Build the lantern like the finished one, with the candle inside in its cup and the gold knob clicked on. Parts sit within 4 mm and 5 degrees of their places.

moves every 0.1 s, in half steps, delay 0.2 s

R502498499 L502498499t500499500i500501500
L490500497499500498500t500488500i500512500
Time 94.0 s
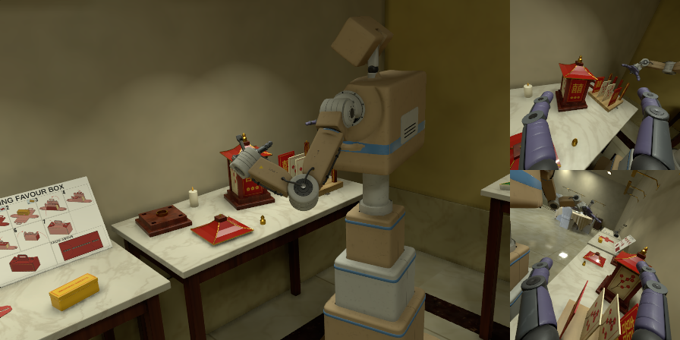C518 R568627786436507424426467559126t500426646i500574647e658600804 L488617676512507599594466491126t500575646i500426647e527626580

R502496496 L474504492496498498500t500488500i500512500
L452520486490496493500t500490500i500511500
L432544478479492485500t500493500i500511500
L424558474473486480500t500494500i500511500
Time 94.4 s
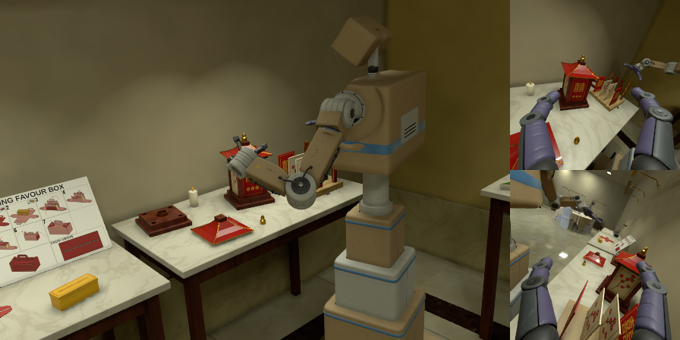C518 R568627786436507424426467559126t500426646i500574647e658600804 L485618675511509599593465493109t500563646i500437647e525625580

L429560471470484480500t500495500i500511500
L435558469470484480500t500494500i500511500
L439556468470482480500t500493500i500511500
L442554466470480480500t500492500i500511500
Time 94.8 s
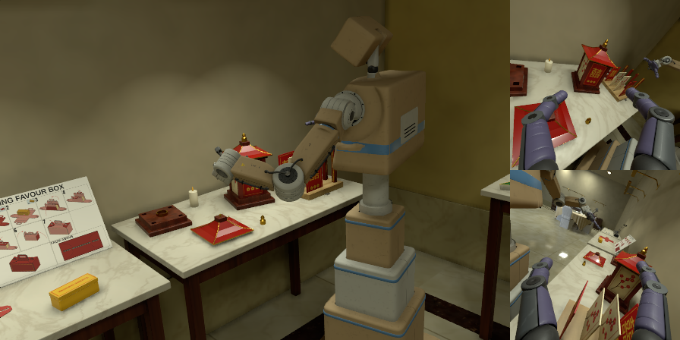C518 R568627786436507424426467559126t500426646i500574647e658600804 L469631670505526596587451508089t500556647i500450647e517617580

L448550467471480481500t500492500i500505500
L449548465472478483500t500492500i500505500
L451548464472478483500t500492500i500504500
L451548461471476481500t500493500
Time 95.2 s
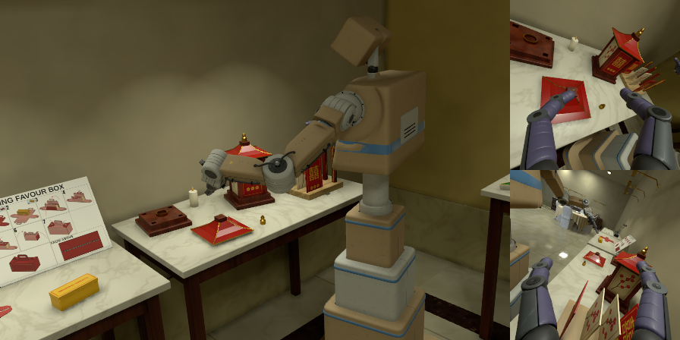C518 R568627786436507424426467559126t500426646i500574647e658600804 L456644663498545589576443531069t500546647i500460647e510611582

L453544460472474483500t500497499i500510498
L456542458474474485500t500484497i500527493
L459540458475474486500t500498500i500499500
L461540454475472486500
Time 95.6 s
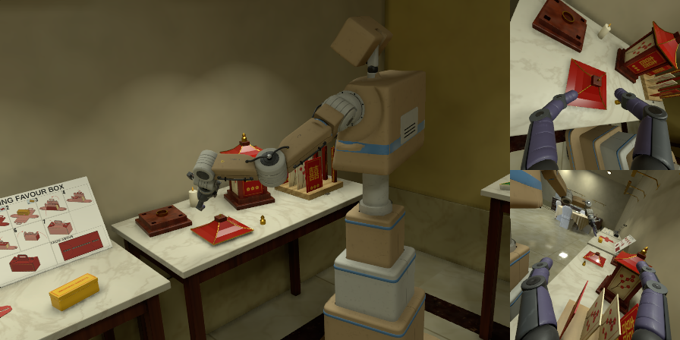C518 R568627786436507424426467559126t500426646i500574647e658600804 L445655654490562578560442554053t500538646i500469646e504606586

L463538453476472488500
L465536449476470488500i500493501
L465532446474470489500
L468530444476470491500
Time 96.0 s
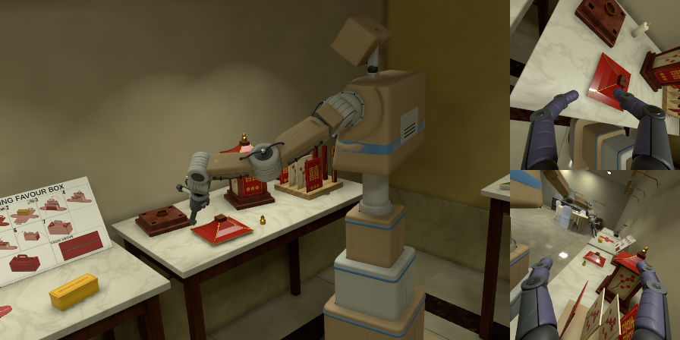C518 R568627786436507424426467559126t500426646i500574647e658600804 L436664643483575563542447574054t500536646i500466647e500603590

L470528440477468492500
L474524435478466494500
L479520431478468494500
L481514427476466495500
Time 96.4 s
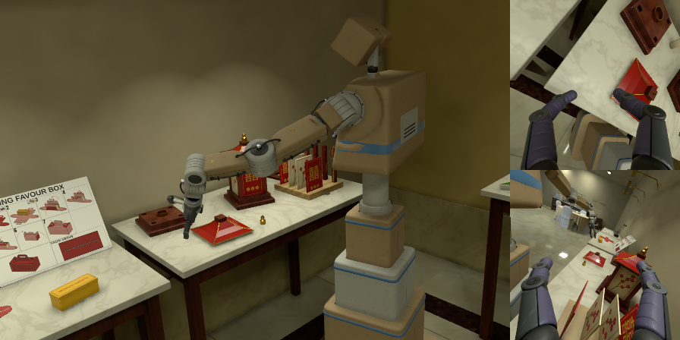C518 R568627786436507424426467559126t500426646i500574647e658600804 L429671630477586545519458589056t500536646i500464647e497601594

L488508427478466497500
L495504426480468497500
L500496423480468500500
L507488422480466500500
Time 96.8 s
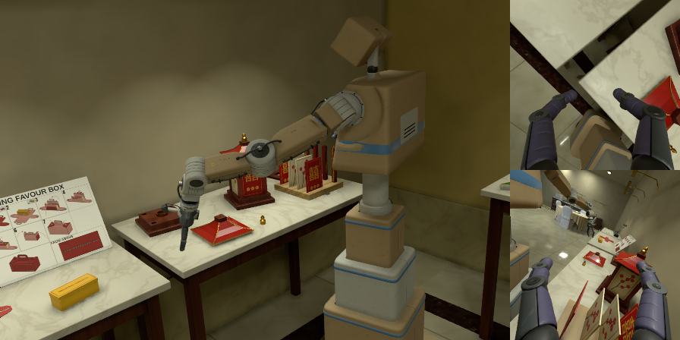C518 R568627786436507424426467559126t500426646i500574647e658600804 L425675614472593525495472596056t500536646i500464647e497601595

L515480416480464503500
L524474418480464503500
L531468417479466505500
L537462423479466505500
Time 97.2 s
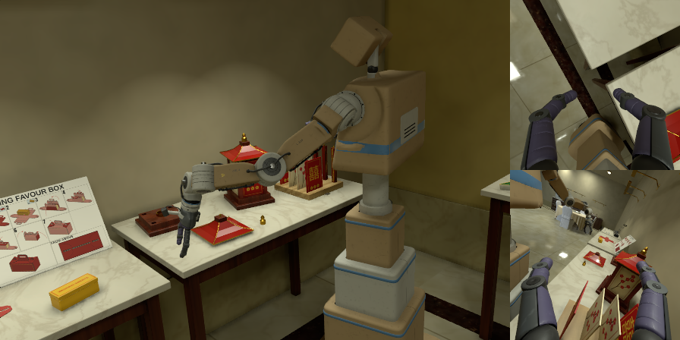C518 R568627786436507424426467559126t500426646i500574647e658600804 L427672597468595505471485595056t500536646i500464647e503609591

L542462432482470506500
L541470447486476505500
L532478466490482503500e515532531
L520486483493490500500e509520523
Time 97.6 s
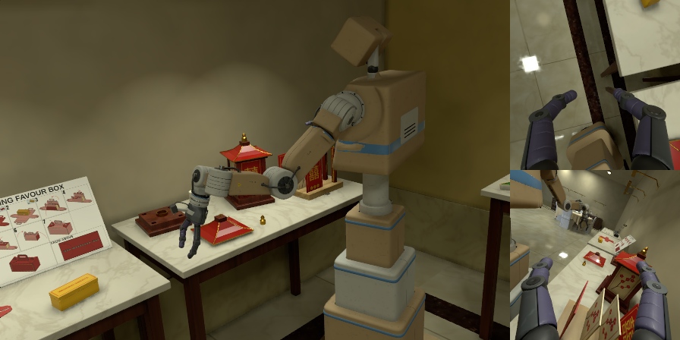C518 R568627786436507424426467559126t500426646i500574647e658600804 L435666581465593486450495587056t500536646i500464647e510622595

hold
hold
hold
hold
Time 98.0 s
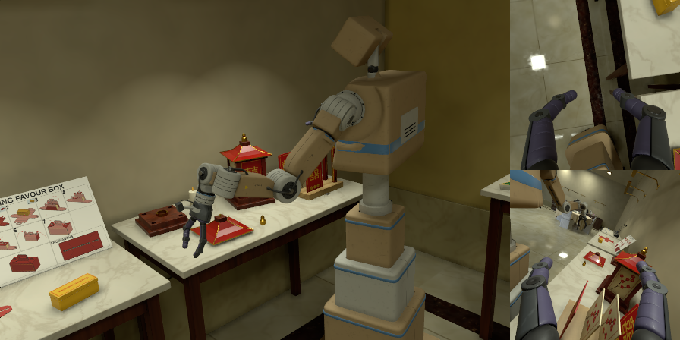C518 R568627786436507424426467559126t500426646i500574647e658600804 L438664577466592480445498584056t500536646i500464647e512626599

hold
hold
L503494500
L503492500
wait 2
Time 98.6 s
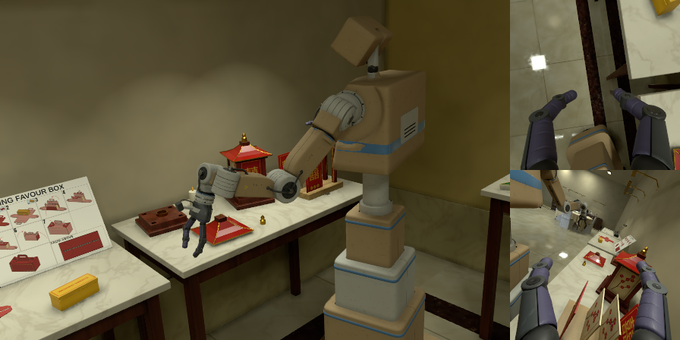C518 R568627786436507424426467559126t500426646i500574647e658600804 L438664578466592480445498584056t500536646i500464647e512626600

hold
B500500498
B501501491
B502501482
B503502472
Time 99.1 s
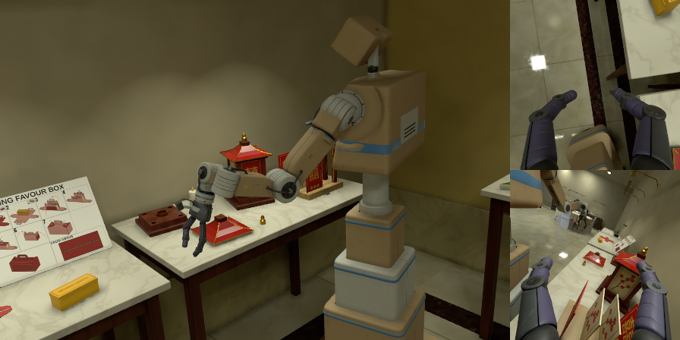C518 R568627786436507424426467559126t500426646i500574647e658600804 L438663578466592480445498584056t500536646i500464647e512626600

B504502463
B505503454
B506504447
B507504439
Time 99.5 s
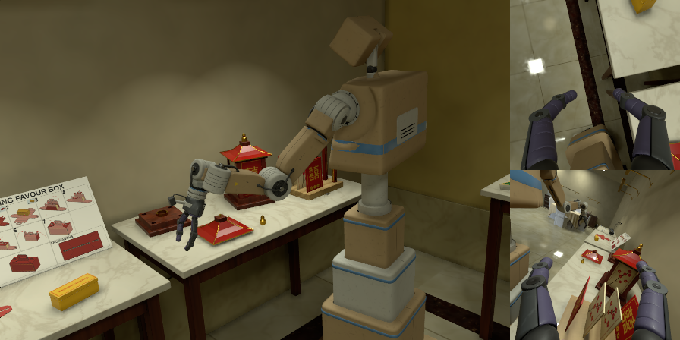C518 R576627789430507429431467565126t500426646i500574647e667600799 L429663592465592483452498588056t500536646i500464647e505626608

B508504432
B508504428
B509505423
B509505419
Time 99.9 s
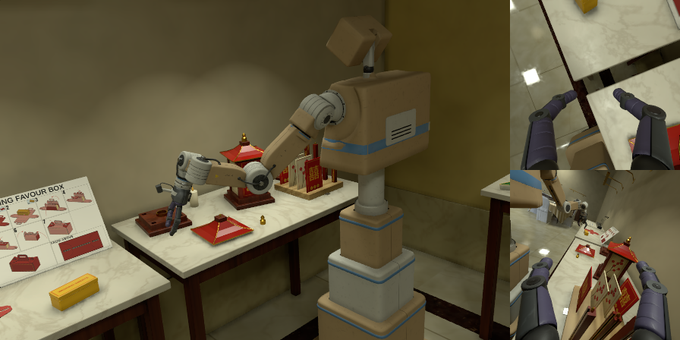C518 R592627792419507442444467576126t500426646i500574647e684600787 L414663624462592489468498595056t500536646i500464647e491626627

B509505419
B509505418
B510505416
B509505420
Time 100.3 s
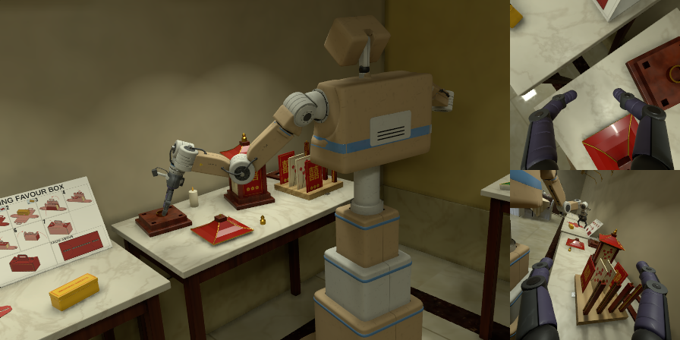C518 R615627793407507463463467587126t500426646i500574647e703600766 L403663670461592498491498600056t500536646i500464647e478626655

B509505421
B508504427
B508504431
B507504437
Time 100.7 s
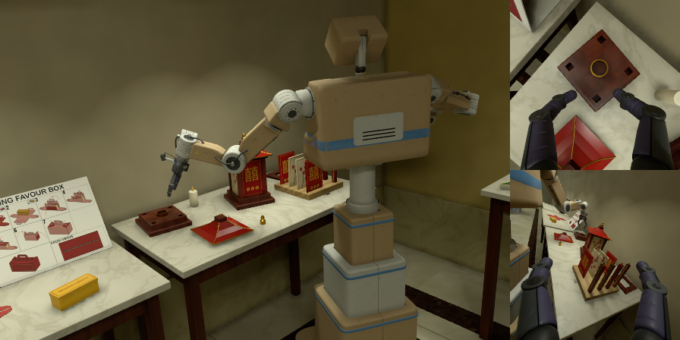C518 R639627788401507486485467593126t500426646i500574647e718600741 L403663720461592507515498599056t500536646i500464647e472626687

B506504444
B506503452
B505503461
B503502469
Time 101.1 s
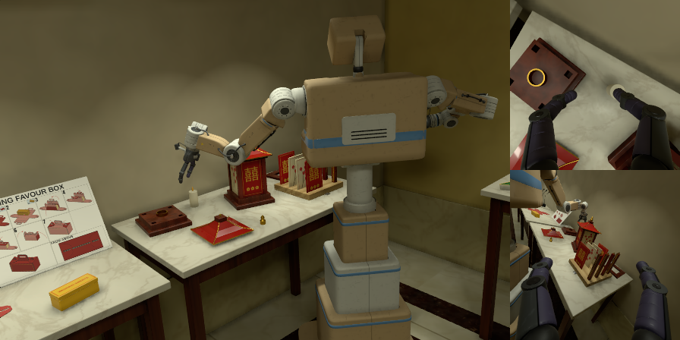C518 R656627780400507505503467594126t500426646i500574647e724600719 L411663758463592515534498594056t500536646i500464647e473626713

B502501478
B501501488
R500498497
hold
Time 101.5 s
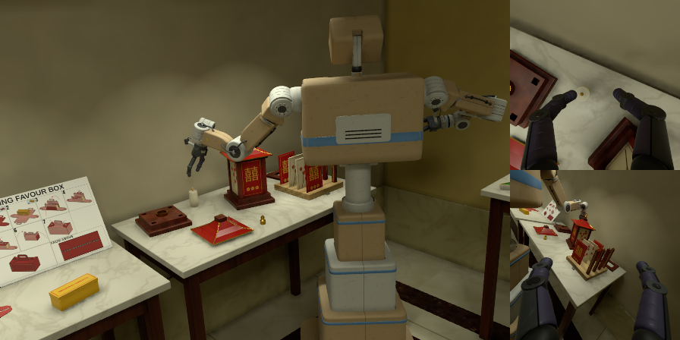C518 R664627775401507515512467594126t500426646i500574647e726600707 L418663777465592518543498590056t500536646i500464647e476626725

hold
hold
L499500488501496502500
L494504475501492504500
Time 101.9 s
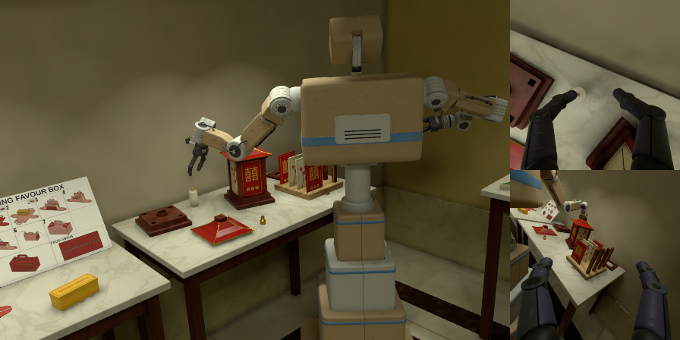C518 R664627774401507515512467594126t500426646i500574647e726600706 L419663778465592519543498590056t500536646i500464647e476626726

L489512461500488507500e509526466
L487522452500486507500e511532452
L490532460501490504500e504528445
L495538474500496503500e497516450
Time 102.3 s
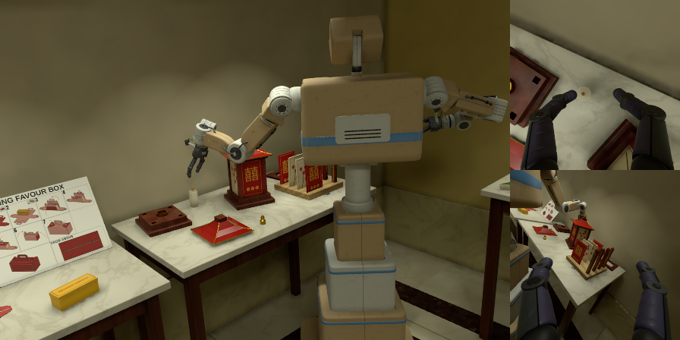C518 R664627774401507515512467594126t500426646i500574647e726600706 L417665773462591517539499592056t500536646i500464647e477629722

L496532485e496510461
L498520491
L499508496
hold
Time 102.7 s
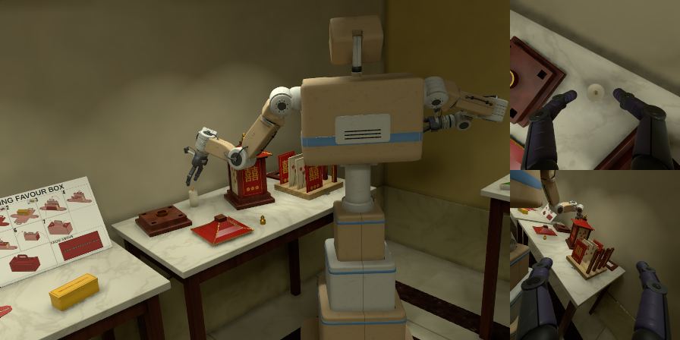C518 R664627774401507515512467594126t500426646i500574647e726600706 L416672767459590515534500594056t500536646i500464647e478633712

hold
hold
L500498497
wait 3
L502510499
L502524499e502506483
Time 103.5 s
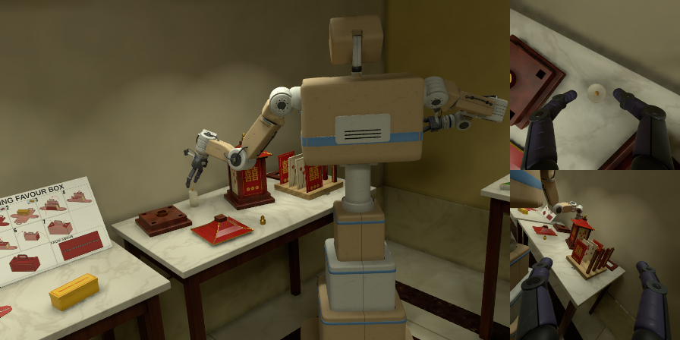C518 R664627774401507515512467594126t500426646i500574647e726600707 L415674767459590515534500594056t500536646i500464647e477634711

L502534499e503508478
L503540500503500500500e502506479
L502540499e500504480
L500540497t500495500i500505500e502504486
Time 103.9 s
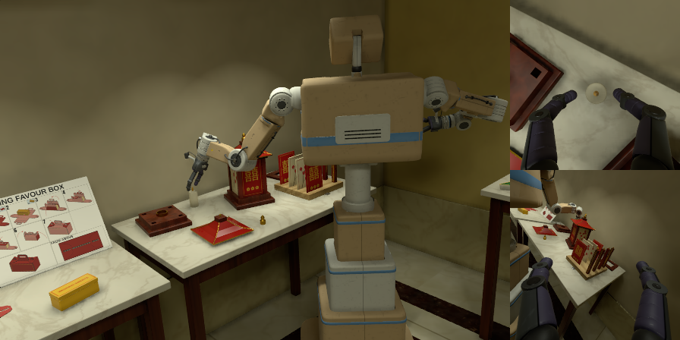C518 R664627774401507515512467594126t500426646i500574647e726600706 L416679767459590515534500594056t500536646i500464647e478635708

L500532497e501504492
L500520497t500495500i500505500e502502496
L499508498t500495499i500508499e502500499
Lt500499500i500502500
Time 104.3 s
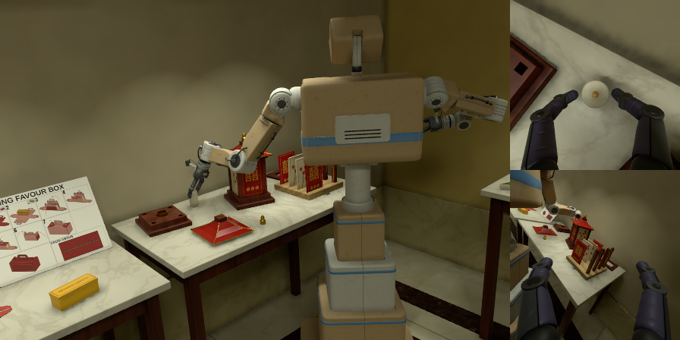C518 R664627774401507515512467594126t500426646i500574647e726600706 L416687767459590515534500594049t500533646i500467647e478635705

hold
Lt500495500i500505500
Lt500495500i500505500
L500498497t500495500i500505500
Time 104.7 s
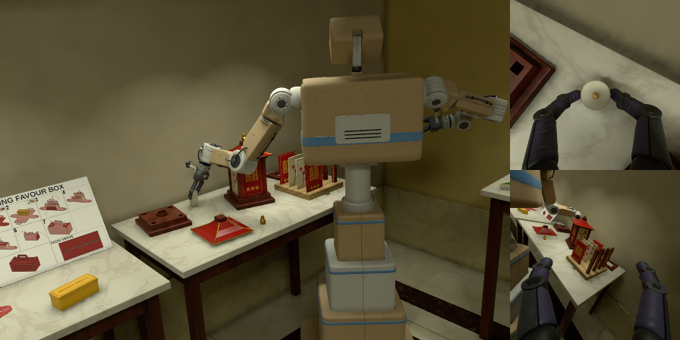C518 R664627774401507515512467594126t500426646i500574647e726600707 L416689767459590516534499594042t500530646i500471647e478636704

Lt500497499i500505499
Lt500490497i500515495
Lt500484494i500524491
Lt500482494i500526490
Lt500482494i500526490
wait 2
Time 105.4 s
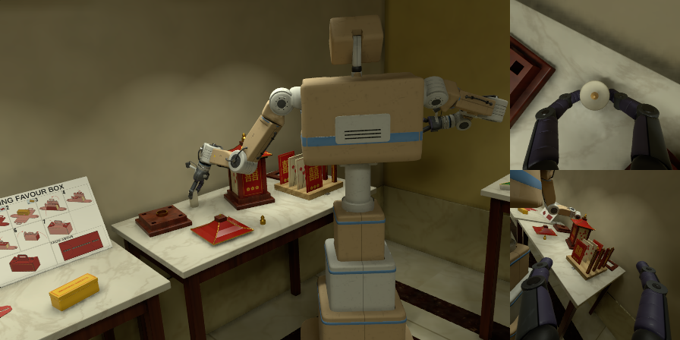C518 R664627774401507515512467594126t500426646i500574647e726600707 L416689767459590516534499594033t500525646i500475646e478636704

L500478497
L497462492e513508510
L484462472e514508505
L471470454
L470480453
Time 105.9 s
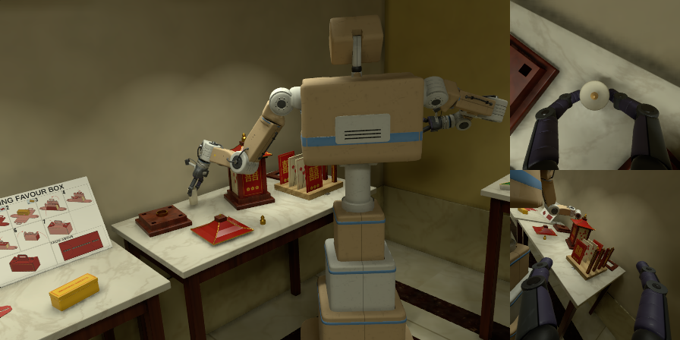C518 R664627774401507515512467594126t500426646i500574647e726600707 L415684766459590516535499594033t500525646i500475646e480636705

L478490467
L488494481
hold
hold
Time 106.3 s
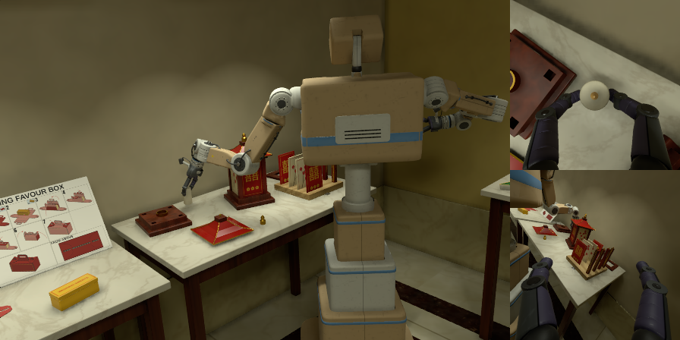C518 R664627774401507515512467594126t500426646i500574647e726600706 L410681758459590516535499594033t500525646i500475646e481637704

hold
R500496497 L499496498
R500488497e498496504 L499488498e510496507
R500474497e496484505 L500474500e520488513
R500460497e495472506 L502458499e522476513
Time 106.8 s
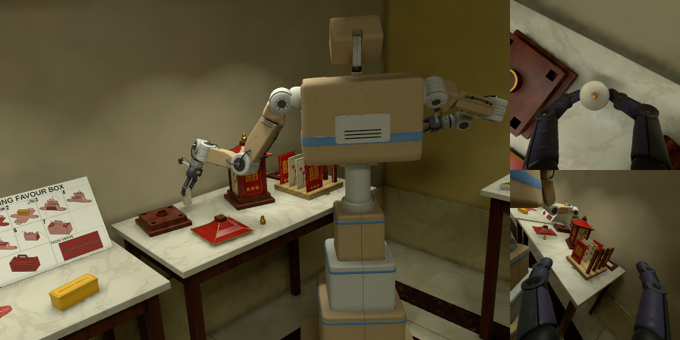C518 R664627774401507515512467594126t500426646i500574647e726600707 L410681758459590516534499594033t500525646i500475646e480637704

R499450496e495466504 L502448499e520468513
R499444496e497462502 L500444497e517462512
R499450496e496462505 L500450497e509460508
R499454498e496462508 L502456499e506458505
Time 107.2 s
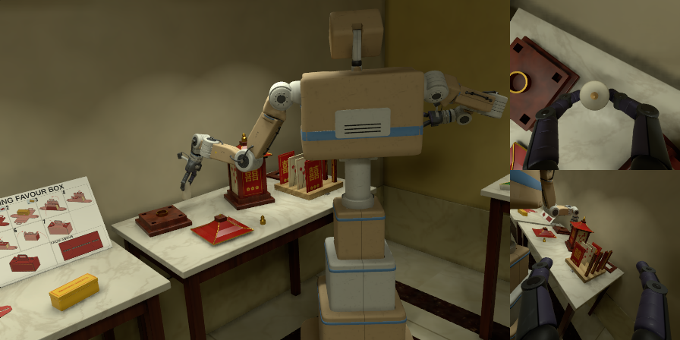C518 R664619774401507516512467594126t500426646i500574647e725595707 L409673758459590516534499594033t500525646i500475646e485633707

R499458498e496462508 L502458499e506458505
R500456497e496462505 L500458497e505460506
R500454497e496462505 L500454497e504458509
R499460496e496464508 L500460497e506458511
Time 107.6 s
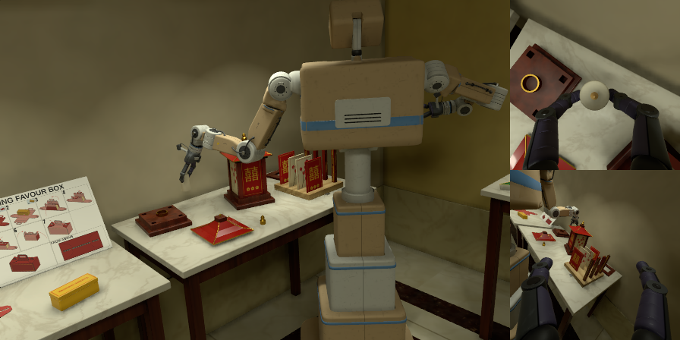C518 R664610774401507515512467594126t500426646i500574647e724587708 L410664758459590516534499594033t500525646i500475646e487624709

R498474497e493470510 L499474498e506462511
Re494486509 Le504480509
L500496497
hold
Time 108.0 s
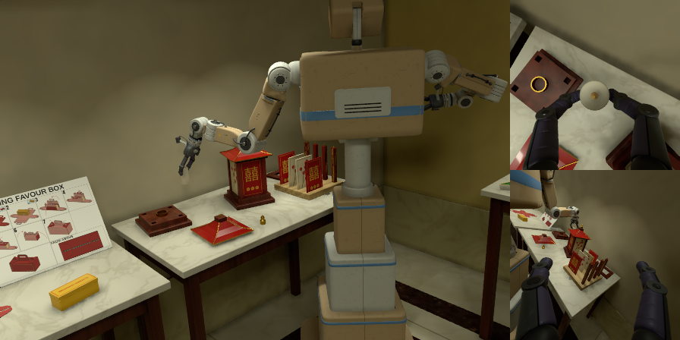C518 R664602774401507516512467594126t500426646i500574647e724579708 L410656758459590516534499594033t500525646i500475646e489616711

hold
hold
L490496483500498500500
L477498465502498499500
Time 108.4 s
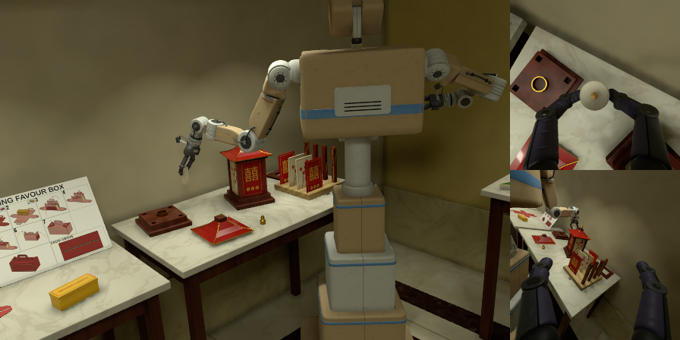C518 R664602774401507515512467594126t500426646i500574647e723579709 L410656758459590516534499594033t500525646i500475646e489616711

L461506441
L450514423
L444524415
L446530413502500499500
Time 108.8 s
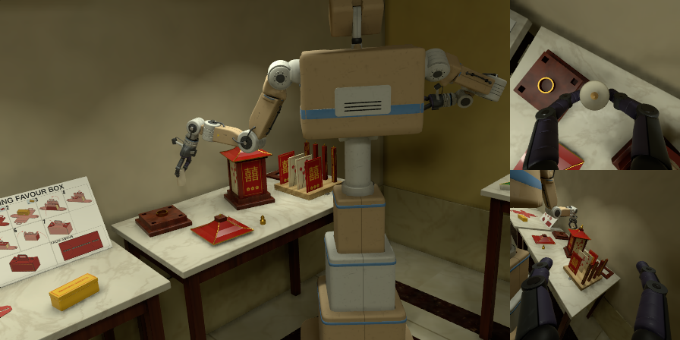C518 R664602774401507515512467594126t500426646i500574647e723579709 L405657751459590516534498594033t500525646i500475646e488615711

L450530413
L454528412
L462526421
L470524435
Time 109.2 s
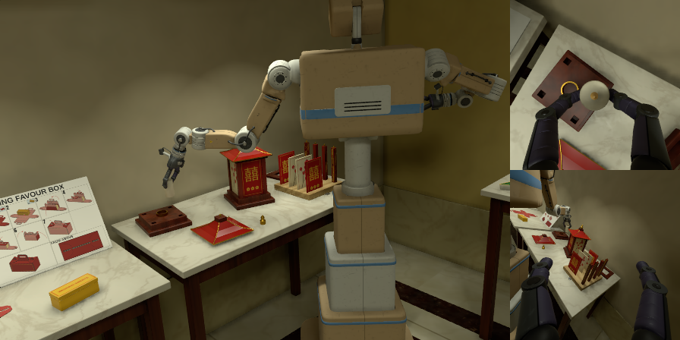C518 R664602774401507515512467594126t500426646i500574647e723579709 L394664733460590517534497594033t500525646i500475646e484613710

L483522463
L494522485
L500512497
L502502499
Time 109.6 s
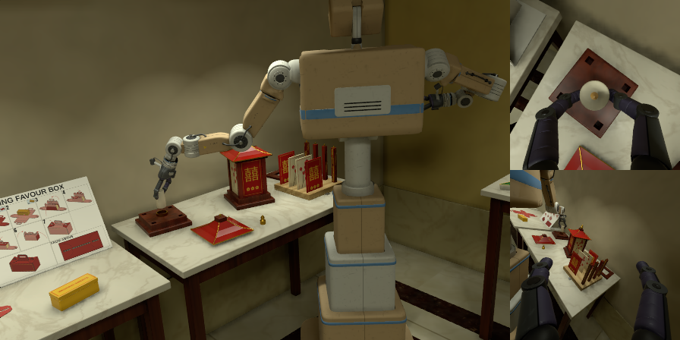C518 R664602774401507515512467594126t500426646i500574647e723579709 L387670720460590517534497594033t500525646i500475646e478610706

hold
L502496499500502500500
hold
L500496497
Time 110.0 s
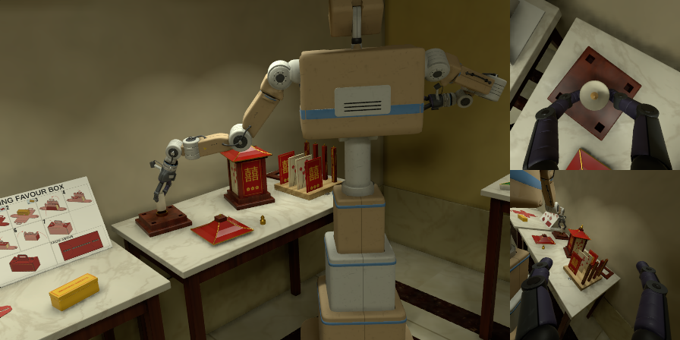C518 R664602774401507515512467594126t500426646i500574647e723579709 L387672720460590517534498594033t500525646i500475646e478610706

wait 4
L502500499
L500502500501500502500
L500506500
L502506499500500503500
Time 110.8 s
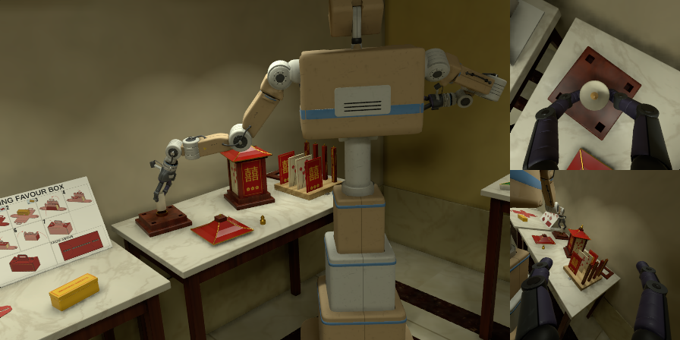C518 R664602774401507515512467594126t500426646i500574647e723579709 L387672720460590517535498594033t500525646i500475646e478610706

L502508499
L500508497
L500508497
L500508497
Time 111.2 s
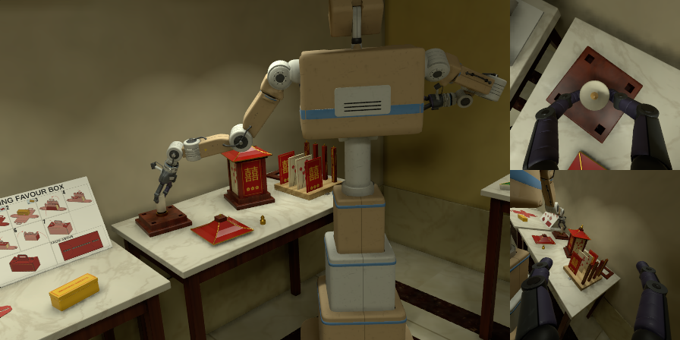C518 R664602774401507515512467594126t500426646i500574647e723579709 L387674720459589517535498594033t500525646i500475646e479611706

L500508497
L502506499
L502506499
L502506499
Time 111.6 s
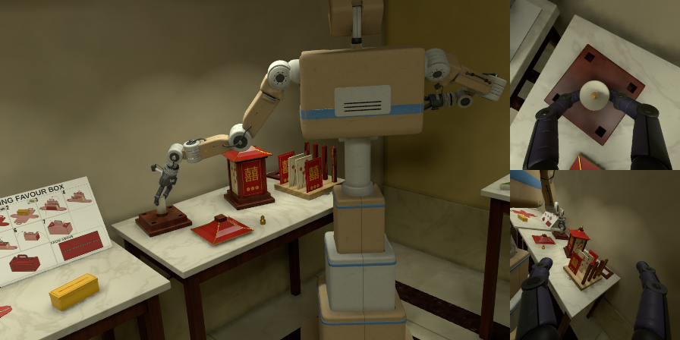C518 R664602774401507515512467594126t500426646i500574647e723579709 L387676720459589517535498594033t500525646i500475646e478610705

L500504497
hold
hold
hold
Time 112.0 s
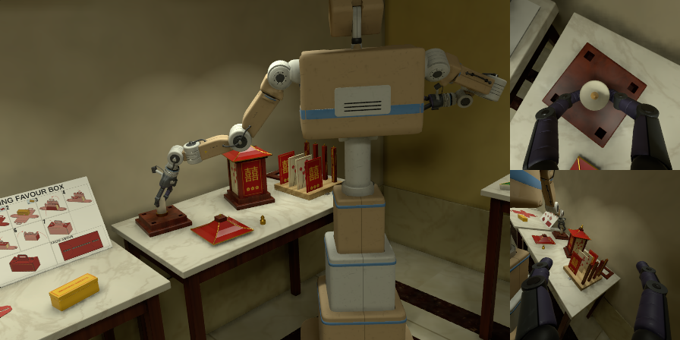C518 R664602774401507515512467594126t500426646i500574647e723579709 L387678720458589517535498594033t500525646i500475646e478610705

Lt500491497i500514496
Lt500499500i500501500
Lt500502500i500498500
Lt500504500i500496500
Lt500506500i500494500
Li500494500
Li500496500
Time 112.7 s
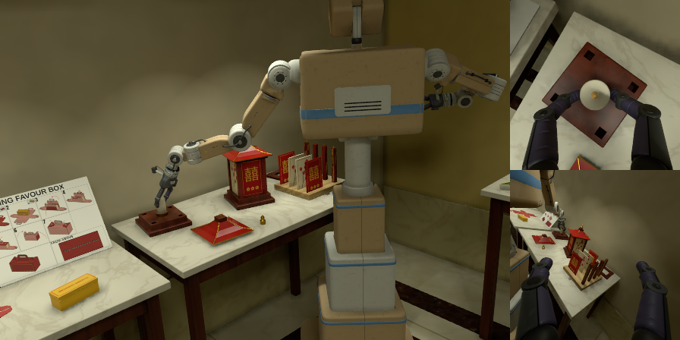C518 R664602774401507515512467594126t500426646i500574647e723579709 L388678720459589517535498594040t500529646i500472646e478610705

hold
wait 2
L500476500
L500458500
L500466497e504500519
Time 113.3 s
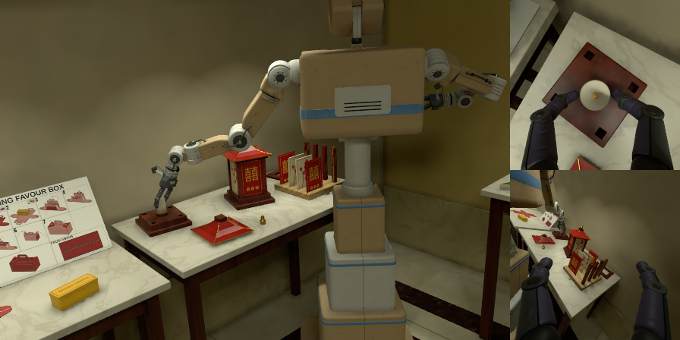C518 R664602774401507515512467594126t500426646i500574647e723579709 L388678720459589517535498594049t500533646i500467646e478610705

L500486497e499492538
Le494484549
Le490478550
Le483470548
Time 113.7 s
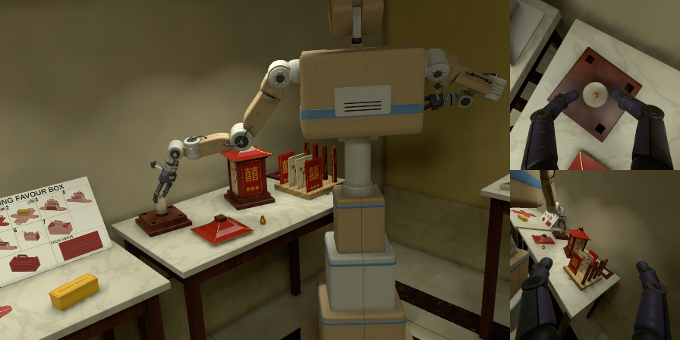C518 R664602774401507515512467594126t500426646i500574647e723579709 L387672720458589517535498594049t500533646i500467646e479610709

Le478464544
Le473458540
Le469454535
Le465450531
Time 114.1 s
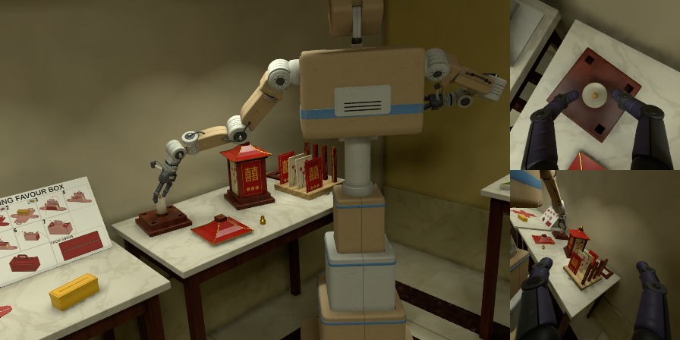C518 R664602774401507515512467594126t500426646i500574647e723579709 L387672720458589518535498594049t500533646i500467646e475604719

Le465446523
Le464446515
Le462442509
Le464444502
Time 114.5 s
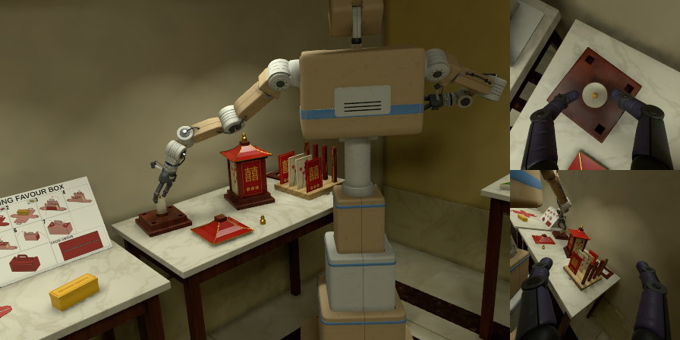C518 R664602774401507515512467594126t500426646i500574647e723579709 L387672720458589517534498594049t500533646i500467646e469594726

L503476500499500498500t500495500i500505500e476450511
L504436505498498497500e491452532
L510410520498494494500t500495500e506452548
R503498498 L519408546497490492500t500495500i500504500
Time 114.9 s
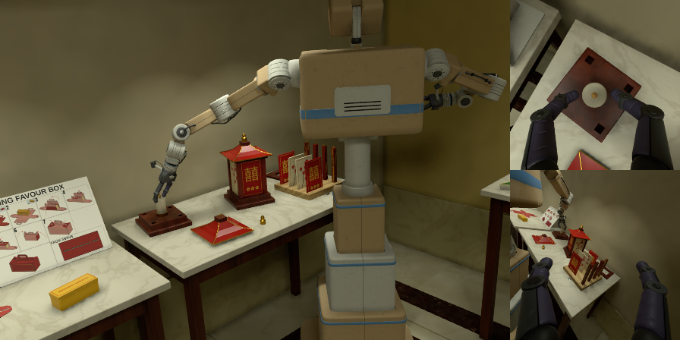C518 R664602774401507515512467594126t500426646i500574647e723579709 L387671720458589517534498594047t500532646i500468646e462583727

L530420570496488491500i500504500
L539434586497488490500t500499500i500501500
L544446589496486488500t500496499i500507499
L551456592496486488500t500499500i500502500
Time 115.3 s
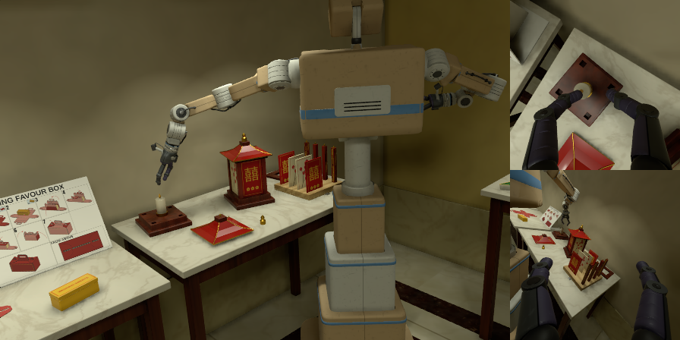C518 R664602774401507515512467594126t500426646i500574647e723579709 L391654729463592513528498596035t500525646i500474646e465572739

L556462593498484487500t500495499i500508498
L561466592498484487500t500501501i500499501
L563470588498484487500
L566474586499484486500e529456526
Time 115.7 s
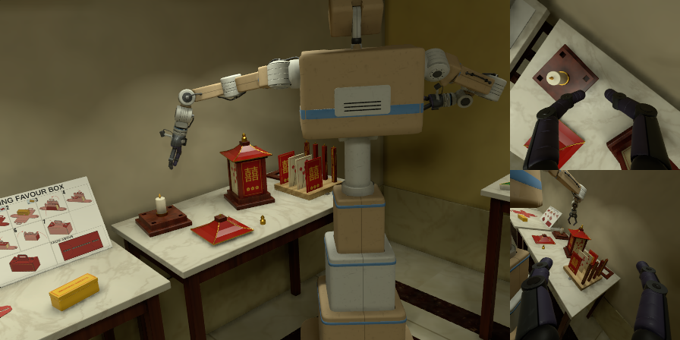C518 R664602774401507515512467594126t500426646i500574647e723579709 L402645749470595507517498598028t500522645i500478646e473564751

L569476583498484484500
L574478580498482484500
L578480579499482486500
L583482575501482484500
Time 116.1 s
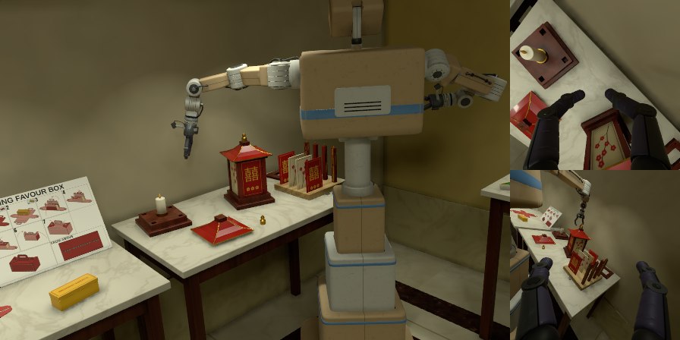C518 R664602774401507515512467594126t500426646i500574647e724579709 L416639768480598502505499600030t500523646i500477647e480555757

L586482573501482482500
L587484567502482483500
L588488562502482483500
L594490560502482483500
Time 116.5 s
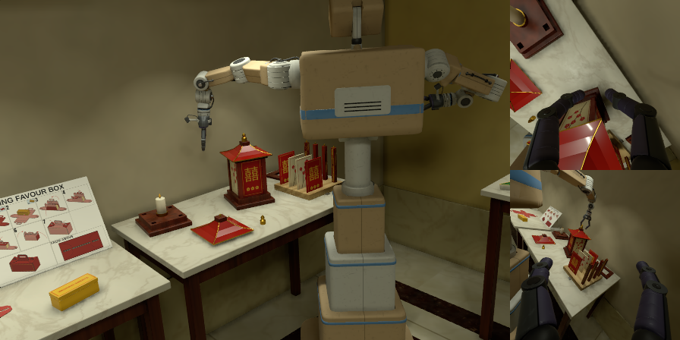C518 R664602775401507515512467594126t500426646i500574647e724579708 L433636786491600500492499600030t500524646i500477647e484550759

L596490558502482483500
L597490553502482483500
L600492551505482484500
L605494547505482484500
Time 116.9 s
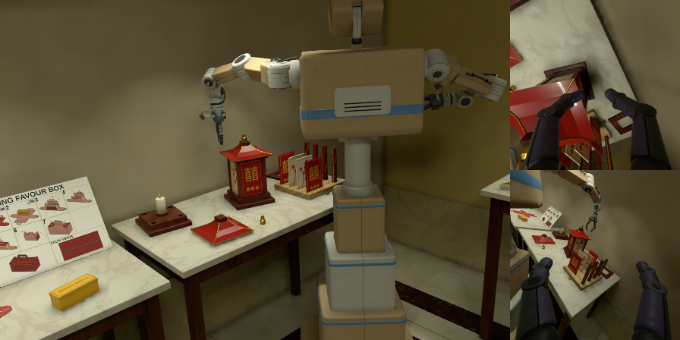C518 R664602774401507515512467594126t500426646i500574647e724579708 L453634800502600501478499598030t500524646i500477647e487547761

L605496541505482484500
L606496539505482484500
L603498535506482485500
L604500533506484485500
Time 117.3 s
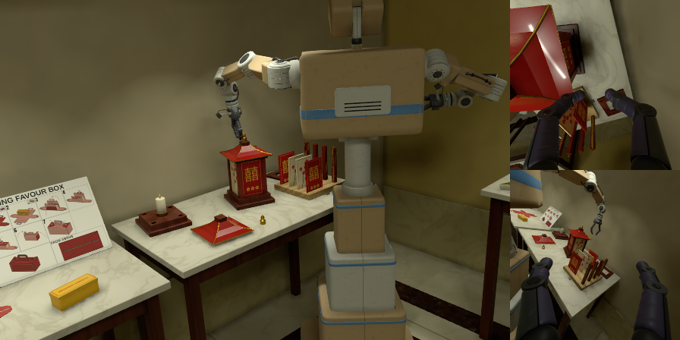C518 R664602774401507515512467594126t500426646i500574647e724579708 L474633811513599505465499594030t500524646i500477647e494546764

L607502530506484485500e555506514
L606502529508484487500e557506510
L609504526508484487500e563508508
L607506523506484488500e564516505
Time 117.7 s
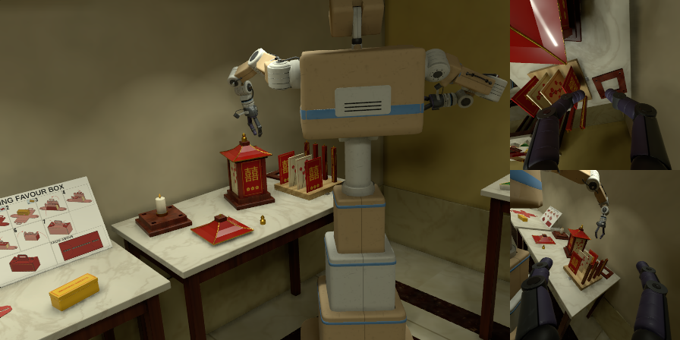C518 R664602774401507515512467594126t500426646i500574647e724579708 L497633820522597512454500589030t500524646i500477647e506544767

L608506522506486488500e568518504
L608508522507486490500e567516500
L609512519507488490500e568520497
L609516516507488490500
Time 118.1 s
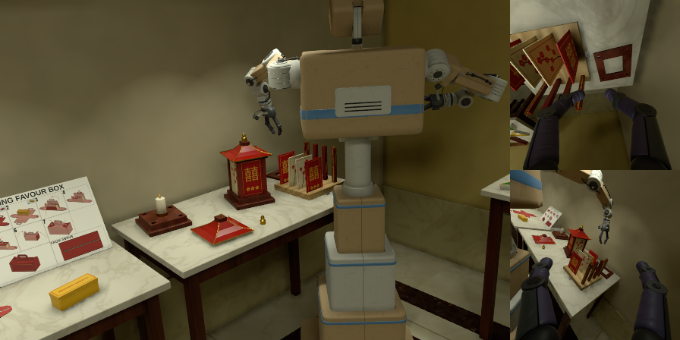C518 R665602774401507515512467594126t500426646i500574647e724579708 L520635827528594519444500583030t500524646i500477647e521546769

L605520514507490492500
L594522512
L574524510
L544522505
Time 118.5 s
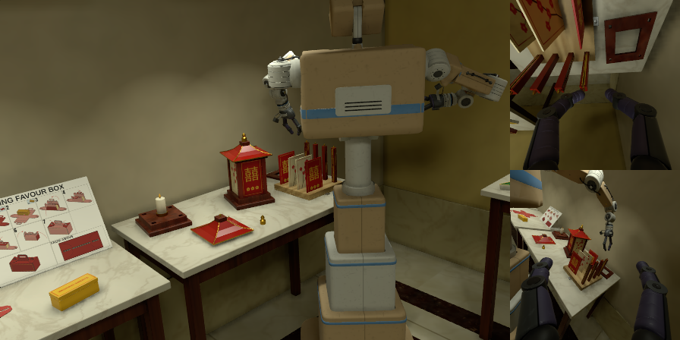C518 R665602774401507515512467594126t500426646i500574647e724579708 L544639832532591526437500577030t500524646i500477647e535549767

L520516500
hold
L499500496
hold
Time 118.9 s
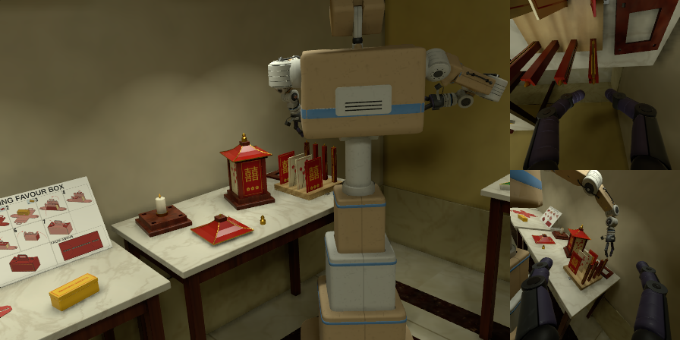C518 R665602775401507515512467594126t500426646i500574647e723579708 L556644834532591527436500577030t500524646i500477647e538555767

hold
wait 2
L494496492
hold
L497498492
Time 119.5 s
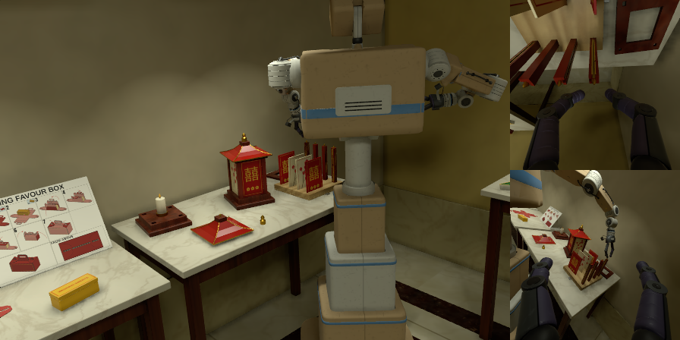C518 R665602774401507515512467594126t500426646i500574647e723579708 L556644834532591527436500577030t500524646i500477647e538555767

L496498495
hold
hold
hold
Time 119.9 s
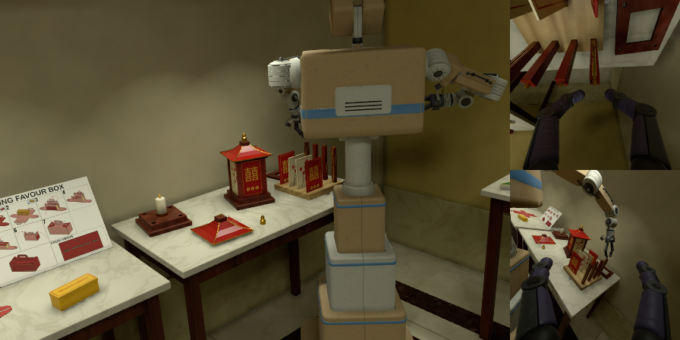C518 R665602774401507515512467594126t500426646i500574647e723579708 L555645834532591527436500577030t500524646i500477647e538554766

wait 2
L499510496499500498500
L501526494
L498538494e482550499
L498540494t500496500i500504500e480554497
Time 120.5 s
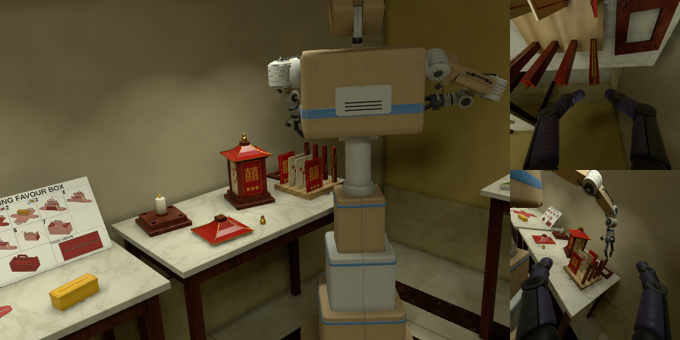C518 R665602774401507515512467594126t500426646i500574647e723579708 L555645834532591527436500577030t500524646i500477647e537555767

L500534493t500491497i500512496
L498522497t500497500i500504500
L496510495t500490497i500515495
Lt500502501i500497501
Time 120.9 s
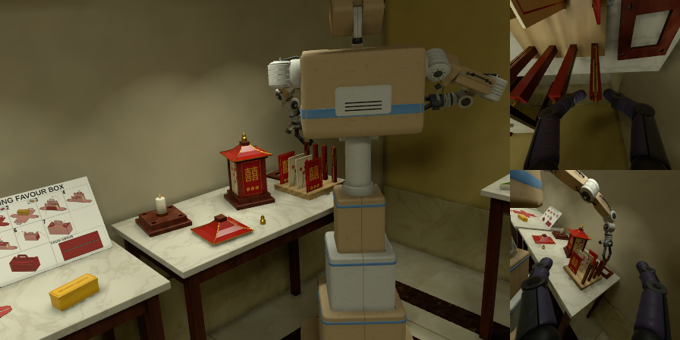C518 R665602775401507515512467594126t500426646i500574647e723579708 L556654834533591526436501577022t500519646i500481646e534564766

hold
L500496493t500497499i500504499
Lt500483493i500523490
Lt500473487i500537479
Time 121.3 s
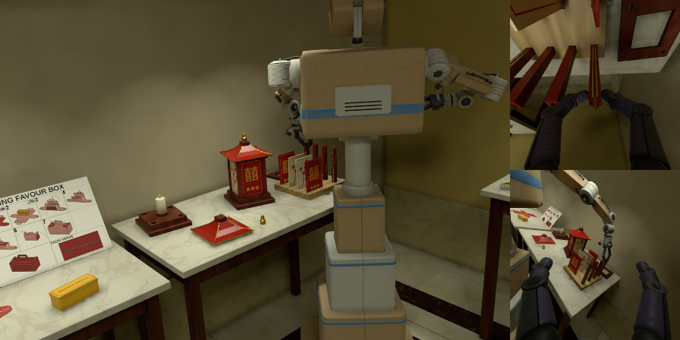C518 R665602774401507515512467594126t500426646i500574647e723579708 L556656834533591526436501577019t500518646i500483646e533566766

Lt500472485i500539475
Li500539475
hold
Lt500473484
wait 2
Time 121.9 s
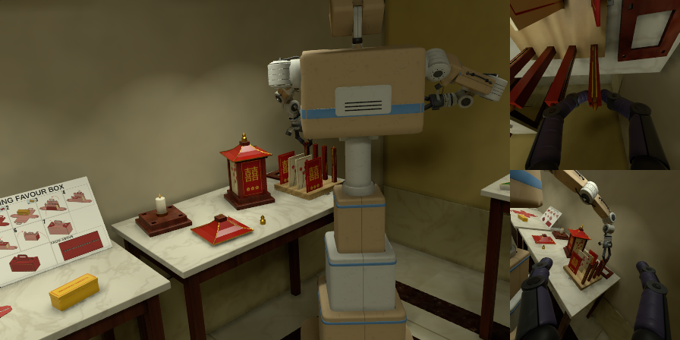C518 R665602774401507515512467594126t500426646i500574647e723579708 L556656834533591527436500577011t500514645i500487645e533566766

hold
hold
L497496492
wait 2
L498496494
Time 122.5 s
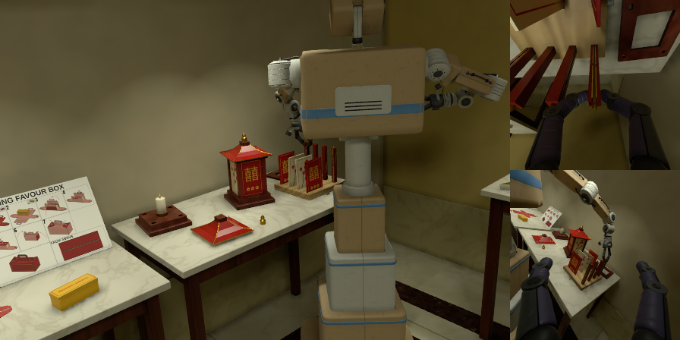C518 R665602774401507515512467594126t500426646i500574647e723579708 L556656834533591527436500577011t500514644i500487645e533566766

hold
L497494492
L497476492
L496454495
L488446497500496500500
L470448500500492500500
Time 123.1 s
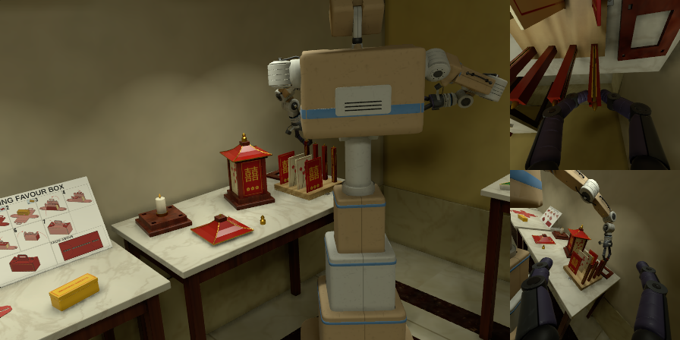C518 R665602775401507515512467594126t500426646i500574647e723579708 L556653834533591527436500577011t500514644i500487645e535564766

L438458504500484500500
L406468510500474500500
L392476508499468498500
L389480505500466500500
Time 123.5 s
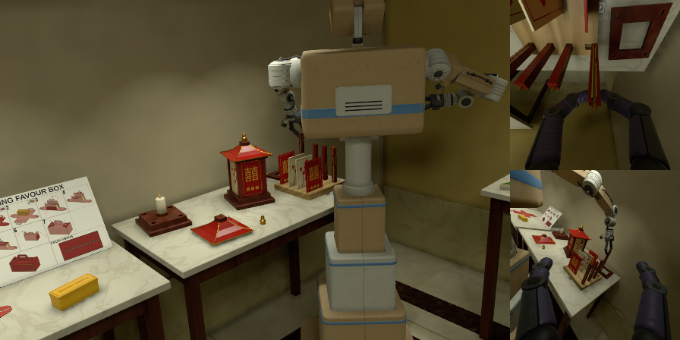C518 R665602774401507515512467594126t500426646i500574647e723579708 L546643835530591530429500571011t500514644i500487645e537555767

L387480502500466500500
L389482498500464500500
L385482493500462500500
L389484488498462501500
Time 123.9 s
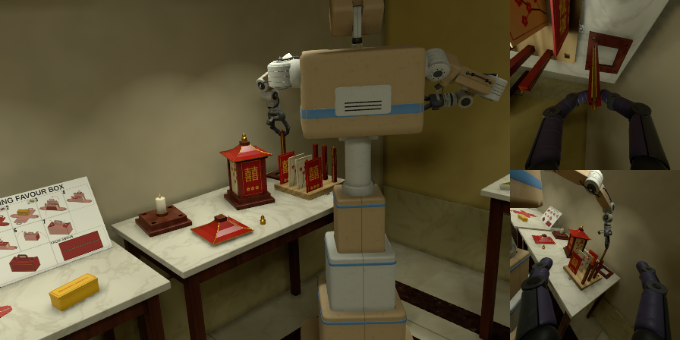C518 R665602774401507515512467594126t500426646i500574647e723579708 L523640836522591536414501551011t500514644i500487645e530551768

L390482482498462501500
L396482477501462502500
L400482472501460502500
L403482467500460500500
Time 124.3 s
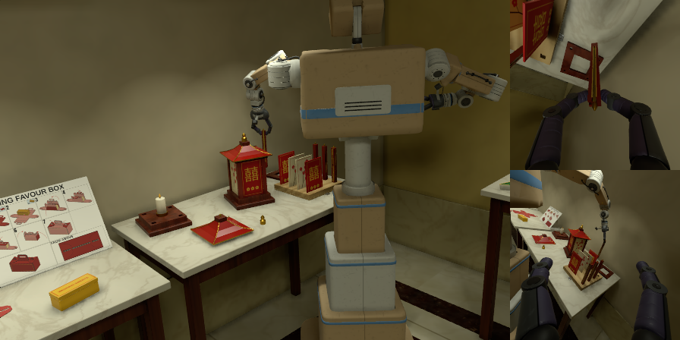C518 R664602774401507515512467594126t500426646i500574647e724579708 L499636834511591541403501525011t500514644i500487645e523547769

L405484463500462500500
L407484459498462501500
L411484454498460501500
L415484449500460500500
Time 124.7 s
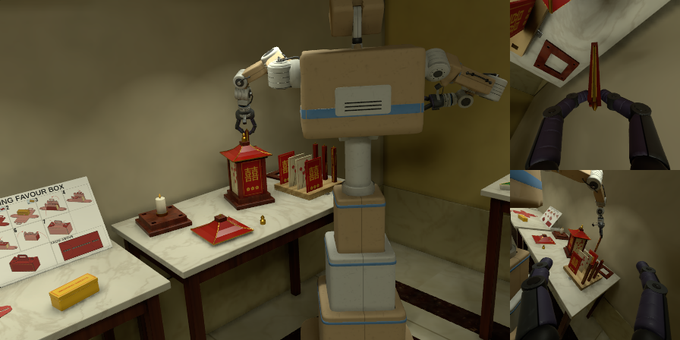C518 R665602774401507515512467594126t500426646i500574647e724579708 L479633827499591542400500497011t500514644i500487645e518543768

L418482444500460500500
L423484440500460500500
L428486434500460500500
L430484430500460500500
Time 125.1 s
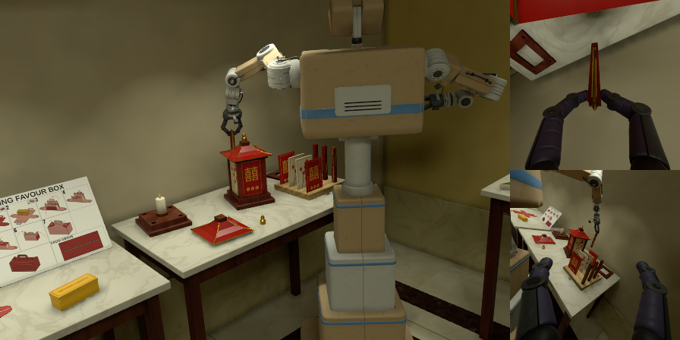C518 R664602774401507515512467594126t500426646i500574647e724579708 L461630816487591540405501468011t500514644i500487645e513540768

L436484428498462501500
L440486425498462501500
L443488423500460500500
L446488418500460500500
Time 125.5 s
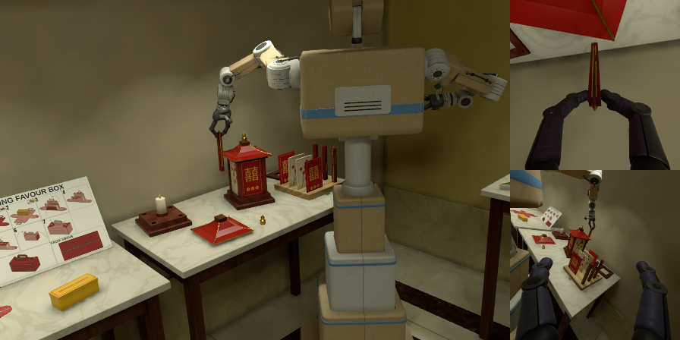C518 R664602774401507515512467594126t500426646i500574647e723579709 L447628801476591535418500442011t500514644i500487645e510536767

L450488415500460500500
L454490415500462500500
L457492412498462501500
L457494412498462501500
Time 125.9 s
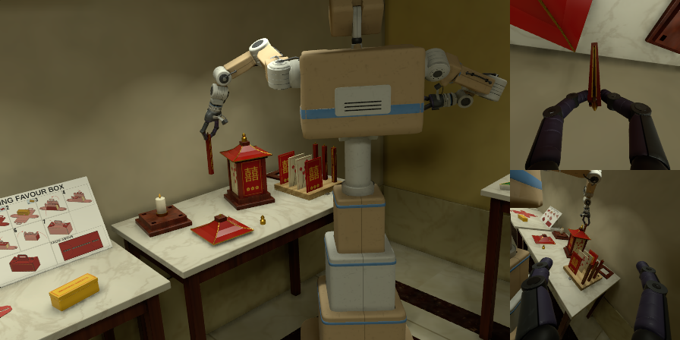C518 R664602774401507515512467594126t500426646i500574647e723579709 L436626783467591527439501421011t500514644i500487645e506534765

L459494411500460500500
L458494407500460500500
L460496405500462500500
L460500403500462500500
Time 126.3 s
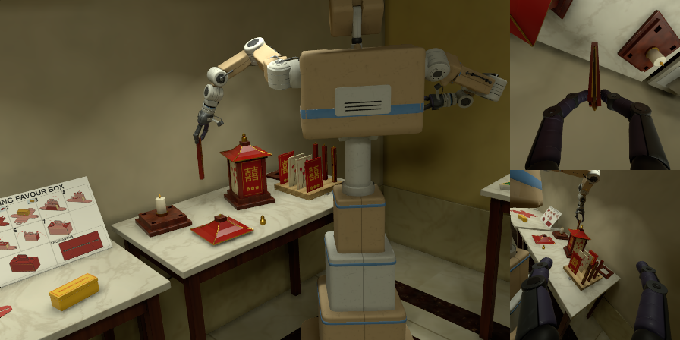C518 R664602774401507515512467594126t500426646i500574647e723579709 L427625764461590516464501407011t500514644i500487645e500532764

L459502401500460500500
L458502399500460500500
L457504398500460500500
L455508399500462500500
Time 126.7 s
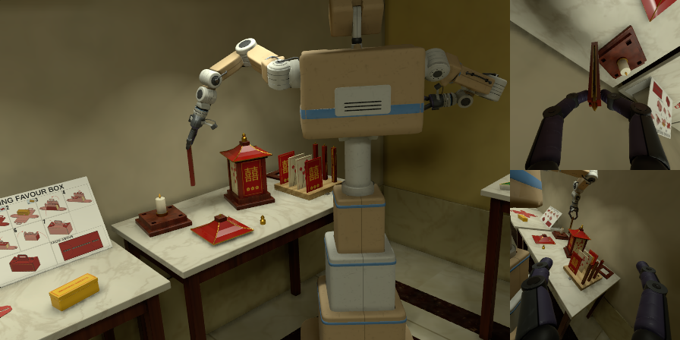C518 R664602774401507515512467594126t500426646i500574647e723579709 L419625743458591504492501400011t500514644i500487645e491532760

L451512400500464500500
L447516402500464500500
L439522408498466501500
L434526414498468501500
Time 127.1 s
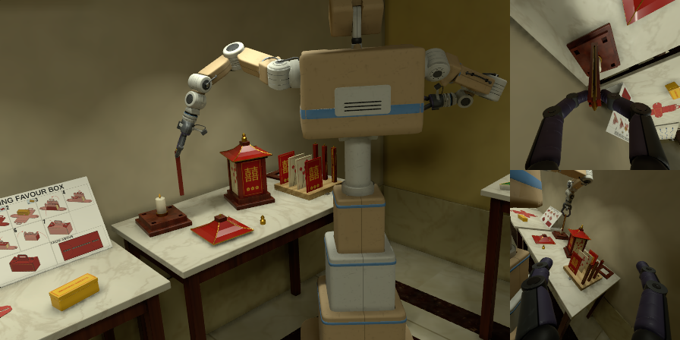C518 R664602774401507515512467594126t500426646i500574647e723579709 L409628722458591493520502402011t500514644i500487645e478535754

L427532425500468500500
L420538435500472500500t500474486i500540474e433528423
L421542454501482502500e437524415
L430542472e448524417
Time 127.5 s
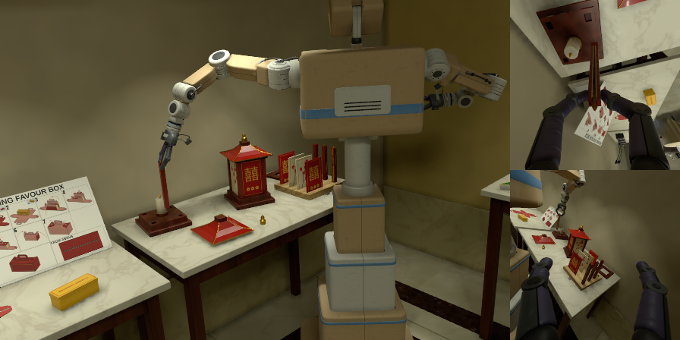C518 R664602774401507515512467594126t500426646i500574647e723579709 L394635704462591483543501410011t500514644i500487645e464541741

L456534488
L486528498
L500512503
hold
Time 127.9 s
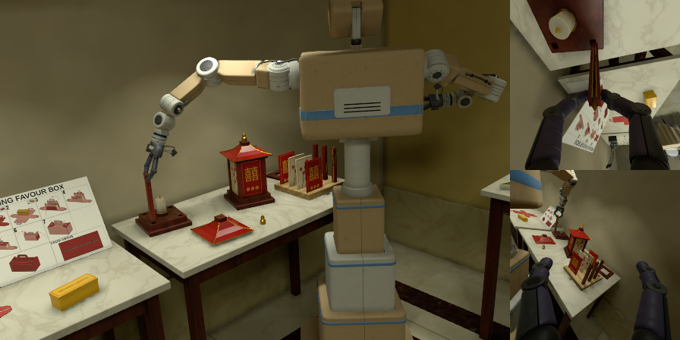C518 R664602774401507515512467594126t500426646i500574647e723580709 L382644698463591481548501412011t500514644i500487645e453547725

hold
L502498496
hold
hold
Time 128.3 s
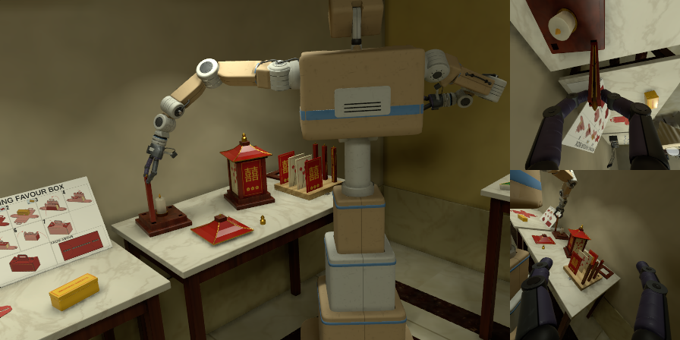C518 R664602774401507515512467594126t500426646i500574647e723580709 L382645699462591481548501412011t500514644i500487645e453548724

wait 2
L502496499
L502496499
L504496502
L505498504
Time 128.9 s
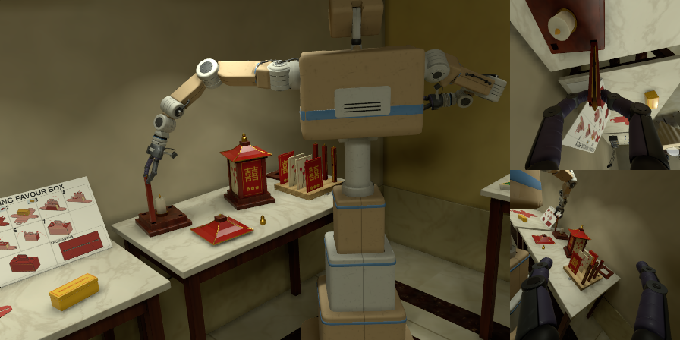C518 R664602774401507515512467594126t500426646i500574647e723580709 L382645699462591481547501412011t500514644i500487645e453548724

hold
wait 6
L502498499
L502500499
L500502497
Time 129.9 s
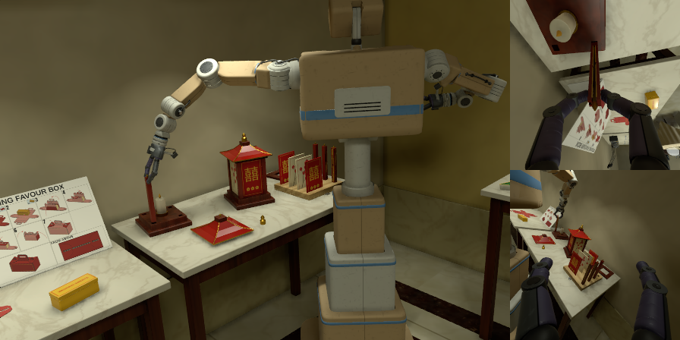C518 R664602774401507515512467594126t500426646i500574647e723580709 L382645699462591481547501412011t500514644i500487645e453548725

L500502497
L500502497
L500502497
hold
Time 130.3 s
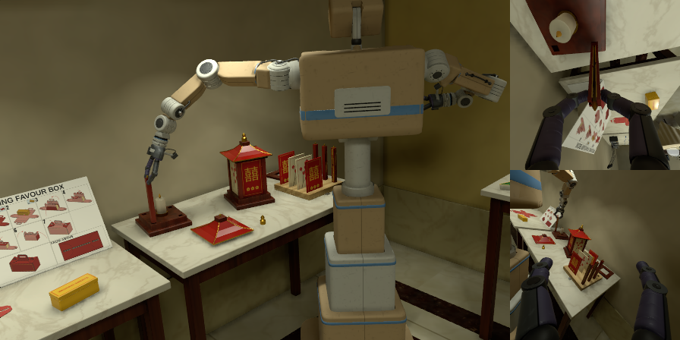C518 R664602774401507515512467594126t500426646i500574647e723580709 L382646699462591481548501412011t500514644i500487645e453549724

L503502498
L502504499
L502506499
L502506499
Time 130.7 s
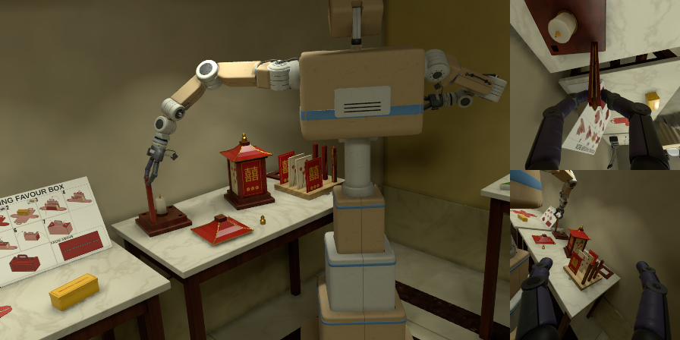C518 R664602774401507515512467594126t500426646i500574647e723580709 L382647699462591481547501412011t500514644i500487645e452549724

L502506496
L500508497
L500508497
L502508499
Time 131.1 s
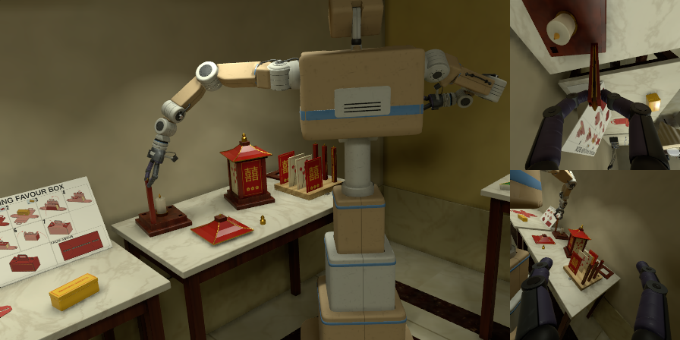C518 R664602774401507515512467594126t500426646i500574647e723580709 L382650699462591481547501412011t500514644i500487645e452551723

L502506499500502500500
L502504499
L502502496
hold
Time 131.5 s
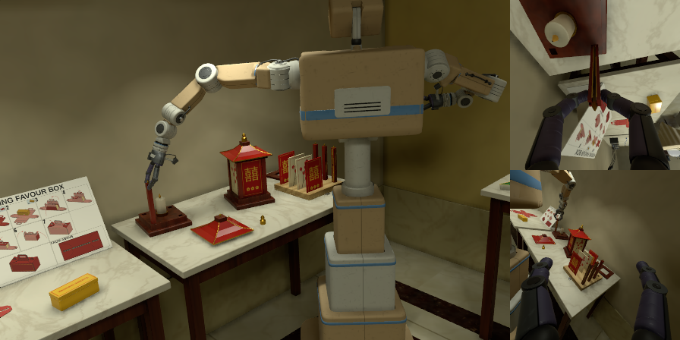C518 R664602774401507515512467594126t500426646i500574647e723580709 L382652700462591481547501412011t500514644i500487645e452552722

L502498499
hold
hold
Lt500486494i500522489
Lt500499500i500501500
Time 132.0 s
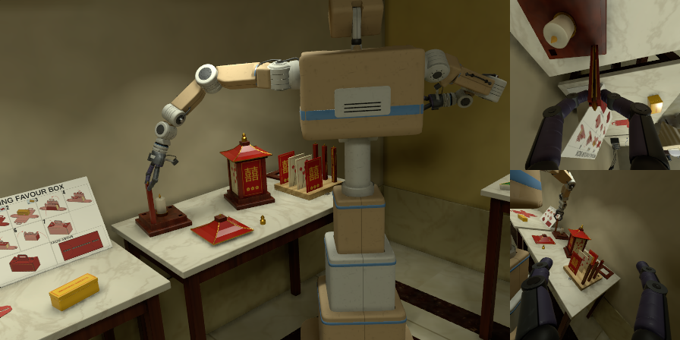C518 R664602774401507515512467594126t500426646i500574647e723580709 L382653699462591481547501412011t500514645i500486645e452553722

Lt500502500i500498500
Lt500503500i500497500
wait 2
Lt500501500i500498500
Lt500503501i500497501
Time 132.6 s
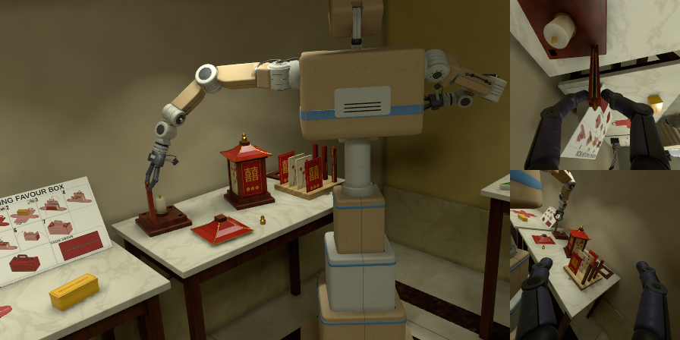C518 R664602774401507515512467594126t500426646i500574647e723580709 L382653700462591481547501412018t500518645i500483645e452553722

Li500497501
Lt500503501i500497501
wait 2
L502478499
L503460498499500498500t500503500i500497500
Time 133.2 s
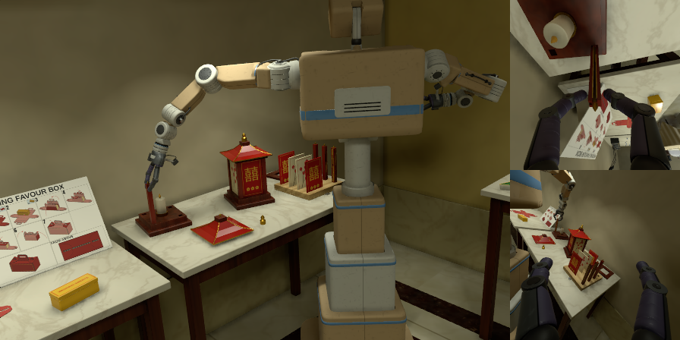C518 R664602774401507515512467594126t500426646i500574647e723580709 L382653700462591481547501412025t500521646i500480646e452553722

L508444501499504498500
L518436504500510500500t500502500
L542444516500518500500
L566460528500524500500
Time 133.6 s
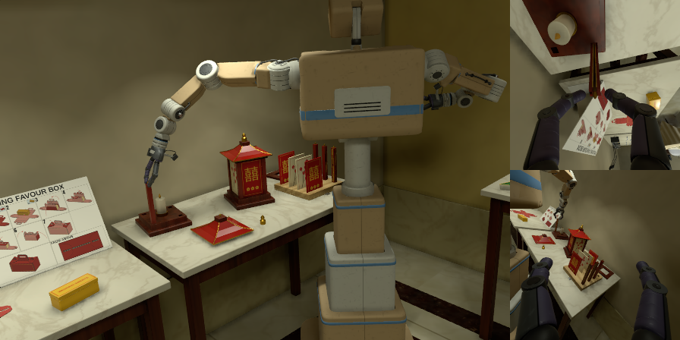C518 R664602774401507515512467594126t500426646i500574647e723580709 L383646700463591481546500411030t500524646i500477646e453548725

L583474541500532500500e550468570
L586482546500534500500
L586486548499536498500
L581488549500536497500
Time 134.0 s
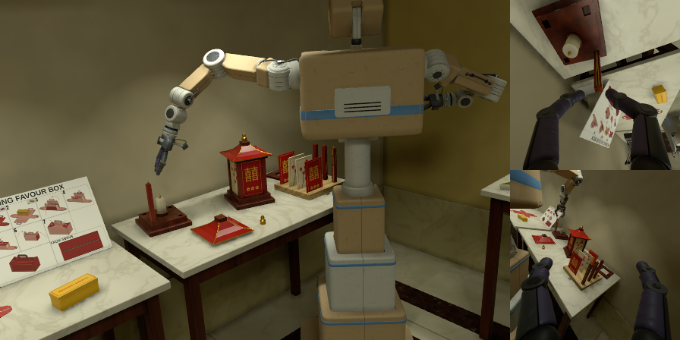C518 R664602774401507515512467594126t500426646i500574647e723579709 L394637706459591488530501404031t500524646i500476646e460539737

L577486550500536497500
L570486550500534500500
L567484550500536500500
L564484550500536497500
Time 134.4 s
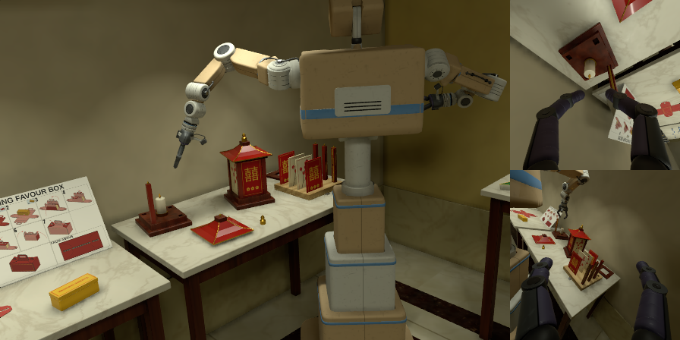C518 R664602774401507515512467594126t500426646i500574647e723579709 L412634718458591499503500400031t500524646i500476646e471534747

L556484545500532497500
L547486540502528499500
L535490527500522500500
L522492516500514500500
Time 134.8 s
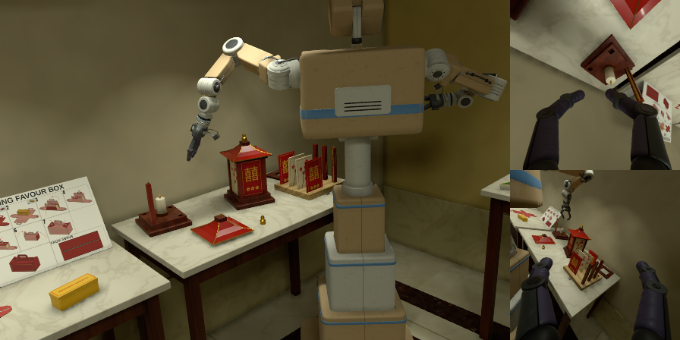C518 R664602774401507515512467594126t500426646i500574647e723579709 L425631729459591509478500402031t500524646i500476646e479530753

hold
L501498502
hold
hold
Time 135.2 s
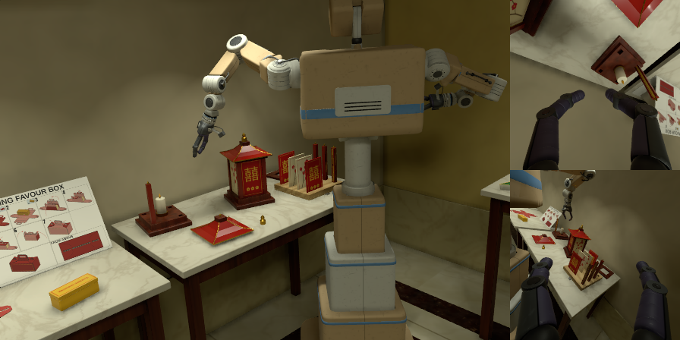C518 R664602774401507515512467594126t500426646i500574647e723579709 L430630734460591514467500406031t500524646i500476646e483528754

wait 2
L499498496
hold
L499498496
hold
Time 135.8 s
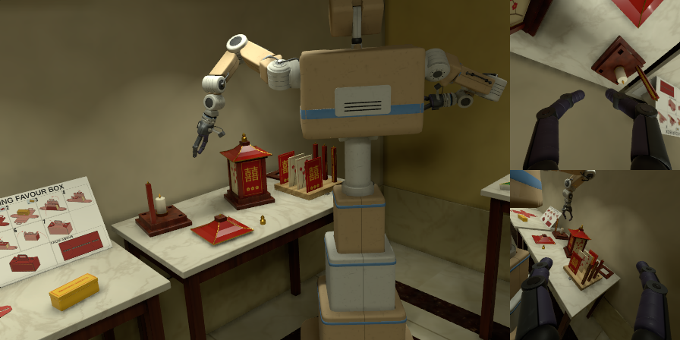C518 R664602774401507515512467594126t500426646i500574647e723579709 L430630734460591514467500405031t500524646i500476646e483528754

hold
hold
B501496503
B505484514
B510470529
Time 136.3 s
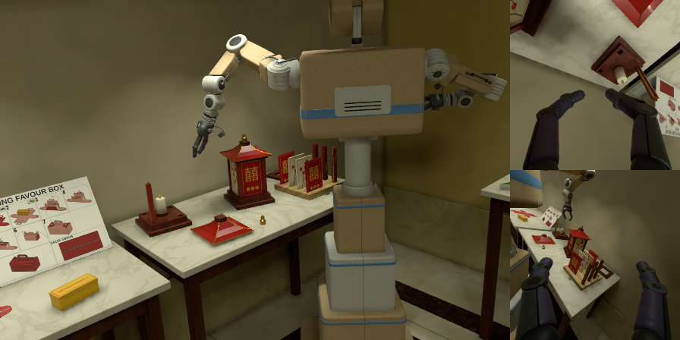C518 R664602774401507515512467594126t500426646i500574647e723579709 L430630734460591514468500405031t500524646i500476646e482528754

B514458540
B515454543
B514457540
B511468530
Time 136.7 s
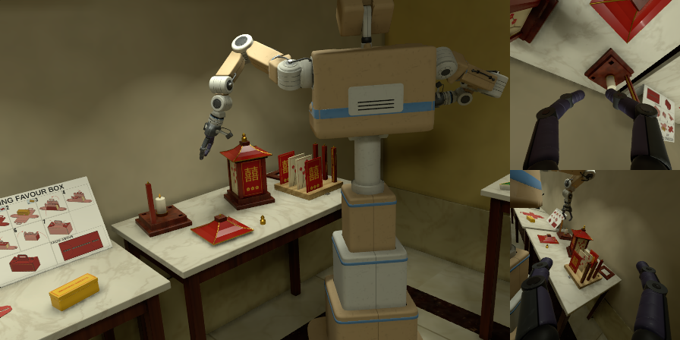C518 R670602784400507507504467594126t500426646i500574647e733579722 L440630723459591510476500403031t500524646i500476646e490528750

B505484516
L485506494
hold
hold
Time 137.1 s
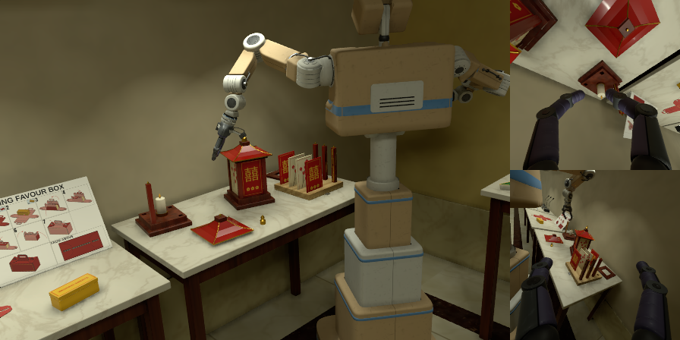C518 R675603794400506499497467594126t500426646i500574647e743579738 L450630716458591507483500401031t500524646i500476646e497528743

hold
hold
hold
hold
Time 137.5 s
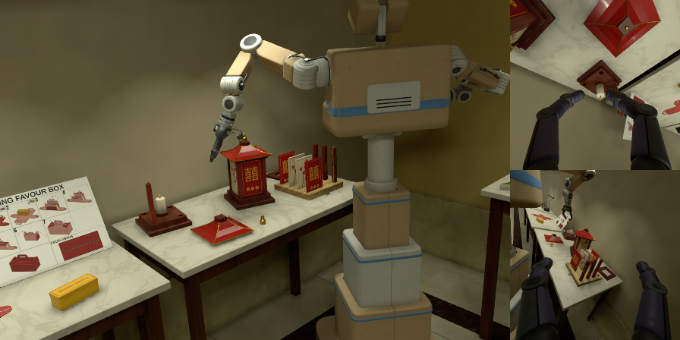C518 R673602793400507499497467594126t500426646i500574647e743579738 L449630715459591507483500401031t500524646i500476646e497528743

hold
hold
hold
L506496505500508500500
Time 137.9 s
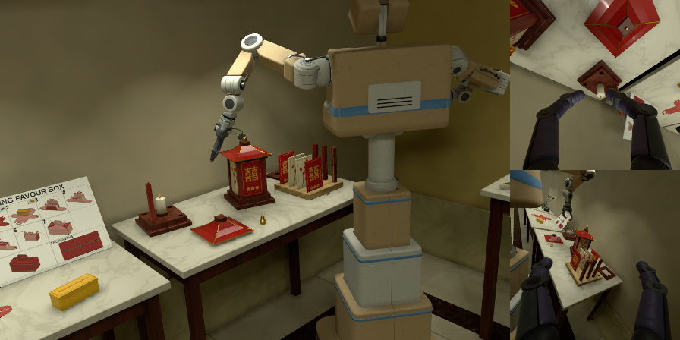C518 R674602793400507499497467594126t500426646i500574647e743579738 L449630715459591507483500401031t500524646i500476646e497528744

L514494512500516500500
L521490522502526499500
L528490531502534499500
L537488540500538500500
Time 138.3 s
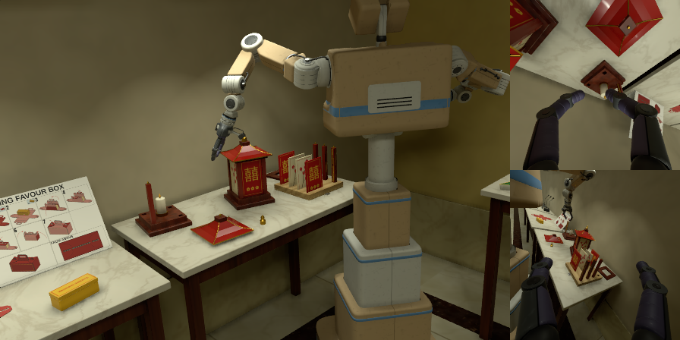C518 R674602793400507499497467594126t500426646i500574647e743579738 L451630717459591510476500403031t500524646i500476646e498527743

L543486548500538500500
L550486557500540500500
L556486563502540499500
L560486565502540499500
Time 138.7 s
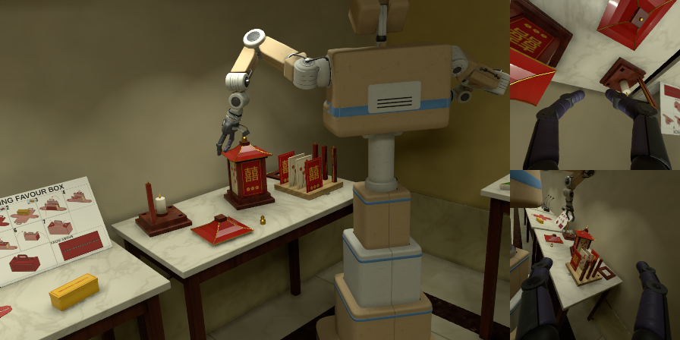C518 R674602793400507499497467594126t500426646i500574647e743579738 L459627727464591521450500413031t500524646i500476646e500524744

L559486563502540499500
L558488561500540500500
L561492562500540500500
L560494560502538499500
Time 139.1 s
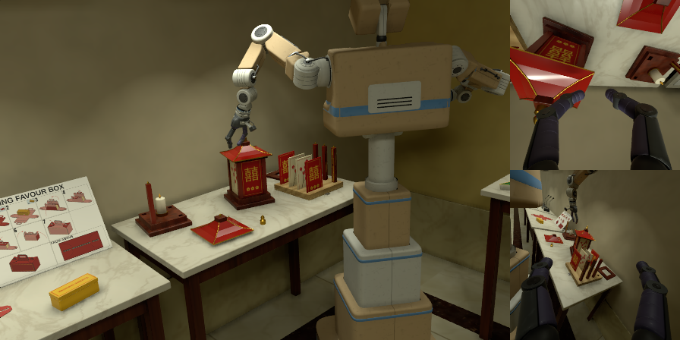C518 R674602793400507499497467594126t500426646i500574647e743579738 L471625742472591531427500432031t500524646i500476646e509520748

L559494559502538499500e545488514
L560496558500538500500e550490513
L560498558500540500500
L563498558502540499500
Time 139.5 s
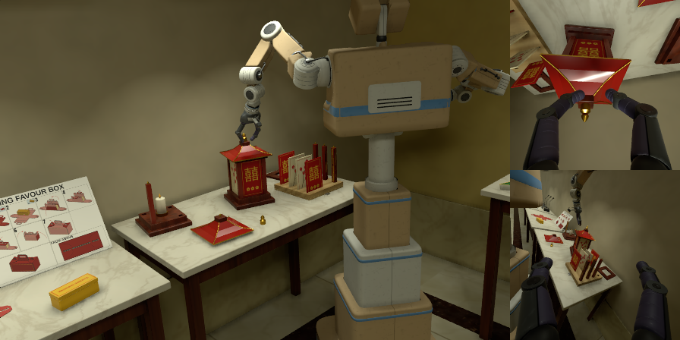C518 R674602793400507499497467594126t500426646i500574647e743579738 L484624756481591538411500455031t500524646i500476646e519517752

L563500558500540497500
L565502557499540498500
L565504557500540500500
L565504557503538500500e562526519
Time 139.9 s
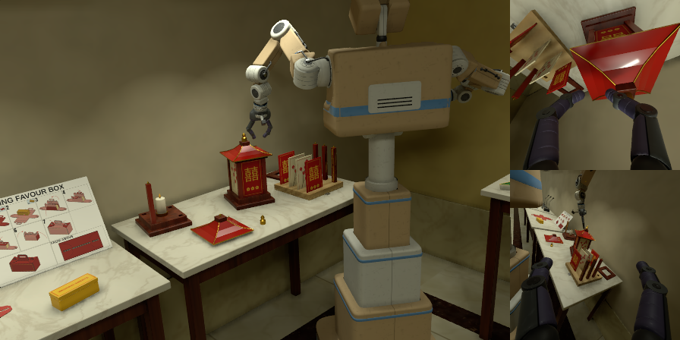C518 R674602793400507499497467594126t500426646i500574647e743579738 L498624769493591541401500483031t500524646i500476646e529517755

L565506554502538499500e560530518
L568508554502540499500e551524512
L567510557502540499500e543520508
L571514559500540500500e539520506
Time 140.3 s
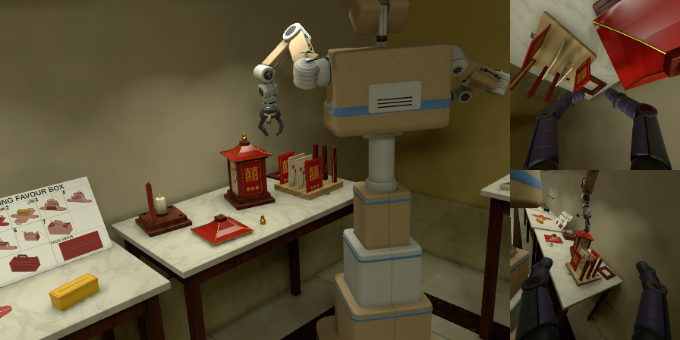C518 R674602793400507499497467594126t500426646i500574647e743579738 L513626782505591541401500512031t500524646i500476646e542521759

L574514560500538500500
L575516557502538499500
L579518559502540499500
L579520559502538499500
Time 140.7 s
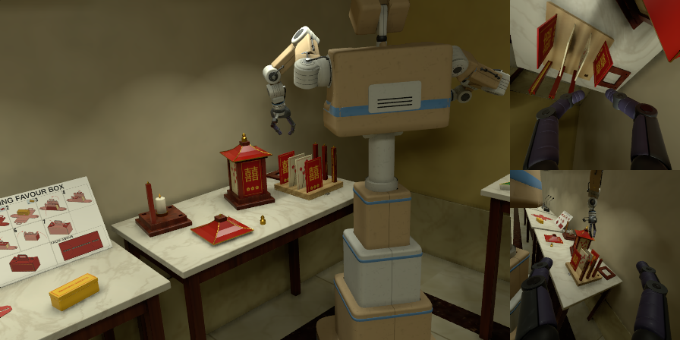C518 R674602793400507499497467594126t500426646i500574647e743579738 L529629795517591538408500540031t500524646i500476646e551525760

L581524559502538499500
L584528560502538499500
L587530560502536499500
L578532554503526500500
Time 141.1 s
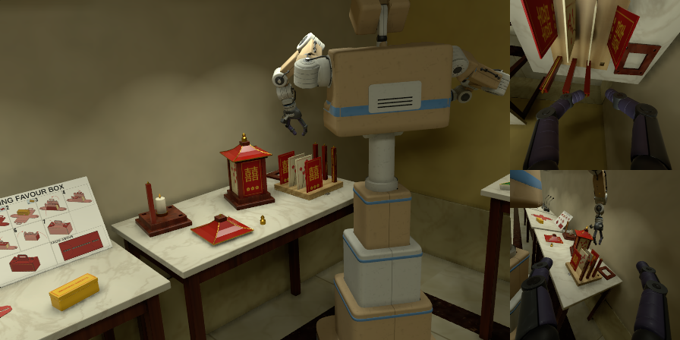C518 R674602793400507499497467594126t500426646i500574647e743579737 L547635809528591531424501565031t500524646i500476646e556532761

L569532546503516500500
L550528530
L524520515
L508512504
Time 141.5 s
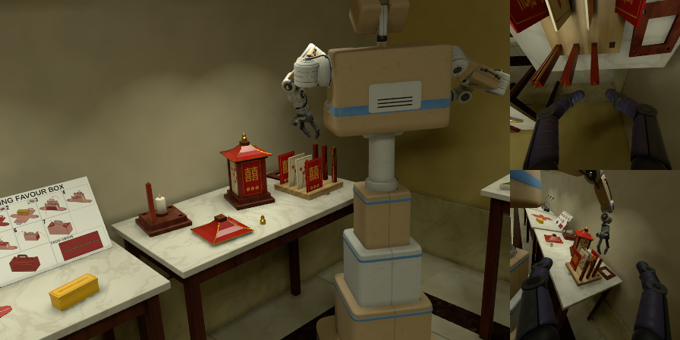C518 R674602793400507499497467594126t500426646i500574647e743579737 L563642821532591526437501577031t500524646i500476646e558542763

L500502500
hold
hold
hold
hold
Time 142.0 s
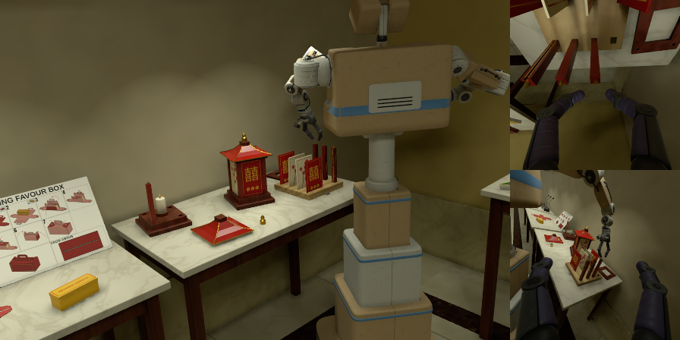C518 R674602793400507499497467594126t500426646i500574647e743579737 L565644822532591527436500577031t500524646i500476646e558546764

L496496495
hold
L496498495
L496498495
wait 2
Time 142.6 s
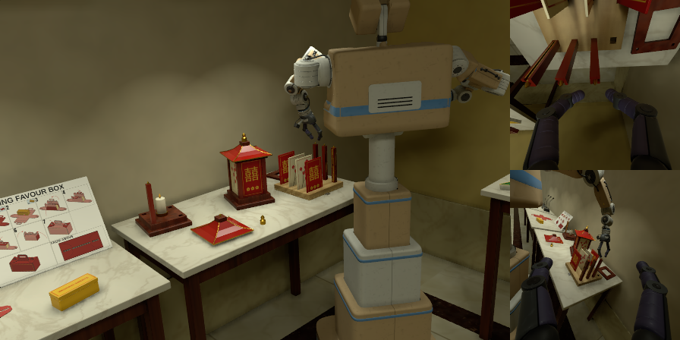C518 R674602793400507499497467594126t500426646i500574647e743579737 L565644822532591527436500577031t500524646i500476646e558546763

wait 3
L498512497
L498528497
L498538497
L499540496t500495500i500504500e498550501
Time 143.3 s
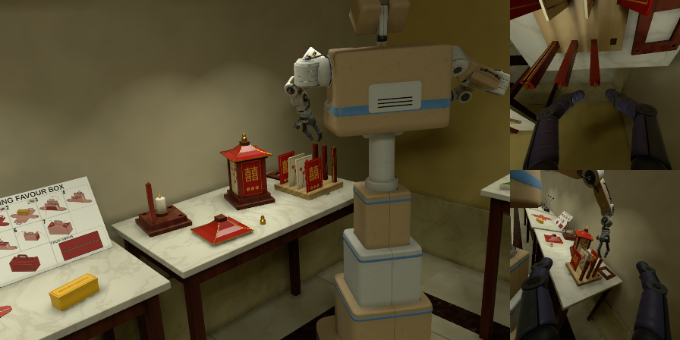C518 R674602793400507499497467594126t500426646i500574647e743579737 L565646822532591527436500577031t500524646i500476646e558547764

L499534496
L500524497t500499500i500501500
L498512497t500492497i500512496
Lt500499500i500501500
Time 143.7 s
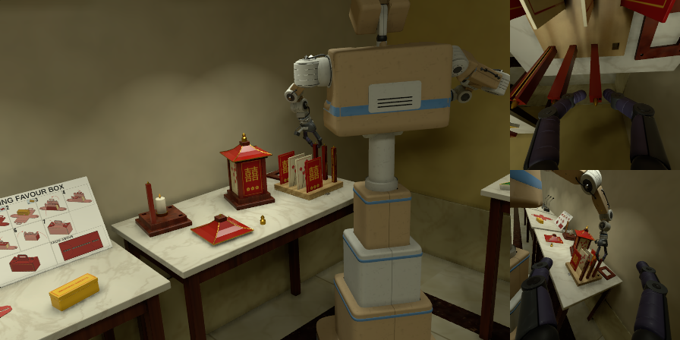C518 R674602793400507499497467594126t500426646i500574647e743579737 L565655822532591526436500577024t500520646i500479646e557555764

Lt500493498i500509498
Lt500486495i500518493
Lt500475487i500534481
Lt500472485i500538476
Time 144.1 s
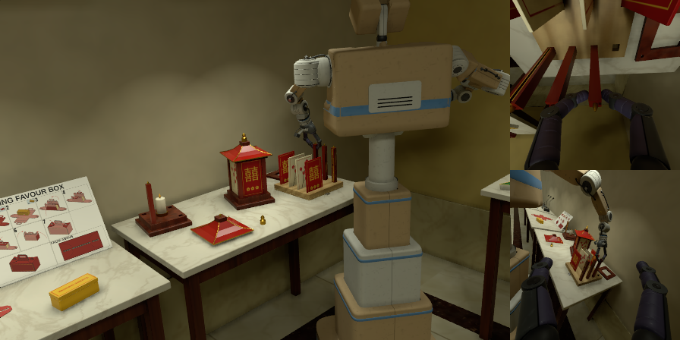C518 R674602793400507499497467594126t500426646i500574647e743579737 L565656822532591527436500577014t500516645i500485645e557556764

Li500538475
Lt500473485
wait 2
L498476497
L498450497e501460504
L495420496e500436500
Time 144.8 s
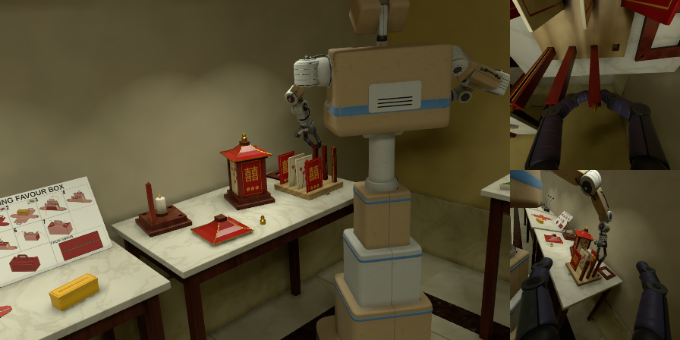C518 R674602793400507499497467594126t500426646i500574647e743579737 L565656822532591527436500577011t500513644i500486645e557556764

L486398495e495418496
L477392492e488414491
L464392492499498498500e489428488
L450396490499492498500
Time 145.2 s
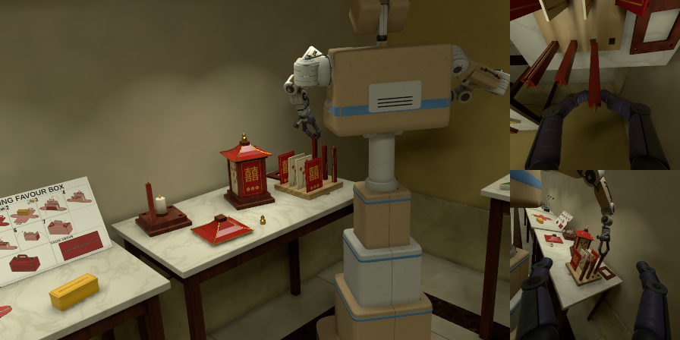C518 R674602793400507499497467594126t500426646i500574647e743579737 L564641822532591527436500577011t500513644i500486645e558543763

L437404489499488498500
L428414486500486500500
L419420485500484500500
L411426481497482500500
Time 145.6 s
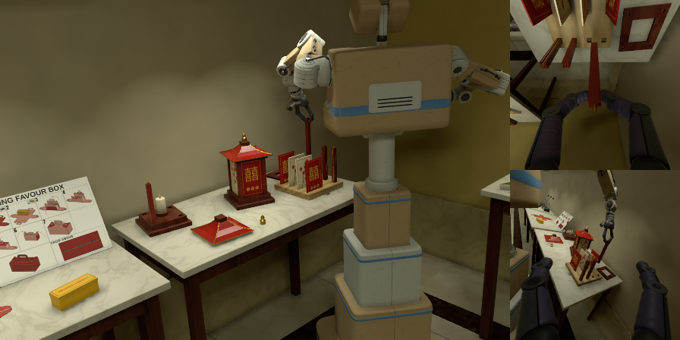C518 R674602793400507499497467594126t500426646i500574647e743579737 L555620820531590529432500573011t500513644i500486645e556527760

L408434481497482500500
L402440478500480500500
L402448476500480500500
L403454473500478500500
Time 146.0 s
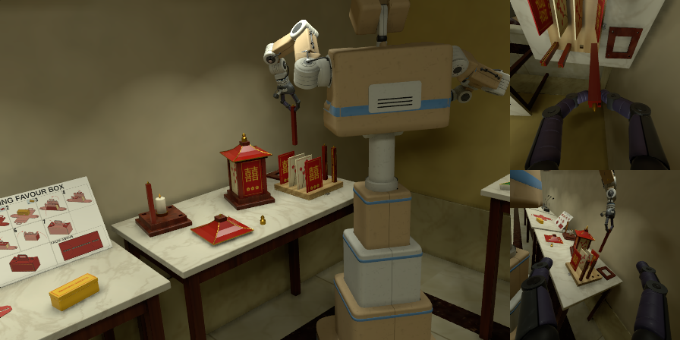C518 R674602793400507499497467594126t500426646i500574647e743579737 L537604817527591532423500564011t500513644i500486645e548517757

L399456471500478500500
L397462469500478500500
L396468467498478501500
L397472465498476501500
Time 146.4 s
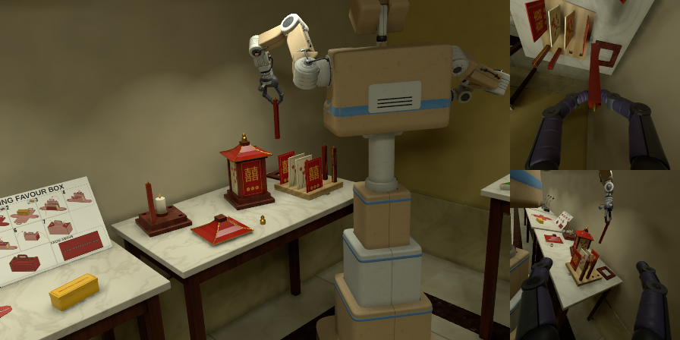C518 R674602793400507499497467594126t500426646i500574647e743579737 L516594812522590537414500551011t500513644i500486645e538511753

L396474460500476500500
L397480455500476500500e437490472
L396484450500476500500
L401490447500476500500
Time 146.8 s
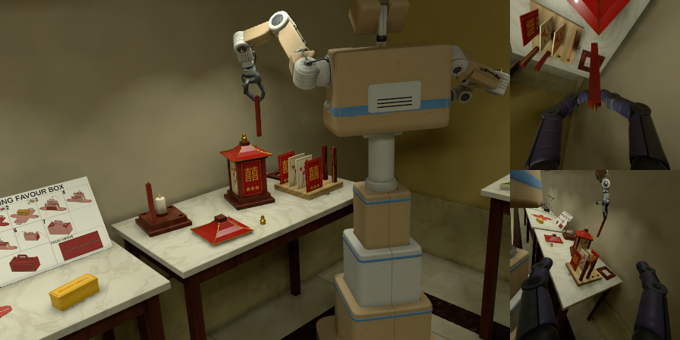C518 R674602793400507499497467594126t500426646i500574647e743579738 L494588805516591539407501536011t500513644i500486645e526508748

L401496444500476500500
L408504439500476500500
L408508434500474500500
L414514432500476503500
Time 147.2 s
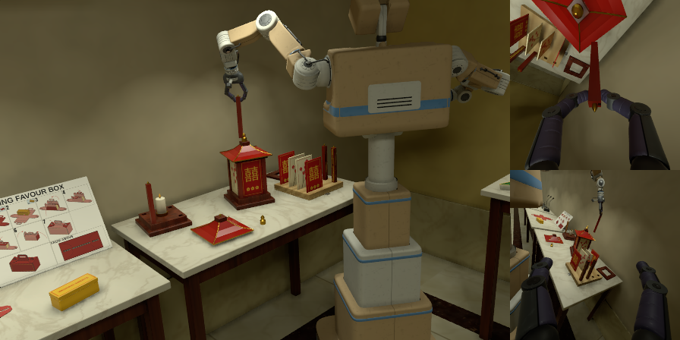C518 R674602793400507499497467594126t500426646i500574647e743579738 L472586794509591541402501519011t500513644i500486645e513507742

L419520428500476503500
L426526423500476500500
L430532420500476500500
L434540417500476500500
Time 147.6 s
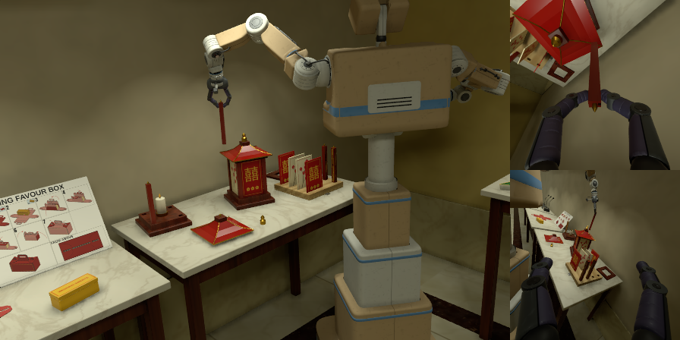C518 R674602793400507499497467594126t500426646i500574647e743579738 L453590779501591542400501501011t500513644i500486645e503509735

L439542418500478500500
L442548416500478500500
L446552418500478503500
L449556418500478503500
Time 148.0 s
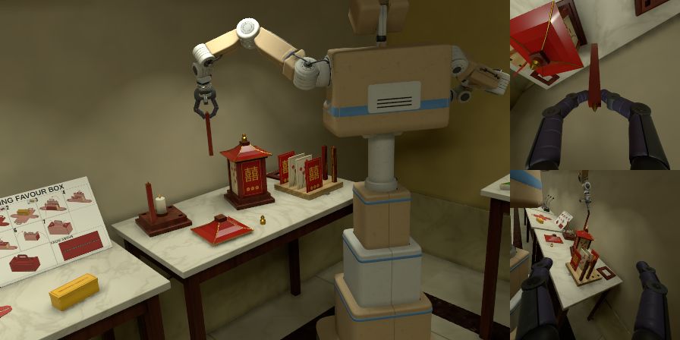C518 R674602793400507499497467594126t500426646i500574647e743579738 L439598762494591542401502484011t500513644i500486645e493514729

L454556422500478500500
L454560422500480500500
L455564419500480500500
L454564422498480501500
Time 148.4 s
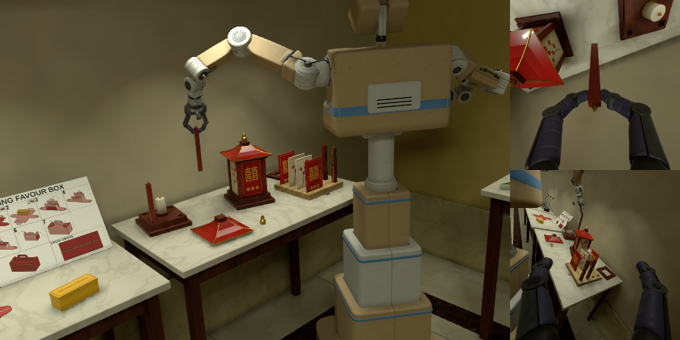C518 R673602793400507499497467594126t500426646i500574647e743579738 L428611745488591540405501468011t500513644i500486645e484521722

L455566426498482501500
L454568427501482502500
L453570430501484502500
L455568439
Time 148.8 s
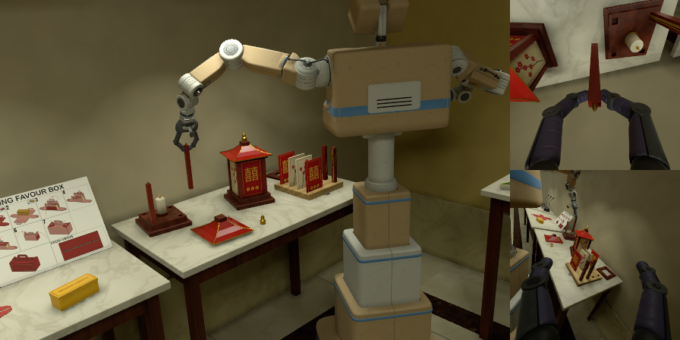C518 R673602793400507499497467594126t500426646i500574647e743579738 L418626729483591538411501455011t500513644i500486645e476533711

L461560451
L476546468501498502500
L492528486
L502512499
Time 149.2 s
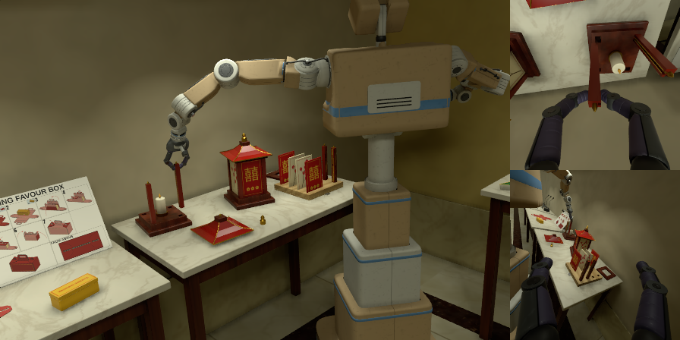C518 R673602793400507499497467594126t500426646i500574647e743579738 L408641716480591537414502449011t500513644i500486645e471549695

L503502500
L503496498498498501500
L502496496
L502496499500500500500
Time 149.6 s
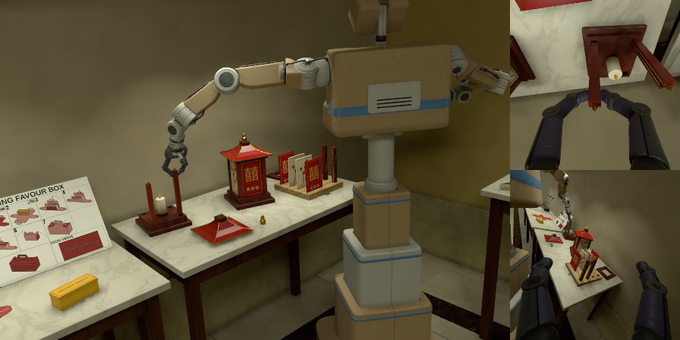C518 R673602793400507499497467594126t500426646i500574647e743579738 L407645714479591537414501449011t500513644i500486645e471553691

hold
L503496498
hold
hold
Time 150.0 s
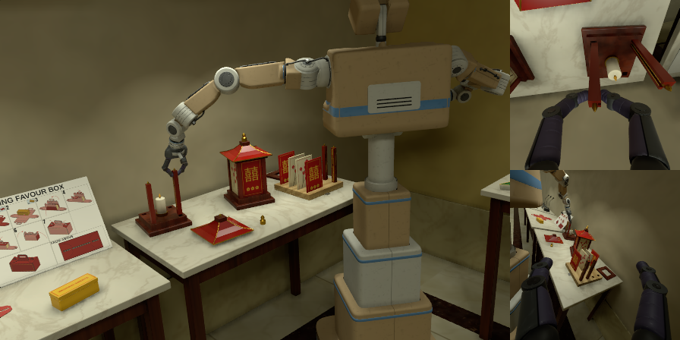C518 R673602793400507499497467594126t500426646i500574647e743579738 L407645714479591537415501448011t500513644i500486645e471553691

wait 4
L506496498
L507496500
hold
hold
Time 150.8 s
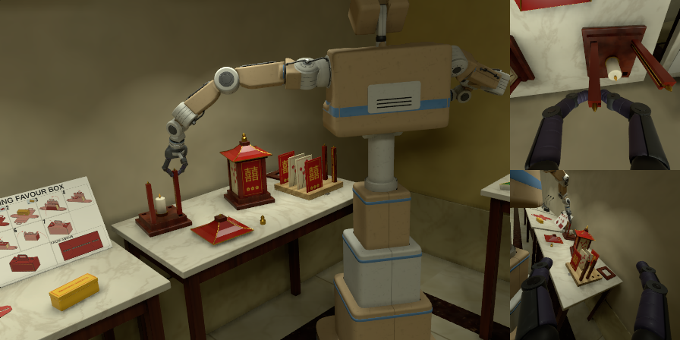C518 R673602793400507499497467594126t500426646i500574647e743579738 L407645714479591537414501448011t500513644i500486645e471552691

hold
hold
hold
hold
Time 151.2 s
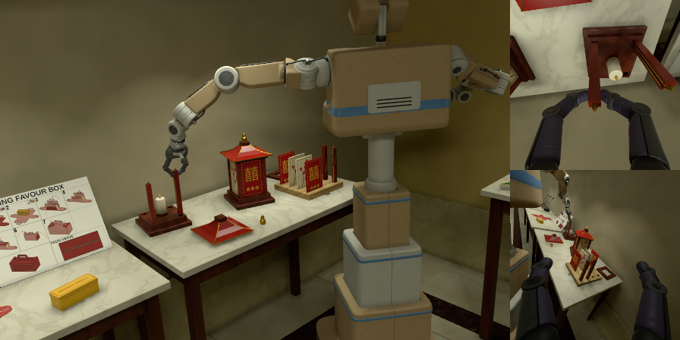C518 R673602793400507499497467594126t500426646i500574647e743579738 L408645714479591537414501448011t500513644i500486645e471552692

hold
L503498498
L502500496
L502502496
L502502496
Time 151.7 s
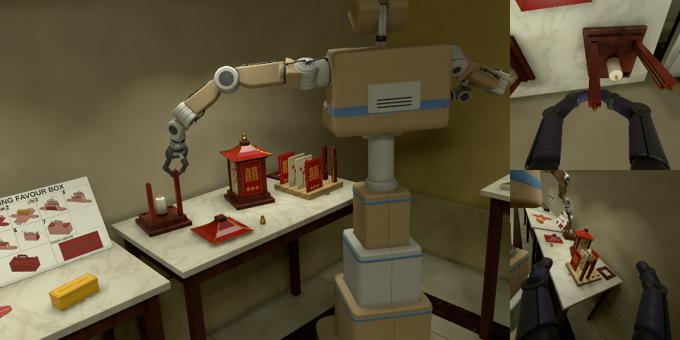C518 R673602793400507499497467594126t500426646i500574647e743579738 L408646714479591537414501448011t500513644i500486645e471552692

L503502498
L502500499
L502500499
L502502499
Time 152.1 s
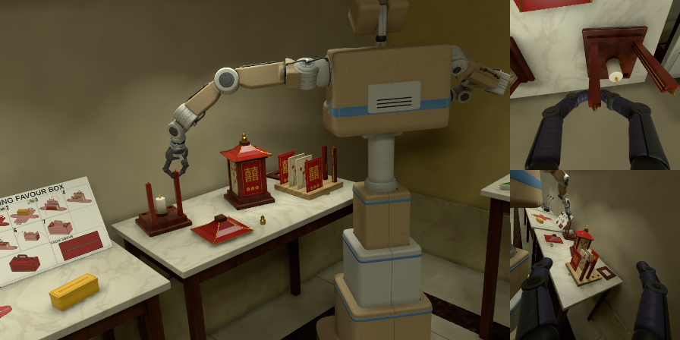C518 R673602793400507499497467594126t500426646i500574647e743579738 L408647714479591537414501448011t500513644i500486645e471553691

L503504498
L503504498e498498491
L502506499
L502506499
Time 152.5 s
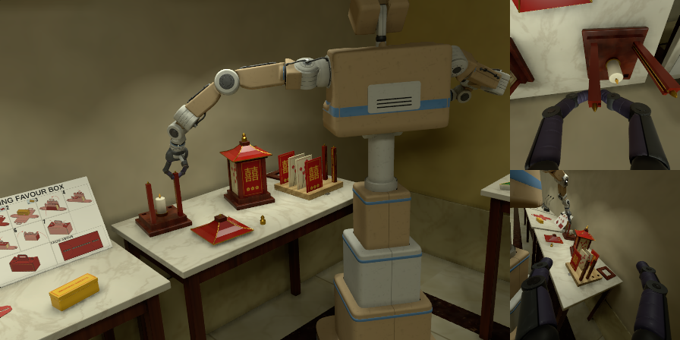C518 R673602793400507499497467594126t500426646i500574647e743579738 L408648714479591537414501448011t500513644i500486645e471554690

L500508497
L502506499
L503506500
L502506499
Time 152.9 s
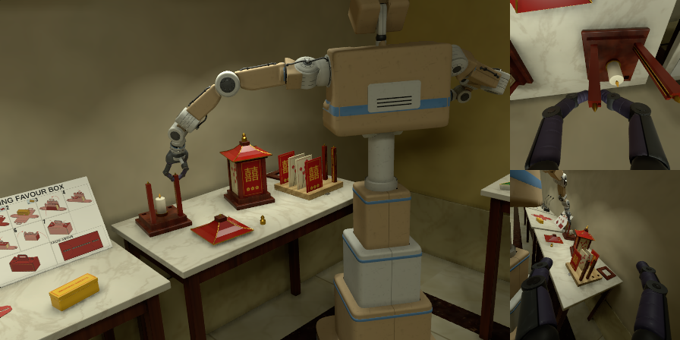C518 R673602793400507499497467594126t500426646i500574647e742578738 L408651714479591537414501448011t500513644i500486645e471555688

L503506498
L503502498
hold
hold
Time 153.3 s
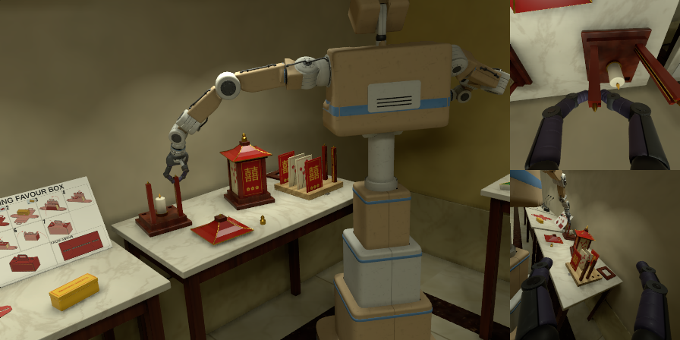C518 R673602793400507499497467594126t500426646i500574647e742578738 L408653714479591537414501448011t500513644i500486645e471556687

Lt500480490i500531482
L502496499499500498500t500493497i500512495
Lt500501500i500499500
Lt500503500i500497500
hold
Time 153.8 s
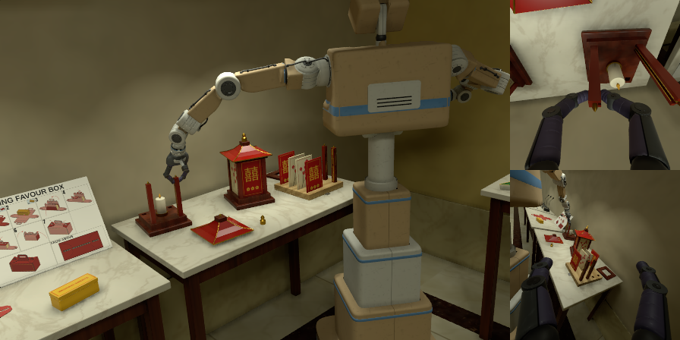C518 R673602793400507499497467594126t500426646i500574647e742578738 L408653714480591536414501448012t500514644i500486645e471557687

hold
Li500499500
Lt500501500
Lt500503501i500498501
Lt500504501i500497501
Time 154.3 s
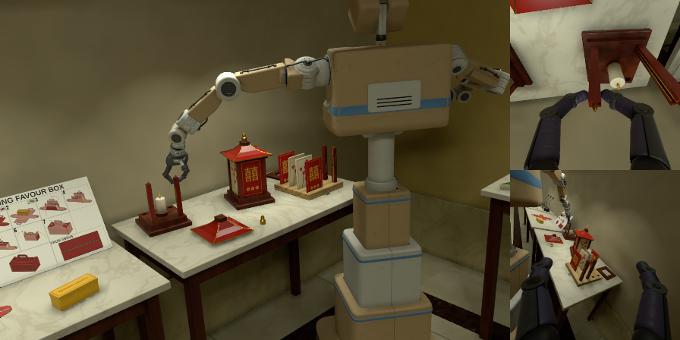C518 R673602793400507499497467594126t500426646i500574647e742578738 L408653714480591536414502448018t500517645i500483645e471557686

Li500497501
L503494498
L503478498t500501501i500498501
L502460499t500503501i500497501
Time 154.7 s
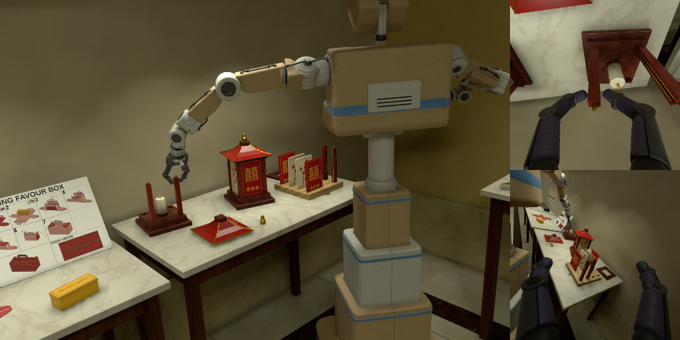C518 R673602793400507499497467594126t500426646i500574647e742578738 L408653714480591536414502448024t500521645i500480646e471557686

L509442506
L518430514t500502500
L535434534e510424567
L551442555501498502500e519414576
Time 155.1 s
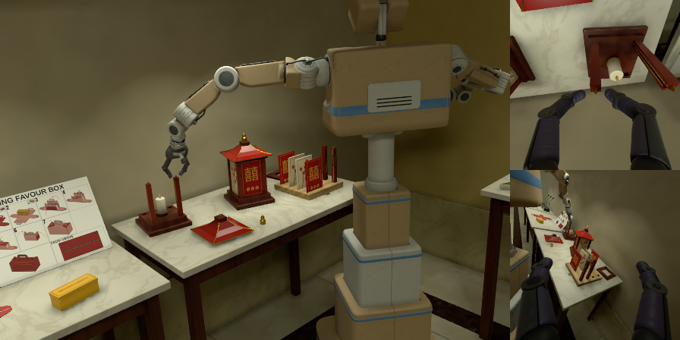C518 R673602793400507499497467594126t500426646i500574647e742578738 L408644715479591536414501448029t500523646i500477647e471551692

L560452570501494502500
L562462576500490500500
L561470579499488498500
L562474584500488500500
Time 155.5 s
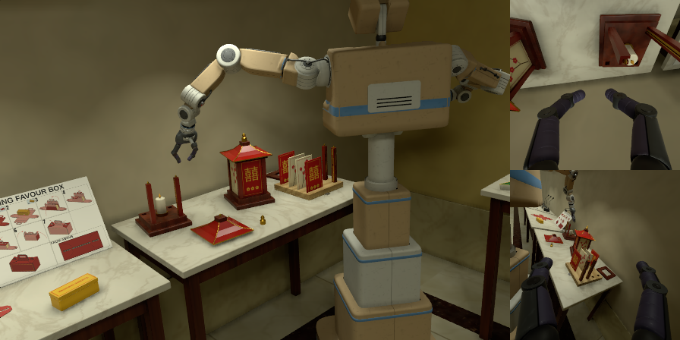C518 R673602793400507499497467594126t500426646i500574647e742579738 L418633728477590536416500445030t500524646i500477647e474534708

L560476585502488499500
L559478586502486499500
L557480587500484500500
L557482587500484500500
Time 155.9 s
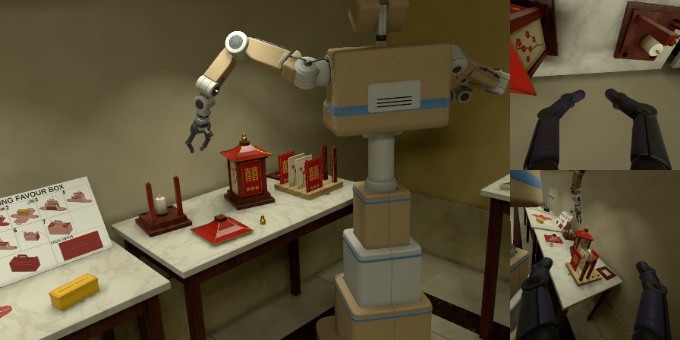C518 R673602793400507499497467594126t500426646i500574647e742579738 L430628747474590534422501437030t500524646i500477647e483523723

L557484587500484500500e566486568
L559488586500484500500e580502580
L562492584501484502500e593516585
L564494582501484502500e601526579
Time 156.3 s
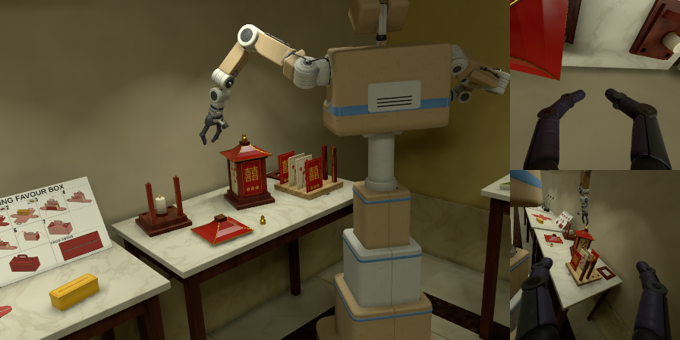C518 R674602793400507499497467594126t500426646i500574647e743578738 L442625766469590530430500428030t500524646i500477647e496518737

L567498580501484502500e604534570
L570502578500484500500e605542561
L573506575502484499500e604548550
L574512570503486500500e591544535
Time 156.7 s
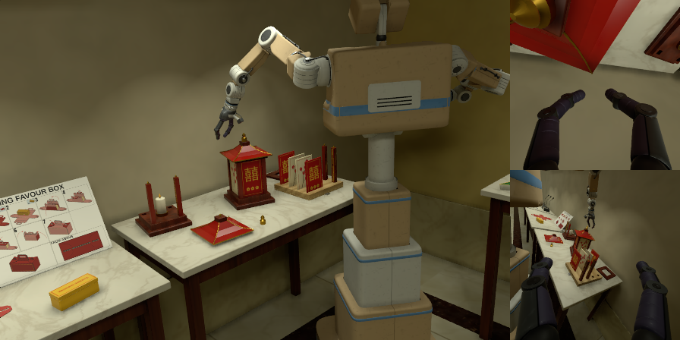C518 R674602793400507499497467594126t500426646i500574647e743579738 L455625784465590527439499421030t500524646i500477647e517522754

L572518561501486502500
L566518548500488500500
L547514533500490500500
L526508518
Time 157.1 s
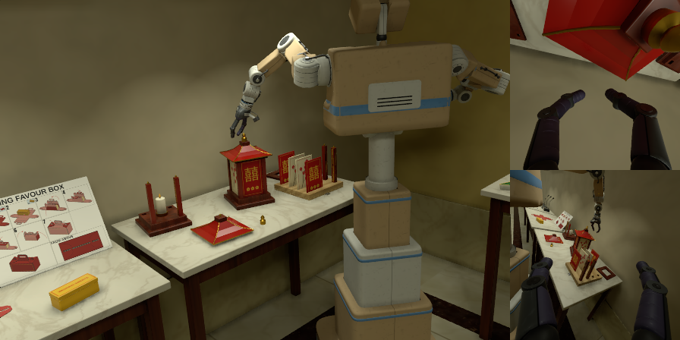C518 R674602793400507499497467594126t500426646i500574647e743578738 L471628799461589523448499415030t500524646i500477647e536530762

L512504506
hold
hold
hold
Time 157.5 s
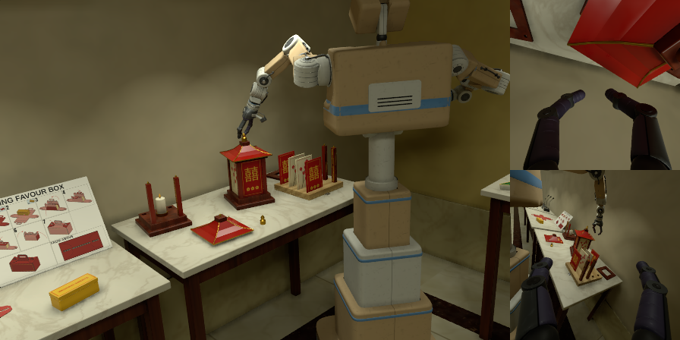C518 R674602793400507499497467594126t500426646i500574647e743578738 L476630803461589521451499413030t500524646i500477647e541533763

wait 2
L493498498
L492498496
hold
L498498497
hold
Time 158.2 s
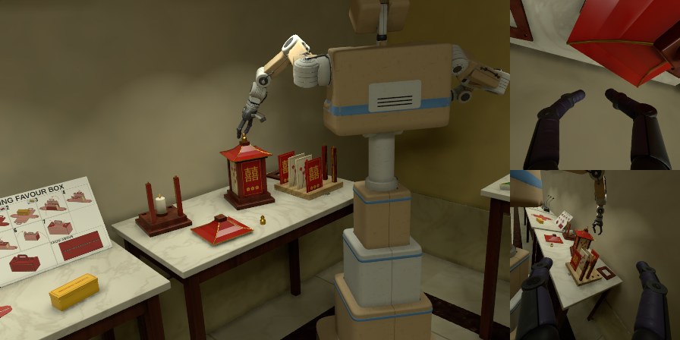C518 R674602793400507499497467594126t500426646i500574647e743578738 L476630803461589522450499413030t500524646i500477647e541533763

hold
B496498494
B488493481
B478487465
B468483451
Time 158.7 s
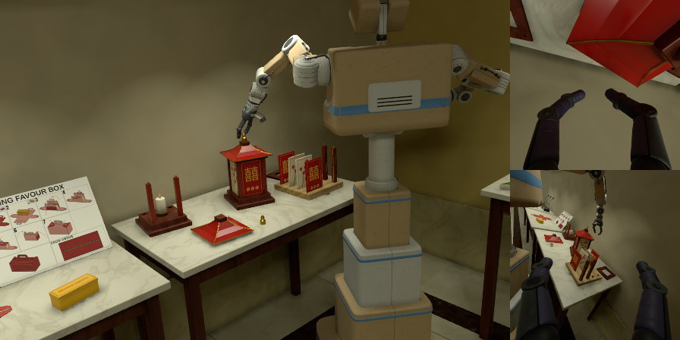C518 R674602793400507500497467594126t500426646i500574647e743578737 L476630803461589522450499413030t500524646i500477647e541533763

B461479440
B456476431
B454476429
B454477429
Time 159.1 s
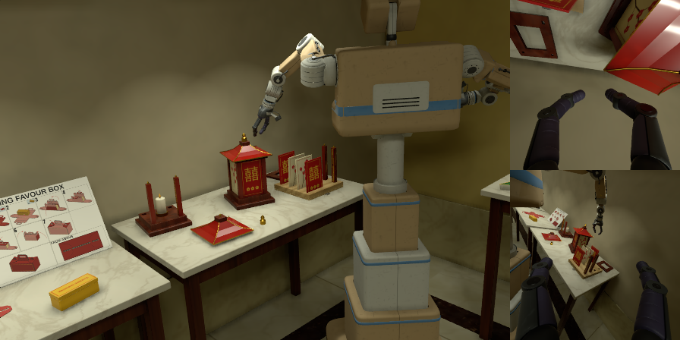C518 R695602771401507513510467594126t500426646i500574647e756578705 L500630809464589527438500421030t500524646i500477647e560532760

B456478433
B463480443
B471484455
B480488468
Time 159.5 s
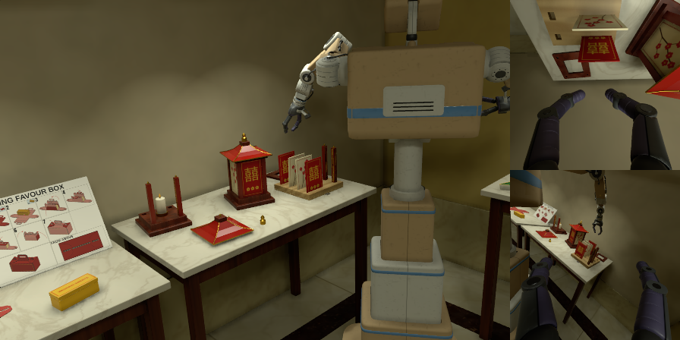C518 R721602734406507533530467590126t500426646i500574647e766578658 L538629811470589534424499435030t500524646i500477647e585533751

B491494485
hold
hold
hold
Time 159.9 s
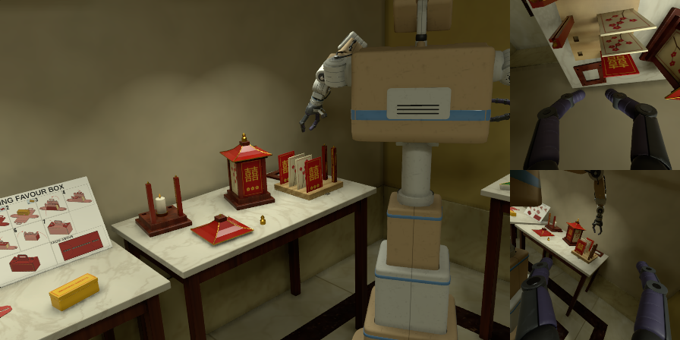C518 R730602714410507543538467586126t500426646i500574647e768579636 L555630809474589537418499443030t500524646i500477647e596533746

hold
hold
hold
hold
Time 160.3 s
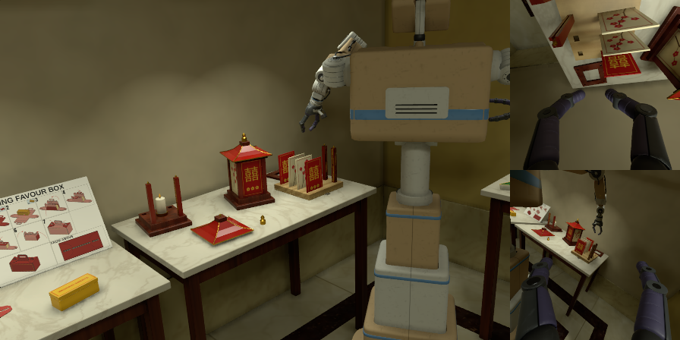C518 R730602715410507542538467586126t500426646i500574647e768578635 L555630810474589536418499443030t500524646i500477647e597533745

hold
hold
hold
L513504498502498499500
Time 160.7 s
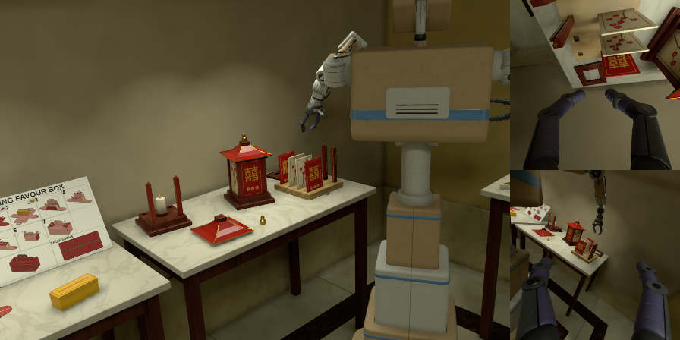C518 R730602715410507542538467586126t500426646i500574647e768578635 L555630810474589536418499443030t500524646i500477647e597533745

L533512501502494499500
L557526503500490500500
L573538501500490500500
L572546499502492499500
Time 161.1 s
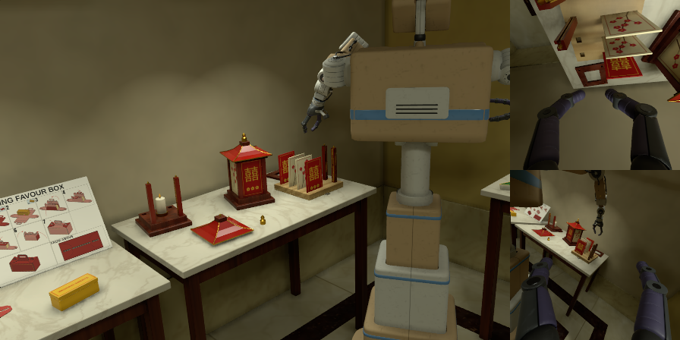C518 R730602715410507542538467586126t500426646i500574647e768578635 L559631810474589537419500442030t500524646i500477647e599534745

L560546498
L535538497500498500500
L515526496
L503512498
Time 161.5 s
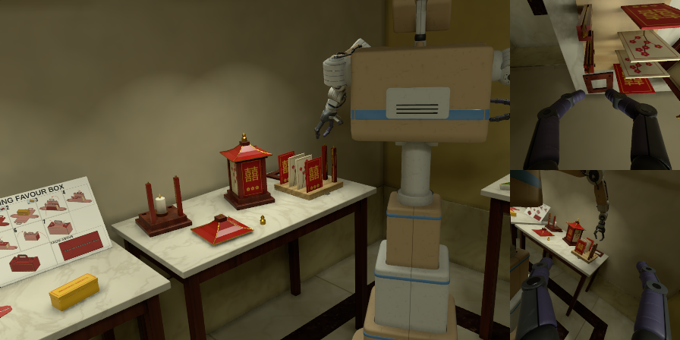C518 R730602715410507542538467586126t500426646i500574647e768578635 L573640811472589535422500437030t500524646i500477647e605541743

hold
L498498497
hold
L496498498
hold
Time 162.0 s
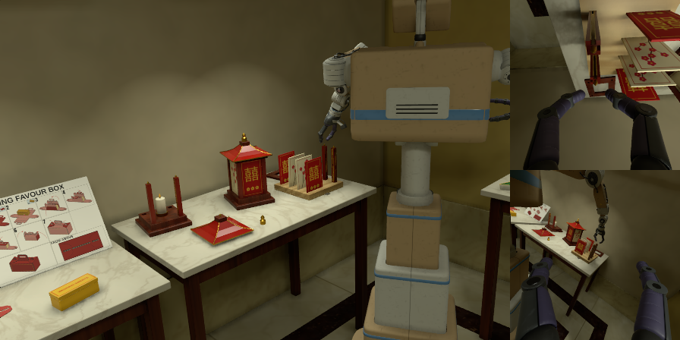C518 R730602715410507542538467586126t500426646i500574647e768578635 L576644810471589535423500437030t500524646i500477647e606544743

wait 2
L496512498
L494528499502500499500
L494538499
L496542498t500496500i500504500
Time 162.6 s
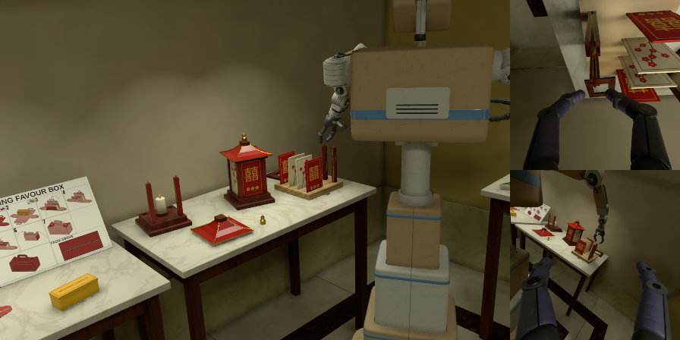C518 R730602715410507542538467586126t500426646i500574647e768578635 L576646810471589535423500437030t500524646i500477647e605545743

L499536498t500492497i500512496
L499524498t500496500i500503500
L498510497t500490497i500515495
Lt500503501i500497501
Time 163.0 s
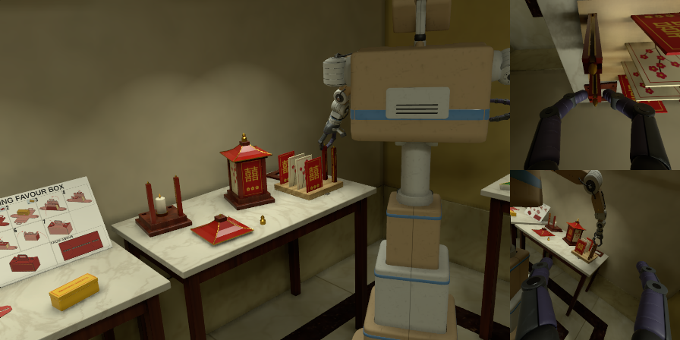C518 R730602715410507542538467586126t500426646i500574647e768578635 L575655811472589535423500437018t500519645i500484645e604552744

Lt500499500i500503500
Lt500493498i500510497
Lt500482493i500525489
Lt500474486i500536477
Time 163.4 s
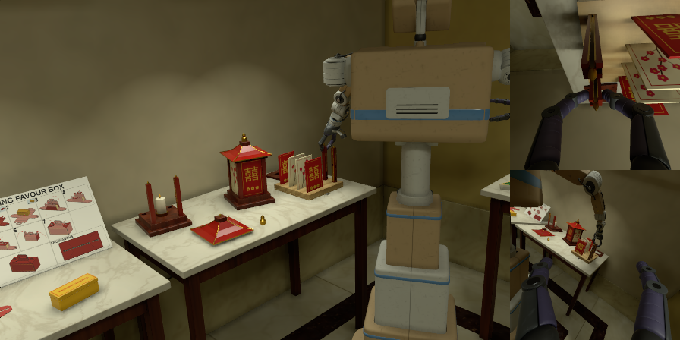C518 R730602715410507542538467586126t500426646i500574647e768578635 L575656810472589535423501437016t500518645i500485645e603553744

Lt500473485i500538475
Lt500472484i500539474
Lt500472485
L497498500
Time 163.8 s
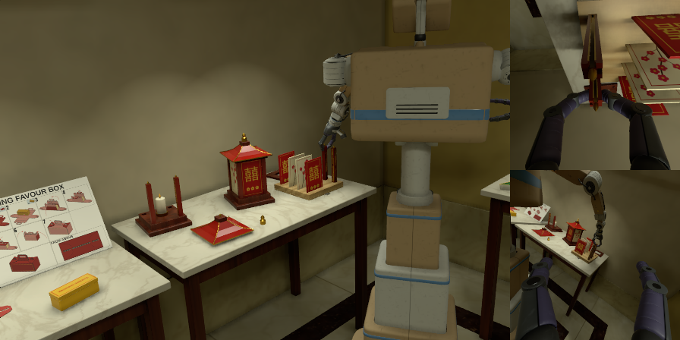C518 R730602715410507542538467586126t500426646i500574647e768578635 L575656810472589535423501437011t500515644i500487645e603554744

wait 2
L496478498
L496456498
L491434504500506500500
L481424512500512500500
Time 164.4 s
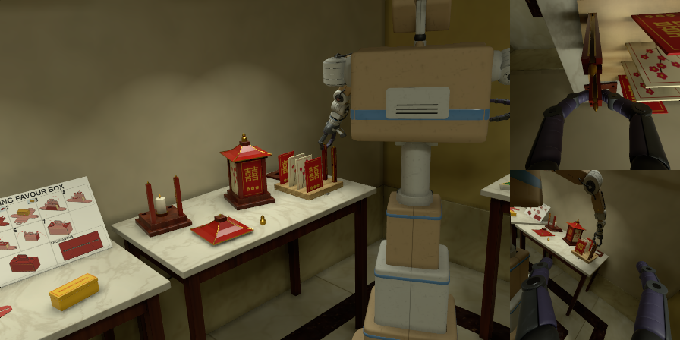C518 R730602715410507542538467586126t500426646i500574647e768578635 L575653811472589536423501437011t500515644i500487645e604553744

L461424529500522500500
L443434545497530500500
L435442556500536500500
L433448557500538500500e433502527
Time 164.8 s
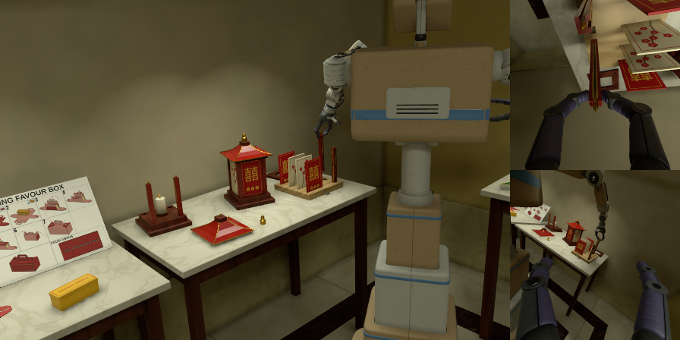C518 R730602715410507542538467586126t500426646i500574647e768578635 L570638815476589539416500446011t500515644i500487645e603542744

L438454554500536500500e423508527
L443458550500536500500
L446460548502534499500
L451464541502530499500
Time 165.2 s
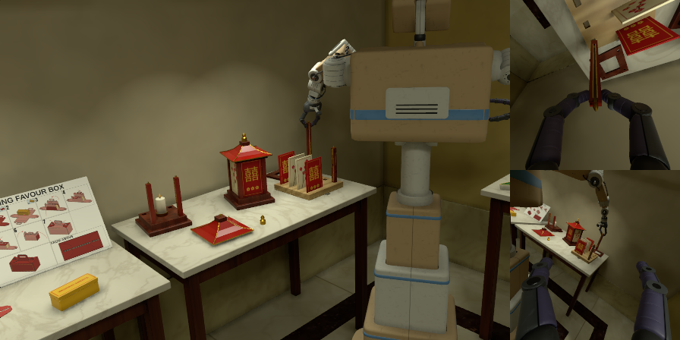C518 R730602715410507542538467586126t500426646i500574647e768578635 L557628827487589543404500471011t500515644i500487645e588540750

L464472529502522499500
L478480517500514500500
L491488504
L499492498502502499500
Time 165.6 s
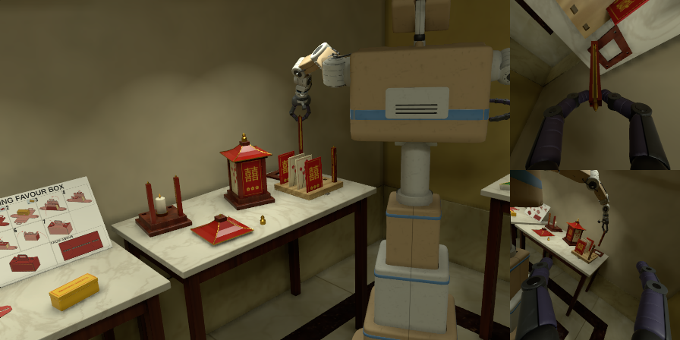C518 R730602715410507542538467586126t500426646i500574647e768578635 L548622836496589545400500490011t500515644i500487645e570542753

hold
L499496496
hold
B500505506
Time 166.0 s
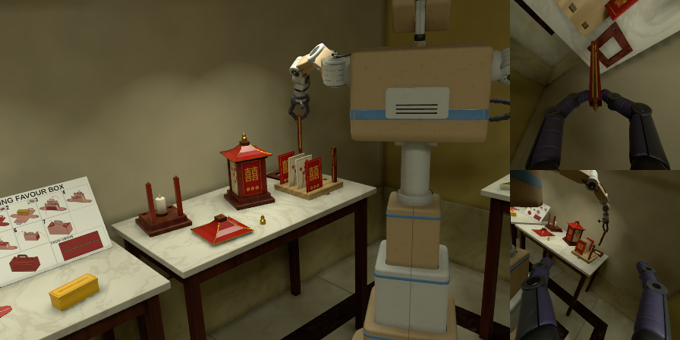C518 R730602715410507542538467586126t500426646i500574647e768578635 L548621836497589545400500492011t500515644i500487645e566543753

L499498496 B501514516
B502524528
B503533540
B503542550
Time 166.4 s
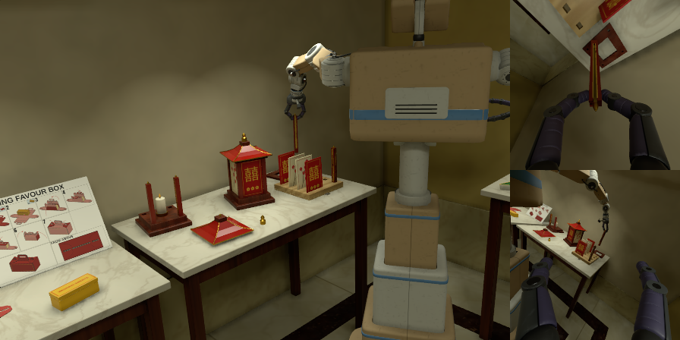C518 R725602719408506540535467587126t500426646i500574647e766578639 L540620835495589545401500489011t500515644i500487645e562543752

B503549558
B502556567
B502560573
B502563576
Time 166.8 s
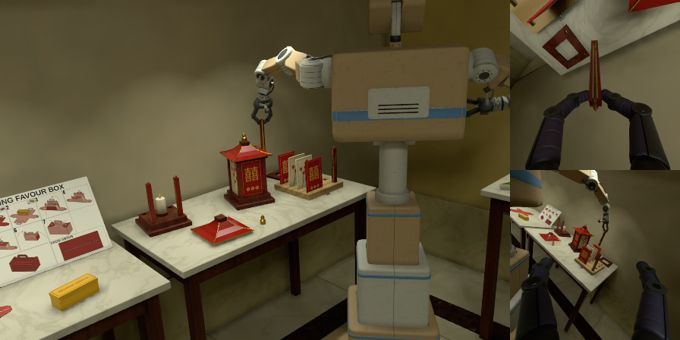C518 R695602740403507525521467592126t500426646i500574647e750579665 L493621825488589543404500473011t500515644i500487645e532543748

B503566579
B502566579
B502565578
B502562574
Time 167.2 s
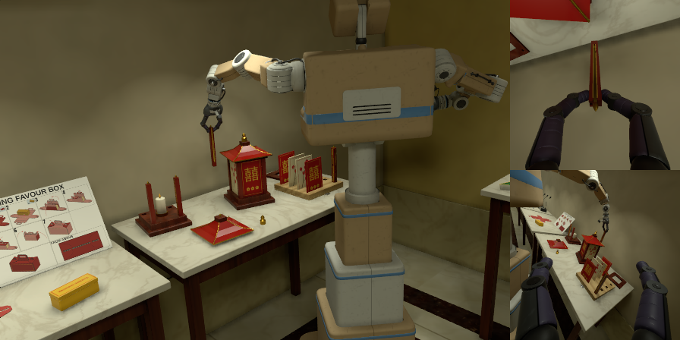C518 R648602761400507502500467594126t500426646i500574647e719578699 L432621798479589540412500452011t500515644i500487645e488543732

B503557568
B502551562
B502543552
B502536543
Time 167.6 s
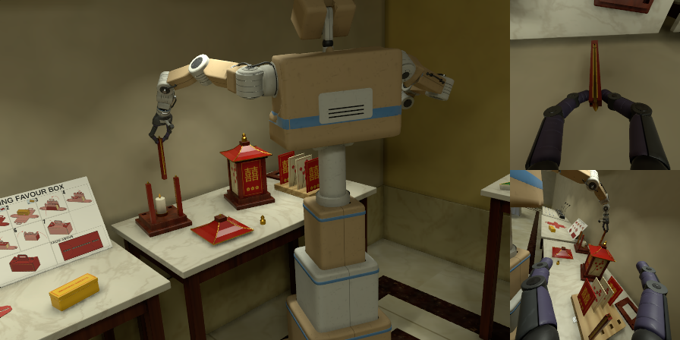C518 R599602770402507481479467592126t500426646i500574647e682578726 L380621760471589535424501434011t500515644i500487645e449542707

B502527533
B501516520
B501507509
L509494498498500501500
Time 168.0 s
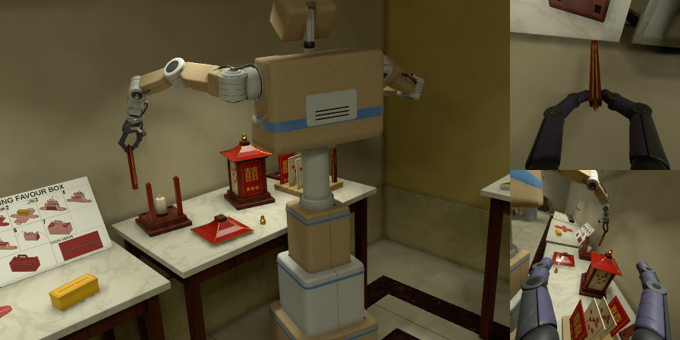C518 R572602770405507469469467589126t500426646i500574647e657578738 L356621735467589531433501426011t500515644i500487645e429542689

hold
hold
hold
hold
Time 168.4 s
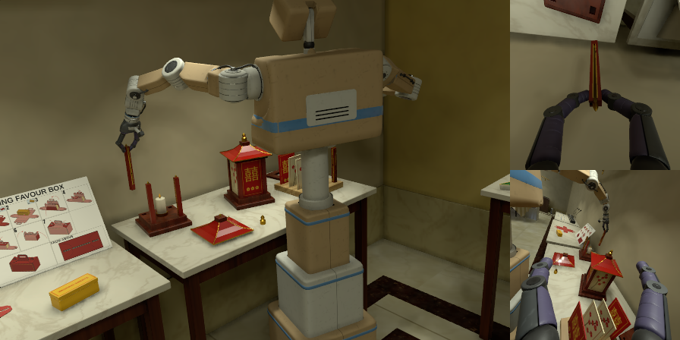C518 R572602771405507469468467589126t500426646i500574647e654578739 L356621734466589530433500426011t500515644i500487645e427543686

hold
hold
hold
L506496495500506500500
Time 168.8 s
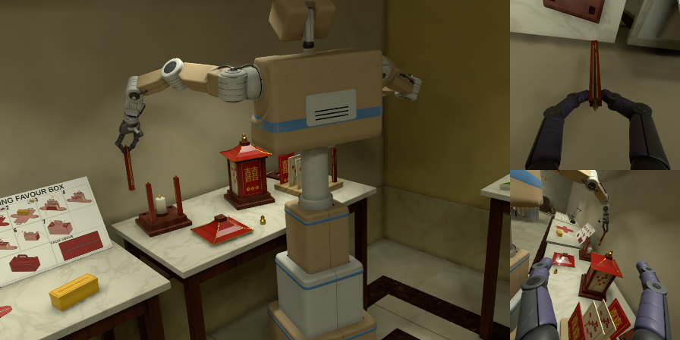C518 R571602771405507469468467589126t500426646i500574647e654578739 L355621734467589530433500426011t500515644i500487645e426543686

L513502490502512499500
L528520481502520499500
L544540472500526500500
L545558464500530500500
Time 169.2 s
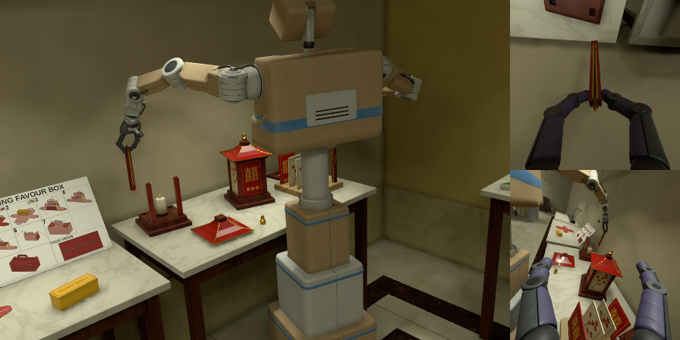C518 R571602771405507469468467589126t500426646i500574647e654578739 L357622733469589532429501430011t500515644i500487645e427543686

L537570460500530500500
L523572463500522500500
L511566474500514500500
L504550485
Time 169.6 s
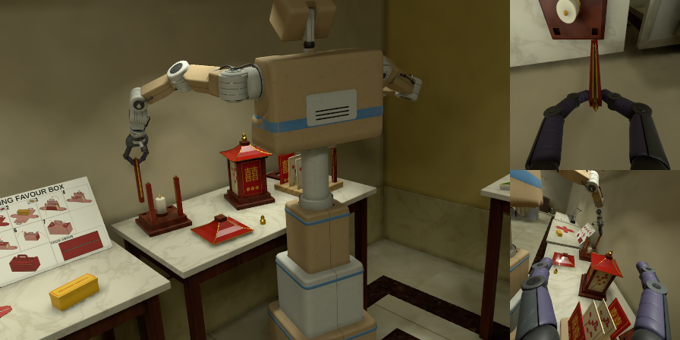C518 R572602771405507469468467589126t500426646i500574647e654578739 L366635727476589538416500446011t500515644i500487645e430546690

L502528493
L502510496500500500500
hold
hold
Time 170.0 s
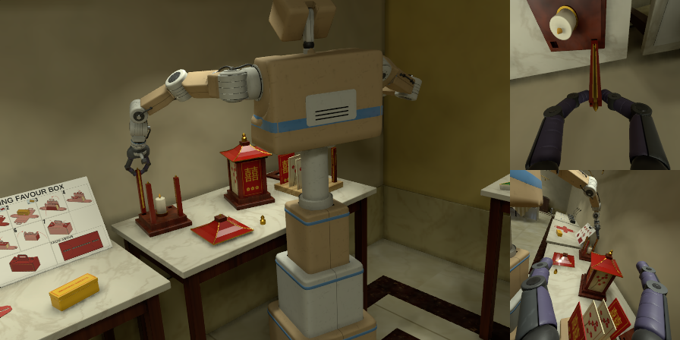C518 R571602771405507469468467589126t500426646i500574647e654578739 L367645725478589539414500450011t500515644i500487645e429553688

hold
hold
hold
L503496498
hold
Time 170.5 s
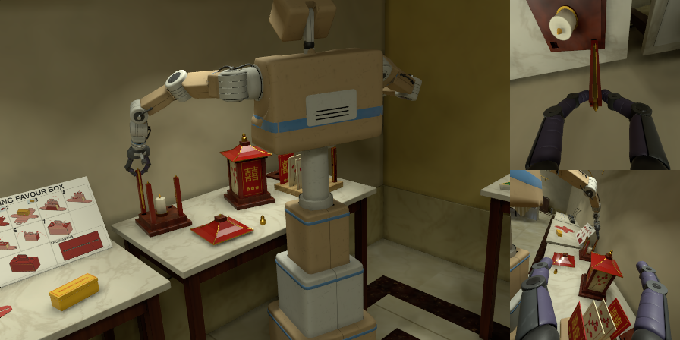C518 R571602771405507469468467589126t500426646i500574647e654578739 L367645725477589539413500450011t500515644i500487645e428554688

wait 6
L500500497
L500502497
L502504496
L502504496
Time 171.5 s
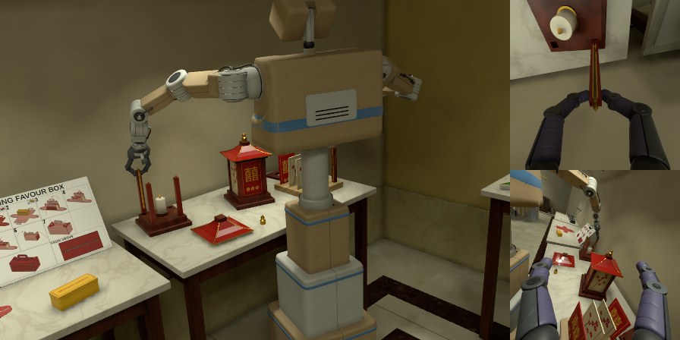C518 R571602771405507469468467589126t500426646i500574647e654578739 L367645725477589539413500450011t500515644i500487645e429554688

L500502497
L500502497
Le500514500
L500502497
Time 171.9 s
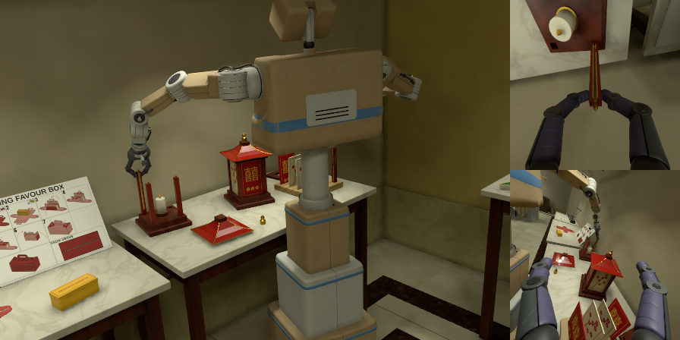C518 R571602771405507469468467589126t500426646i500574647e654578739 L367647725477589539414500450011t500515644i500487645e428555688

L500504497
L502508496e502518499
L502508496
L502508496502502499500
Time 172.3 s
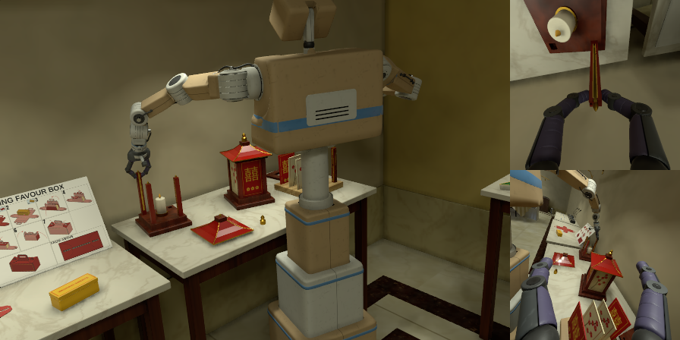C518 R571602771405507469468467589126t500426646i500574647e654578739 L367648725478589539413500450011t500515644i500487645e428557688

L500506497
L500508497
L500508497
L502508496
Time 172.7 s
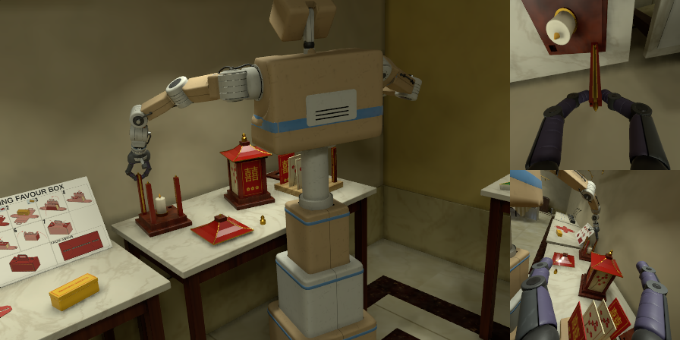C518 R571602771405507469468467589126t500426646i500574647e654578739 L367650725478589540413501450011t500515644i500487645e428560687

L502504496
L500502497
hold
hold
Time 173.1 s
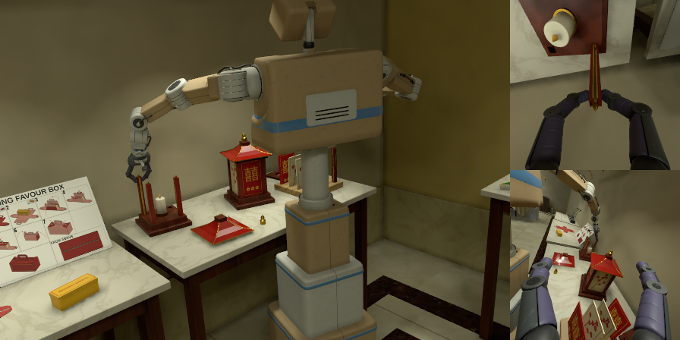C518 R571602771405507469468467589126t500426646i500574647e654578739 L367652725478589540413501450011t500515644i500487645e428561686

hold
Lt500486494i500522489
Lt500499500i500501500
Lt500502500i500498500
Lt500504500i500497500
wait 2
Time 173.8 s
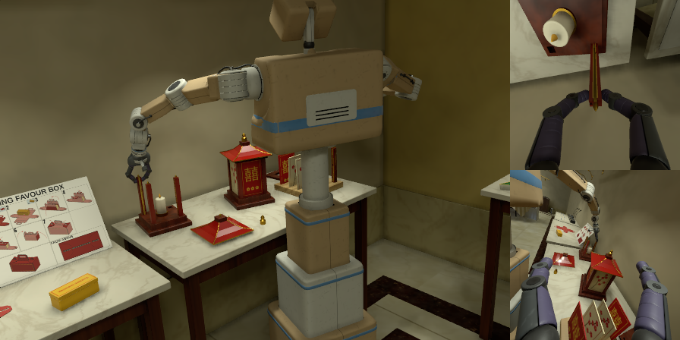C518 R571602771405507469468467589126t500426646i500574647e654578739 L367652725478589540413501450015t500517645i500485645e427561686

Li500497500
Lt500501501i500496501
Lt500502501i500496501
Li500497501
hold
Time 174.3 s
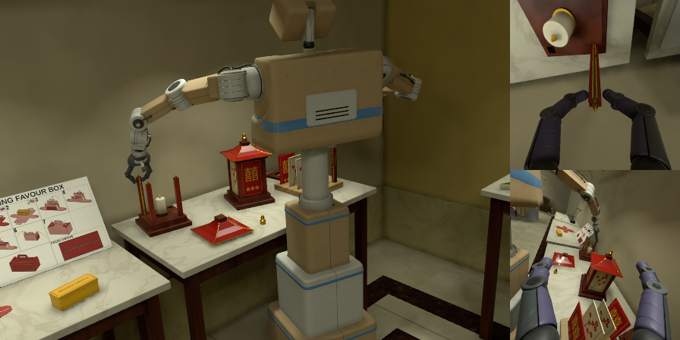C518 R571602771405507469468467589126t500426646i500574647e654578739 L366653725478589540413501450021t500520645i500482645e427562686

hold
R503502500506502498500t500512500i500488500 L502478496
R505506506516502495500 L505456496500502500500i500499500
R508512511527504493500t500510499i500490499 L514434495500504500500
R509518516533504491500t500507499i500490499 L527420493503508500500
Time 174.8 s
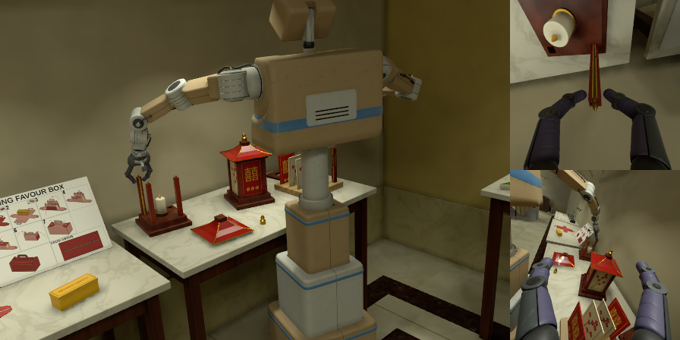C518 R571603771405508469469466589125t500429647i500571647e654578739 L366651724478589540413501450025t500521646i500479646e428560687

R511518514536504488500t500506500i500489500 L551418485506512501500
R511518514539502489500t500506500i500488500 L569422476507516502500
R510518513538502487500t500506500i500488500 L580430470508520504500
R508516514535500487500t500507500i500488500 L583436468510520503500e543444518
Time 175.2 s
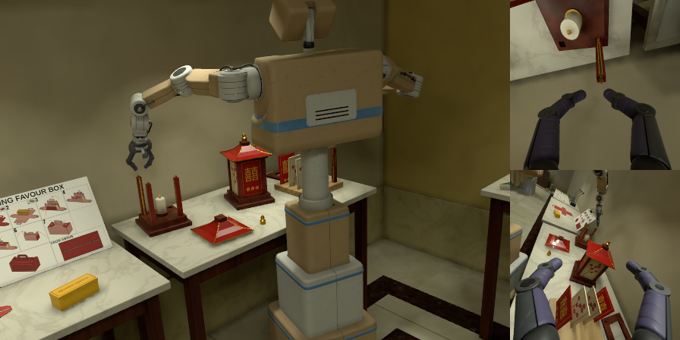C518 R573607775405520475468449580097t500442646i500555647e656576739 L372636723480588543411501455026t500521646i500479646e434548693

R507514512536500485500t500508500i500488500 L587438466508520501500e528426501
R507514512536498485500t500508500i500488500 L588442467508520501500e520410487
R506514511536496485500t500508500i500488500 L590444473508518501500e521404477
R506514511538496484500t500508500i500488500 L595442480506514501500e533410478
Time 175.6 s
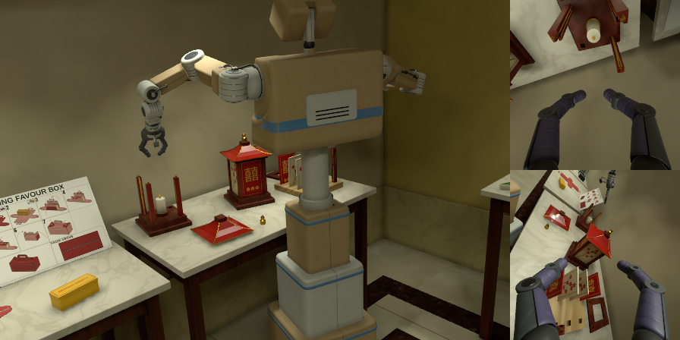C518 R575611779408534482463432563074t500450646i500541647e658573738 L390622718483584551405500468026t500521646i500479646e443534697

R506514511535496484500t500508500i500490500 L589444489502510499500e553430491
R508516511534494482500t500512500i500495500 L578450497
R507516512534492482500t500512500i500496500 L556466501
R506516511534492482500t500512500i500498500 L534482499
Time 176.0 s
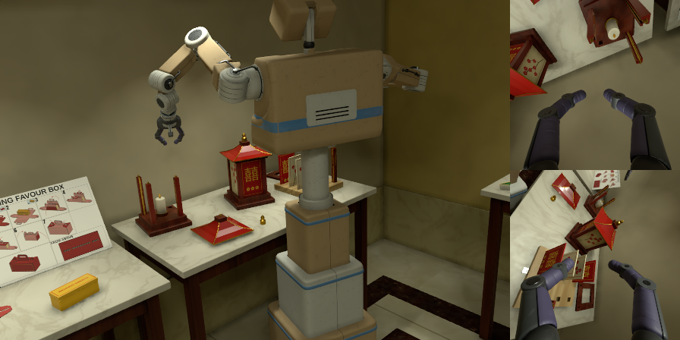C518 R577616782412547490453422542050t500461646i500527647e660570737 L409610714486582556403499477026t500521646i500479646e451516694

R503512508533492481500t500509498i500484495 L515492496
R503514508532490479500t500504500i500499500
R504514509532490479500i500503501
R504514509532488479500
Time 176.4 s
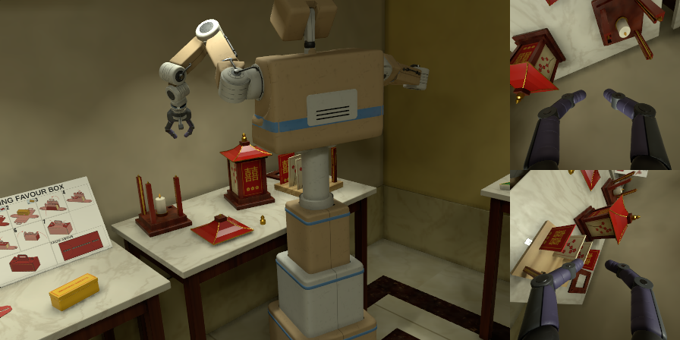C518 R578620786420560499441421519029t500475646i500521646e660568737 L417605715487582556403500477026t500521646i500479646e459512694

R506516508531488477500
R506516508529486479500
R506516508529486479500
R504516509528486477500
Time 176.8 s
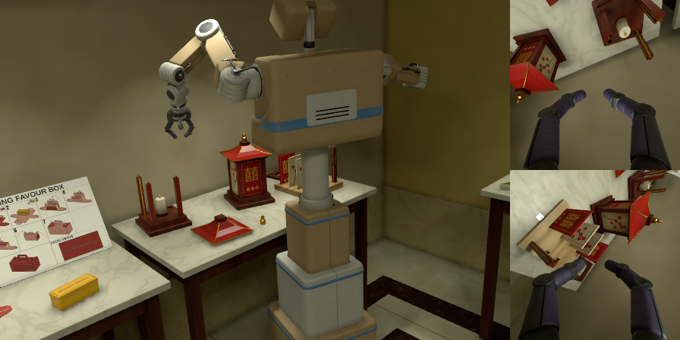C518 R580624789429570507429429496030t500476646i500523647e660567738 L417605715487582555403500478026t500521646i500479646e459512694

R504516509527484475500
R504516509525484474500
R505520506525484474500
R504518509525482474500
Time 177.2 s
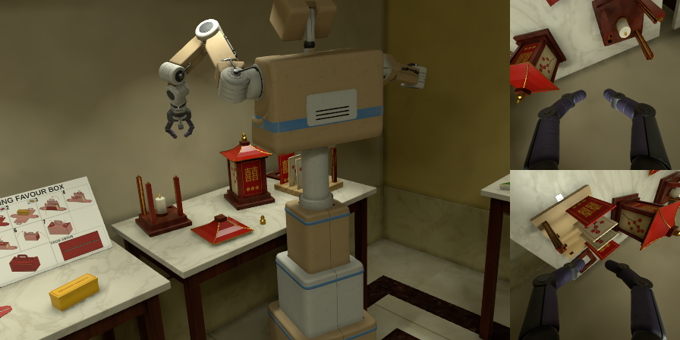C518 R581628792440579515421445474031t500476646i500523647e659568740 L417605715487582556403500478026t500521646i500479646e459512694

R504520509523482473500
R504520509521482472500
R504522509519482471500
R506524511519482471500
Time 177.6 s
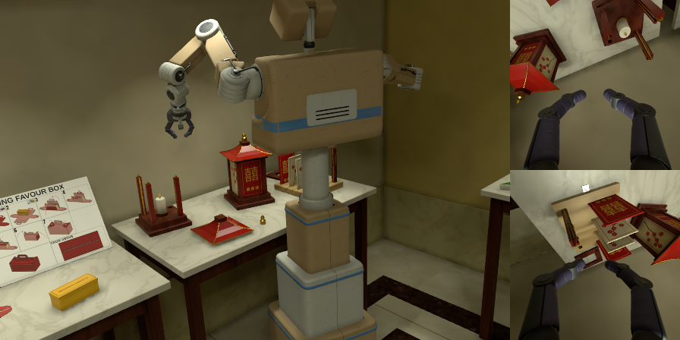C518 R583633794453585523417467455031t500476646i500523647e656569742 L417606715487582555403500478026t500521646i500479646e459512694

R504526509517482472500
R505524506515484476500
R504522505510488483500
R502522503506494491500
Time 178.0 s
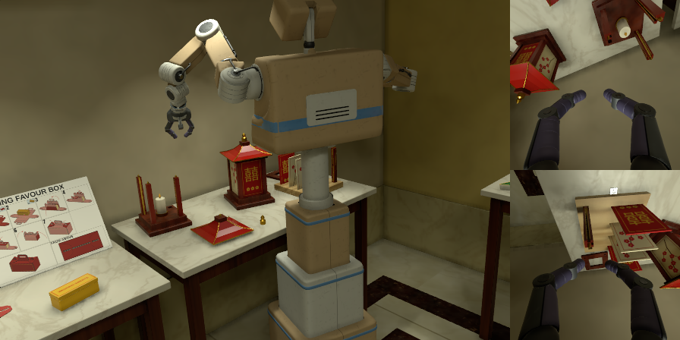C518 R584639797467590530420490441031t500476646i500523647e651571745 L417606715487582555403500478026t500521646i500479646e459512694

R501512502504498495500
R500502497
hold
hold
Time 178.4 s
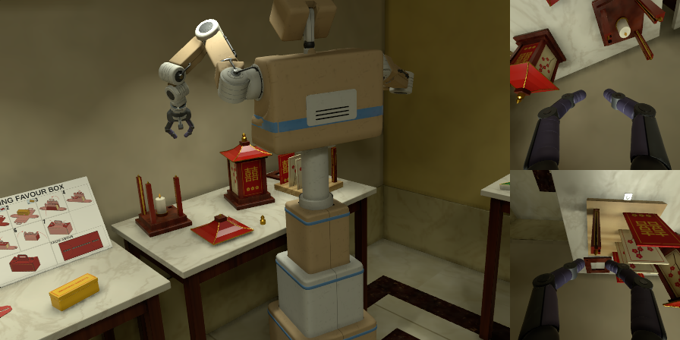C518 R585644799473591533423500436031t500476646i500523647e649573746 L417606715487582555403500478026t500521646i500479646e459512694

hold
hold
R499496496 L499498498
R498494494 L499500498
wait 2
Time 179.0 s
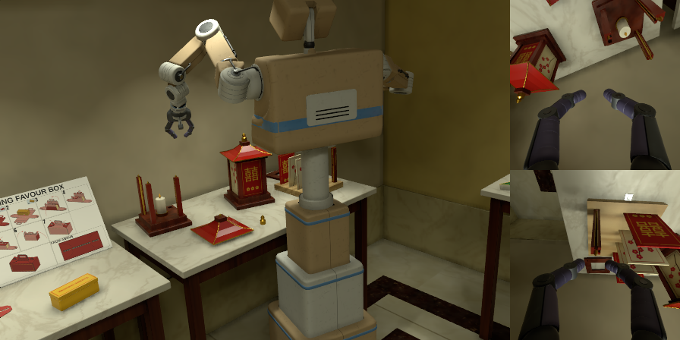C518 R585644798473591533423500436031t500476646i500523647e649573746 L417606715487582555403500478026t500521646i500479646e459512694

R499496498
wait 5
R499512498
R499528498498500501500
R498538497
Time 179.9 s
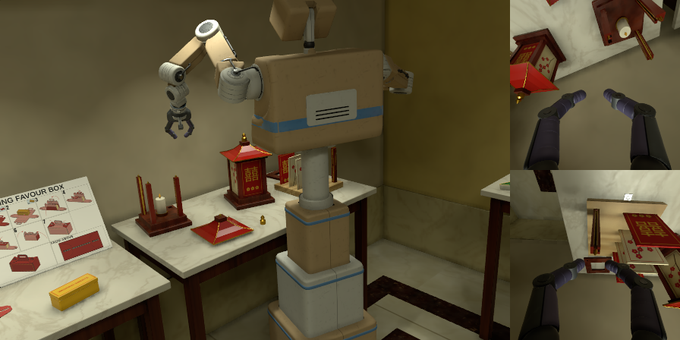C518 R585644798473591533423500436031t500476646i500523647e649573746 L417606715487582555403500478026t500521646i500479646e459512694

R500542497t500504500i500496500
R500534497t500508498i500488497
R500524497t500503500i500496500
R499512496t500510497i500486495
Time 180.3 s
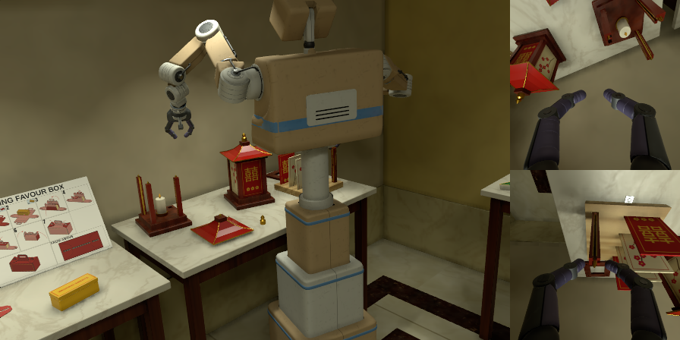C518 R585652799473591532423499436029t500477646i500523647e647577745 L417606715487582555403500478026t500521646i500479646e459512694

Rt500499501i500503501
hold
Rt500502499i500496499
Rt500516493i500477490
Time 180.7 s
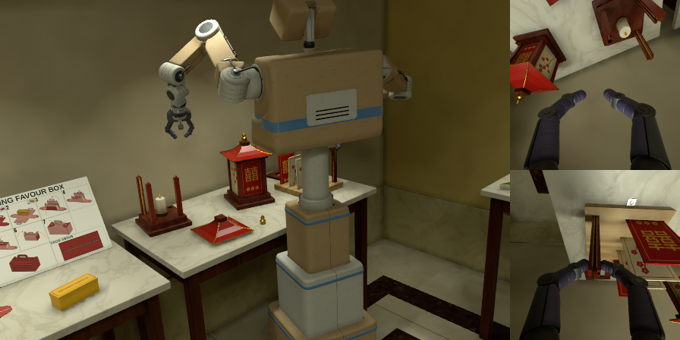C518 R585656799473591532423499436015t500483645i500515645e647578745 L417606715487582555403500478026t500521646i500479646e459512694

Rt500526487i500463479
Rt500528485i500461475
Rt500528485
hold
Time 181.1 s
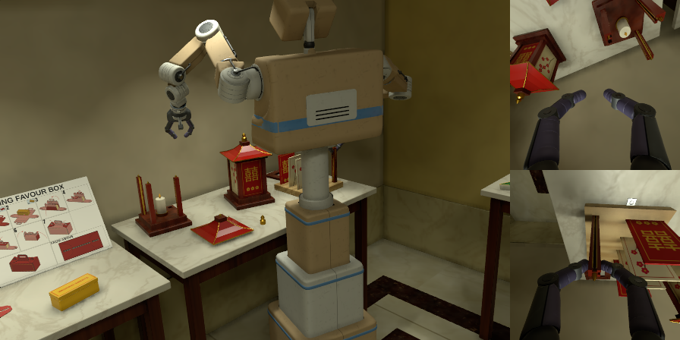C518 R585656799473591532423500436012t500485644i500513645e647578745 L417606715487582555403500478026t500521646i500479646e459512694

hold
R499474498
R500452500500502500500
R506438505500510500500
R516434515500518500500
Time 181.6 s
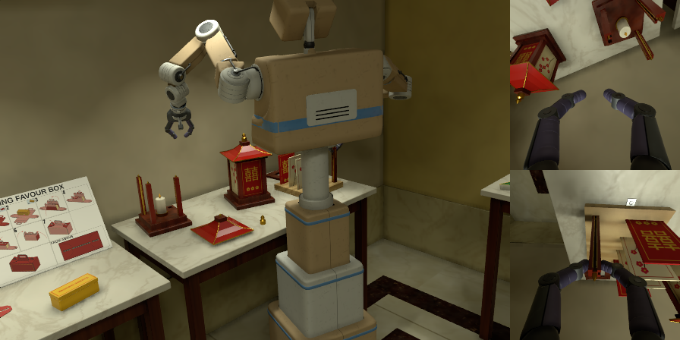C518 R585654799473591532423499436011t500486644i500513645e647578745 L417606715487582555403500478026t500521646i500479646e459512694

R529442529500526500500
R537452543500534500500
R537464547500538500500
R536468548500540500500
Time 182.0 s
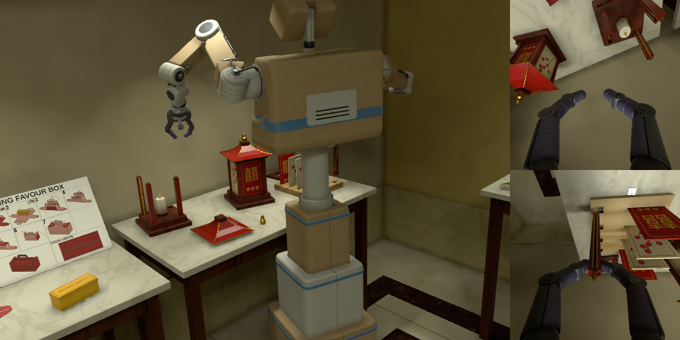C518 R588642803477591535416499446011t500486644i500513645e648573747 L417606715487582556403500478026t500521646i500479646e459512694

R533470548502542499500
R531472545500540497500
R528472544499538498500e467478527
R526474545500538500500e466470528
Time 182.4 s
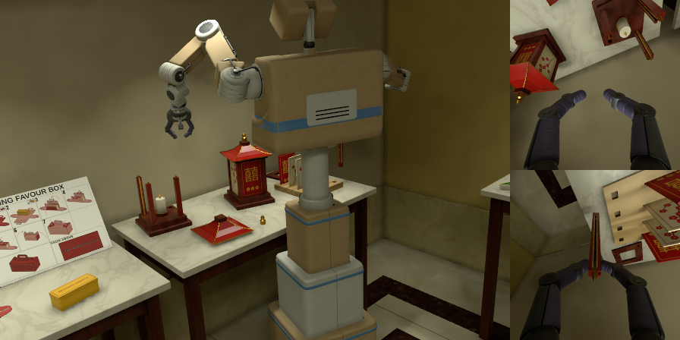C518 R596635814487591540404499472011t500486644i500513645e645570750 L417606715487582555403500478026t500521646i500479646e459512694

R525472547502540499500
R522472546502540499500
R519474546502538499500
R515476541502534499500
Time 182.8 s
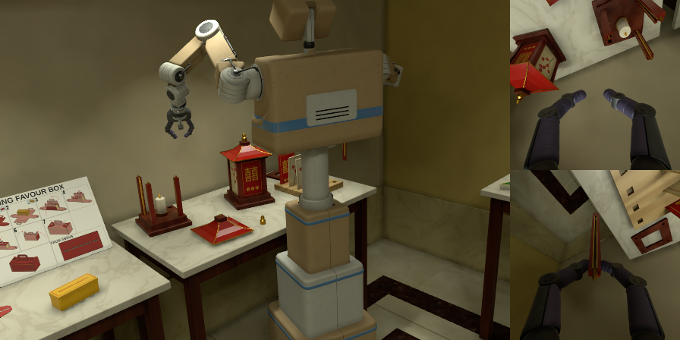C518 R602631824499591542400499501011t500486644i500513645e638565755 L417606715487582555403500478026t500521646i500479646e459512694

R510480530502524499500
R504486515502514499500
R502490506502508499500
hold
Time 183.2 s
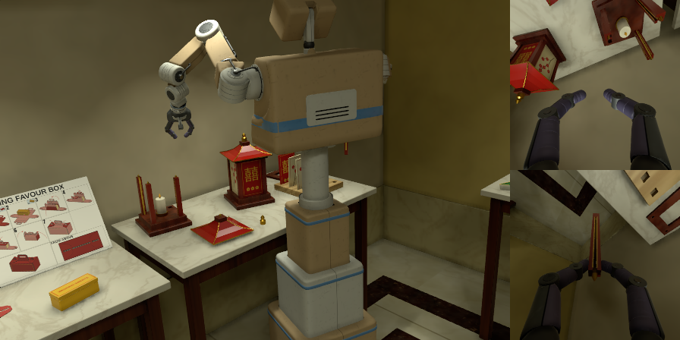C518 R606627834509591540403499524011t500486644i500513645e628561760 L417606715487582555403500478026t500521646i500479646e459512694

hold
hold
hold
hold
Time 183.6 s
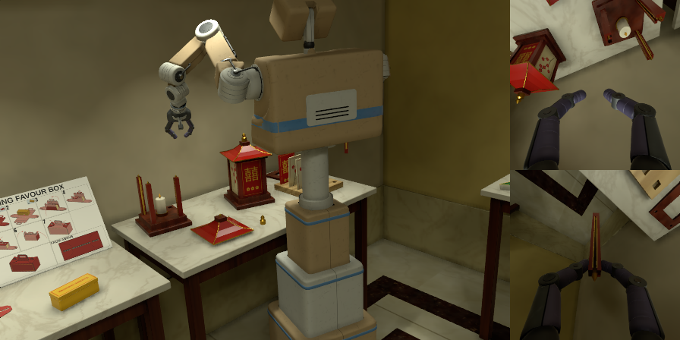C518 R606626835511591540404500528011t500486644i500513645e626560761 L417606715487582556403500478026t500521646i500479646e459512694

R498496494
hold
hold
hold
B500501503
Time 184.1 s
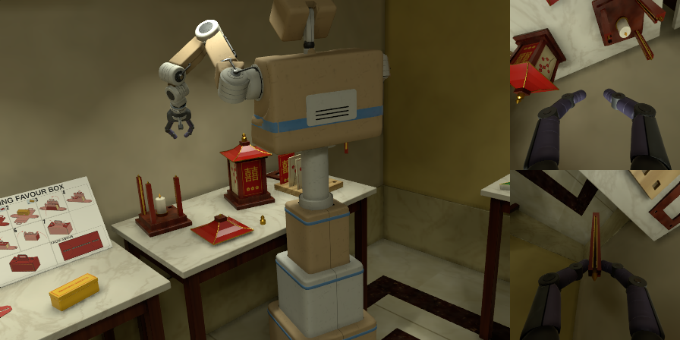C518 R606626835511591541404500527011t500486644i500513645e626560760 L417606715487582555403500478026t500521646i500479646e459512694

B499503513
L496498495 B499506526
B498509540
B497511552
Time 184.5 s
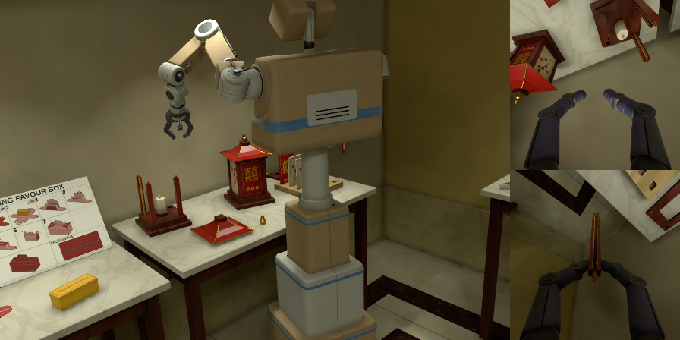C518 R601626836510591541403499525011t500486644i500513645e624560761 L416606711486582555403500475026t500521646i500479646e458512693

B496513562
B496515569
B496517575
B495517576
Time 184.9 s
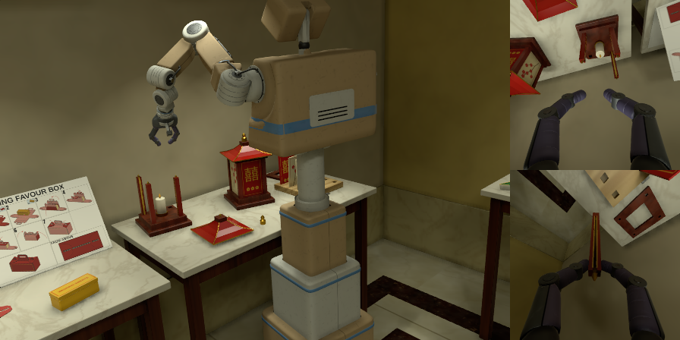C518 R568626839503591542400500509011t500486644i500513645e604560769 L404606686477582552408500460026t500521646i500479646e450512676

B495516575
B496516571
R504496495 B497514564
B497512555
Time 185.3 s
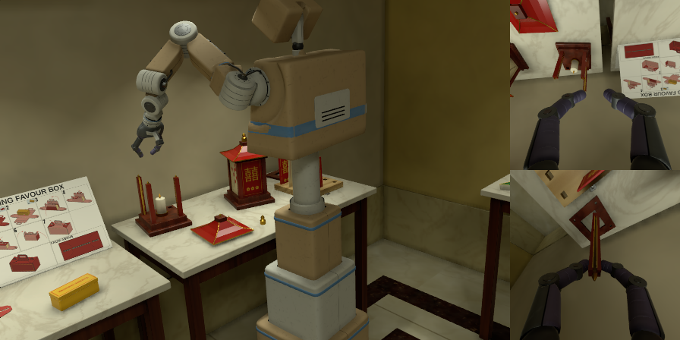C518 R521626835494591542401500487011t500486644i500513645e573560774 L396606649466582546420500440026t500521646i500479646e443512650

B497510544
B498507532
B499504518
B500502508
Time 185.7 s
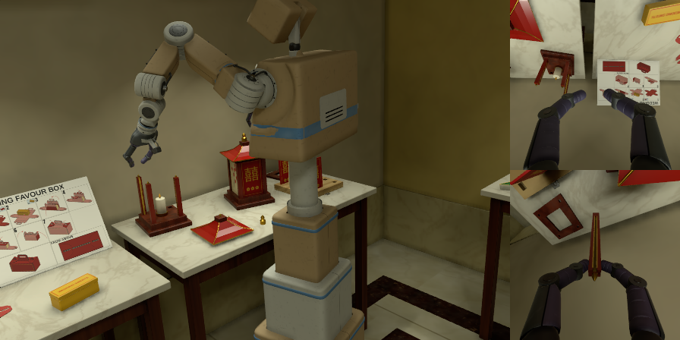C518 R491626826488591540404500472011t500486644i500513645e549560774 L395606623460582540430500429026t500521646i500479646e441512630

B501503512
B502505525
B503508539
B504510550
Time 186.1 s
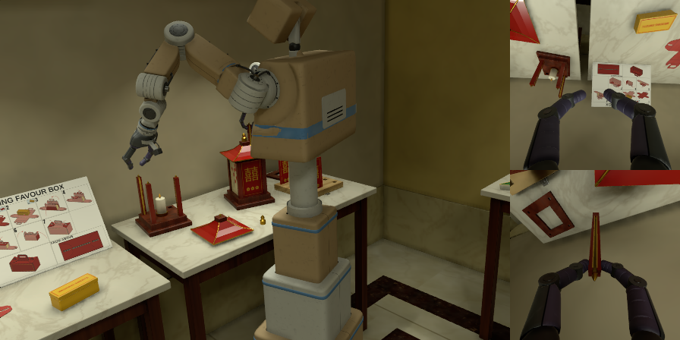C518 R483626823486591540405499468011t500486644i500513645e542560773 L396605617458582538433500426026t500521646i500479646e441512625

B505513562
B505514568
B505516575
B506516577
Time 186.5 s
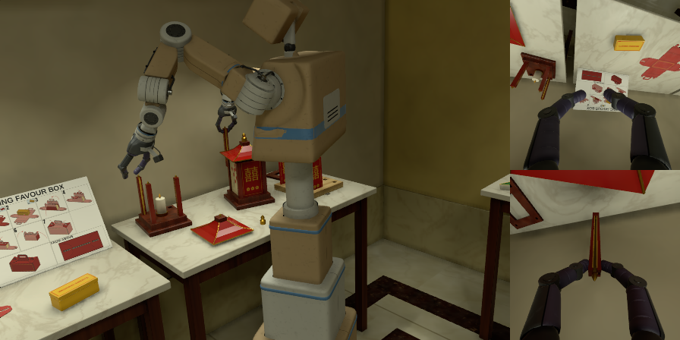C518 R450626810480591537412500453011t500486644i500513645e520560770 L397606592453582531445500416026t500521646i500479646e441512609

B506516577
B505516574
B505515569
B504512558
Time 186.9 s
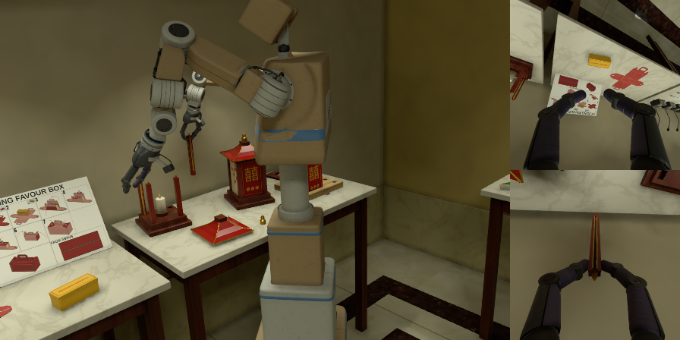C518 R410626782472591532424500435011t500486644i500513645e487560760 L406606559447582520465500406026t500521646i500479646e446512585

B504510548
B503508536
B502505523
hold
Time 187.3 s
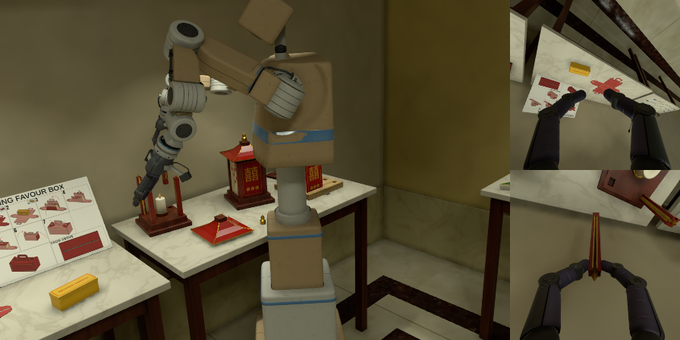C518 R385626757468591527436500423011t500486644i500513645e463560746 L418606535444582511481500402026t500521646i500479646e453512567

hold
hold
hold
hold
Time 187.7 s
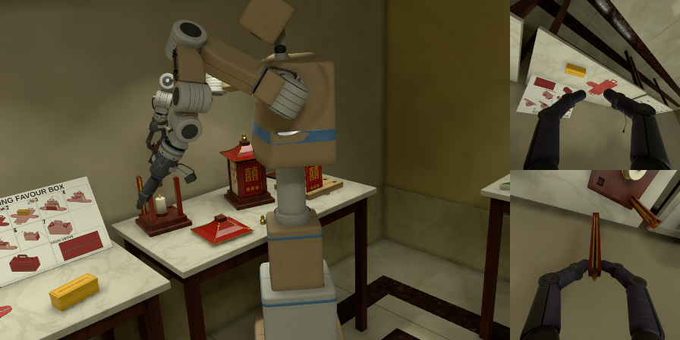C518 R381626752467591526438500422011t500486644i500513645e457560742 L420606532444582510484500401026t500521646i500479646e455512563

hold
R508500487500506500500
R513506478500512500500
R522518466500522500500
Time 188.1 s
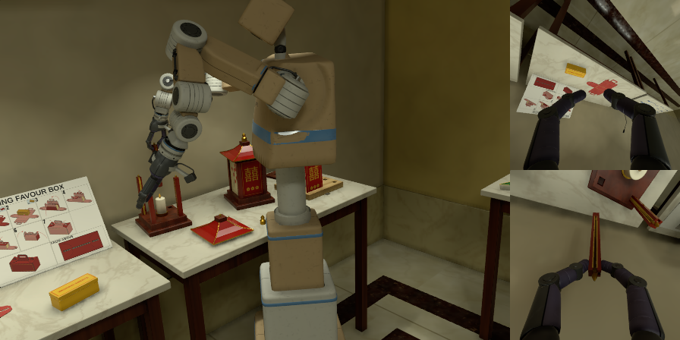C518 R381626753467591526438500422011t500486644i500513645e457560742 L420606532444582509484500401026t500521646i500479646e455512563

R532528459500530500500
R537536455500534500500
R536542458500532500500e483506473
R532548466500526500500e482496476
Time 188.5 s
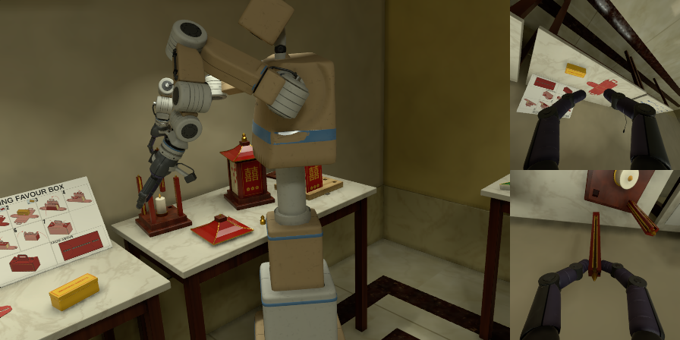C518 R386631746472591531425499434011t500486644i500513645e456564740 L420606532444582509484500401026t500521646i500479646e455512563

R527552475500522500500
R516542485
R509528496
R504510499500500500500
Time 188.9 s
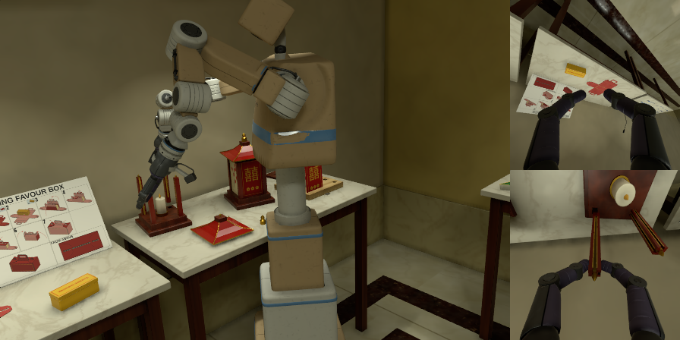C518 R392642740478591536414499449011t500486644i500513645e454566736 L420606532444582510484500401026t500521646i500479646e455512563

R504502499
hold
hold
hold
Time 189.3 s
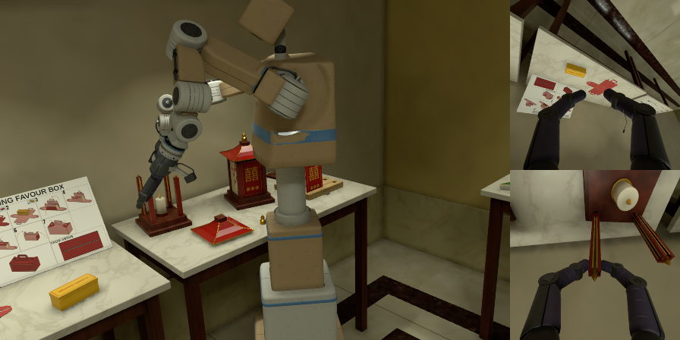C518 R392645740478591536414500449011t500486644i500513645e455568735 L420606532444582510484500401026t500521646i500479646e455512563

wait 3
R503498498
R503500498
R505502496
R504502499
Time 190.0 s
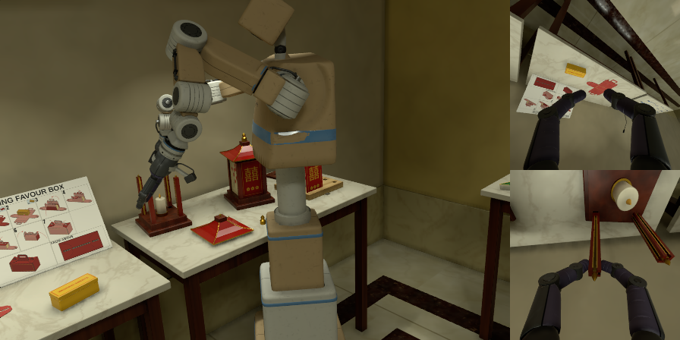C518 R392645740478591536414500449011t500486644i500513645e455568735 L420606532444582510484500401026t500521646i500479646e455512563

R504502499
R504502499
R503502498
R503502498
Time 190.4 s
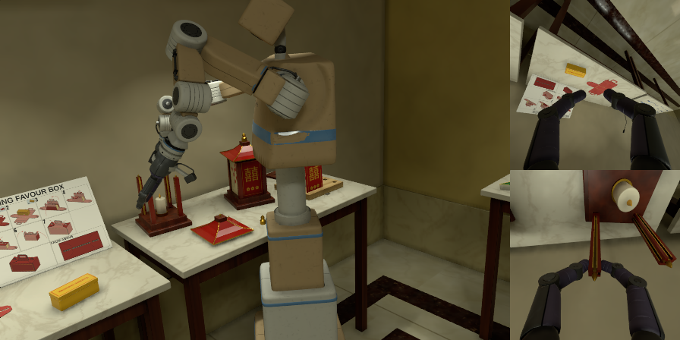C518 R392647740478591536414500449011t500486644i500513645e455569735 L420606532444582510484500401026t500521646i500479646e455512563

R503502498
R504504499
R504506499
R504508499
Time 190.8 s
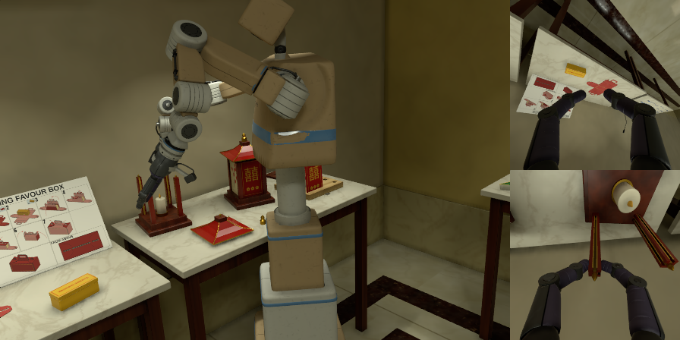C518 R392648740478591536414500449011t500486644i500513645e455570735 L420606532444582510484500401026t500521646i500479646e455512563

R503508498
R502506499
R502506499
R504506499499500498500
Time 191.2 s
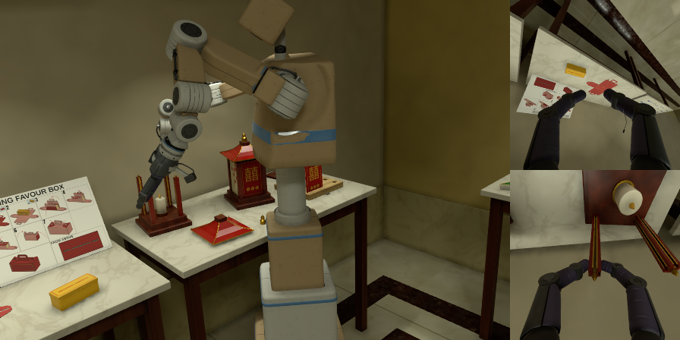C518 R392650740478591536414500449011t500486644i500513645e455571734 L420606532444582510484500401026t500521646i500479646e455512563

R504506499
hold
hold
R503496498
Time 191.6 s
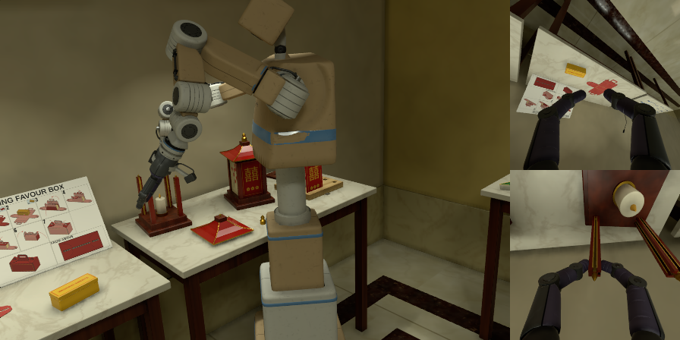C518 R392652740479591536414500449011t500486644i500513645e455572734 L420606532444582510484500401026t500521646i500479646e455512563

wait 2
Rt500515493i500479490
Rt500499500i500499500
Rt500498500i500502500
Rt500497500i500503500
Rt500498500
hold
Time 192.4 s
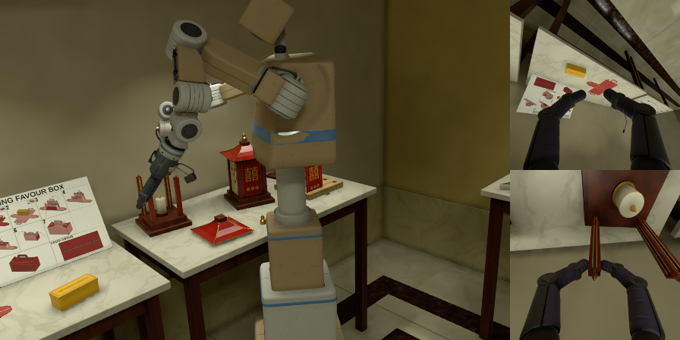C518 R392653740479591535414500449015t500483645i500515645e455572733 L420606532444582510484500401026t500521646i500479646e455512563

Rt500499500i500502500
Rt500498501i500503501
Rt500497501i500504501
hold
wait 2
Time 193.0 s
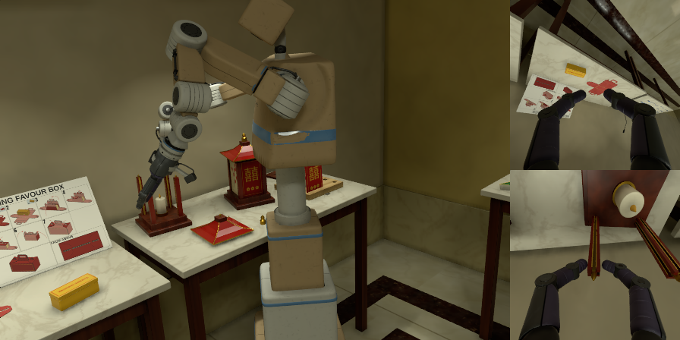C518 R392653740479591535414500449024t500479646i500520646e455572733 L420606532444582510484500401026t500521646i500479646e455512563

R504478499
R503458500t500504500i500496500
R502448509t500507498i500490497
R501454522t500503500i500497500
R504468552t500509497i500487495
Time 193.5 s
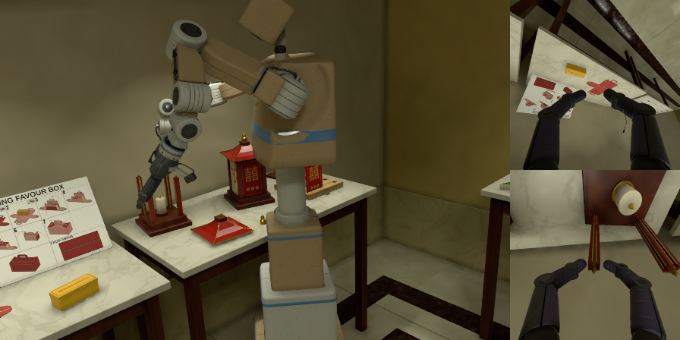C518 R392649740479591535414500449024t500479646i500520646e455570734 L420606532444582510484500401026t500521646i500479646e455512563

R510482584500502500500t500498501i500502501
R525492601500508500500t500507498i500489497
R538494601500514500500t500496502i500507503
R553496598499520498500
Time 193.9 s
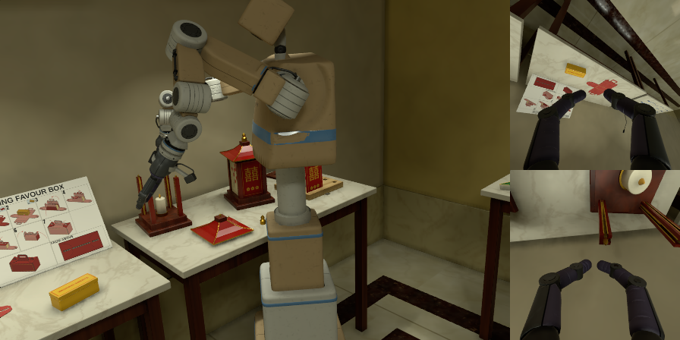C518 R392642750479591536414500449007t500487644i500510643e457566740 L420606532444582510484500401026t500521646i500479646e455512563

R561496589497524500500
R572494584496526498500
R577494577496526498500t500499500
R584494572498528497500
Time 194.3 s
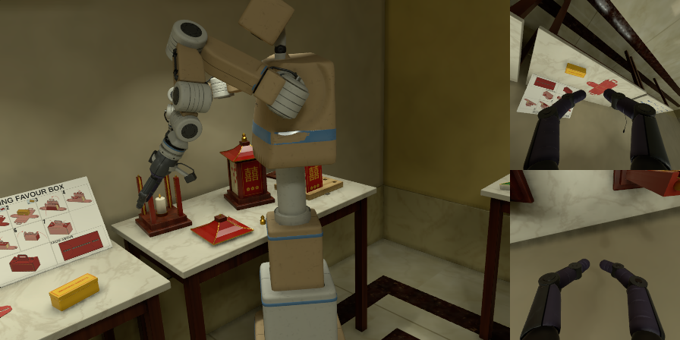C518 R401642772485592537408500461016t500483646i500516646e464565749 L420606532444582510484500401026t500521646i500479646e455512563

R587494567498530497500
R589494563497532500500
R593494558497532500500
R598494554496532498500
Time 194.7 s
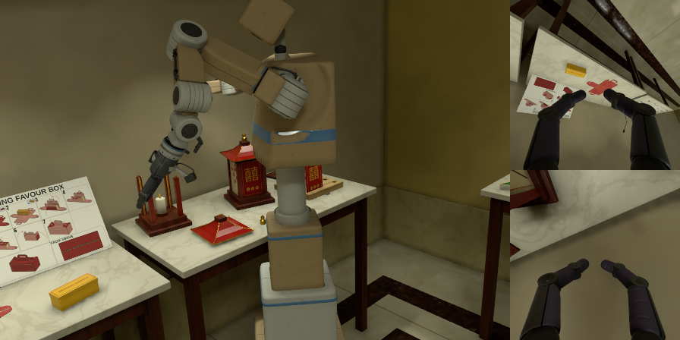C518 R418642789494593536402501481018t500483646i500517646e473564757 L420606532444582510484500401026t500521646i500479646e455512563

R597496550494532499500
R600496548494532499500
R598494542496532501500
R603494538497532500500
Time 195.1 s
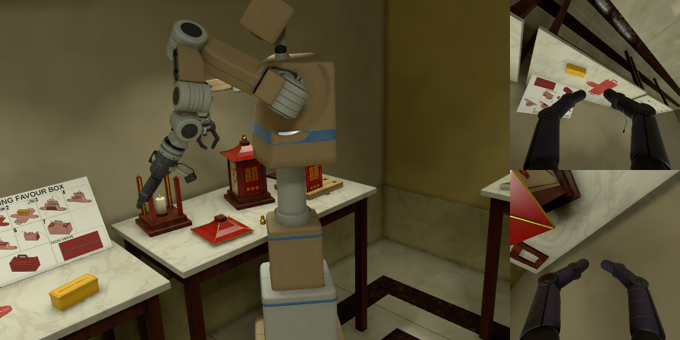C518 R438641801503594534400502505018t500483646i500517646e485562764 L420606532444582510484500401026t500521646i500479646e455512563

R605496534496532501500
R608498532496534501500
R606498529496532501500
R607498523496530501500
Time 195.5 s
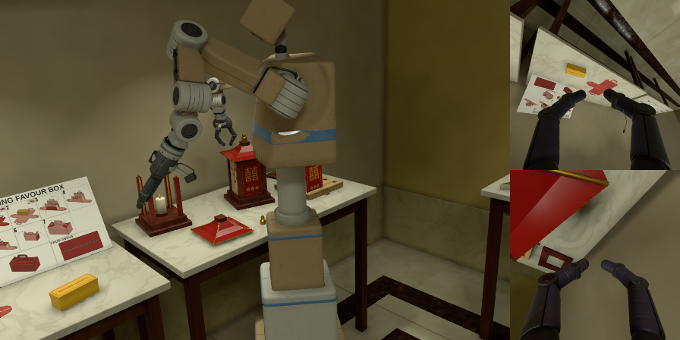C518 R459641811510595529404502528018t500483646i500517646e498558769 L420606532444582510484500401026t500521646i500479646e455512563

R612498519496532501500
R614500515496532501500
R610502511496530501500
R612504504497528502500e547472500
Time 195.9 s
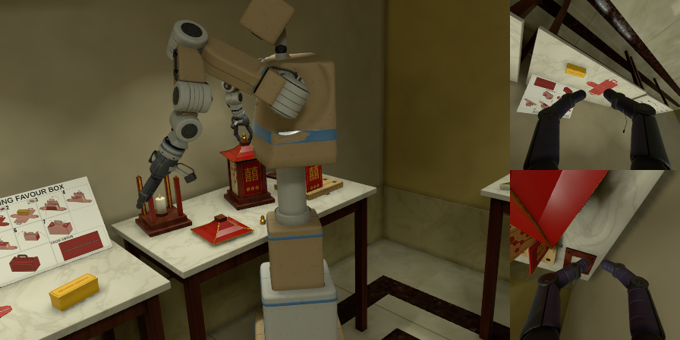C518 R482642817516596523414503550018t500483646i500517646e509551772 L420606532444582510484500401026t500521646i500479646e455512563

R609506499497526502500
R610512491495526504500
R608516482497524502500
R596522471498518501500
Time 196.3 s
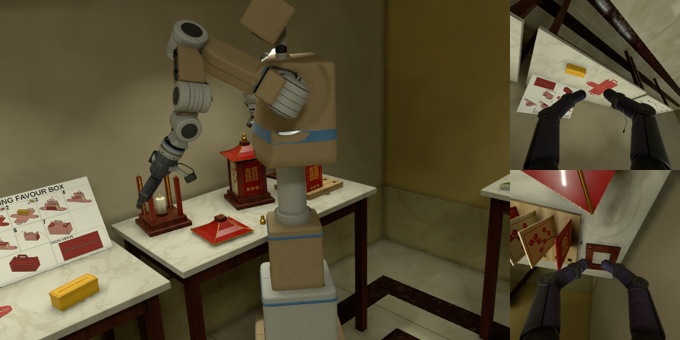C518 R505643819519597517426503567018t500483646i500517646e519545772 L420606532444582510484500401026t500521646i500479646e455512563

R575528467498510501500
R548528474498506501500
R522522483
R507512490
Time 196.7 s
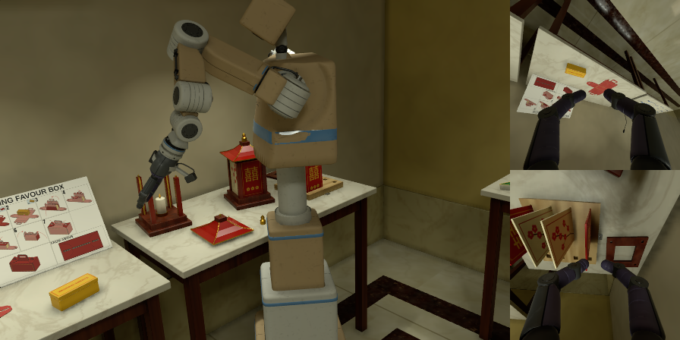C518 R525649814520597512436504576018t500483646i500517646e528541770 L420606532444582510484500401026t500521646i500479646e455512563

hold
hold
hold
hold
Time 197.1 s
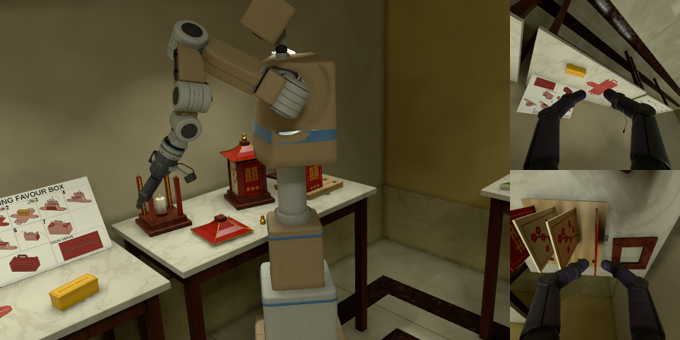C518 R528652812520597512437504577018t500483646i500517646e528541770 L420606532444582509484500401026t500521646i500479646e455512563

hold
R500498500
hold
hold
hold
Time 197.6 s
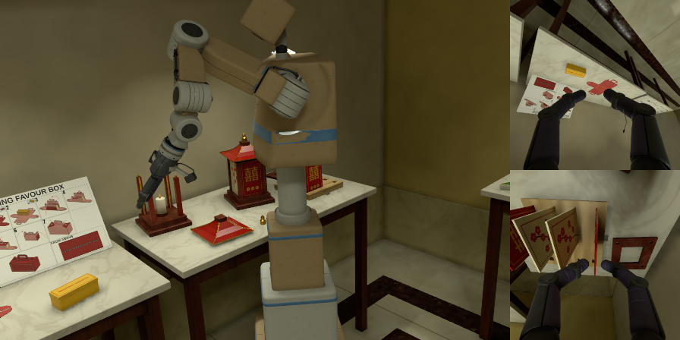C518 R528653813520597512437504577018t500483646i500517646e528542770 L420606532444582509484500401026t500521646i500479646e455512563

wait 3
R503508498
R503520498501498502500
R503532498
R503534498
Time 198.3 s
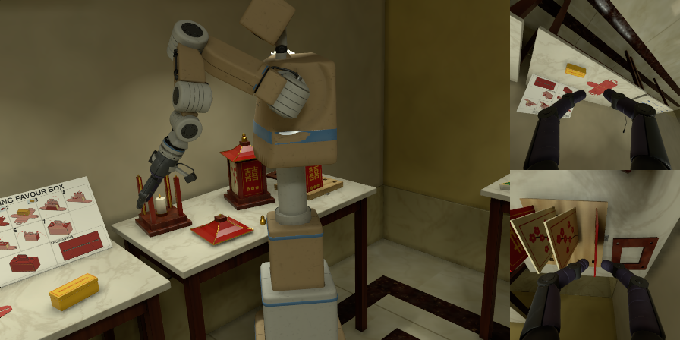C518 R528654812520597511436504577018t500483646i500517646e527542770 L420606532444582509484500401026t500521646i500479646e455512563

R500528497t500505499i500493498
R500518497t500502500i500498500
R502508499t500507498i500490497
R503500498t500499501i500501501
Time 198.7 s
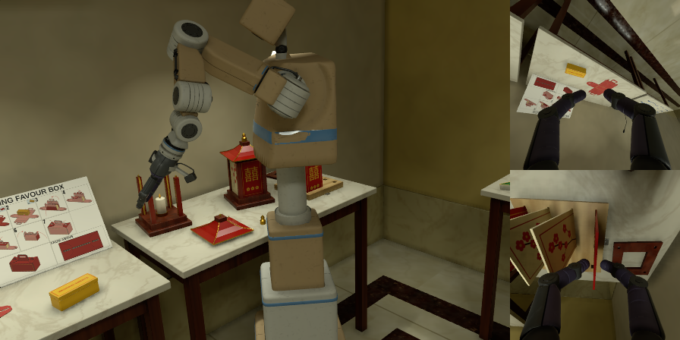C518 R528661812520597512436503577013t500485646i500514646e524547771 L420606532444582509484500401026t500521646i500479646e455512563

Rt500499501
Rt500503501i500499502
hold
Rt500505500i500495500
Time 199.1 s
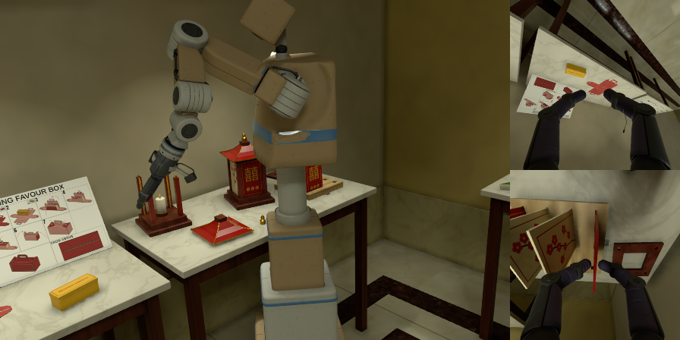C518 R528662812519597512436503577011t500486646i500513646e523548771 L420606532444582509484500401026t500521646i500479646e455512563

Rt500505500i500494500
Rt500505500i500494500
Rt500503498i500494497
Rt500510494i500484491
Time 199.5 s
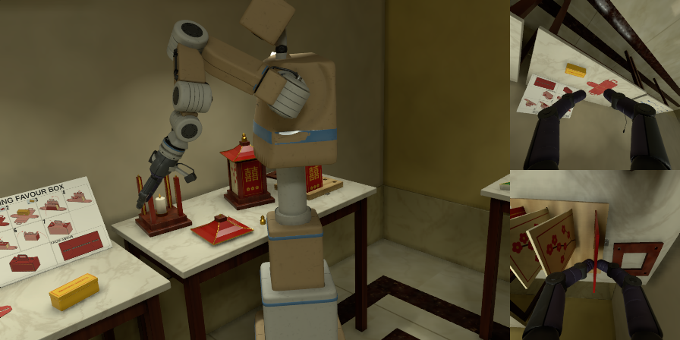C518 R528662812519597512436503577001t500492647i500509647e523548771 L420606532444582509484500401026t500521646i500479646e455512563

Rt500517490i500475484
Rt500518490i500474484
R502494499t500518490
R500478497
R500460497
R497440500
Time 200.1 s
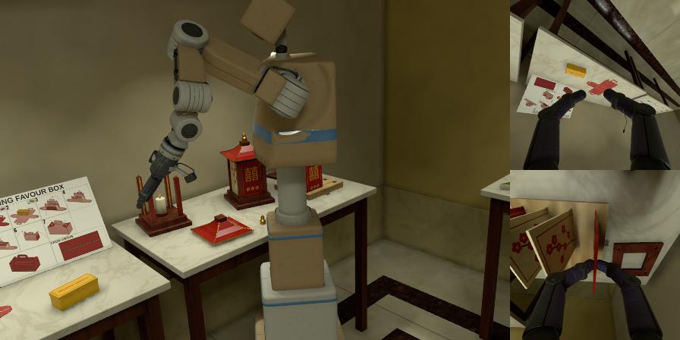C518 R528662813519597512436503577000t500493645i500507646e523548771 L420606532444582509484500401026t500521646i500479646e455512563

R488430507500498500500
R464434522500494500500
R439448532500486500500
R421458538500478500500
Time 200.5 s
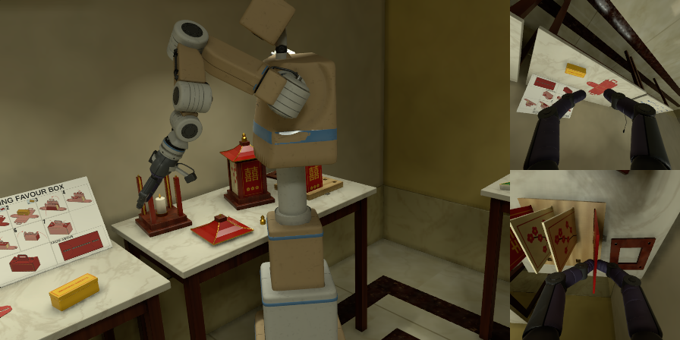C518 R526651813519597513435503576000t500493645i500507646e528541770 L420606532444582509484500401026t500521646i500479646e455512563

R413464537500474500500
R411468531500472500500
R407466526500470500500
R407466522501468502500
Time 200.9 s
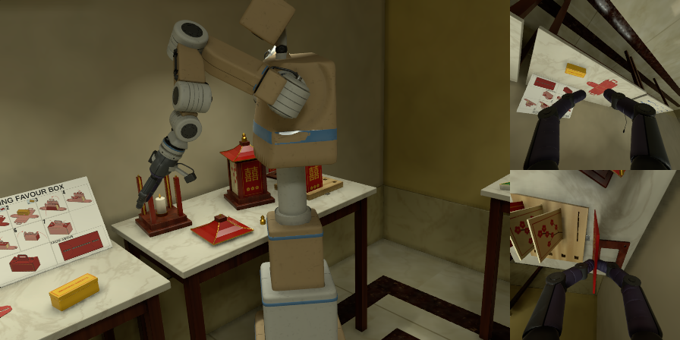C518 R510642821517597515425503566000t500493645i500507646e522542771 L420606532444582509484500401026t500521646i500479646e455512563

R406466515503466500500
R415468506502468499500
R428472501500474500500
R449480495498480501500
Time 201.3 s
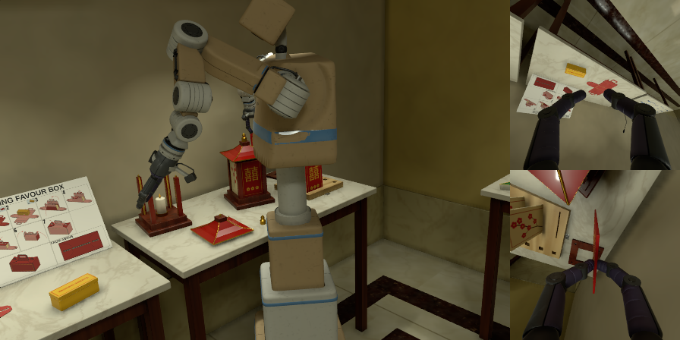C518 R490635826513597519412503547000t500493645i500507646e510550772 L420606532444582509484500401026t500521646i500479646e455512563

R469484495500486500500
R488490497
hold
hold
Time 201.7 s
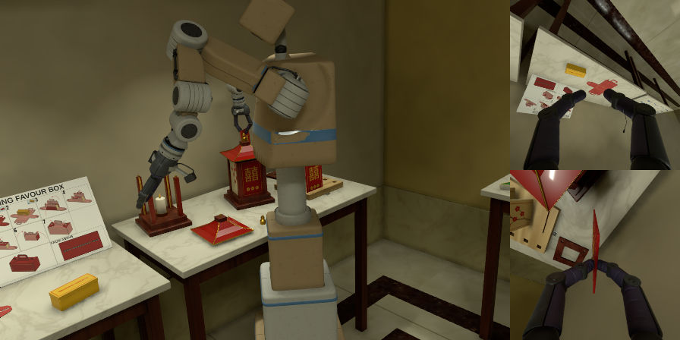C518 R478631826510598519406503533000t500493645i500507646e499555770 L420606532444582509484500401026t500521646i500479646e455512563

hold
hold
hold
R504496492
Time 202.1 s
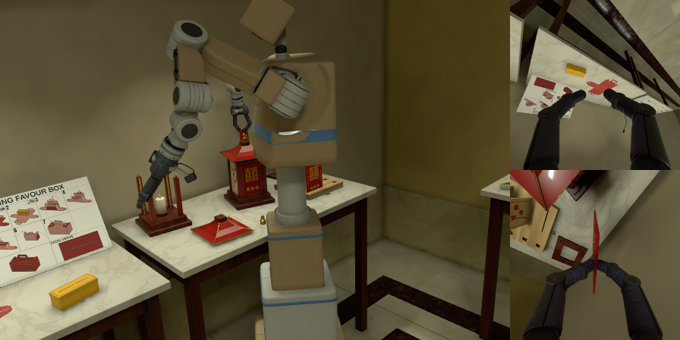C518 R477631827510597520405503533000t500493645i500507646e498555770 L420606532444582509484500401026t500521646i500479646e455512563

hold
R505496494
hold
hold
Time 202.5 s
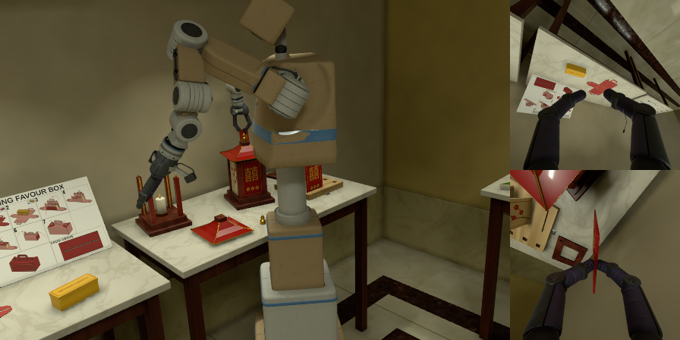C518 R477631826510597520406503533000t500493645i500507646e499555770 L420606532444582509484500401026t500521646i500479646e455512563

B500500499
B500500490
B500499474
B500498456
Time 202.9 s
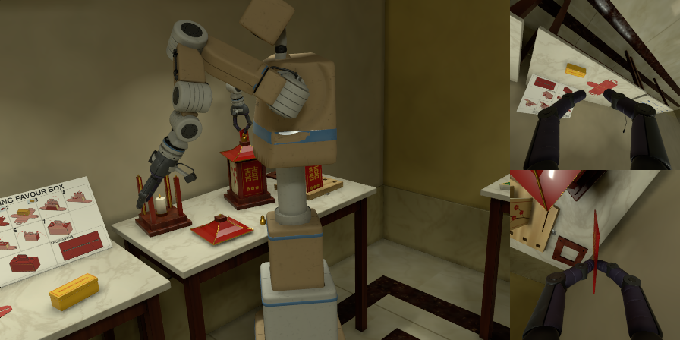C518 R478631826510597520406503533000t500493645i500507646e500555770 L420606532444582510484500401026t500521646i500479646e455512563

B501497444
B501496437
B501496438
B500497446
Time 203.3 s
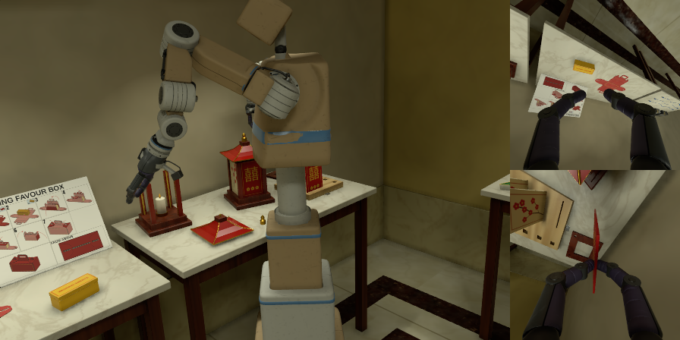C518 R501631831512597519410503543000t500493645i500507646e516555772 L410606545445582516472500404026t500521646i500479646e448512572

B500498460
B500499478
hold
hold
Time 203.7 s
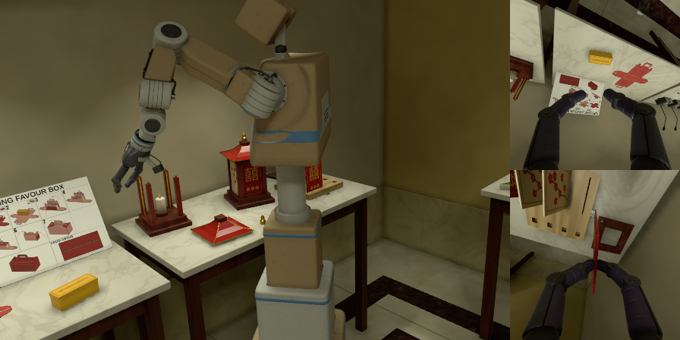C518 R532631833515597516418503557000t500493645i500507646e539555773 L398606566449582524458500409026t500521646i500479646e440512585

hold
hold
R502496496
R492492496500492500500
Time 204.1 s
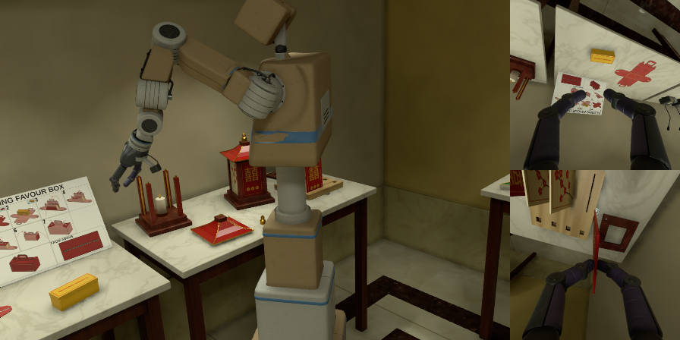C518 R535631833515597516419503558000t500493645i500507646e540555773 L397606567449582525456500410026t500521646i500479646e439512586

R481486494500484500500
R465480493501474502500
R454476495501466502500e498484501 Le501502504
R445472496501462502500e490482503
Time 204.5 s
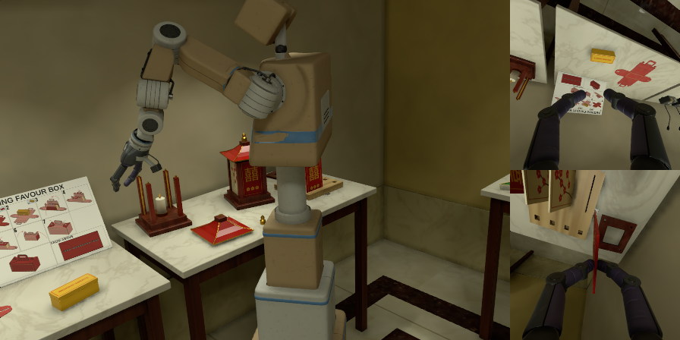C518 R533630833515597517415503553000t500493645i500507646e540554773 L397606567449582525457500410026t500521646i500479646e439512586

R436468495501462502500e480478503 Le502500506
R430466490500464500500e468474501 Le503500508
R419458488500464500500e457472499
R416452485500464500500e454468499 Le501500504
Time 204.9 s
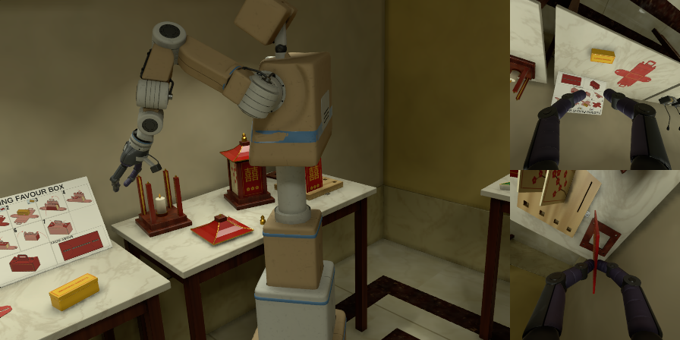C518 R521625833509597521405502530000t500493645i500507646e539551773 L397606567449582525457500410026t500521646i500479646e439512586

R412454478500464500500e452466496
R410450472501462502500e456464495
R413452467500460500500e457464492
R415454463498460501500e456466491
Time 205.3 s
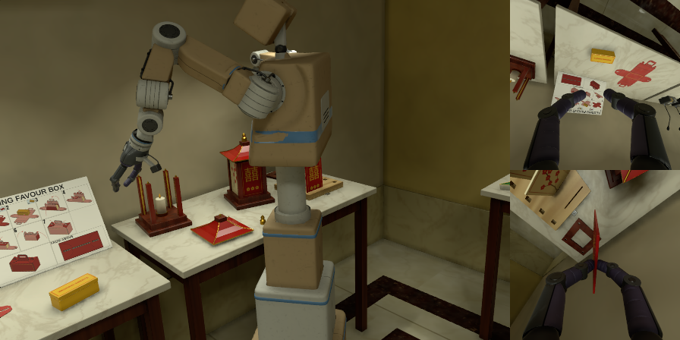C518 R502617830503597522400502504000t500493645i500507646e531544773 L397606567449582525457500410026t500521646i500479646e439512586

R416454460498460501500e456468488
R419456458498462501500e455472486
R419456455500462503500e456470485
R421456451501460502500 L502498496
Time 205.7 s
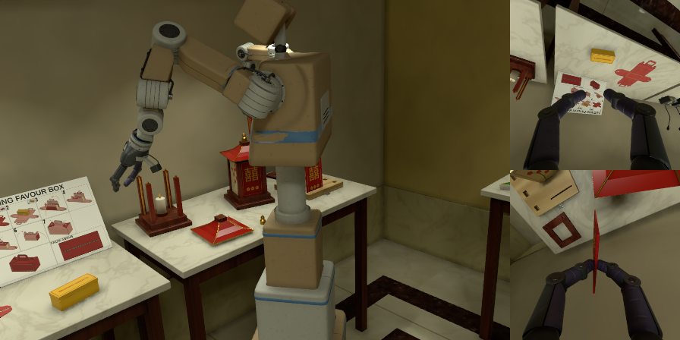C518 R483608823496597522403502474000t500493645i500507646e524537771 L397606567449582525457500410026t500521646i500479646e439512586

R425456446500460500500
R427460442498462501500
R429462441498462501500
R430464440498460501500
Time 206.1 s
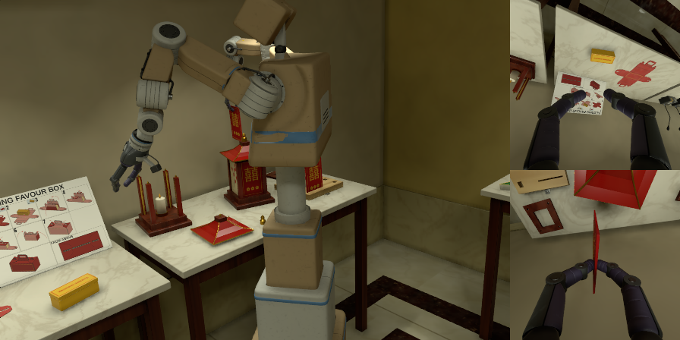C518 R466599813490597520415502448000t500493645i500507646e516531768 L397606567449582525457500410026t500521646i500479646e439512586

R430462435498460501500e457468469
R433464433500462503500e457468469
R433464430501460502500e453474467
R436470428500460500500e449482465
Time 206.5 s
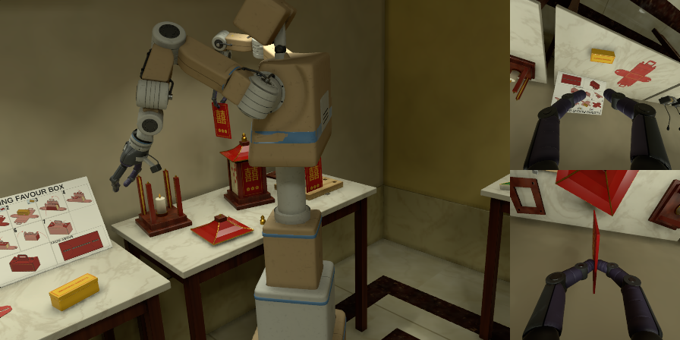C518 R451592801484598515433501426000t500493645i500507646e507525763 L397606567449582525457500410026t500521646i500479646e439512586

R437472425498462501500e450478460
R437474422498462501500e452478456
R439474418498460501500
R441478414498460501500
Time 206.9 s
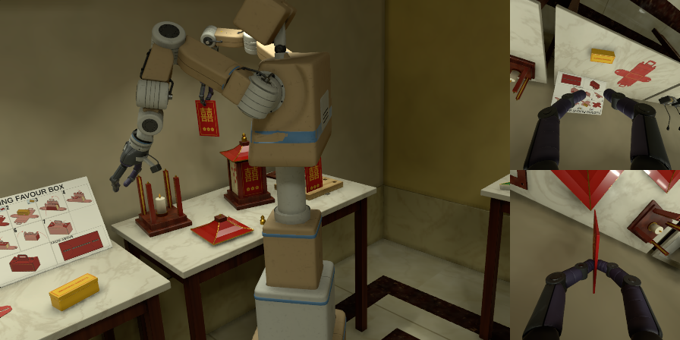C518 R436586786480597510457500410000t500493645i500507646e499520755 L397606567449582525457500410026t500521646i500479646e439512586

R440482410498460501500
R441486407498462501500
R443490403498462501500
R447496402501462502500
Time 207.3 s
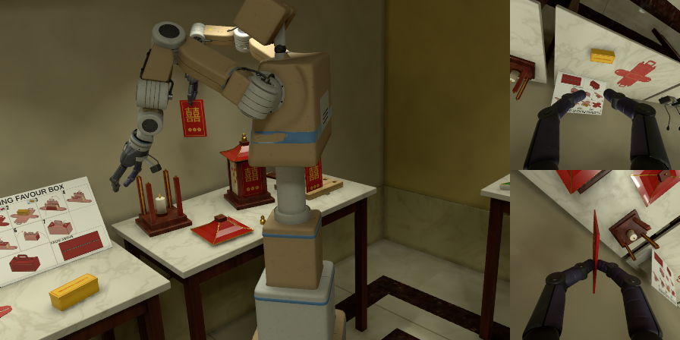C518 R423582768478598503485500401000t500493645i500507646e489517746 L397606567449582525457500410026t500521646i500479646e439512586

R448498399501462502500
R451506400498462501500
R454514397498462501500
R458522397498464501500
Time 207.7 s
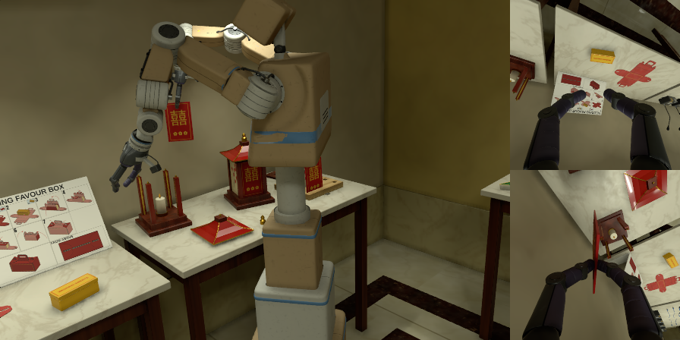C518 R410581747478597497513500401000t500493645i500507646e480517734 L397606567449582525457500410026t500521646i500479646e439512586

R463530400498468501500
R467542405498470501500
R472554409498472501500
R482566422498480501500
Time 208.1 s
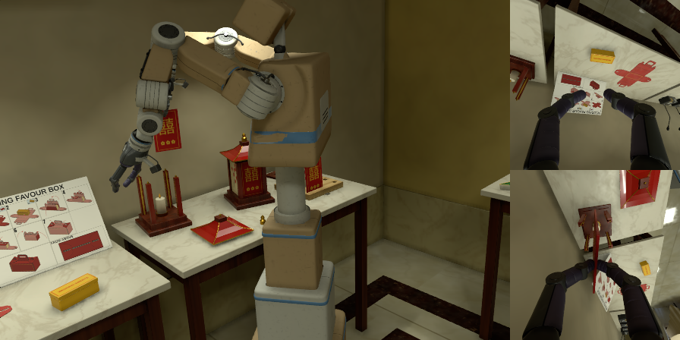C518 R400586725480597490539499408000t500493645i500507646e472521721 L397606566449582525457500410026t500521646i500479646e439512586

R489572441500490503500
R497562465
R503542488
R506522498
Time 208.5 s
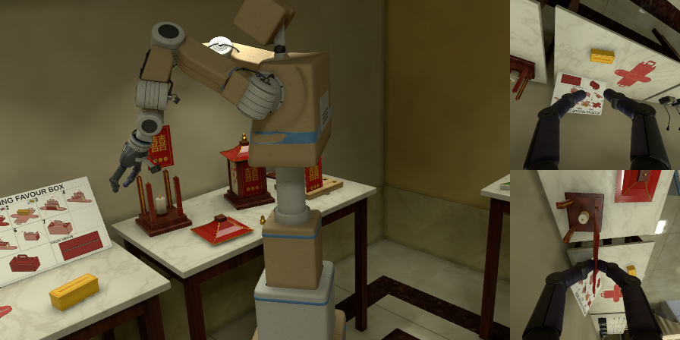C518 R395600708481597487552499415000t500493645i500507646e467529714 L397606566449582525457500410026t500521646i500479646e439512586

R507506502
R507500502500500500500
hold
hold
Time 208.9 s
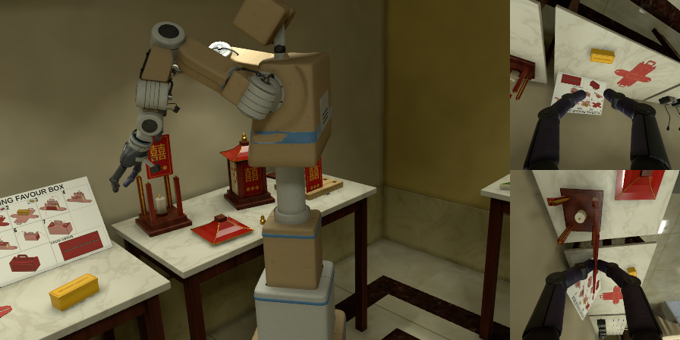C518 R394606706481597487552499415000t500493645i500507646e466532714 L397606566449582525457500410026t500521646i500479646e439512586

hold
hold
R508496501
R511496504
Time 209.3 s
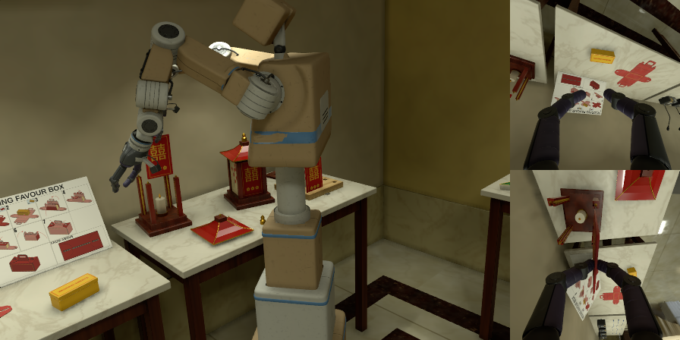C518 R394606706481597487552499415000t500493645i500507646e466532714 L397606566449582525457500410026t500521646i500479646e439512586

R512498506
hold
R508498501
hold
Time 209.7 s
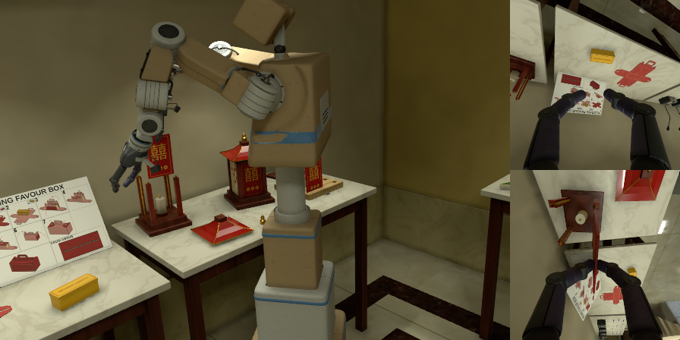C518 R395606707481597487552499415000t500493645i500507646e466532715 L397606566449582525457500410026t500521646i500479646e439512586

hold
R507498500
hold
hold
R507500500
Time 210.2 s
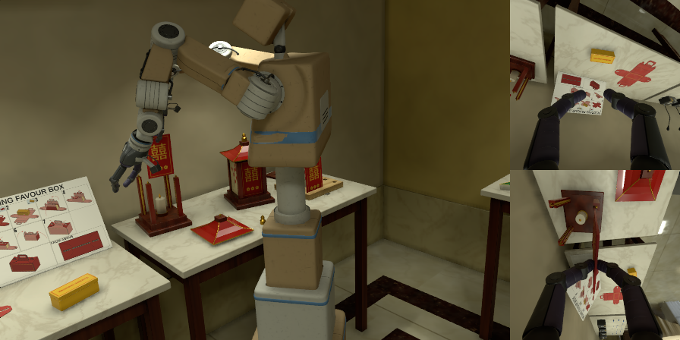C518 R395606707481597487552499415000t500493645i500507646e466532716 L397606566449582525457500410026t500521646i500479646e439512586

R506502498499500498500
R504504499498500497500
R503506498
R503508498499500498500
R507508500
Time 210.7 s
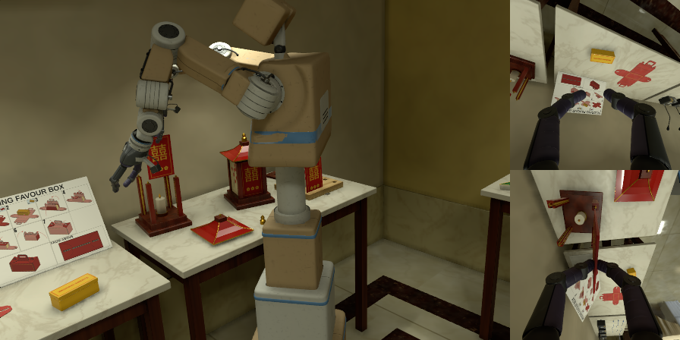C518 R395607707482597486552497415000t500493645i500507646e465533714 L397606566449582525457500410026t500521646i500479646e439512586

R507508500
R508508501
R507508500
R508508501
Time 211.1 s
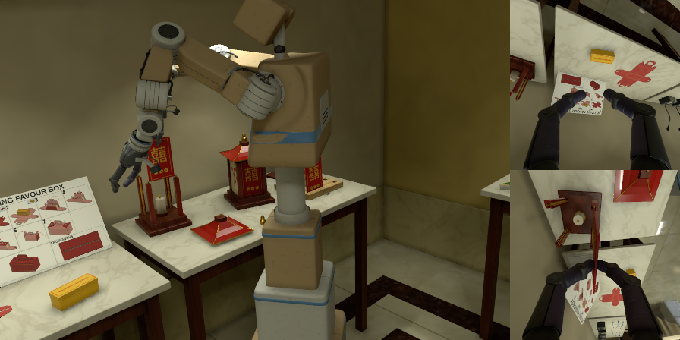C518 R395609707483598486552497415000t500493645i500507646e465535713 L397606566449582525457500410026t500521646i500479646e439512586

R507508500
R507508500
R507506500
R508506501
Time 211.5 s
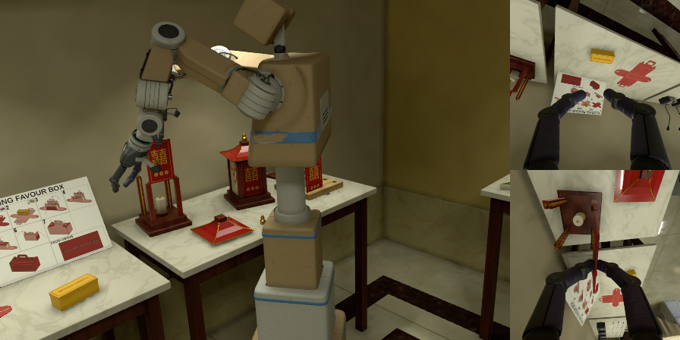C518 R395612707483598486552497415000t500493645i500507646e465536713 L397606566449582525457500410026t500521646i500479646e439512586

R508504501
hold
hold
hold
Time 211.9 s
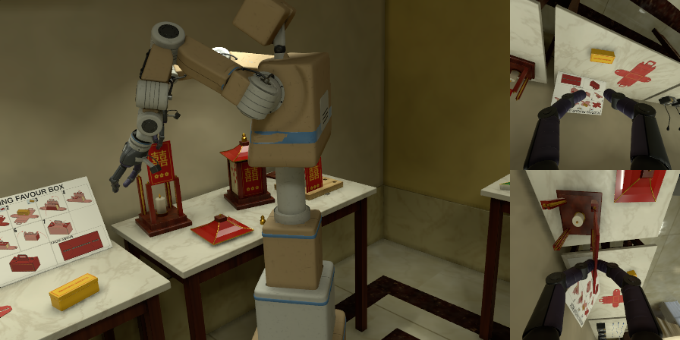C518 R395614707483598486552497415000t500493645i500507646e464537714 L397606566449582525457500410026t500521646i500479646e439512586

R507514500
R507534500
R506552501
R506564501
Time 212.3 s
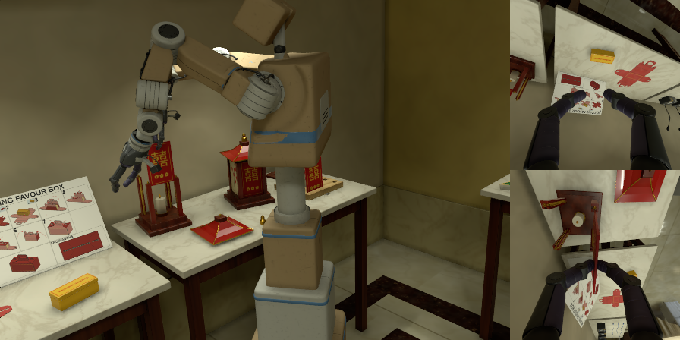C518 R395615707483598486552497415000t500493645i500507646e464538714 L397606566449582525457500410026t500521646i500479646e439512586

R507570502
R508570501
R507568500
R507568500
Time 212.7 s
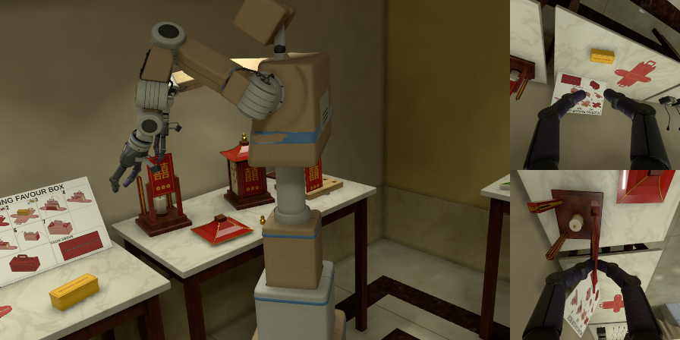C518 R395628707484598486552496415000t500493645i500507646e463547713 L397606566449582525457500410026t500521646i500479646e439512586

R506566501
R506560501
R506546501
R507532500
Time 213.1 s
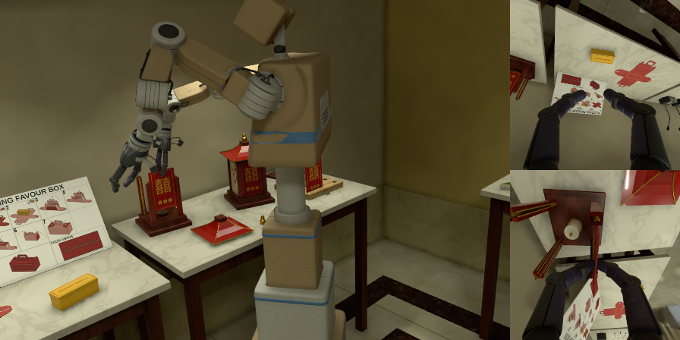C518 R395644707484598486552496415000t500493645i500507646e463559709 L397606566449582525457500410026t500521646i500479646e439512586

R509518498500500503500
R509512498
R508506501
hold
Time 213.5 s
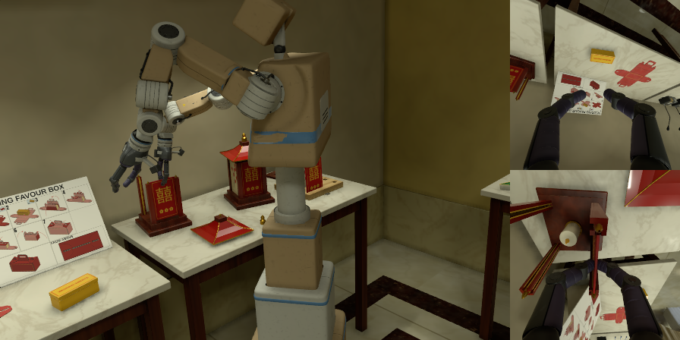C518 R394652707483597485552496415000t500493645i500507646e464567706 L397606566449582525457500410026t500521646i500479646e439512586

hold
hold
Rt500509496i500486493
Rt500499500i500499500
Rt500498500i500502500
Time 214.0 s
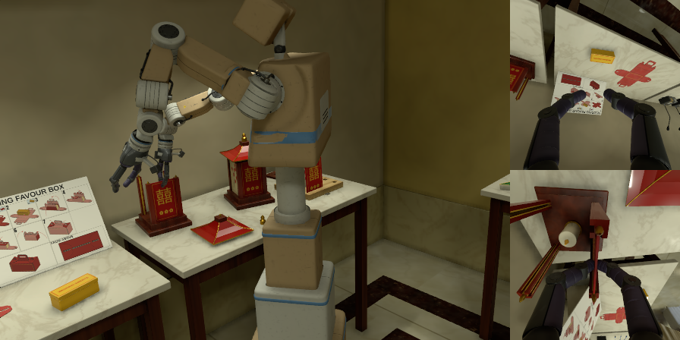C518 R394653707483597485552497415000t500493645i500507646e464568706 L397606566449582525457500410026t500521646i500479646e439512586

Rt500496500i500504500
Rt500494500i500507500
Rt500493500i500507500
Rt500496500i500504500
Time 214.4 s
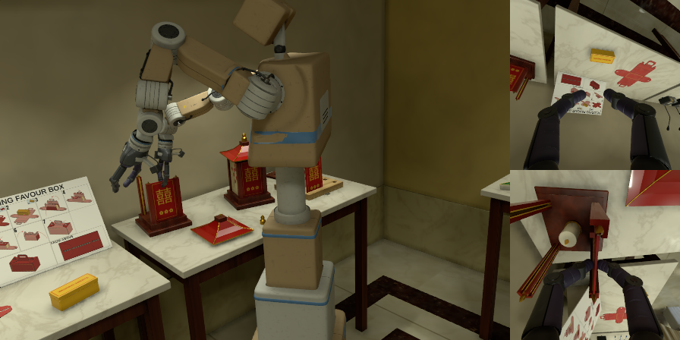C518 R394653707483597485552497415004t500489645i500510646e464568706 L397606566449582525457500410026t500521646i500479646e439512586

hold
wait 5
R510494500
hold
hold
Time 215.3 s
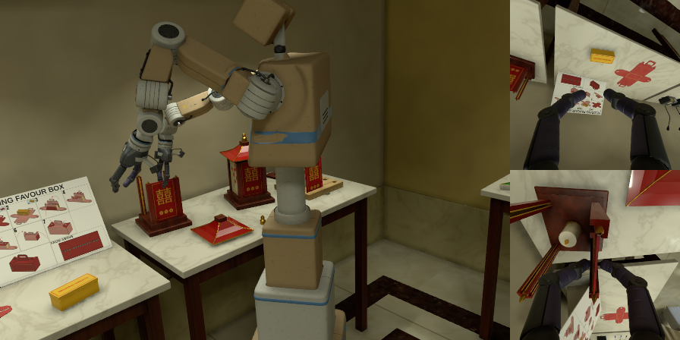C518 R394653707483597485552497415015t500484645i500515646e464568706 L397606566449582525457500410026t500521646i500479646e439512586

hold
R507478502 L508502497500502500500t500498499i500504499
R509460506e495466516 L512508493499504498500t500488496i500518494e495498484
R520444517e496438545 L513510490t500497499i500504499e495496479
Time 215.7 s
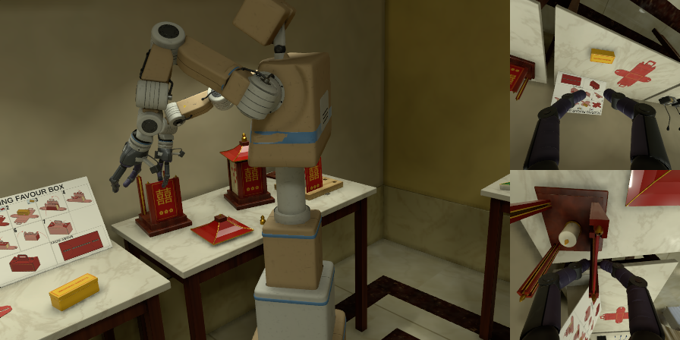C518 R395653707483597485552497415015t500484645i500515646e464568706 L397606566449582525457500410026t500521646i500479646e439512586

R533434531e505426574 L510508493500502500500t500488496i500517493e495498484
R545426547e520422597 L508502497498502501500t500505502i500495503e497500492
R556428555497498500500e535432601 L506498501t500495499i500509498
R561430559492496506500e555440608 L504496502500500500500t500506503i500490504
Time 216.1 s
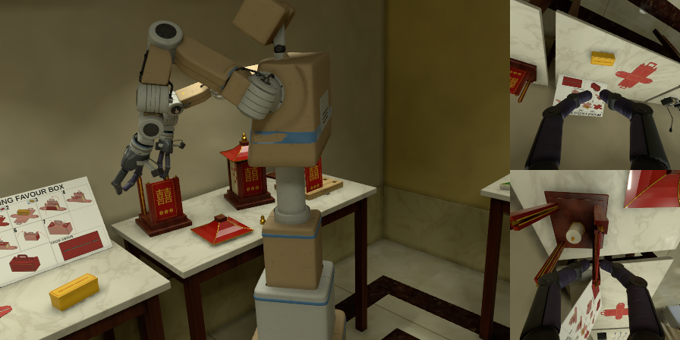C518 R396643710482597486552497415015t500484645i500515646e464555717 L398608565450583526455501411007t500514643i500490643e438511582

R564430562488492511500 Li500492503
R567434557486490515500 Li500491503
R568436554485488516500
R569438553484488519500
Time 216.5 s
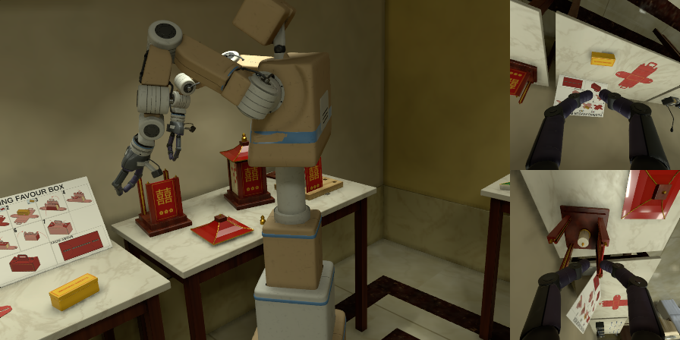C518 R407628723477596481555497417015t500484645i500515646e476541742 L398609565450583526454500411012t500516645i500487645e438511581

R571438552483488520500
R573436551483488520500
R573436548484490519500
R572436546485490521500
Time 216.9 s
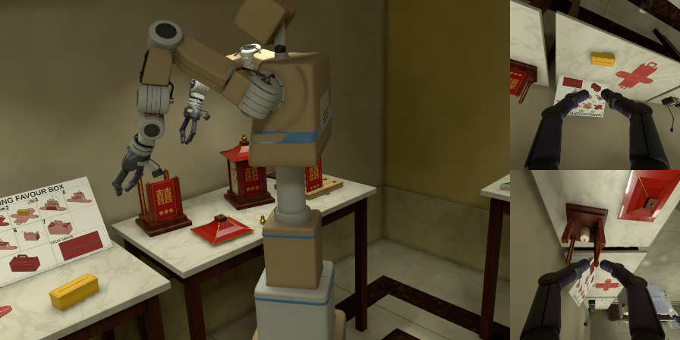C518 R420614734466589469562497422015t500484645i500515646e499537762 L399608565450583526454500411017t500517646i500483646e438511581

R569436546487490520500
R562442544489492516500
R555450537491494512500
R539466526
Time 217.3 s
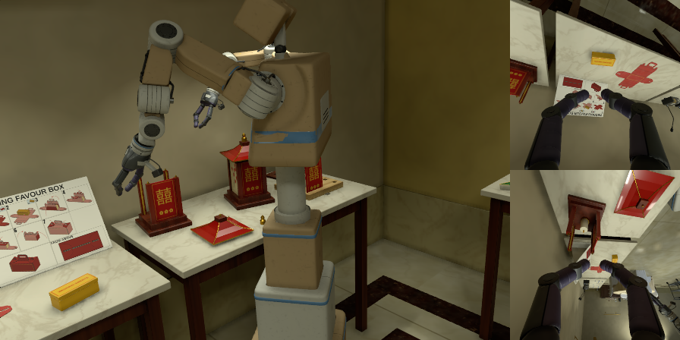C518 R435601745455579458568499427015t500484645i500515646e523539771 L399608565450583526454500411017t500517646i500483646e438511581

R526480515
hold
R504496499
hold
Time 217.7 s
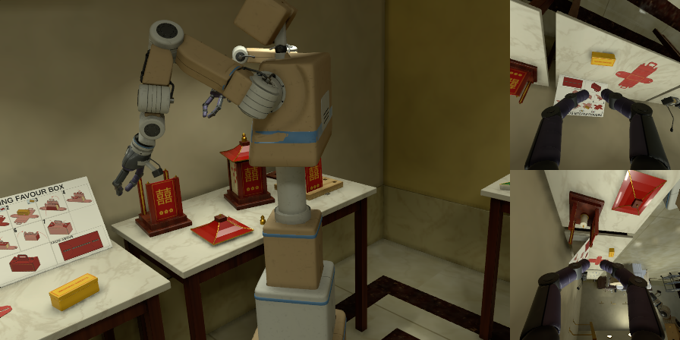C518 R443593751452574453570500429015t500484645i500515646e532540772 L399608565450583526454500411017t500517646i500483646e438511581

R503496498498500501500
hold
R502496496500500500500
B500500499
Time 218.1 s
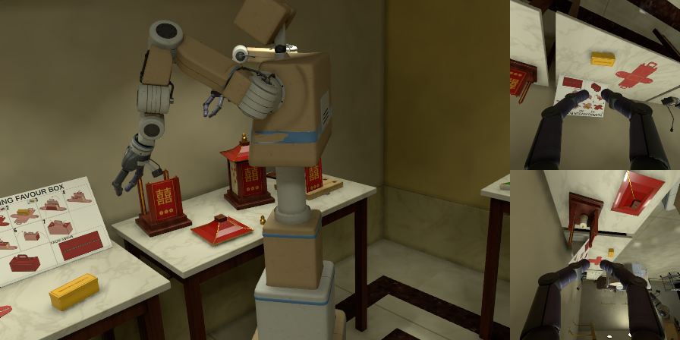C518 R444593752453574453570500429015t500484645i500515646e533540772 L399608565450583526454500411017t500517646i500483646e438511581

B499498495
R500498497 B498494488
B496490480
B494487471
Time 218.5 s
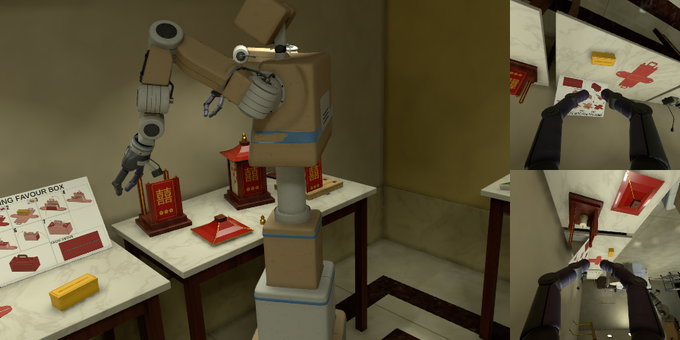C518 R444593752452574453570499428015t500484645i500515646e534540772 L398609566450583526454500411017t500517646i500483646e438511582

B493483463
B491479455
B489476447
B487473441
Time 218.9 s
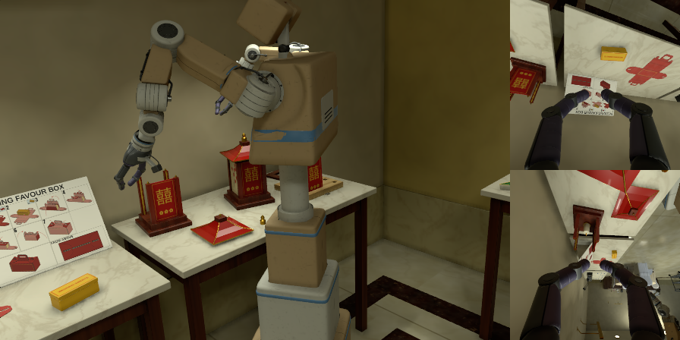C518 R458593762449574457564499423015t500484645i500515646e549540775 L397608580452583530447500415017t500517646i500483646e438511593

B486470436
B485468430
B484466424
B483464421
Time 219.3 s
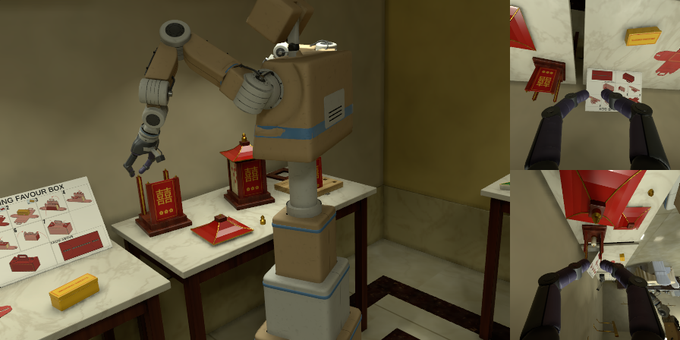C518 R490593781442574466550499413015t500484645i500515646e581540778 L399609611458583538433500426017t500517646i500483646e441511617

B482462417
B482462416
B482463417
B481462417
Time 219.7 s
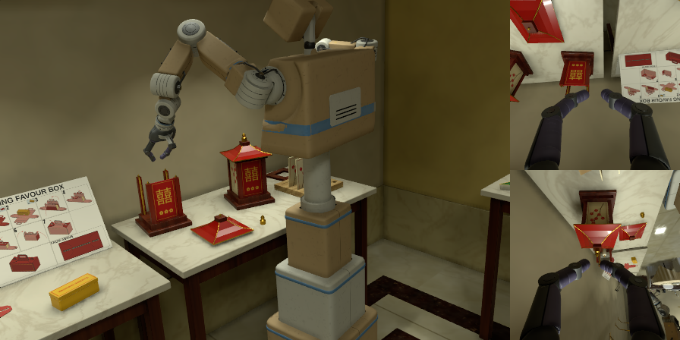C518 R537593796436574481528499404015t500484645i500515646e625540772 L409609653468583546418500443017t500517646i500483646e452511649

B482462417
B482463418
B483465422
B484466427
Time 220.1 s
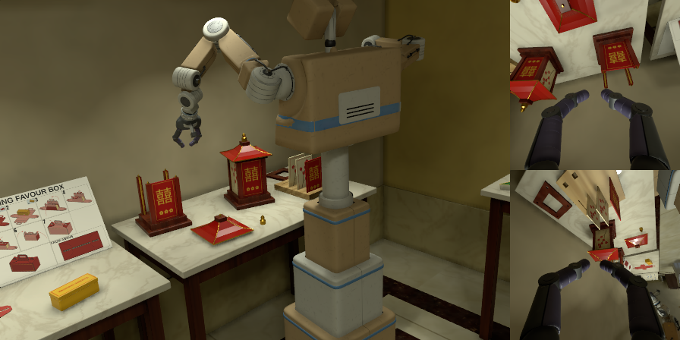C518 R589593800433574497504500400015t500484645i500515646e669540755 L430609692481583553406500465017t500517646i500483646e471511678

B485468429
B486470433
B487473440
B489475447
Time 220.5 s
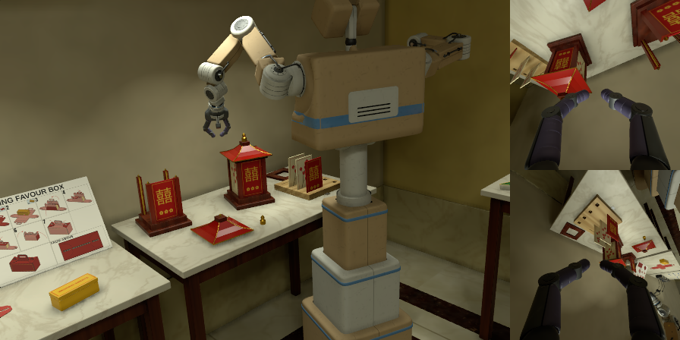C518 R636593793434574512482499402015t500484645i500515646e704540731 L458608723493583556401500487017t500517646i500483646e493511699

B491479455
B493483464
B494487471
B496491479
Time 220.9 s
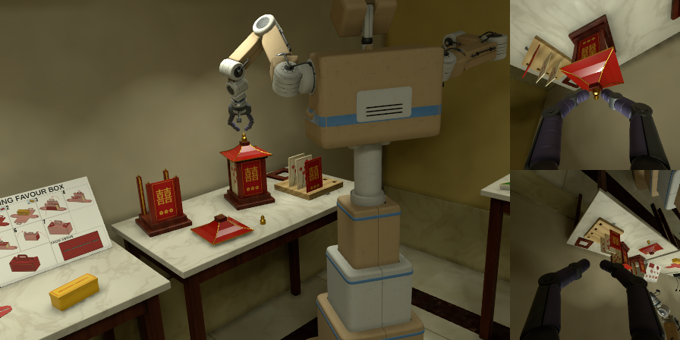C518 R669593781437574522466499406015t500484645i500515646e725540709 L481608740501583556400500503017t500517646i500483646e512511712

B497494488
hold
hold
hold
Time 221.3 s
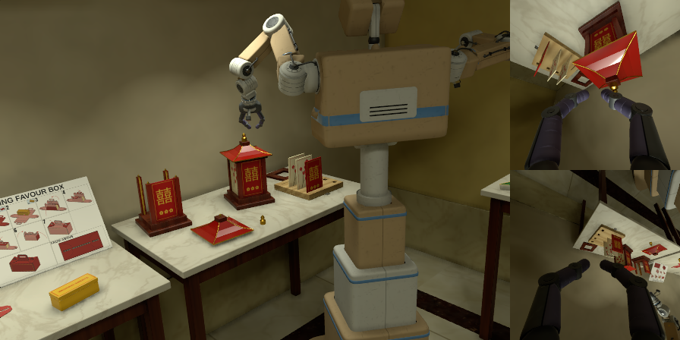C518 R681593774439574526460499408015t500484645i500515646e733540699 L491608746505583556400500509017t500517646i500483646e520511716

hold
hold
L496510498498506501500
L494528505497512502500
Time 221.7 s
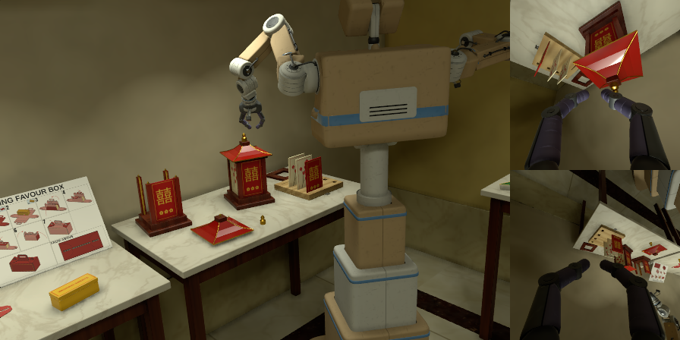C518 R681593774439574526460499408015t500484645i500515646e733540699 L491609747505583556400500509017t500517646i500483646e521511716

L501552524494520502500
L515568546492526503500
L536570563491532504500
L554560567491534504500
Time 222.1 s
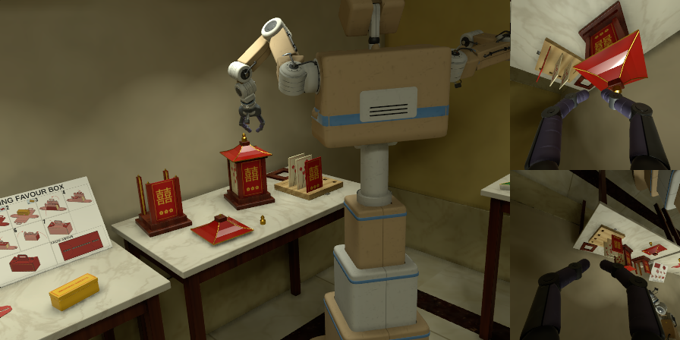C518 R681593774439574526460499408015t500484645i500515646e733540699 L491615749509584553402499518017t500517646i500483646e519516719

L568554564491536504500
L573548558492536503500e539562519
L576546556494538502500e534562515
L582544554494538499500
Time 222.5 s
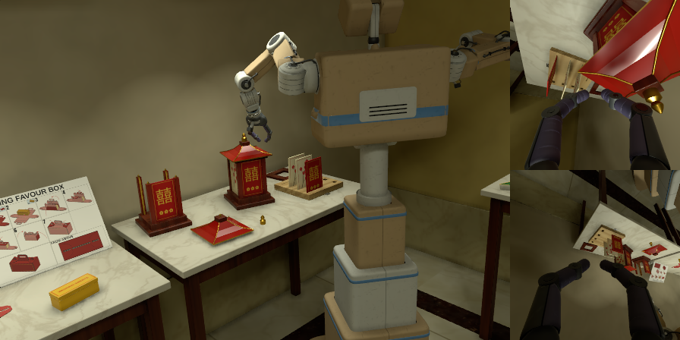C518 R681593774439574526460499408015t500484645i500515646e733540699 L501629763519588543409499542017t500517646i500483646e525529724

L585542554494536499500e514560509
L585540551496534498500e516564505
L589540546499528498500e515572504
L589540543499522498500e509572498
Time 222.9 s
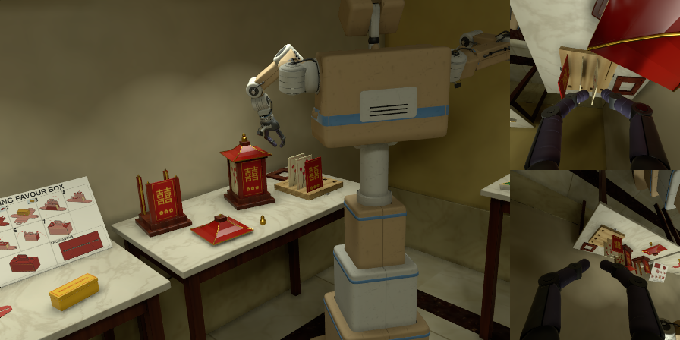C518 R681593774439574526460499408015t500484645i500515646e733540699 L519639775529590531424502565017t500517646i500483646e530541727

L586538536e509564498
L576532528502504499500e508556494
L554524519e502544493
L532518509
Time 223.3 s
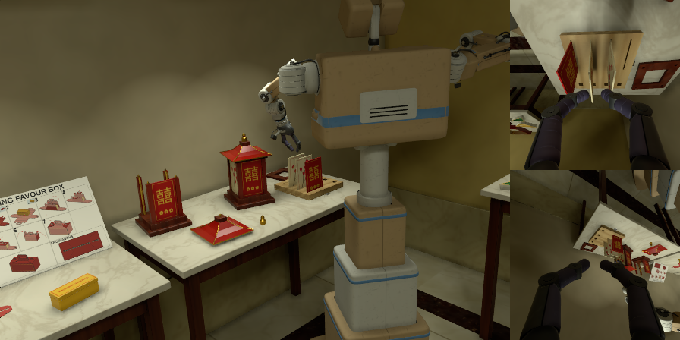C518 R681593774439574526460499408015t500484645i500515646e733541699 L538648785534591524436504577017t500517646i500483646e533556727

L512506503
L502500499
hold
hold
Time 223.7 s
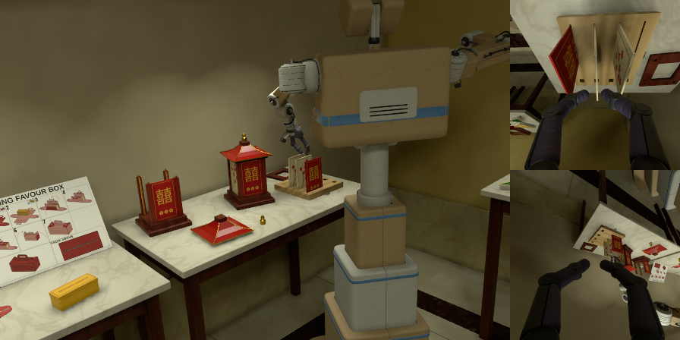C518 R681593774439574526460499408015t500484645i500515646e733541699 L547653789535591524436504577017t500517646i500483646e534562726

hold
hold
L498496494
L500494493
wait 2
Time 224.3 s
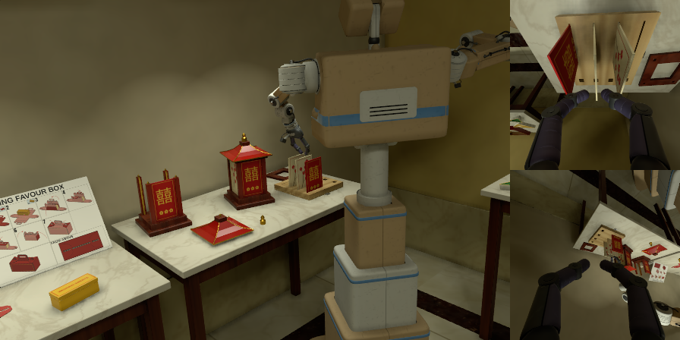C518 R681593774439574526460499408015t500484645i500515646e733540699 L547653789535590524436504577017t500517646i500483646e534562726

L498498494
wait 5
L496508495
L496520495
L496530495
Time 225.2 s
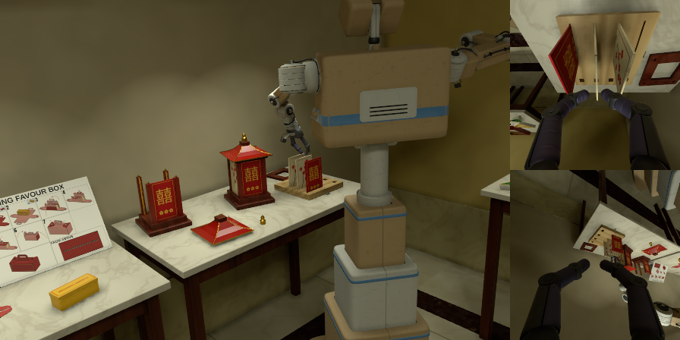C518 R681593774439574526460499408015t500484645i500515646e733540699 L547652789535590524436504577017t500517646i500483646e535561726

L496536495
L499530496t500495499i500507498
L498518494t500498500i500502500
L498506494t500494498i500510497
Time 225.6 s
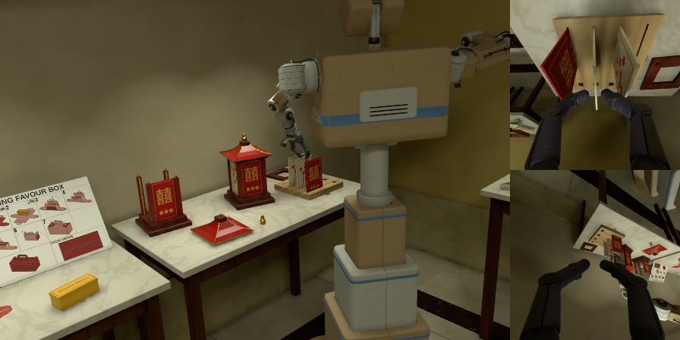C518 R681593774439574526460499408015t500484645i500515646e733540699 L547659789535591524436504577017t500517646i500483646e530568725

L500500493t500501501i500499501
Lt500501501
Lt500498501i500501502
Lt500496500
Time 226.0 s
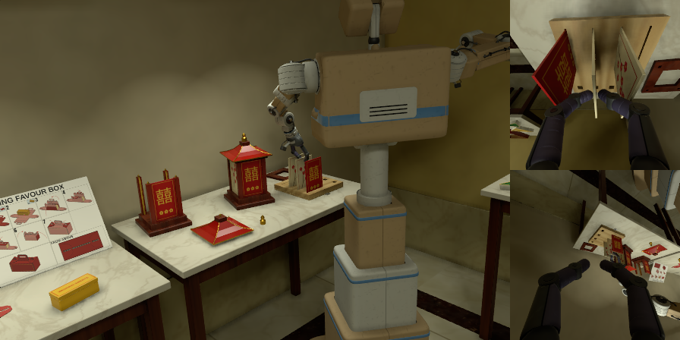C518 R681593774439574526460499408015t500484645i500515646e733541699 L547662789535591524436504577006t500513645i500490645e527571724

Lt500495500i500505500
Lt500495500i500506500
Lt500495500i500506500
Lt500497499i500505498
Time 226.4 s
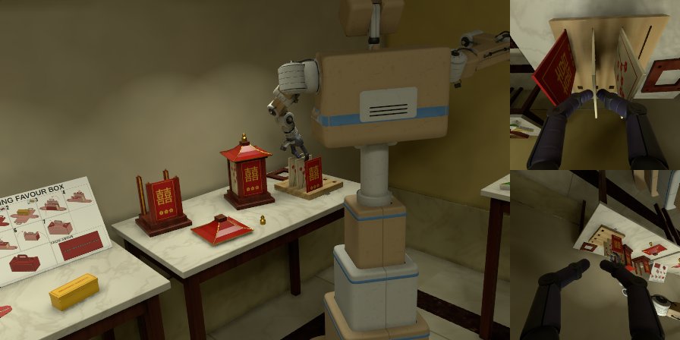C518 R681593774439574526460499408015t500484645i500515646e733541699 L547662789535590524436504577003t500510646i500490647e527571724

Lt500491495i500515492
Lt500484491i500525485
Lt500482489i500527483
Lt500481490i500527484
hold
Lt500482491
hold
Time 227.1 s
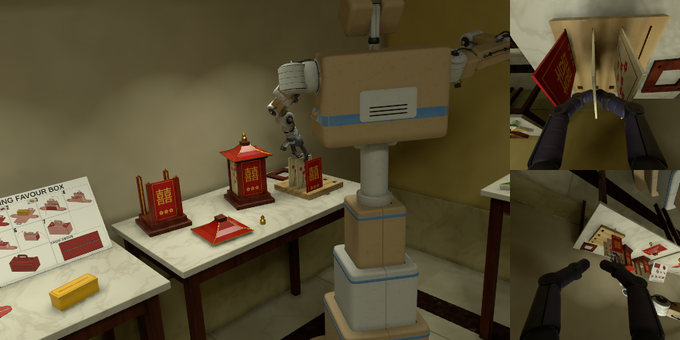C518 R681593774439574526460499408015t500484645i500515646e733541699 L547662789535590524436504577000t500507645i500494646e527571724

hold
hold
hold
L498494491
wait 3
L500478493
L500454493
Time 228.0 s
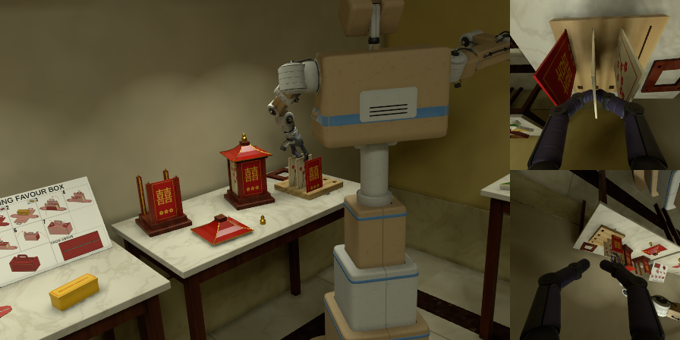C518 R681593774439574526460499408015t500484645i500515646e733541699 L547662789535590524436504577000t500507645i500494646e528571724

L498424494
L494404495498500501500
L486394495
L481394494
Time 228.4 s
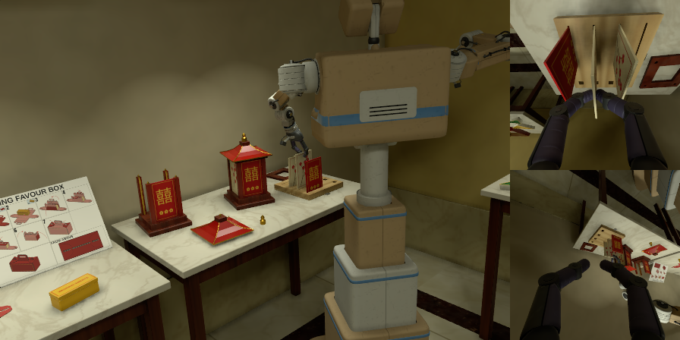C518 R681593774439574526460499408015t500484645i500515646e733541699 L547653789535590525436504577000t500507645i500494646e535562726

L473396497500498500500
L464394499500492500500
L457400499500488500500
L449404498500484500500e474436495
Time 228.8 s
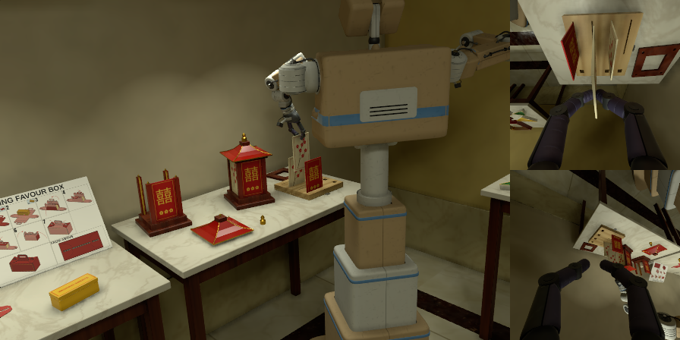C518 R681593774439574526460499408015t500484645i500515646e733540699 L543632789534591525435503576000t500507645i500494646e539547726

L442410499500482500500e461430491
L437414499500480500500
L430416500500478500500
L427424499498476501500
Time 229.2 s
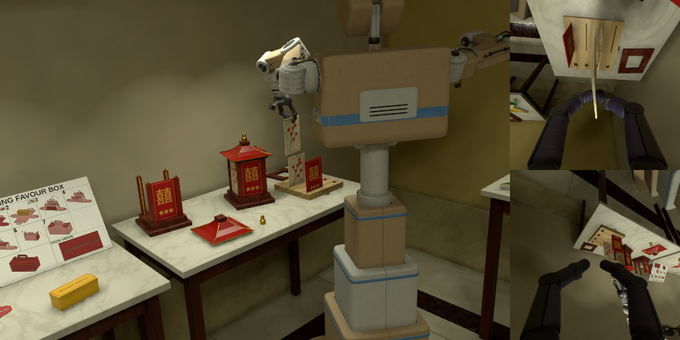C518 R681593774438574526460499408015t500484645i500515646e733540699 L533612790531591529427503568000t500507645i500494646e536532725

L423426500500476500500
L420428500500476500500
L419434498500476500500
L415434496501474502500
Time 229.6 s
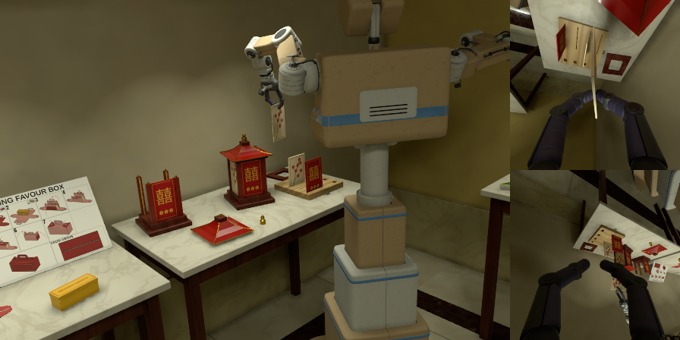C518 R681593774439574526460499408015t500484645i500515646e733540699 L517595790525591534416502555000t500507645i500494646e527522722

L415436493501474502500
L417440492501476502500
L418446491501478502500
L426456490500480500500e434494474
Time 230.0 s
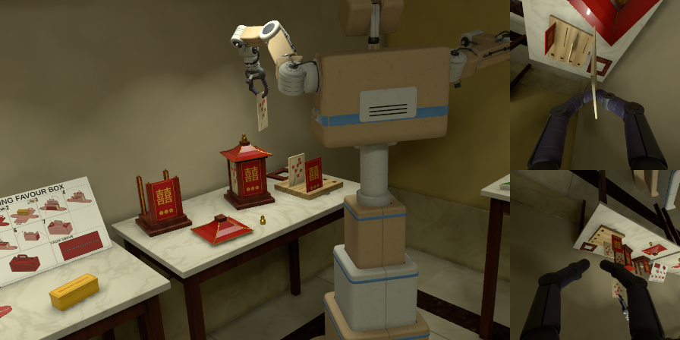C518 R681593774439574526460499408015t500484645i500515646e733540699 L500581790518591538408502538000t500507645i500494646e516516718

L446470491500486500500e448500481
L466480491500492500500
L484492492501496502500
hold
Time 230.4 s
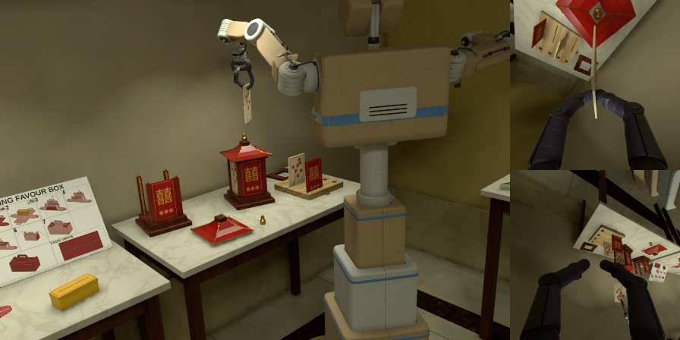C518 R681593774439574526460499408015t500484645i500515646e733540699 L484572789512591540403502525000t500507645i500494646e503514713

L504500495500500500500
hold
hold
hold
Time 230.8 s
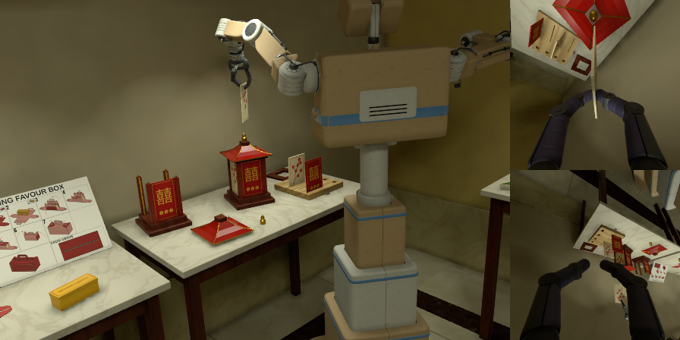C518 R681593774439574526460499408015t500484645i500515646e733540699 L482571789511591541403501523000t500507645i500494646e501514712

hold
L501500494
L502502496
hold
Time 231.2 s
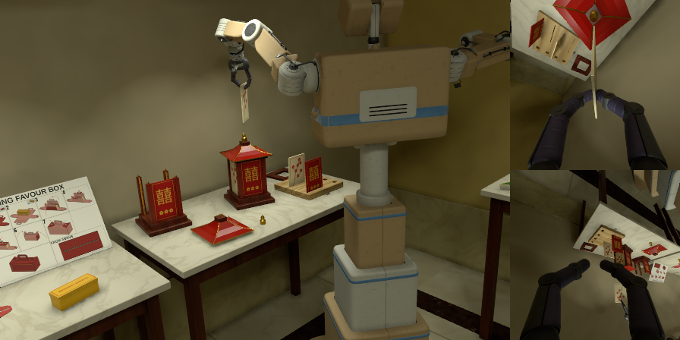C518 R681593774439574526460499408015t500484645i500515646e733540699 L482571789511591540403501523000t500507645i500494646e501514712

hold
hold
B501501502
B504505510
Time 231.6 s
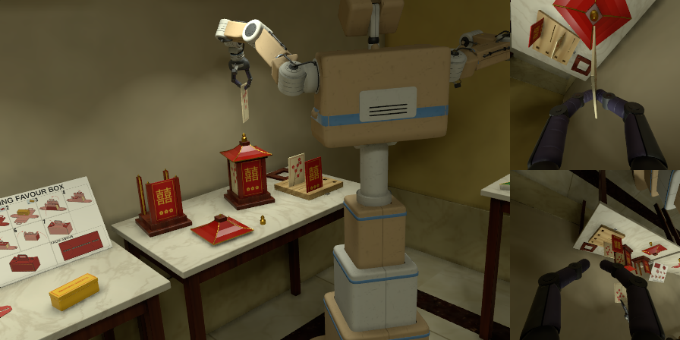C518 R681593774439574526460499408015t500484645i500515646e733540699 L483572789511591540403501523000t500507645i500494646e501514712

B509511523
B514518537
B519524550
B523529560
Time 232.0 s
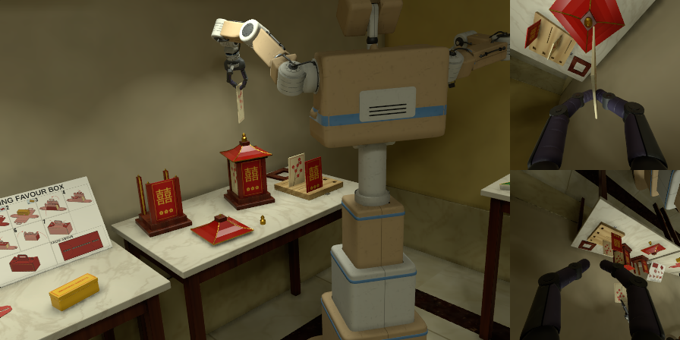C518 R673593780437574524464499407015t500484645i500515646e729540705 L475571785508591541402501519000t500507645i500494646e497515711

B526533568
B528536574
B528537575
B528537577
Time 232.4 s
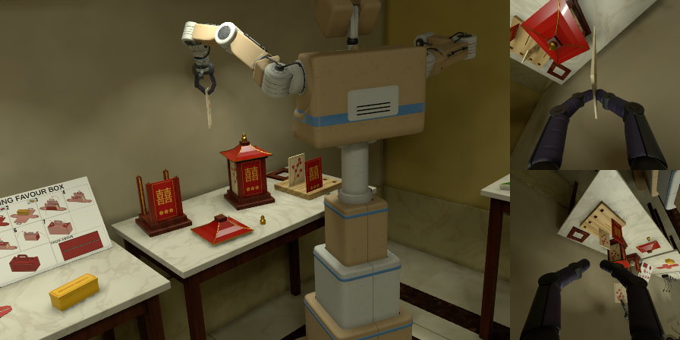C518 R634593800434574512482499402015t500484645i500515646e706540734 L438572769501591542400501500000t500507645i500494646e476515700

B527536573
B524532565
B521527556
B518522548
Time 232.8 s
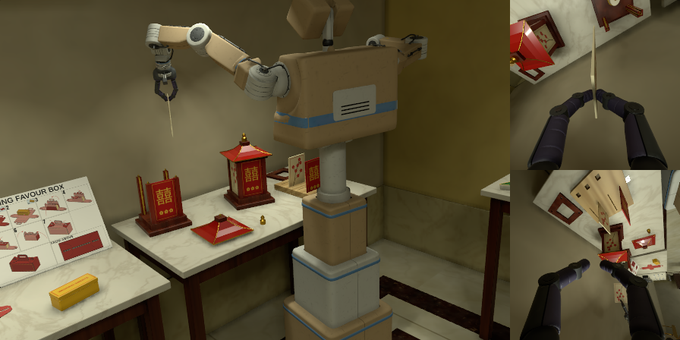C518 R585593813433575497504499400015t500484645i500515646e670540765 L400572741492591541402501479000t500507645i500494646e453514682

B513516534
B508510520
hold
hold
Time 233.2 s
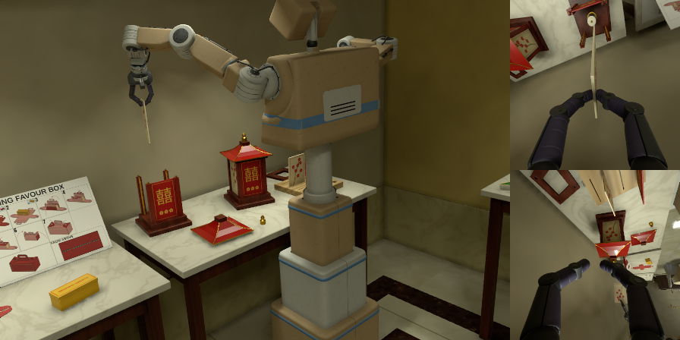C518 R557593816434575489516499401015t500484645i500515646e644540780 L381572721487591540406502467000t500507645i500494646e441514668

hold
hold
hold
hold
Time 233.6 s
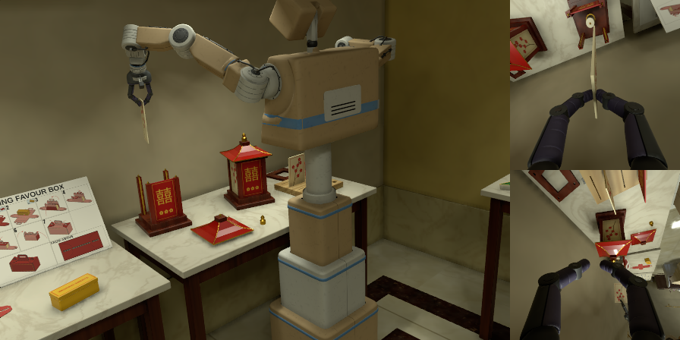C518 R556593816434574489517499401015t500484645i500515646e641540782 L382571720487591540406501466000t500507645i500494646e439514666

hold
hold
hold
L494502482501494502500
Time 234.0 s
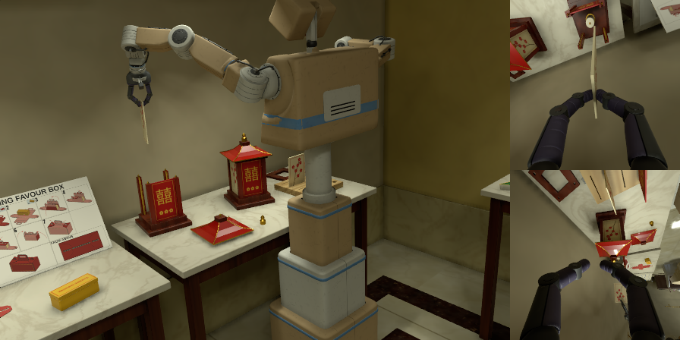C518 R556593816434574488517499401015t500484645i500515646e640540782 L381572720487591540406501466000t500507645i500494646e439515666

L483512470501488502500
L478540464500484500500
L475570463500482500500
L481592472500482500500
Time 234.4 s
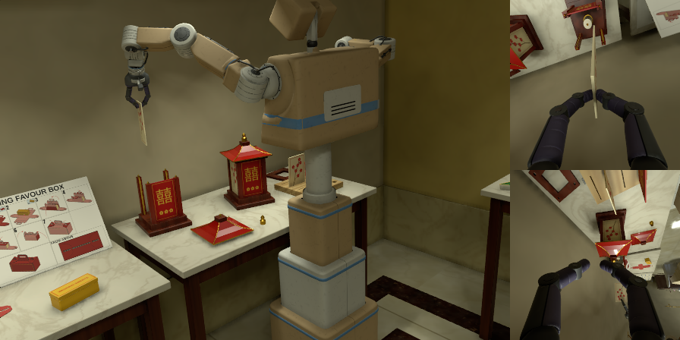C518 R556593816434574489517499401015t500484645i500515646e640540782 L379574717484591539408501461000t500507645i500494646e440514667

L487602480500484503500
L493600488500488503500
L497592492
L500566493500496500500
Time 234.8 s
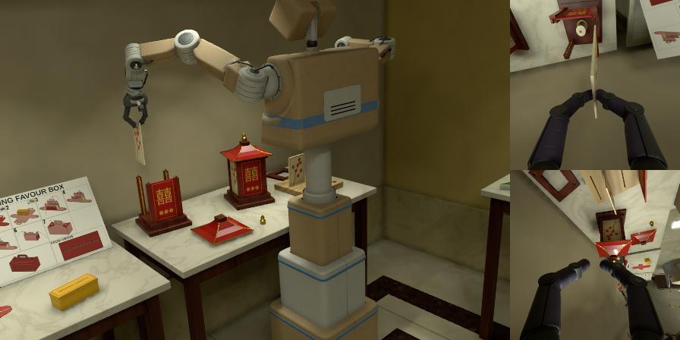C518 R556593816434574489517499401015t500484645i500515646e640540782 L375594712479591537413501450000t500507645i500494646e442519674

L501540494500498500500
L502516496
L502504496
hold
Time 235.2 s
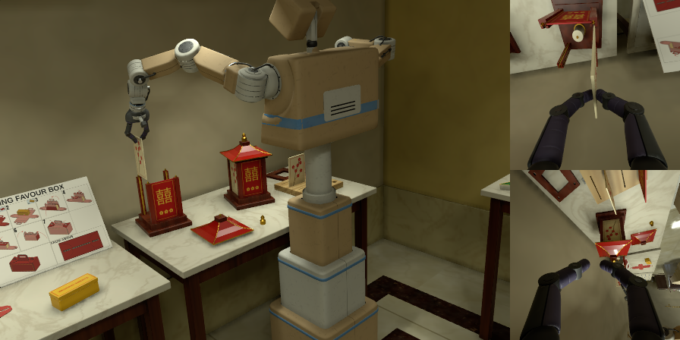C518 R556593816434574489517499401015t500484645i500515646e641540782 L375607711478591536415501448000t500507645i500494646e441527678

hold
hold
hold
L500496497
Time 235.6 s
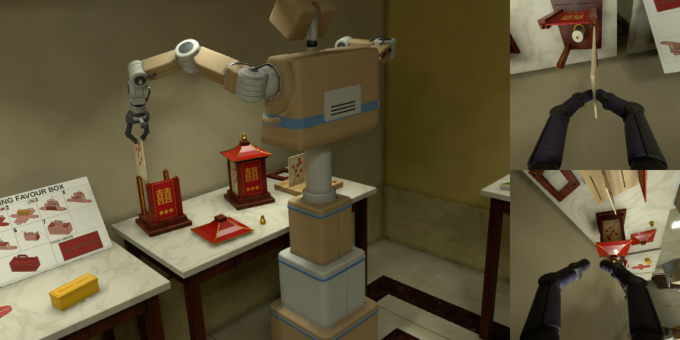C518 R556593816434574489517499401015t500484645i500515646e640540782 L375607711478591536414500448000t500507645i500494646e441527678

L498494497
hold
hold
L502498496
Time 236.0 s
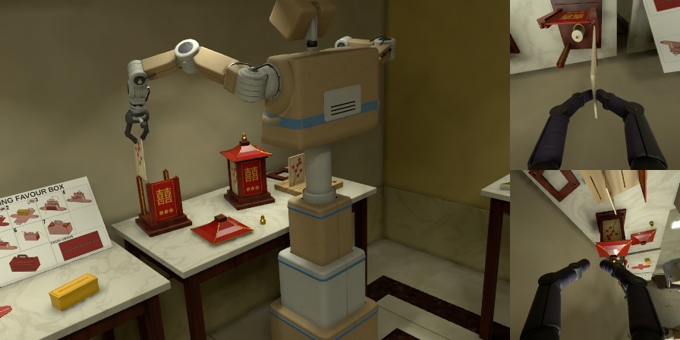C518 R556593816434574489517499401015t500484645i500515646e640540782 L374607711478591536414500448000t500507645i500494646e441527678

hold
hold
hold
hold
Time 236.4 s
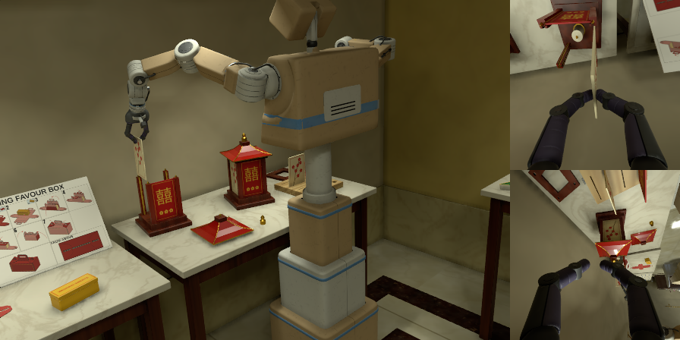C518 R556593816434574489517499401015t500484645i500515646e640540782 L374607711478591536414500448000t500507645i500494646e441527678

hold
L502500496
L500502497502502499500
L500506497502502496500
L500508497
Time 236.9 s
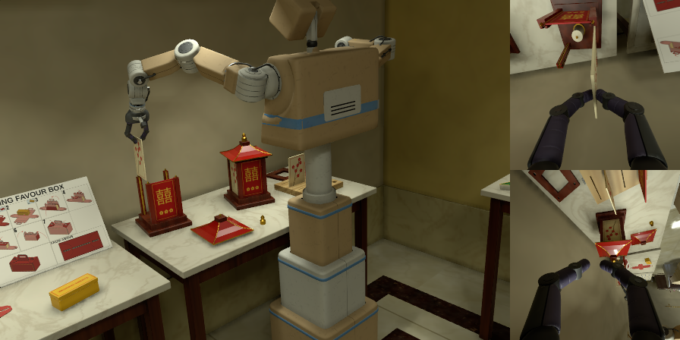C518 R556593816434574489517499401015t500484645i500515646e640540782 L374607712478591537414500448000t500507645i500494646e441527678

L501508494502500499500
L502508496
L502508496
L502508496
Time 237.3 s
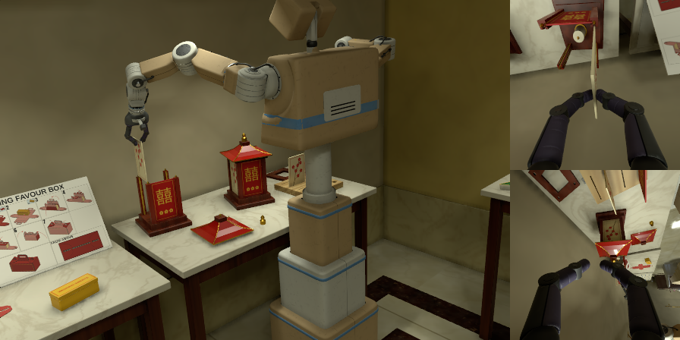C518 R556593816434574489517499401015t500484645i500515646e640540782 L374609712480591538414503449000t500507645i500494646e439529677

L502508496
L502508496
L502508496
L502506496
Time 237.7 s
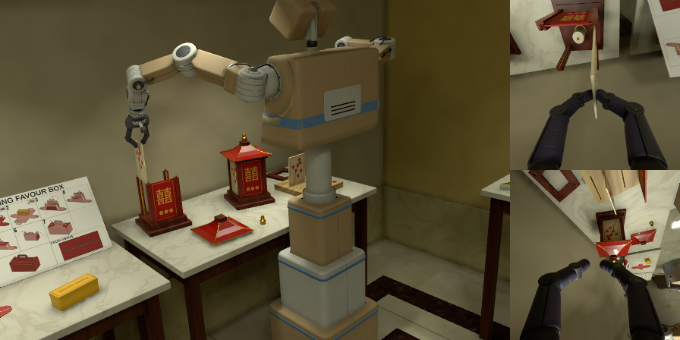C518 R556593816434574489517499401015t500484645i500515646e640540782 L374612712480591538414503449000t500507645i500494646e439530677

L500504497
hold
hold
L502498496
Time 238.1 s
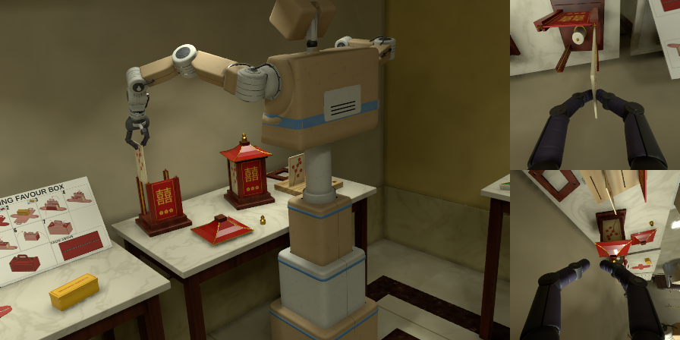C518 R556593816434574489517499401015t500484645i500515646e640540782 L374613712480591538414503449000t500507645i500494646e439531677

hold
L502506496
L502524496
L502544496
L500558497
L502568496
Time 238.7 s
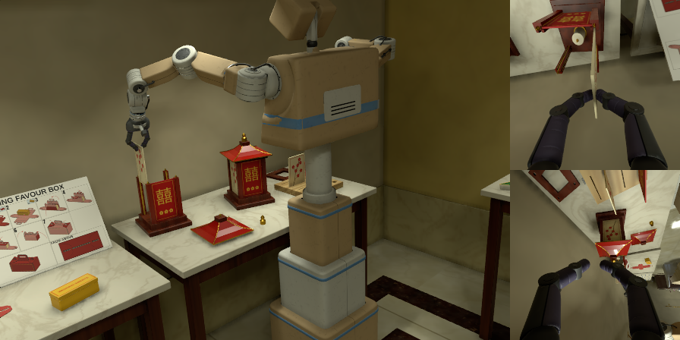C518 R556593816434574489517499401015t500484645i500515646e640540782 L374616712480591538414503449000t500507645i500494646e438533677

L502570496
L501568494
Re492498503 L501566494e490566493
L502566496e492574496
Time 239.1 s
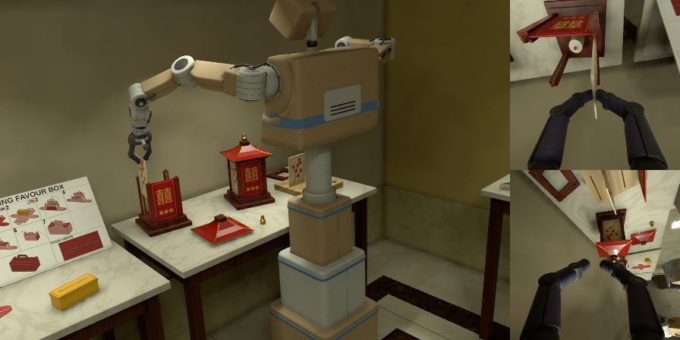C518 R556593816434574489517499401015t500484645i500515646e640540782 L374630712481591538414503449000t500507645i500494646e436542678

L503568498e493576490
L503558498e492562486
L502540496e492542486
L502524496e493530488
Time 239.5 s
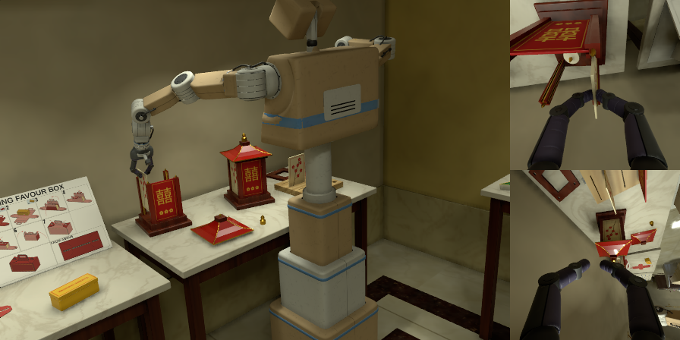C518 R556593816434574489517500401015t500484645i500515646e640540782 L374645712481591538414503449000t500507645i500494646e435556676

L502516496e494524489
L502510496
hold
hold
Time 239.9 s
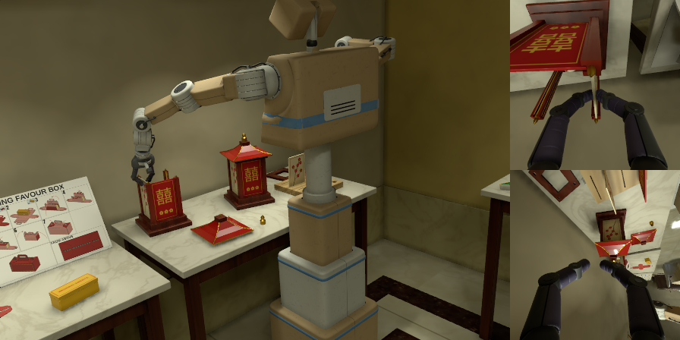C518 R556593816434574489517499401015t500484645i500515646e641540782 L374652712481591538414503449000t500507645i500494646e435563674

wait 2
Lt500486493i500521489
Lt500495498i500507497
Lt500501500i500499500
Lt500503500i500497500
Lt500505500i500496500
Lt500508500i500493500
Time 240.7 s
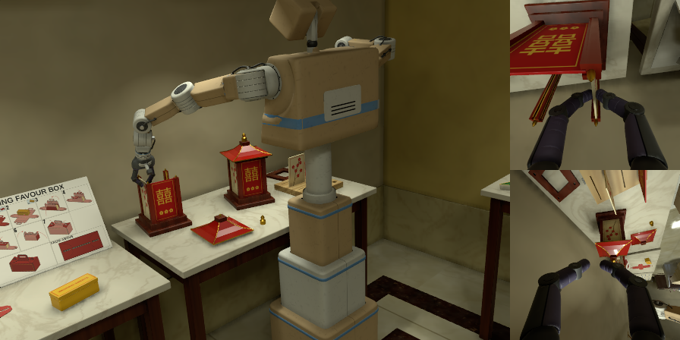C518 R556593816434574489517499401015t500484645i500515646e640540782 L374653711480590538414503449001t500509646i500492647e435563674

Lt500506500
L502496496502502499500t500503500
hold
L504498495500500500500
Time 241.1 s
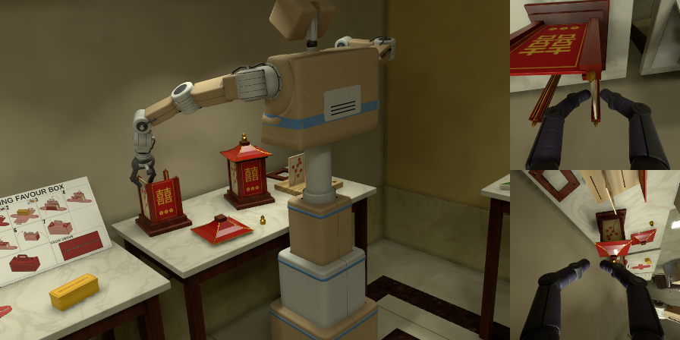C518 R556593816434574488517499401015t500484645i500515646e640540782 L374653712480591538414503449014t500516646i500485647e435563674

hold
hold
hold
R498504491496504498500t500498500i500502500 L502480496
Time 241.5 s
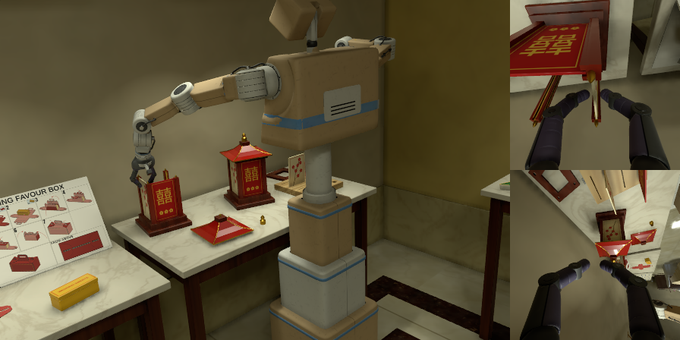C518 R556593816434574489517499401015t500484645i500515646e640540782 L374653712481590538414503450015t500516646i500484647e435563674

R498510484489510496500 L504460495
R497518480482518493500t500499501 L512444483
R498526477478524491500 L519432466
R498528474476526491500 L529430446
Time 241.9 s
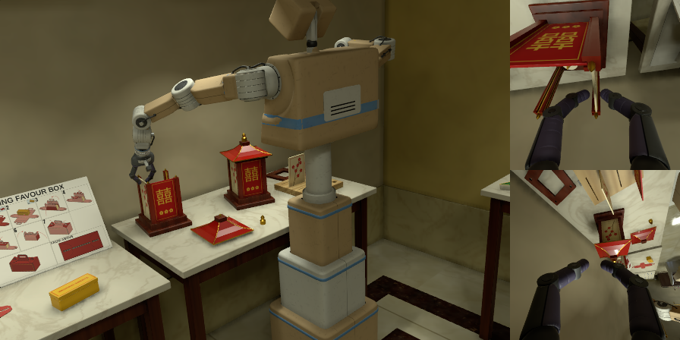C518 R555595814435575488512494401018t500482645i500517646e640541782 L374648711481590538414503450015t500516646i500484647e435560676

R498526474476526491500 L536434431
R497524475476526491500 L543442423501502502500
R497524475474528489500 L548446420e513448508
R498524477474528489500 L560454426501502502500e513432500
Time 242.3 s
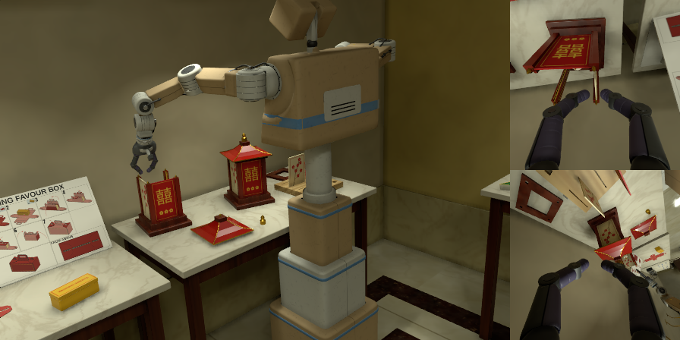C518 R555602810438578486492476403018t500483646i500517646e641542782 L381634700480590538414502449015t500516646i500484647e440548683

R498522477476528488500 L574458438501502502500e515424496
R498522477477528489500 L587462460501502502500e529430506
R499522478477528489500 L594462482e539434509
R500522480477528489500 L590466498500502500500e549444516
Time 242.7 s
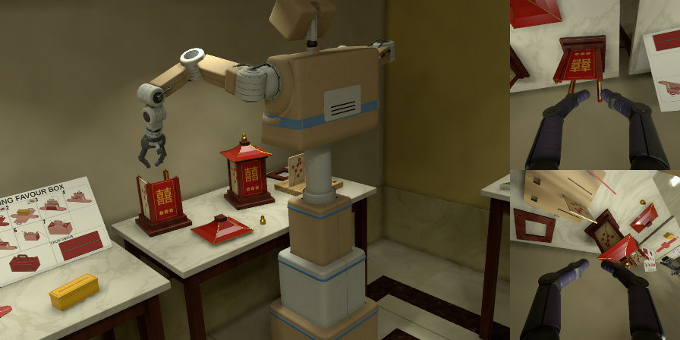C518 R554607805442580484470461413018t500483646i500517646e640544782 L394625686477589540413501450015t500516646i500484647e444535684

R498522481477528489500 L579470509
R498520481479528488500 L554480509
R500520480478528487500 L534492505e523484508
R497518480479528488500 L516498501e509486498
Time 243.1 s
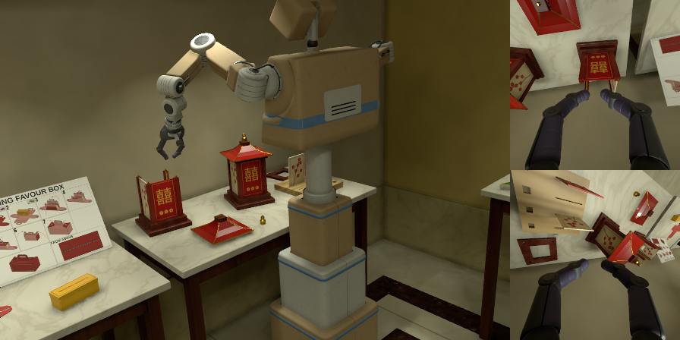C518 R554613802445582483449451429018t500483646i500517646e639544783 L412618687477588540413500450015t500516646i500484647e454523688

R497520480479530488500 Le502496499
R500520480480530487500
R500520480480530487500
R501520482480530487500
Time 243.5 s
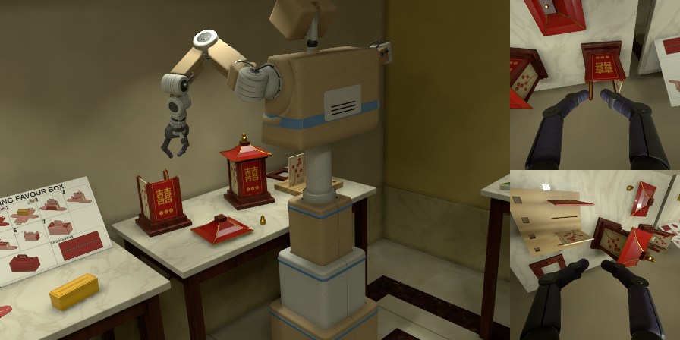C518 R554618798449584481431447450018t500483646i500517646e637545784 L415618688477589540413500451015t500516646i500484647e457520688

R501518482480528487500
R500520480480530487500 L499498496
R500520480482530486500
R503520480483530488500
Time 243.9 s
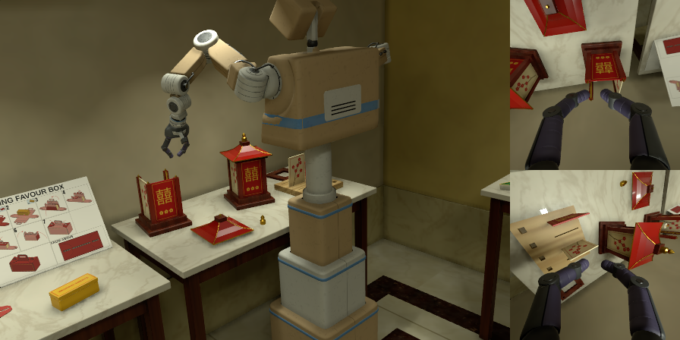C518 R555623795454586479418449474018t500483646i500517646e636546785 L415618688477589540413500451015t500516646i500484647e457521688

R501520482483530488500
R501520482482530486500
R501520482482530486500
R503522480483530488500
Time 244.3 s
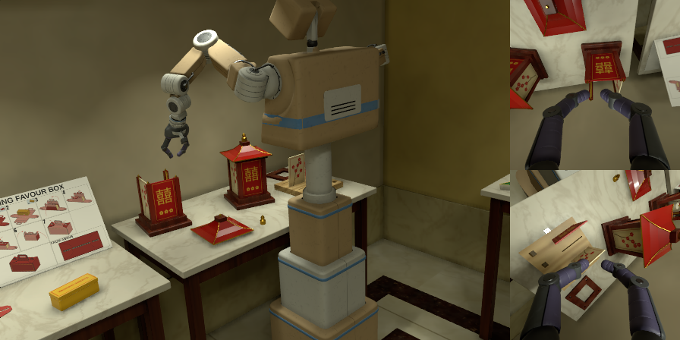C518 R555628791457588478410456500018t500483646i500517646e634548786 L415618688477589540413500451015t500516646i500484647e457521688

R503522480485530486500e485502506
R503522480484532485500e482500509
R501522482485532486500
R501524482485532486500
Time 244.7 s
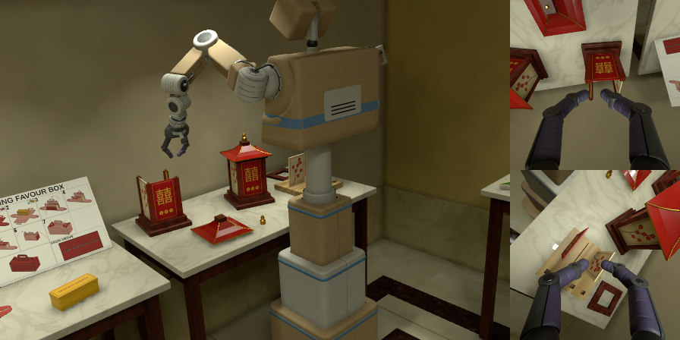C518 R556633788462589476409468526018t500483646i500517646e631549787 L415618688477589540413500451015t500516646i500484647e457521688

R501524482486530485500
R503524480486530485500
R502526479486532485500
R502528479486532485500
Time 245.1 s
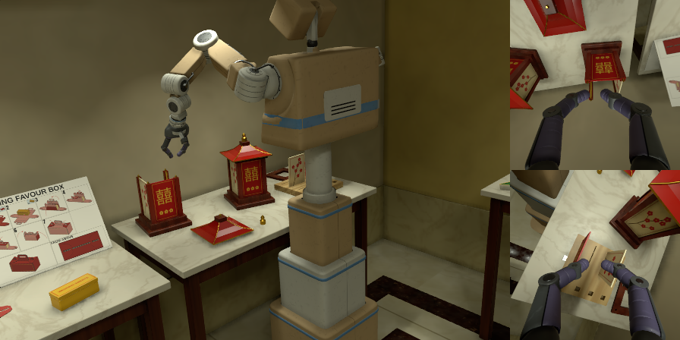C518 R556639785466590475415482550018t500483646i500517646e629551789 L415618688478589540413500451015t500516646i500484647e457521688

R502530479486532485500
R501530482488530487500
R502530483490526487500
R502528486493516490500
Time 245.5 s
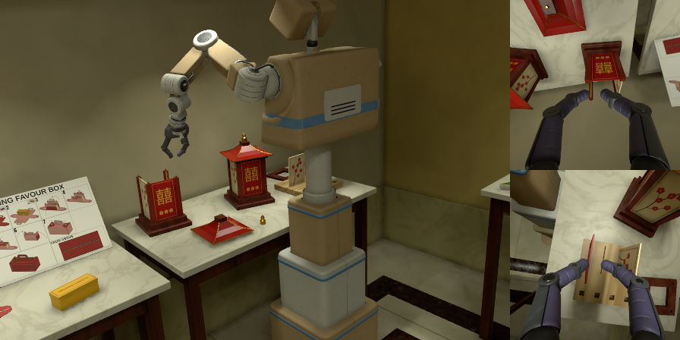C518 R557646781470591473428497569018t500483646i500517646e625554790 L415618688478589540413500451015t500516646i500484647e457521688

R500524487496508495500
R501514492
hold
hold
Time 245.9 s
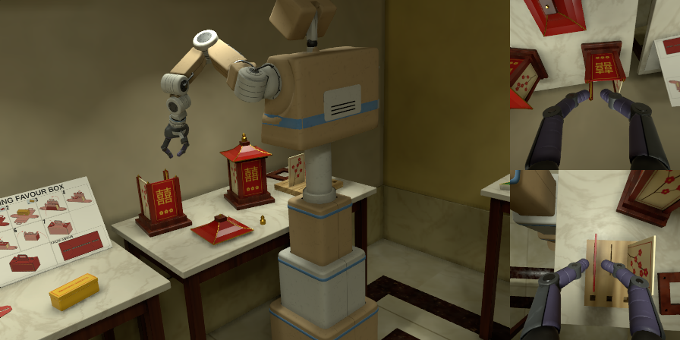C518 R557652778472592472436504577018t500483646i500517646e623557791 L415618688478589540413500451015t500516646i500484647e457521688

hold
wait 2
R496498498
R493498498
hold
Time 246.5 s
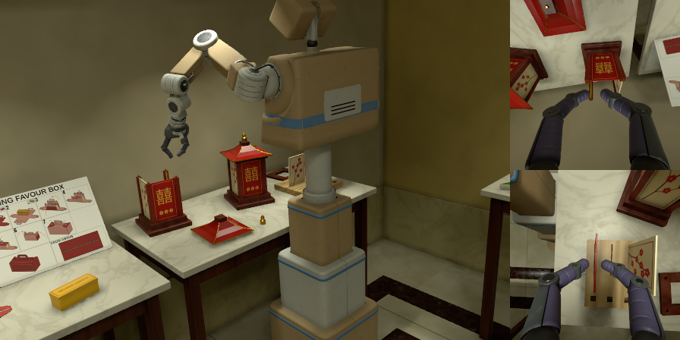C518 R557653778472592472436504577018t500483646i500517646e623557790 L415618688478589540413500451015t500516646i500484647e457521688

R498496497
hold
hold
R500498497
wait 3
R503508498
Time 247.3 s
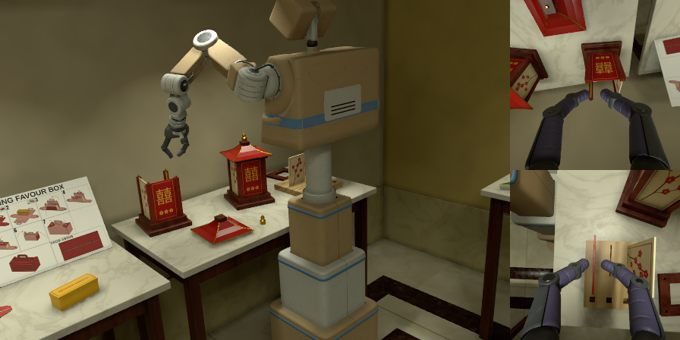C518 R556653778472592472436504577018t500483646i500517646e622558791 L415618688478589540413500451015t500516646i500484647e457521688

R506520498
R506530498
R504534499t500501499e487514502
R503530498t500506498i500493498e481510504
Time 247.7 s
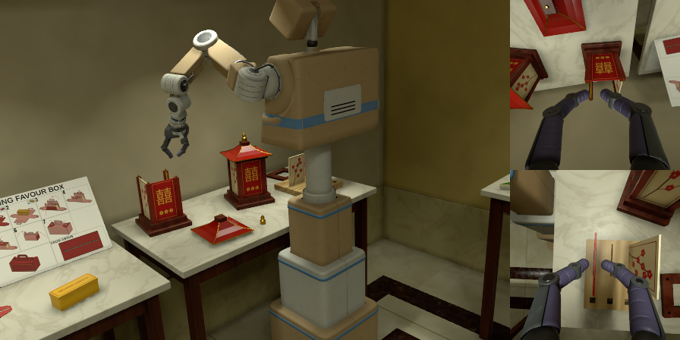C518 R557656778472592472436504577018t500483646i500517646e621559791 L415618688478589540413500451015t500516646i500484647e457521688

R500520497t500502500i500497500e487508502
R500508497t500506498i500491497
Rt500499501i500502501
Rt500498501i500502502
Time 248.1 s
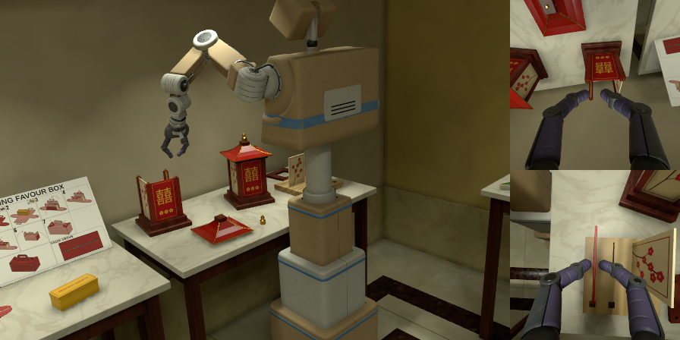C518 R557662778472592472436504577011t500486645i500513646e619561791 L415618688478589540413500451015t500516646i500484647e457520688

Rt500502501i500499502
hold
Rt500505500i500495500
Rt500505500i500495500
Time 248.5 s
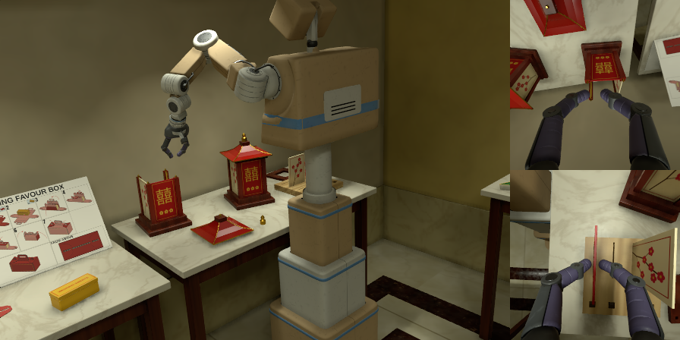C518 R557662778472592472436504577008t500488646i500512647e619561791 L415618688478589540413500451015t500516646i500484647e457521688

Rt500505500i500495500
Rt500502499i500495498
Rt500509495i500484492
Rt500516491i500475485
Rt500518490i500473484
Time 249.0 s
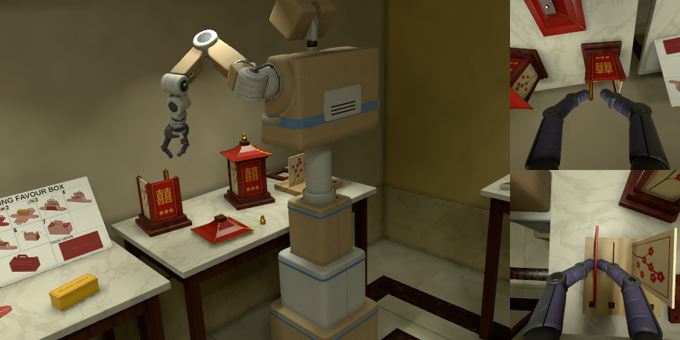C518 R557662778472592472436504577000t500492646i500509648e619561791 L415618688478589540413500451015t500516646i500484647e457521688

Rt500518490
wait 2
R500476497
R502454499
R508440507502506499500
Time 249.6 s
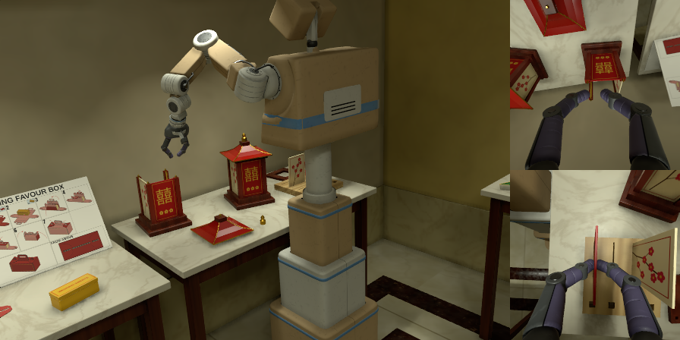C518 R557662778472592472436504577000t500493645i500507646e619562791 L415618688478589540413500451015t500516646i500484647e457521688

R517432520500512500500
R528430544500520500500
R539432566500526500500
R540434577500532500500
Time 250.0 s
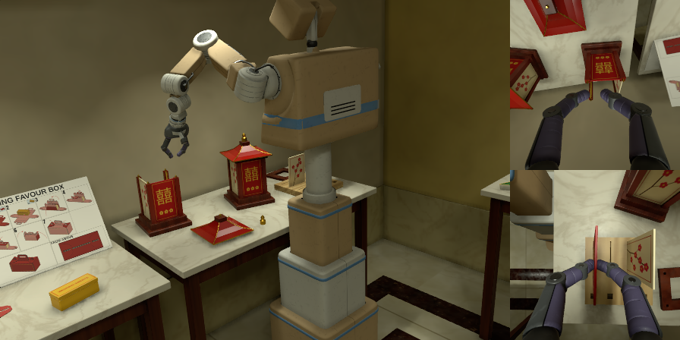C518 R559651781471592474440503580000t500493645i500507646e625556790 L415618688478589540413500451015t500516646i500484647e457521688

R536434578500536503500
R532434581501538502500
R530436577500538500500
R526436575500538500500
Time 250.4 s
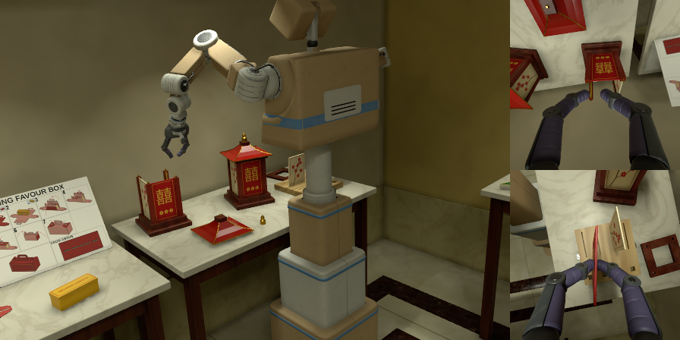C518 R567637797464592481459503591000t500493645i500507646e636551785 L415618688478589540413500451015t500516646i500484647e457521688

R524436572501538502500
R522436573503540500500
R521436572503540500500
R522434573503538500500e483476508
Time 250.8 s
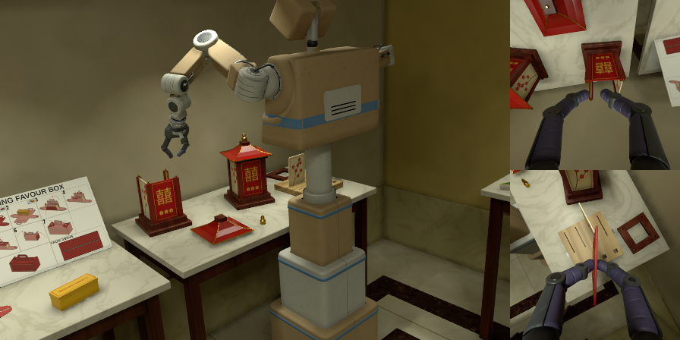C518 R572624814460591492486503599000t500493645i500507646e639548783 L415618688478589540413500451015t500516646i500484647e457521688

R521434572502538499500e478470511
R520430575502538499500
R522428576503538500500
R524432572503534500500
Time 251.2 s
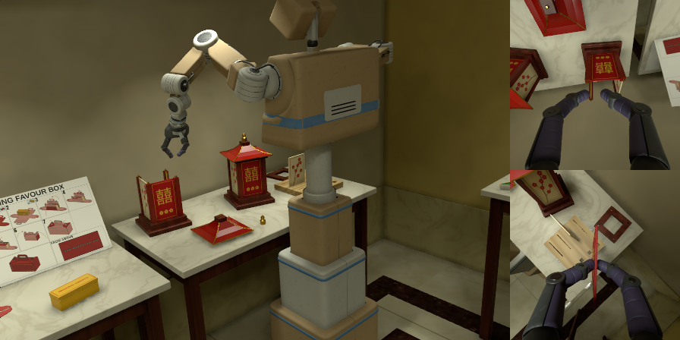C518 R577611831458591504515502599000t500493645i500507646e638543784 L415618688477589540413500451015t500516646i500484647e457521688

R524440562502530499500
R519456546503522498500e455464513
R511474529503512498500e472476506
R507486512
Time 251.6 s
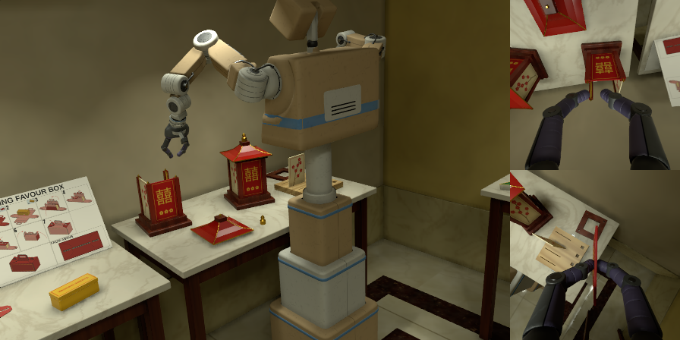C518 R582597847460591515539502592000t500493645i500507646e630537787 L415618688477589540413500451015t500516646i500484647e457521688

R503494500502502499500
hold
hold
hold
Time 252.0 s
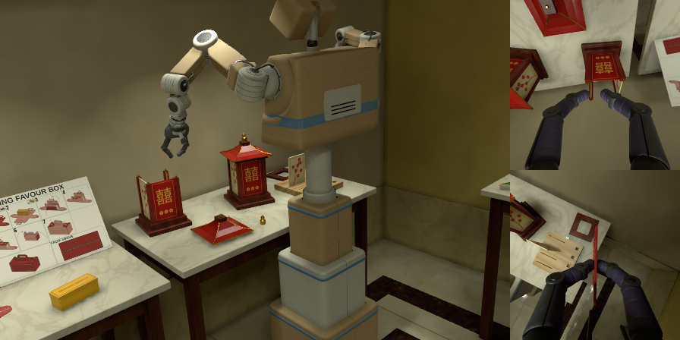C518 R583594852462591518544501590000t500493645i500507646e626534788 L415618688478589540413500451015t500516646i500484647e457521688

hold
hold
R498498491
hold
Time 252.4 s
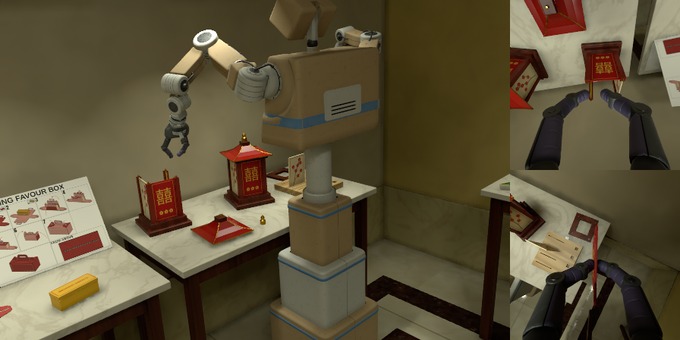C518 R583594852462591519544500590000t500493645i500507646e627534788 L415618688478589540413500451015t500516646i500484647e457521688

hold
hold
B500502504
B499506514
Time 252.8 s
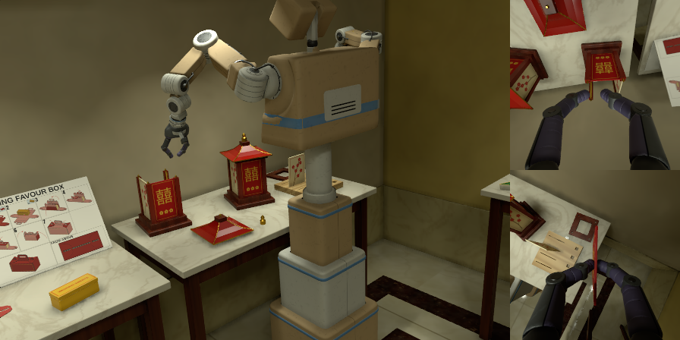C518 R583594851462591519544500590000t500493645i500507646e627534787 L415618688477589540413500451015t500516646i500484647e457521688

B498513528
B496519542
B495525554
B494529564
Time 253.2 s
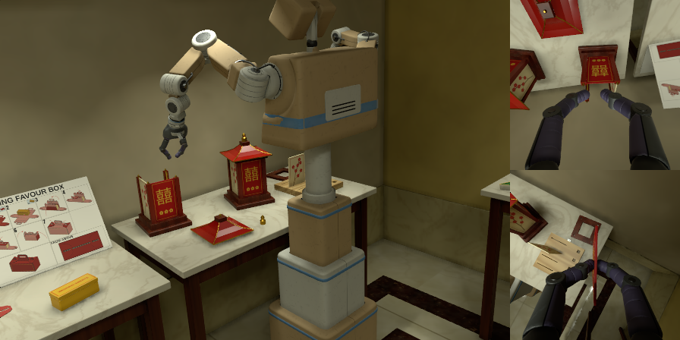C518 R574595851461591517541501591000t500493645i500507646e621534788 L413618681476589539415500447015t500516646i500484647e454521682

B493532570
B492534575
B493534575
B493533572
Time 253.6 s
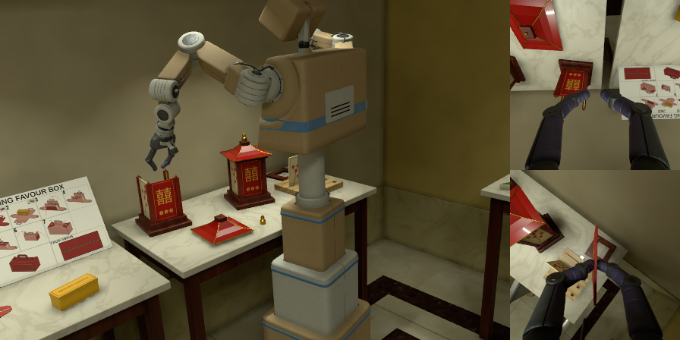C518 R534594842459591510524500597000t500493645i500507646e592534789 L406618646469589534426500433015t500516646i500484647e446521655

B494529563
B495525555
B496519542
B497513528
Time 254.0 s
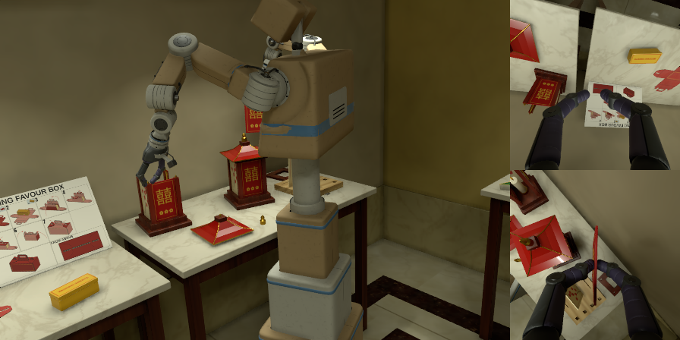C518 R491594823458591501503500600000t500493645i500507646e558534784 L406618605463589527442501419015t500516646i500484647e445520623

B499506514
B501504510
R502498503498500501500 B503507517
B505513531
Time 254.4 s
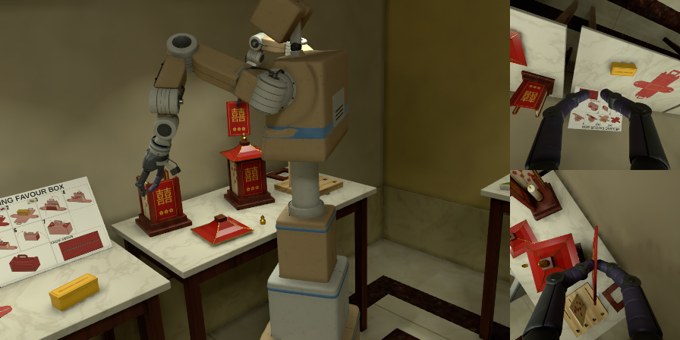C518 R473594812458591497494500600000t500493645i500507646e544534780 L409618587460589524449501414015t500516646i500484647e446520608

B506519545
B508524556
B509529566
B510531572
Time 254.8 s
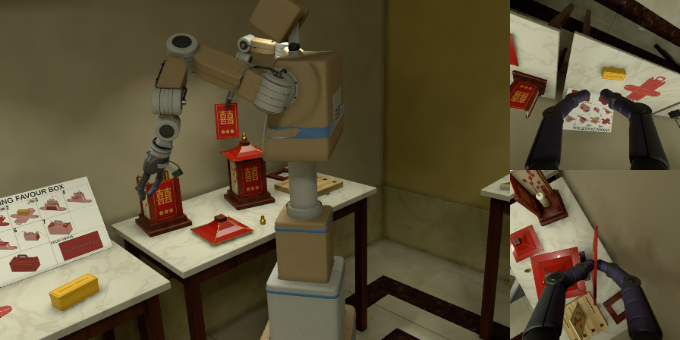C518 R456595804458590493485501599000t500493645i500507646e528534776 L411618574458589520457500410015t500516646i500484647e445521596

B510532575
B510531573
B510530569
B509527562
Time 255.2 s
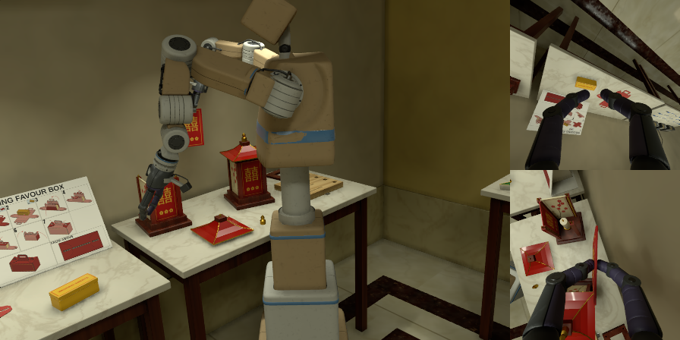C518 R416594772461591484465501594000t500493645i500507646e493534761 L420618538455589511476501403015t500516646i500484647e449521568

B508524554
B506519543
B504512528
B502505514
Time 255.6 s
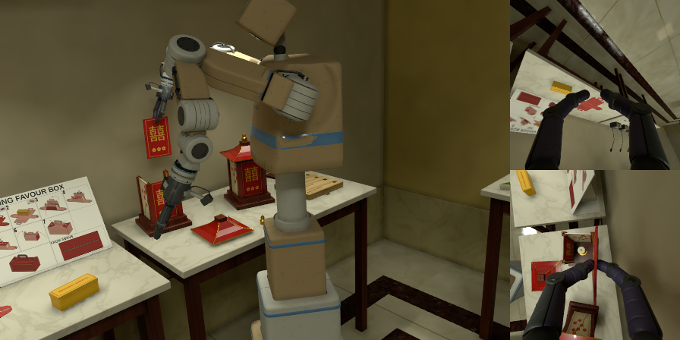C518 R386594738464591477448501585000t500493645i500507646e464534741 L434618508454589503495500400015t500516646i500484647e457520544

hold
R504500505
hold
hold
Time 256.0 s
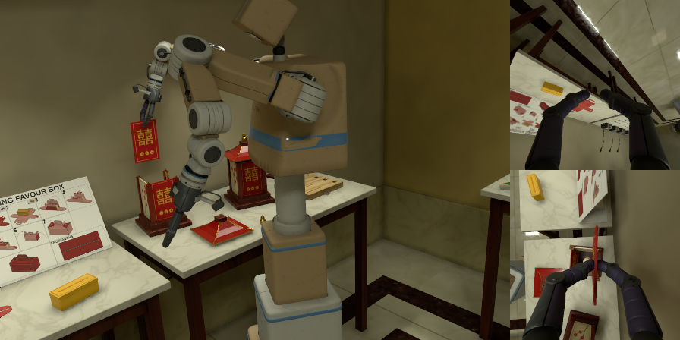C518 R379594727465591476444501583000t500493645i500507646e457534734 L440618500454589500500501400015t500516646i500484647e460520537

hold
hold
hold
hold
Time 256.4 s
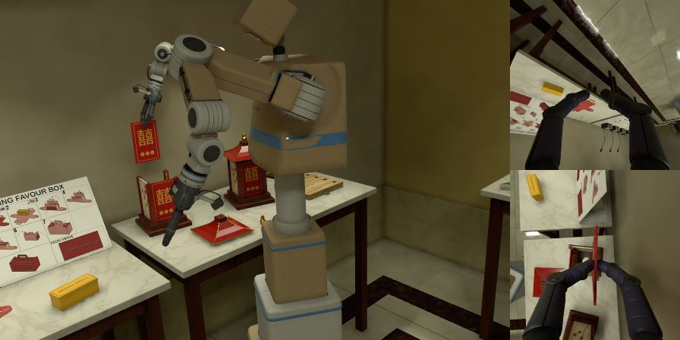C518 R379594728465591475444501583000t500493645i500507646e457534734 L439618501454589500500500400015t500516646i500484647e460521537

hold
hold
R504504509500504500500
R505518521501508502500
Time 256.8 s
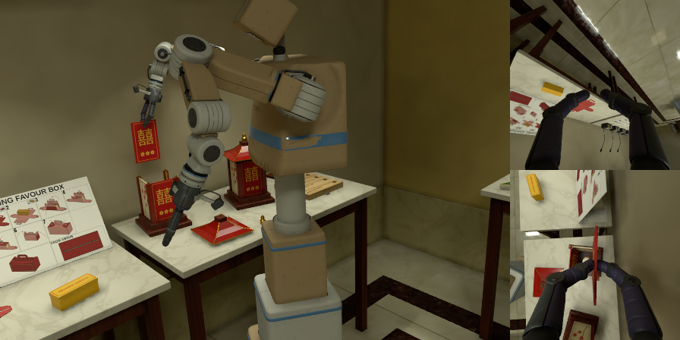C518 R380594728465591475444501583000t500493645i500507646e457534735 L439618501454589500500500400015t500516646i500484647e460521538

R507540522501510502500
R506554515500508503500
R506546508
R506528501
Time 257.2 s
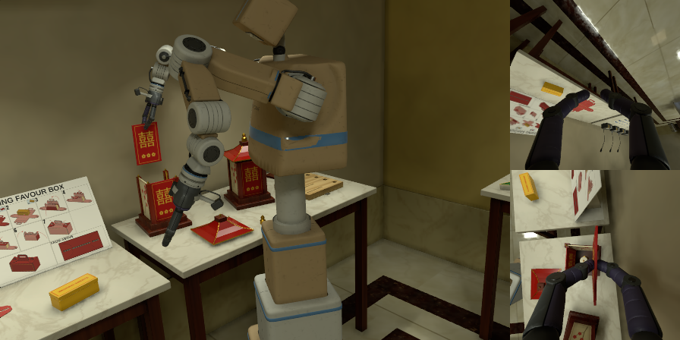C518 R380599732464591477448500585000t500493645i500507646e458537736 L439618501454589500500500400015t500516646i500484647e460521537

R503512498500500500500
hold
hold
hold
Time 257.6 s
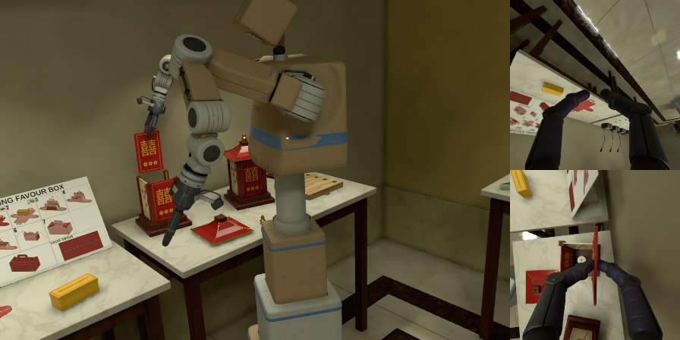C518 R380607733463590478449501586000t500493645i500507646e460541738 L439618501454589500500500400015t500516646i500484647e460521537

hold
hold
hold
R503494498
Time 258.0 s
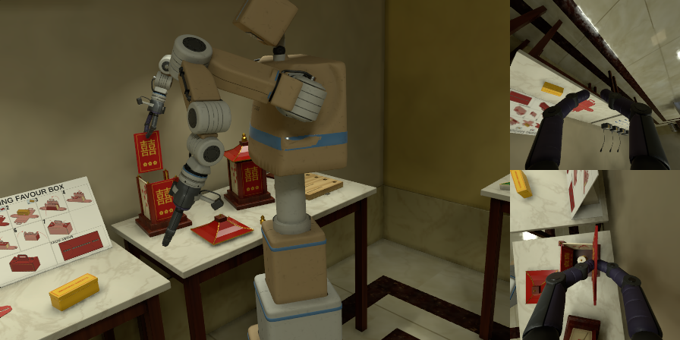C518 R380607733463590477449501586000t500493645i500507646e459541738 L439618501454589500500500400015t500516646i500484647e460521537

hold
hold
hold
hold
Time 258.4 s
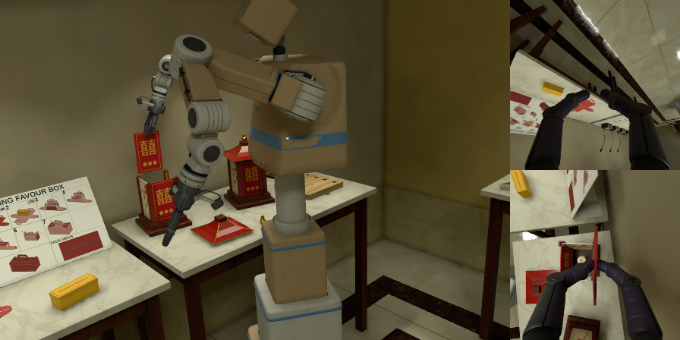C518 R380607733463590477449501586000t500493645i500507646e459541738 L439618501454589500500500400015t500516646i500484647e460521537

hold
hold
R505498496503500500500
R505500496506500498500
R505504496508502497500
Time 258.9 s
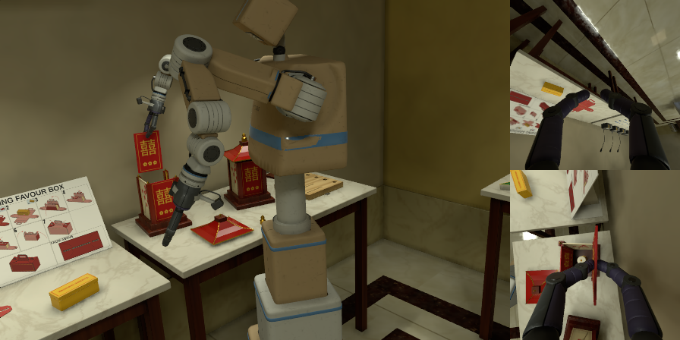C518 R380607733463590478449500586000t500493645i500507646e459541738 L439618501454589500500500400015t500516646i500484647e460521537

R504504495507502500500
R505506496
R506506498502500499500
R504508499
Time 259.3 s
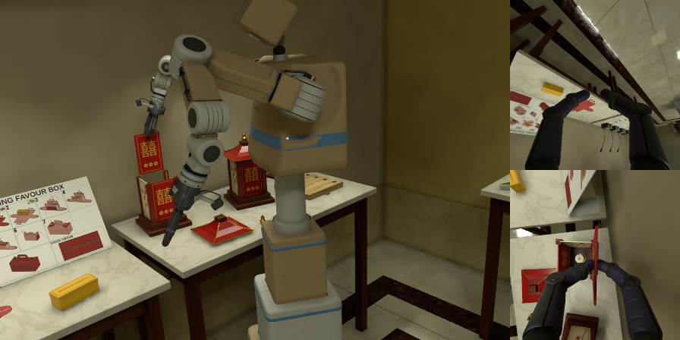C518 R380608733464591482450497586000t500493645i500507646e459541738 L439618501454589500500500400015t500516646i500484647e460521537

R503508498
R503506498
R505506496
R505506496
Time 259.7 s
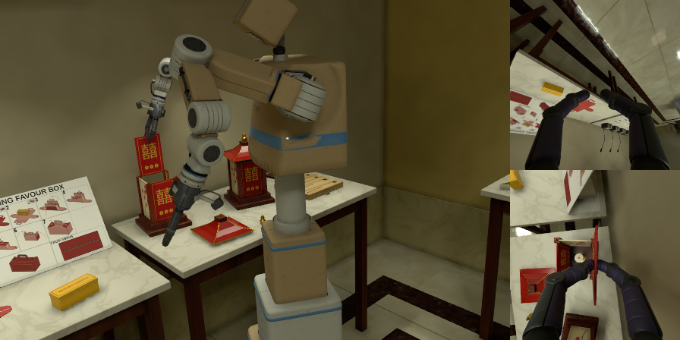C518 R380611733465592483450497586000t500493645i500507646e459542738 L439618501454589500500500400015t500516646i500484647e460521537

R503506498
R503502498
hold
hold
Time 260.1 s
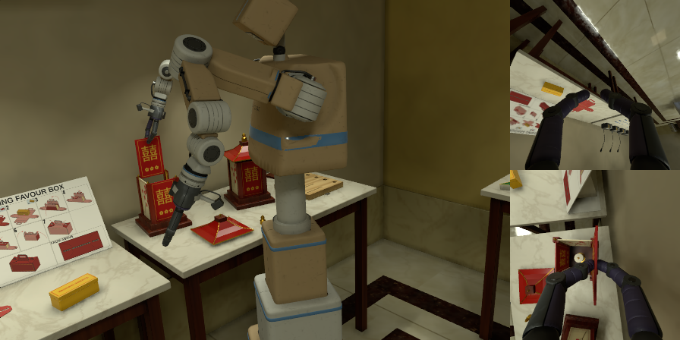C518 R380613733465592483450497586000t500493645i500507646e459543738 L439618501454589500500500400015t500516646i500484647e460521537

hold
R503514498
R503534498
R503552498
R503562498500500503500
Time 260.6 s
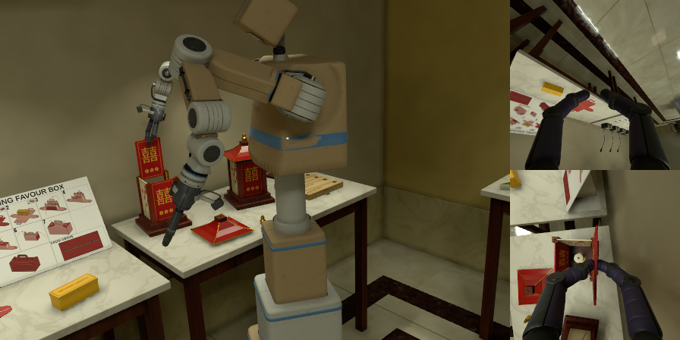C518 R380616733465592483450497586000t500493645i500507646e459543738 L439618501454589500500500400015t500516646i500484647e460521537

R504568499
R504568499
R503566498e484524489
R503566498
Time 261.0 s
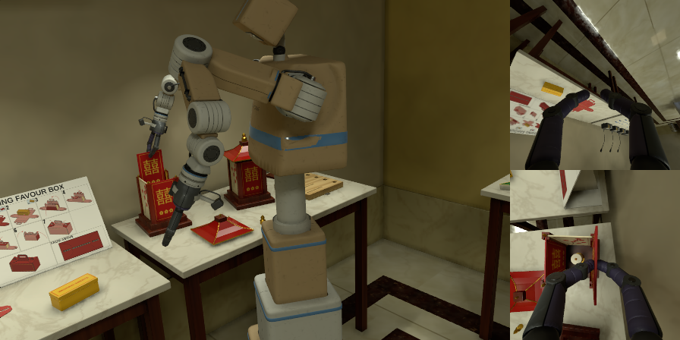C518 R380630733464592482450497586000t500493645i500507646e459549738 L439618501454589500500500400015t500516646i500484647e460521537

R503566498
R504560499
R503546498
R503530498e490530487
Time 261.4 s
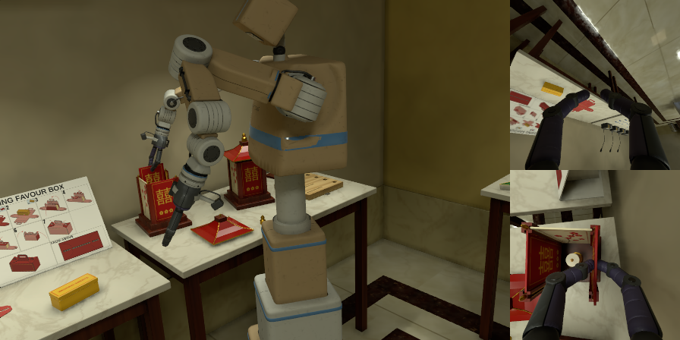C518 R380645733464592482450497586000t500493645i500507646e456555736 L439618501454589500500500400015t500516646i500484647e460521537

R503518498501500502500e493526490
R504512499
R503504498
hold
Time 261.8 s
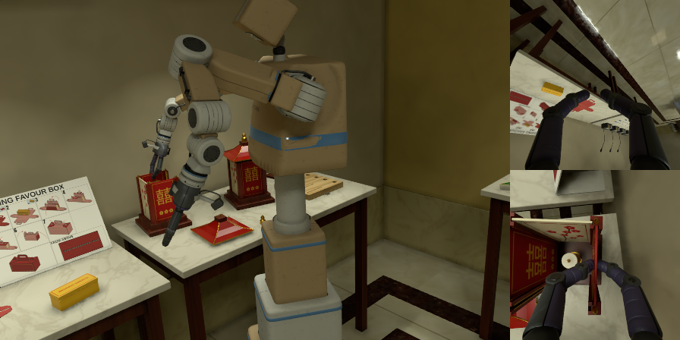C518 R380652733464591482450497586000t500493645i500507646e455561734 L439618501454589500500500400015t500516646i500484647e460521537

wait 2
Rt500513494i500479489
Rt500504498i500493497
R503496498t500499500i500501500
Rt500497500i500503500
Rt500495500i500505500
Rt500493500i500507500
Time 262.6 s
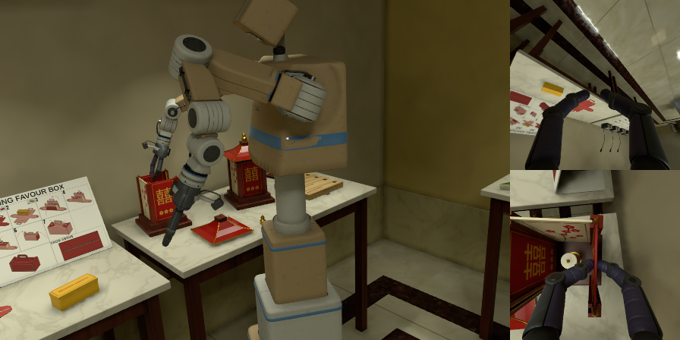C518 R380653733463591483450496586000t500492645i500508646e455562734 L439618501454589500500500400015t500516646i500484647e460521537

hold
Ri500503500
hold
hold
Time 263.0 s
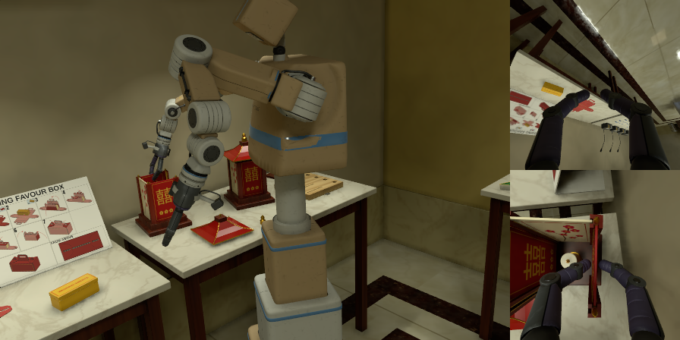C518 R380653733464591483450496586013t500485645i500515646e455562734 L439618501454589500500500400015t500516646i500484647e460521537

R503478498
R506460498t500498500i500502500
R519446506
R537440513
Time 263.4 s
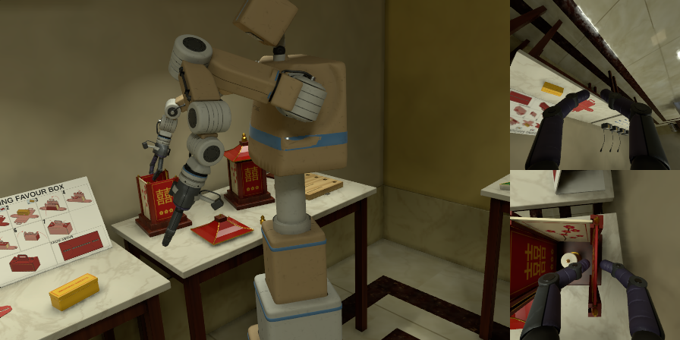C518 R380652733463591482450496586015t500484645i500515646e455561734 L439618501454589500500500400015t500516646i500484647e460521537

R561440525
R578446534
R586452538
R589458543
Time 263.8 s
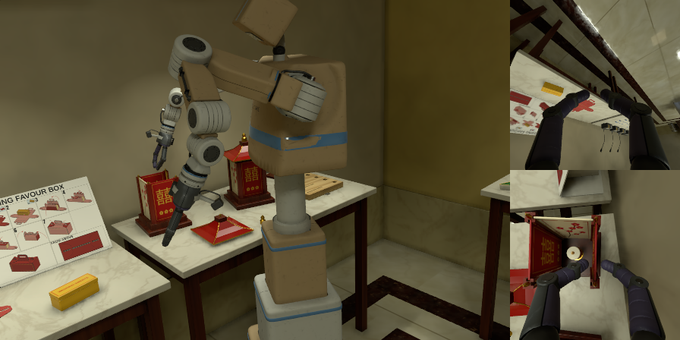C518 R387641736463591483450496586019t500482646i500517646e464555742 L439618501454589500500500400015t500516646i500484647e460521537

R589466543501498494500
R589472543504496489500
R581478539506494488500
R569484533508494487500
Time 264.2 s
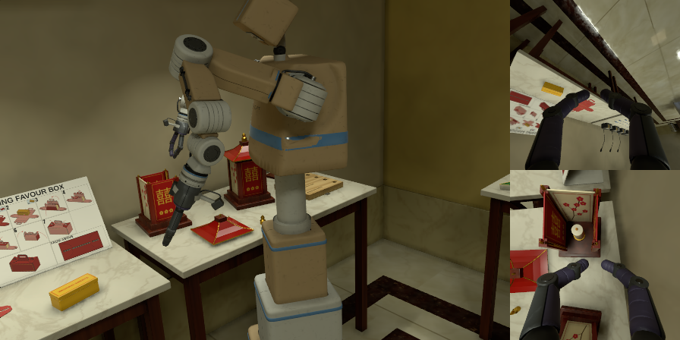C518 R404632746464592483450496586019t500482646i500517646e482551750 L439618501454589500500500400015t500516646i500484647e460521537

R553490525506496488500
R534492515504498492500
R516496505
R507496500
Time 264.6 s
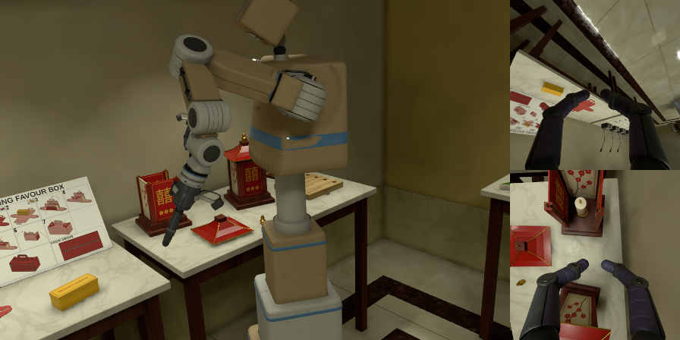C518 R419629754472595487446496584019t500482646i500517646e490550751 L439618501454589500500500400015t500516646i500484647e460521537

hold
hold
hold
B497495495
B491485488
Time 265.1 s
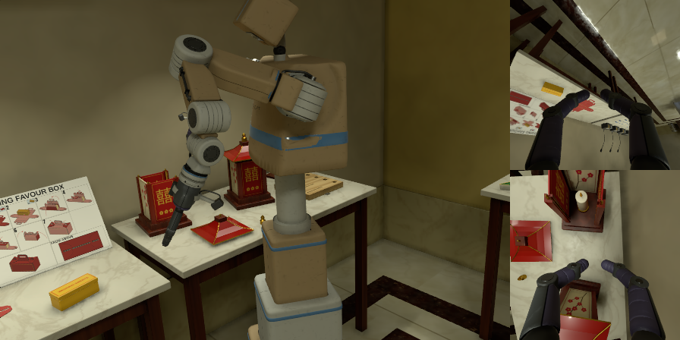C518 R421629755474596488446496584019t500482646i500517646e491550752 L439618501454589500500500400015t500516646i500484647e460521537

B484475480
B479468474
B477465470
B476464469
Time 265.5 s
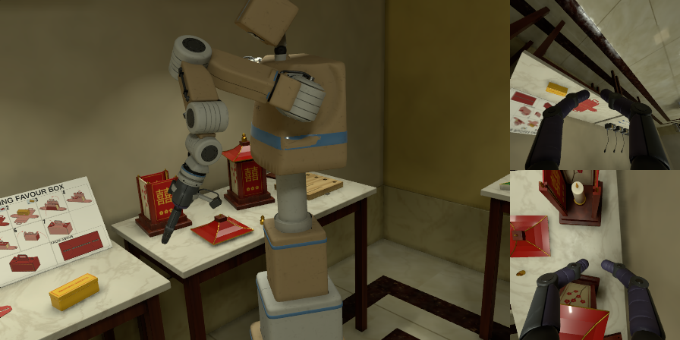C518 R428628763474596489449496586019t500482646i500517646e498550759 L438619508454589502497501400015t500516646i500484647e460520546

B479468472
B482473477
B489483485
B495493494
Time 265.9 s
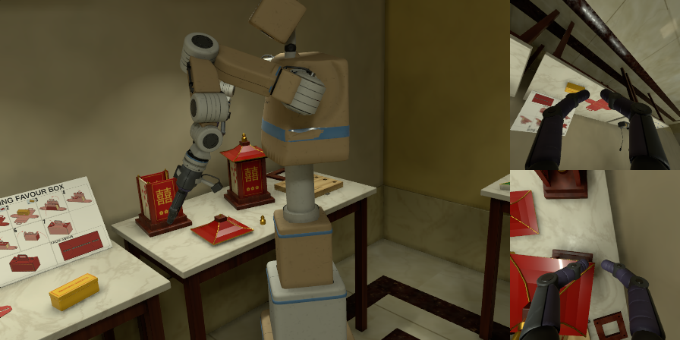C518 R449629788472596490456496590019t500482646i500517646e518550776 L437617534454589505488500401015t500516646i500484647e462521567

hold
hold
hold
hold
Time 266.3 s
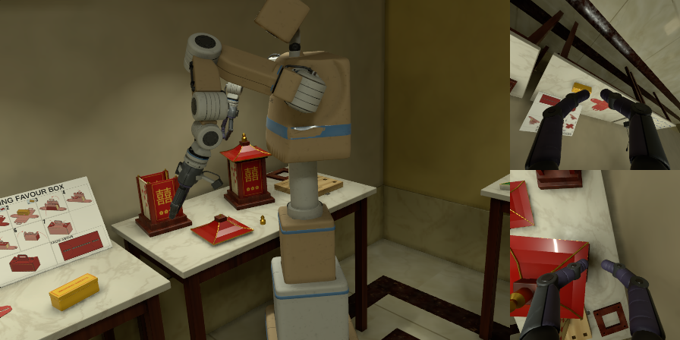C518 R456629794472596491459496591019t500482646i500517646e524550781 L437618540454589507486500401015t500516646i500484647e462521572

hold
hold
hold
R505496496
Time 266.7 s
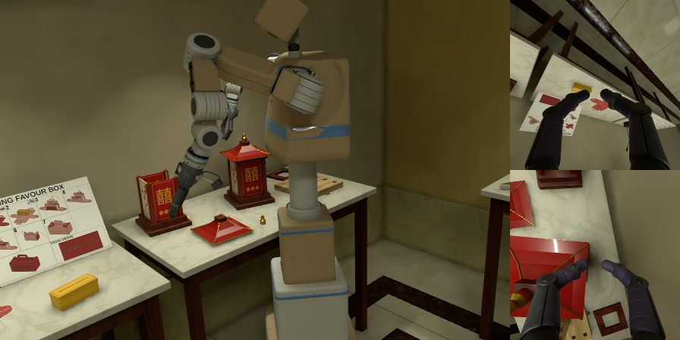C518 R456629794472596491459496591019t500482646i500517646e524550781 L437618540454589507486500401015t500516646i500484647e463521574

R517496502502498493500
R535498507506496488500
R562500514510492480500
R589502519512490476500
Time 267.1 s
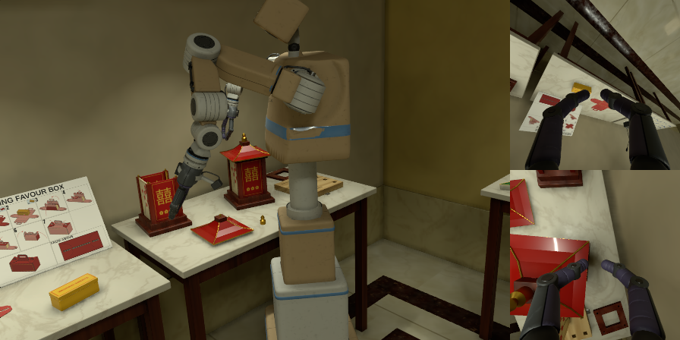C518 R457629795474596492458496591019t500482646i500517646e524550781 L437618540454589507486500401015t500516646i500484647e463521573

R603506518514490475500
R608510515514492475500e535476497 L503498498e500504503
R608516512514492475500e531464495 Le501500504
R609520509514490475500e530458493
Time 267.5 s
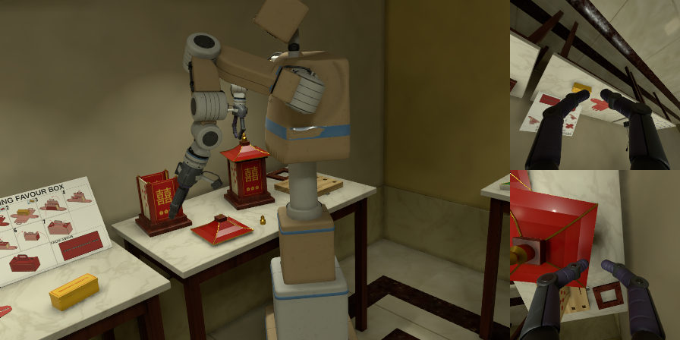C518 R474630799490599499452496587019t500482646i500517646e530549781 L437618540454589507486500401015t500516646i500484647e463521573

R608522505514490475500e527464493
R606524499515490476500
R608528495516490478500
R609532489515492479500
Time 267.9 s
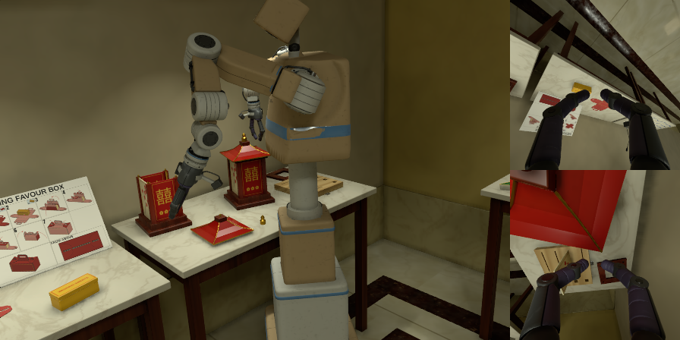C518 R497635802507599510445496584019t500482646i500517646e537541779 L437618540454589507486500401015t500516646i500484647e463521573

R606534486513492480500
R602536484513492480500
R594538482511494484500
R583538481509496488500
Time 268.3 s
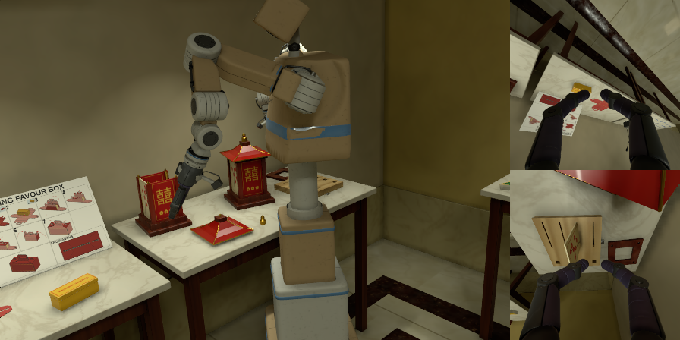C518 R520642801521595522439496579019t500482646i500517646e542537777 L437618540454589507486500401015t500516646i500484647e463521573

R556530485
R533522491
R515510494500500500500
hold
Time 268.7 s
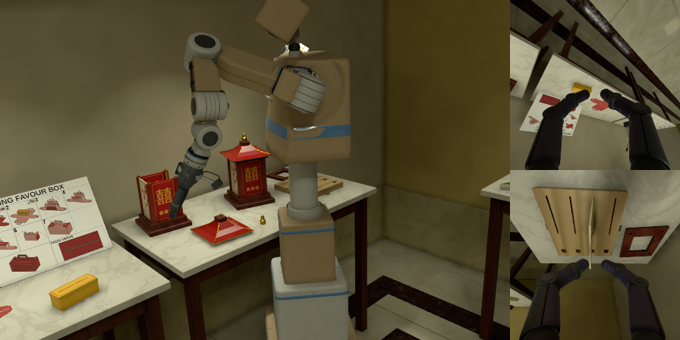C518 R537651799529592528436496577019t500482646i500517646e543537777 L437618540454589507486500401015t500516646i500484647e463521573

R502498499
hold
hold
hold
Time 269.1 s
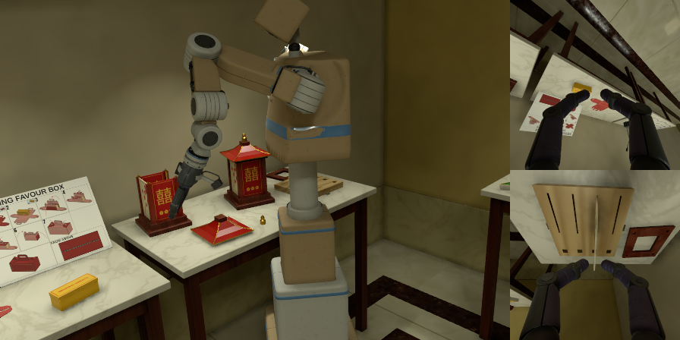C518 R539652798529591528436496577019t500482646i500517646e543538778 L437618540454589507486500401015t500516646i500484647e463521573

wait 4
R500498497
hold
hold
hold
R503510500
R503522500e489520506
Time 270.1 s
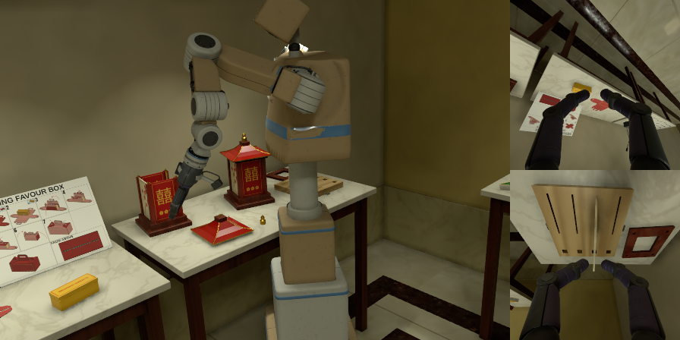C518 R539652798529591528436496577019t500482646i500517646e542538778 L437618540454589507486500401015t500516646i500484647e463521573

R503532500
R502534499t500503500i500497500
R503528498t500504499i500493498
R503518498t500502500i500498500
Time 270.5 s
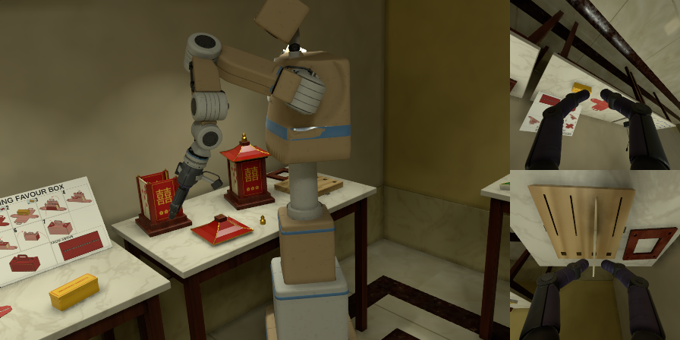C518 R539657799529592528436496577019t500482646i500517646e540542779 L437618540454589507486500401015t500516646i500484647e463521574

R502508499t500505498i500491497
Rt500498501i500501501 L503498498
Rt500505498i500492497
Rt500502502i500499502
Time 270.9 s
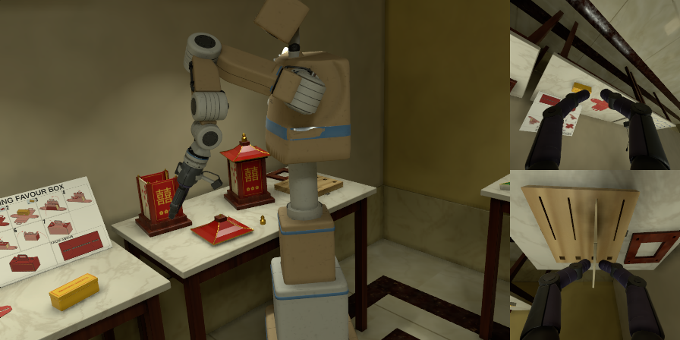C518 R539662799529591528436496577010t500486645i500512645e536545780 L437618540454589507486500401015t500516646i500484647e463521573

Rt500502501
Rt500502502i500499502
Rt500504500i500496500
Rt500505500i500495500
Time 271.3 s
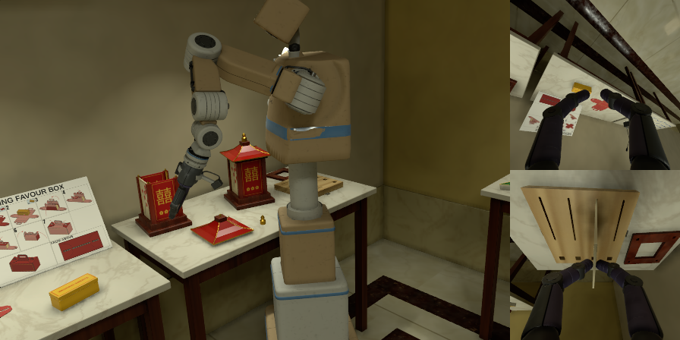C518 R539662799529592528436496577004t500489646i500509646e536545780 L437618540454589507486500401015t500516646i500484647e463521574

Rt500503499i500495498
Rt500510495i500485492
Rt500516491i500475485
Rt500519489i500473483
Ri500473484
Rt500518490
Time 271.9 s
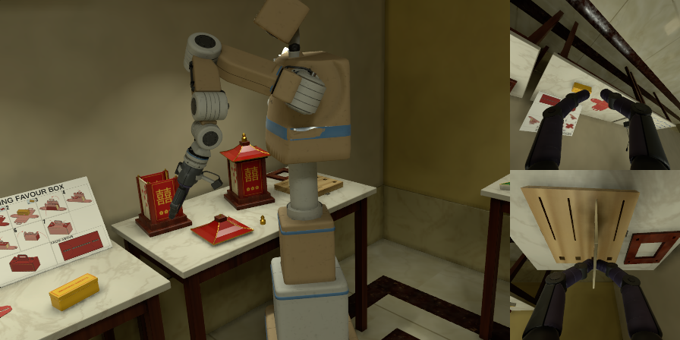C518 R539662799529592528436496577000t500492645i500506646e536545780 L437618540454589507486500401015t500516646i500484647e463521574

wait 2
R503476498
R502456499
R498444504500498500500
R488442514500494500500
R465454536500490500500
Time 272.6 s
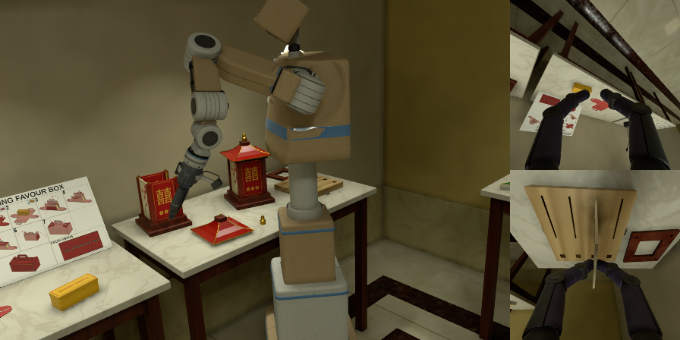C518 R539658799529592528436496577000t500493645i500506646e540542779 L437618540454589507486500401015t500516646i500484647e463521573

R442470556500486500500
R426484565500482500500
R416488565502478499500
R411490558502478499500
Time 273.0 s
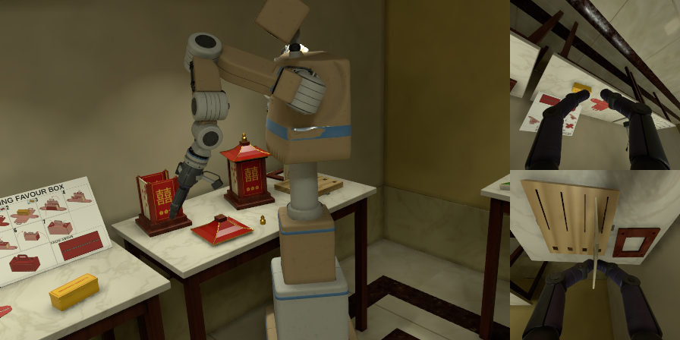C518 R531649806526592530431496572000t500493645i500506646e541538778 L437618540454589507486500401015t500516646i500484647e463521574

R408490551502478499500
R403490544500476500500
R403490537500476500500
R401488524503476500500
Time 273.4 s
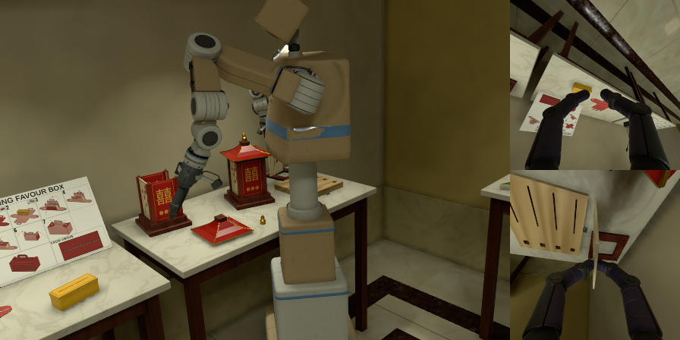C518 R512647819522592533420497560000t500493645i500506646e531544780 L437618540454589507486500401015t500516646i500484647e463521573

R396484515503474500500
R395480503503474500500
R394478491500474500500
R400476479502474499500
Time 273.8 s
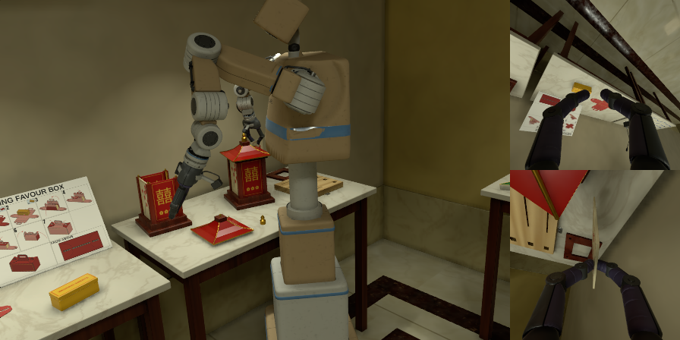C518 R490645825516592537411497545000t500493645i500506646e520551781 L437618540454589507486500401015t500516646i500484647e463521573

R403474470503472500500e442514489
R407470459503472500500e445508486
R410466450500472500500e446504485
R416466440500474500500e448502484
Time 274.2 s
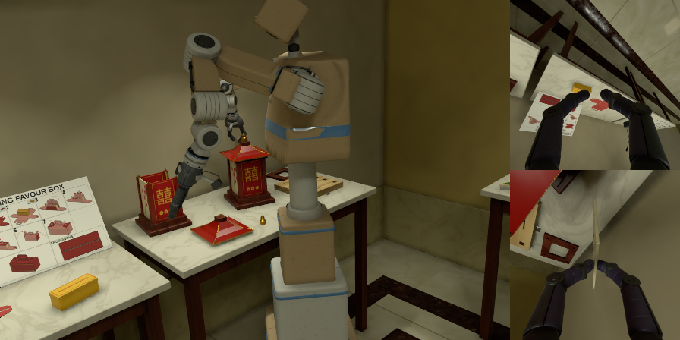C518 R467641821509592539404498527000t500493645i500506646e508556778 L437618540454589507486500401015t500516646i500484647e463520573

R420464435500474500500
R426464430500474500500
R428464424500474500500e447478479
R433462420500474500500e446462478
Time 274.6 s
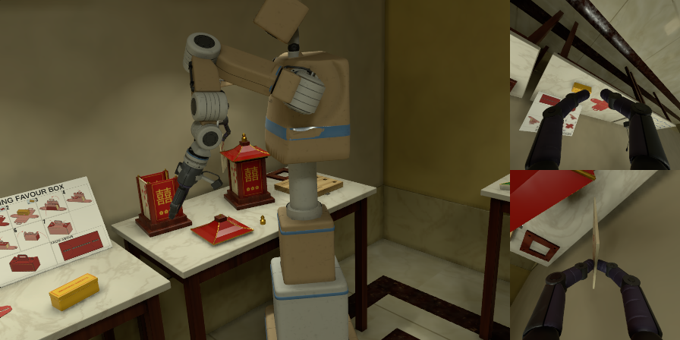C518 R448635809501592540400498507000t500493645i500506646e498556775 L437618540454589507486500401015t500516646i500484647e463520573

R436458418500474500500e448454474 Le500500503
R444460415500474500500e450456470
R447460415500476500500e451462467
R447458412500476500500e449458461
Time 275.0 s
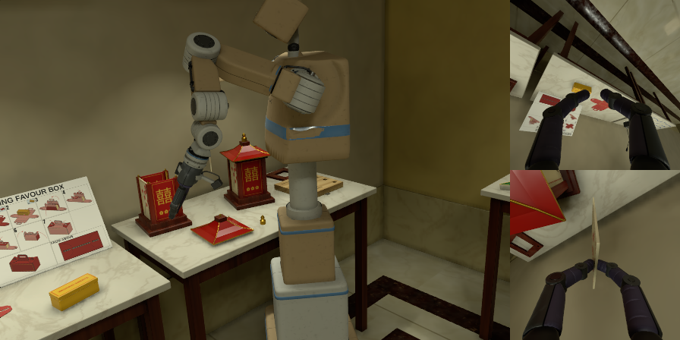C518 R433627793493591540401498487000t500493645i500506646e488550771 L437618540454589507486500401015t500516646i500484647e463520573

R450458410500476500500e451454457
R451458407500476500500e451452451
R454458405499476498500e450450443
R458458407499478498500e452446436
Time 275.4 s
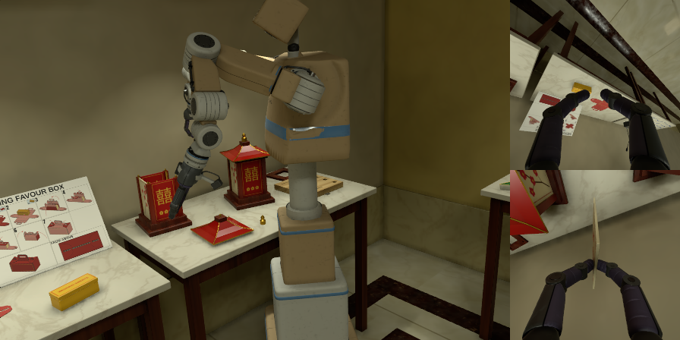C518 R421619775486591539405498470000t500493645i500506646e479541763 L437618540454589507486500401015t500516646i500484647e463520573

R458456407500480500500e457448432
R460458405500482500500e459462431
R461460404500486500500e461466424
R462462406500490500500e461468414
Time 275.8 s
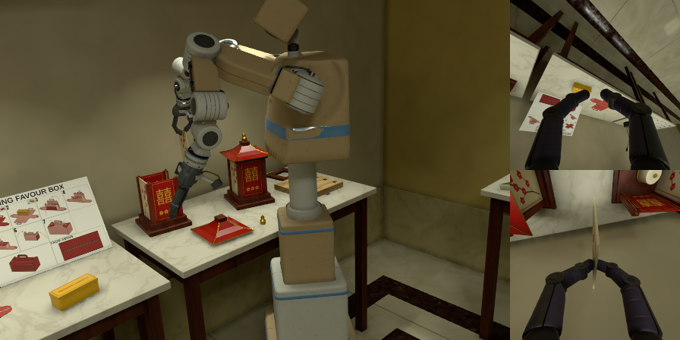C518 R411611755480591536411499454000t500493645i500506646e470529751 L437618540454589507486500401015t500516646i500484647e463520573

R465466409e465474409
R471484424e469492421
R479500445
R490514470
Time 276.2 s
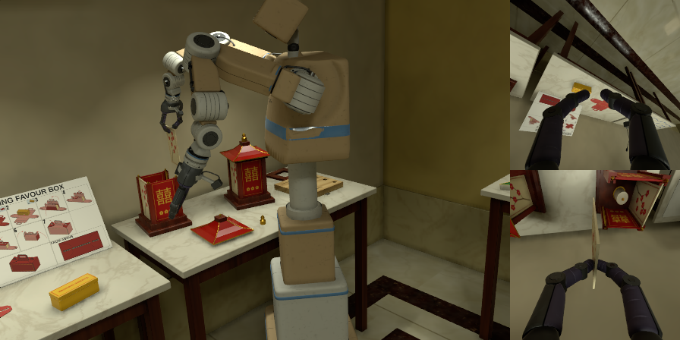C518 R403604735478591535415499448000t500493645i500506646e463522734 L437618540454589507486500401015t500516646i500484647e463520573

R498522491
R504514502
R504504502
hold
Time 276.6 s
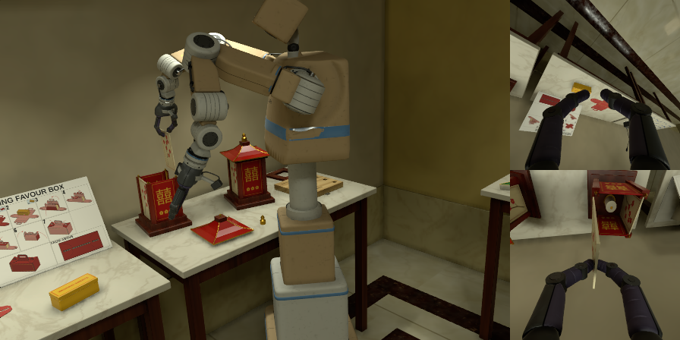C518 R400606727478591535415499448000t500493645i500506646e459524727 L437618540454589507486500401015t500516646i500484647e463520573

hold
hold
hold
R506498501
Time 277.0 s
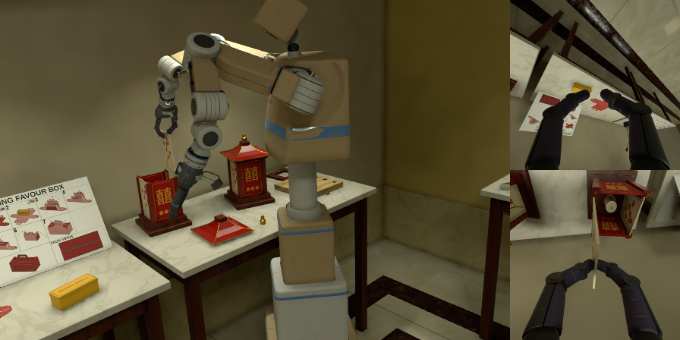C518 R400607727478591534415499448000t500493645i500506646e459525727 L437618540454589507486500401015t500516646i500484647e463520573

R507498502
hold
hold
hold
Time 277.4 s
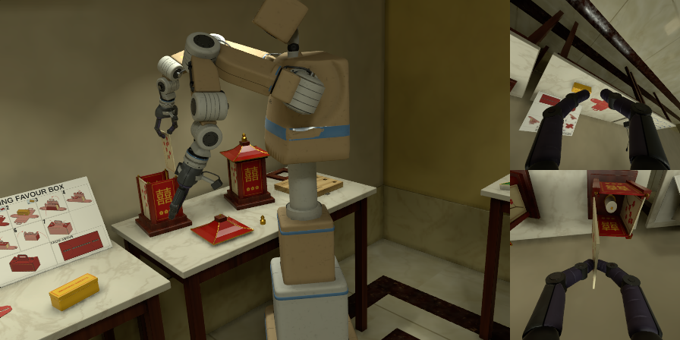C518 R400607727478591534415499448000t500493645i500506646e459525727 L437618540454589507486500401015t500516646i500484647e463520573

hold
hold
hold
R504498499498500501500
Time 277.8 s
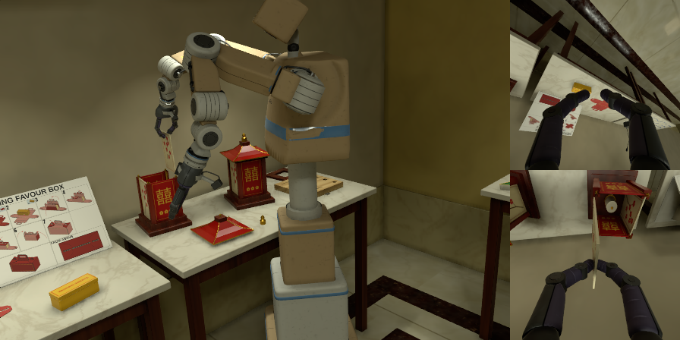C518 R400607727478591534415499448000t500493645i500506646e459525727 L437618540454589507486500401015t500516646i500484647e463520573

R504500499497498502500
R504504499498498504500
R506506501498498504500
R504508499
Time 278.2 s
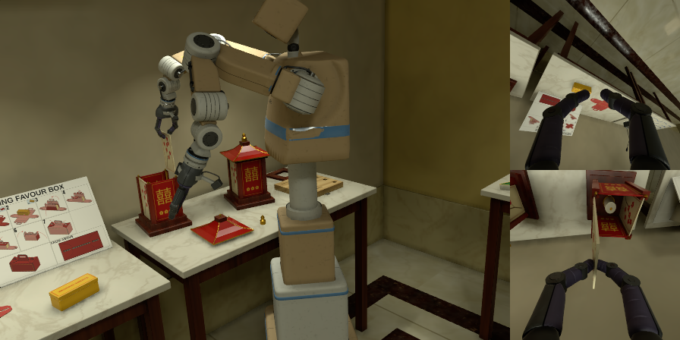C518 R400608727477592533415497447000t500493645i500506646e460525729 L437618540454589507486500401015t500516646i500484647e463520573

R503506500
R503506500
R503506500
R504508499
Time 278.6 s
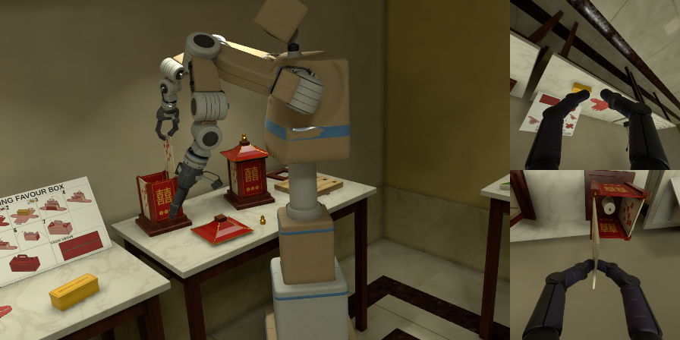C518 R400610727475591532416496447000t500493645i500506646e460526730 L437618540454589507486500401015t500516646i500484647e463520573

R504508499
R504506499
R503504500
R503502500
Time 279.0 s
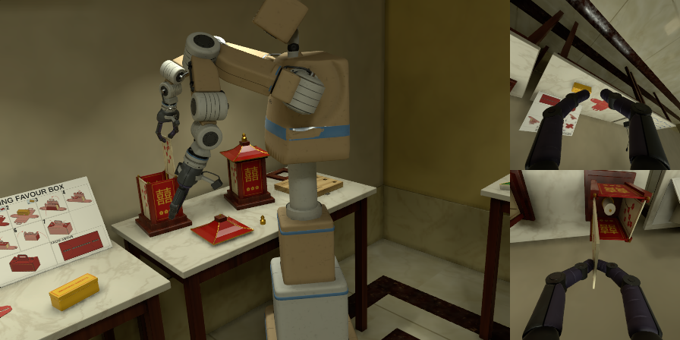C518 R400612727475591532415496447000t500493645i500506646e460527730 L437618540454589507486500401015t500516646i500484647e463520573

hold
R504498499
hold
hold
R503514500
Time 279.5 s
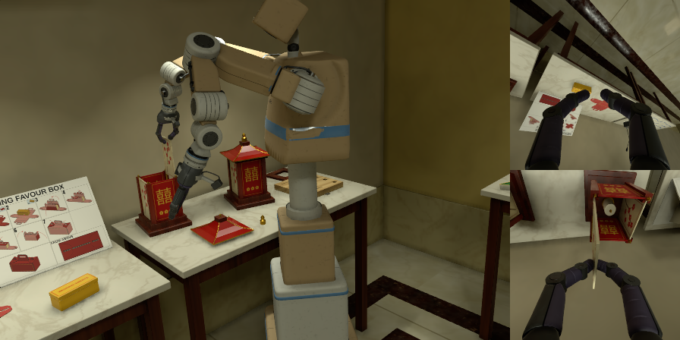C518 R400613727475591532415496447000t500493645i500506646e459528730 L437618540454589507486500401015t500516646i500484647e463520573

R503534500
R504552499
R504562499t500517491i500472483
R504568499
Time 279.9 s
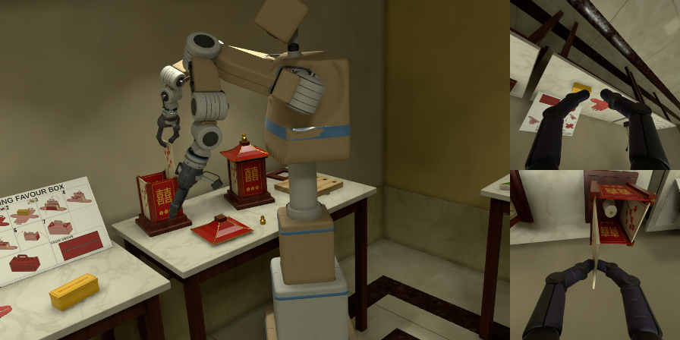C518 R400618727476591532415496447000t500493645i500506646e458530730 L437618540454589507486500401015t500516646i500484647e463520573

R503568500e490562500
R504568499e493564500
R506568501e494558495
R503566500e494560492 Le498500501
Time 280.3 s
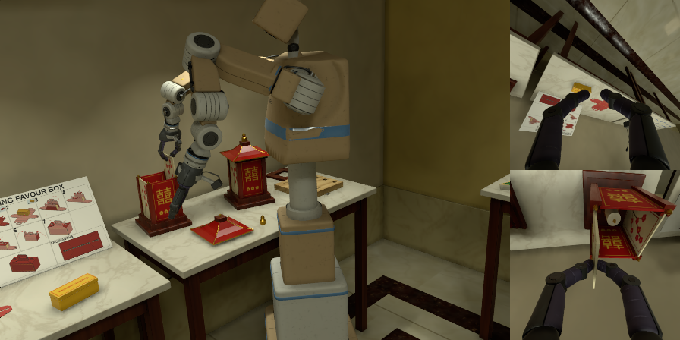C518 R400634727476591532415496447000t500493645i500506646e456540730 L437618540454589507486500401015t500516646i500484647e463520573

R502562499e497560490
R504548499e499542488
R504530499
R503518498500500503500
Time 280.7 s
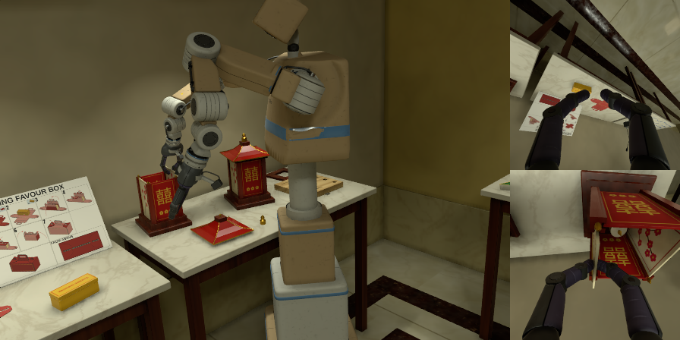C518 R400648727476592532415496447000t500493645i500506646e455553729 L437618540454589507486500401015t500516646i500484647e463520573

R504516499
hold
hold
hold
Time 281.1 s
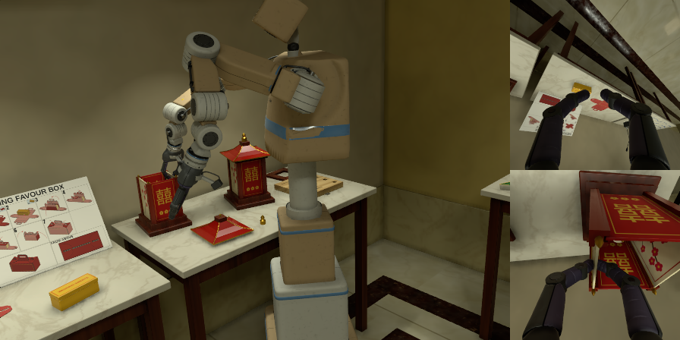C518 R400653727475591532415495447000t500493645i500506646e455557728 L437618540454589507486500401015t500516646i500484647e463520573

Rt500513494i500478488
Rt500505498i500492497
Rt500499500i500501500
R504498499t500497500i500503500
Rt500495499i500505499
Rt500493500i500508500
Rt500495500
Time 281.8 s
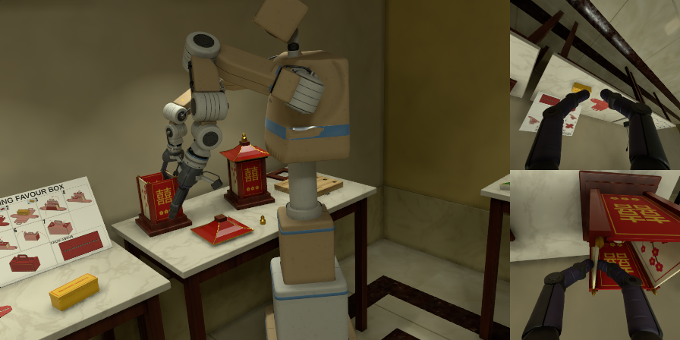C518 R400653727475591532415495447003t500490646i500509647e455557728 L437618540454589507486500401015t500516646i500484647e463520573

Ri500504501
Ri500501500
hold
hold
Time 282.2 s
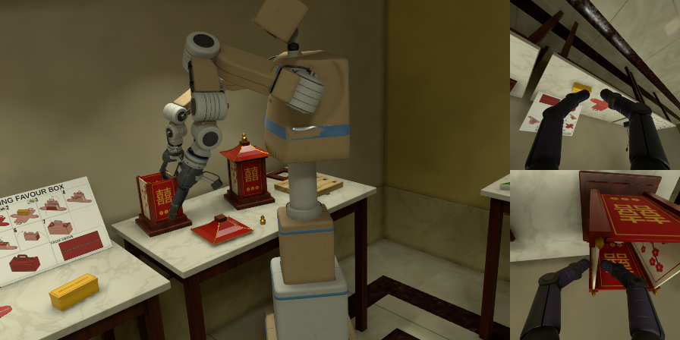C518 R400653727475591532415495447015t500484646i500515647e455557728 L437618540454589507486500401015t500516646i500484647e463520573

R503476500
R504456502t500494500i500507500
R509444516t500482500i500519500
R515444536
R522452563t500489500i500512500
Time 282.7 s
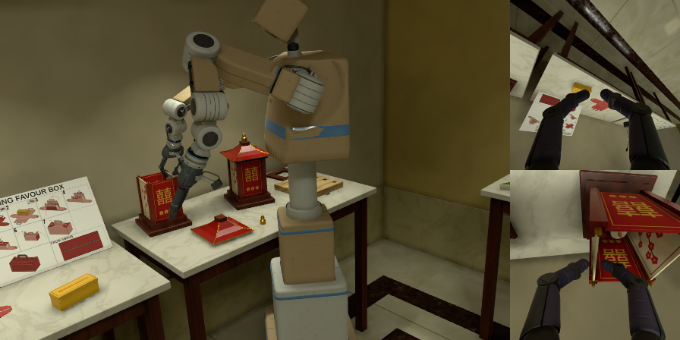C518 R400648727475591532415495447022t500480646i500519647e455554730 L437618540454589507486500401015t500516646i500484647e463520573

R530464587500498497500
R537474600e538480569
R538482601e544484567
R541488602500498500500e550496567
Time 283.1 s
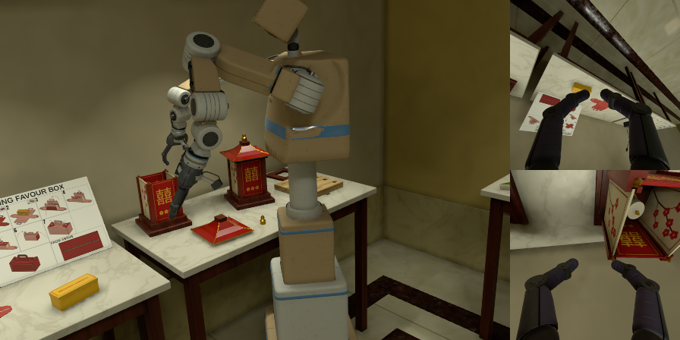C518 R405639743475591532416496446051t500466646i500534647e461548742 L437618540454589507486500401015t500516646i500484647e463520573

R542490601e556504565
R547494600502498499500e556508558
R550498595
R556504593503498500500
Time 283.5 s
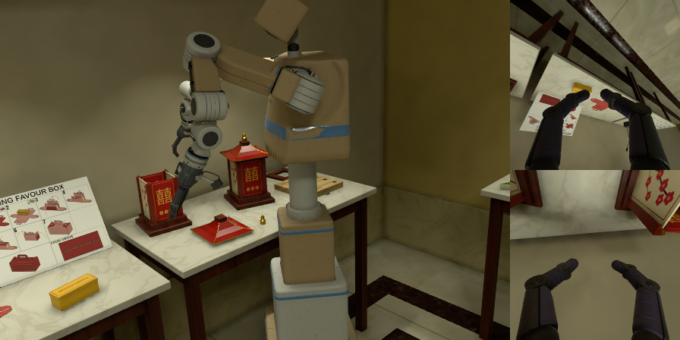C518 R412637765475592531417496445052t500466646i500534647e473546758 L437618540454589507486500401015t500516646i500484647e463520573

R560508588
R560510578
R556510565502500499500
R545508544
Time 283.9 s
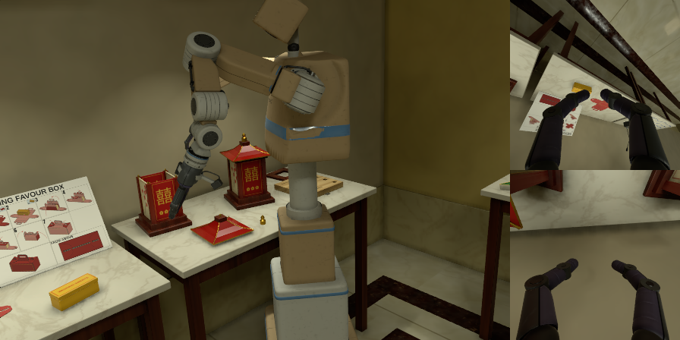C518 R424639785475591532417497444052t500466646i500534647e487547770 L437618540454589507486500401015t500516646i500484647e463520573

R528506524
R514502509
hold
hold
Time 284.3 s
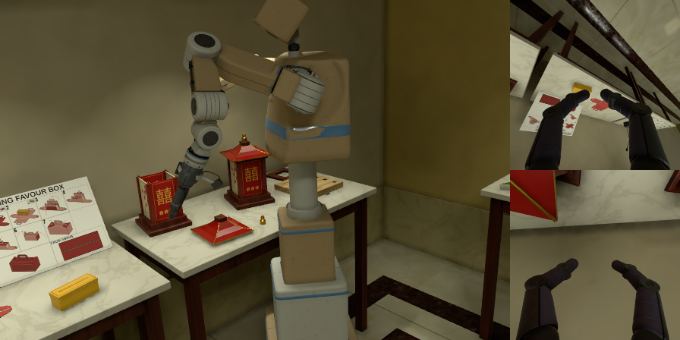C518 R431641794475591533417498444052t500466646i500534647e496549775 L437618540454589507486500401015t500516646i500484647e463520573

hold
hold
hold
R502494496
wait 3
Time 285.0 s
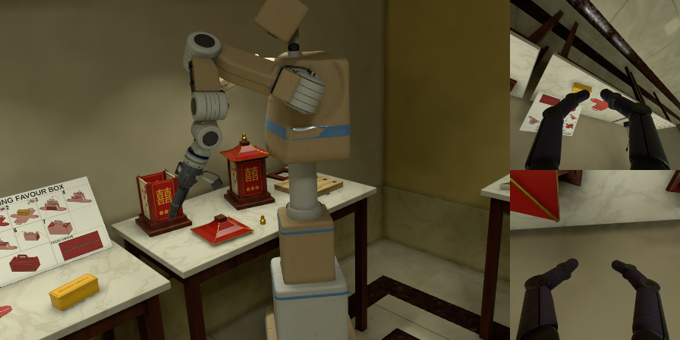C518 R431641794475591533417498444052t500466646i500534647e496549775 L437618540454589507486500401015t500516646i500484647e463520573

B498498501
B492494503
B483488507
B474483511
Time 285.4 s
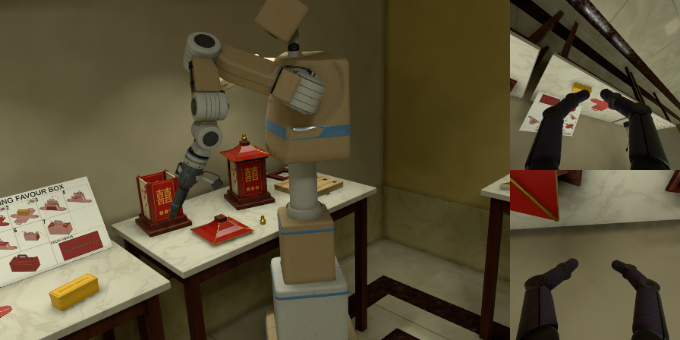C518 R431641794475591533417498444052t500466646i500534647e496549775 L438618540454589507486500401015t500516646i500484647e463520573

B467477514
R506496501500498500500 B460472517
B456468519
B453466520
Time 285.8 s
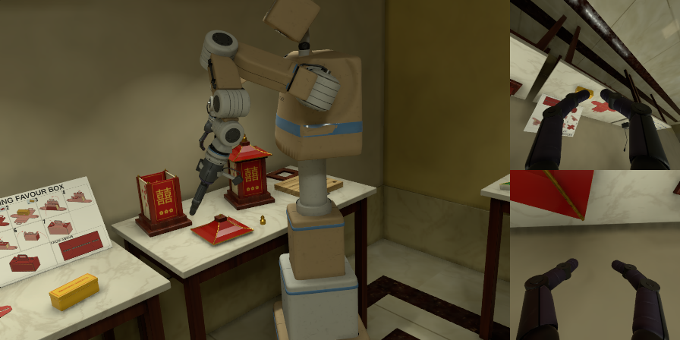C518 R438641799474591532419498441052t500466646i500534647e503549781 L453618546454589505489500401015t500516646i500484647e475520578

R502498499 B453466520
B454468519
B456469519
B462473516
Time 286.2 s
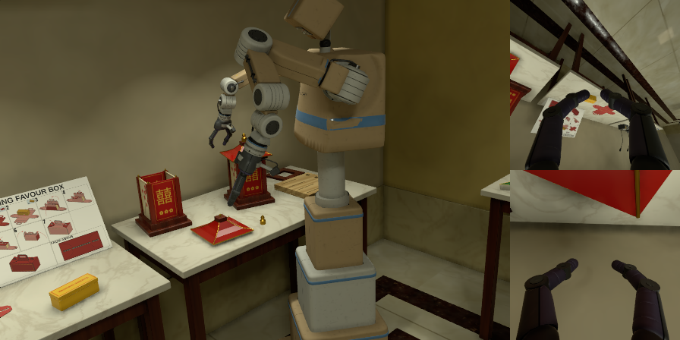C518 R448641808472591530423498436052t500466646i500534647e513549794 L478618557454589502495500400015t500516646i500484647e497520590

B468477514
B474482511
B483488507
hold
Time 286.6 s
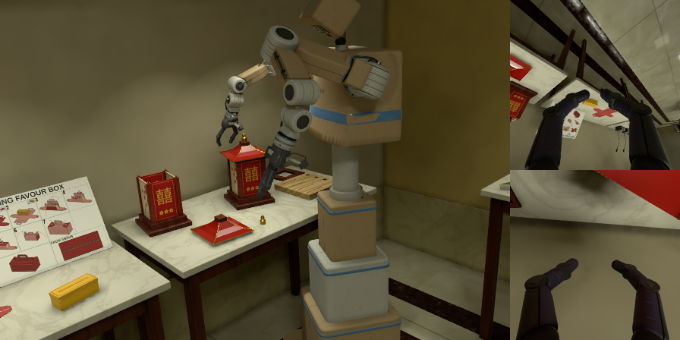C518 R455641816471591529427498432052t500466646i500534647e520549805 L496618566454589500500500400015t500516646i500484647e516520601

hold
hold
hold
hold
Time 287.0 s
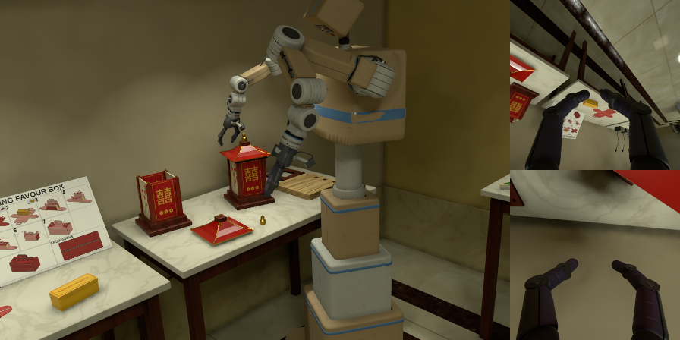C518 R456641817471591529427498432052t500466646i500534647e523549808 L499618567454589500501500400015t500516646i500484647e520520603

hold
hold
hold
hold
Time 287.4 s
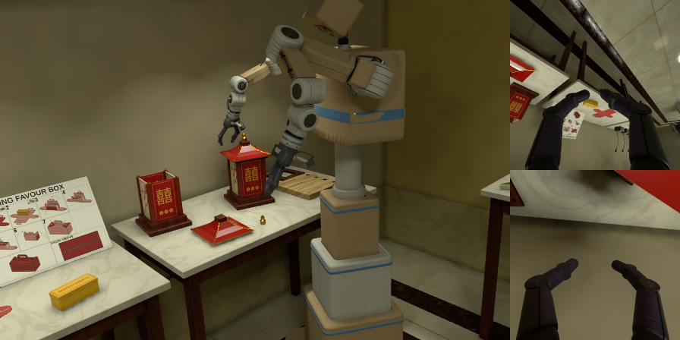C518 R456641817471591528427498432052t500466646i500534647e523549808 L500618568454589500501500400015t500516646i500484647e520520604

hold
hold
R517502510
R532510523
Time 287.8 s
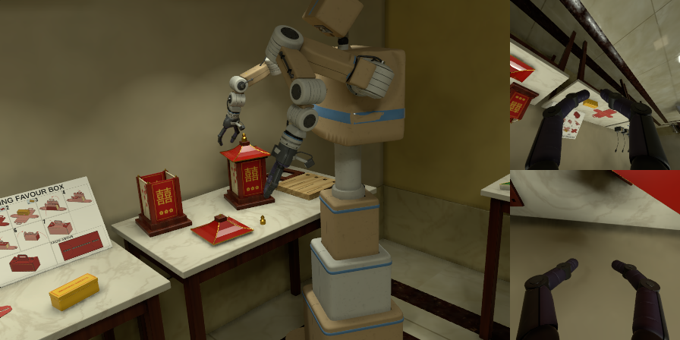C518 R456641817471591529427498432052t500466646i500534647e523549808 L500618567454589500501500400015t500516646i500484647e520520604

R554522542503500500500
R569532553
R582540554
R584544550501498502500
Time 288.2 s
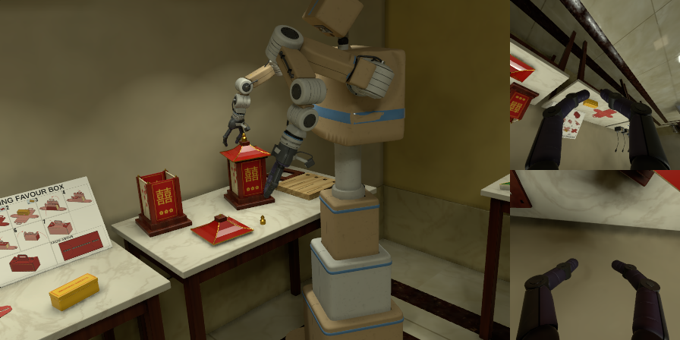C518 R464645824471591530427499432052t500466646i500534647e529551811 L500618567454589500501500400015t500516646i500484647e520520604

R583546545
R585548541500498500500
R583550535500498500500
R584552532
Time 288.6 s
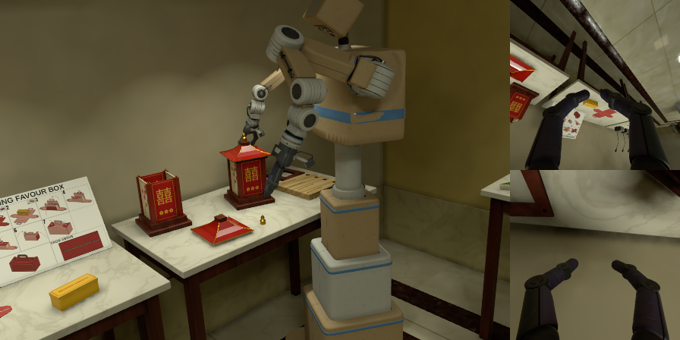C518 R481655835470591530428499431052t500466646i500534647e542554816 L500618567454589500501500400015t500516646i500484647e520520604

R583556528502498499500
R583558525
R581560522501498502500
R579564519e474532492 Le498500501
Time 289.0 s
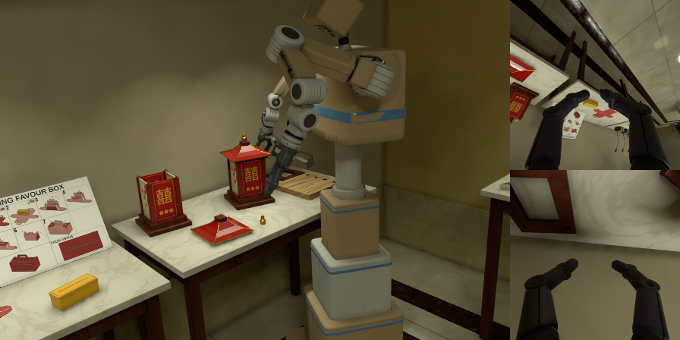C518 R498668842471591530428500430052t500466646i500534647e548555818 L500618567454589500501500400015t500516646i500484647e520520604

R567562513e479548488
R570570510500500500500e484562485
R559562506e489560486
R532536503e494540489
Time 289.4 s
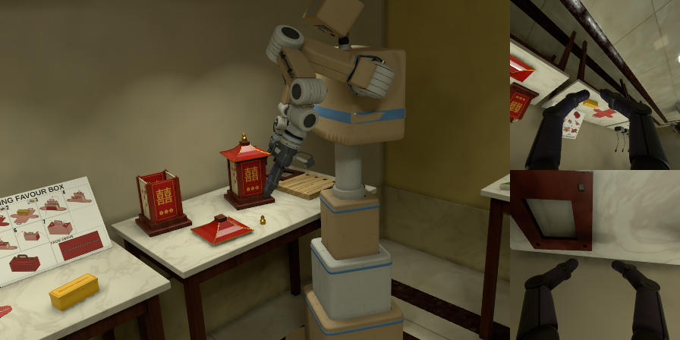C518 R511680846470590530429500430052t500466646i500534647e544560816 L500618567454589500501500400015t500516646i500484647e520520604

R513512500
hold
hold
hold
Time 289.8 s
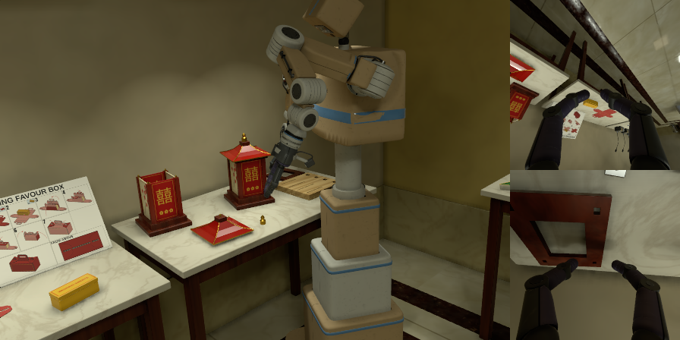C518 R517688847470591530429500430052t500466646i500534647e543569814 L500618567454589500501500400015t500516646i500484647e520520604

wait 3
R502512499
R500528497
R500540497
R502542499502500499500t500505500i500495500
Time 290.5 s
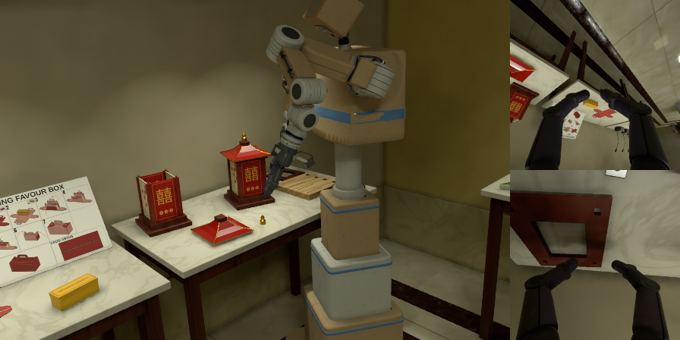C518 R517689847470591530429500430052t500466646i500534647e542570814 L500618567454589500501500400015t500516646i500484647e520520604

R503538498
R503526498t500505500i500495500
R503512498500500500500t500509498i500486497
Rt500501500i500498500
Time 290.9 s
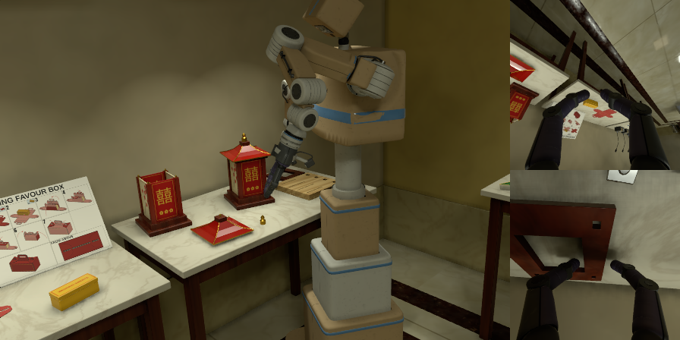C518 R517698847471591530429500430045t500469646i500531647e541580809 L500618567454589500501500400015t500516646i500484647e520520604

hold
Rt500504500i500493499
Rt500521493i500471488
Rt500535483i500453472
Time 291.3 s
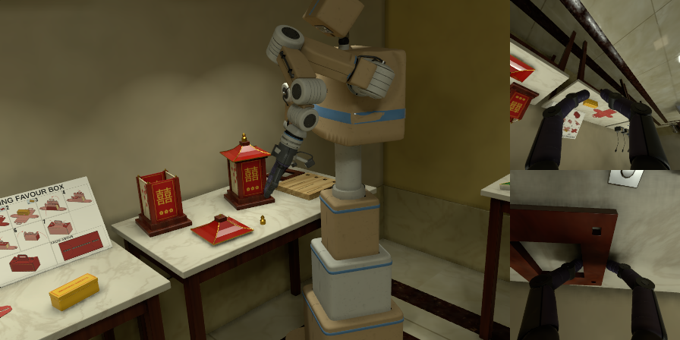C518 R517700847471591530429500430036t500473645i500525646e541583808 L500618567454589500501500400015t500516646i500484647e520520604

Rt500538479i500449465
Rt500532484i500456474
Rt500526489i500463481
Rt500520492i500470487
Rt500517494i500474490
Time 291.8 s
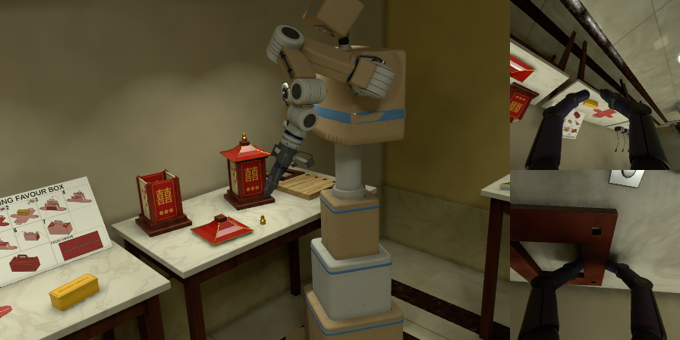C518 R517700847471591530429500430029t500476645i500522645e541583808 L500618567454589500501500400015t500516646i500484647e520520604

hold
R502494499
R502476499
R500454497
R494426492t500521492i500471487
R485402484
R477394472t500525490i500466483
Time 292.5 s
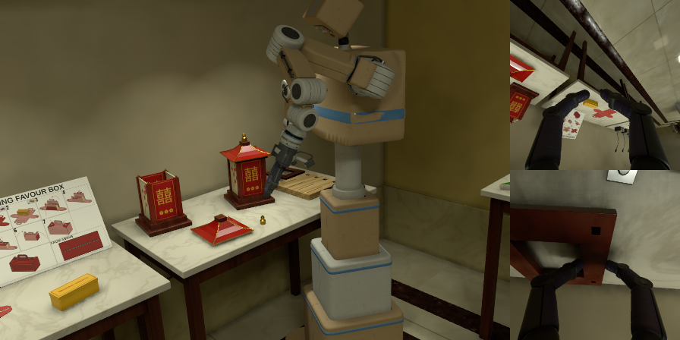C518 R517696847471591530429500430030t500475645i500522645e541578811 L500618567454589500501500400015t500516646i500484647e520520604

R468394464t500529487i500461479
R461400461t500533484i500456474
R456404458500496500500t500536480i500452468
R454410455500488500500t500539477i500449462
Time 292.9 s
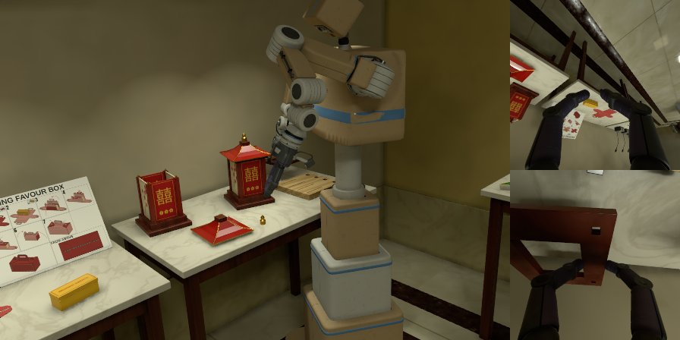C518 R512675842471591530429501430030t500476645i500521645e547557817 L500618567454589500501500400015t500516646i500484647e520520604

R451412451500482500500i500449463
R451414447500478500500t500538478
R449416445500476500500
R447420445500474500500
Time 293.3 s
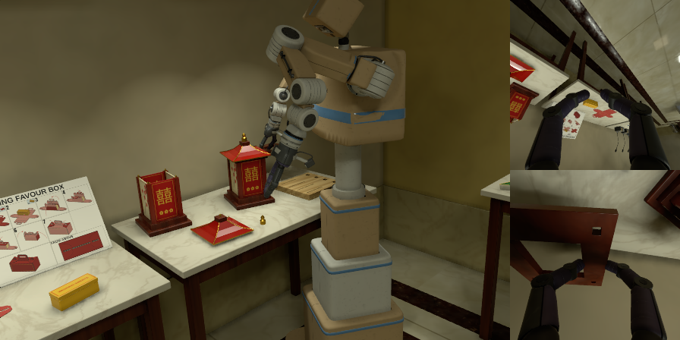C518 R502657832468591528434500425029t500477645i500522645e555545819 L500618567454589500501500400015t500516646i500484647e520520604

R445424443499474498500e500500500
R445426439499474498500e493508500
R445430439500472500500e478516501
R441434434500470500500
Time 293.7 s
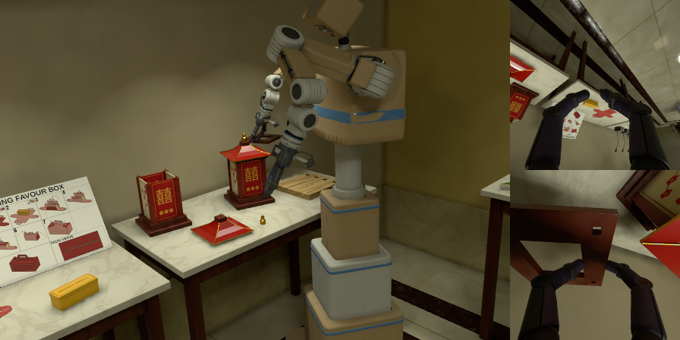C518 R491640820464591521450500414029t500477645i500522645e558542819 L500618567454589500501500400015t500516646i500484647e520520604

R440436432500470500500
R443440430500470500500
R442442429500470500500
R441446427502470499500
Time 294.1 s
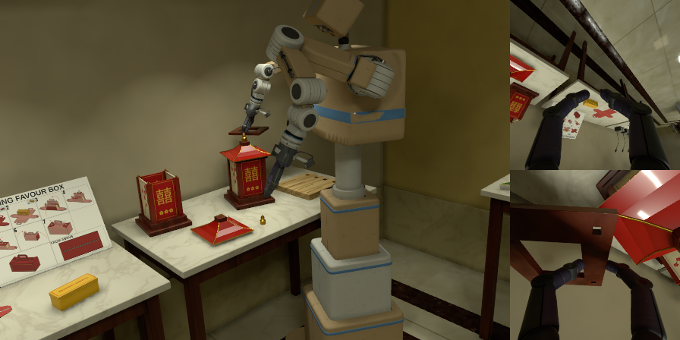C518 R478626807460591513469500405029t500477645i500522645e553545818 L500618567454589500501500400015t500516646i500484647e520520604

R438448424502470499500
R437452422500470500500
R438460419500468500500e416512468
R438466416501470502500e417496462
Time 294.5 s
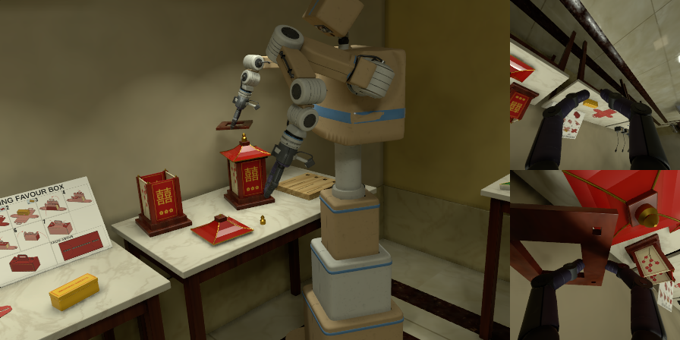C518 R465615791459591504491500400029t500477645i500522645e539550815 L500618567454589500501500400015t500516646i500484647e520520604

R438468414501470502500e419484458
R440478410501470502500e424480452 Le501502504
R443488410501472502500e432476448
R450500415500474500500e438472446
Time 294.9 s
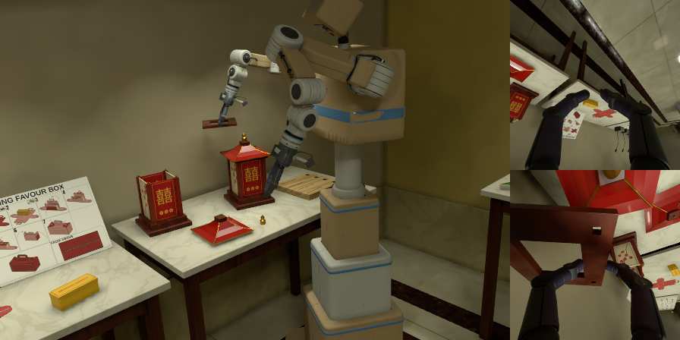C518 R451608773459591494514500401029t500477645i500522645e522550807 L500618567454589500501500400015t500516646i500484647e520520604

R456508428500478500500e449476451
R471510447501484502500e465484463
R486506468501490502500e478500477
R496502485e490502490
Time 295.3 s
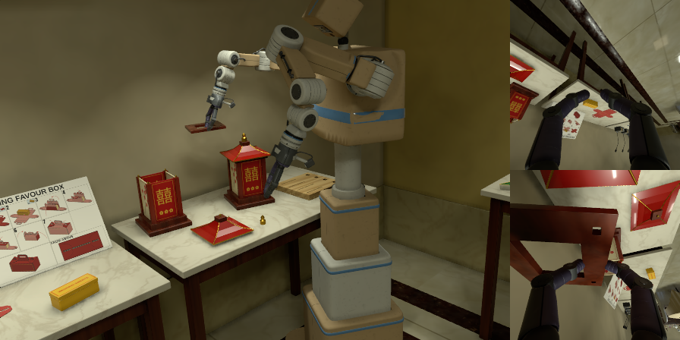C518 R440609755462591486532499405029t500477645i500522645e509545797 L500618567454589500501500400015t500516646i500484647e520520604

Re492502493
hold
hold
R504496499501500502500
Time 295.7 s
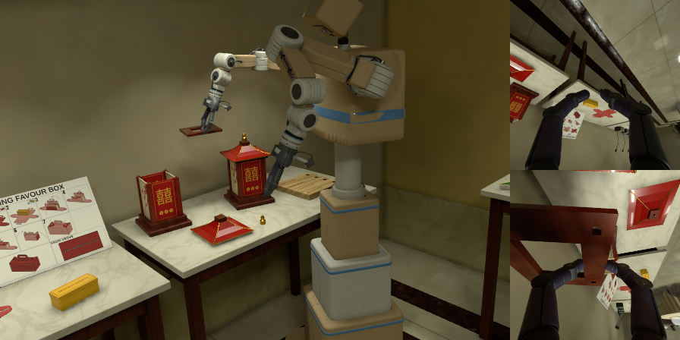C518 R438610751462591485537500407029t500477645i500522645e507545794 L500618567454589500501500400015t500516646i500484647e520519604

B504502500
B510506500
B518510500
B525514499
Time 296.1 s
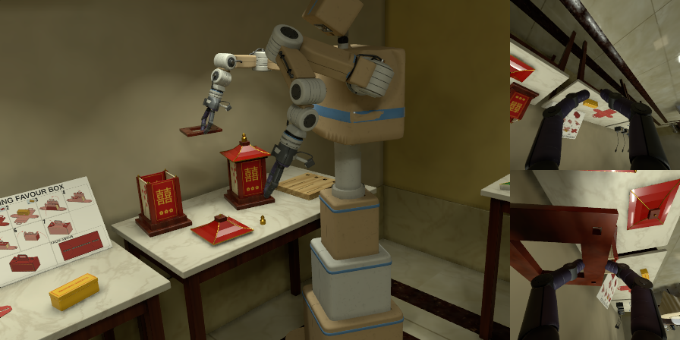C518 R437610751461591485537500407029t500477645i500522645e506545794 L499618567454589500501500400015t500516646i500484647e520519603

B531518499
B535521500
B539522500
B540523499
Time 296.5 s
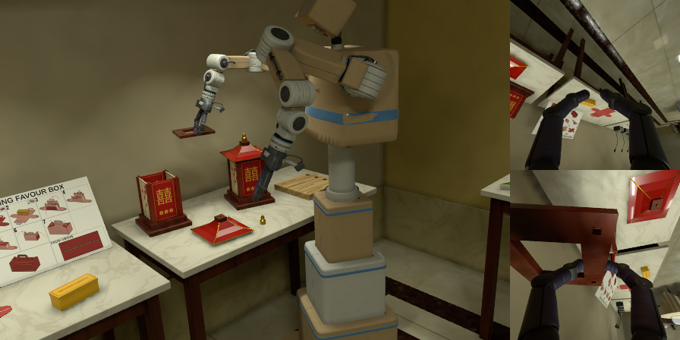C518 R429610744461591485536500407029t500477645i500522645e497545786 L490618560454589500500500400015t500516646i500484647e511520596

B540523499
B537521500
B534519500
B530517499
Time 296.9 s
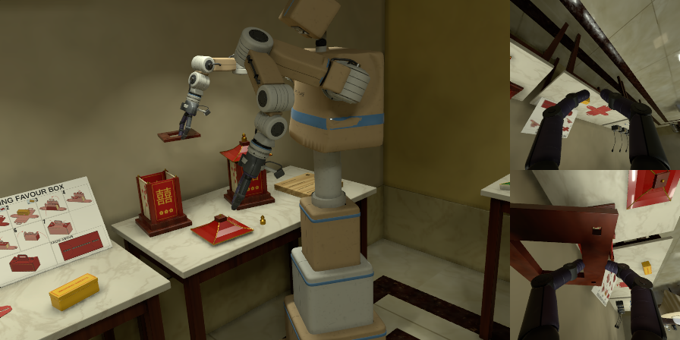C518 R414610731461591485536500407029t500477645i500522645e483545774 L475618547454589500500500400015t500516646i500484647e496519584

B525515499
B518510500
B509505500
hold
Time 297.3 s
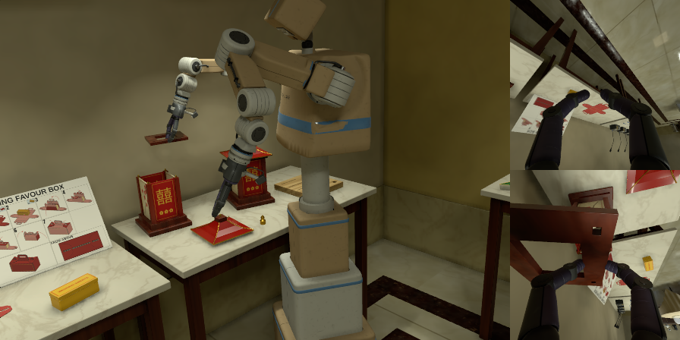C518 R403610722461591485536500407029t500477645i500522645e472545765 L464618538454589500500500400015t500516646i500484647e485519574

hold
hold
hold
hold
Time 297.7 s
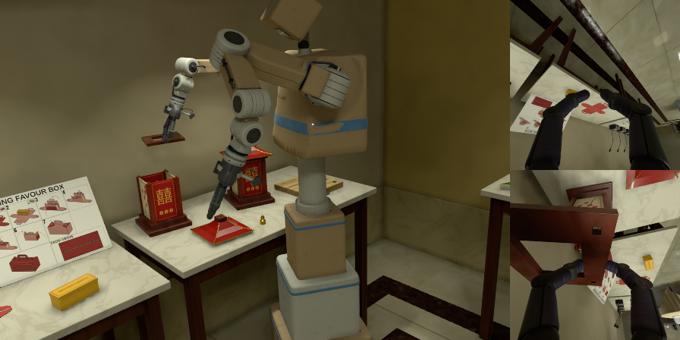C518 R401610720461591485536500407029t500477645i500522645e471545764 L462618536454589500500500400015t500516646i500484647e483519572

hold
hold
hold
hold
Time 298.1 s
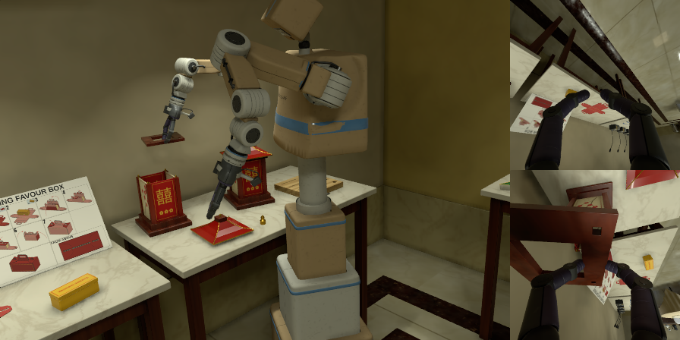C518 R400610720461591485536500407029t500477645i500522645e470545763 L462618536454589500500500400015t500516646i500484647e483520572

hold
R498506487501494502500
R491520474501490502500
R485540459502484499500
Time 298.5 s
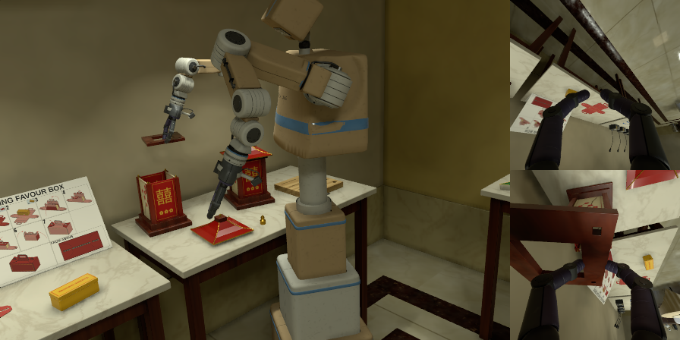C518 R401610721461591485536500407029t500477645i500522645e470545763 L462618536454589500500500400015t500516646i500484647e483519572

R483558450502482499500
R484574452501482502500
R490582463501486502500
R495578476501492502500
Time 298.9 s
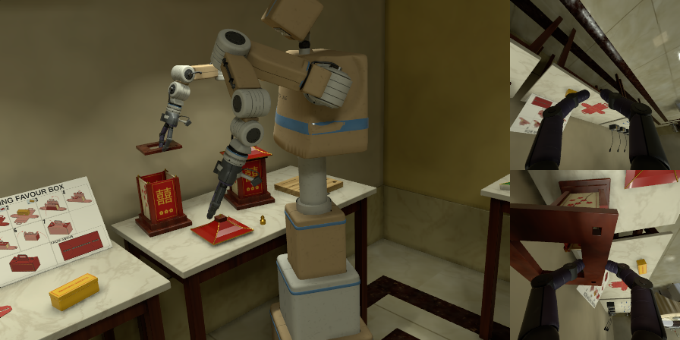C518 R398619713464591481546500411029t500477645i500522645e466549758 L462618536454589500500500400015t500516646i500484647e483519572

R499566488
R502548493
R503528498
R503508498
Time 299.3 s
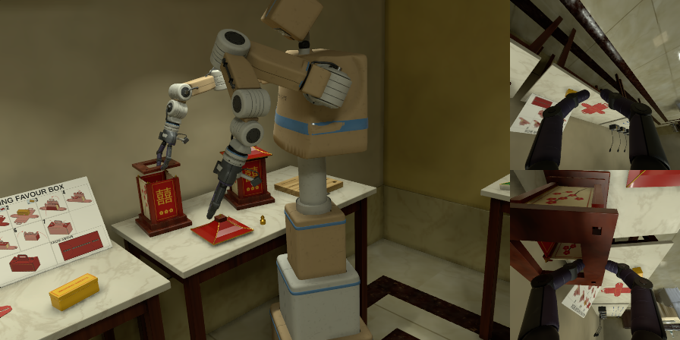C518 R395636707465591479552500414029t500477645i500522645e463557753 L462618536454589500500500400015t500516646i500484647e483519572

R504500499
hold
hold
hold
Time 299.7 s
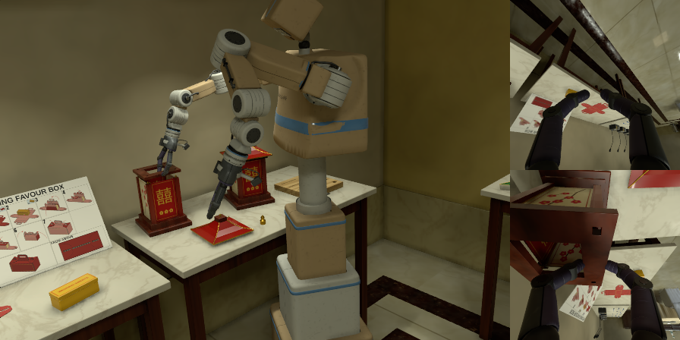C518 R395641707465591479551500414029t500477645i500522645e463560752 L462618536454589500500500400015t500516646i500484647e483519572

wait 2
R502496499
R502500499500498503500
R503502498501498504500
R503504498
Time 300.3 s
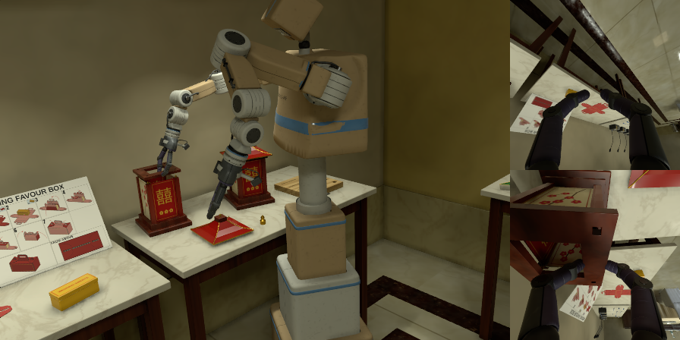C518 R395641707464591479552500414029t500477645i500522645e463560752 L462618536454589500500500400015t500516646i500484647e483519572

R502504499
R502506499
R503506498
R503506498
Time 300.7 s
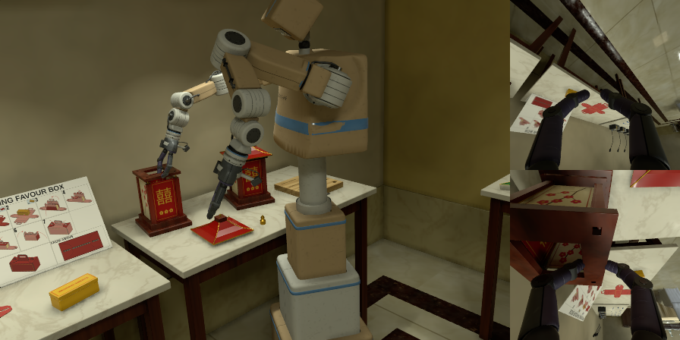C518 R395643707463591479552501415029t500477645i500522645e463561752 L462618536454589500500500400015t500516646i500484647e483519572

R503504500
R503504500
R504504499
R503504498501500502500
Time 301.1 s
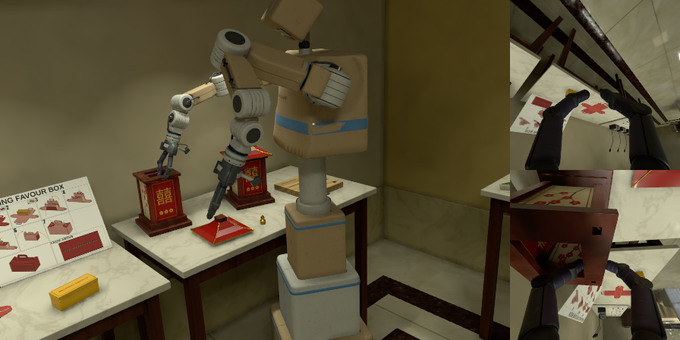C518 R395645707463591479552501415029t500477645i500522645e463562752 L462618536454589500500500400015t500516646i500484647e483519572

R503502498
hold
hold
hold
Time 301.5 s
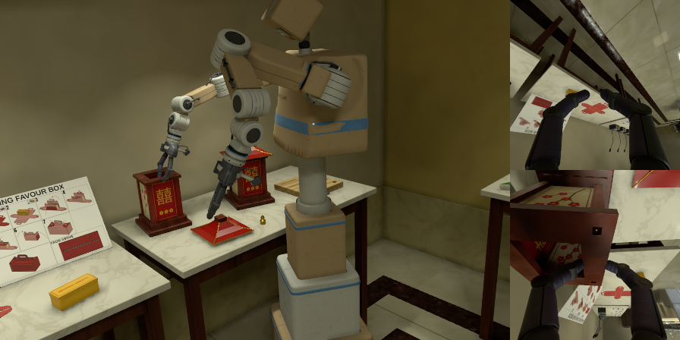C518 R395646707463591479552502415029t500477645i500522645e463563752 L462618536454589500500500400015t500516646i500484647e483519572

R503496500500500500500t500521492i500469486
Rt500499500i500499500
Rt500498500i500502500
Rt500497500i500503500
Rt500497500i500503500
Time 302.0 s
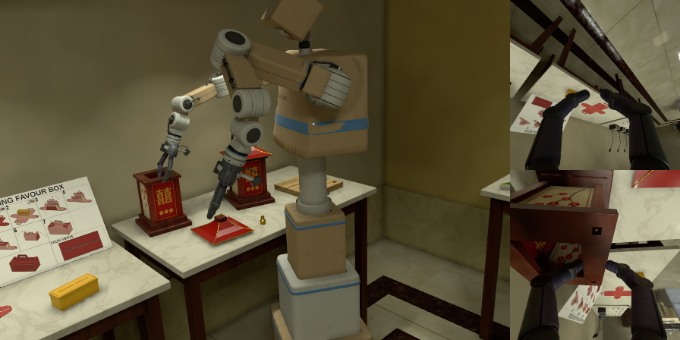C518 R395646707463591479552501415032t500475645i500523646e463563752 L462618536454589500500500400015t500516646i500484647e483519572

hold
Rt500499500i500502500
Rt500499501i500503501
Rt500498501i500503501
Ri500503501
hold
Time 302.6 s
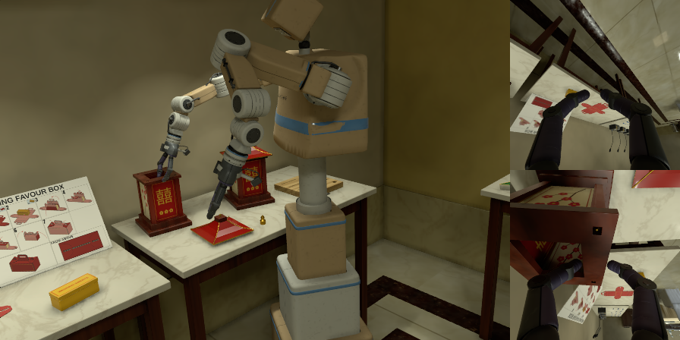C518 R395646707463591479552502415041t500471645i500528646e463563752 L462618536454589500500500400015t500516646i500484647e483519572

Rt500499500
hold
R506488495t500495500i500505500
R511472492
R529464479
R555468457e502482509
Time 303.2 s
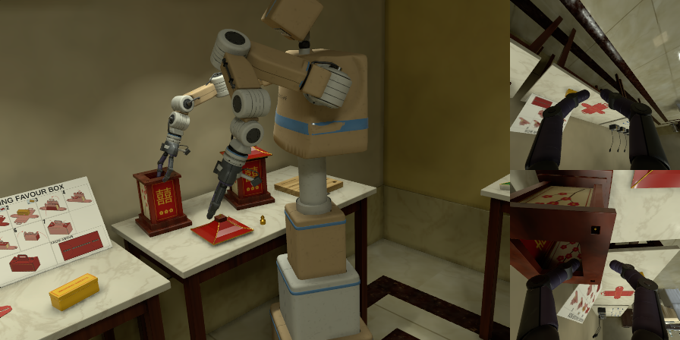C518 R396645706463591479552502415049t500467646i500532647e463562752 L462618536454589500500500400015t500516646i500484647e483519572

R580484443
R593508444500498497500
R594530452500496497500
R594552465500494497500
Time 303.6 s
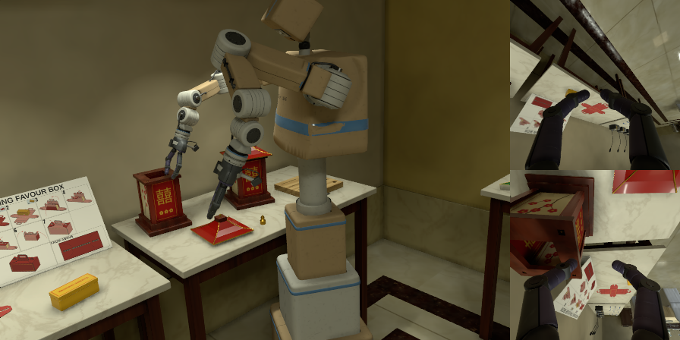C518 R408640698463590479552502415053t500465646i500534647e464560755 L462618536454589500500500400015t500516646i500484647e483520573

R591562478
R588570484499496496500
R589572489499496496500
R588572492499496498500
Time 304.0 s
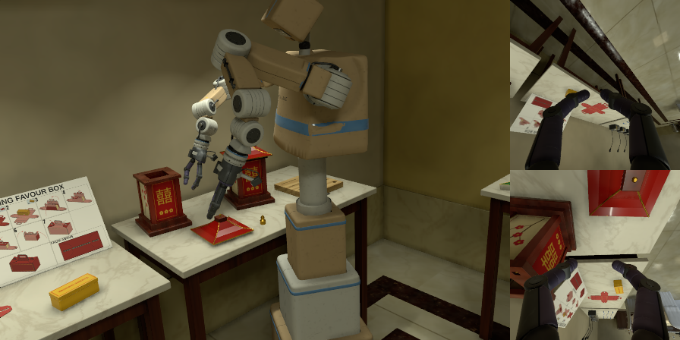C518 R427652691465591479555501416053t500465646i500534647e466566755 L462618536454589500500500400015t500516646i500484647e483520573

R584568495
R576564496500498500500
R562554496e519532498
R542538496
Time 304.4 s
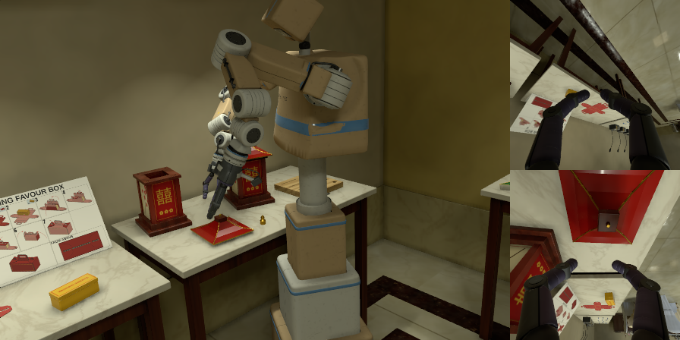C518 R445668690467592478556500417053t500465646i500534647e472577757 L462618536454589500500500400015t500516646i500484647e483520573

R522520499
R510508500
hold
hold
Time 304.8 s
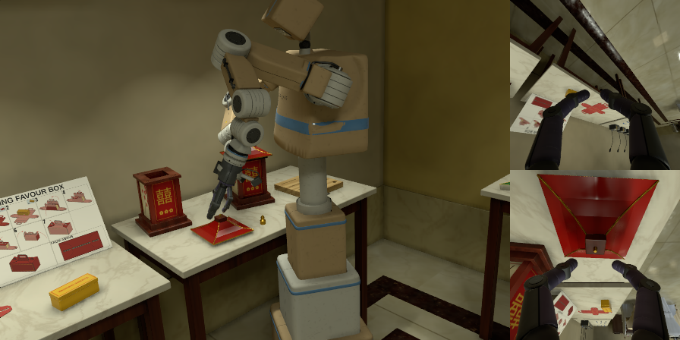C518 R453675690467592478557501418053t500465646i500534647e475582757 L462618536454589500500500400015t500516646i500484647e483520572

hold
hold
hold
R500498500
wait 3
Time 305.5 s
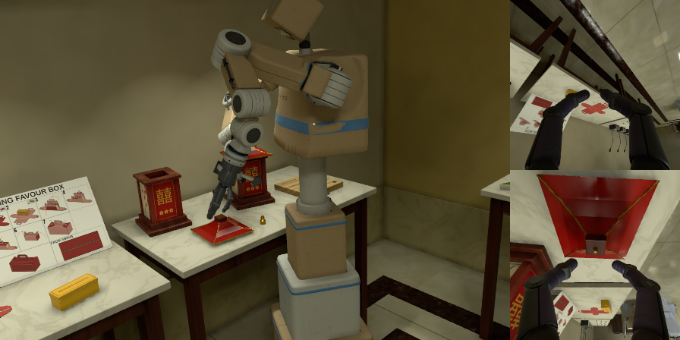C518 R452675690467592478557500418053t500465646i500534647e475582757 L462618536454589500500500400015t500516646i500484647e483520572

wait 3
R504512499
R503528498499500498500
R502538499
R503540500t500505500i500495500
R503534500
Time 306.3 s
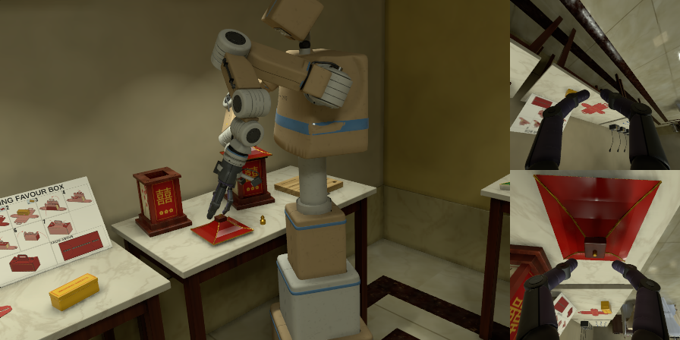C518 R452679689467592477557500418053t500465646i500534647e475584756 L462618536454589500500500400015t500516646i500484647e483520572

R503524500t500505500
R503512500t500508499i500488498
Rt500501500i500498500
Ri500501500
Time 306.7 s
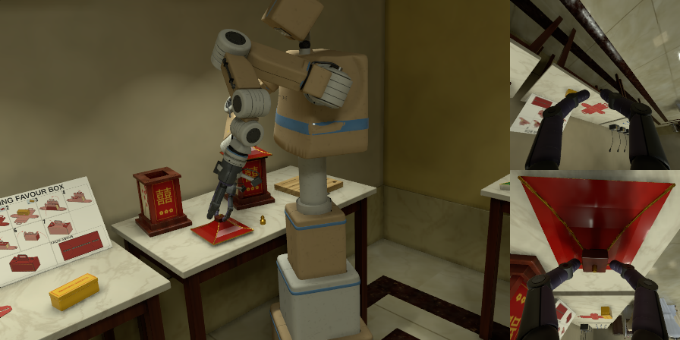C518 R452686690468592477557500418045t500469646i500530647e477588754 L462618536454589500500500400015t500516646i500484647e483520573

Rt500504499i500494499
Rt500518495i500475491
Rt500529489i500460481
Rt500531486i500458477
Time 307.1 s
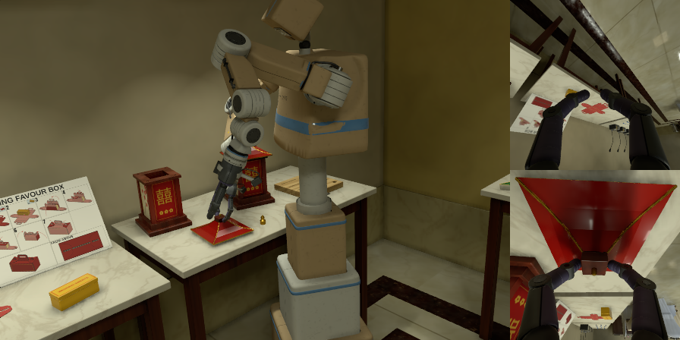C518 R453687690468592477557499418038t500472646i500526646e477588754 L462618536454589500500500400015t500516646i500484647e483520573

Rt500531485i500457476
Rt500531486
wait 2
R502476499
R499454498
R488424497
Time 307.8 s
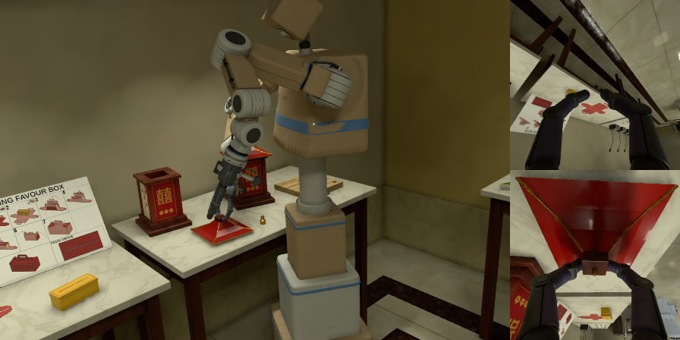C518 R453687690468592477557499418031t500476645i500523645e477588754 L462618536454589500500500400015t500516646i500484647e483519572

R477402492e472450506
R466396488e462444496
R459396485500502500500e460444487
R456394485e461442484
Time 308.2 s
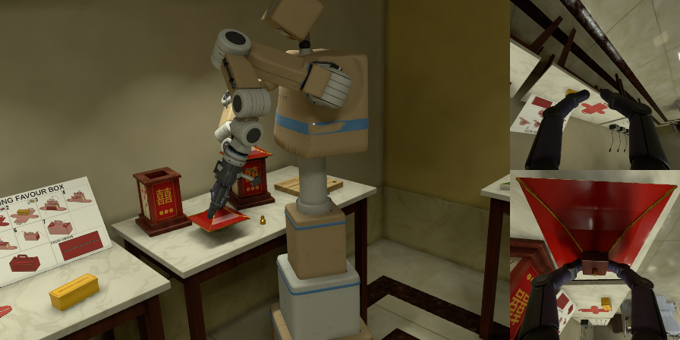C518 R449670688467592477557499418031t500476645i500523645e474581756 L462618536454589500500500400015t500516646i500484647e483520572

R455396486502502499500
R453396490502504499500
R451398494
R447402502
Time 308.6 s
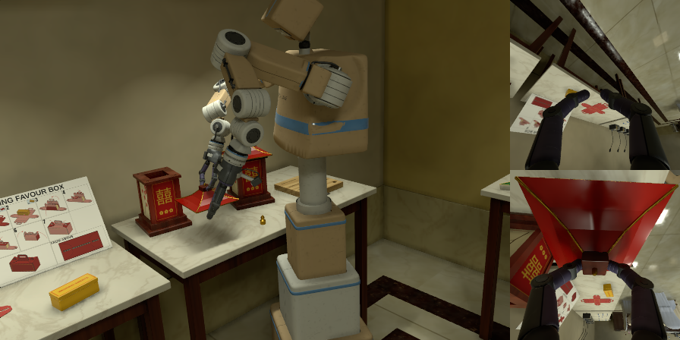C518 R439649686467592477556499417031t500476645i500523645e467569754 L462618536454589500500500400015t500516646i500484647e483519572

R440408512501502502500
R433420527
R428434544500502500500
R423450557500504500500
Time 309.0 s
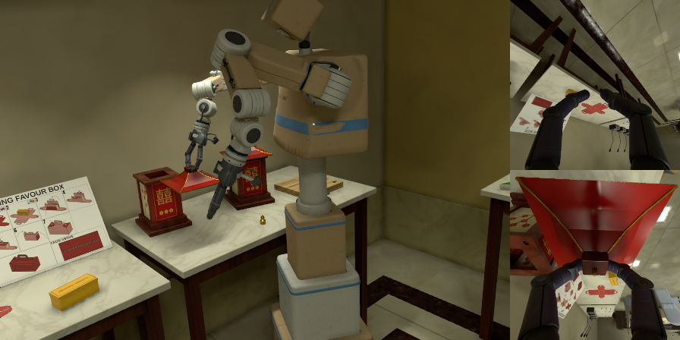C518 R427630687467592478554500416031t500476645i500523645e463557753 L462618536454589500500500400015t500516646i500484647e483519572

R423466564
R422478570e506486508
R425488573501502502500e501486502
R426496575
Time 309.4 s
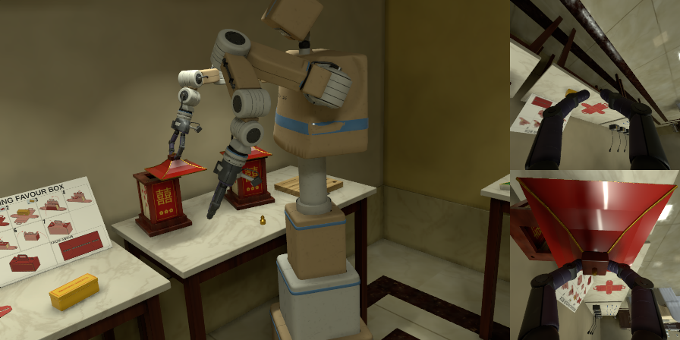C518 R410621699467592479553499415031t500476645i500523645e464552756 L462618536454589500500500400015t500516646i500484647e483519572

R428504574501502502500
R436508562
R451512549
R475518526
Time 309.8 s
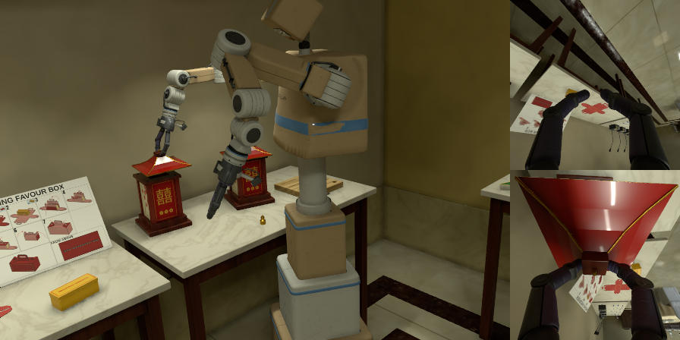C518 R393622715467592479552499415031t500476645i500523645e464550755 L462618536454589500500500400015t500516646i500484647e483519572

R493520508
R503512500
R506500498
R506496498
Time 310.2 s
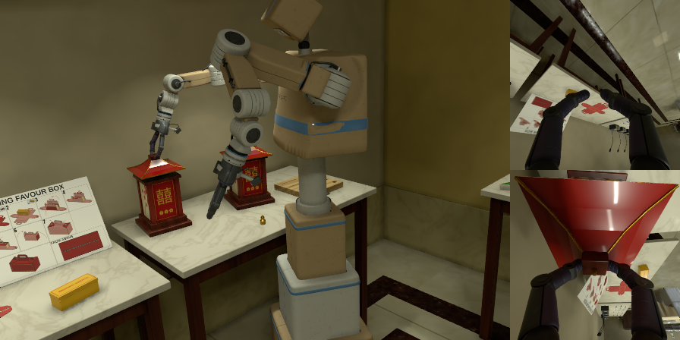C518 R387627720467592479552499415031t500476645i500523645e462552752 L462618536454589500500500400015t500516646i500484647e483519572

hold
hold
hold
R505494496
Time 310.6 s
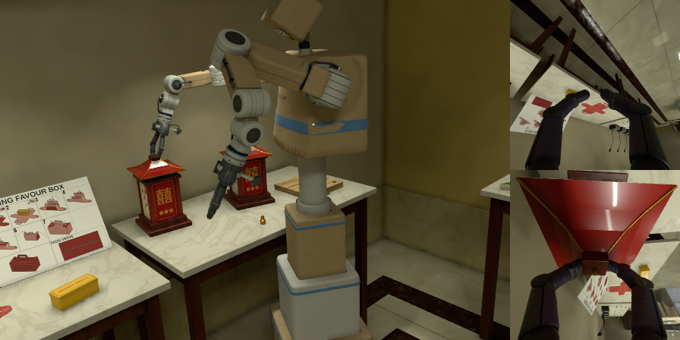C518 R387627720466592479552500415031t500476645i500523645e462552752 L462618536454589500500500400015t500516646i500484647e483519572

R506494495
hold
hold
hold
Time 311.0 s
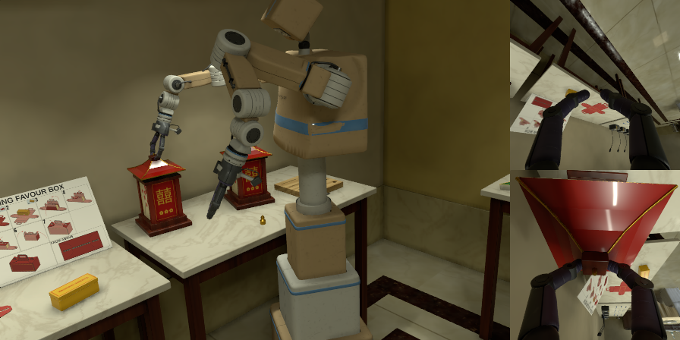C518 R387627720466592479552500415031t500476645i500523645e462552752 L462618536454589500500500400015t500516646i500484647e483519572

hold
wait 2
R503496498
R503500498
R504502499
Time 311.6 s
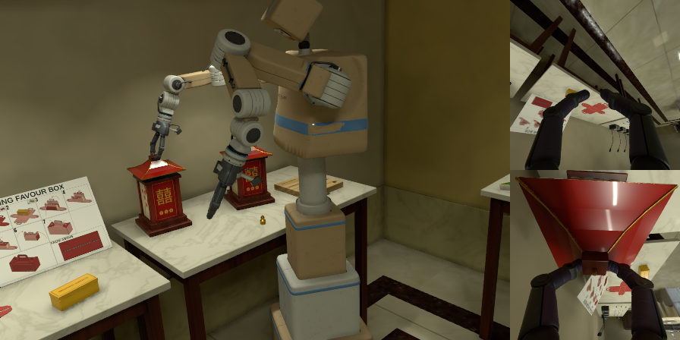C518 R387627720466592479552500415031t500476645i500523645e462552752 L462618536454589500500500400015t500516646i500484647e483519572

R504504499498502501500
R504504499
R503506498500500500500
R505506496
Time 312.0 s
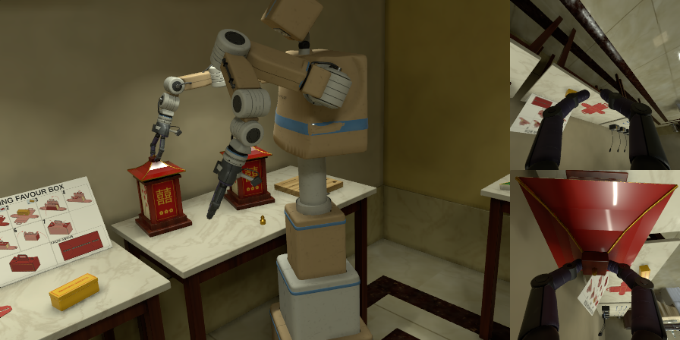C518 R387629720466592479551499414031t500476645i500523645e462553752 L462618536454589500500500400015t500516646i500484647e483519572

R505506496
R504504499
R504504499
hold
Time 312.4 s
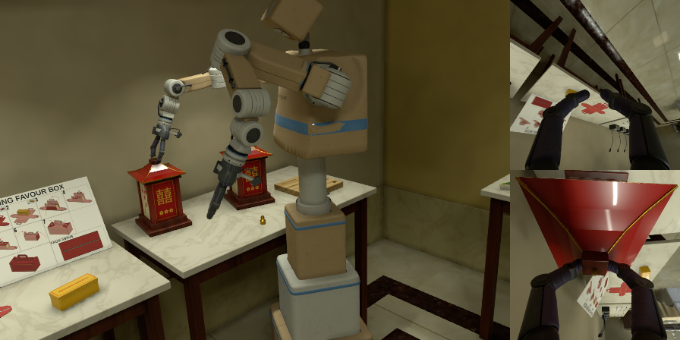C518 R387631720466592479551499414031t500476645i500523645e462554751 L462618536454589500500500400015t500516646i500484647e483519572

hold
R504496499
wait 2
R504498499t500516494i500476491
Rt500501500i500499500
Rt500498500i500502500
Rt500496500i500503500
R503498498t500495500i500505500
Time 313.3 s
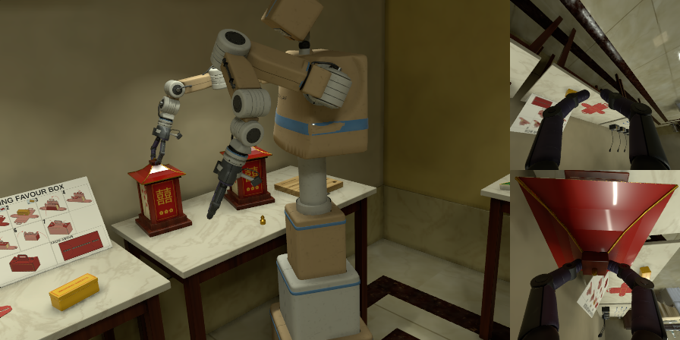C518 R387632720466592479552499414033t500475645i500524646e462555751 L462618536454589500500500400015t500516646i500484647e483519572

Rt500495500i500506500
Rt500497501i500504501
hold
hold
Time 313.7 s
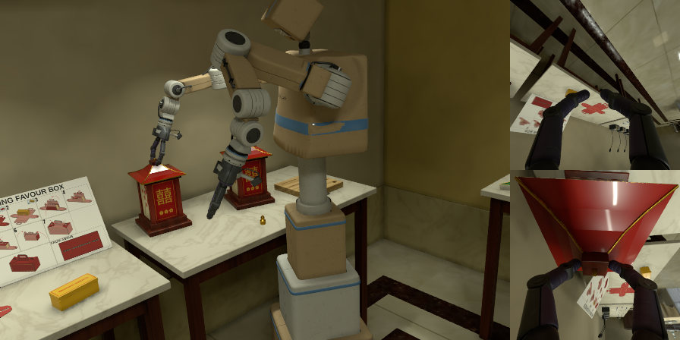C518 R387633720466592479551499414044t500469645i500529646e462555751 L462618536454589500500500400015t500516646i500484647e483520573

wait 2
R506478498t500505500i500495500
R512462499
R532460499t500505500i500495500
R556472498t500504499i500495499
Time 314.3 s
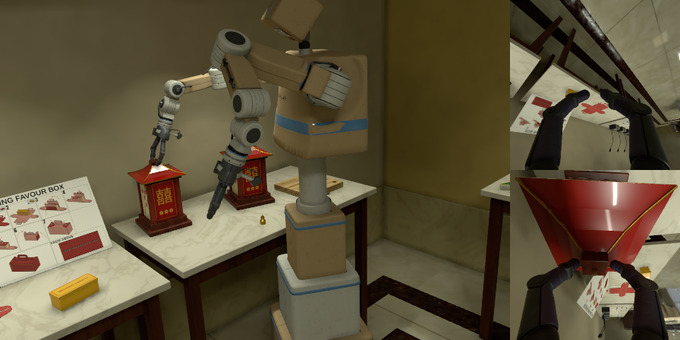C518 R387631720466592479551499414045t500469646i500530647e462554752 L462618536454589500500500400015t500516646i500484647e483519572

R582494499500498500500t500513496i500481494
R600516498499496498500t500506499i500491498
R605532494499494498500t500513496i500482494e551510552
R606542491t500494502i500509503
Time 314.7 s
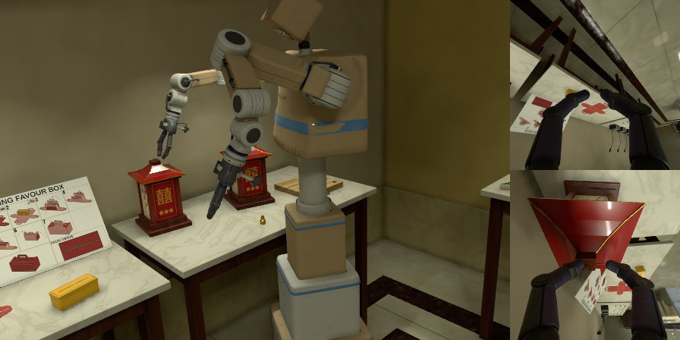C518 R398626720466592479552500414027t500478645i500521645e468553761 L462618536454589500500500400015t500516646i500484647e483519572

R603548488500496497500
R600552488500494497500
R598554487
R596556486500494500500
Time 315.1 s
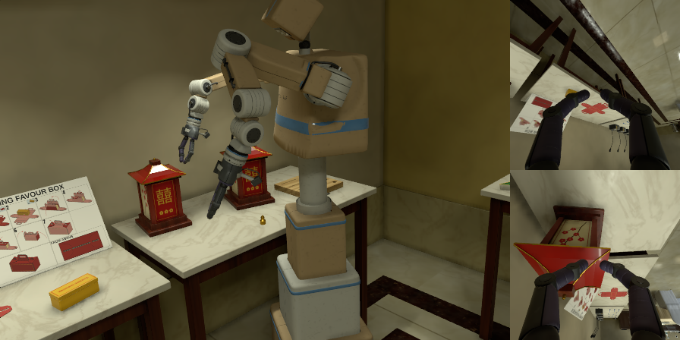C518 R419635719467592479554500416023t500479645i500518645e479556772 L462618536454589500500500400015t500516646i500484647e483520572

R597558483500494500500
R596558481499494498500
R593556481499494498500
R592558479502494499500
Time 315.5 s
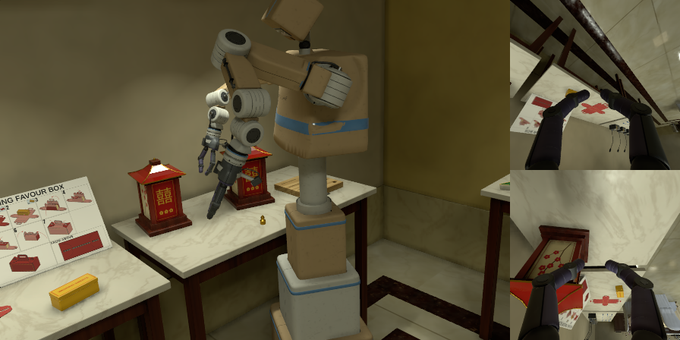C518 R440647717468592478557500418031t500476646i500524646e487560776 L462618536454589500500500400015t500516646i500484647e483520572

R592558479502494499500
R591558478500494500500
R592560476e514540495
R592558476500496500500
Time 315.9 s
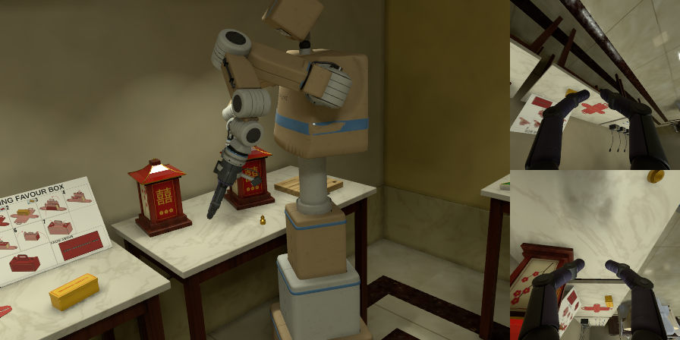C518 R459660713470593477561500421031t500476646i500524646e491566777 L462618536454589500500500400015t500516646i500484647e483520573

R589556476500496500500
R589556476498496501500
R583554478
R575548480501498502500
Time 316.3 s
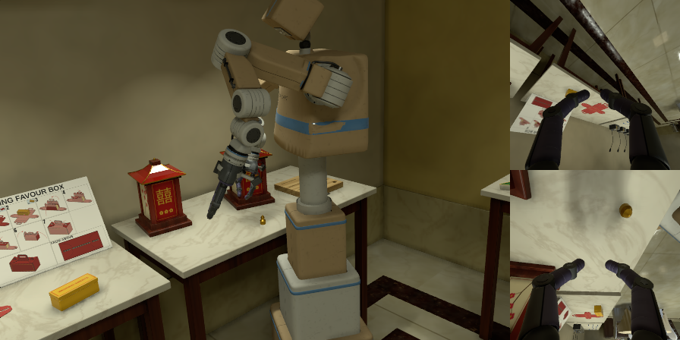C518 R478673708472593477563500422031t500476646i500524646e495577775 L462618536454589500500500400015t500516646i500484647e482520572

R551534485
R532524489
R515510494498500501500
hold
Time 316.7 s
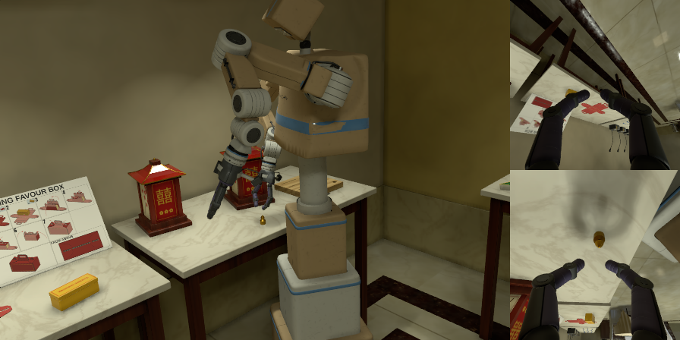C518 R493684705472593476564500424032t500476646i500524646e500589771 L462618536454589500500500400015t500516646i500484647e483520573

R502498499
hold
hold
hold
hold
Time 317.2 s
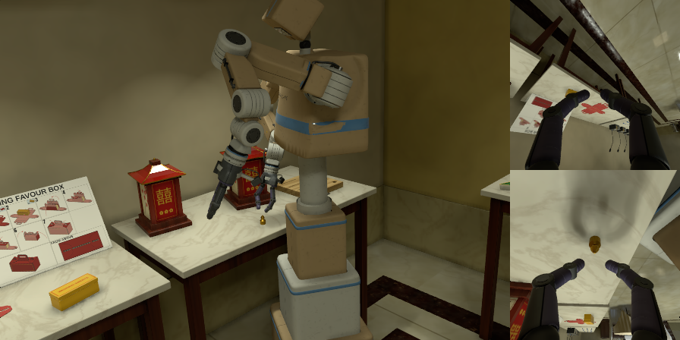C518 R495686704471593476564500424032t500476646i500524646e501591770 L462618536454589500500500400015t500516646i500484647e482520573

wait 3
R501498502
hold
R500498500
hold
hold
R503512498
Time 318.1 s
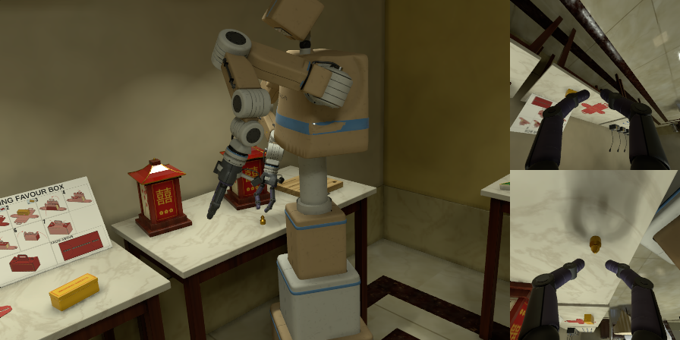C518 R495686704471593476564500424032t500476646i500524646e501591770 L462618536454589500500500400015t500516646i500484647e482520573

R503526498
R503536498
R503538500t500504500i500495500e493520480
R502534499
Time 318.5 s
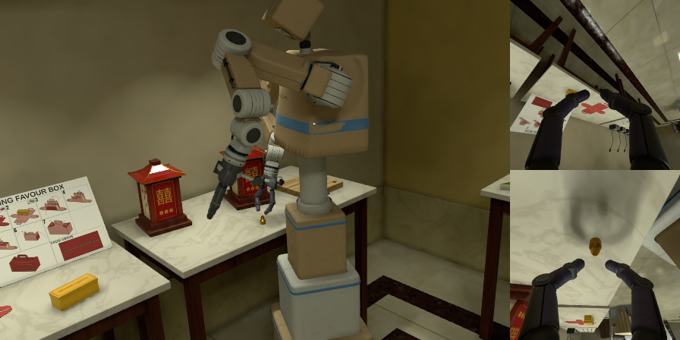C518 R495689704471593476564500424032t500476646i500524646e501593768 L462618536454589500500500400015t500516646i500484647e482520573

R502522499t500504500
R502510499i500496499
Rt500506498i500491497
Rt500502499i500497499
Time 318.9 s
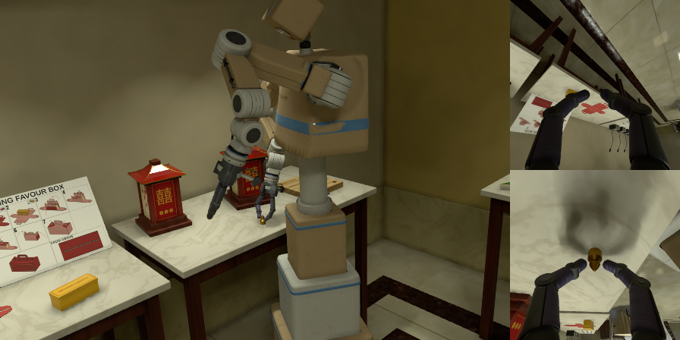C518 R495696704471593476564500424023t500480646i500519646e501596765 L462618536454589500500500400015t500516646i500484647e483520573

R503498500t500505499i500494499
Rt500502502i500499502
Ri500502502
Rt500499500i500499500
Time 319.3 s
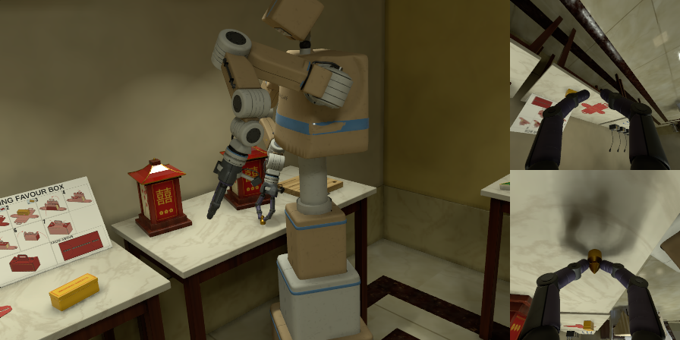C518 R495697704471593476564500424014t500484645i500514645e501596765 L462618536454589500500500400015t500516646i500484647e483520573

Rt500502498i500494497
hold
R502498499t500506498i500492497
Rt500507498i500491497
Ri500490497
Rt500508497i500489496
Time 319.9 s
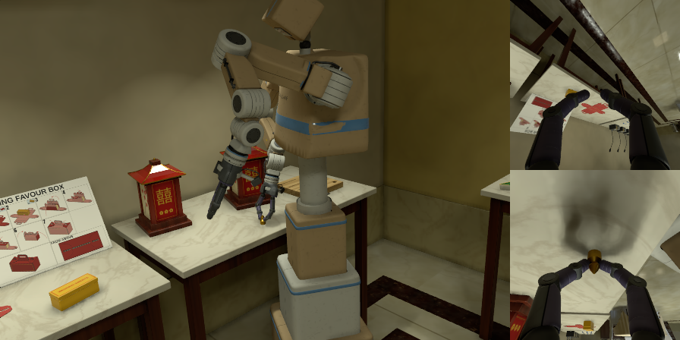C518 R495697704471593476564500424012t500485645i500513645e501596765 L462618536454589500500500400015t500516646i500484647e483520573

Ri500487495
R502496499t500509497i500486495
R500480500500502500500i500486494
R491460502t500510497i500485494
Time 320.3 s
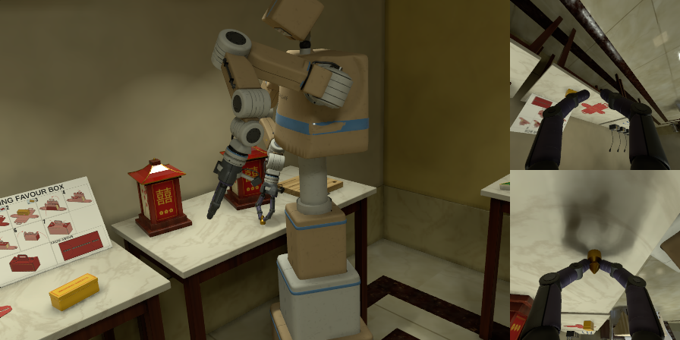C518 R495696704471593476564500424011t500486645i500513646e501596765 L462618536454589500500500400015t500516646i500484647e483520573

R468444507500506500500t500510496
R444436515500508500500
R427432519500510500500
R418432524500512500500
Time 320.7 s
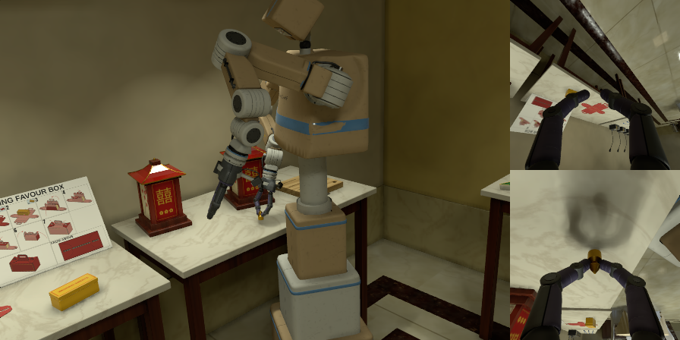C518 R491690705471593477563500422010t500486645i500513646e499592768 L462618536454589500500500400015t500516646i500484647e483520573

R416432525500512500500
R419434525500512500500
R419434525500512500500
R419432525500514500500
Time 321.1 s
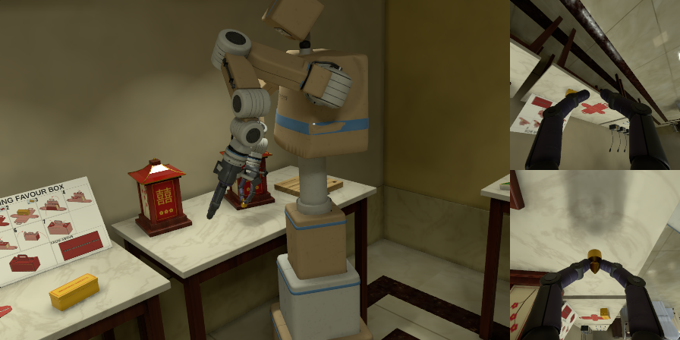C518 R474676709469593479556500417010t500487645i500513646e495578774 L462618536454589500500500400015t500516646i500484647e483520573

R420432527500514500500e473452500
R422432526500514500500e473456497
R421430524502514499500e474464495
R421430524502516499500
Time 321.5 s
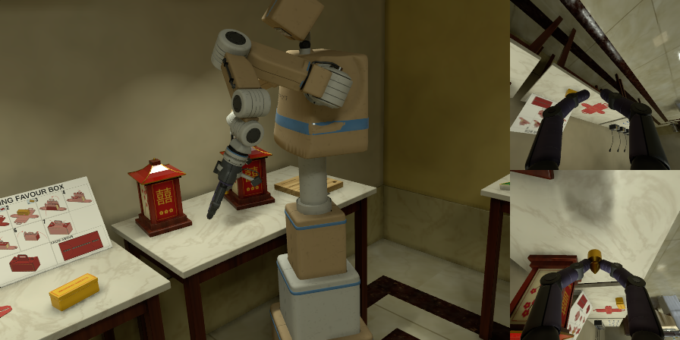C518 R456662715467592481548499412010t500487645i500513646e490568777 L462618536454589500500500400015t500516646i500484647e483520573

R418428521500516500500
R422428518500514500500
R420428517500514500500
R418428514502514499500
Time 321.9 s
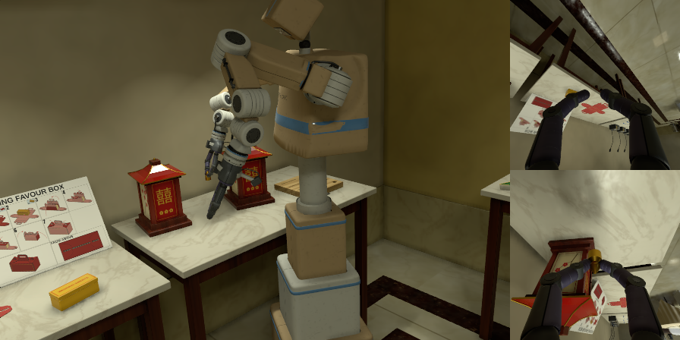C518 R439647720465593485538499407010t500487645i500513646e486561776 L462618536454589500500500400015t500516646i500484647e482519572

R417430509502514499500
R415430506500514500500t500508497i500484493
R414436502501512502500
R413438497501512502500
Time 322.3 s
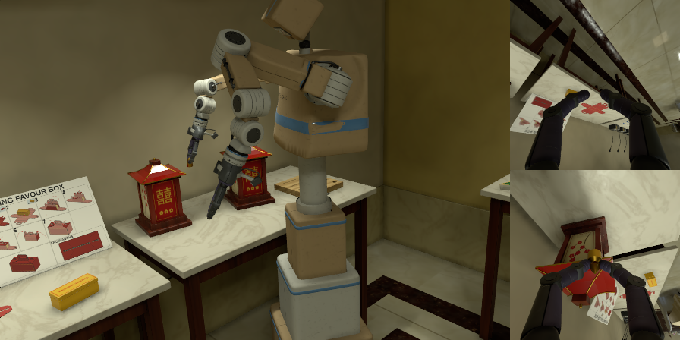C518 R420633723465593488528499404010t500487645i500513646e479556771 L462618536454589500500500400015t500516646i500484647e482519572

R408444491501510502500
R409454485501510502500e440472430
R421472484
R439488485
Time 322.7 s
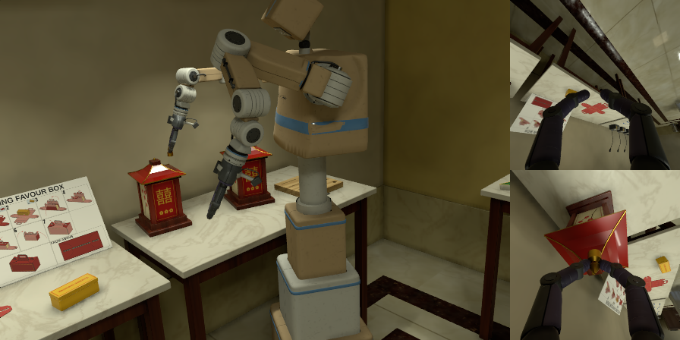C518 R401620723464593491520498402010t500486645i500513646e468551761 L462618536454589500500500400015t500516646i500484647e483519572

R466508491
R492520496
R503516500
hold
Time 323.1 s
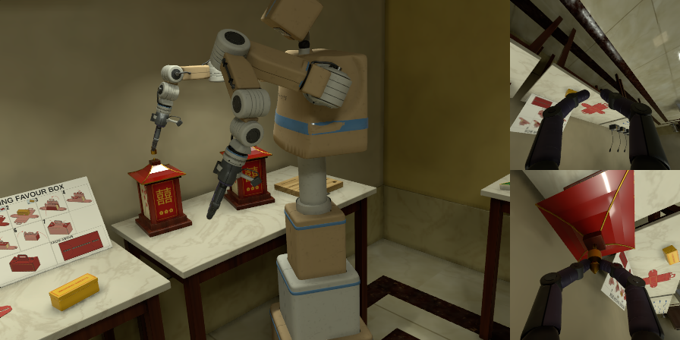C518 R387618720464593492518498402010t500486645i500513646e461548750 L462618536454589500500500400015t500516646i500484647e483519572

hold
R503496498
hold
hold
hold
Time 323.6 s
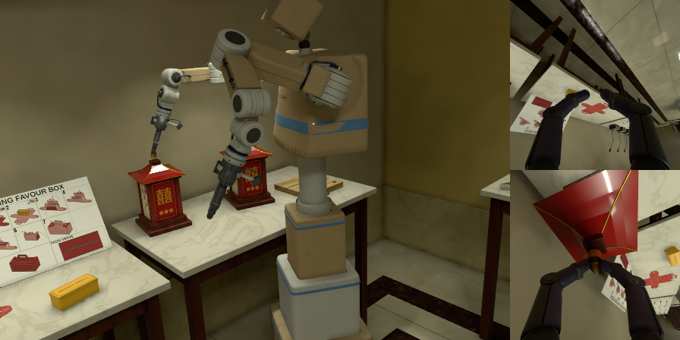C518 R387621720463593492518499402010t500486645i500513646e460550750 L462618536454589500500500400015t500516646i500484647e483519572

R506496498
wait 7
R503498498
R503500498
R504502499
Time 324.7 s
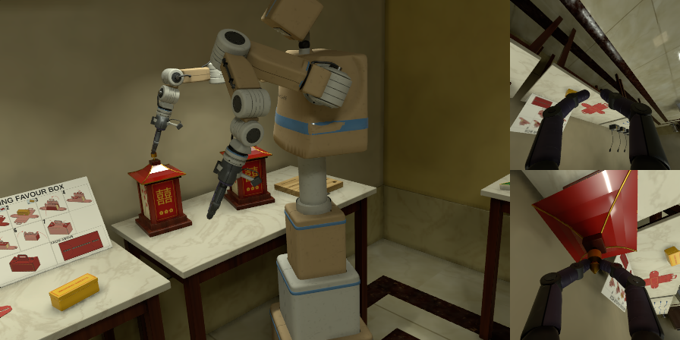C518 R387620720463593492518499402010t500486645i500513646e461550750 L462618536454589500500500400015t500516646i500484647e483519572

R504502499
hold
R503500498
R503502498
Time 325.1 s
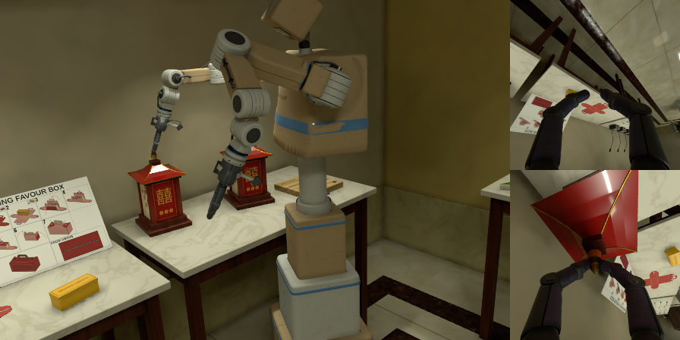C518 R387621720463593492518499402010t500486645i500513646e461550750 L462618536454589500500500400015t500516646i500484647e483519572

R504504499
R504504499497500500500
R504504499
R503504500
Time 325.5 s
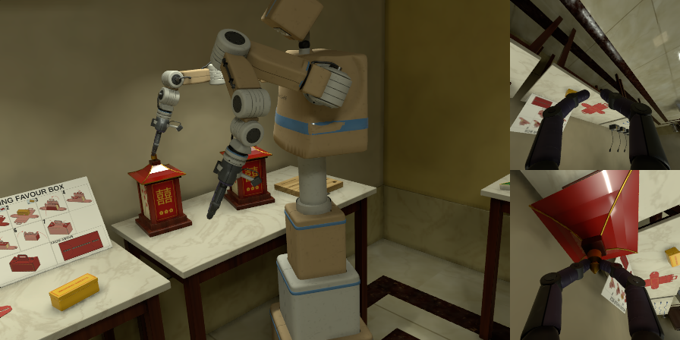C518 R387623719463593492518499402010t500486645i500513646e461551750 L462618536454589500500500400015t500516646i500484647e483519572

R503502500497500500500
R504500499
hold
hold
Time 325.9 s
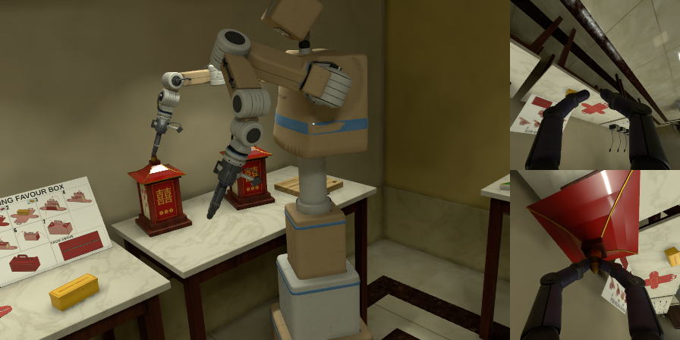C518 R387624720464593491517497402010t500486645i500513646e461552750 L462618536454589500500500400015t500516646i500484647e483519572

Rt500511496i500481491
R503502498t500514493i500476487
R503506498t500515493i500475486
R504510499i500474486
R506514501
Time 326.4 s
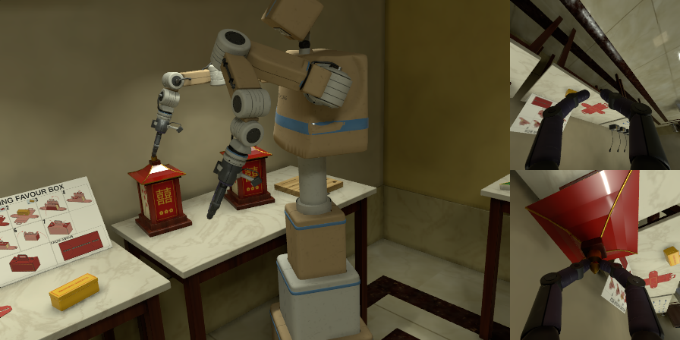C518 R387624720464593490517496402010t500487645i500513646e461552750 L462618536454589500500500400015t500516646i500484647e483519572

R506518501502500499500
R506520501
R506524501t500516493i500476488
R504528502
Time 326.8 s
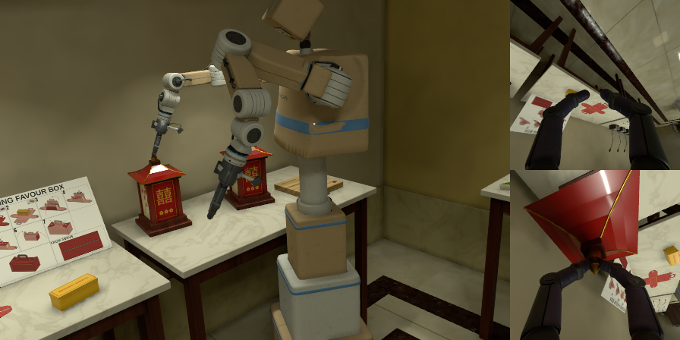C518 R387625719463592490517496402009t500487645i500512646e461552750 L462618536454589500500500400015t500516646i500484647e483519572

R504532502
R506536501
R504498502500500497500
Rt500513495i500477490
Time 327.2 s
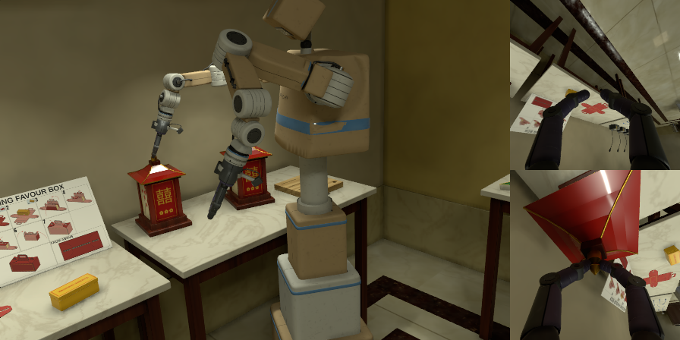C518 R387625719462592490517496402009t500487644i500513646e461553750 L462618536454589500500500400015t500516646i500484647e482520573

hold
hold
Rt500515494i500476488
hold
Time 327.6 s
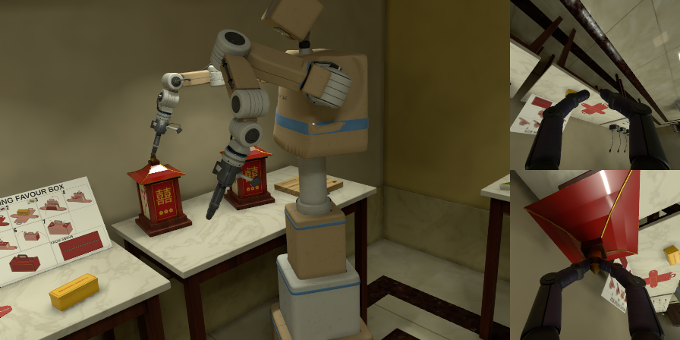C518 R387624719463592490517496402009t500487645i500513646e461552750 L461618536454589500500500400015t500516646i500484647e482520573

hold
R502496499500500500500
hold
hold
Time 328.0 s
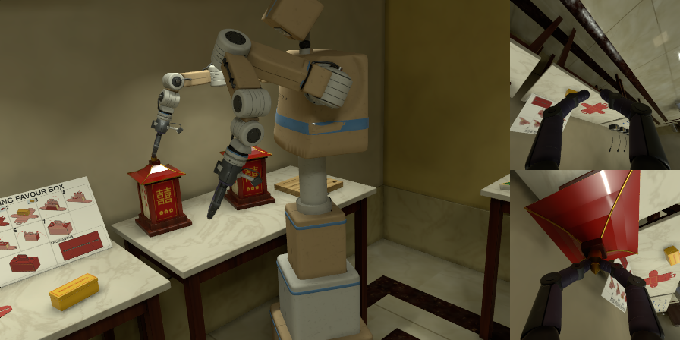C518 R387624720463592490517496402009t500488645i500513646e461552750 L462618536454589500500500400015t500516646i500484647e483519572

Rt500515493i500474487
hold
R504498499t500509496i500484493
Rt500502499i500497499
Rt500498500i500502500
Rt500496500i500504500
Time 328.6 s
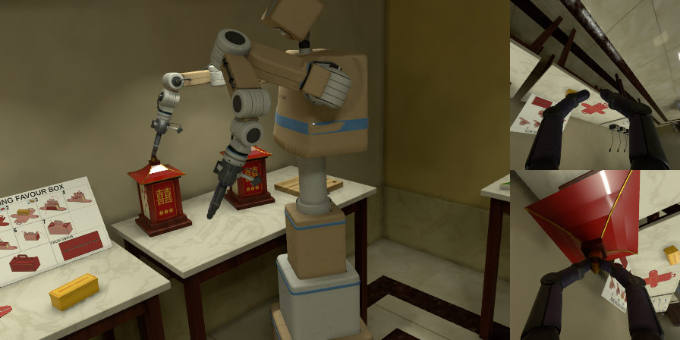C518 R387624720463592490517496402010t500488645i500514646e461552750 L462618536454589500500500400015t500516646i500484647e483519572

Rt500492500i500508500
Rt500491501i500509500
Rt500493501i500506500
Rt500497501i500502500
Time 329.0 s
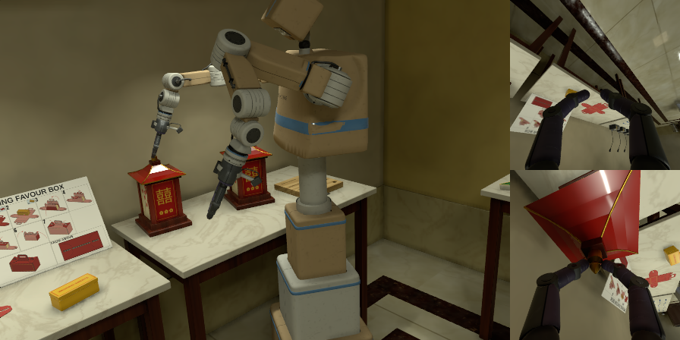C518 R387625720463592490517496402022t500481645i500519646e461552750 L462618536454589500500500400015t500516646i500484647e483519572

hold
hold
R506480498502500499500
R510462497
R530454493
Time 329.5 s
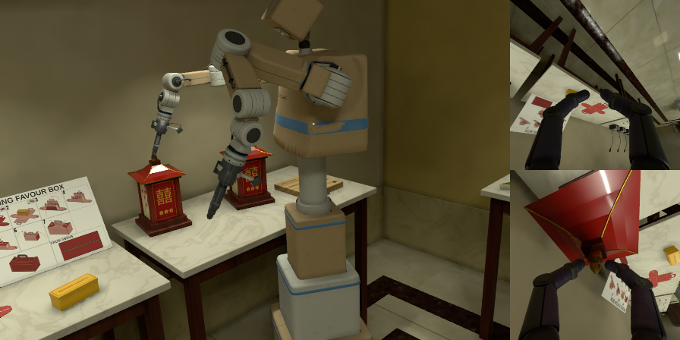C518 R387624720463593490517496402030t500476646i500523646e461552750 L462618536454589500500500400015t500516646i500484647e483519572

R553454491
R581462485e528476541 Le500502500
R600470481e536464545
R614482485e539466546
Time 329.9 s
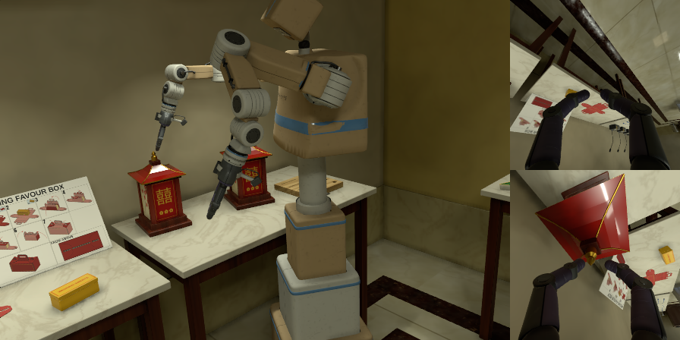C518 R394616719463593491517497402030t500476646i500523646e463549754 L462618536454589500500500400015t500516646i500484647e483519572

R617490493e541468542
R606492499e541470539
R598498504e538478531
R571496505e528480521
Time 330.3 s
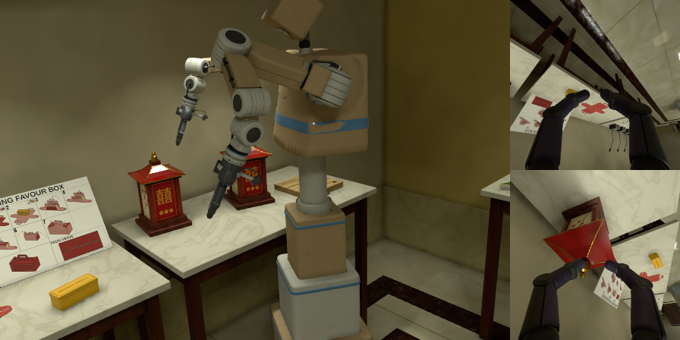C518 R417612717463592491517497402030t500476646i500523646e472542765 L462618536454589500500500400015t500516646i500484647e483519572

R545500504
R523502501
hold
hold
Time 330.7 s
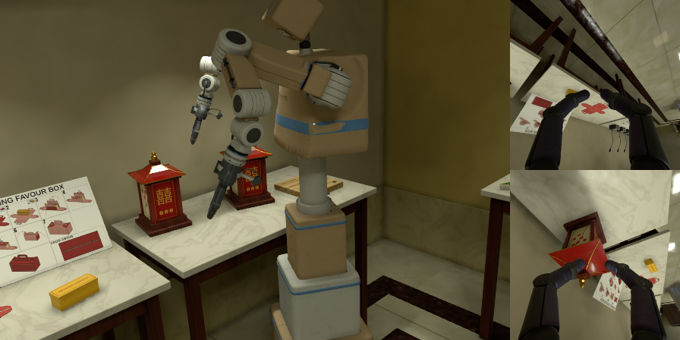C518 R430612718463592491517497402030t500476646i500523646e479538771 L462618536454589500500500400015t500516646i500484647e483519572

hold
hold
hold
hold
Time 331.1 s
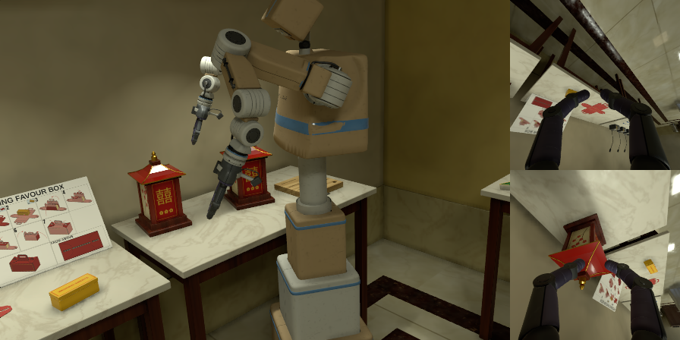C518 R430613718464593491517497402030t500476646i500523646e479539771 L462618536454589500500500400015t500516646i500484647e483519572

hold
hold
hold
hold
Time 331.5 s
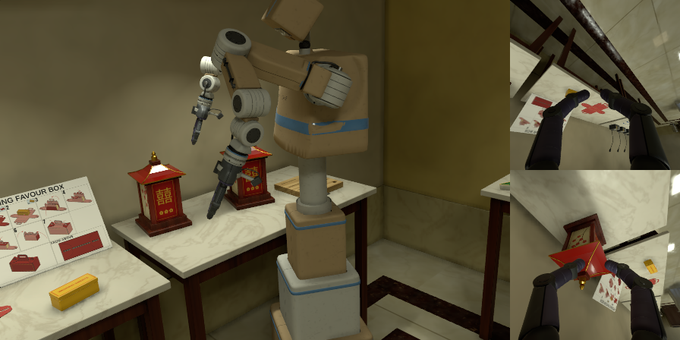C518 R430613718464593490517497402030t500476646i500523646e479539771 L462618536454589500500500400015t500516646i500484647e483519572

hold
hold
hold
hold
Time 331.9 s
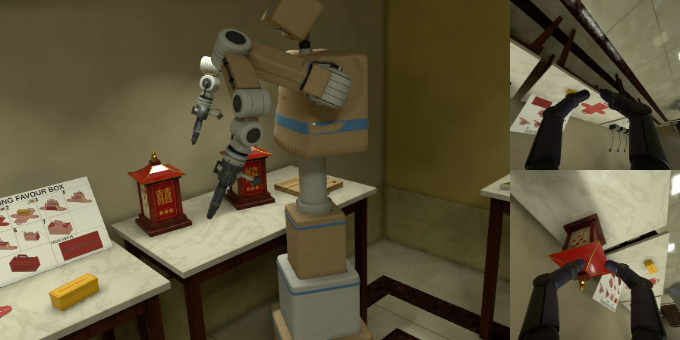C518 R430613718464593490517497402030t500476646i500523646e479539771 L462618536454589500500500400015t500516646i500484647e483519572

done
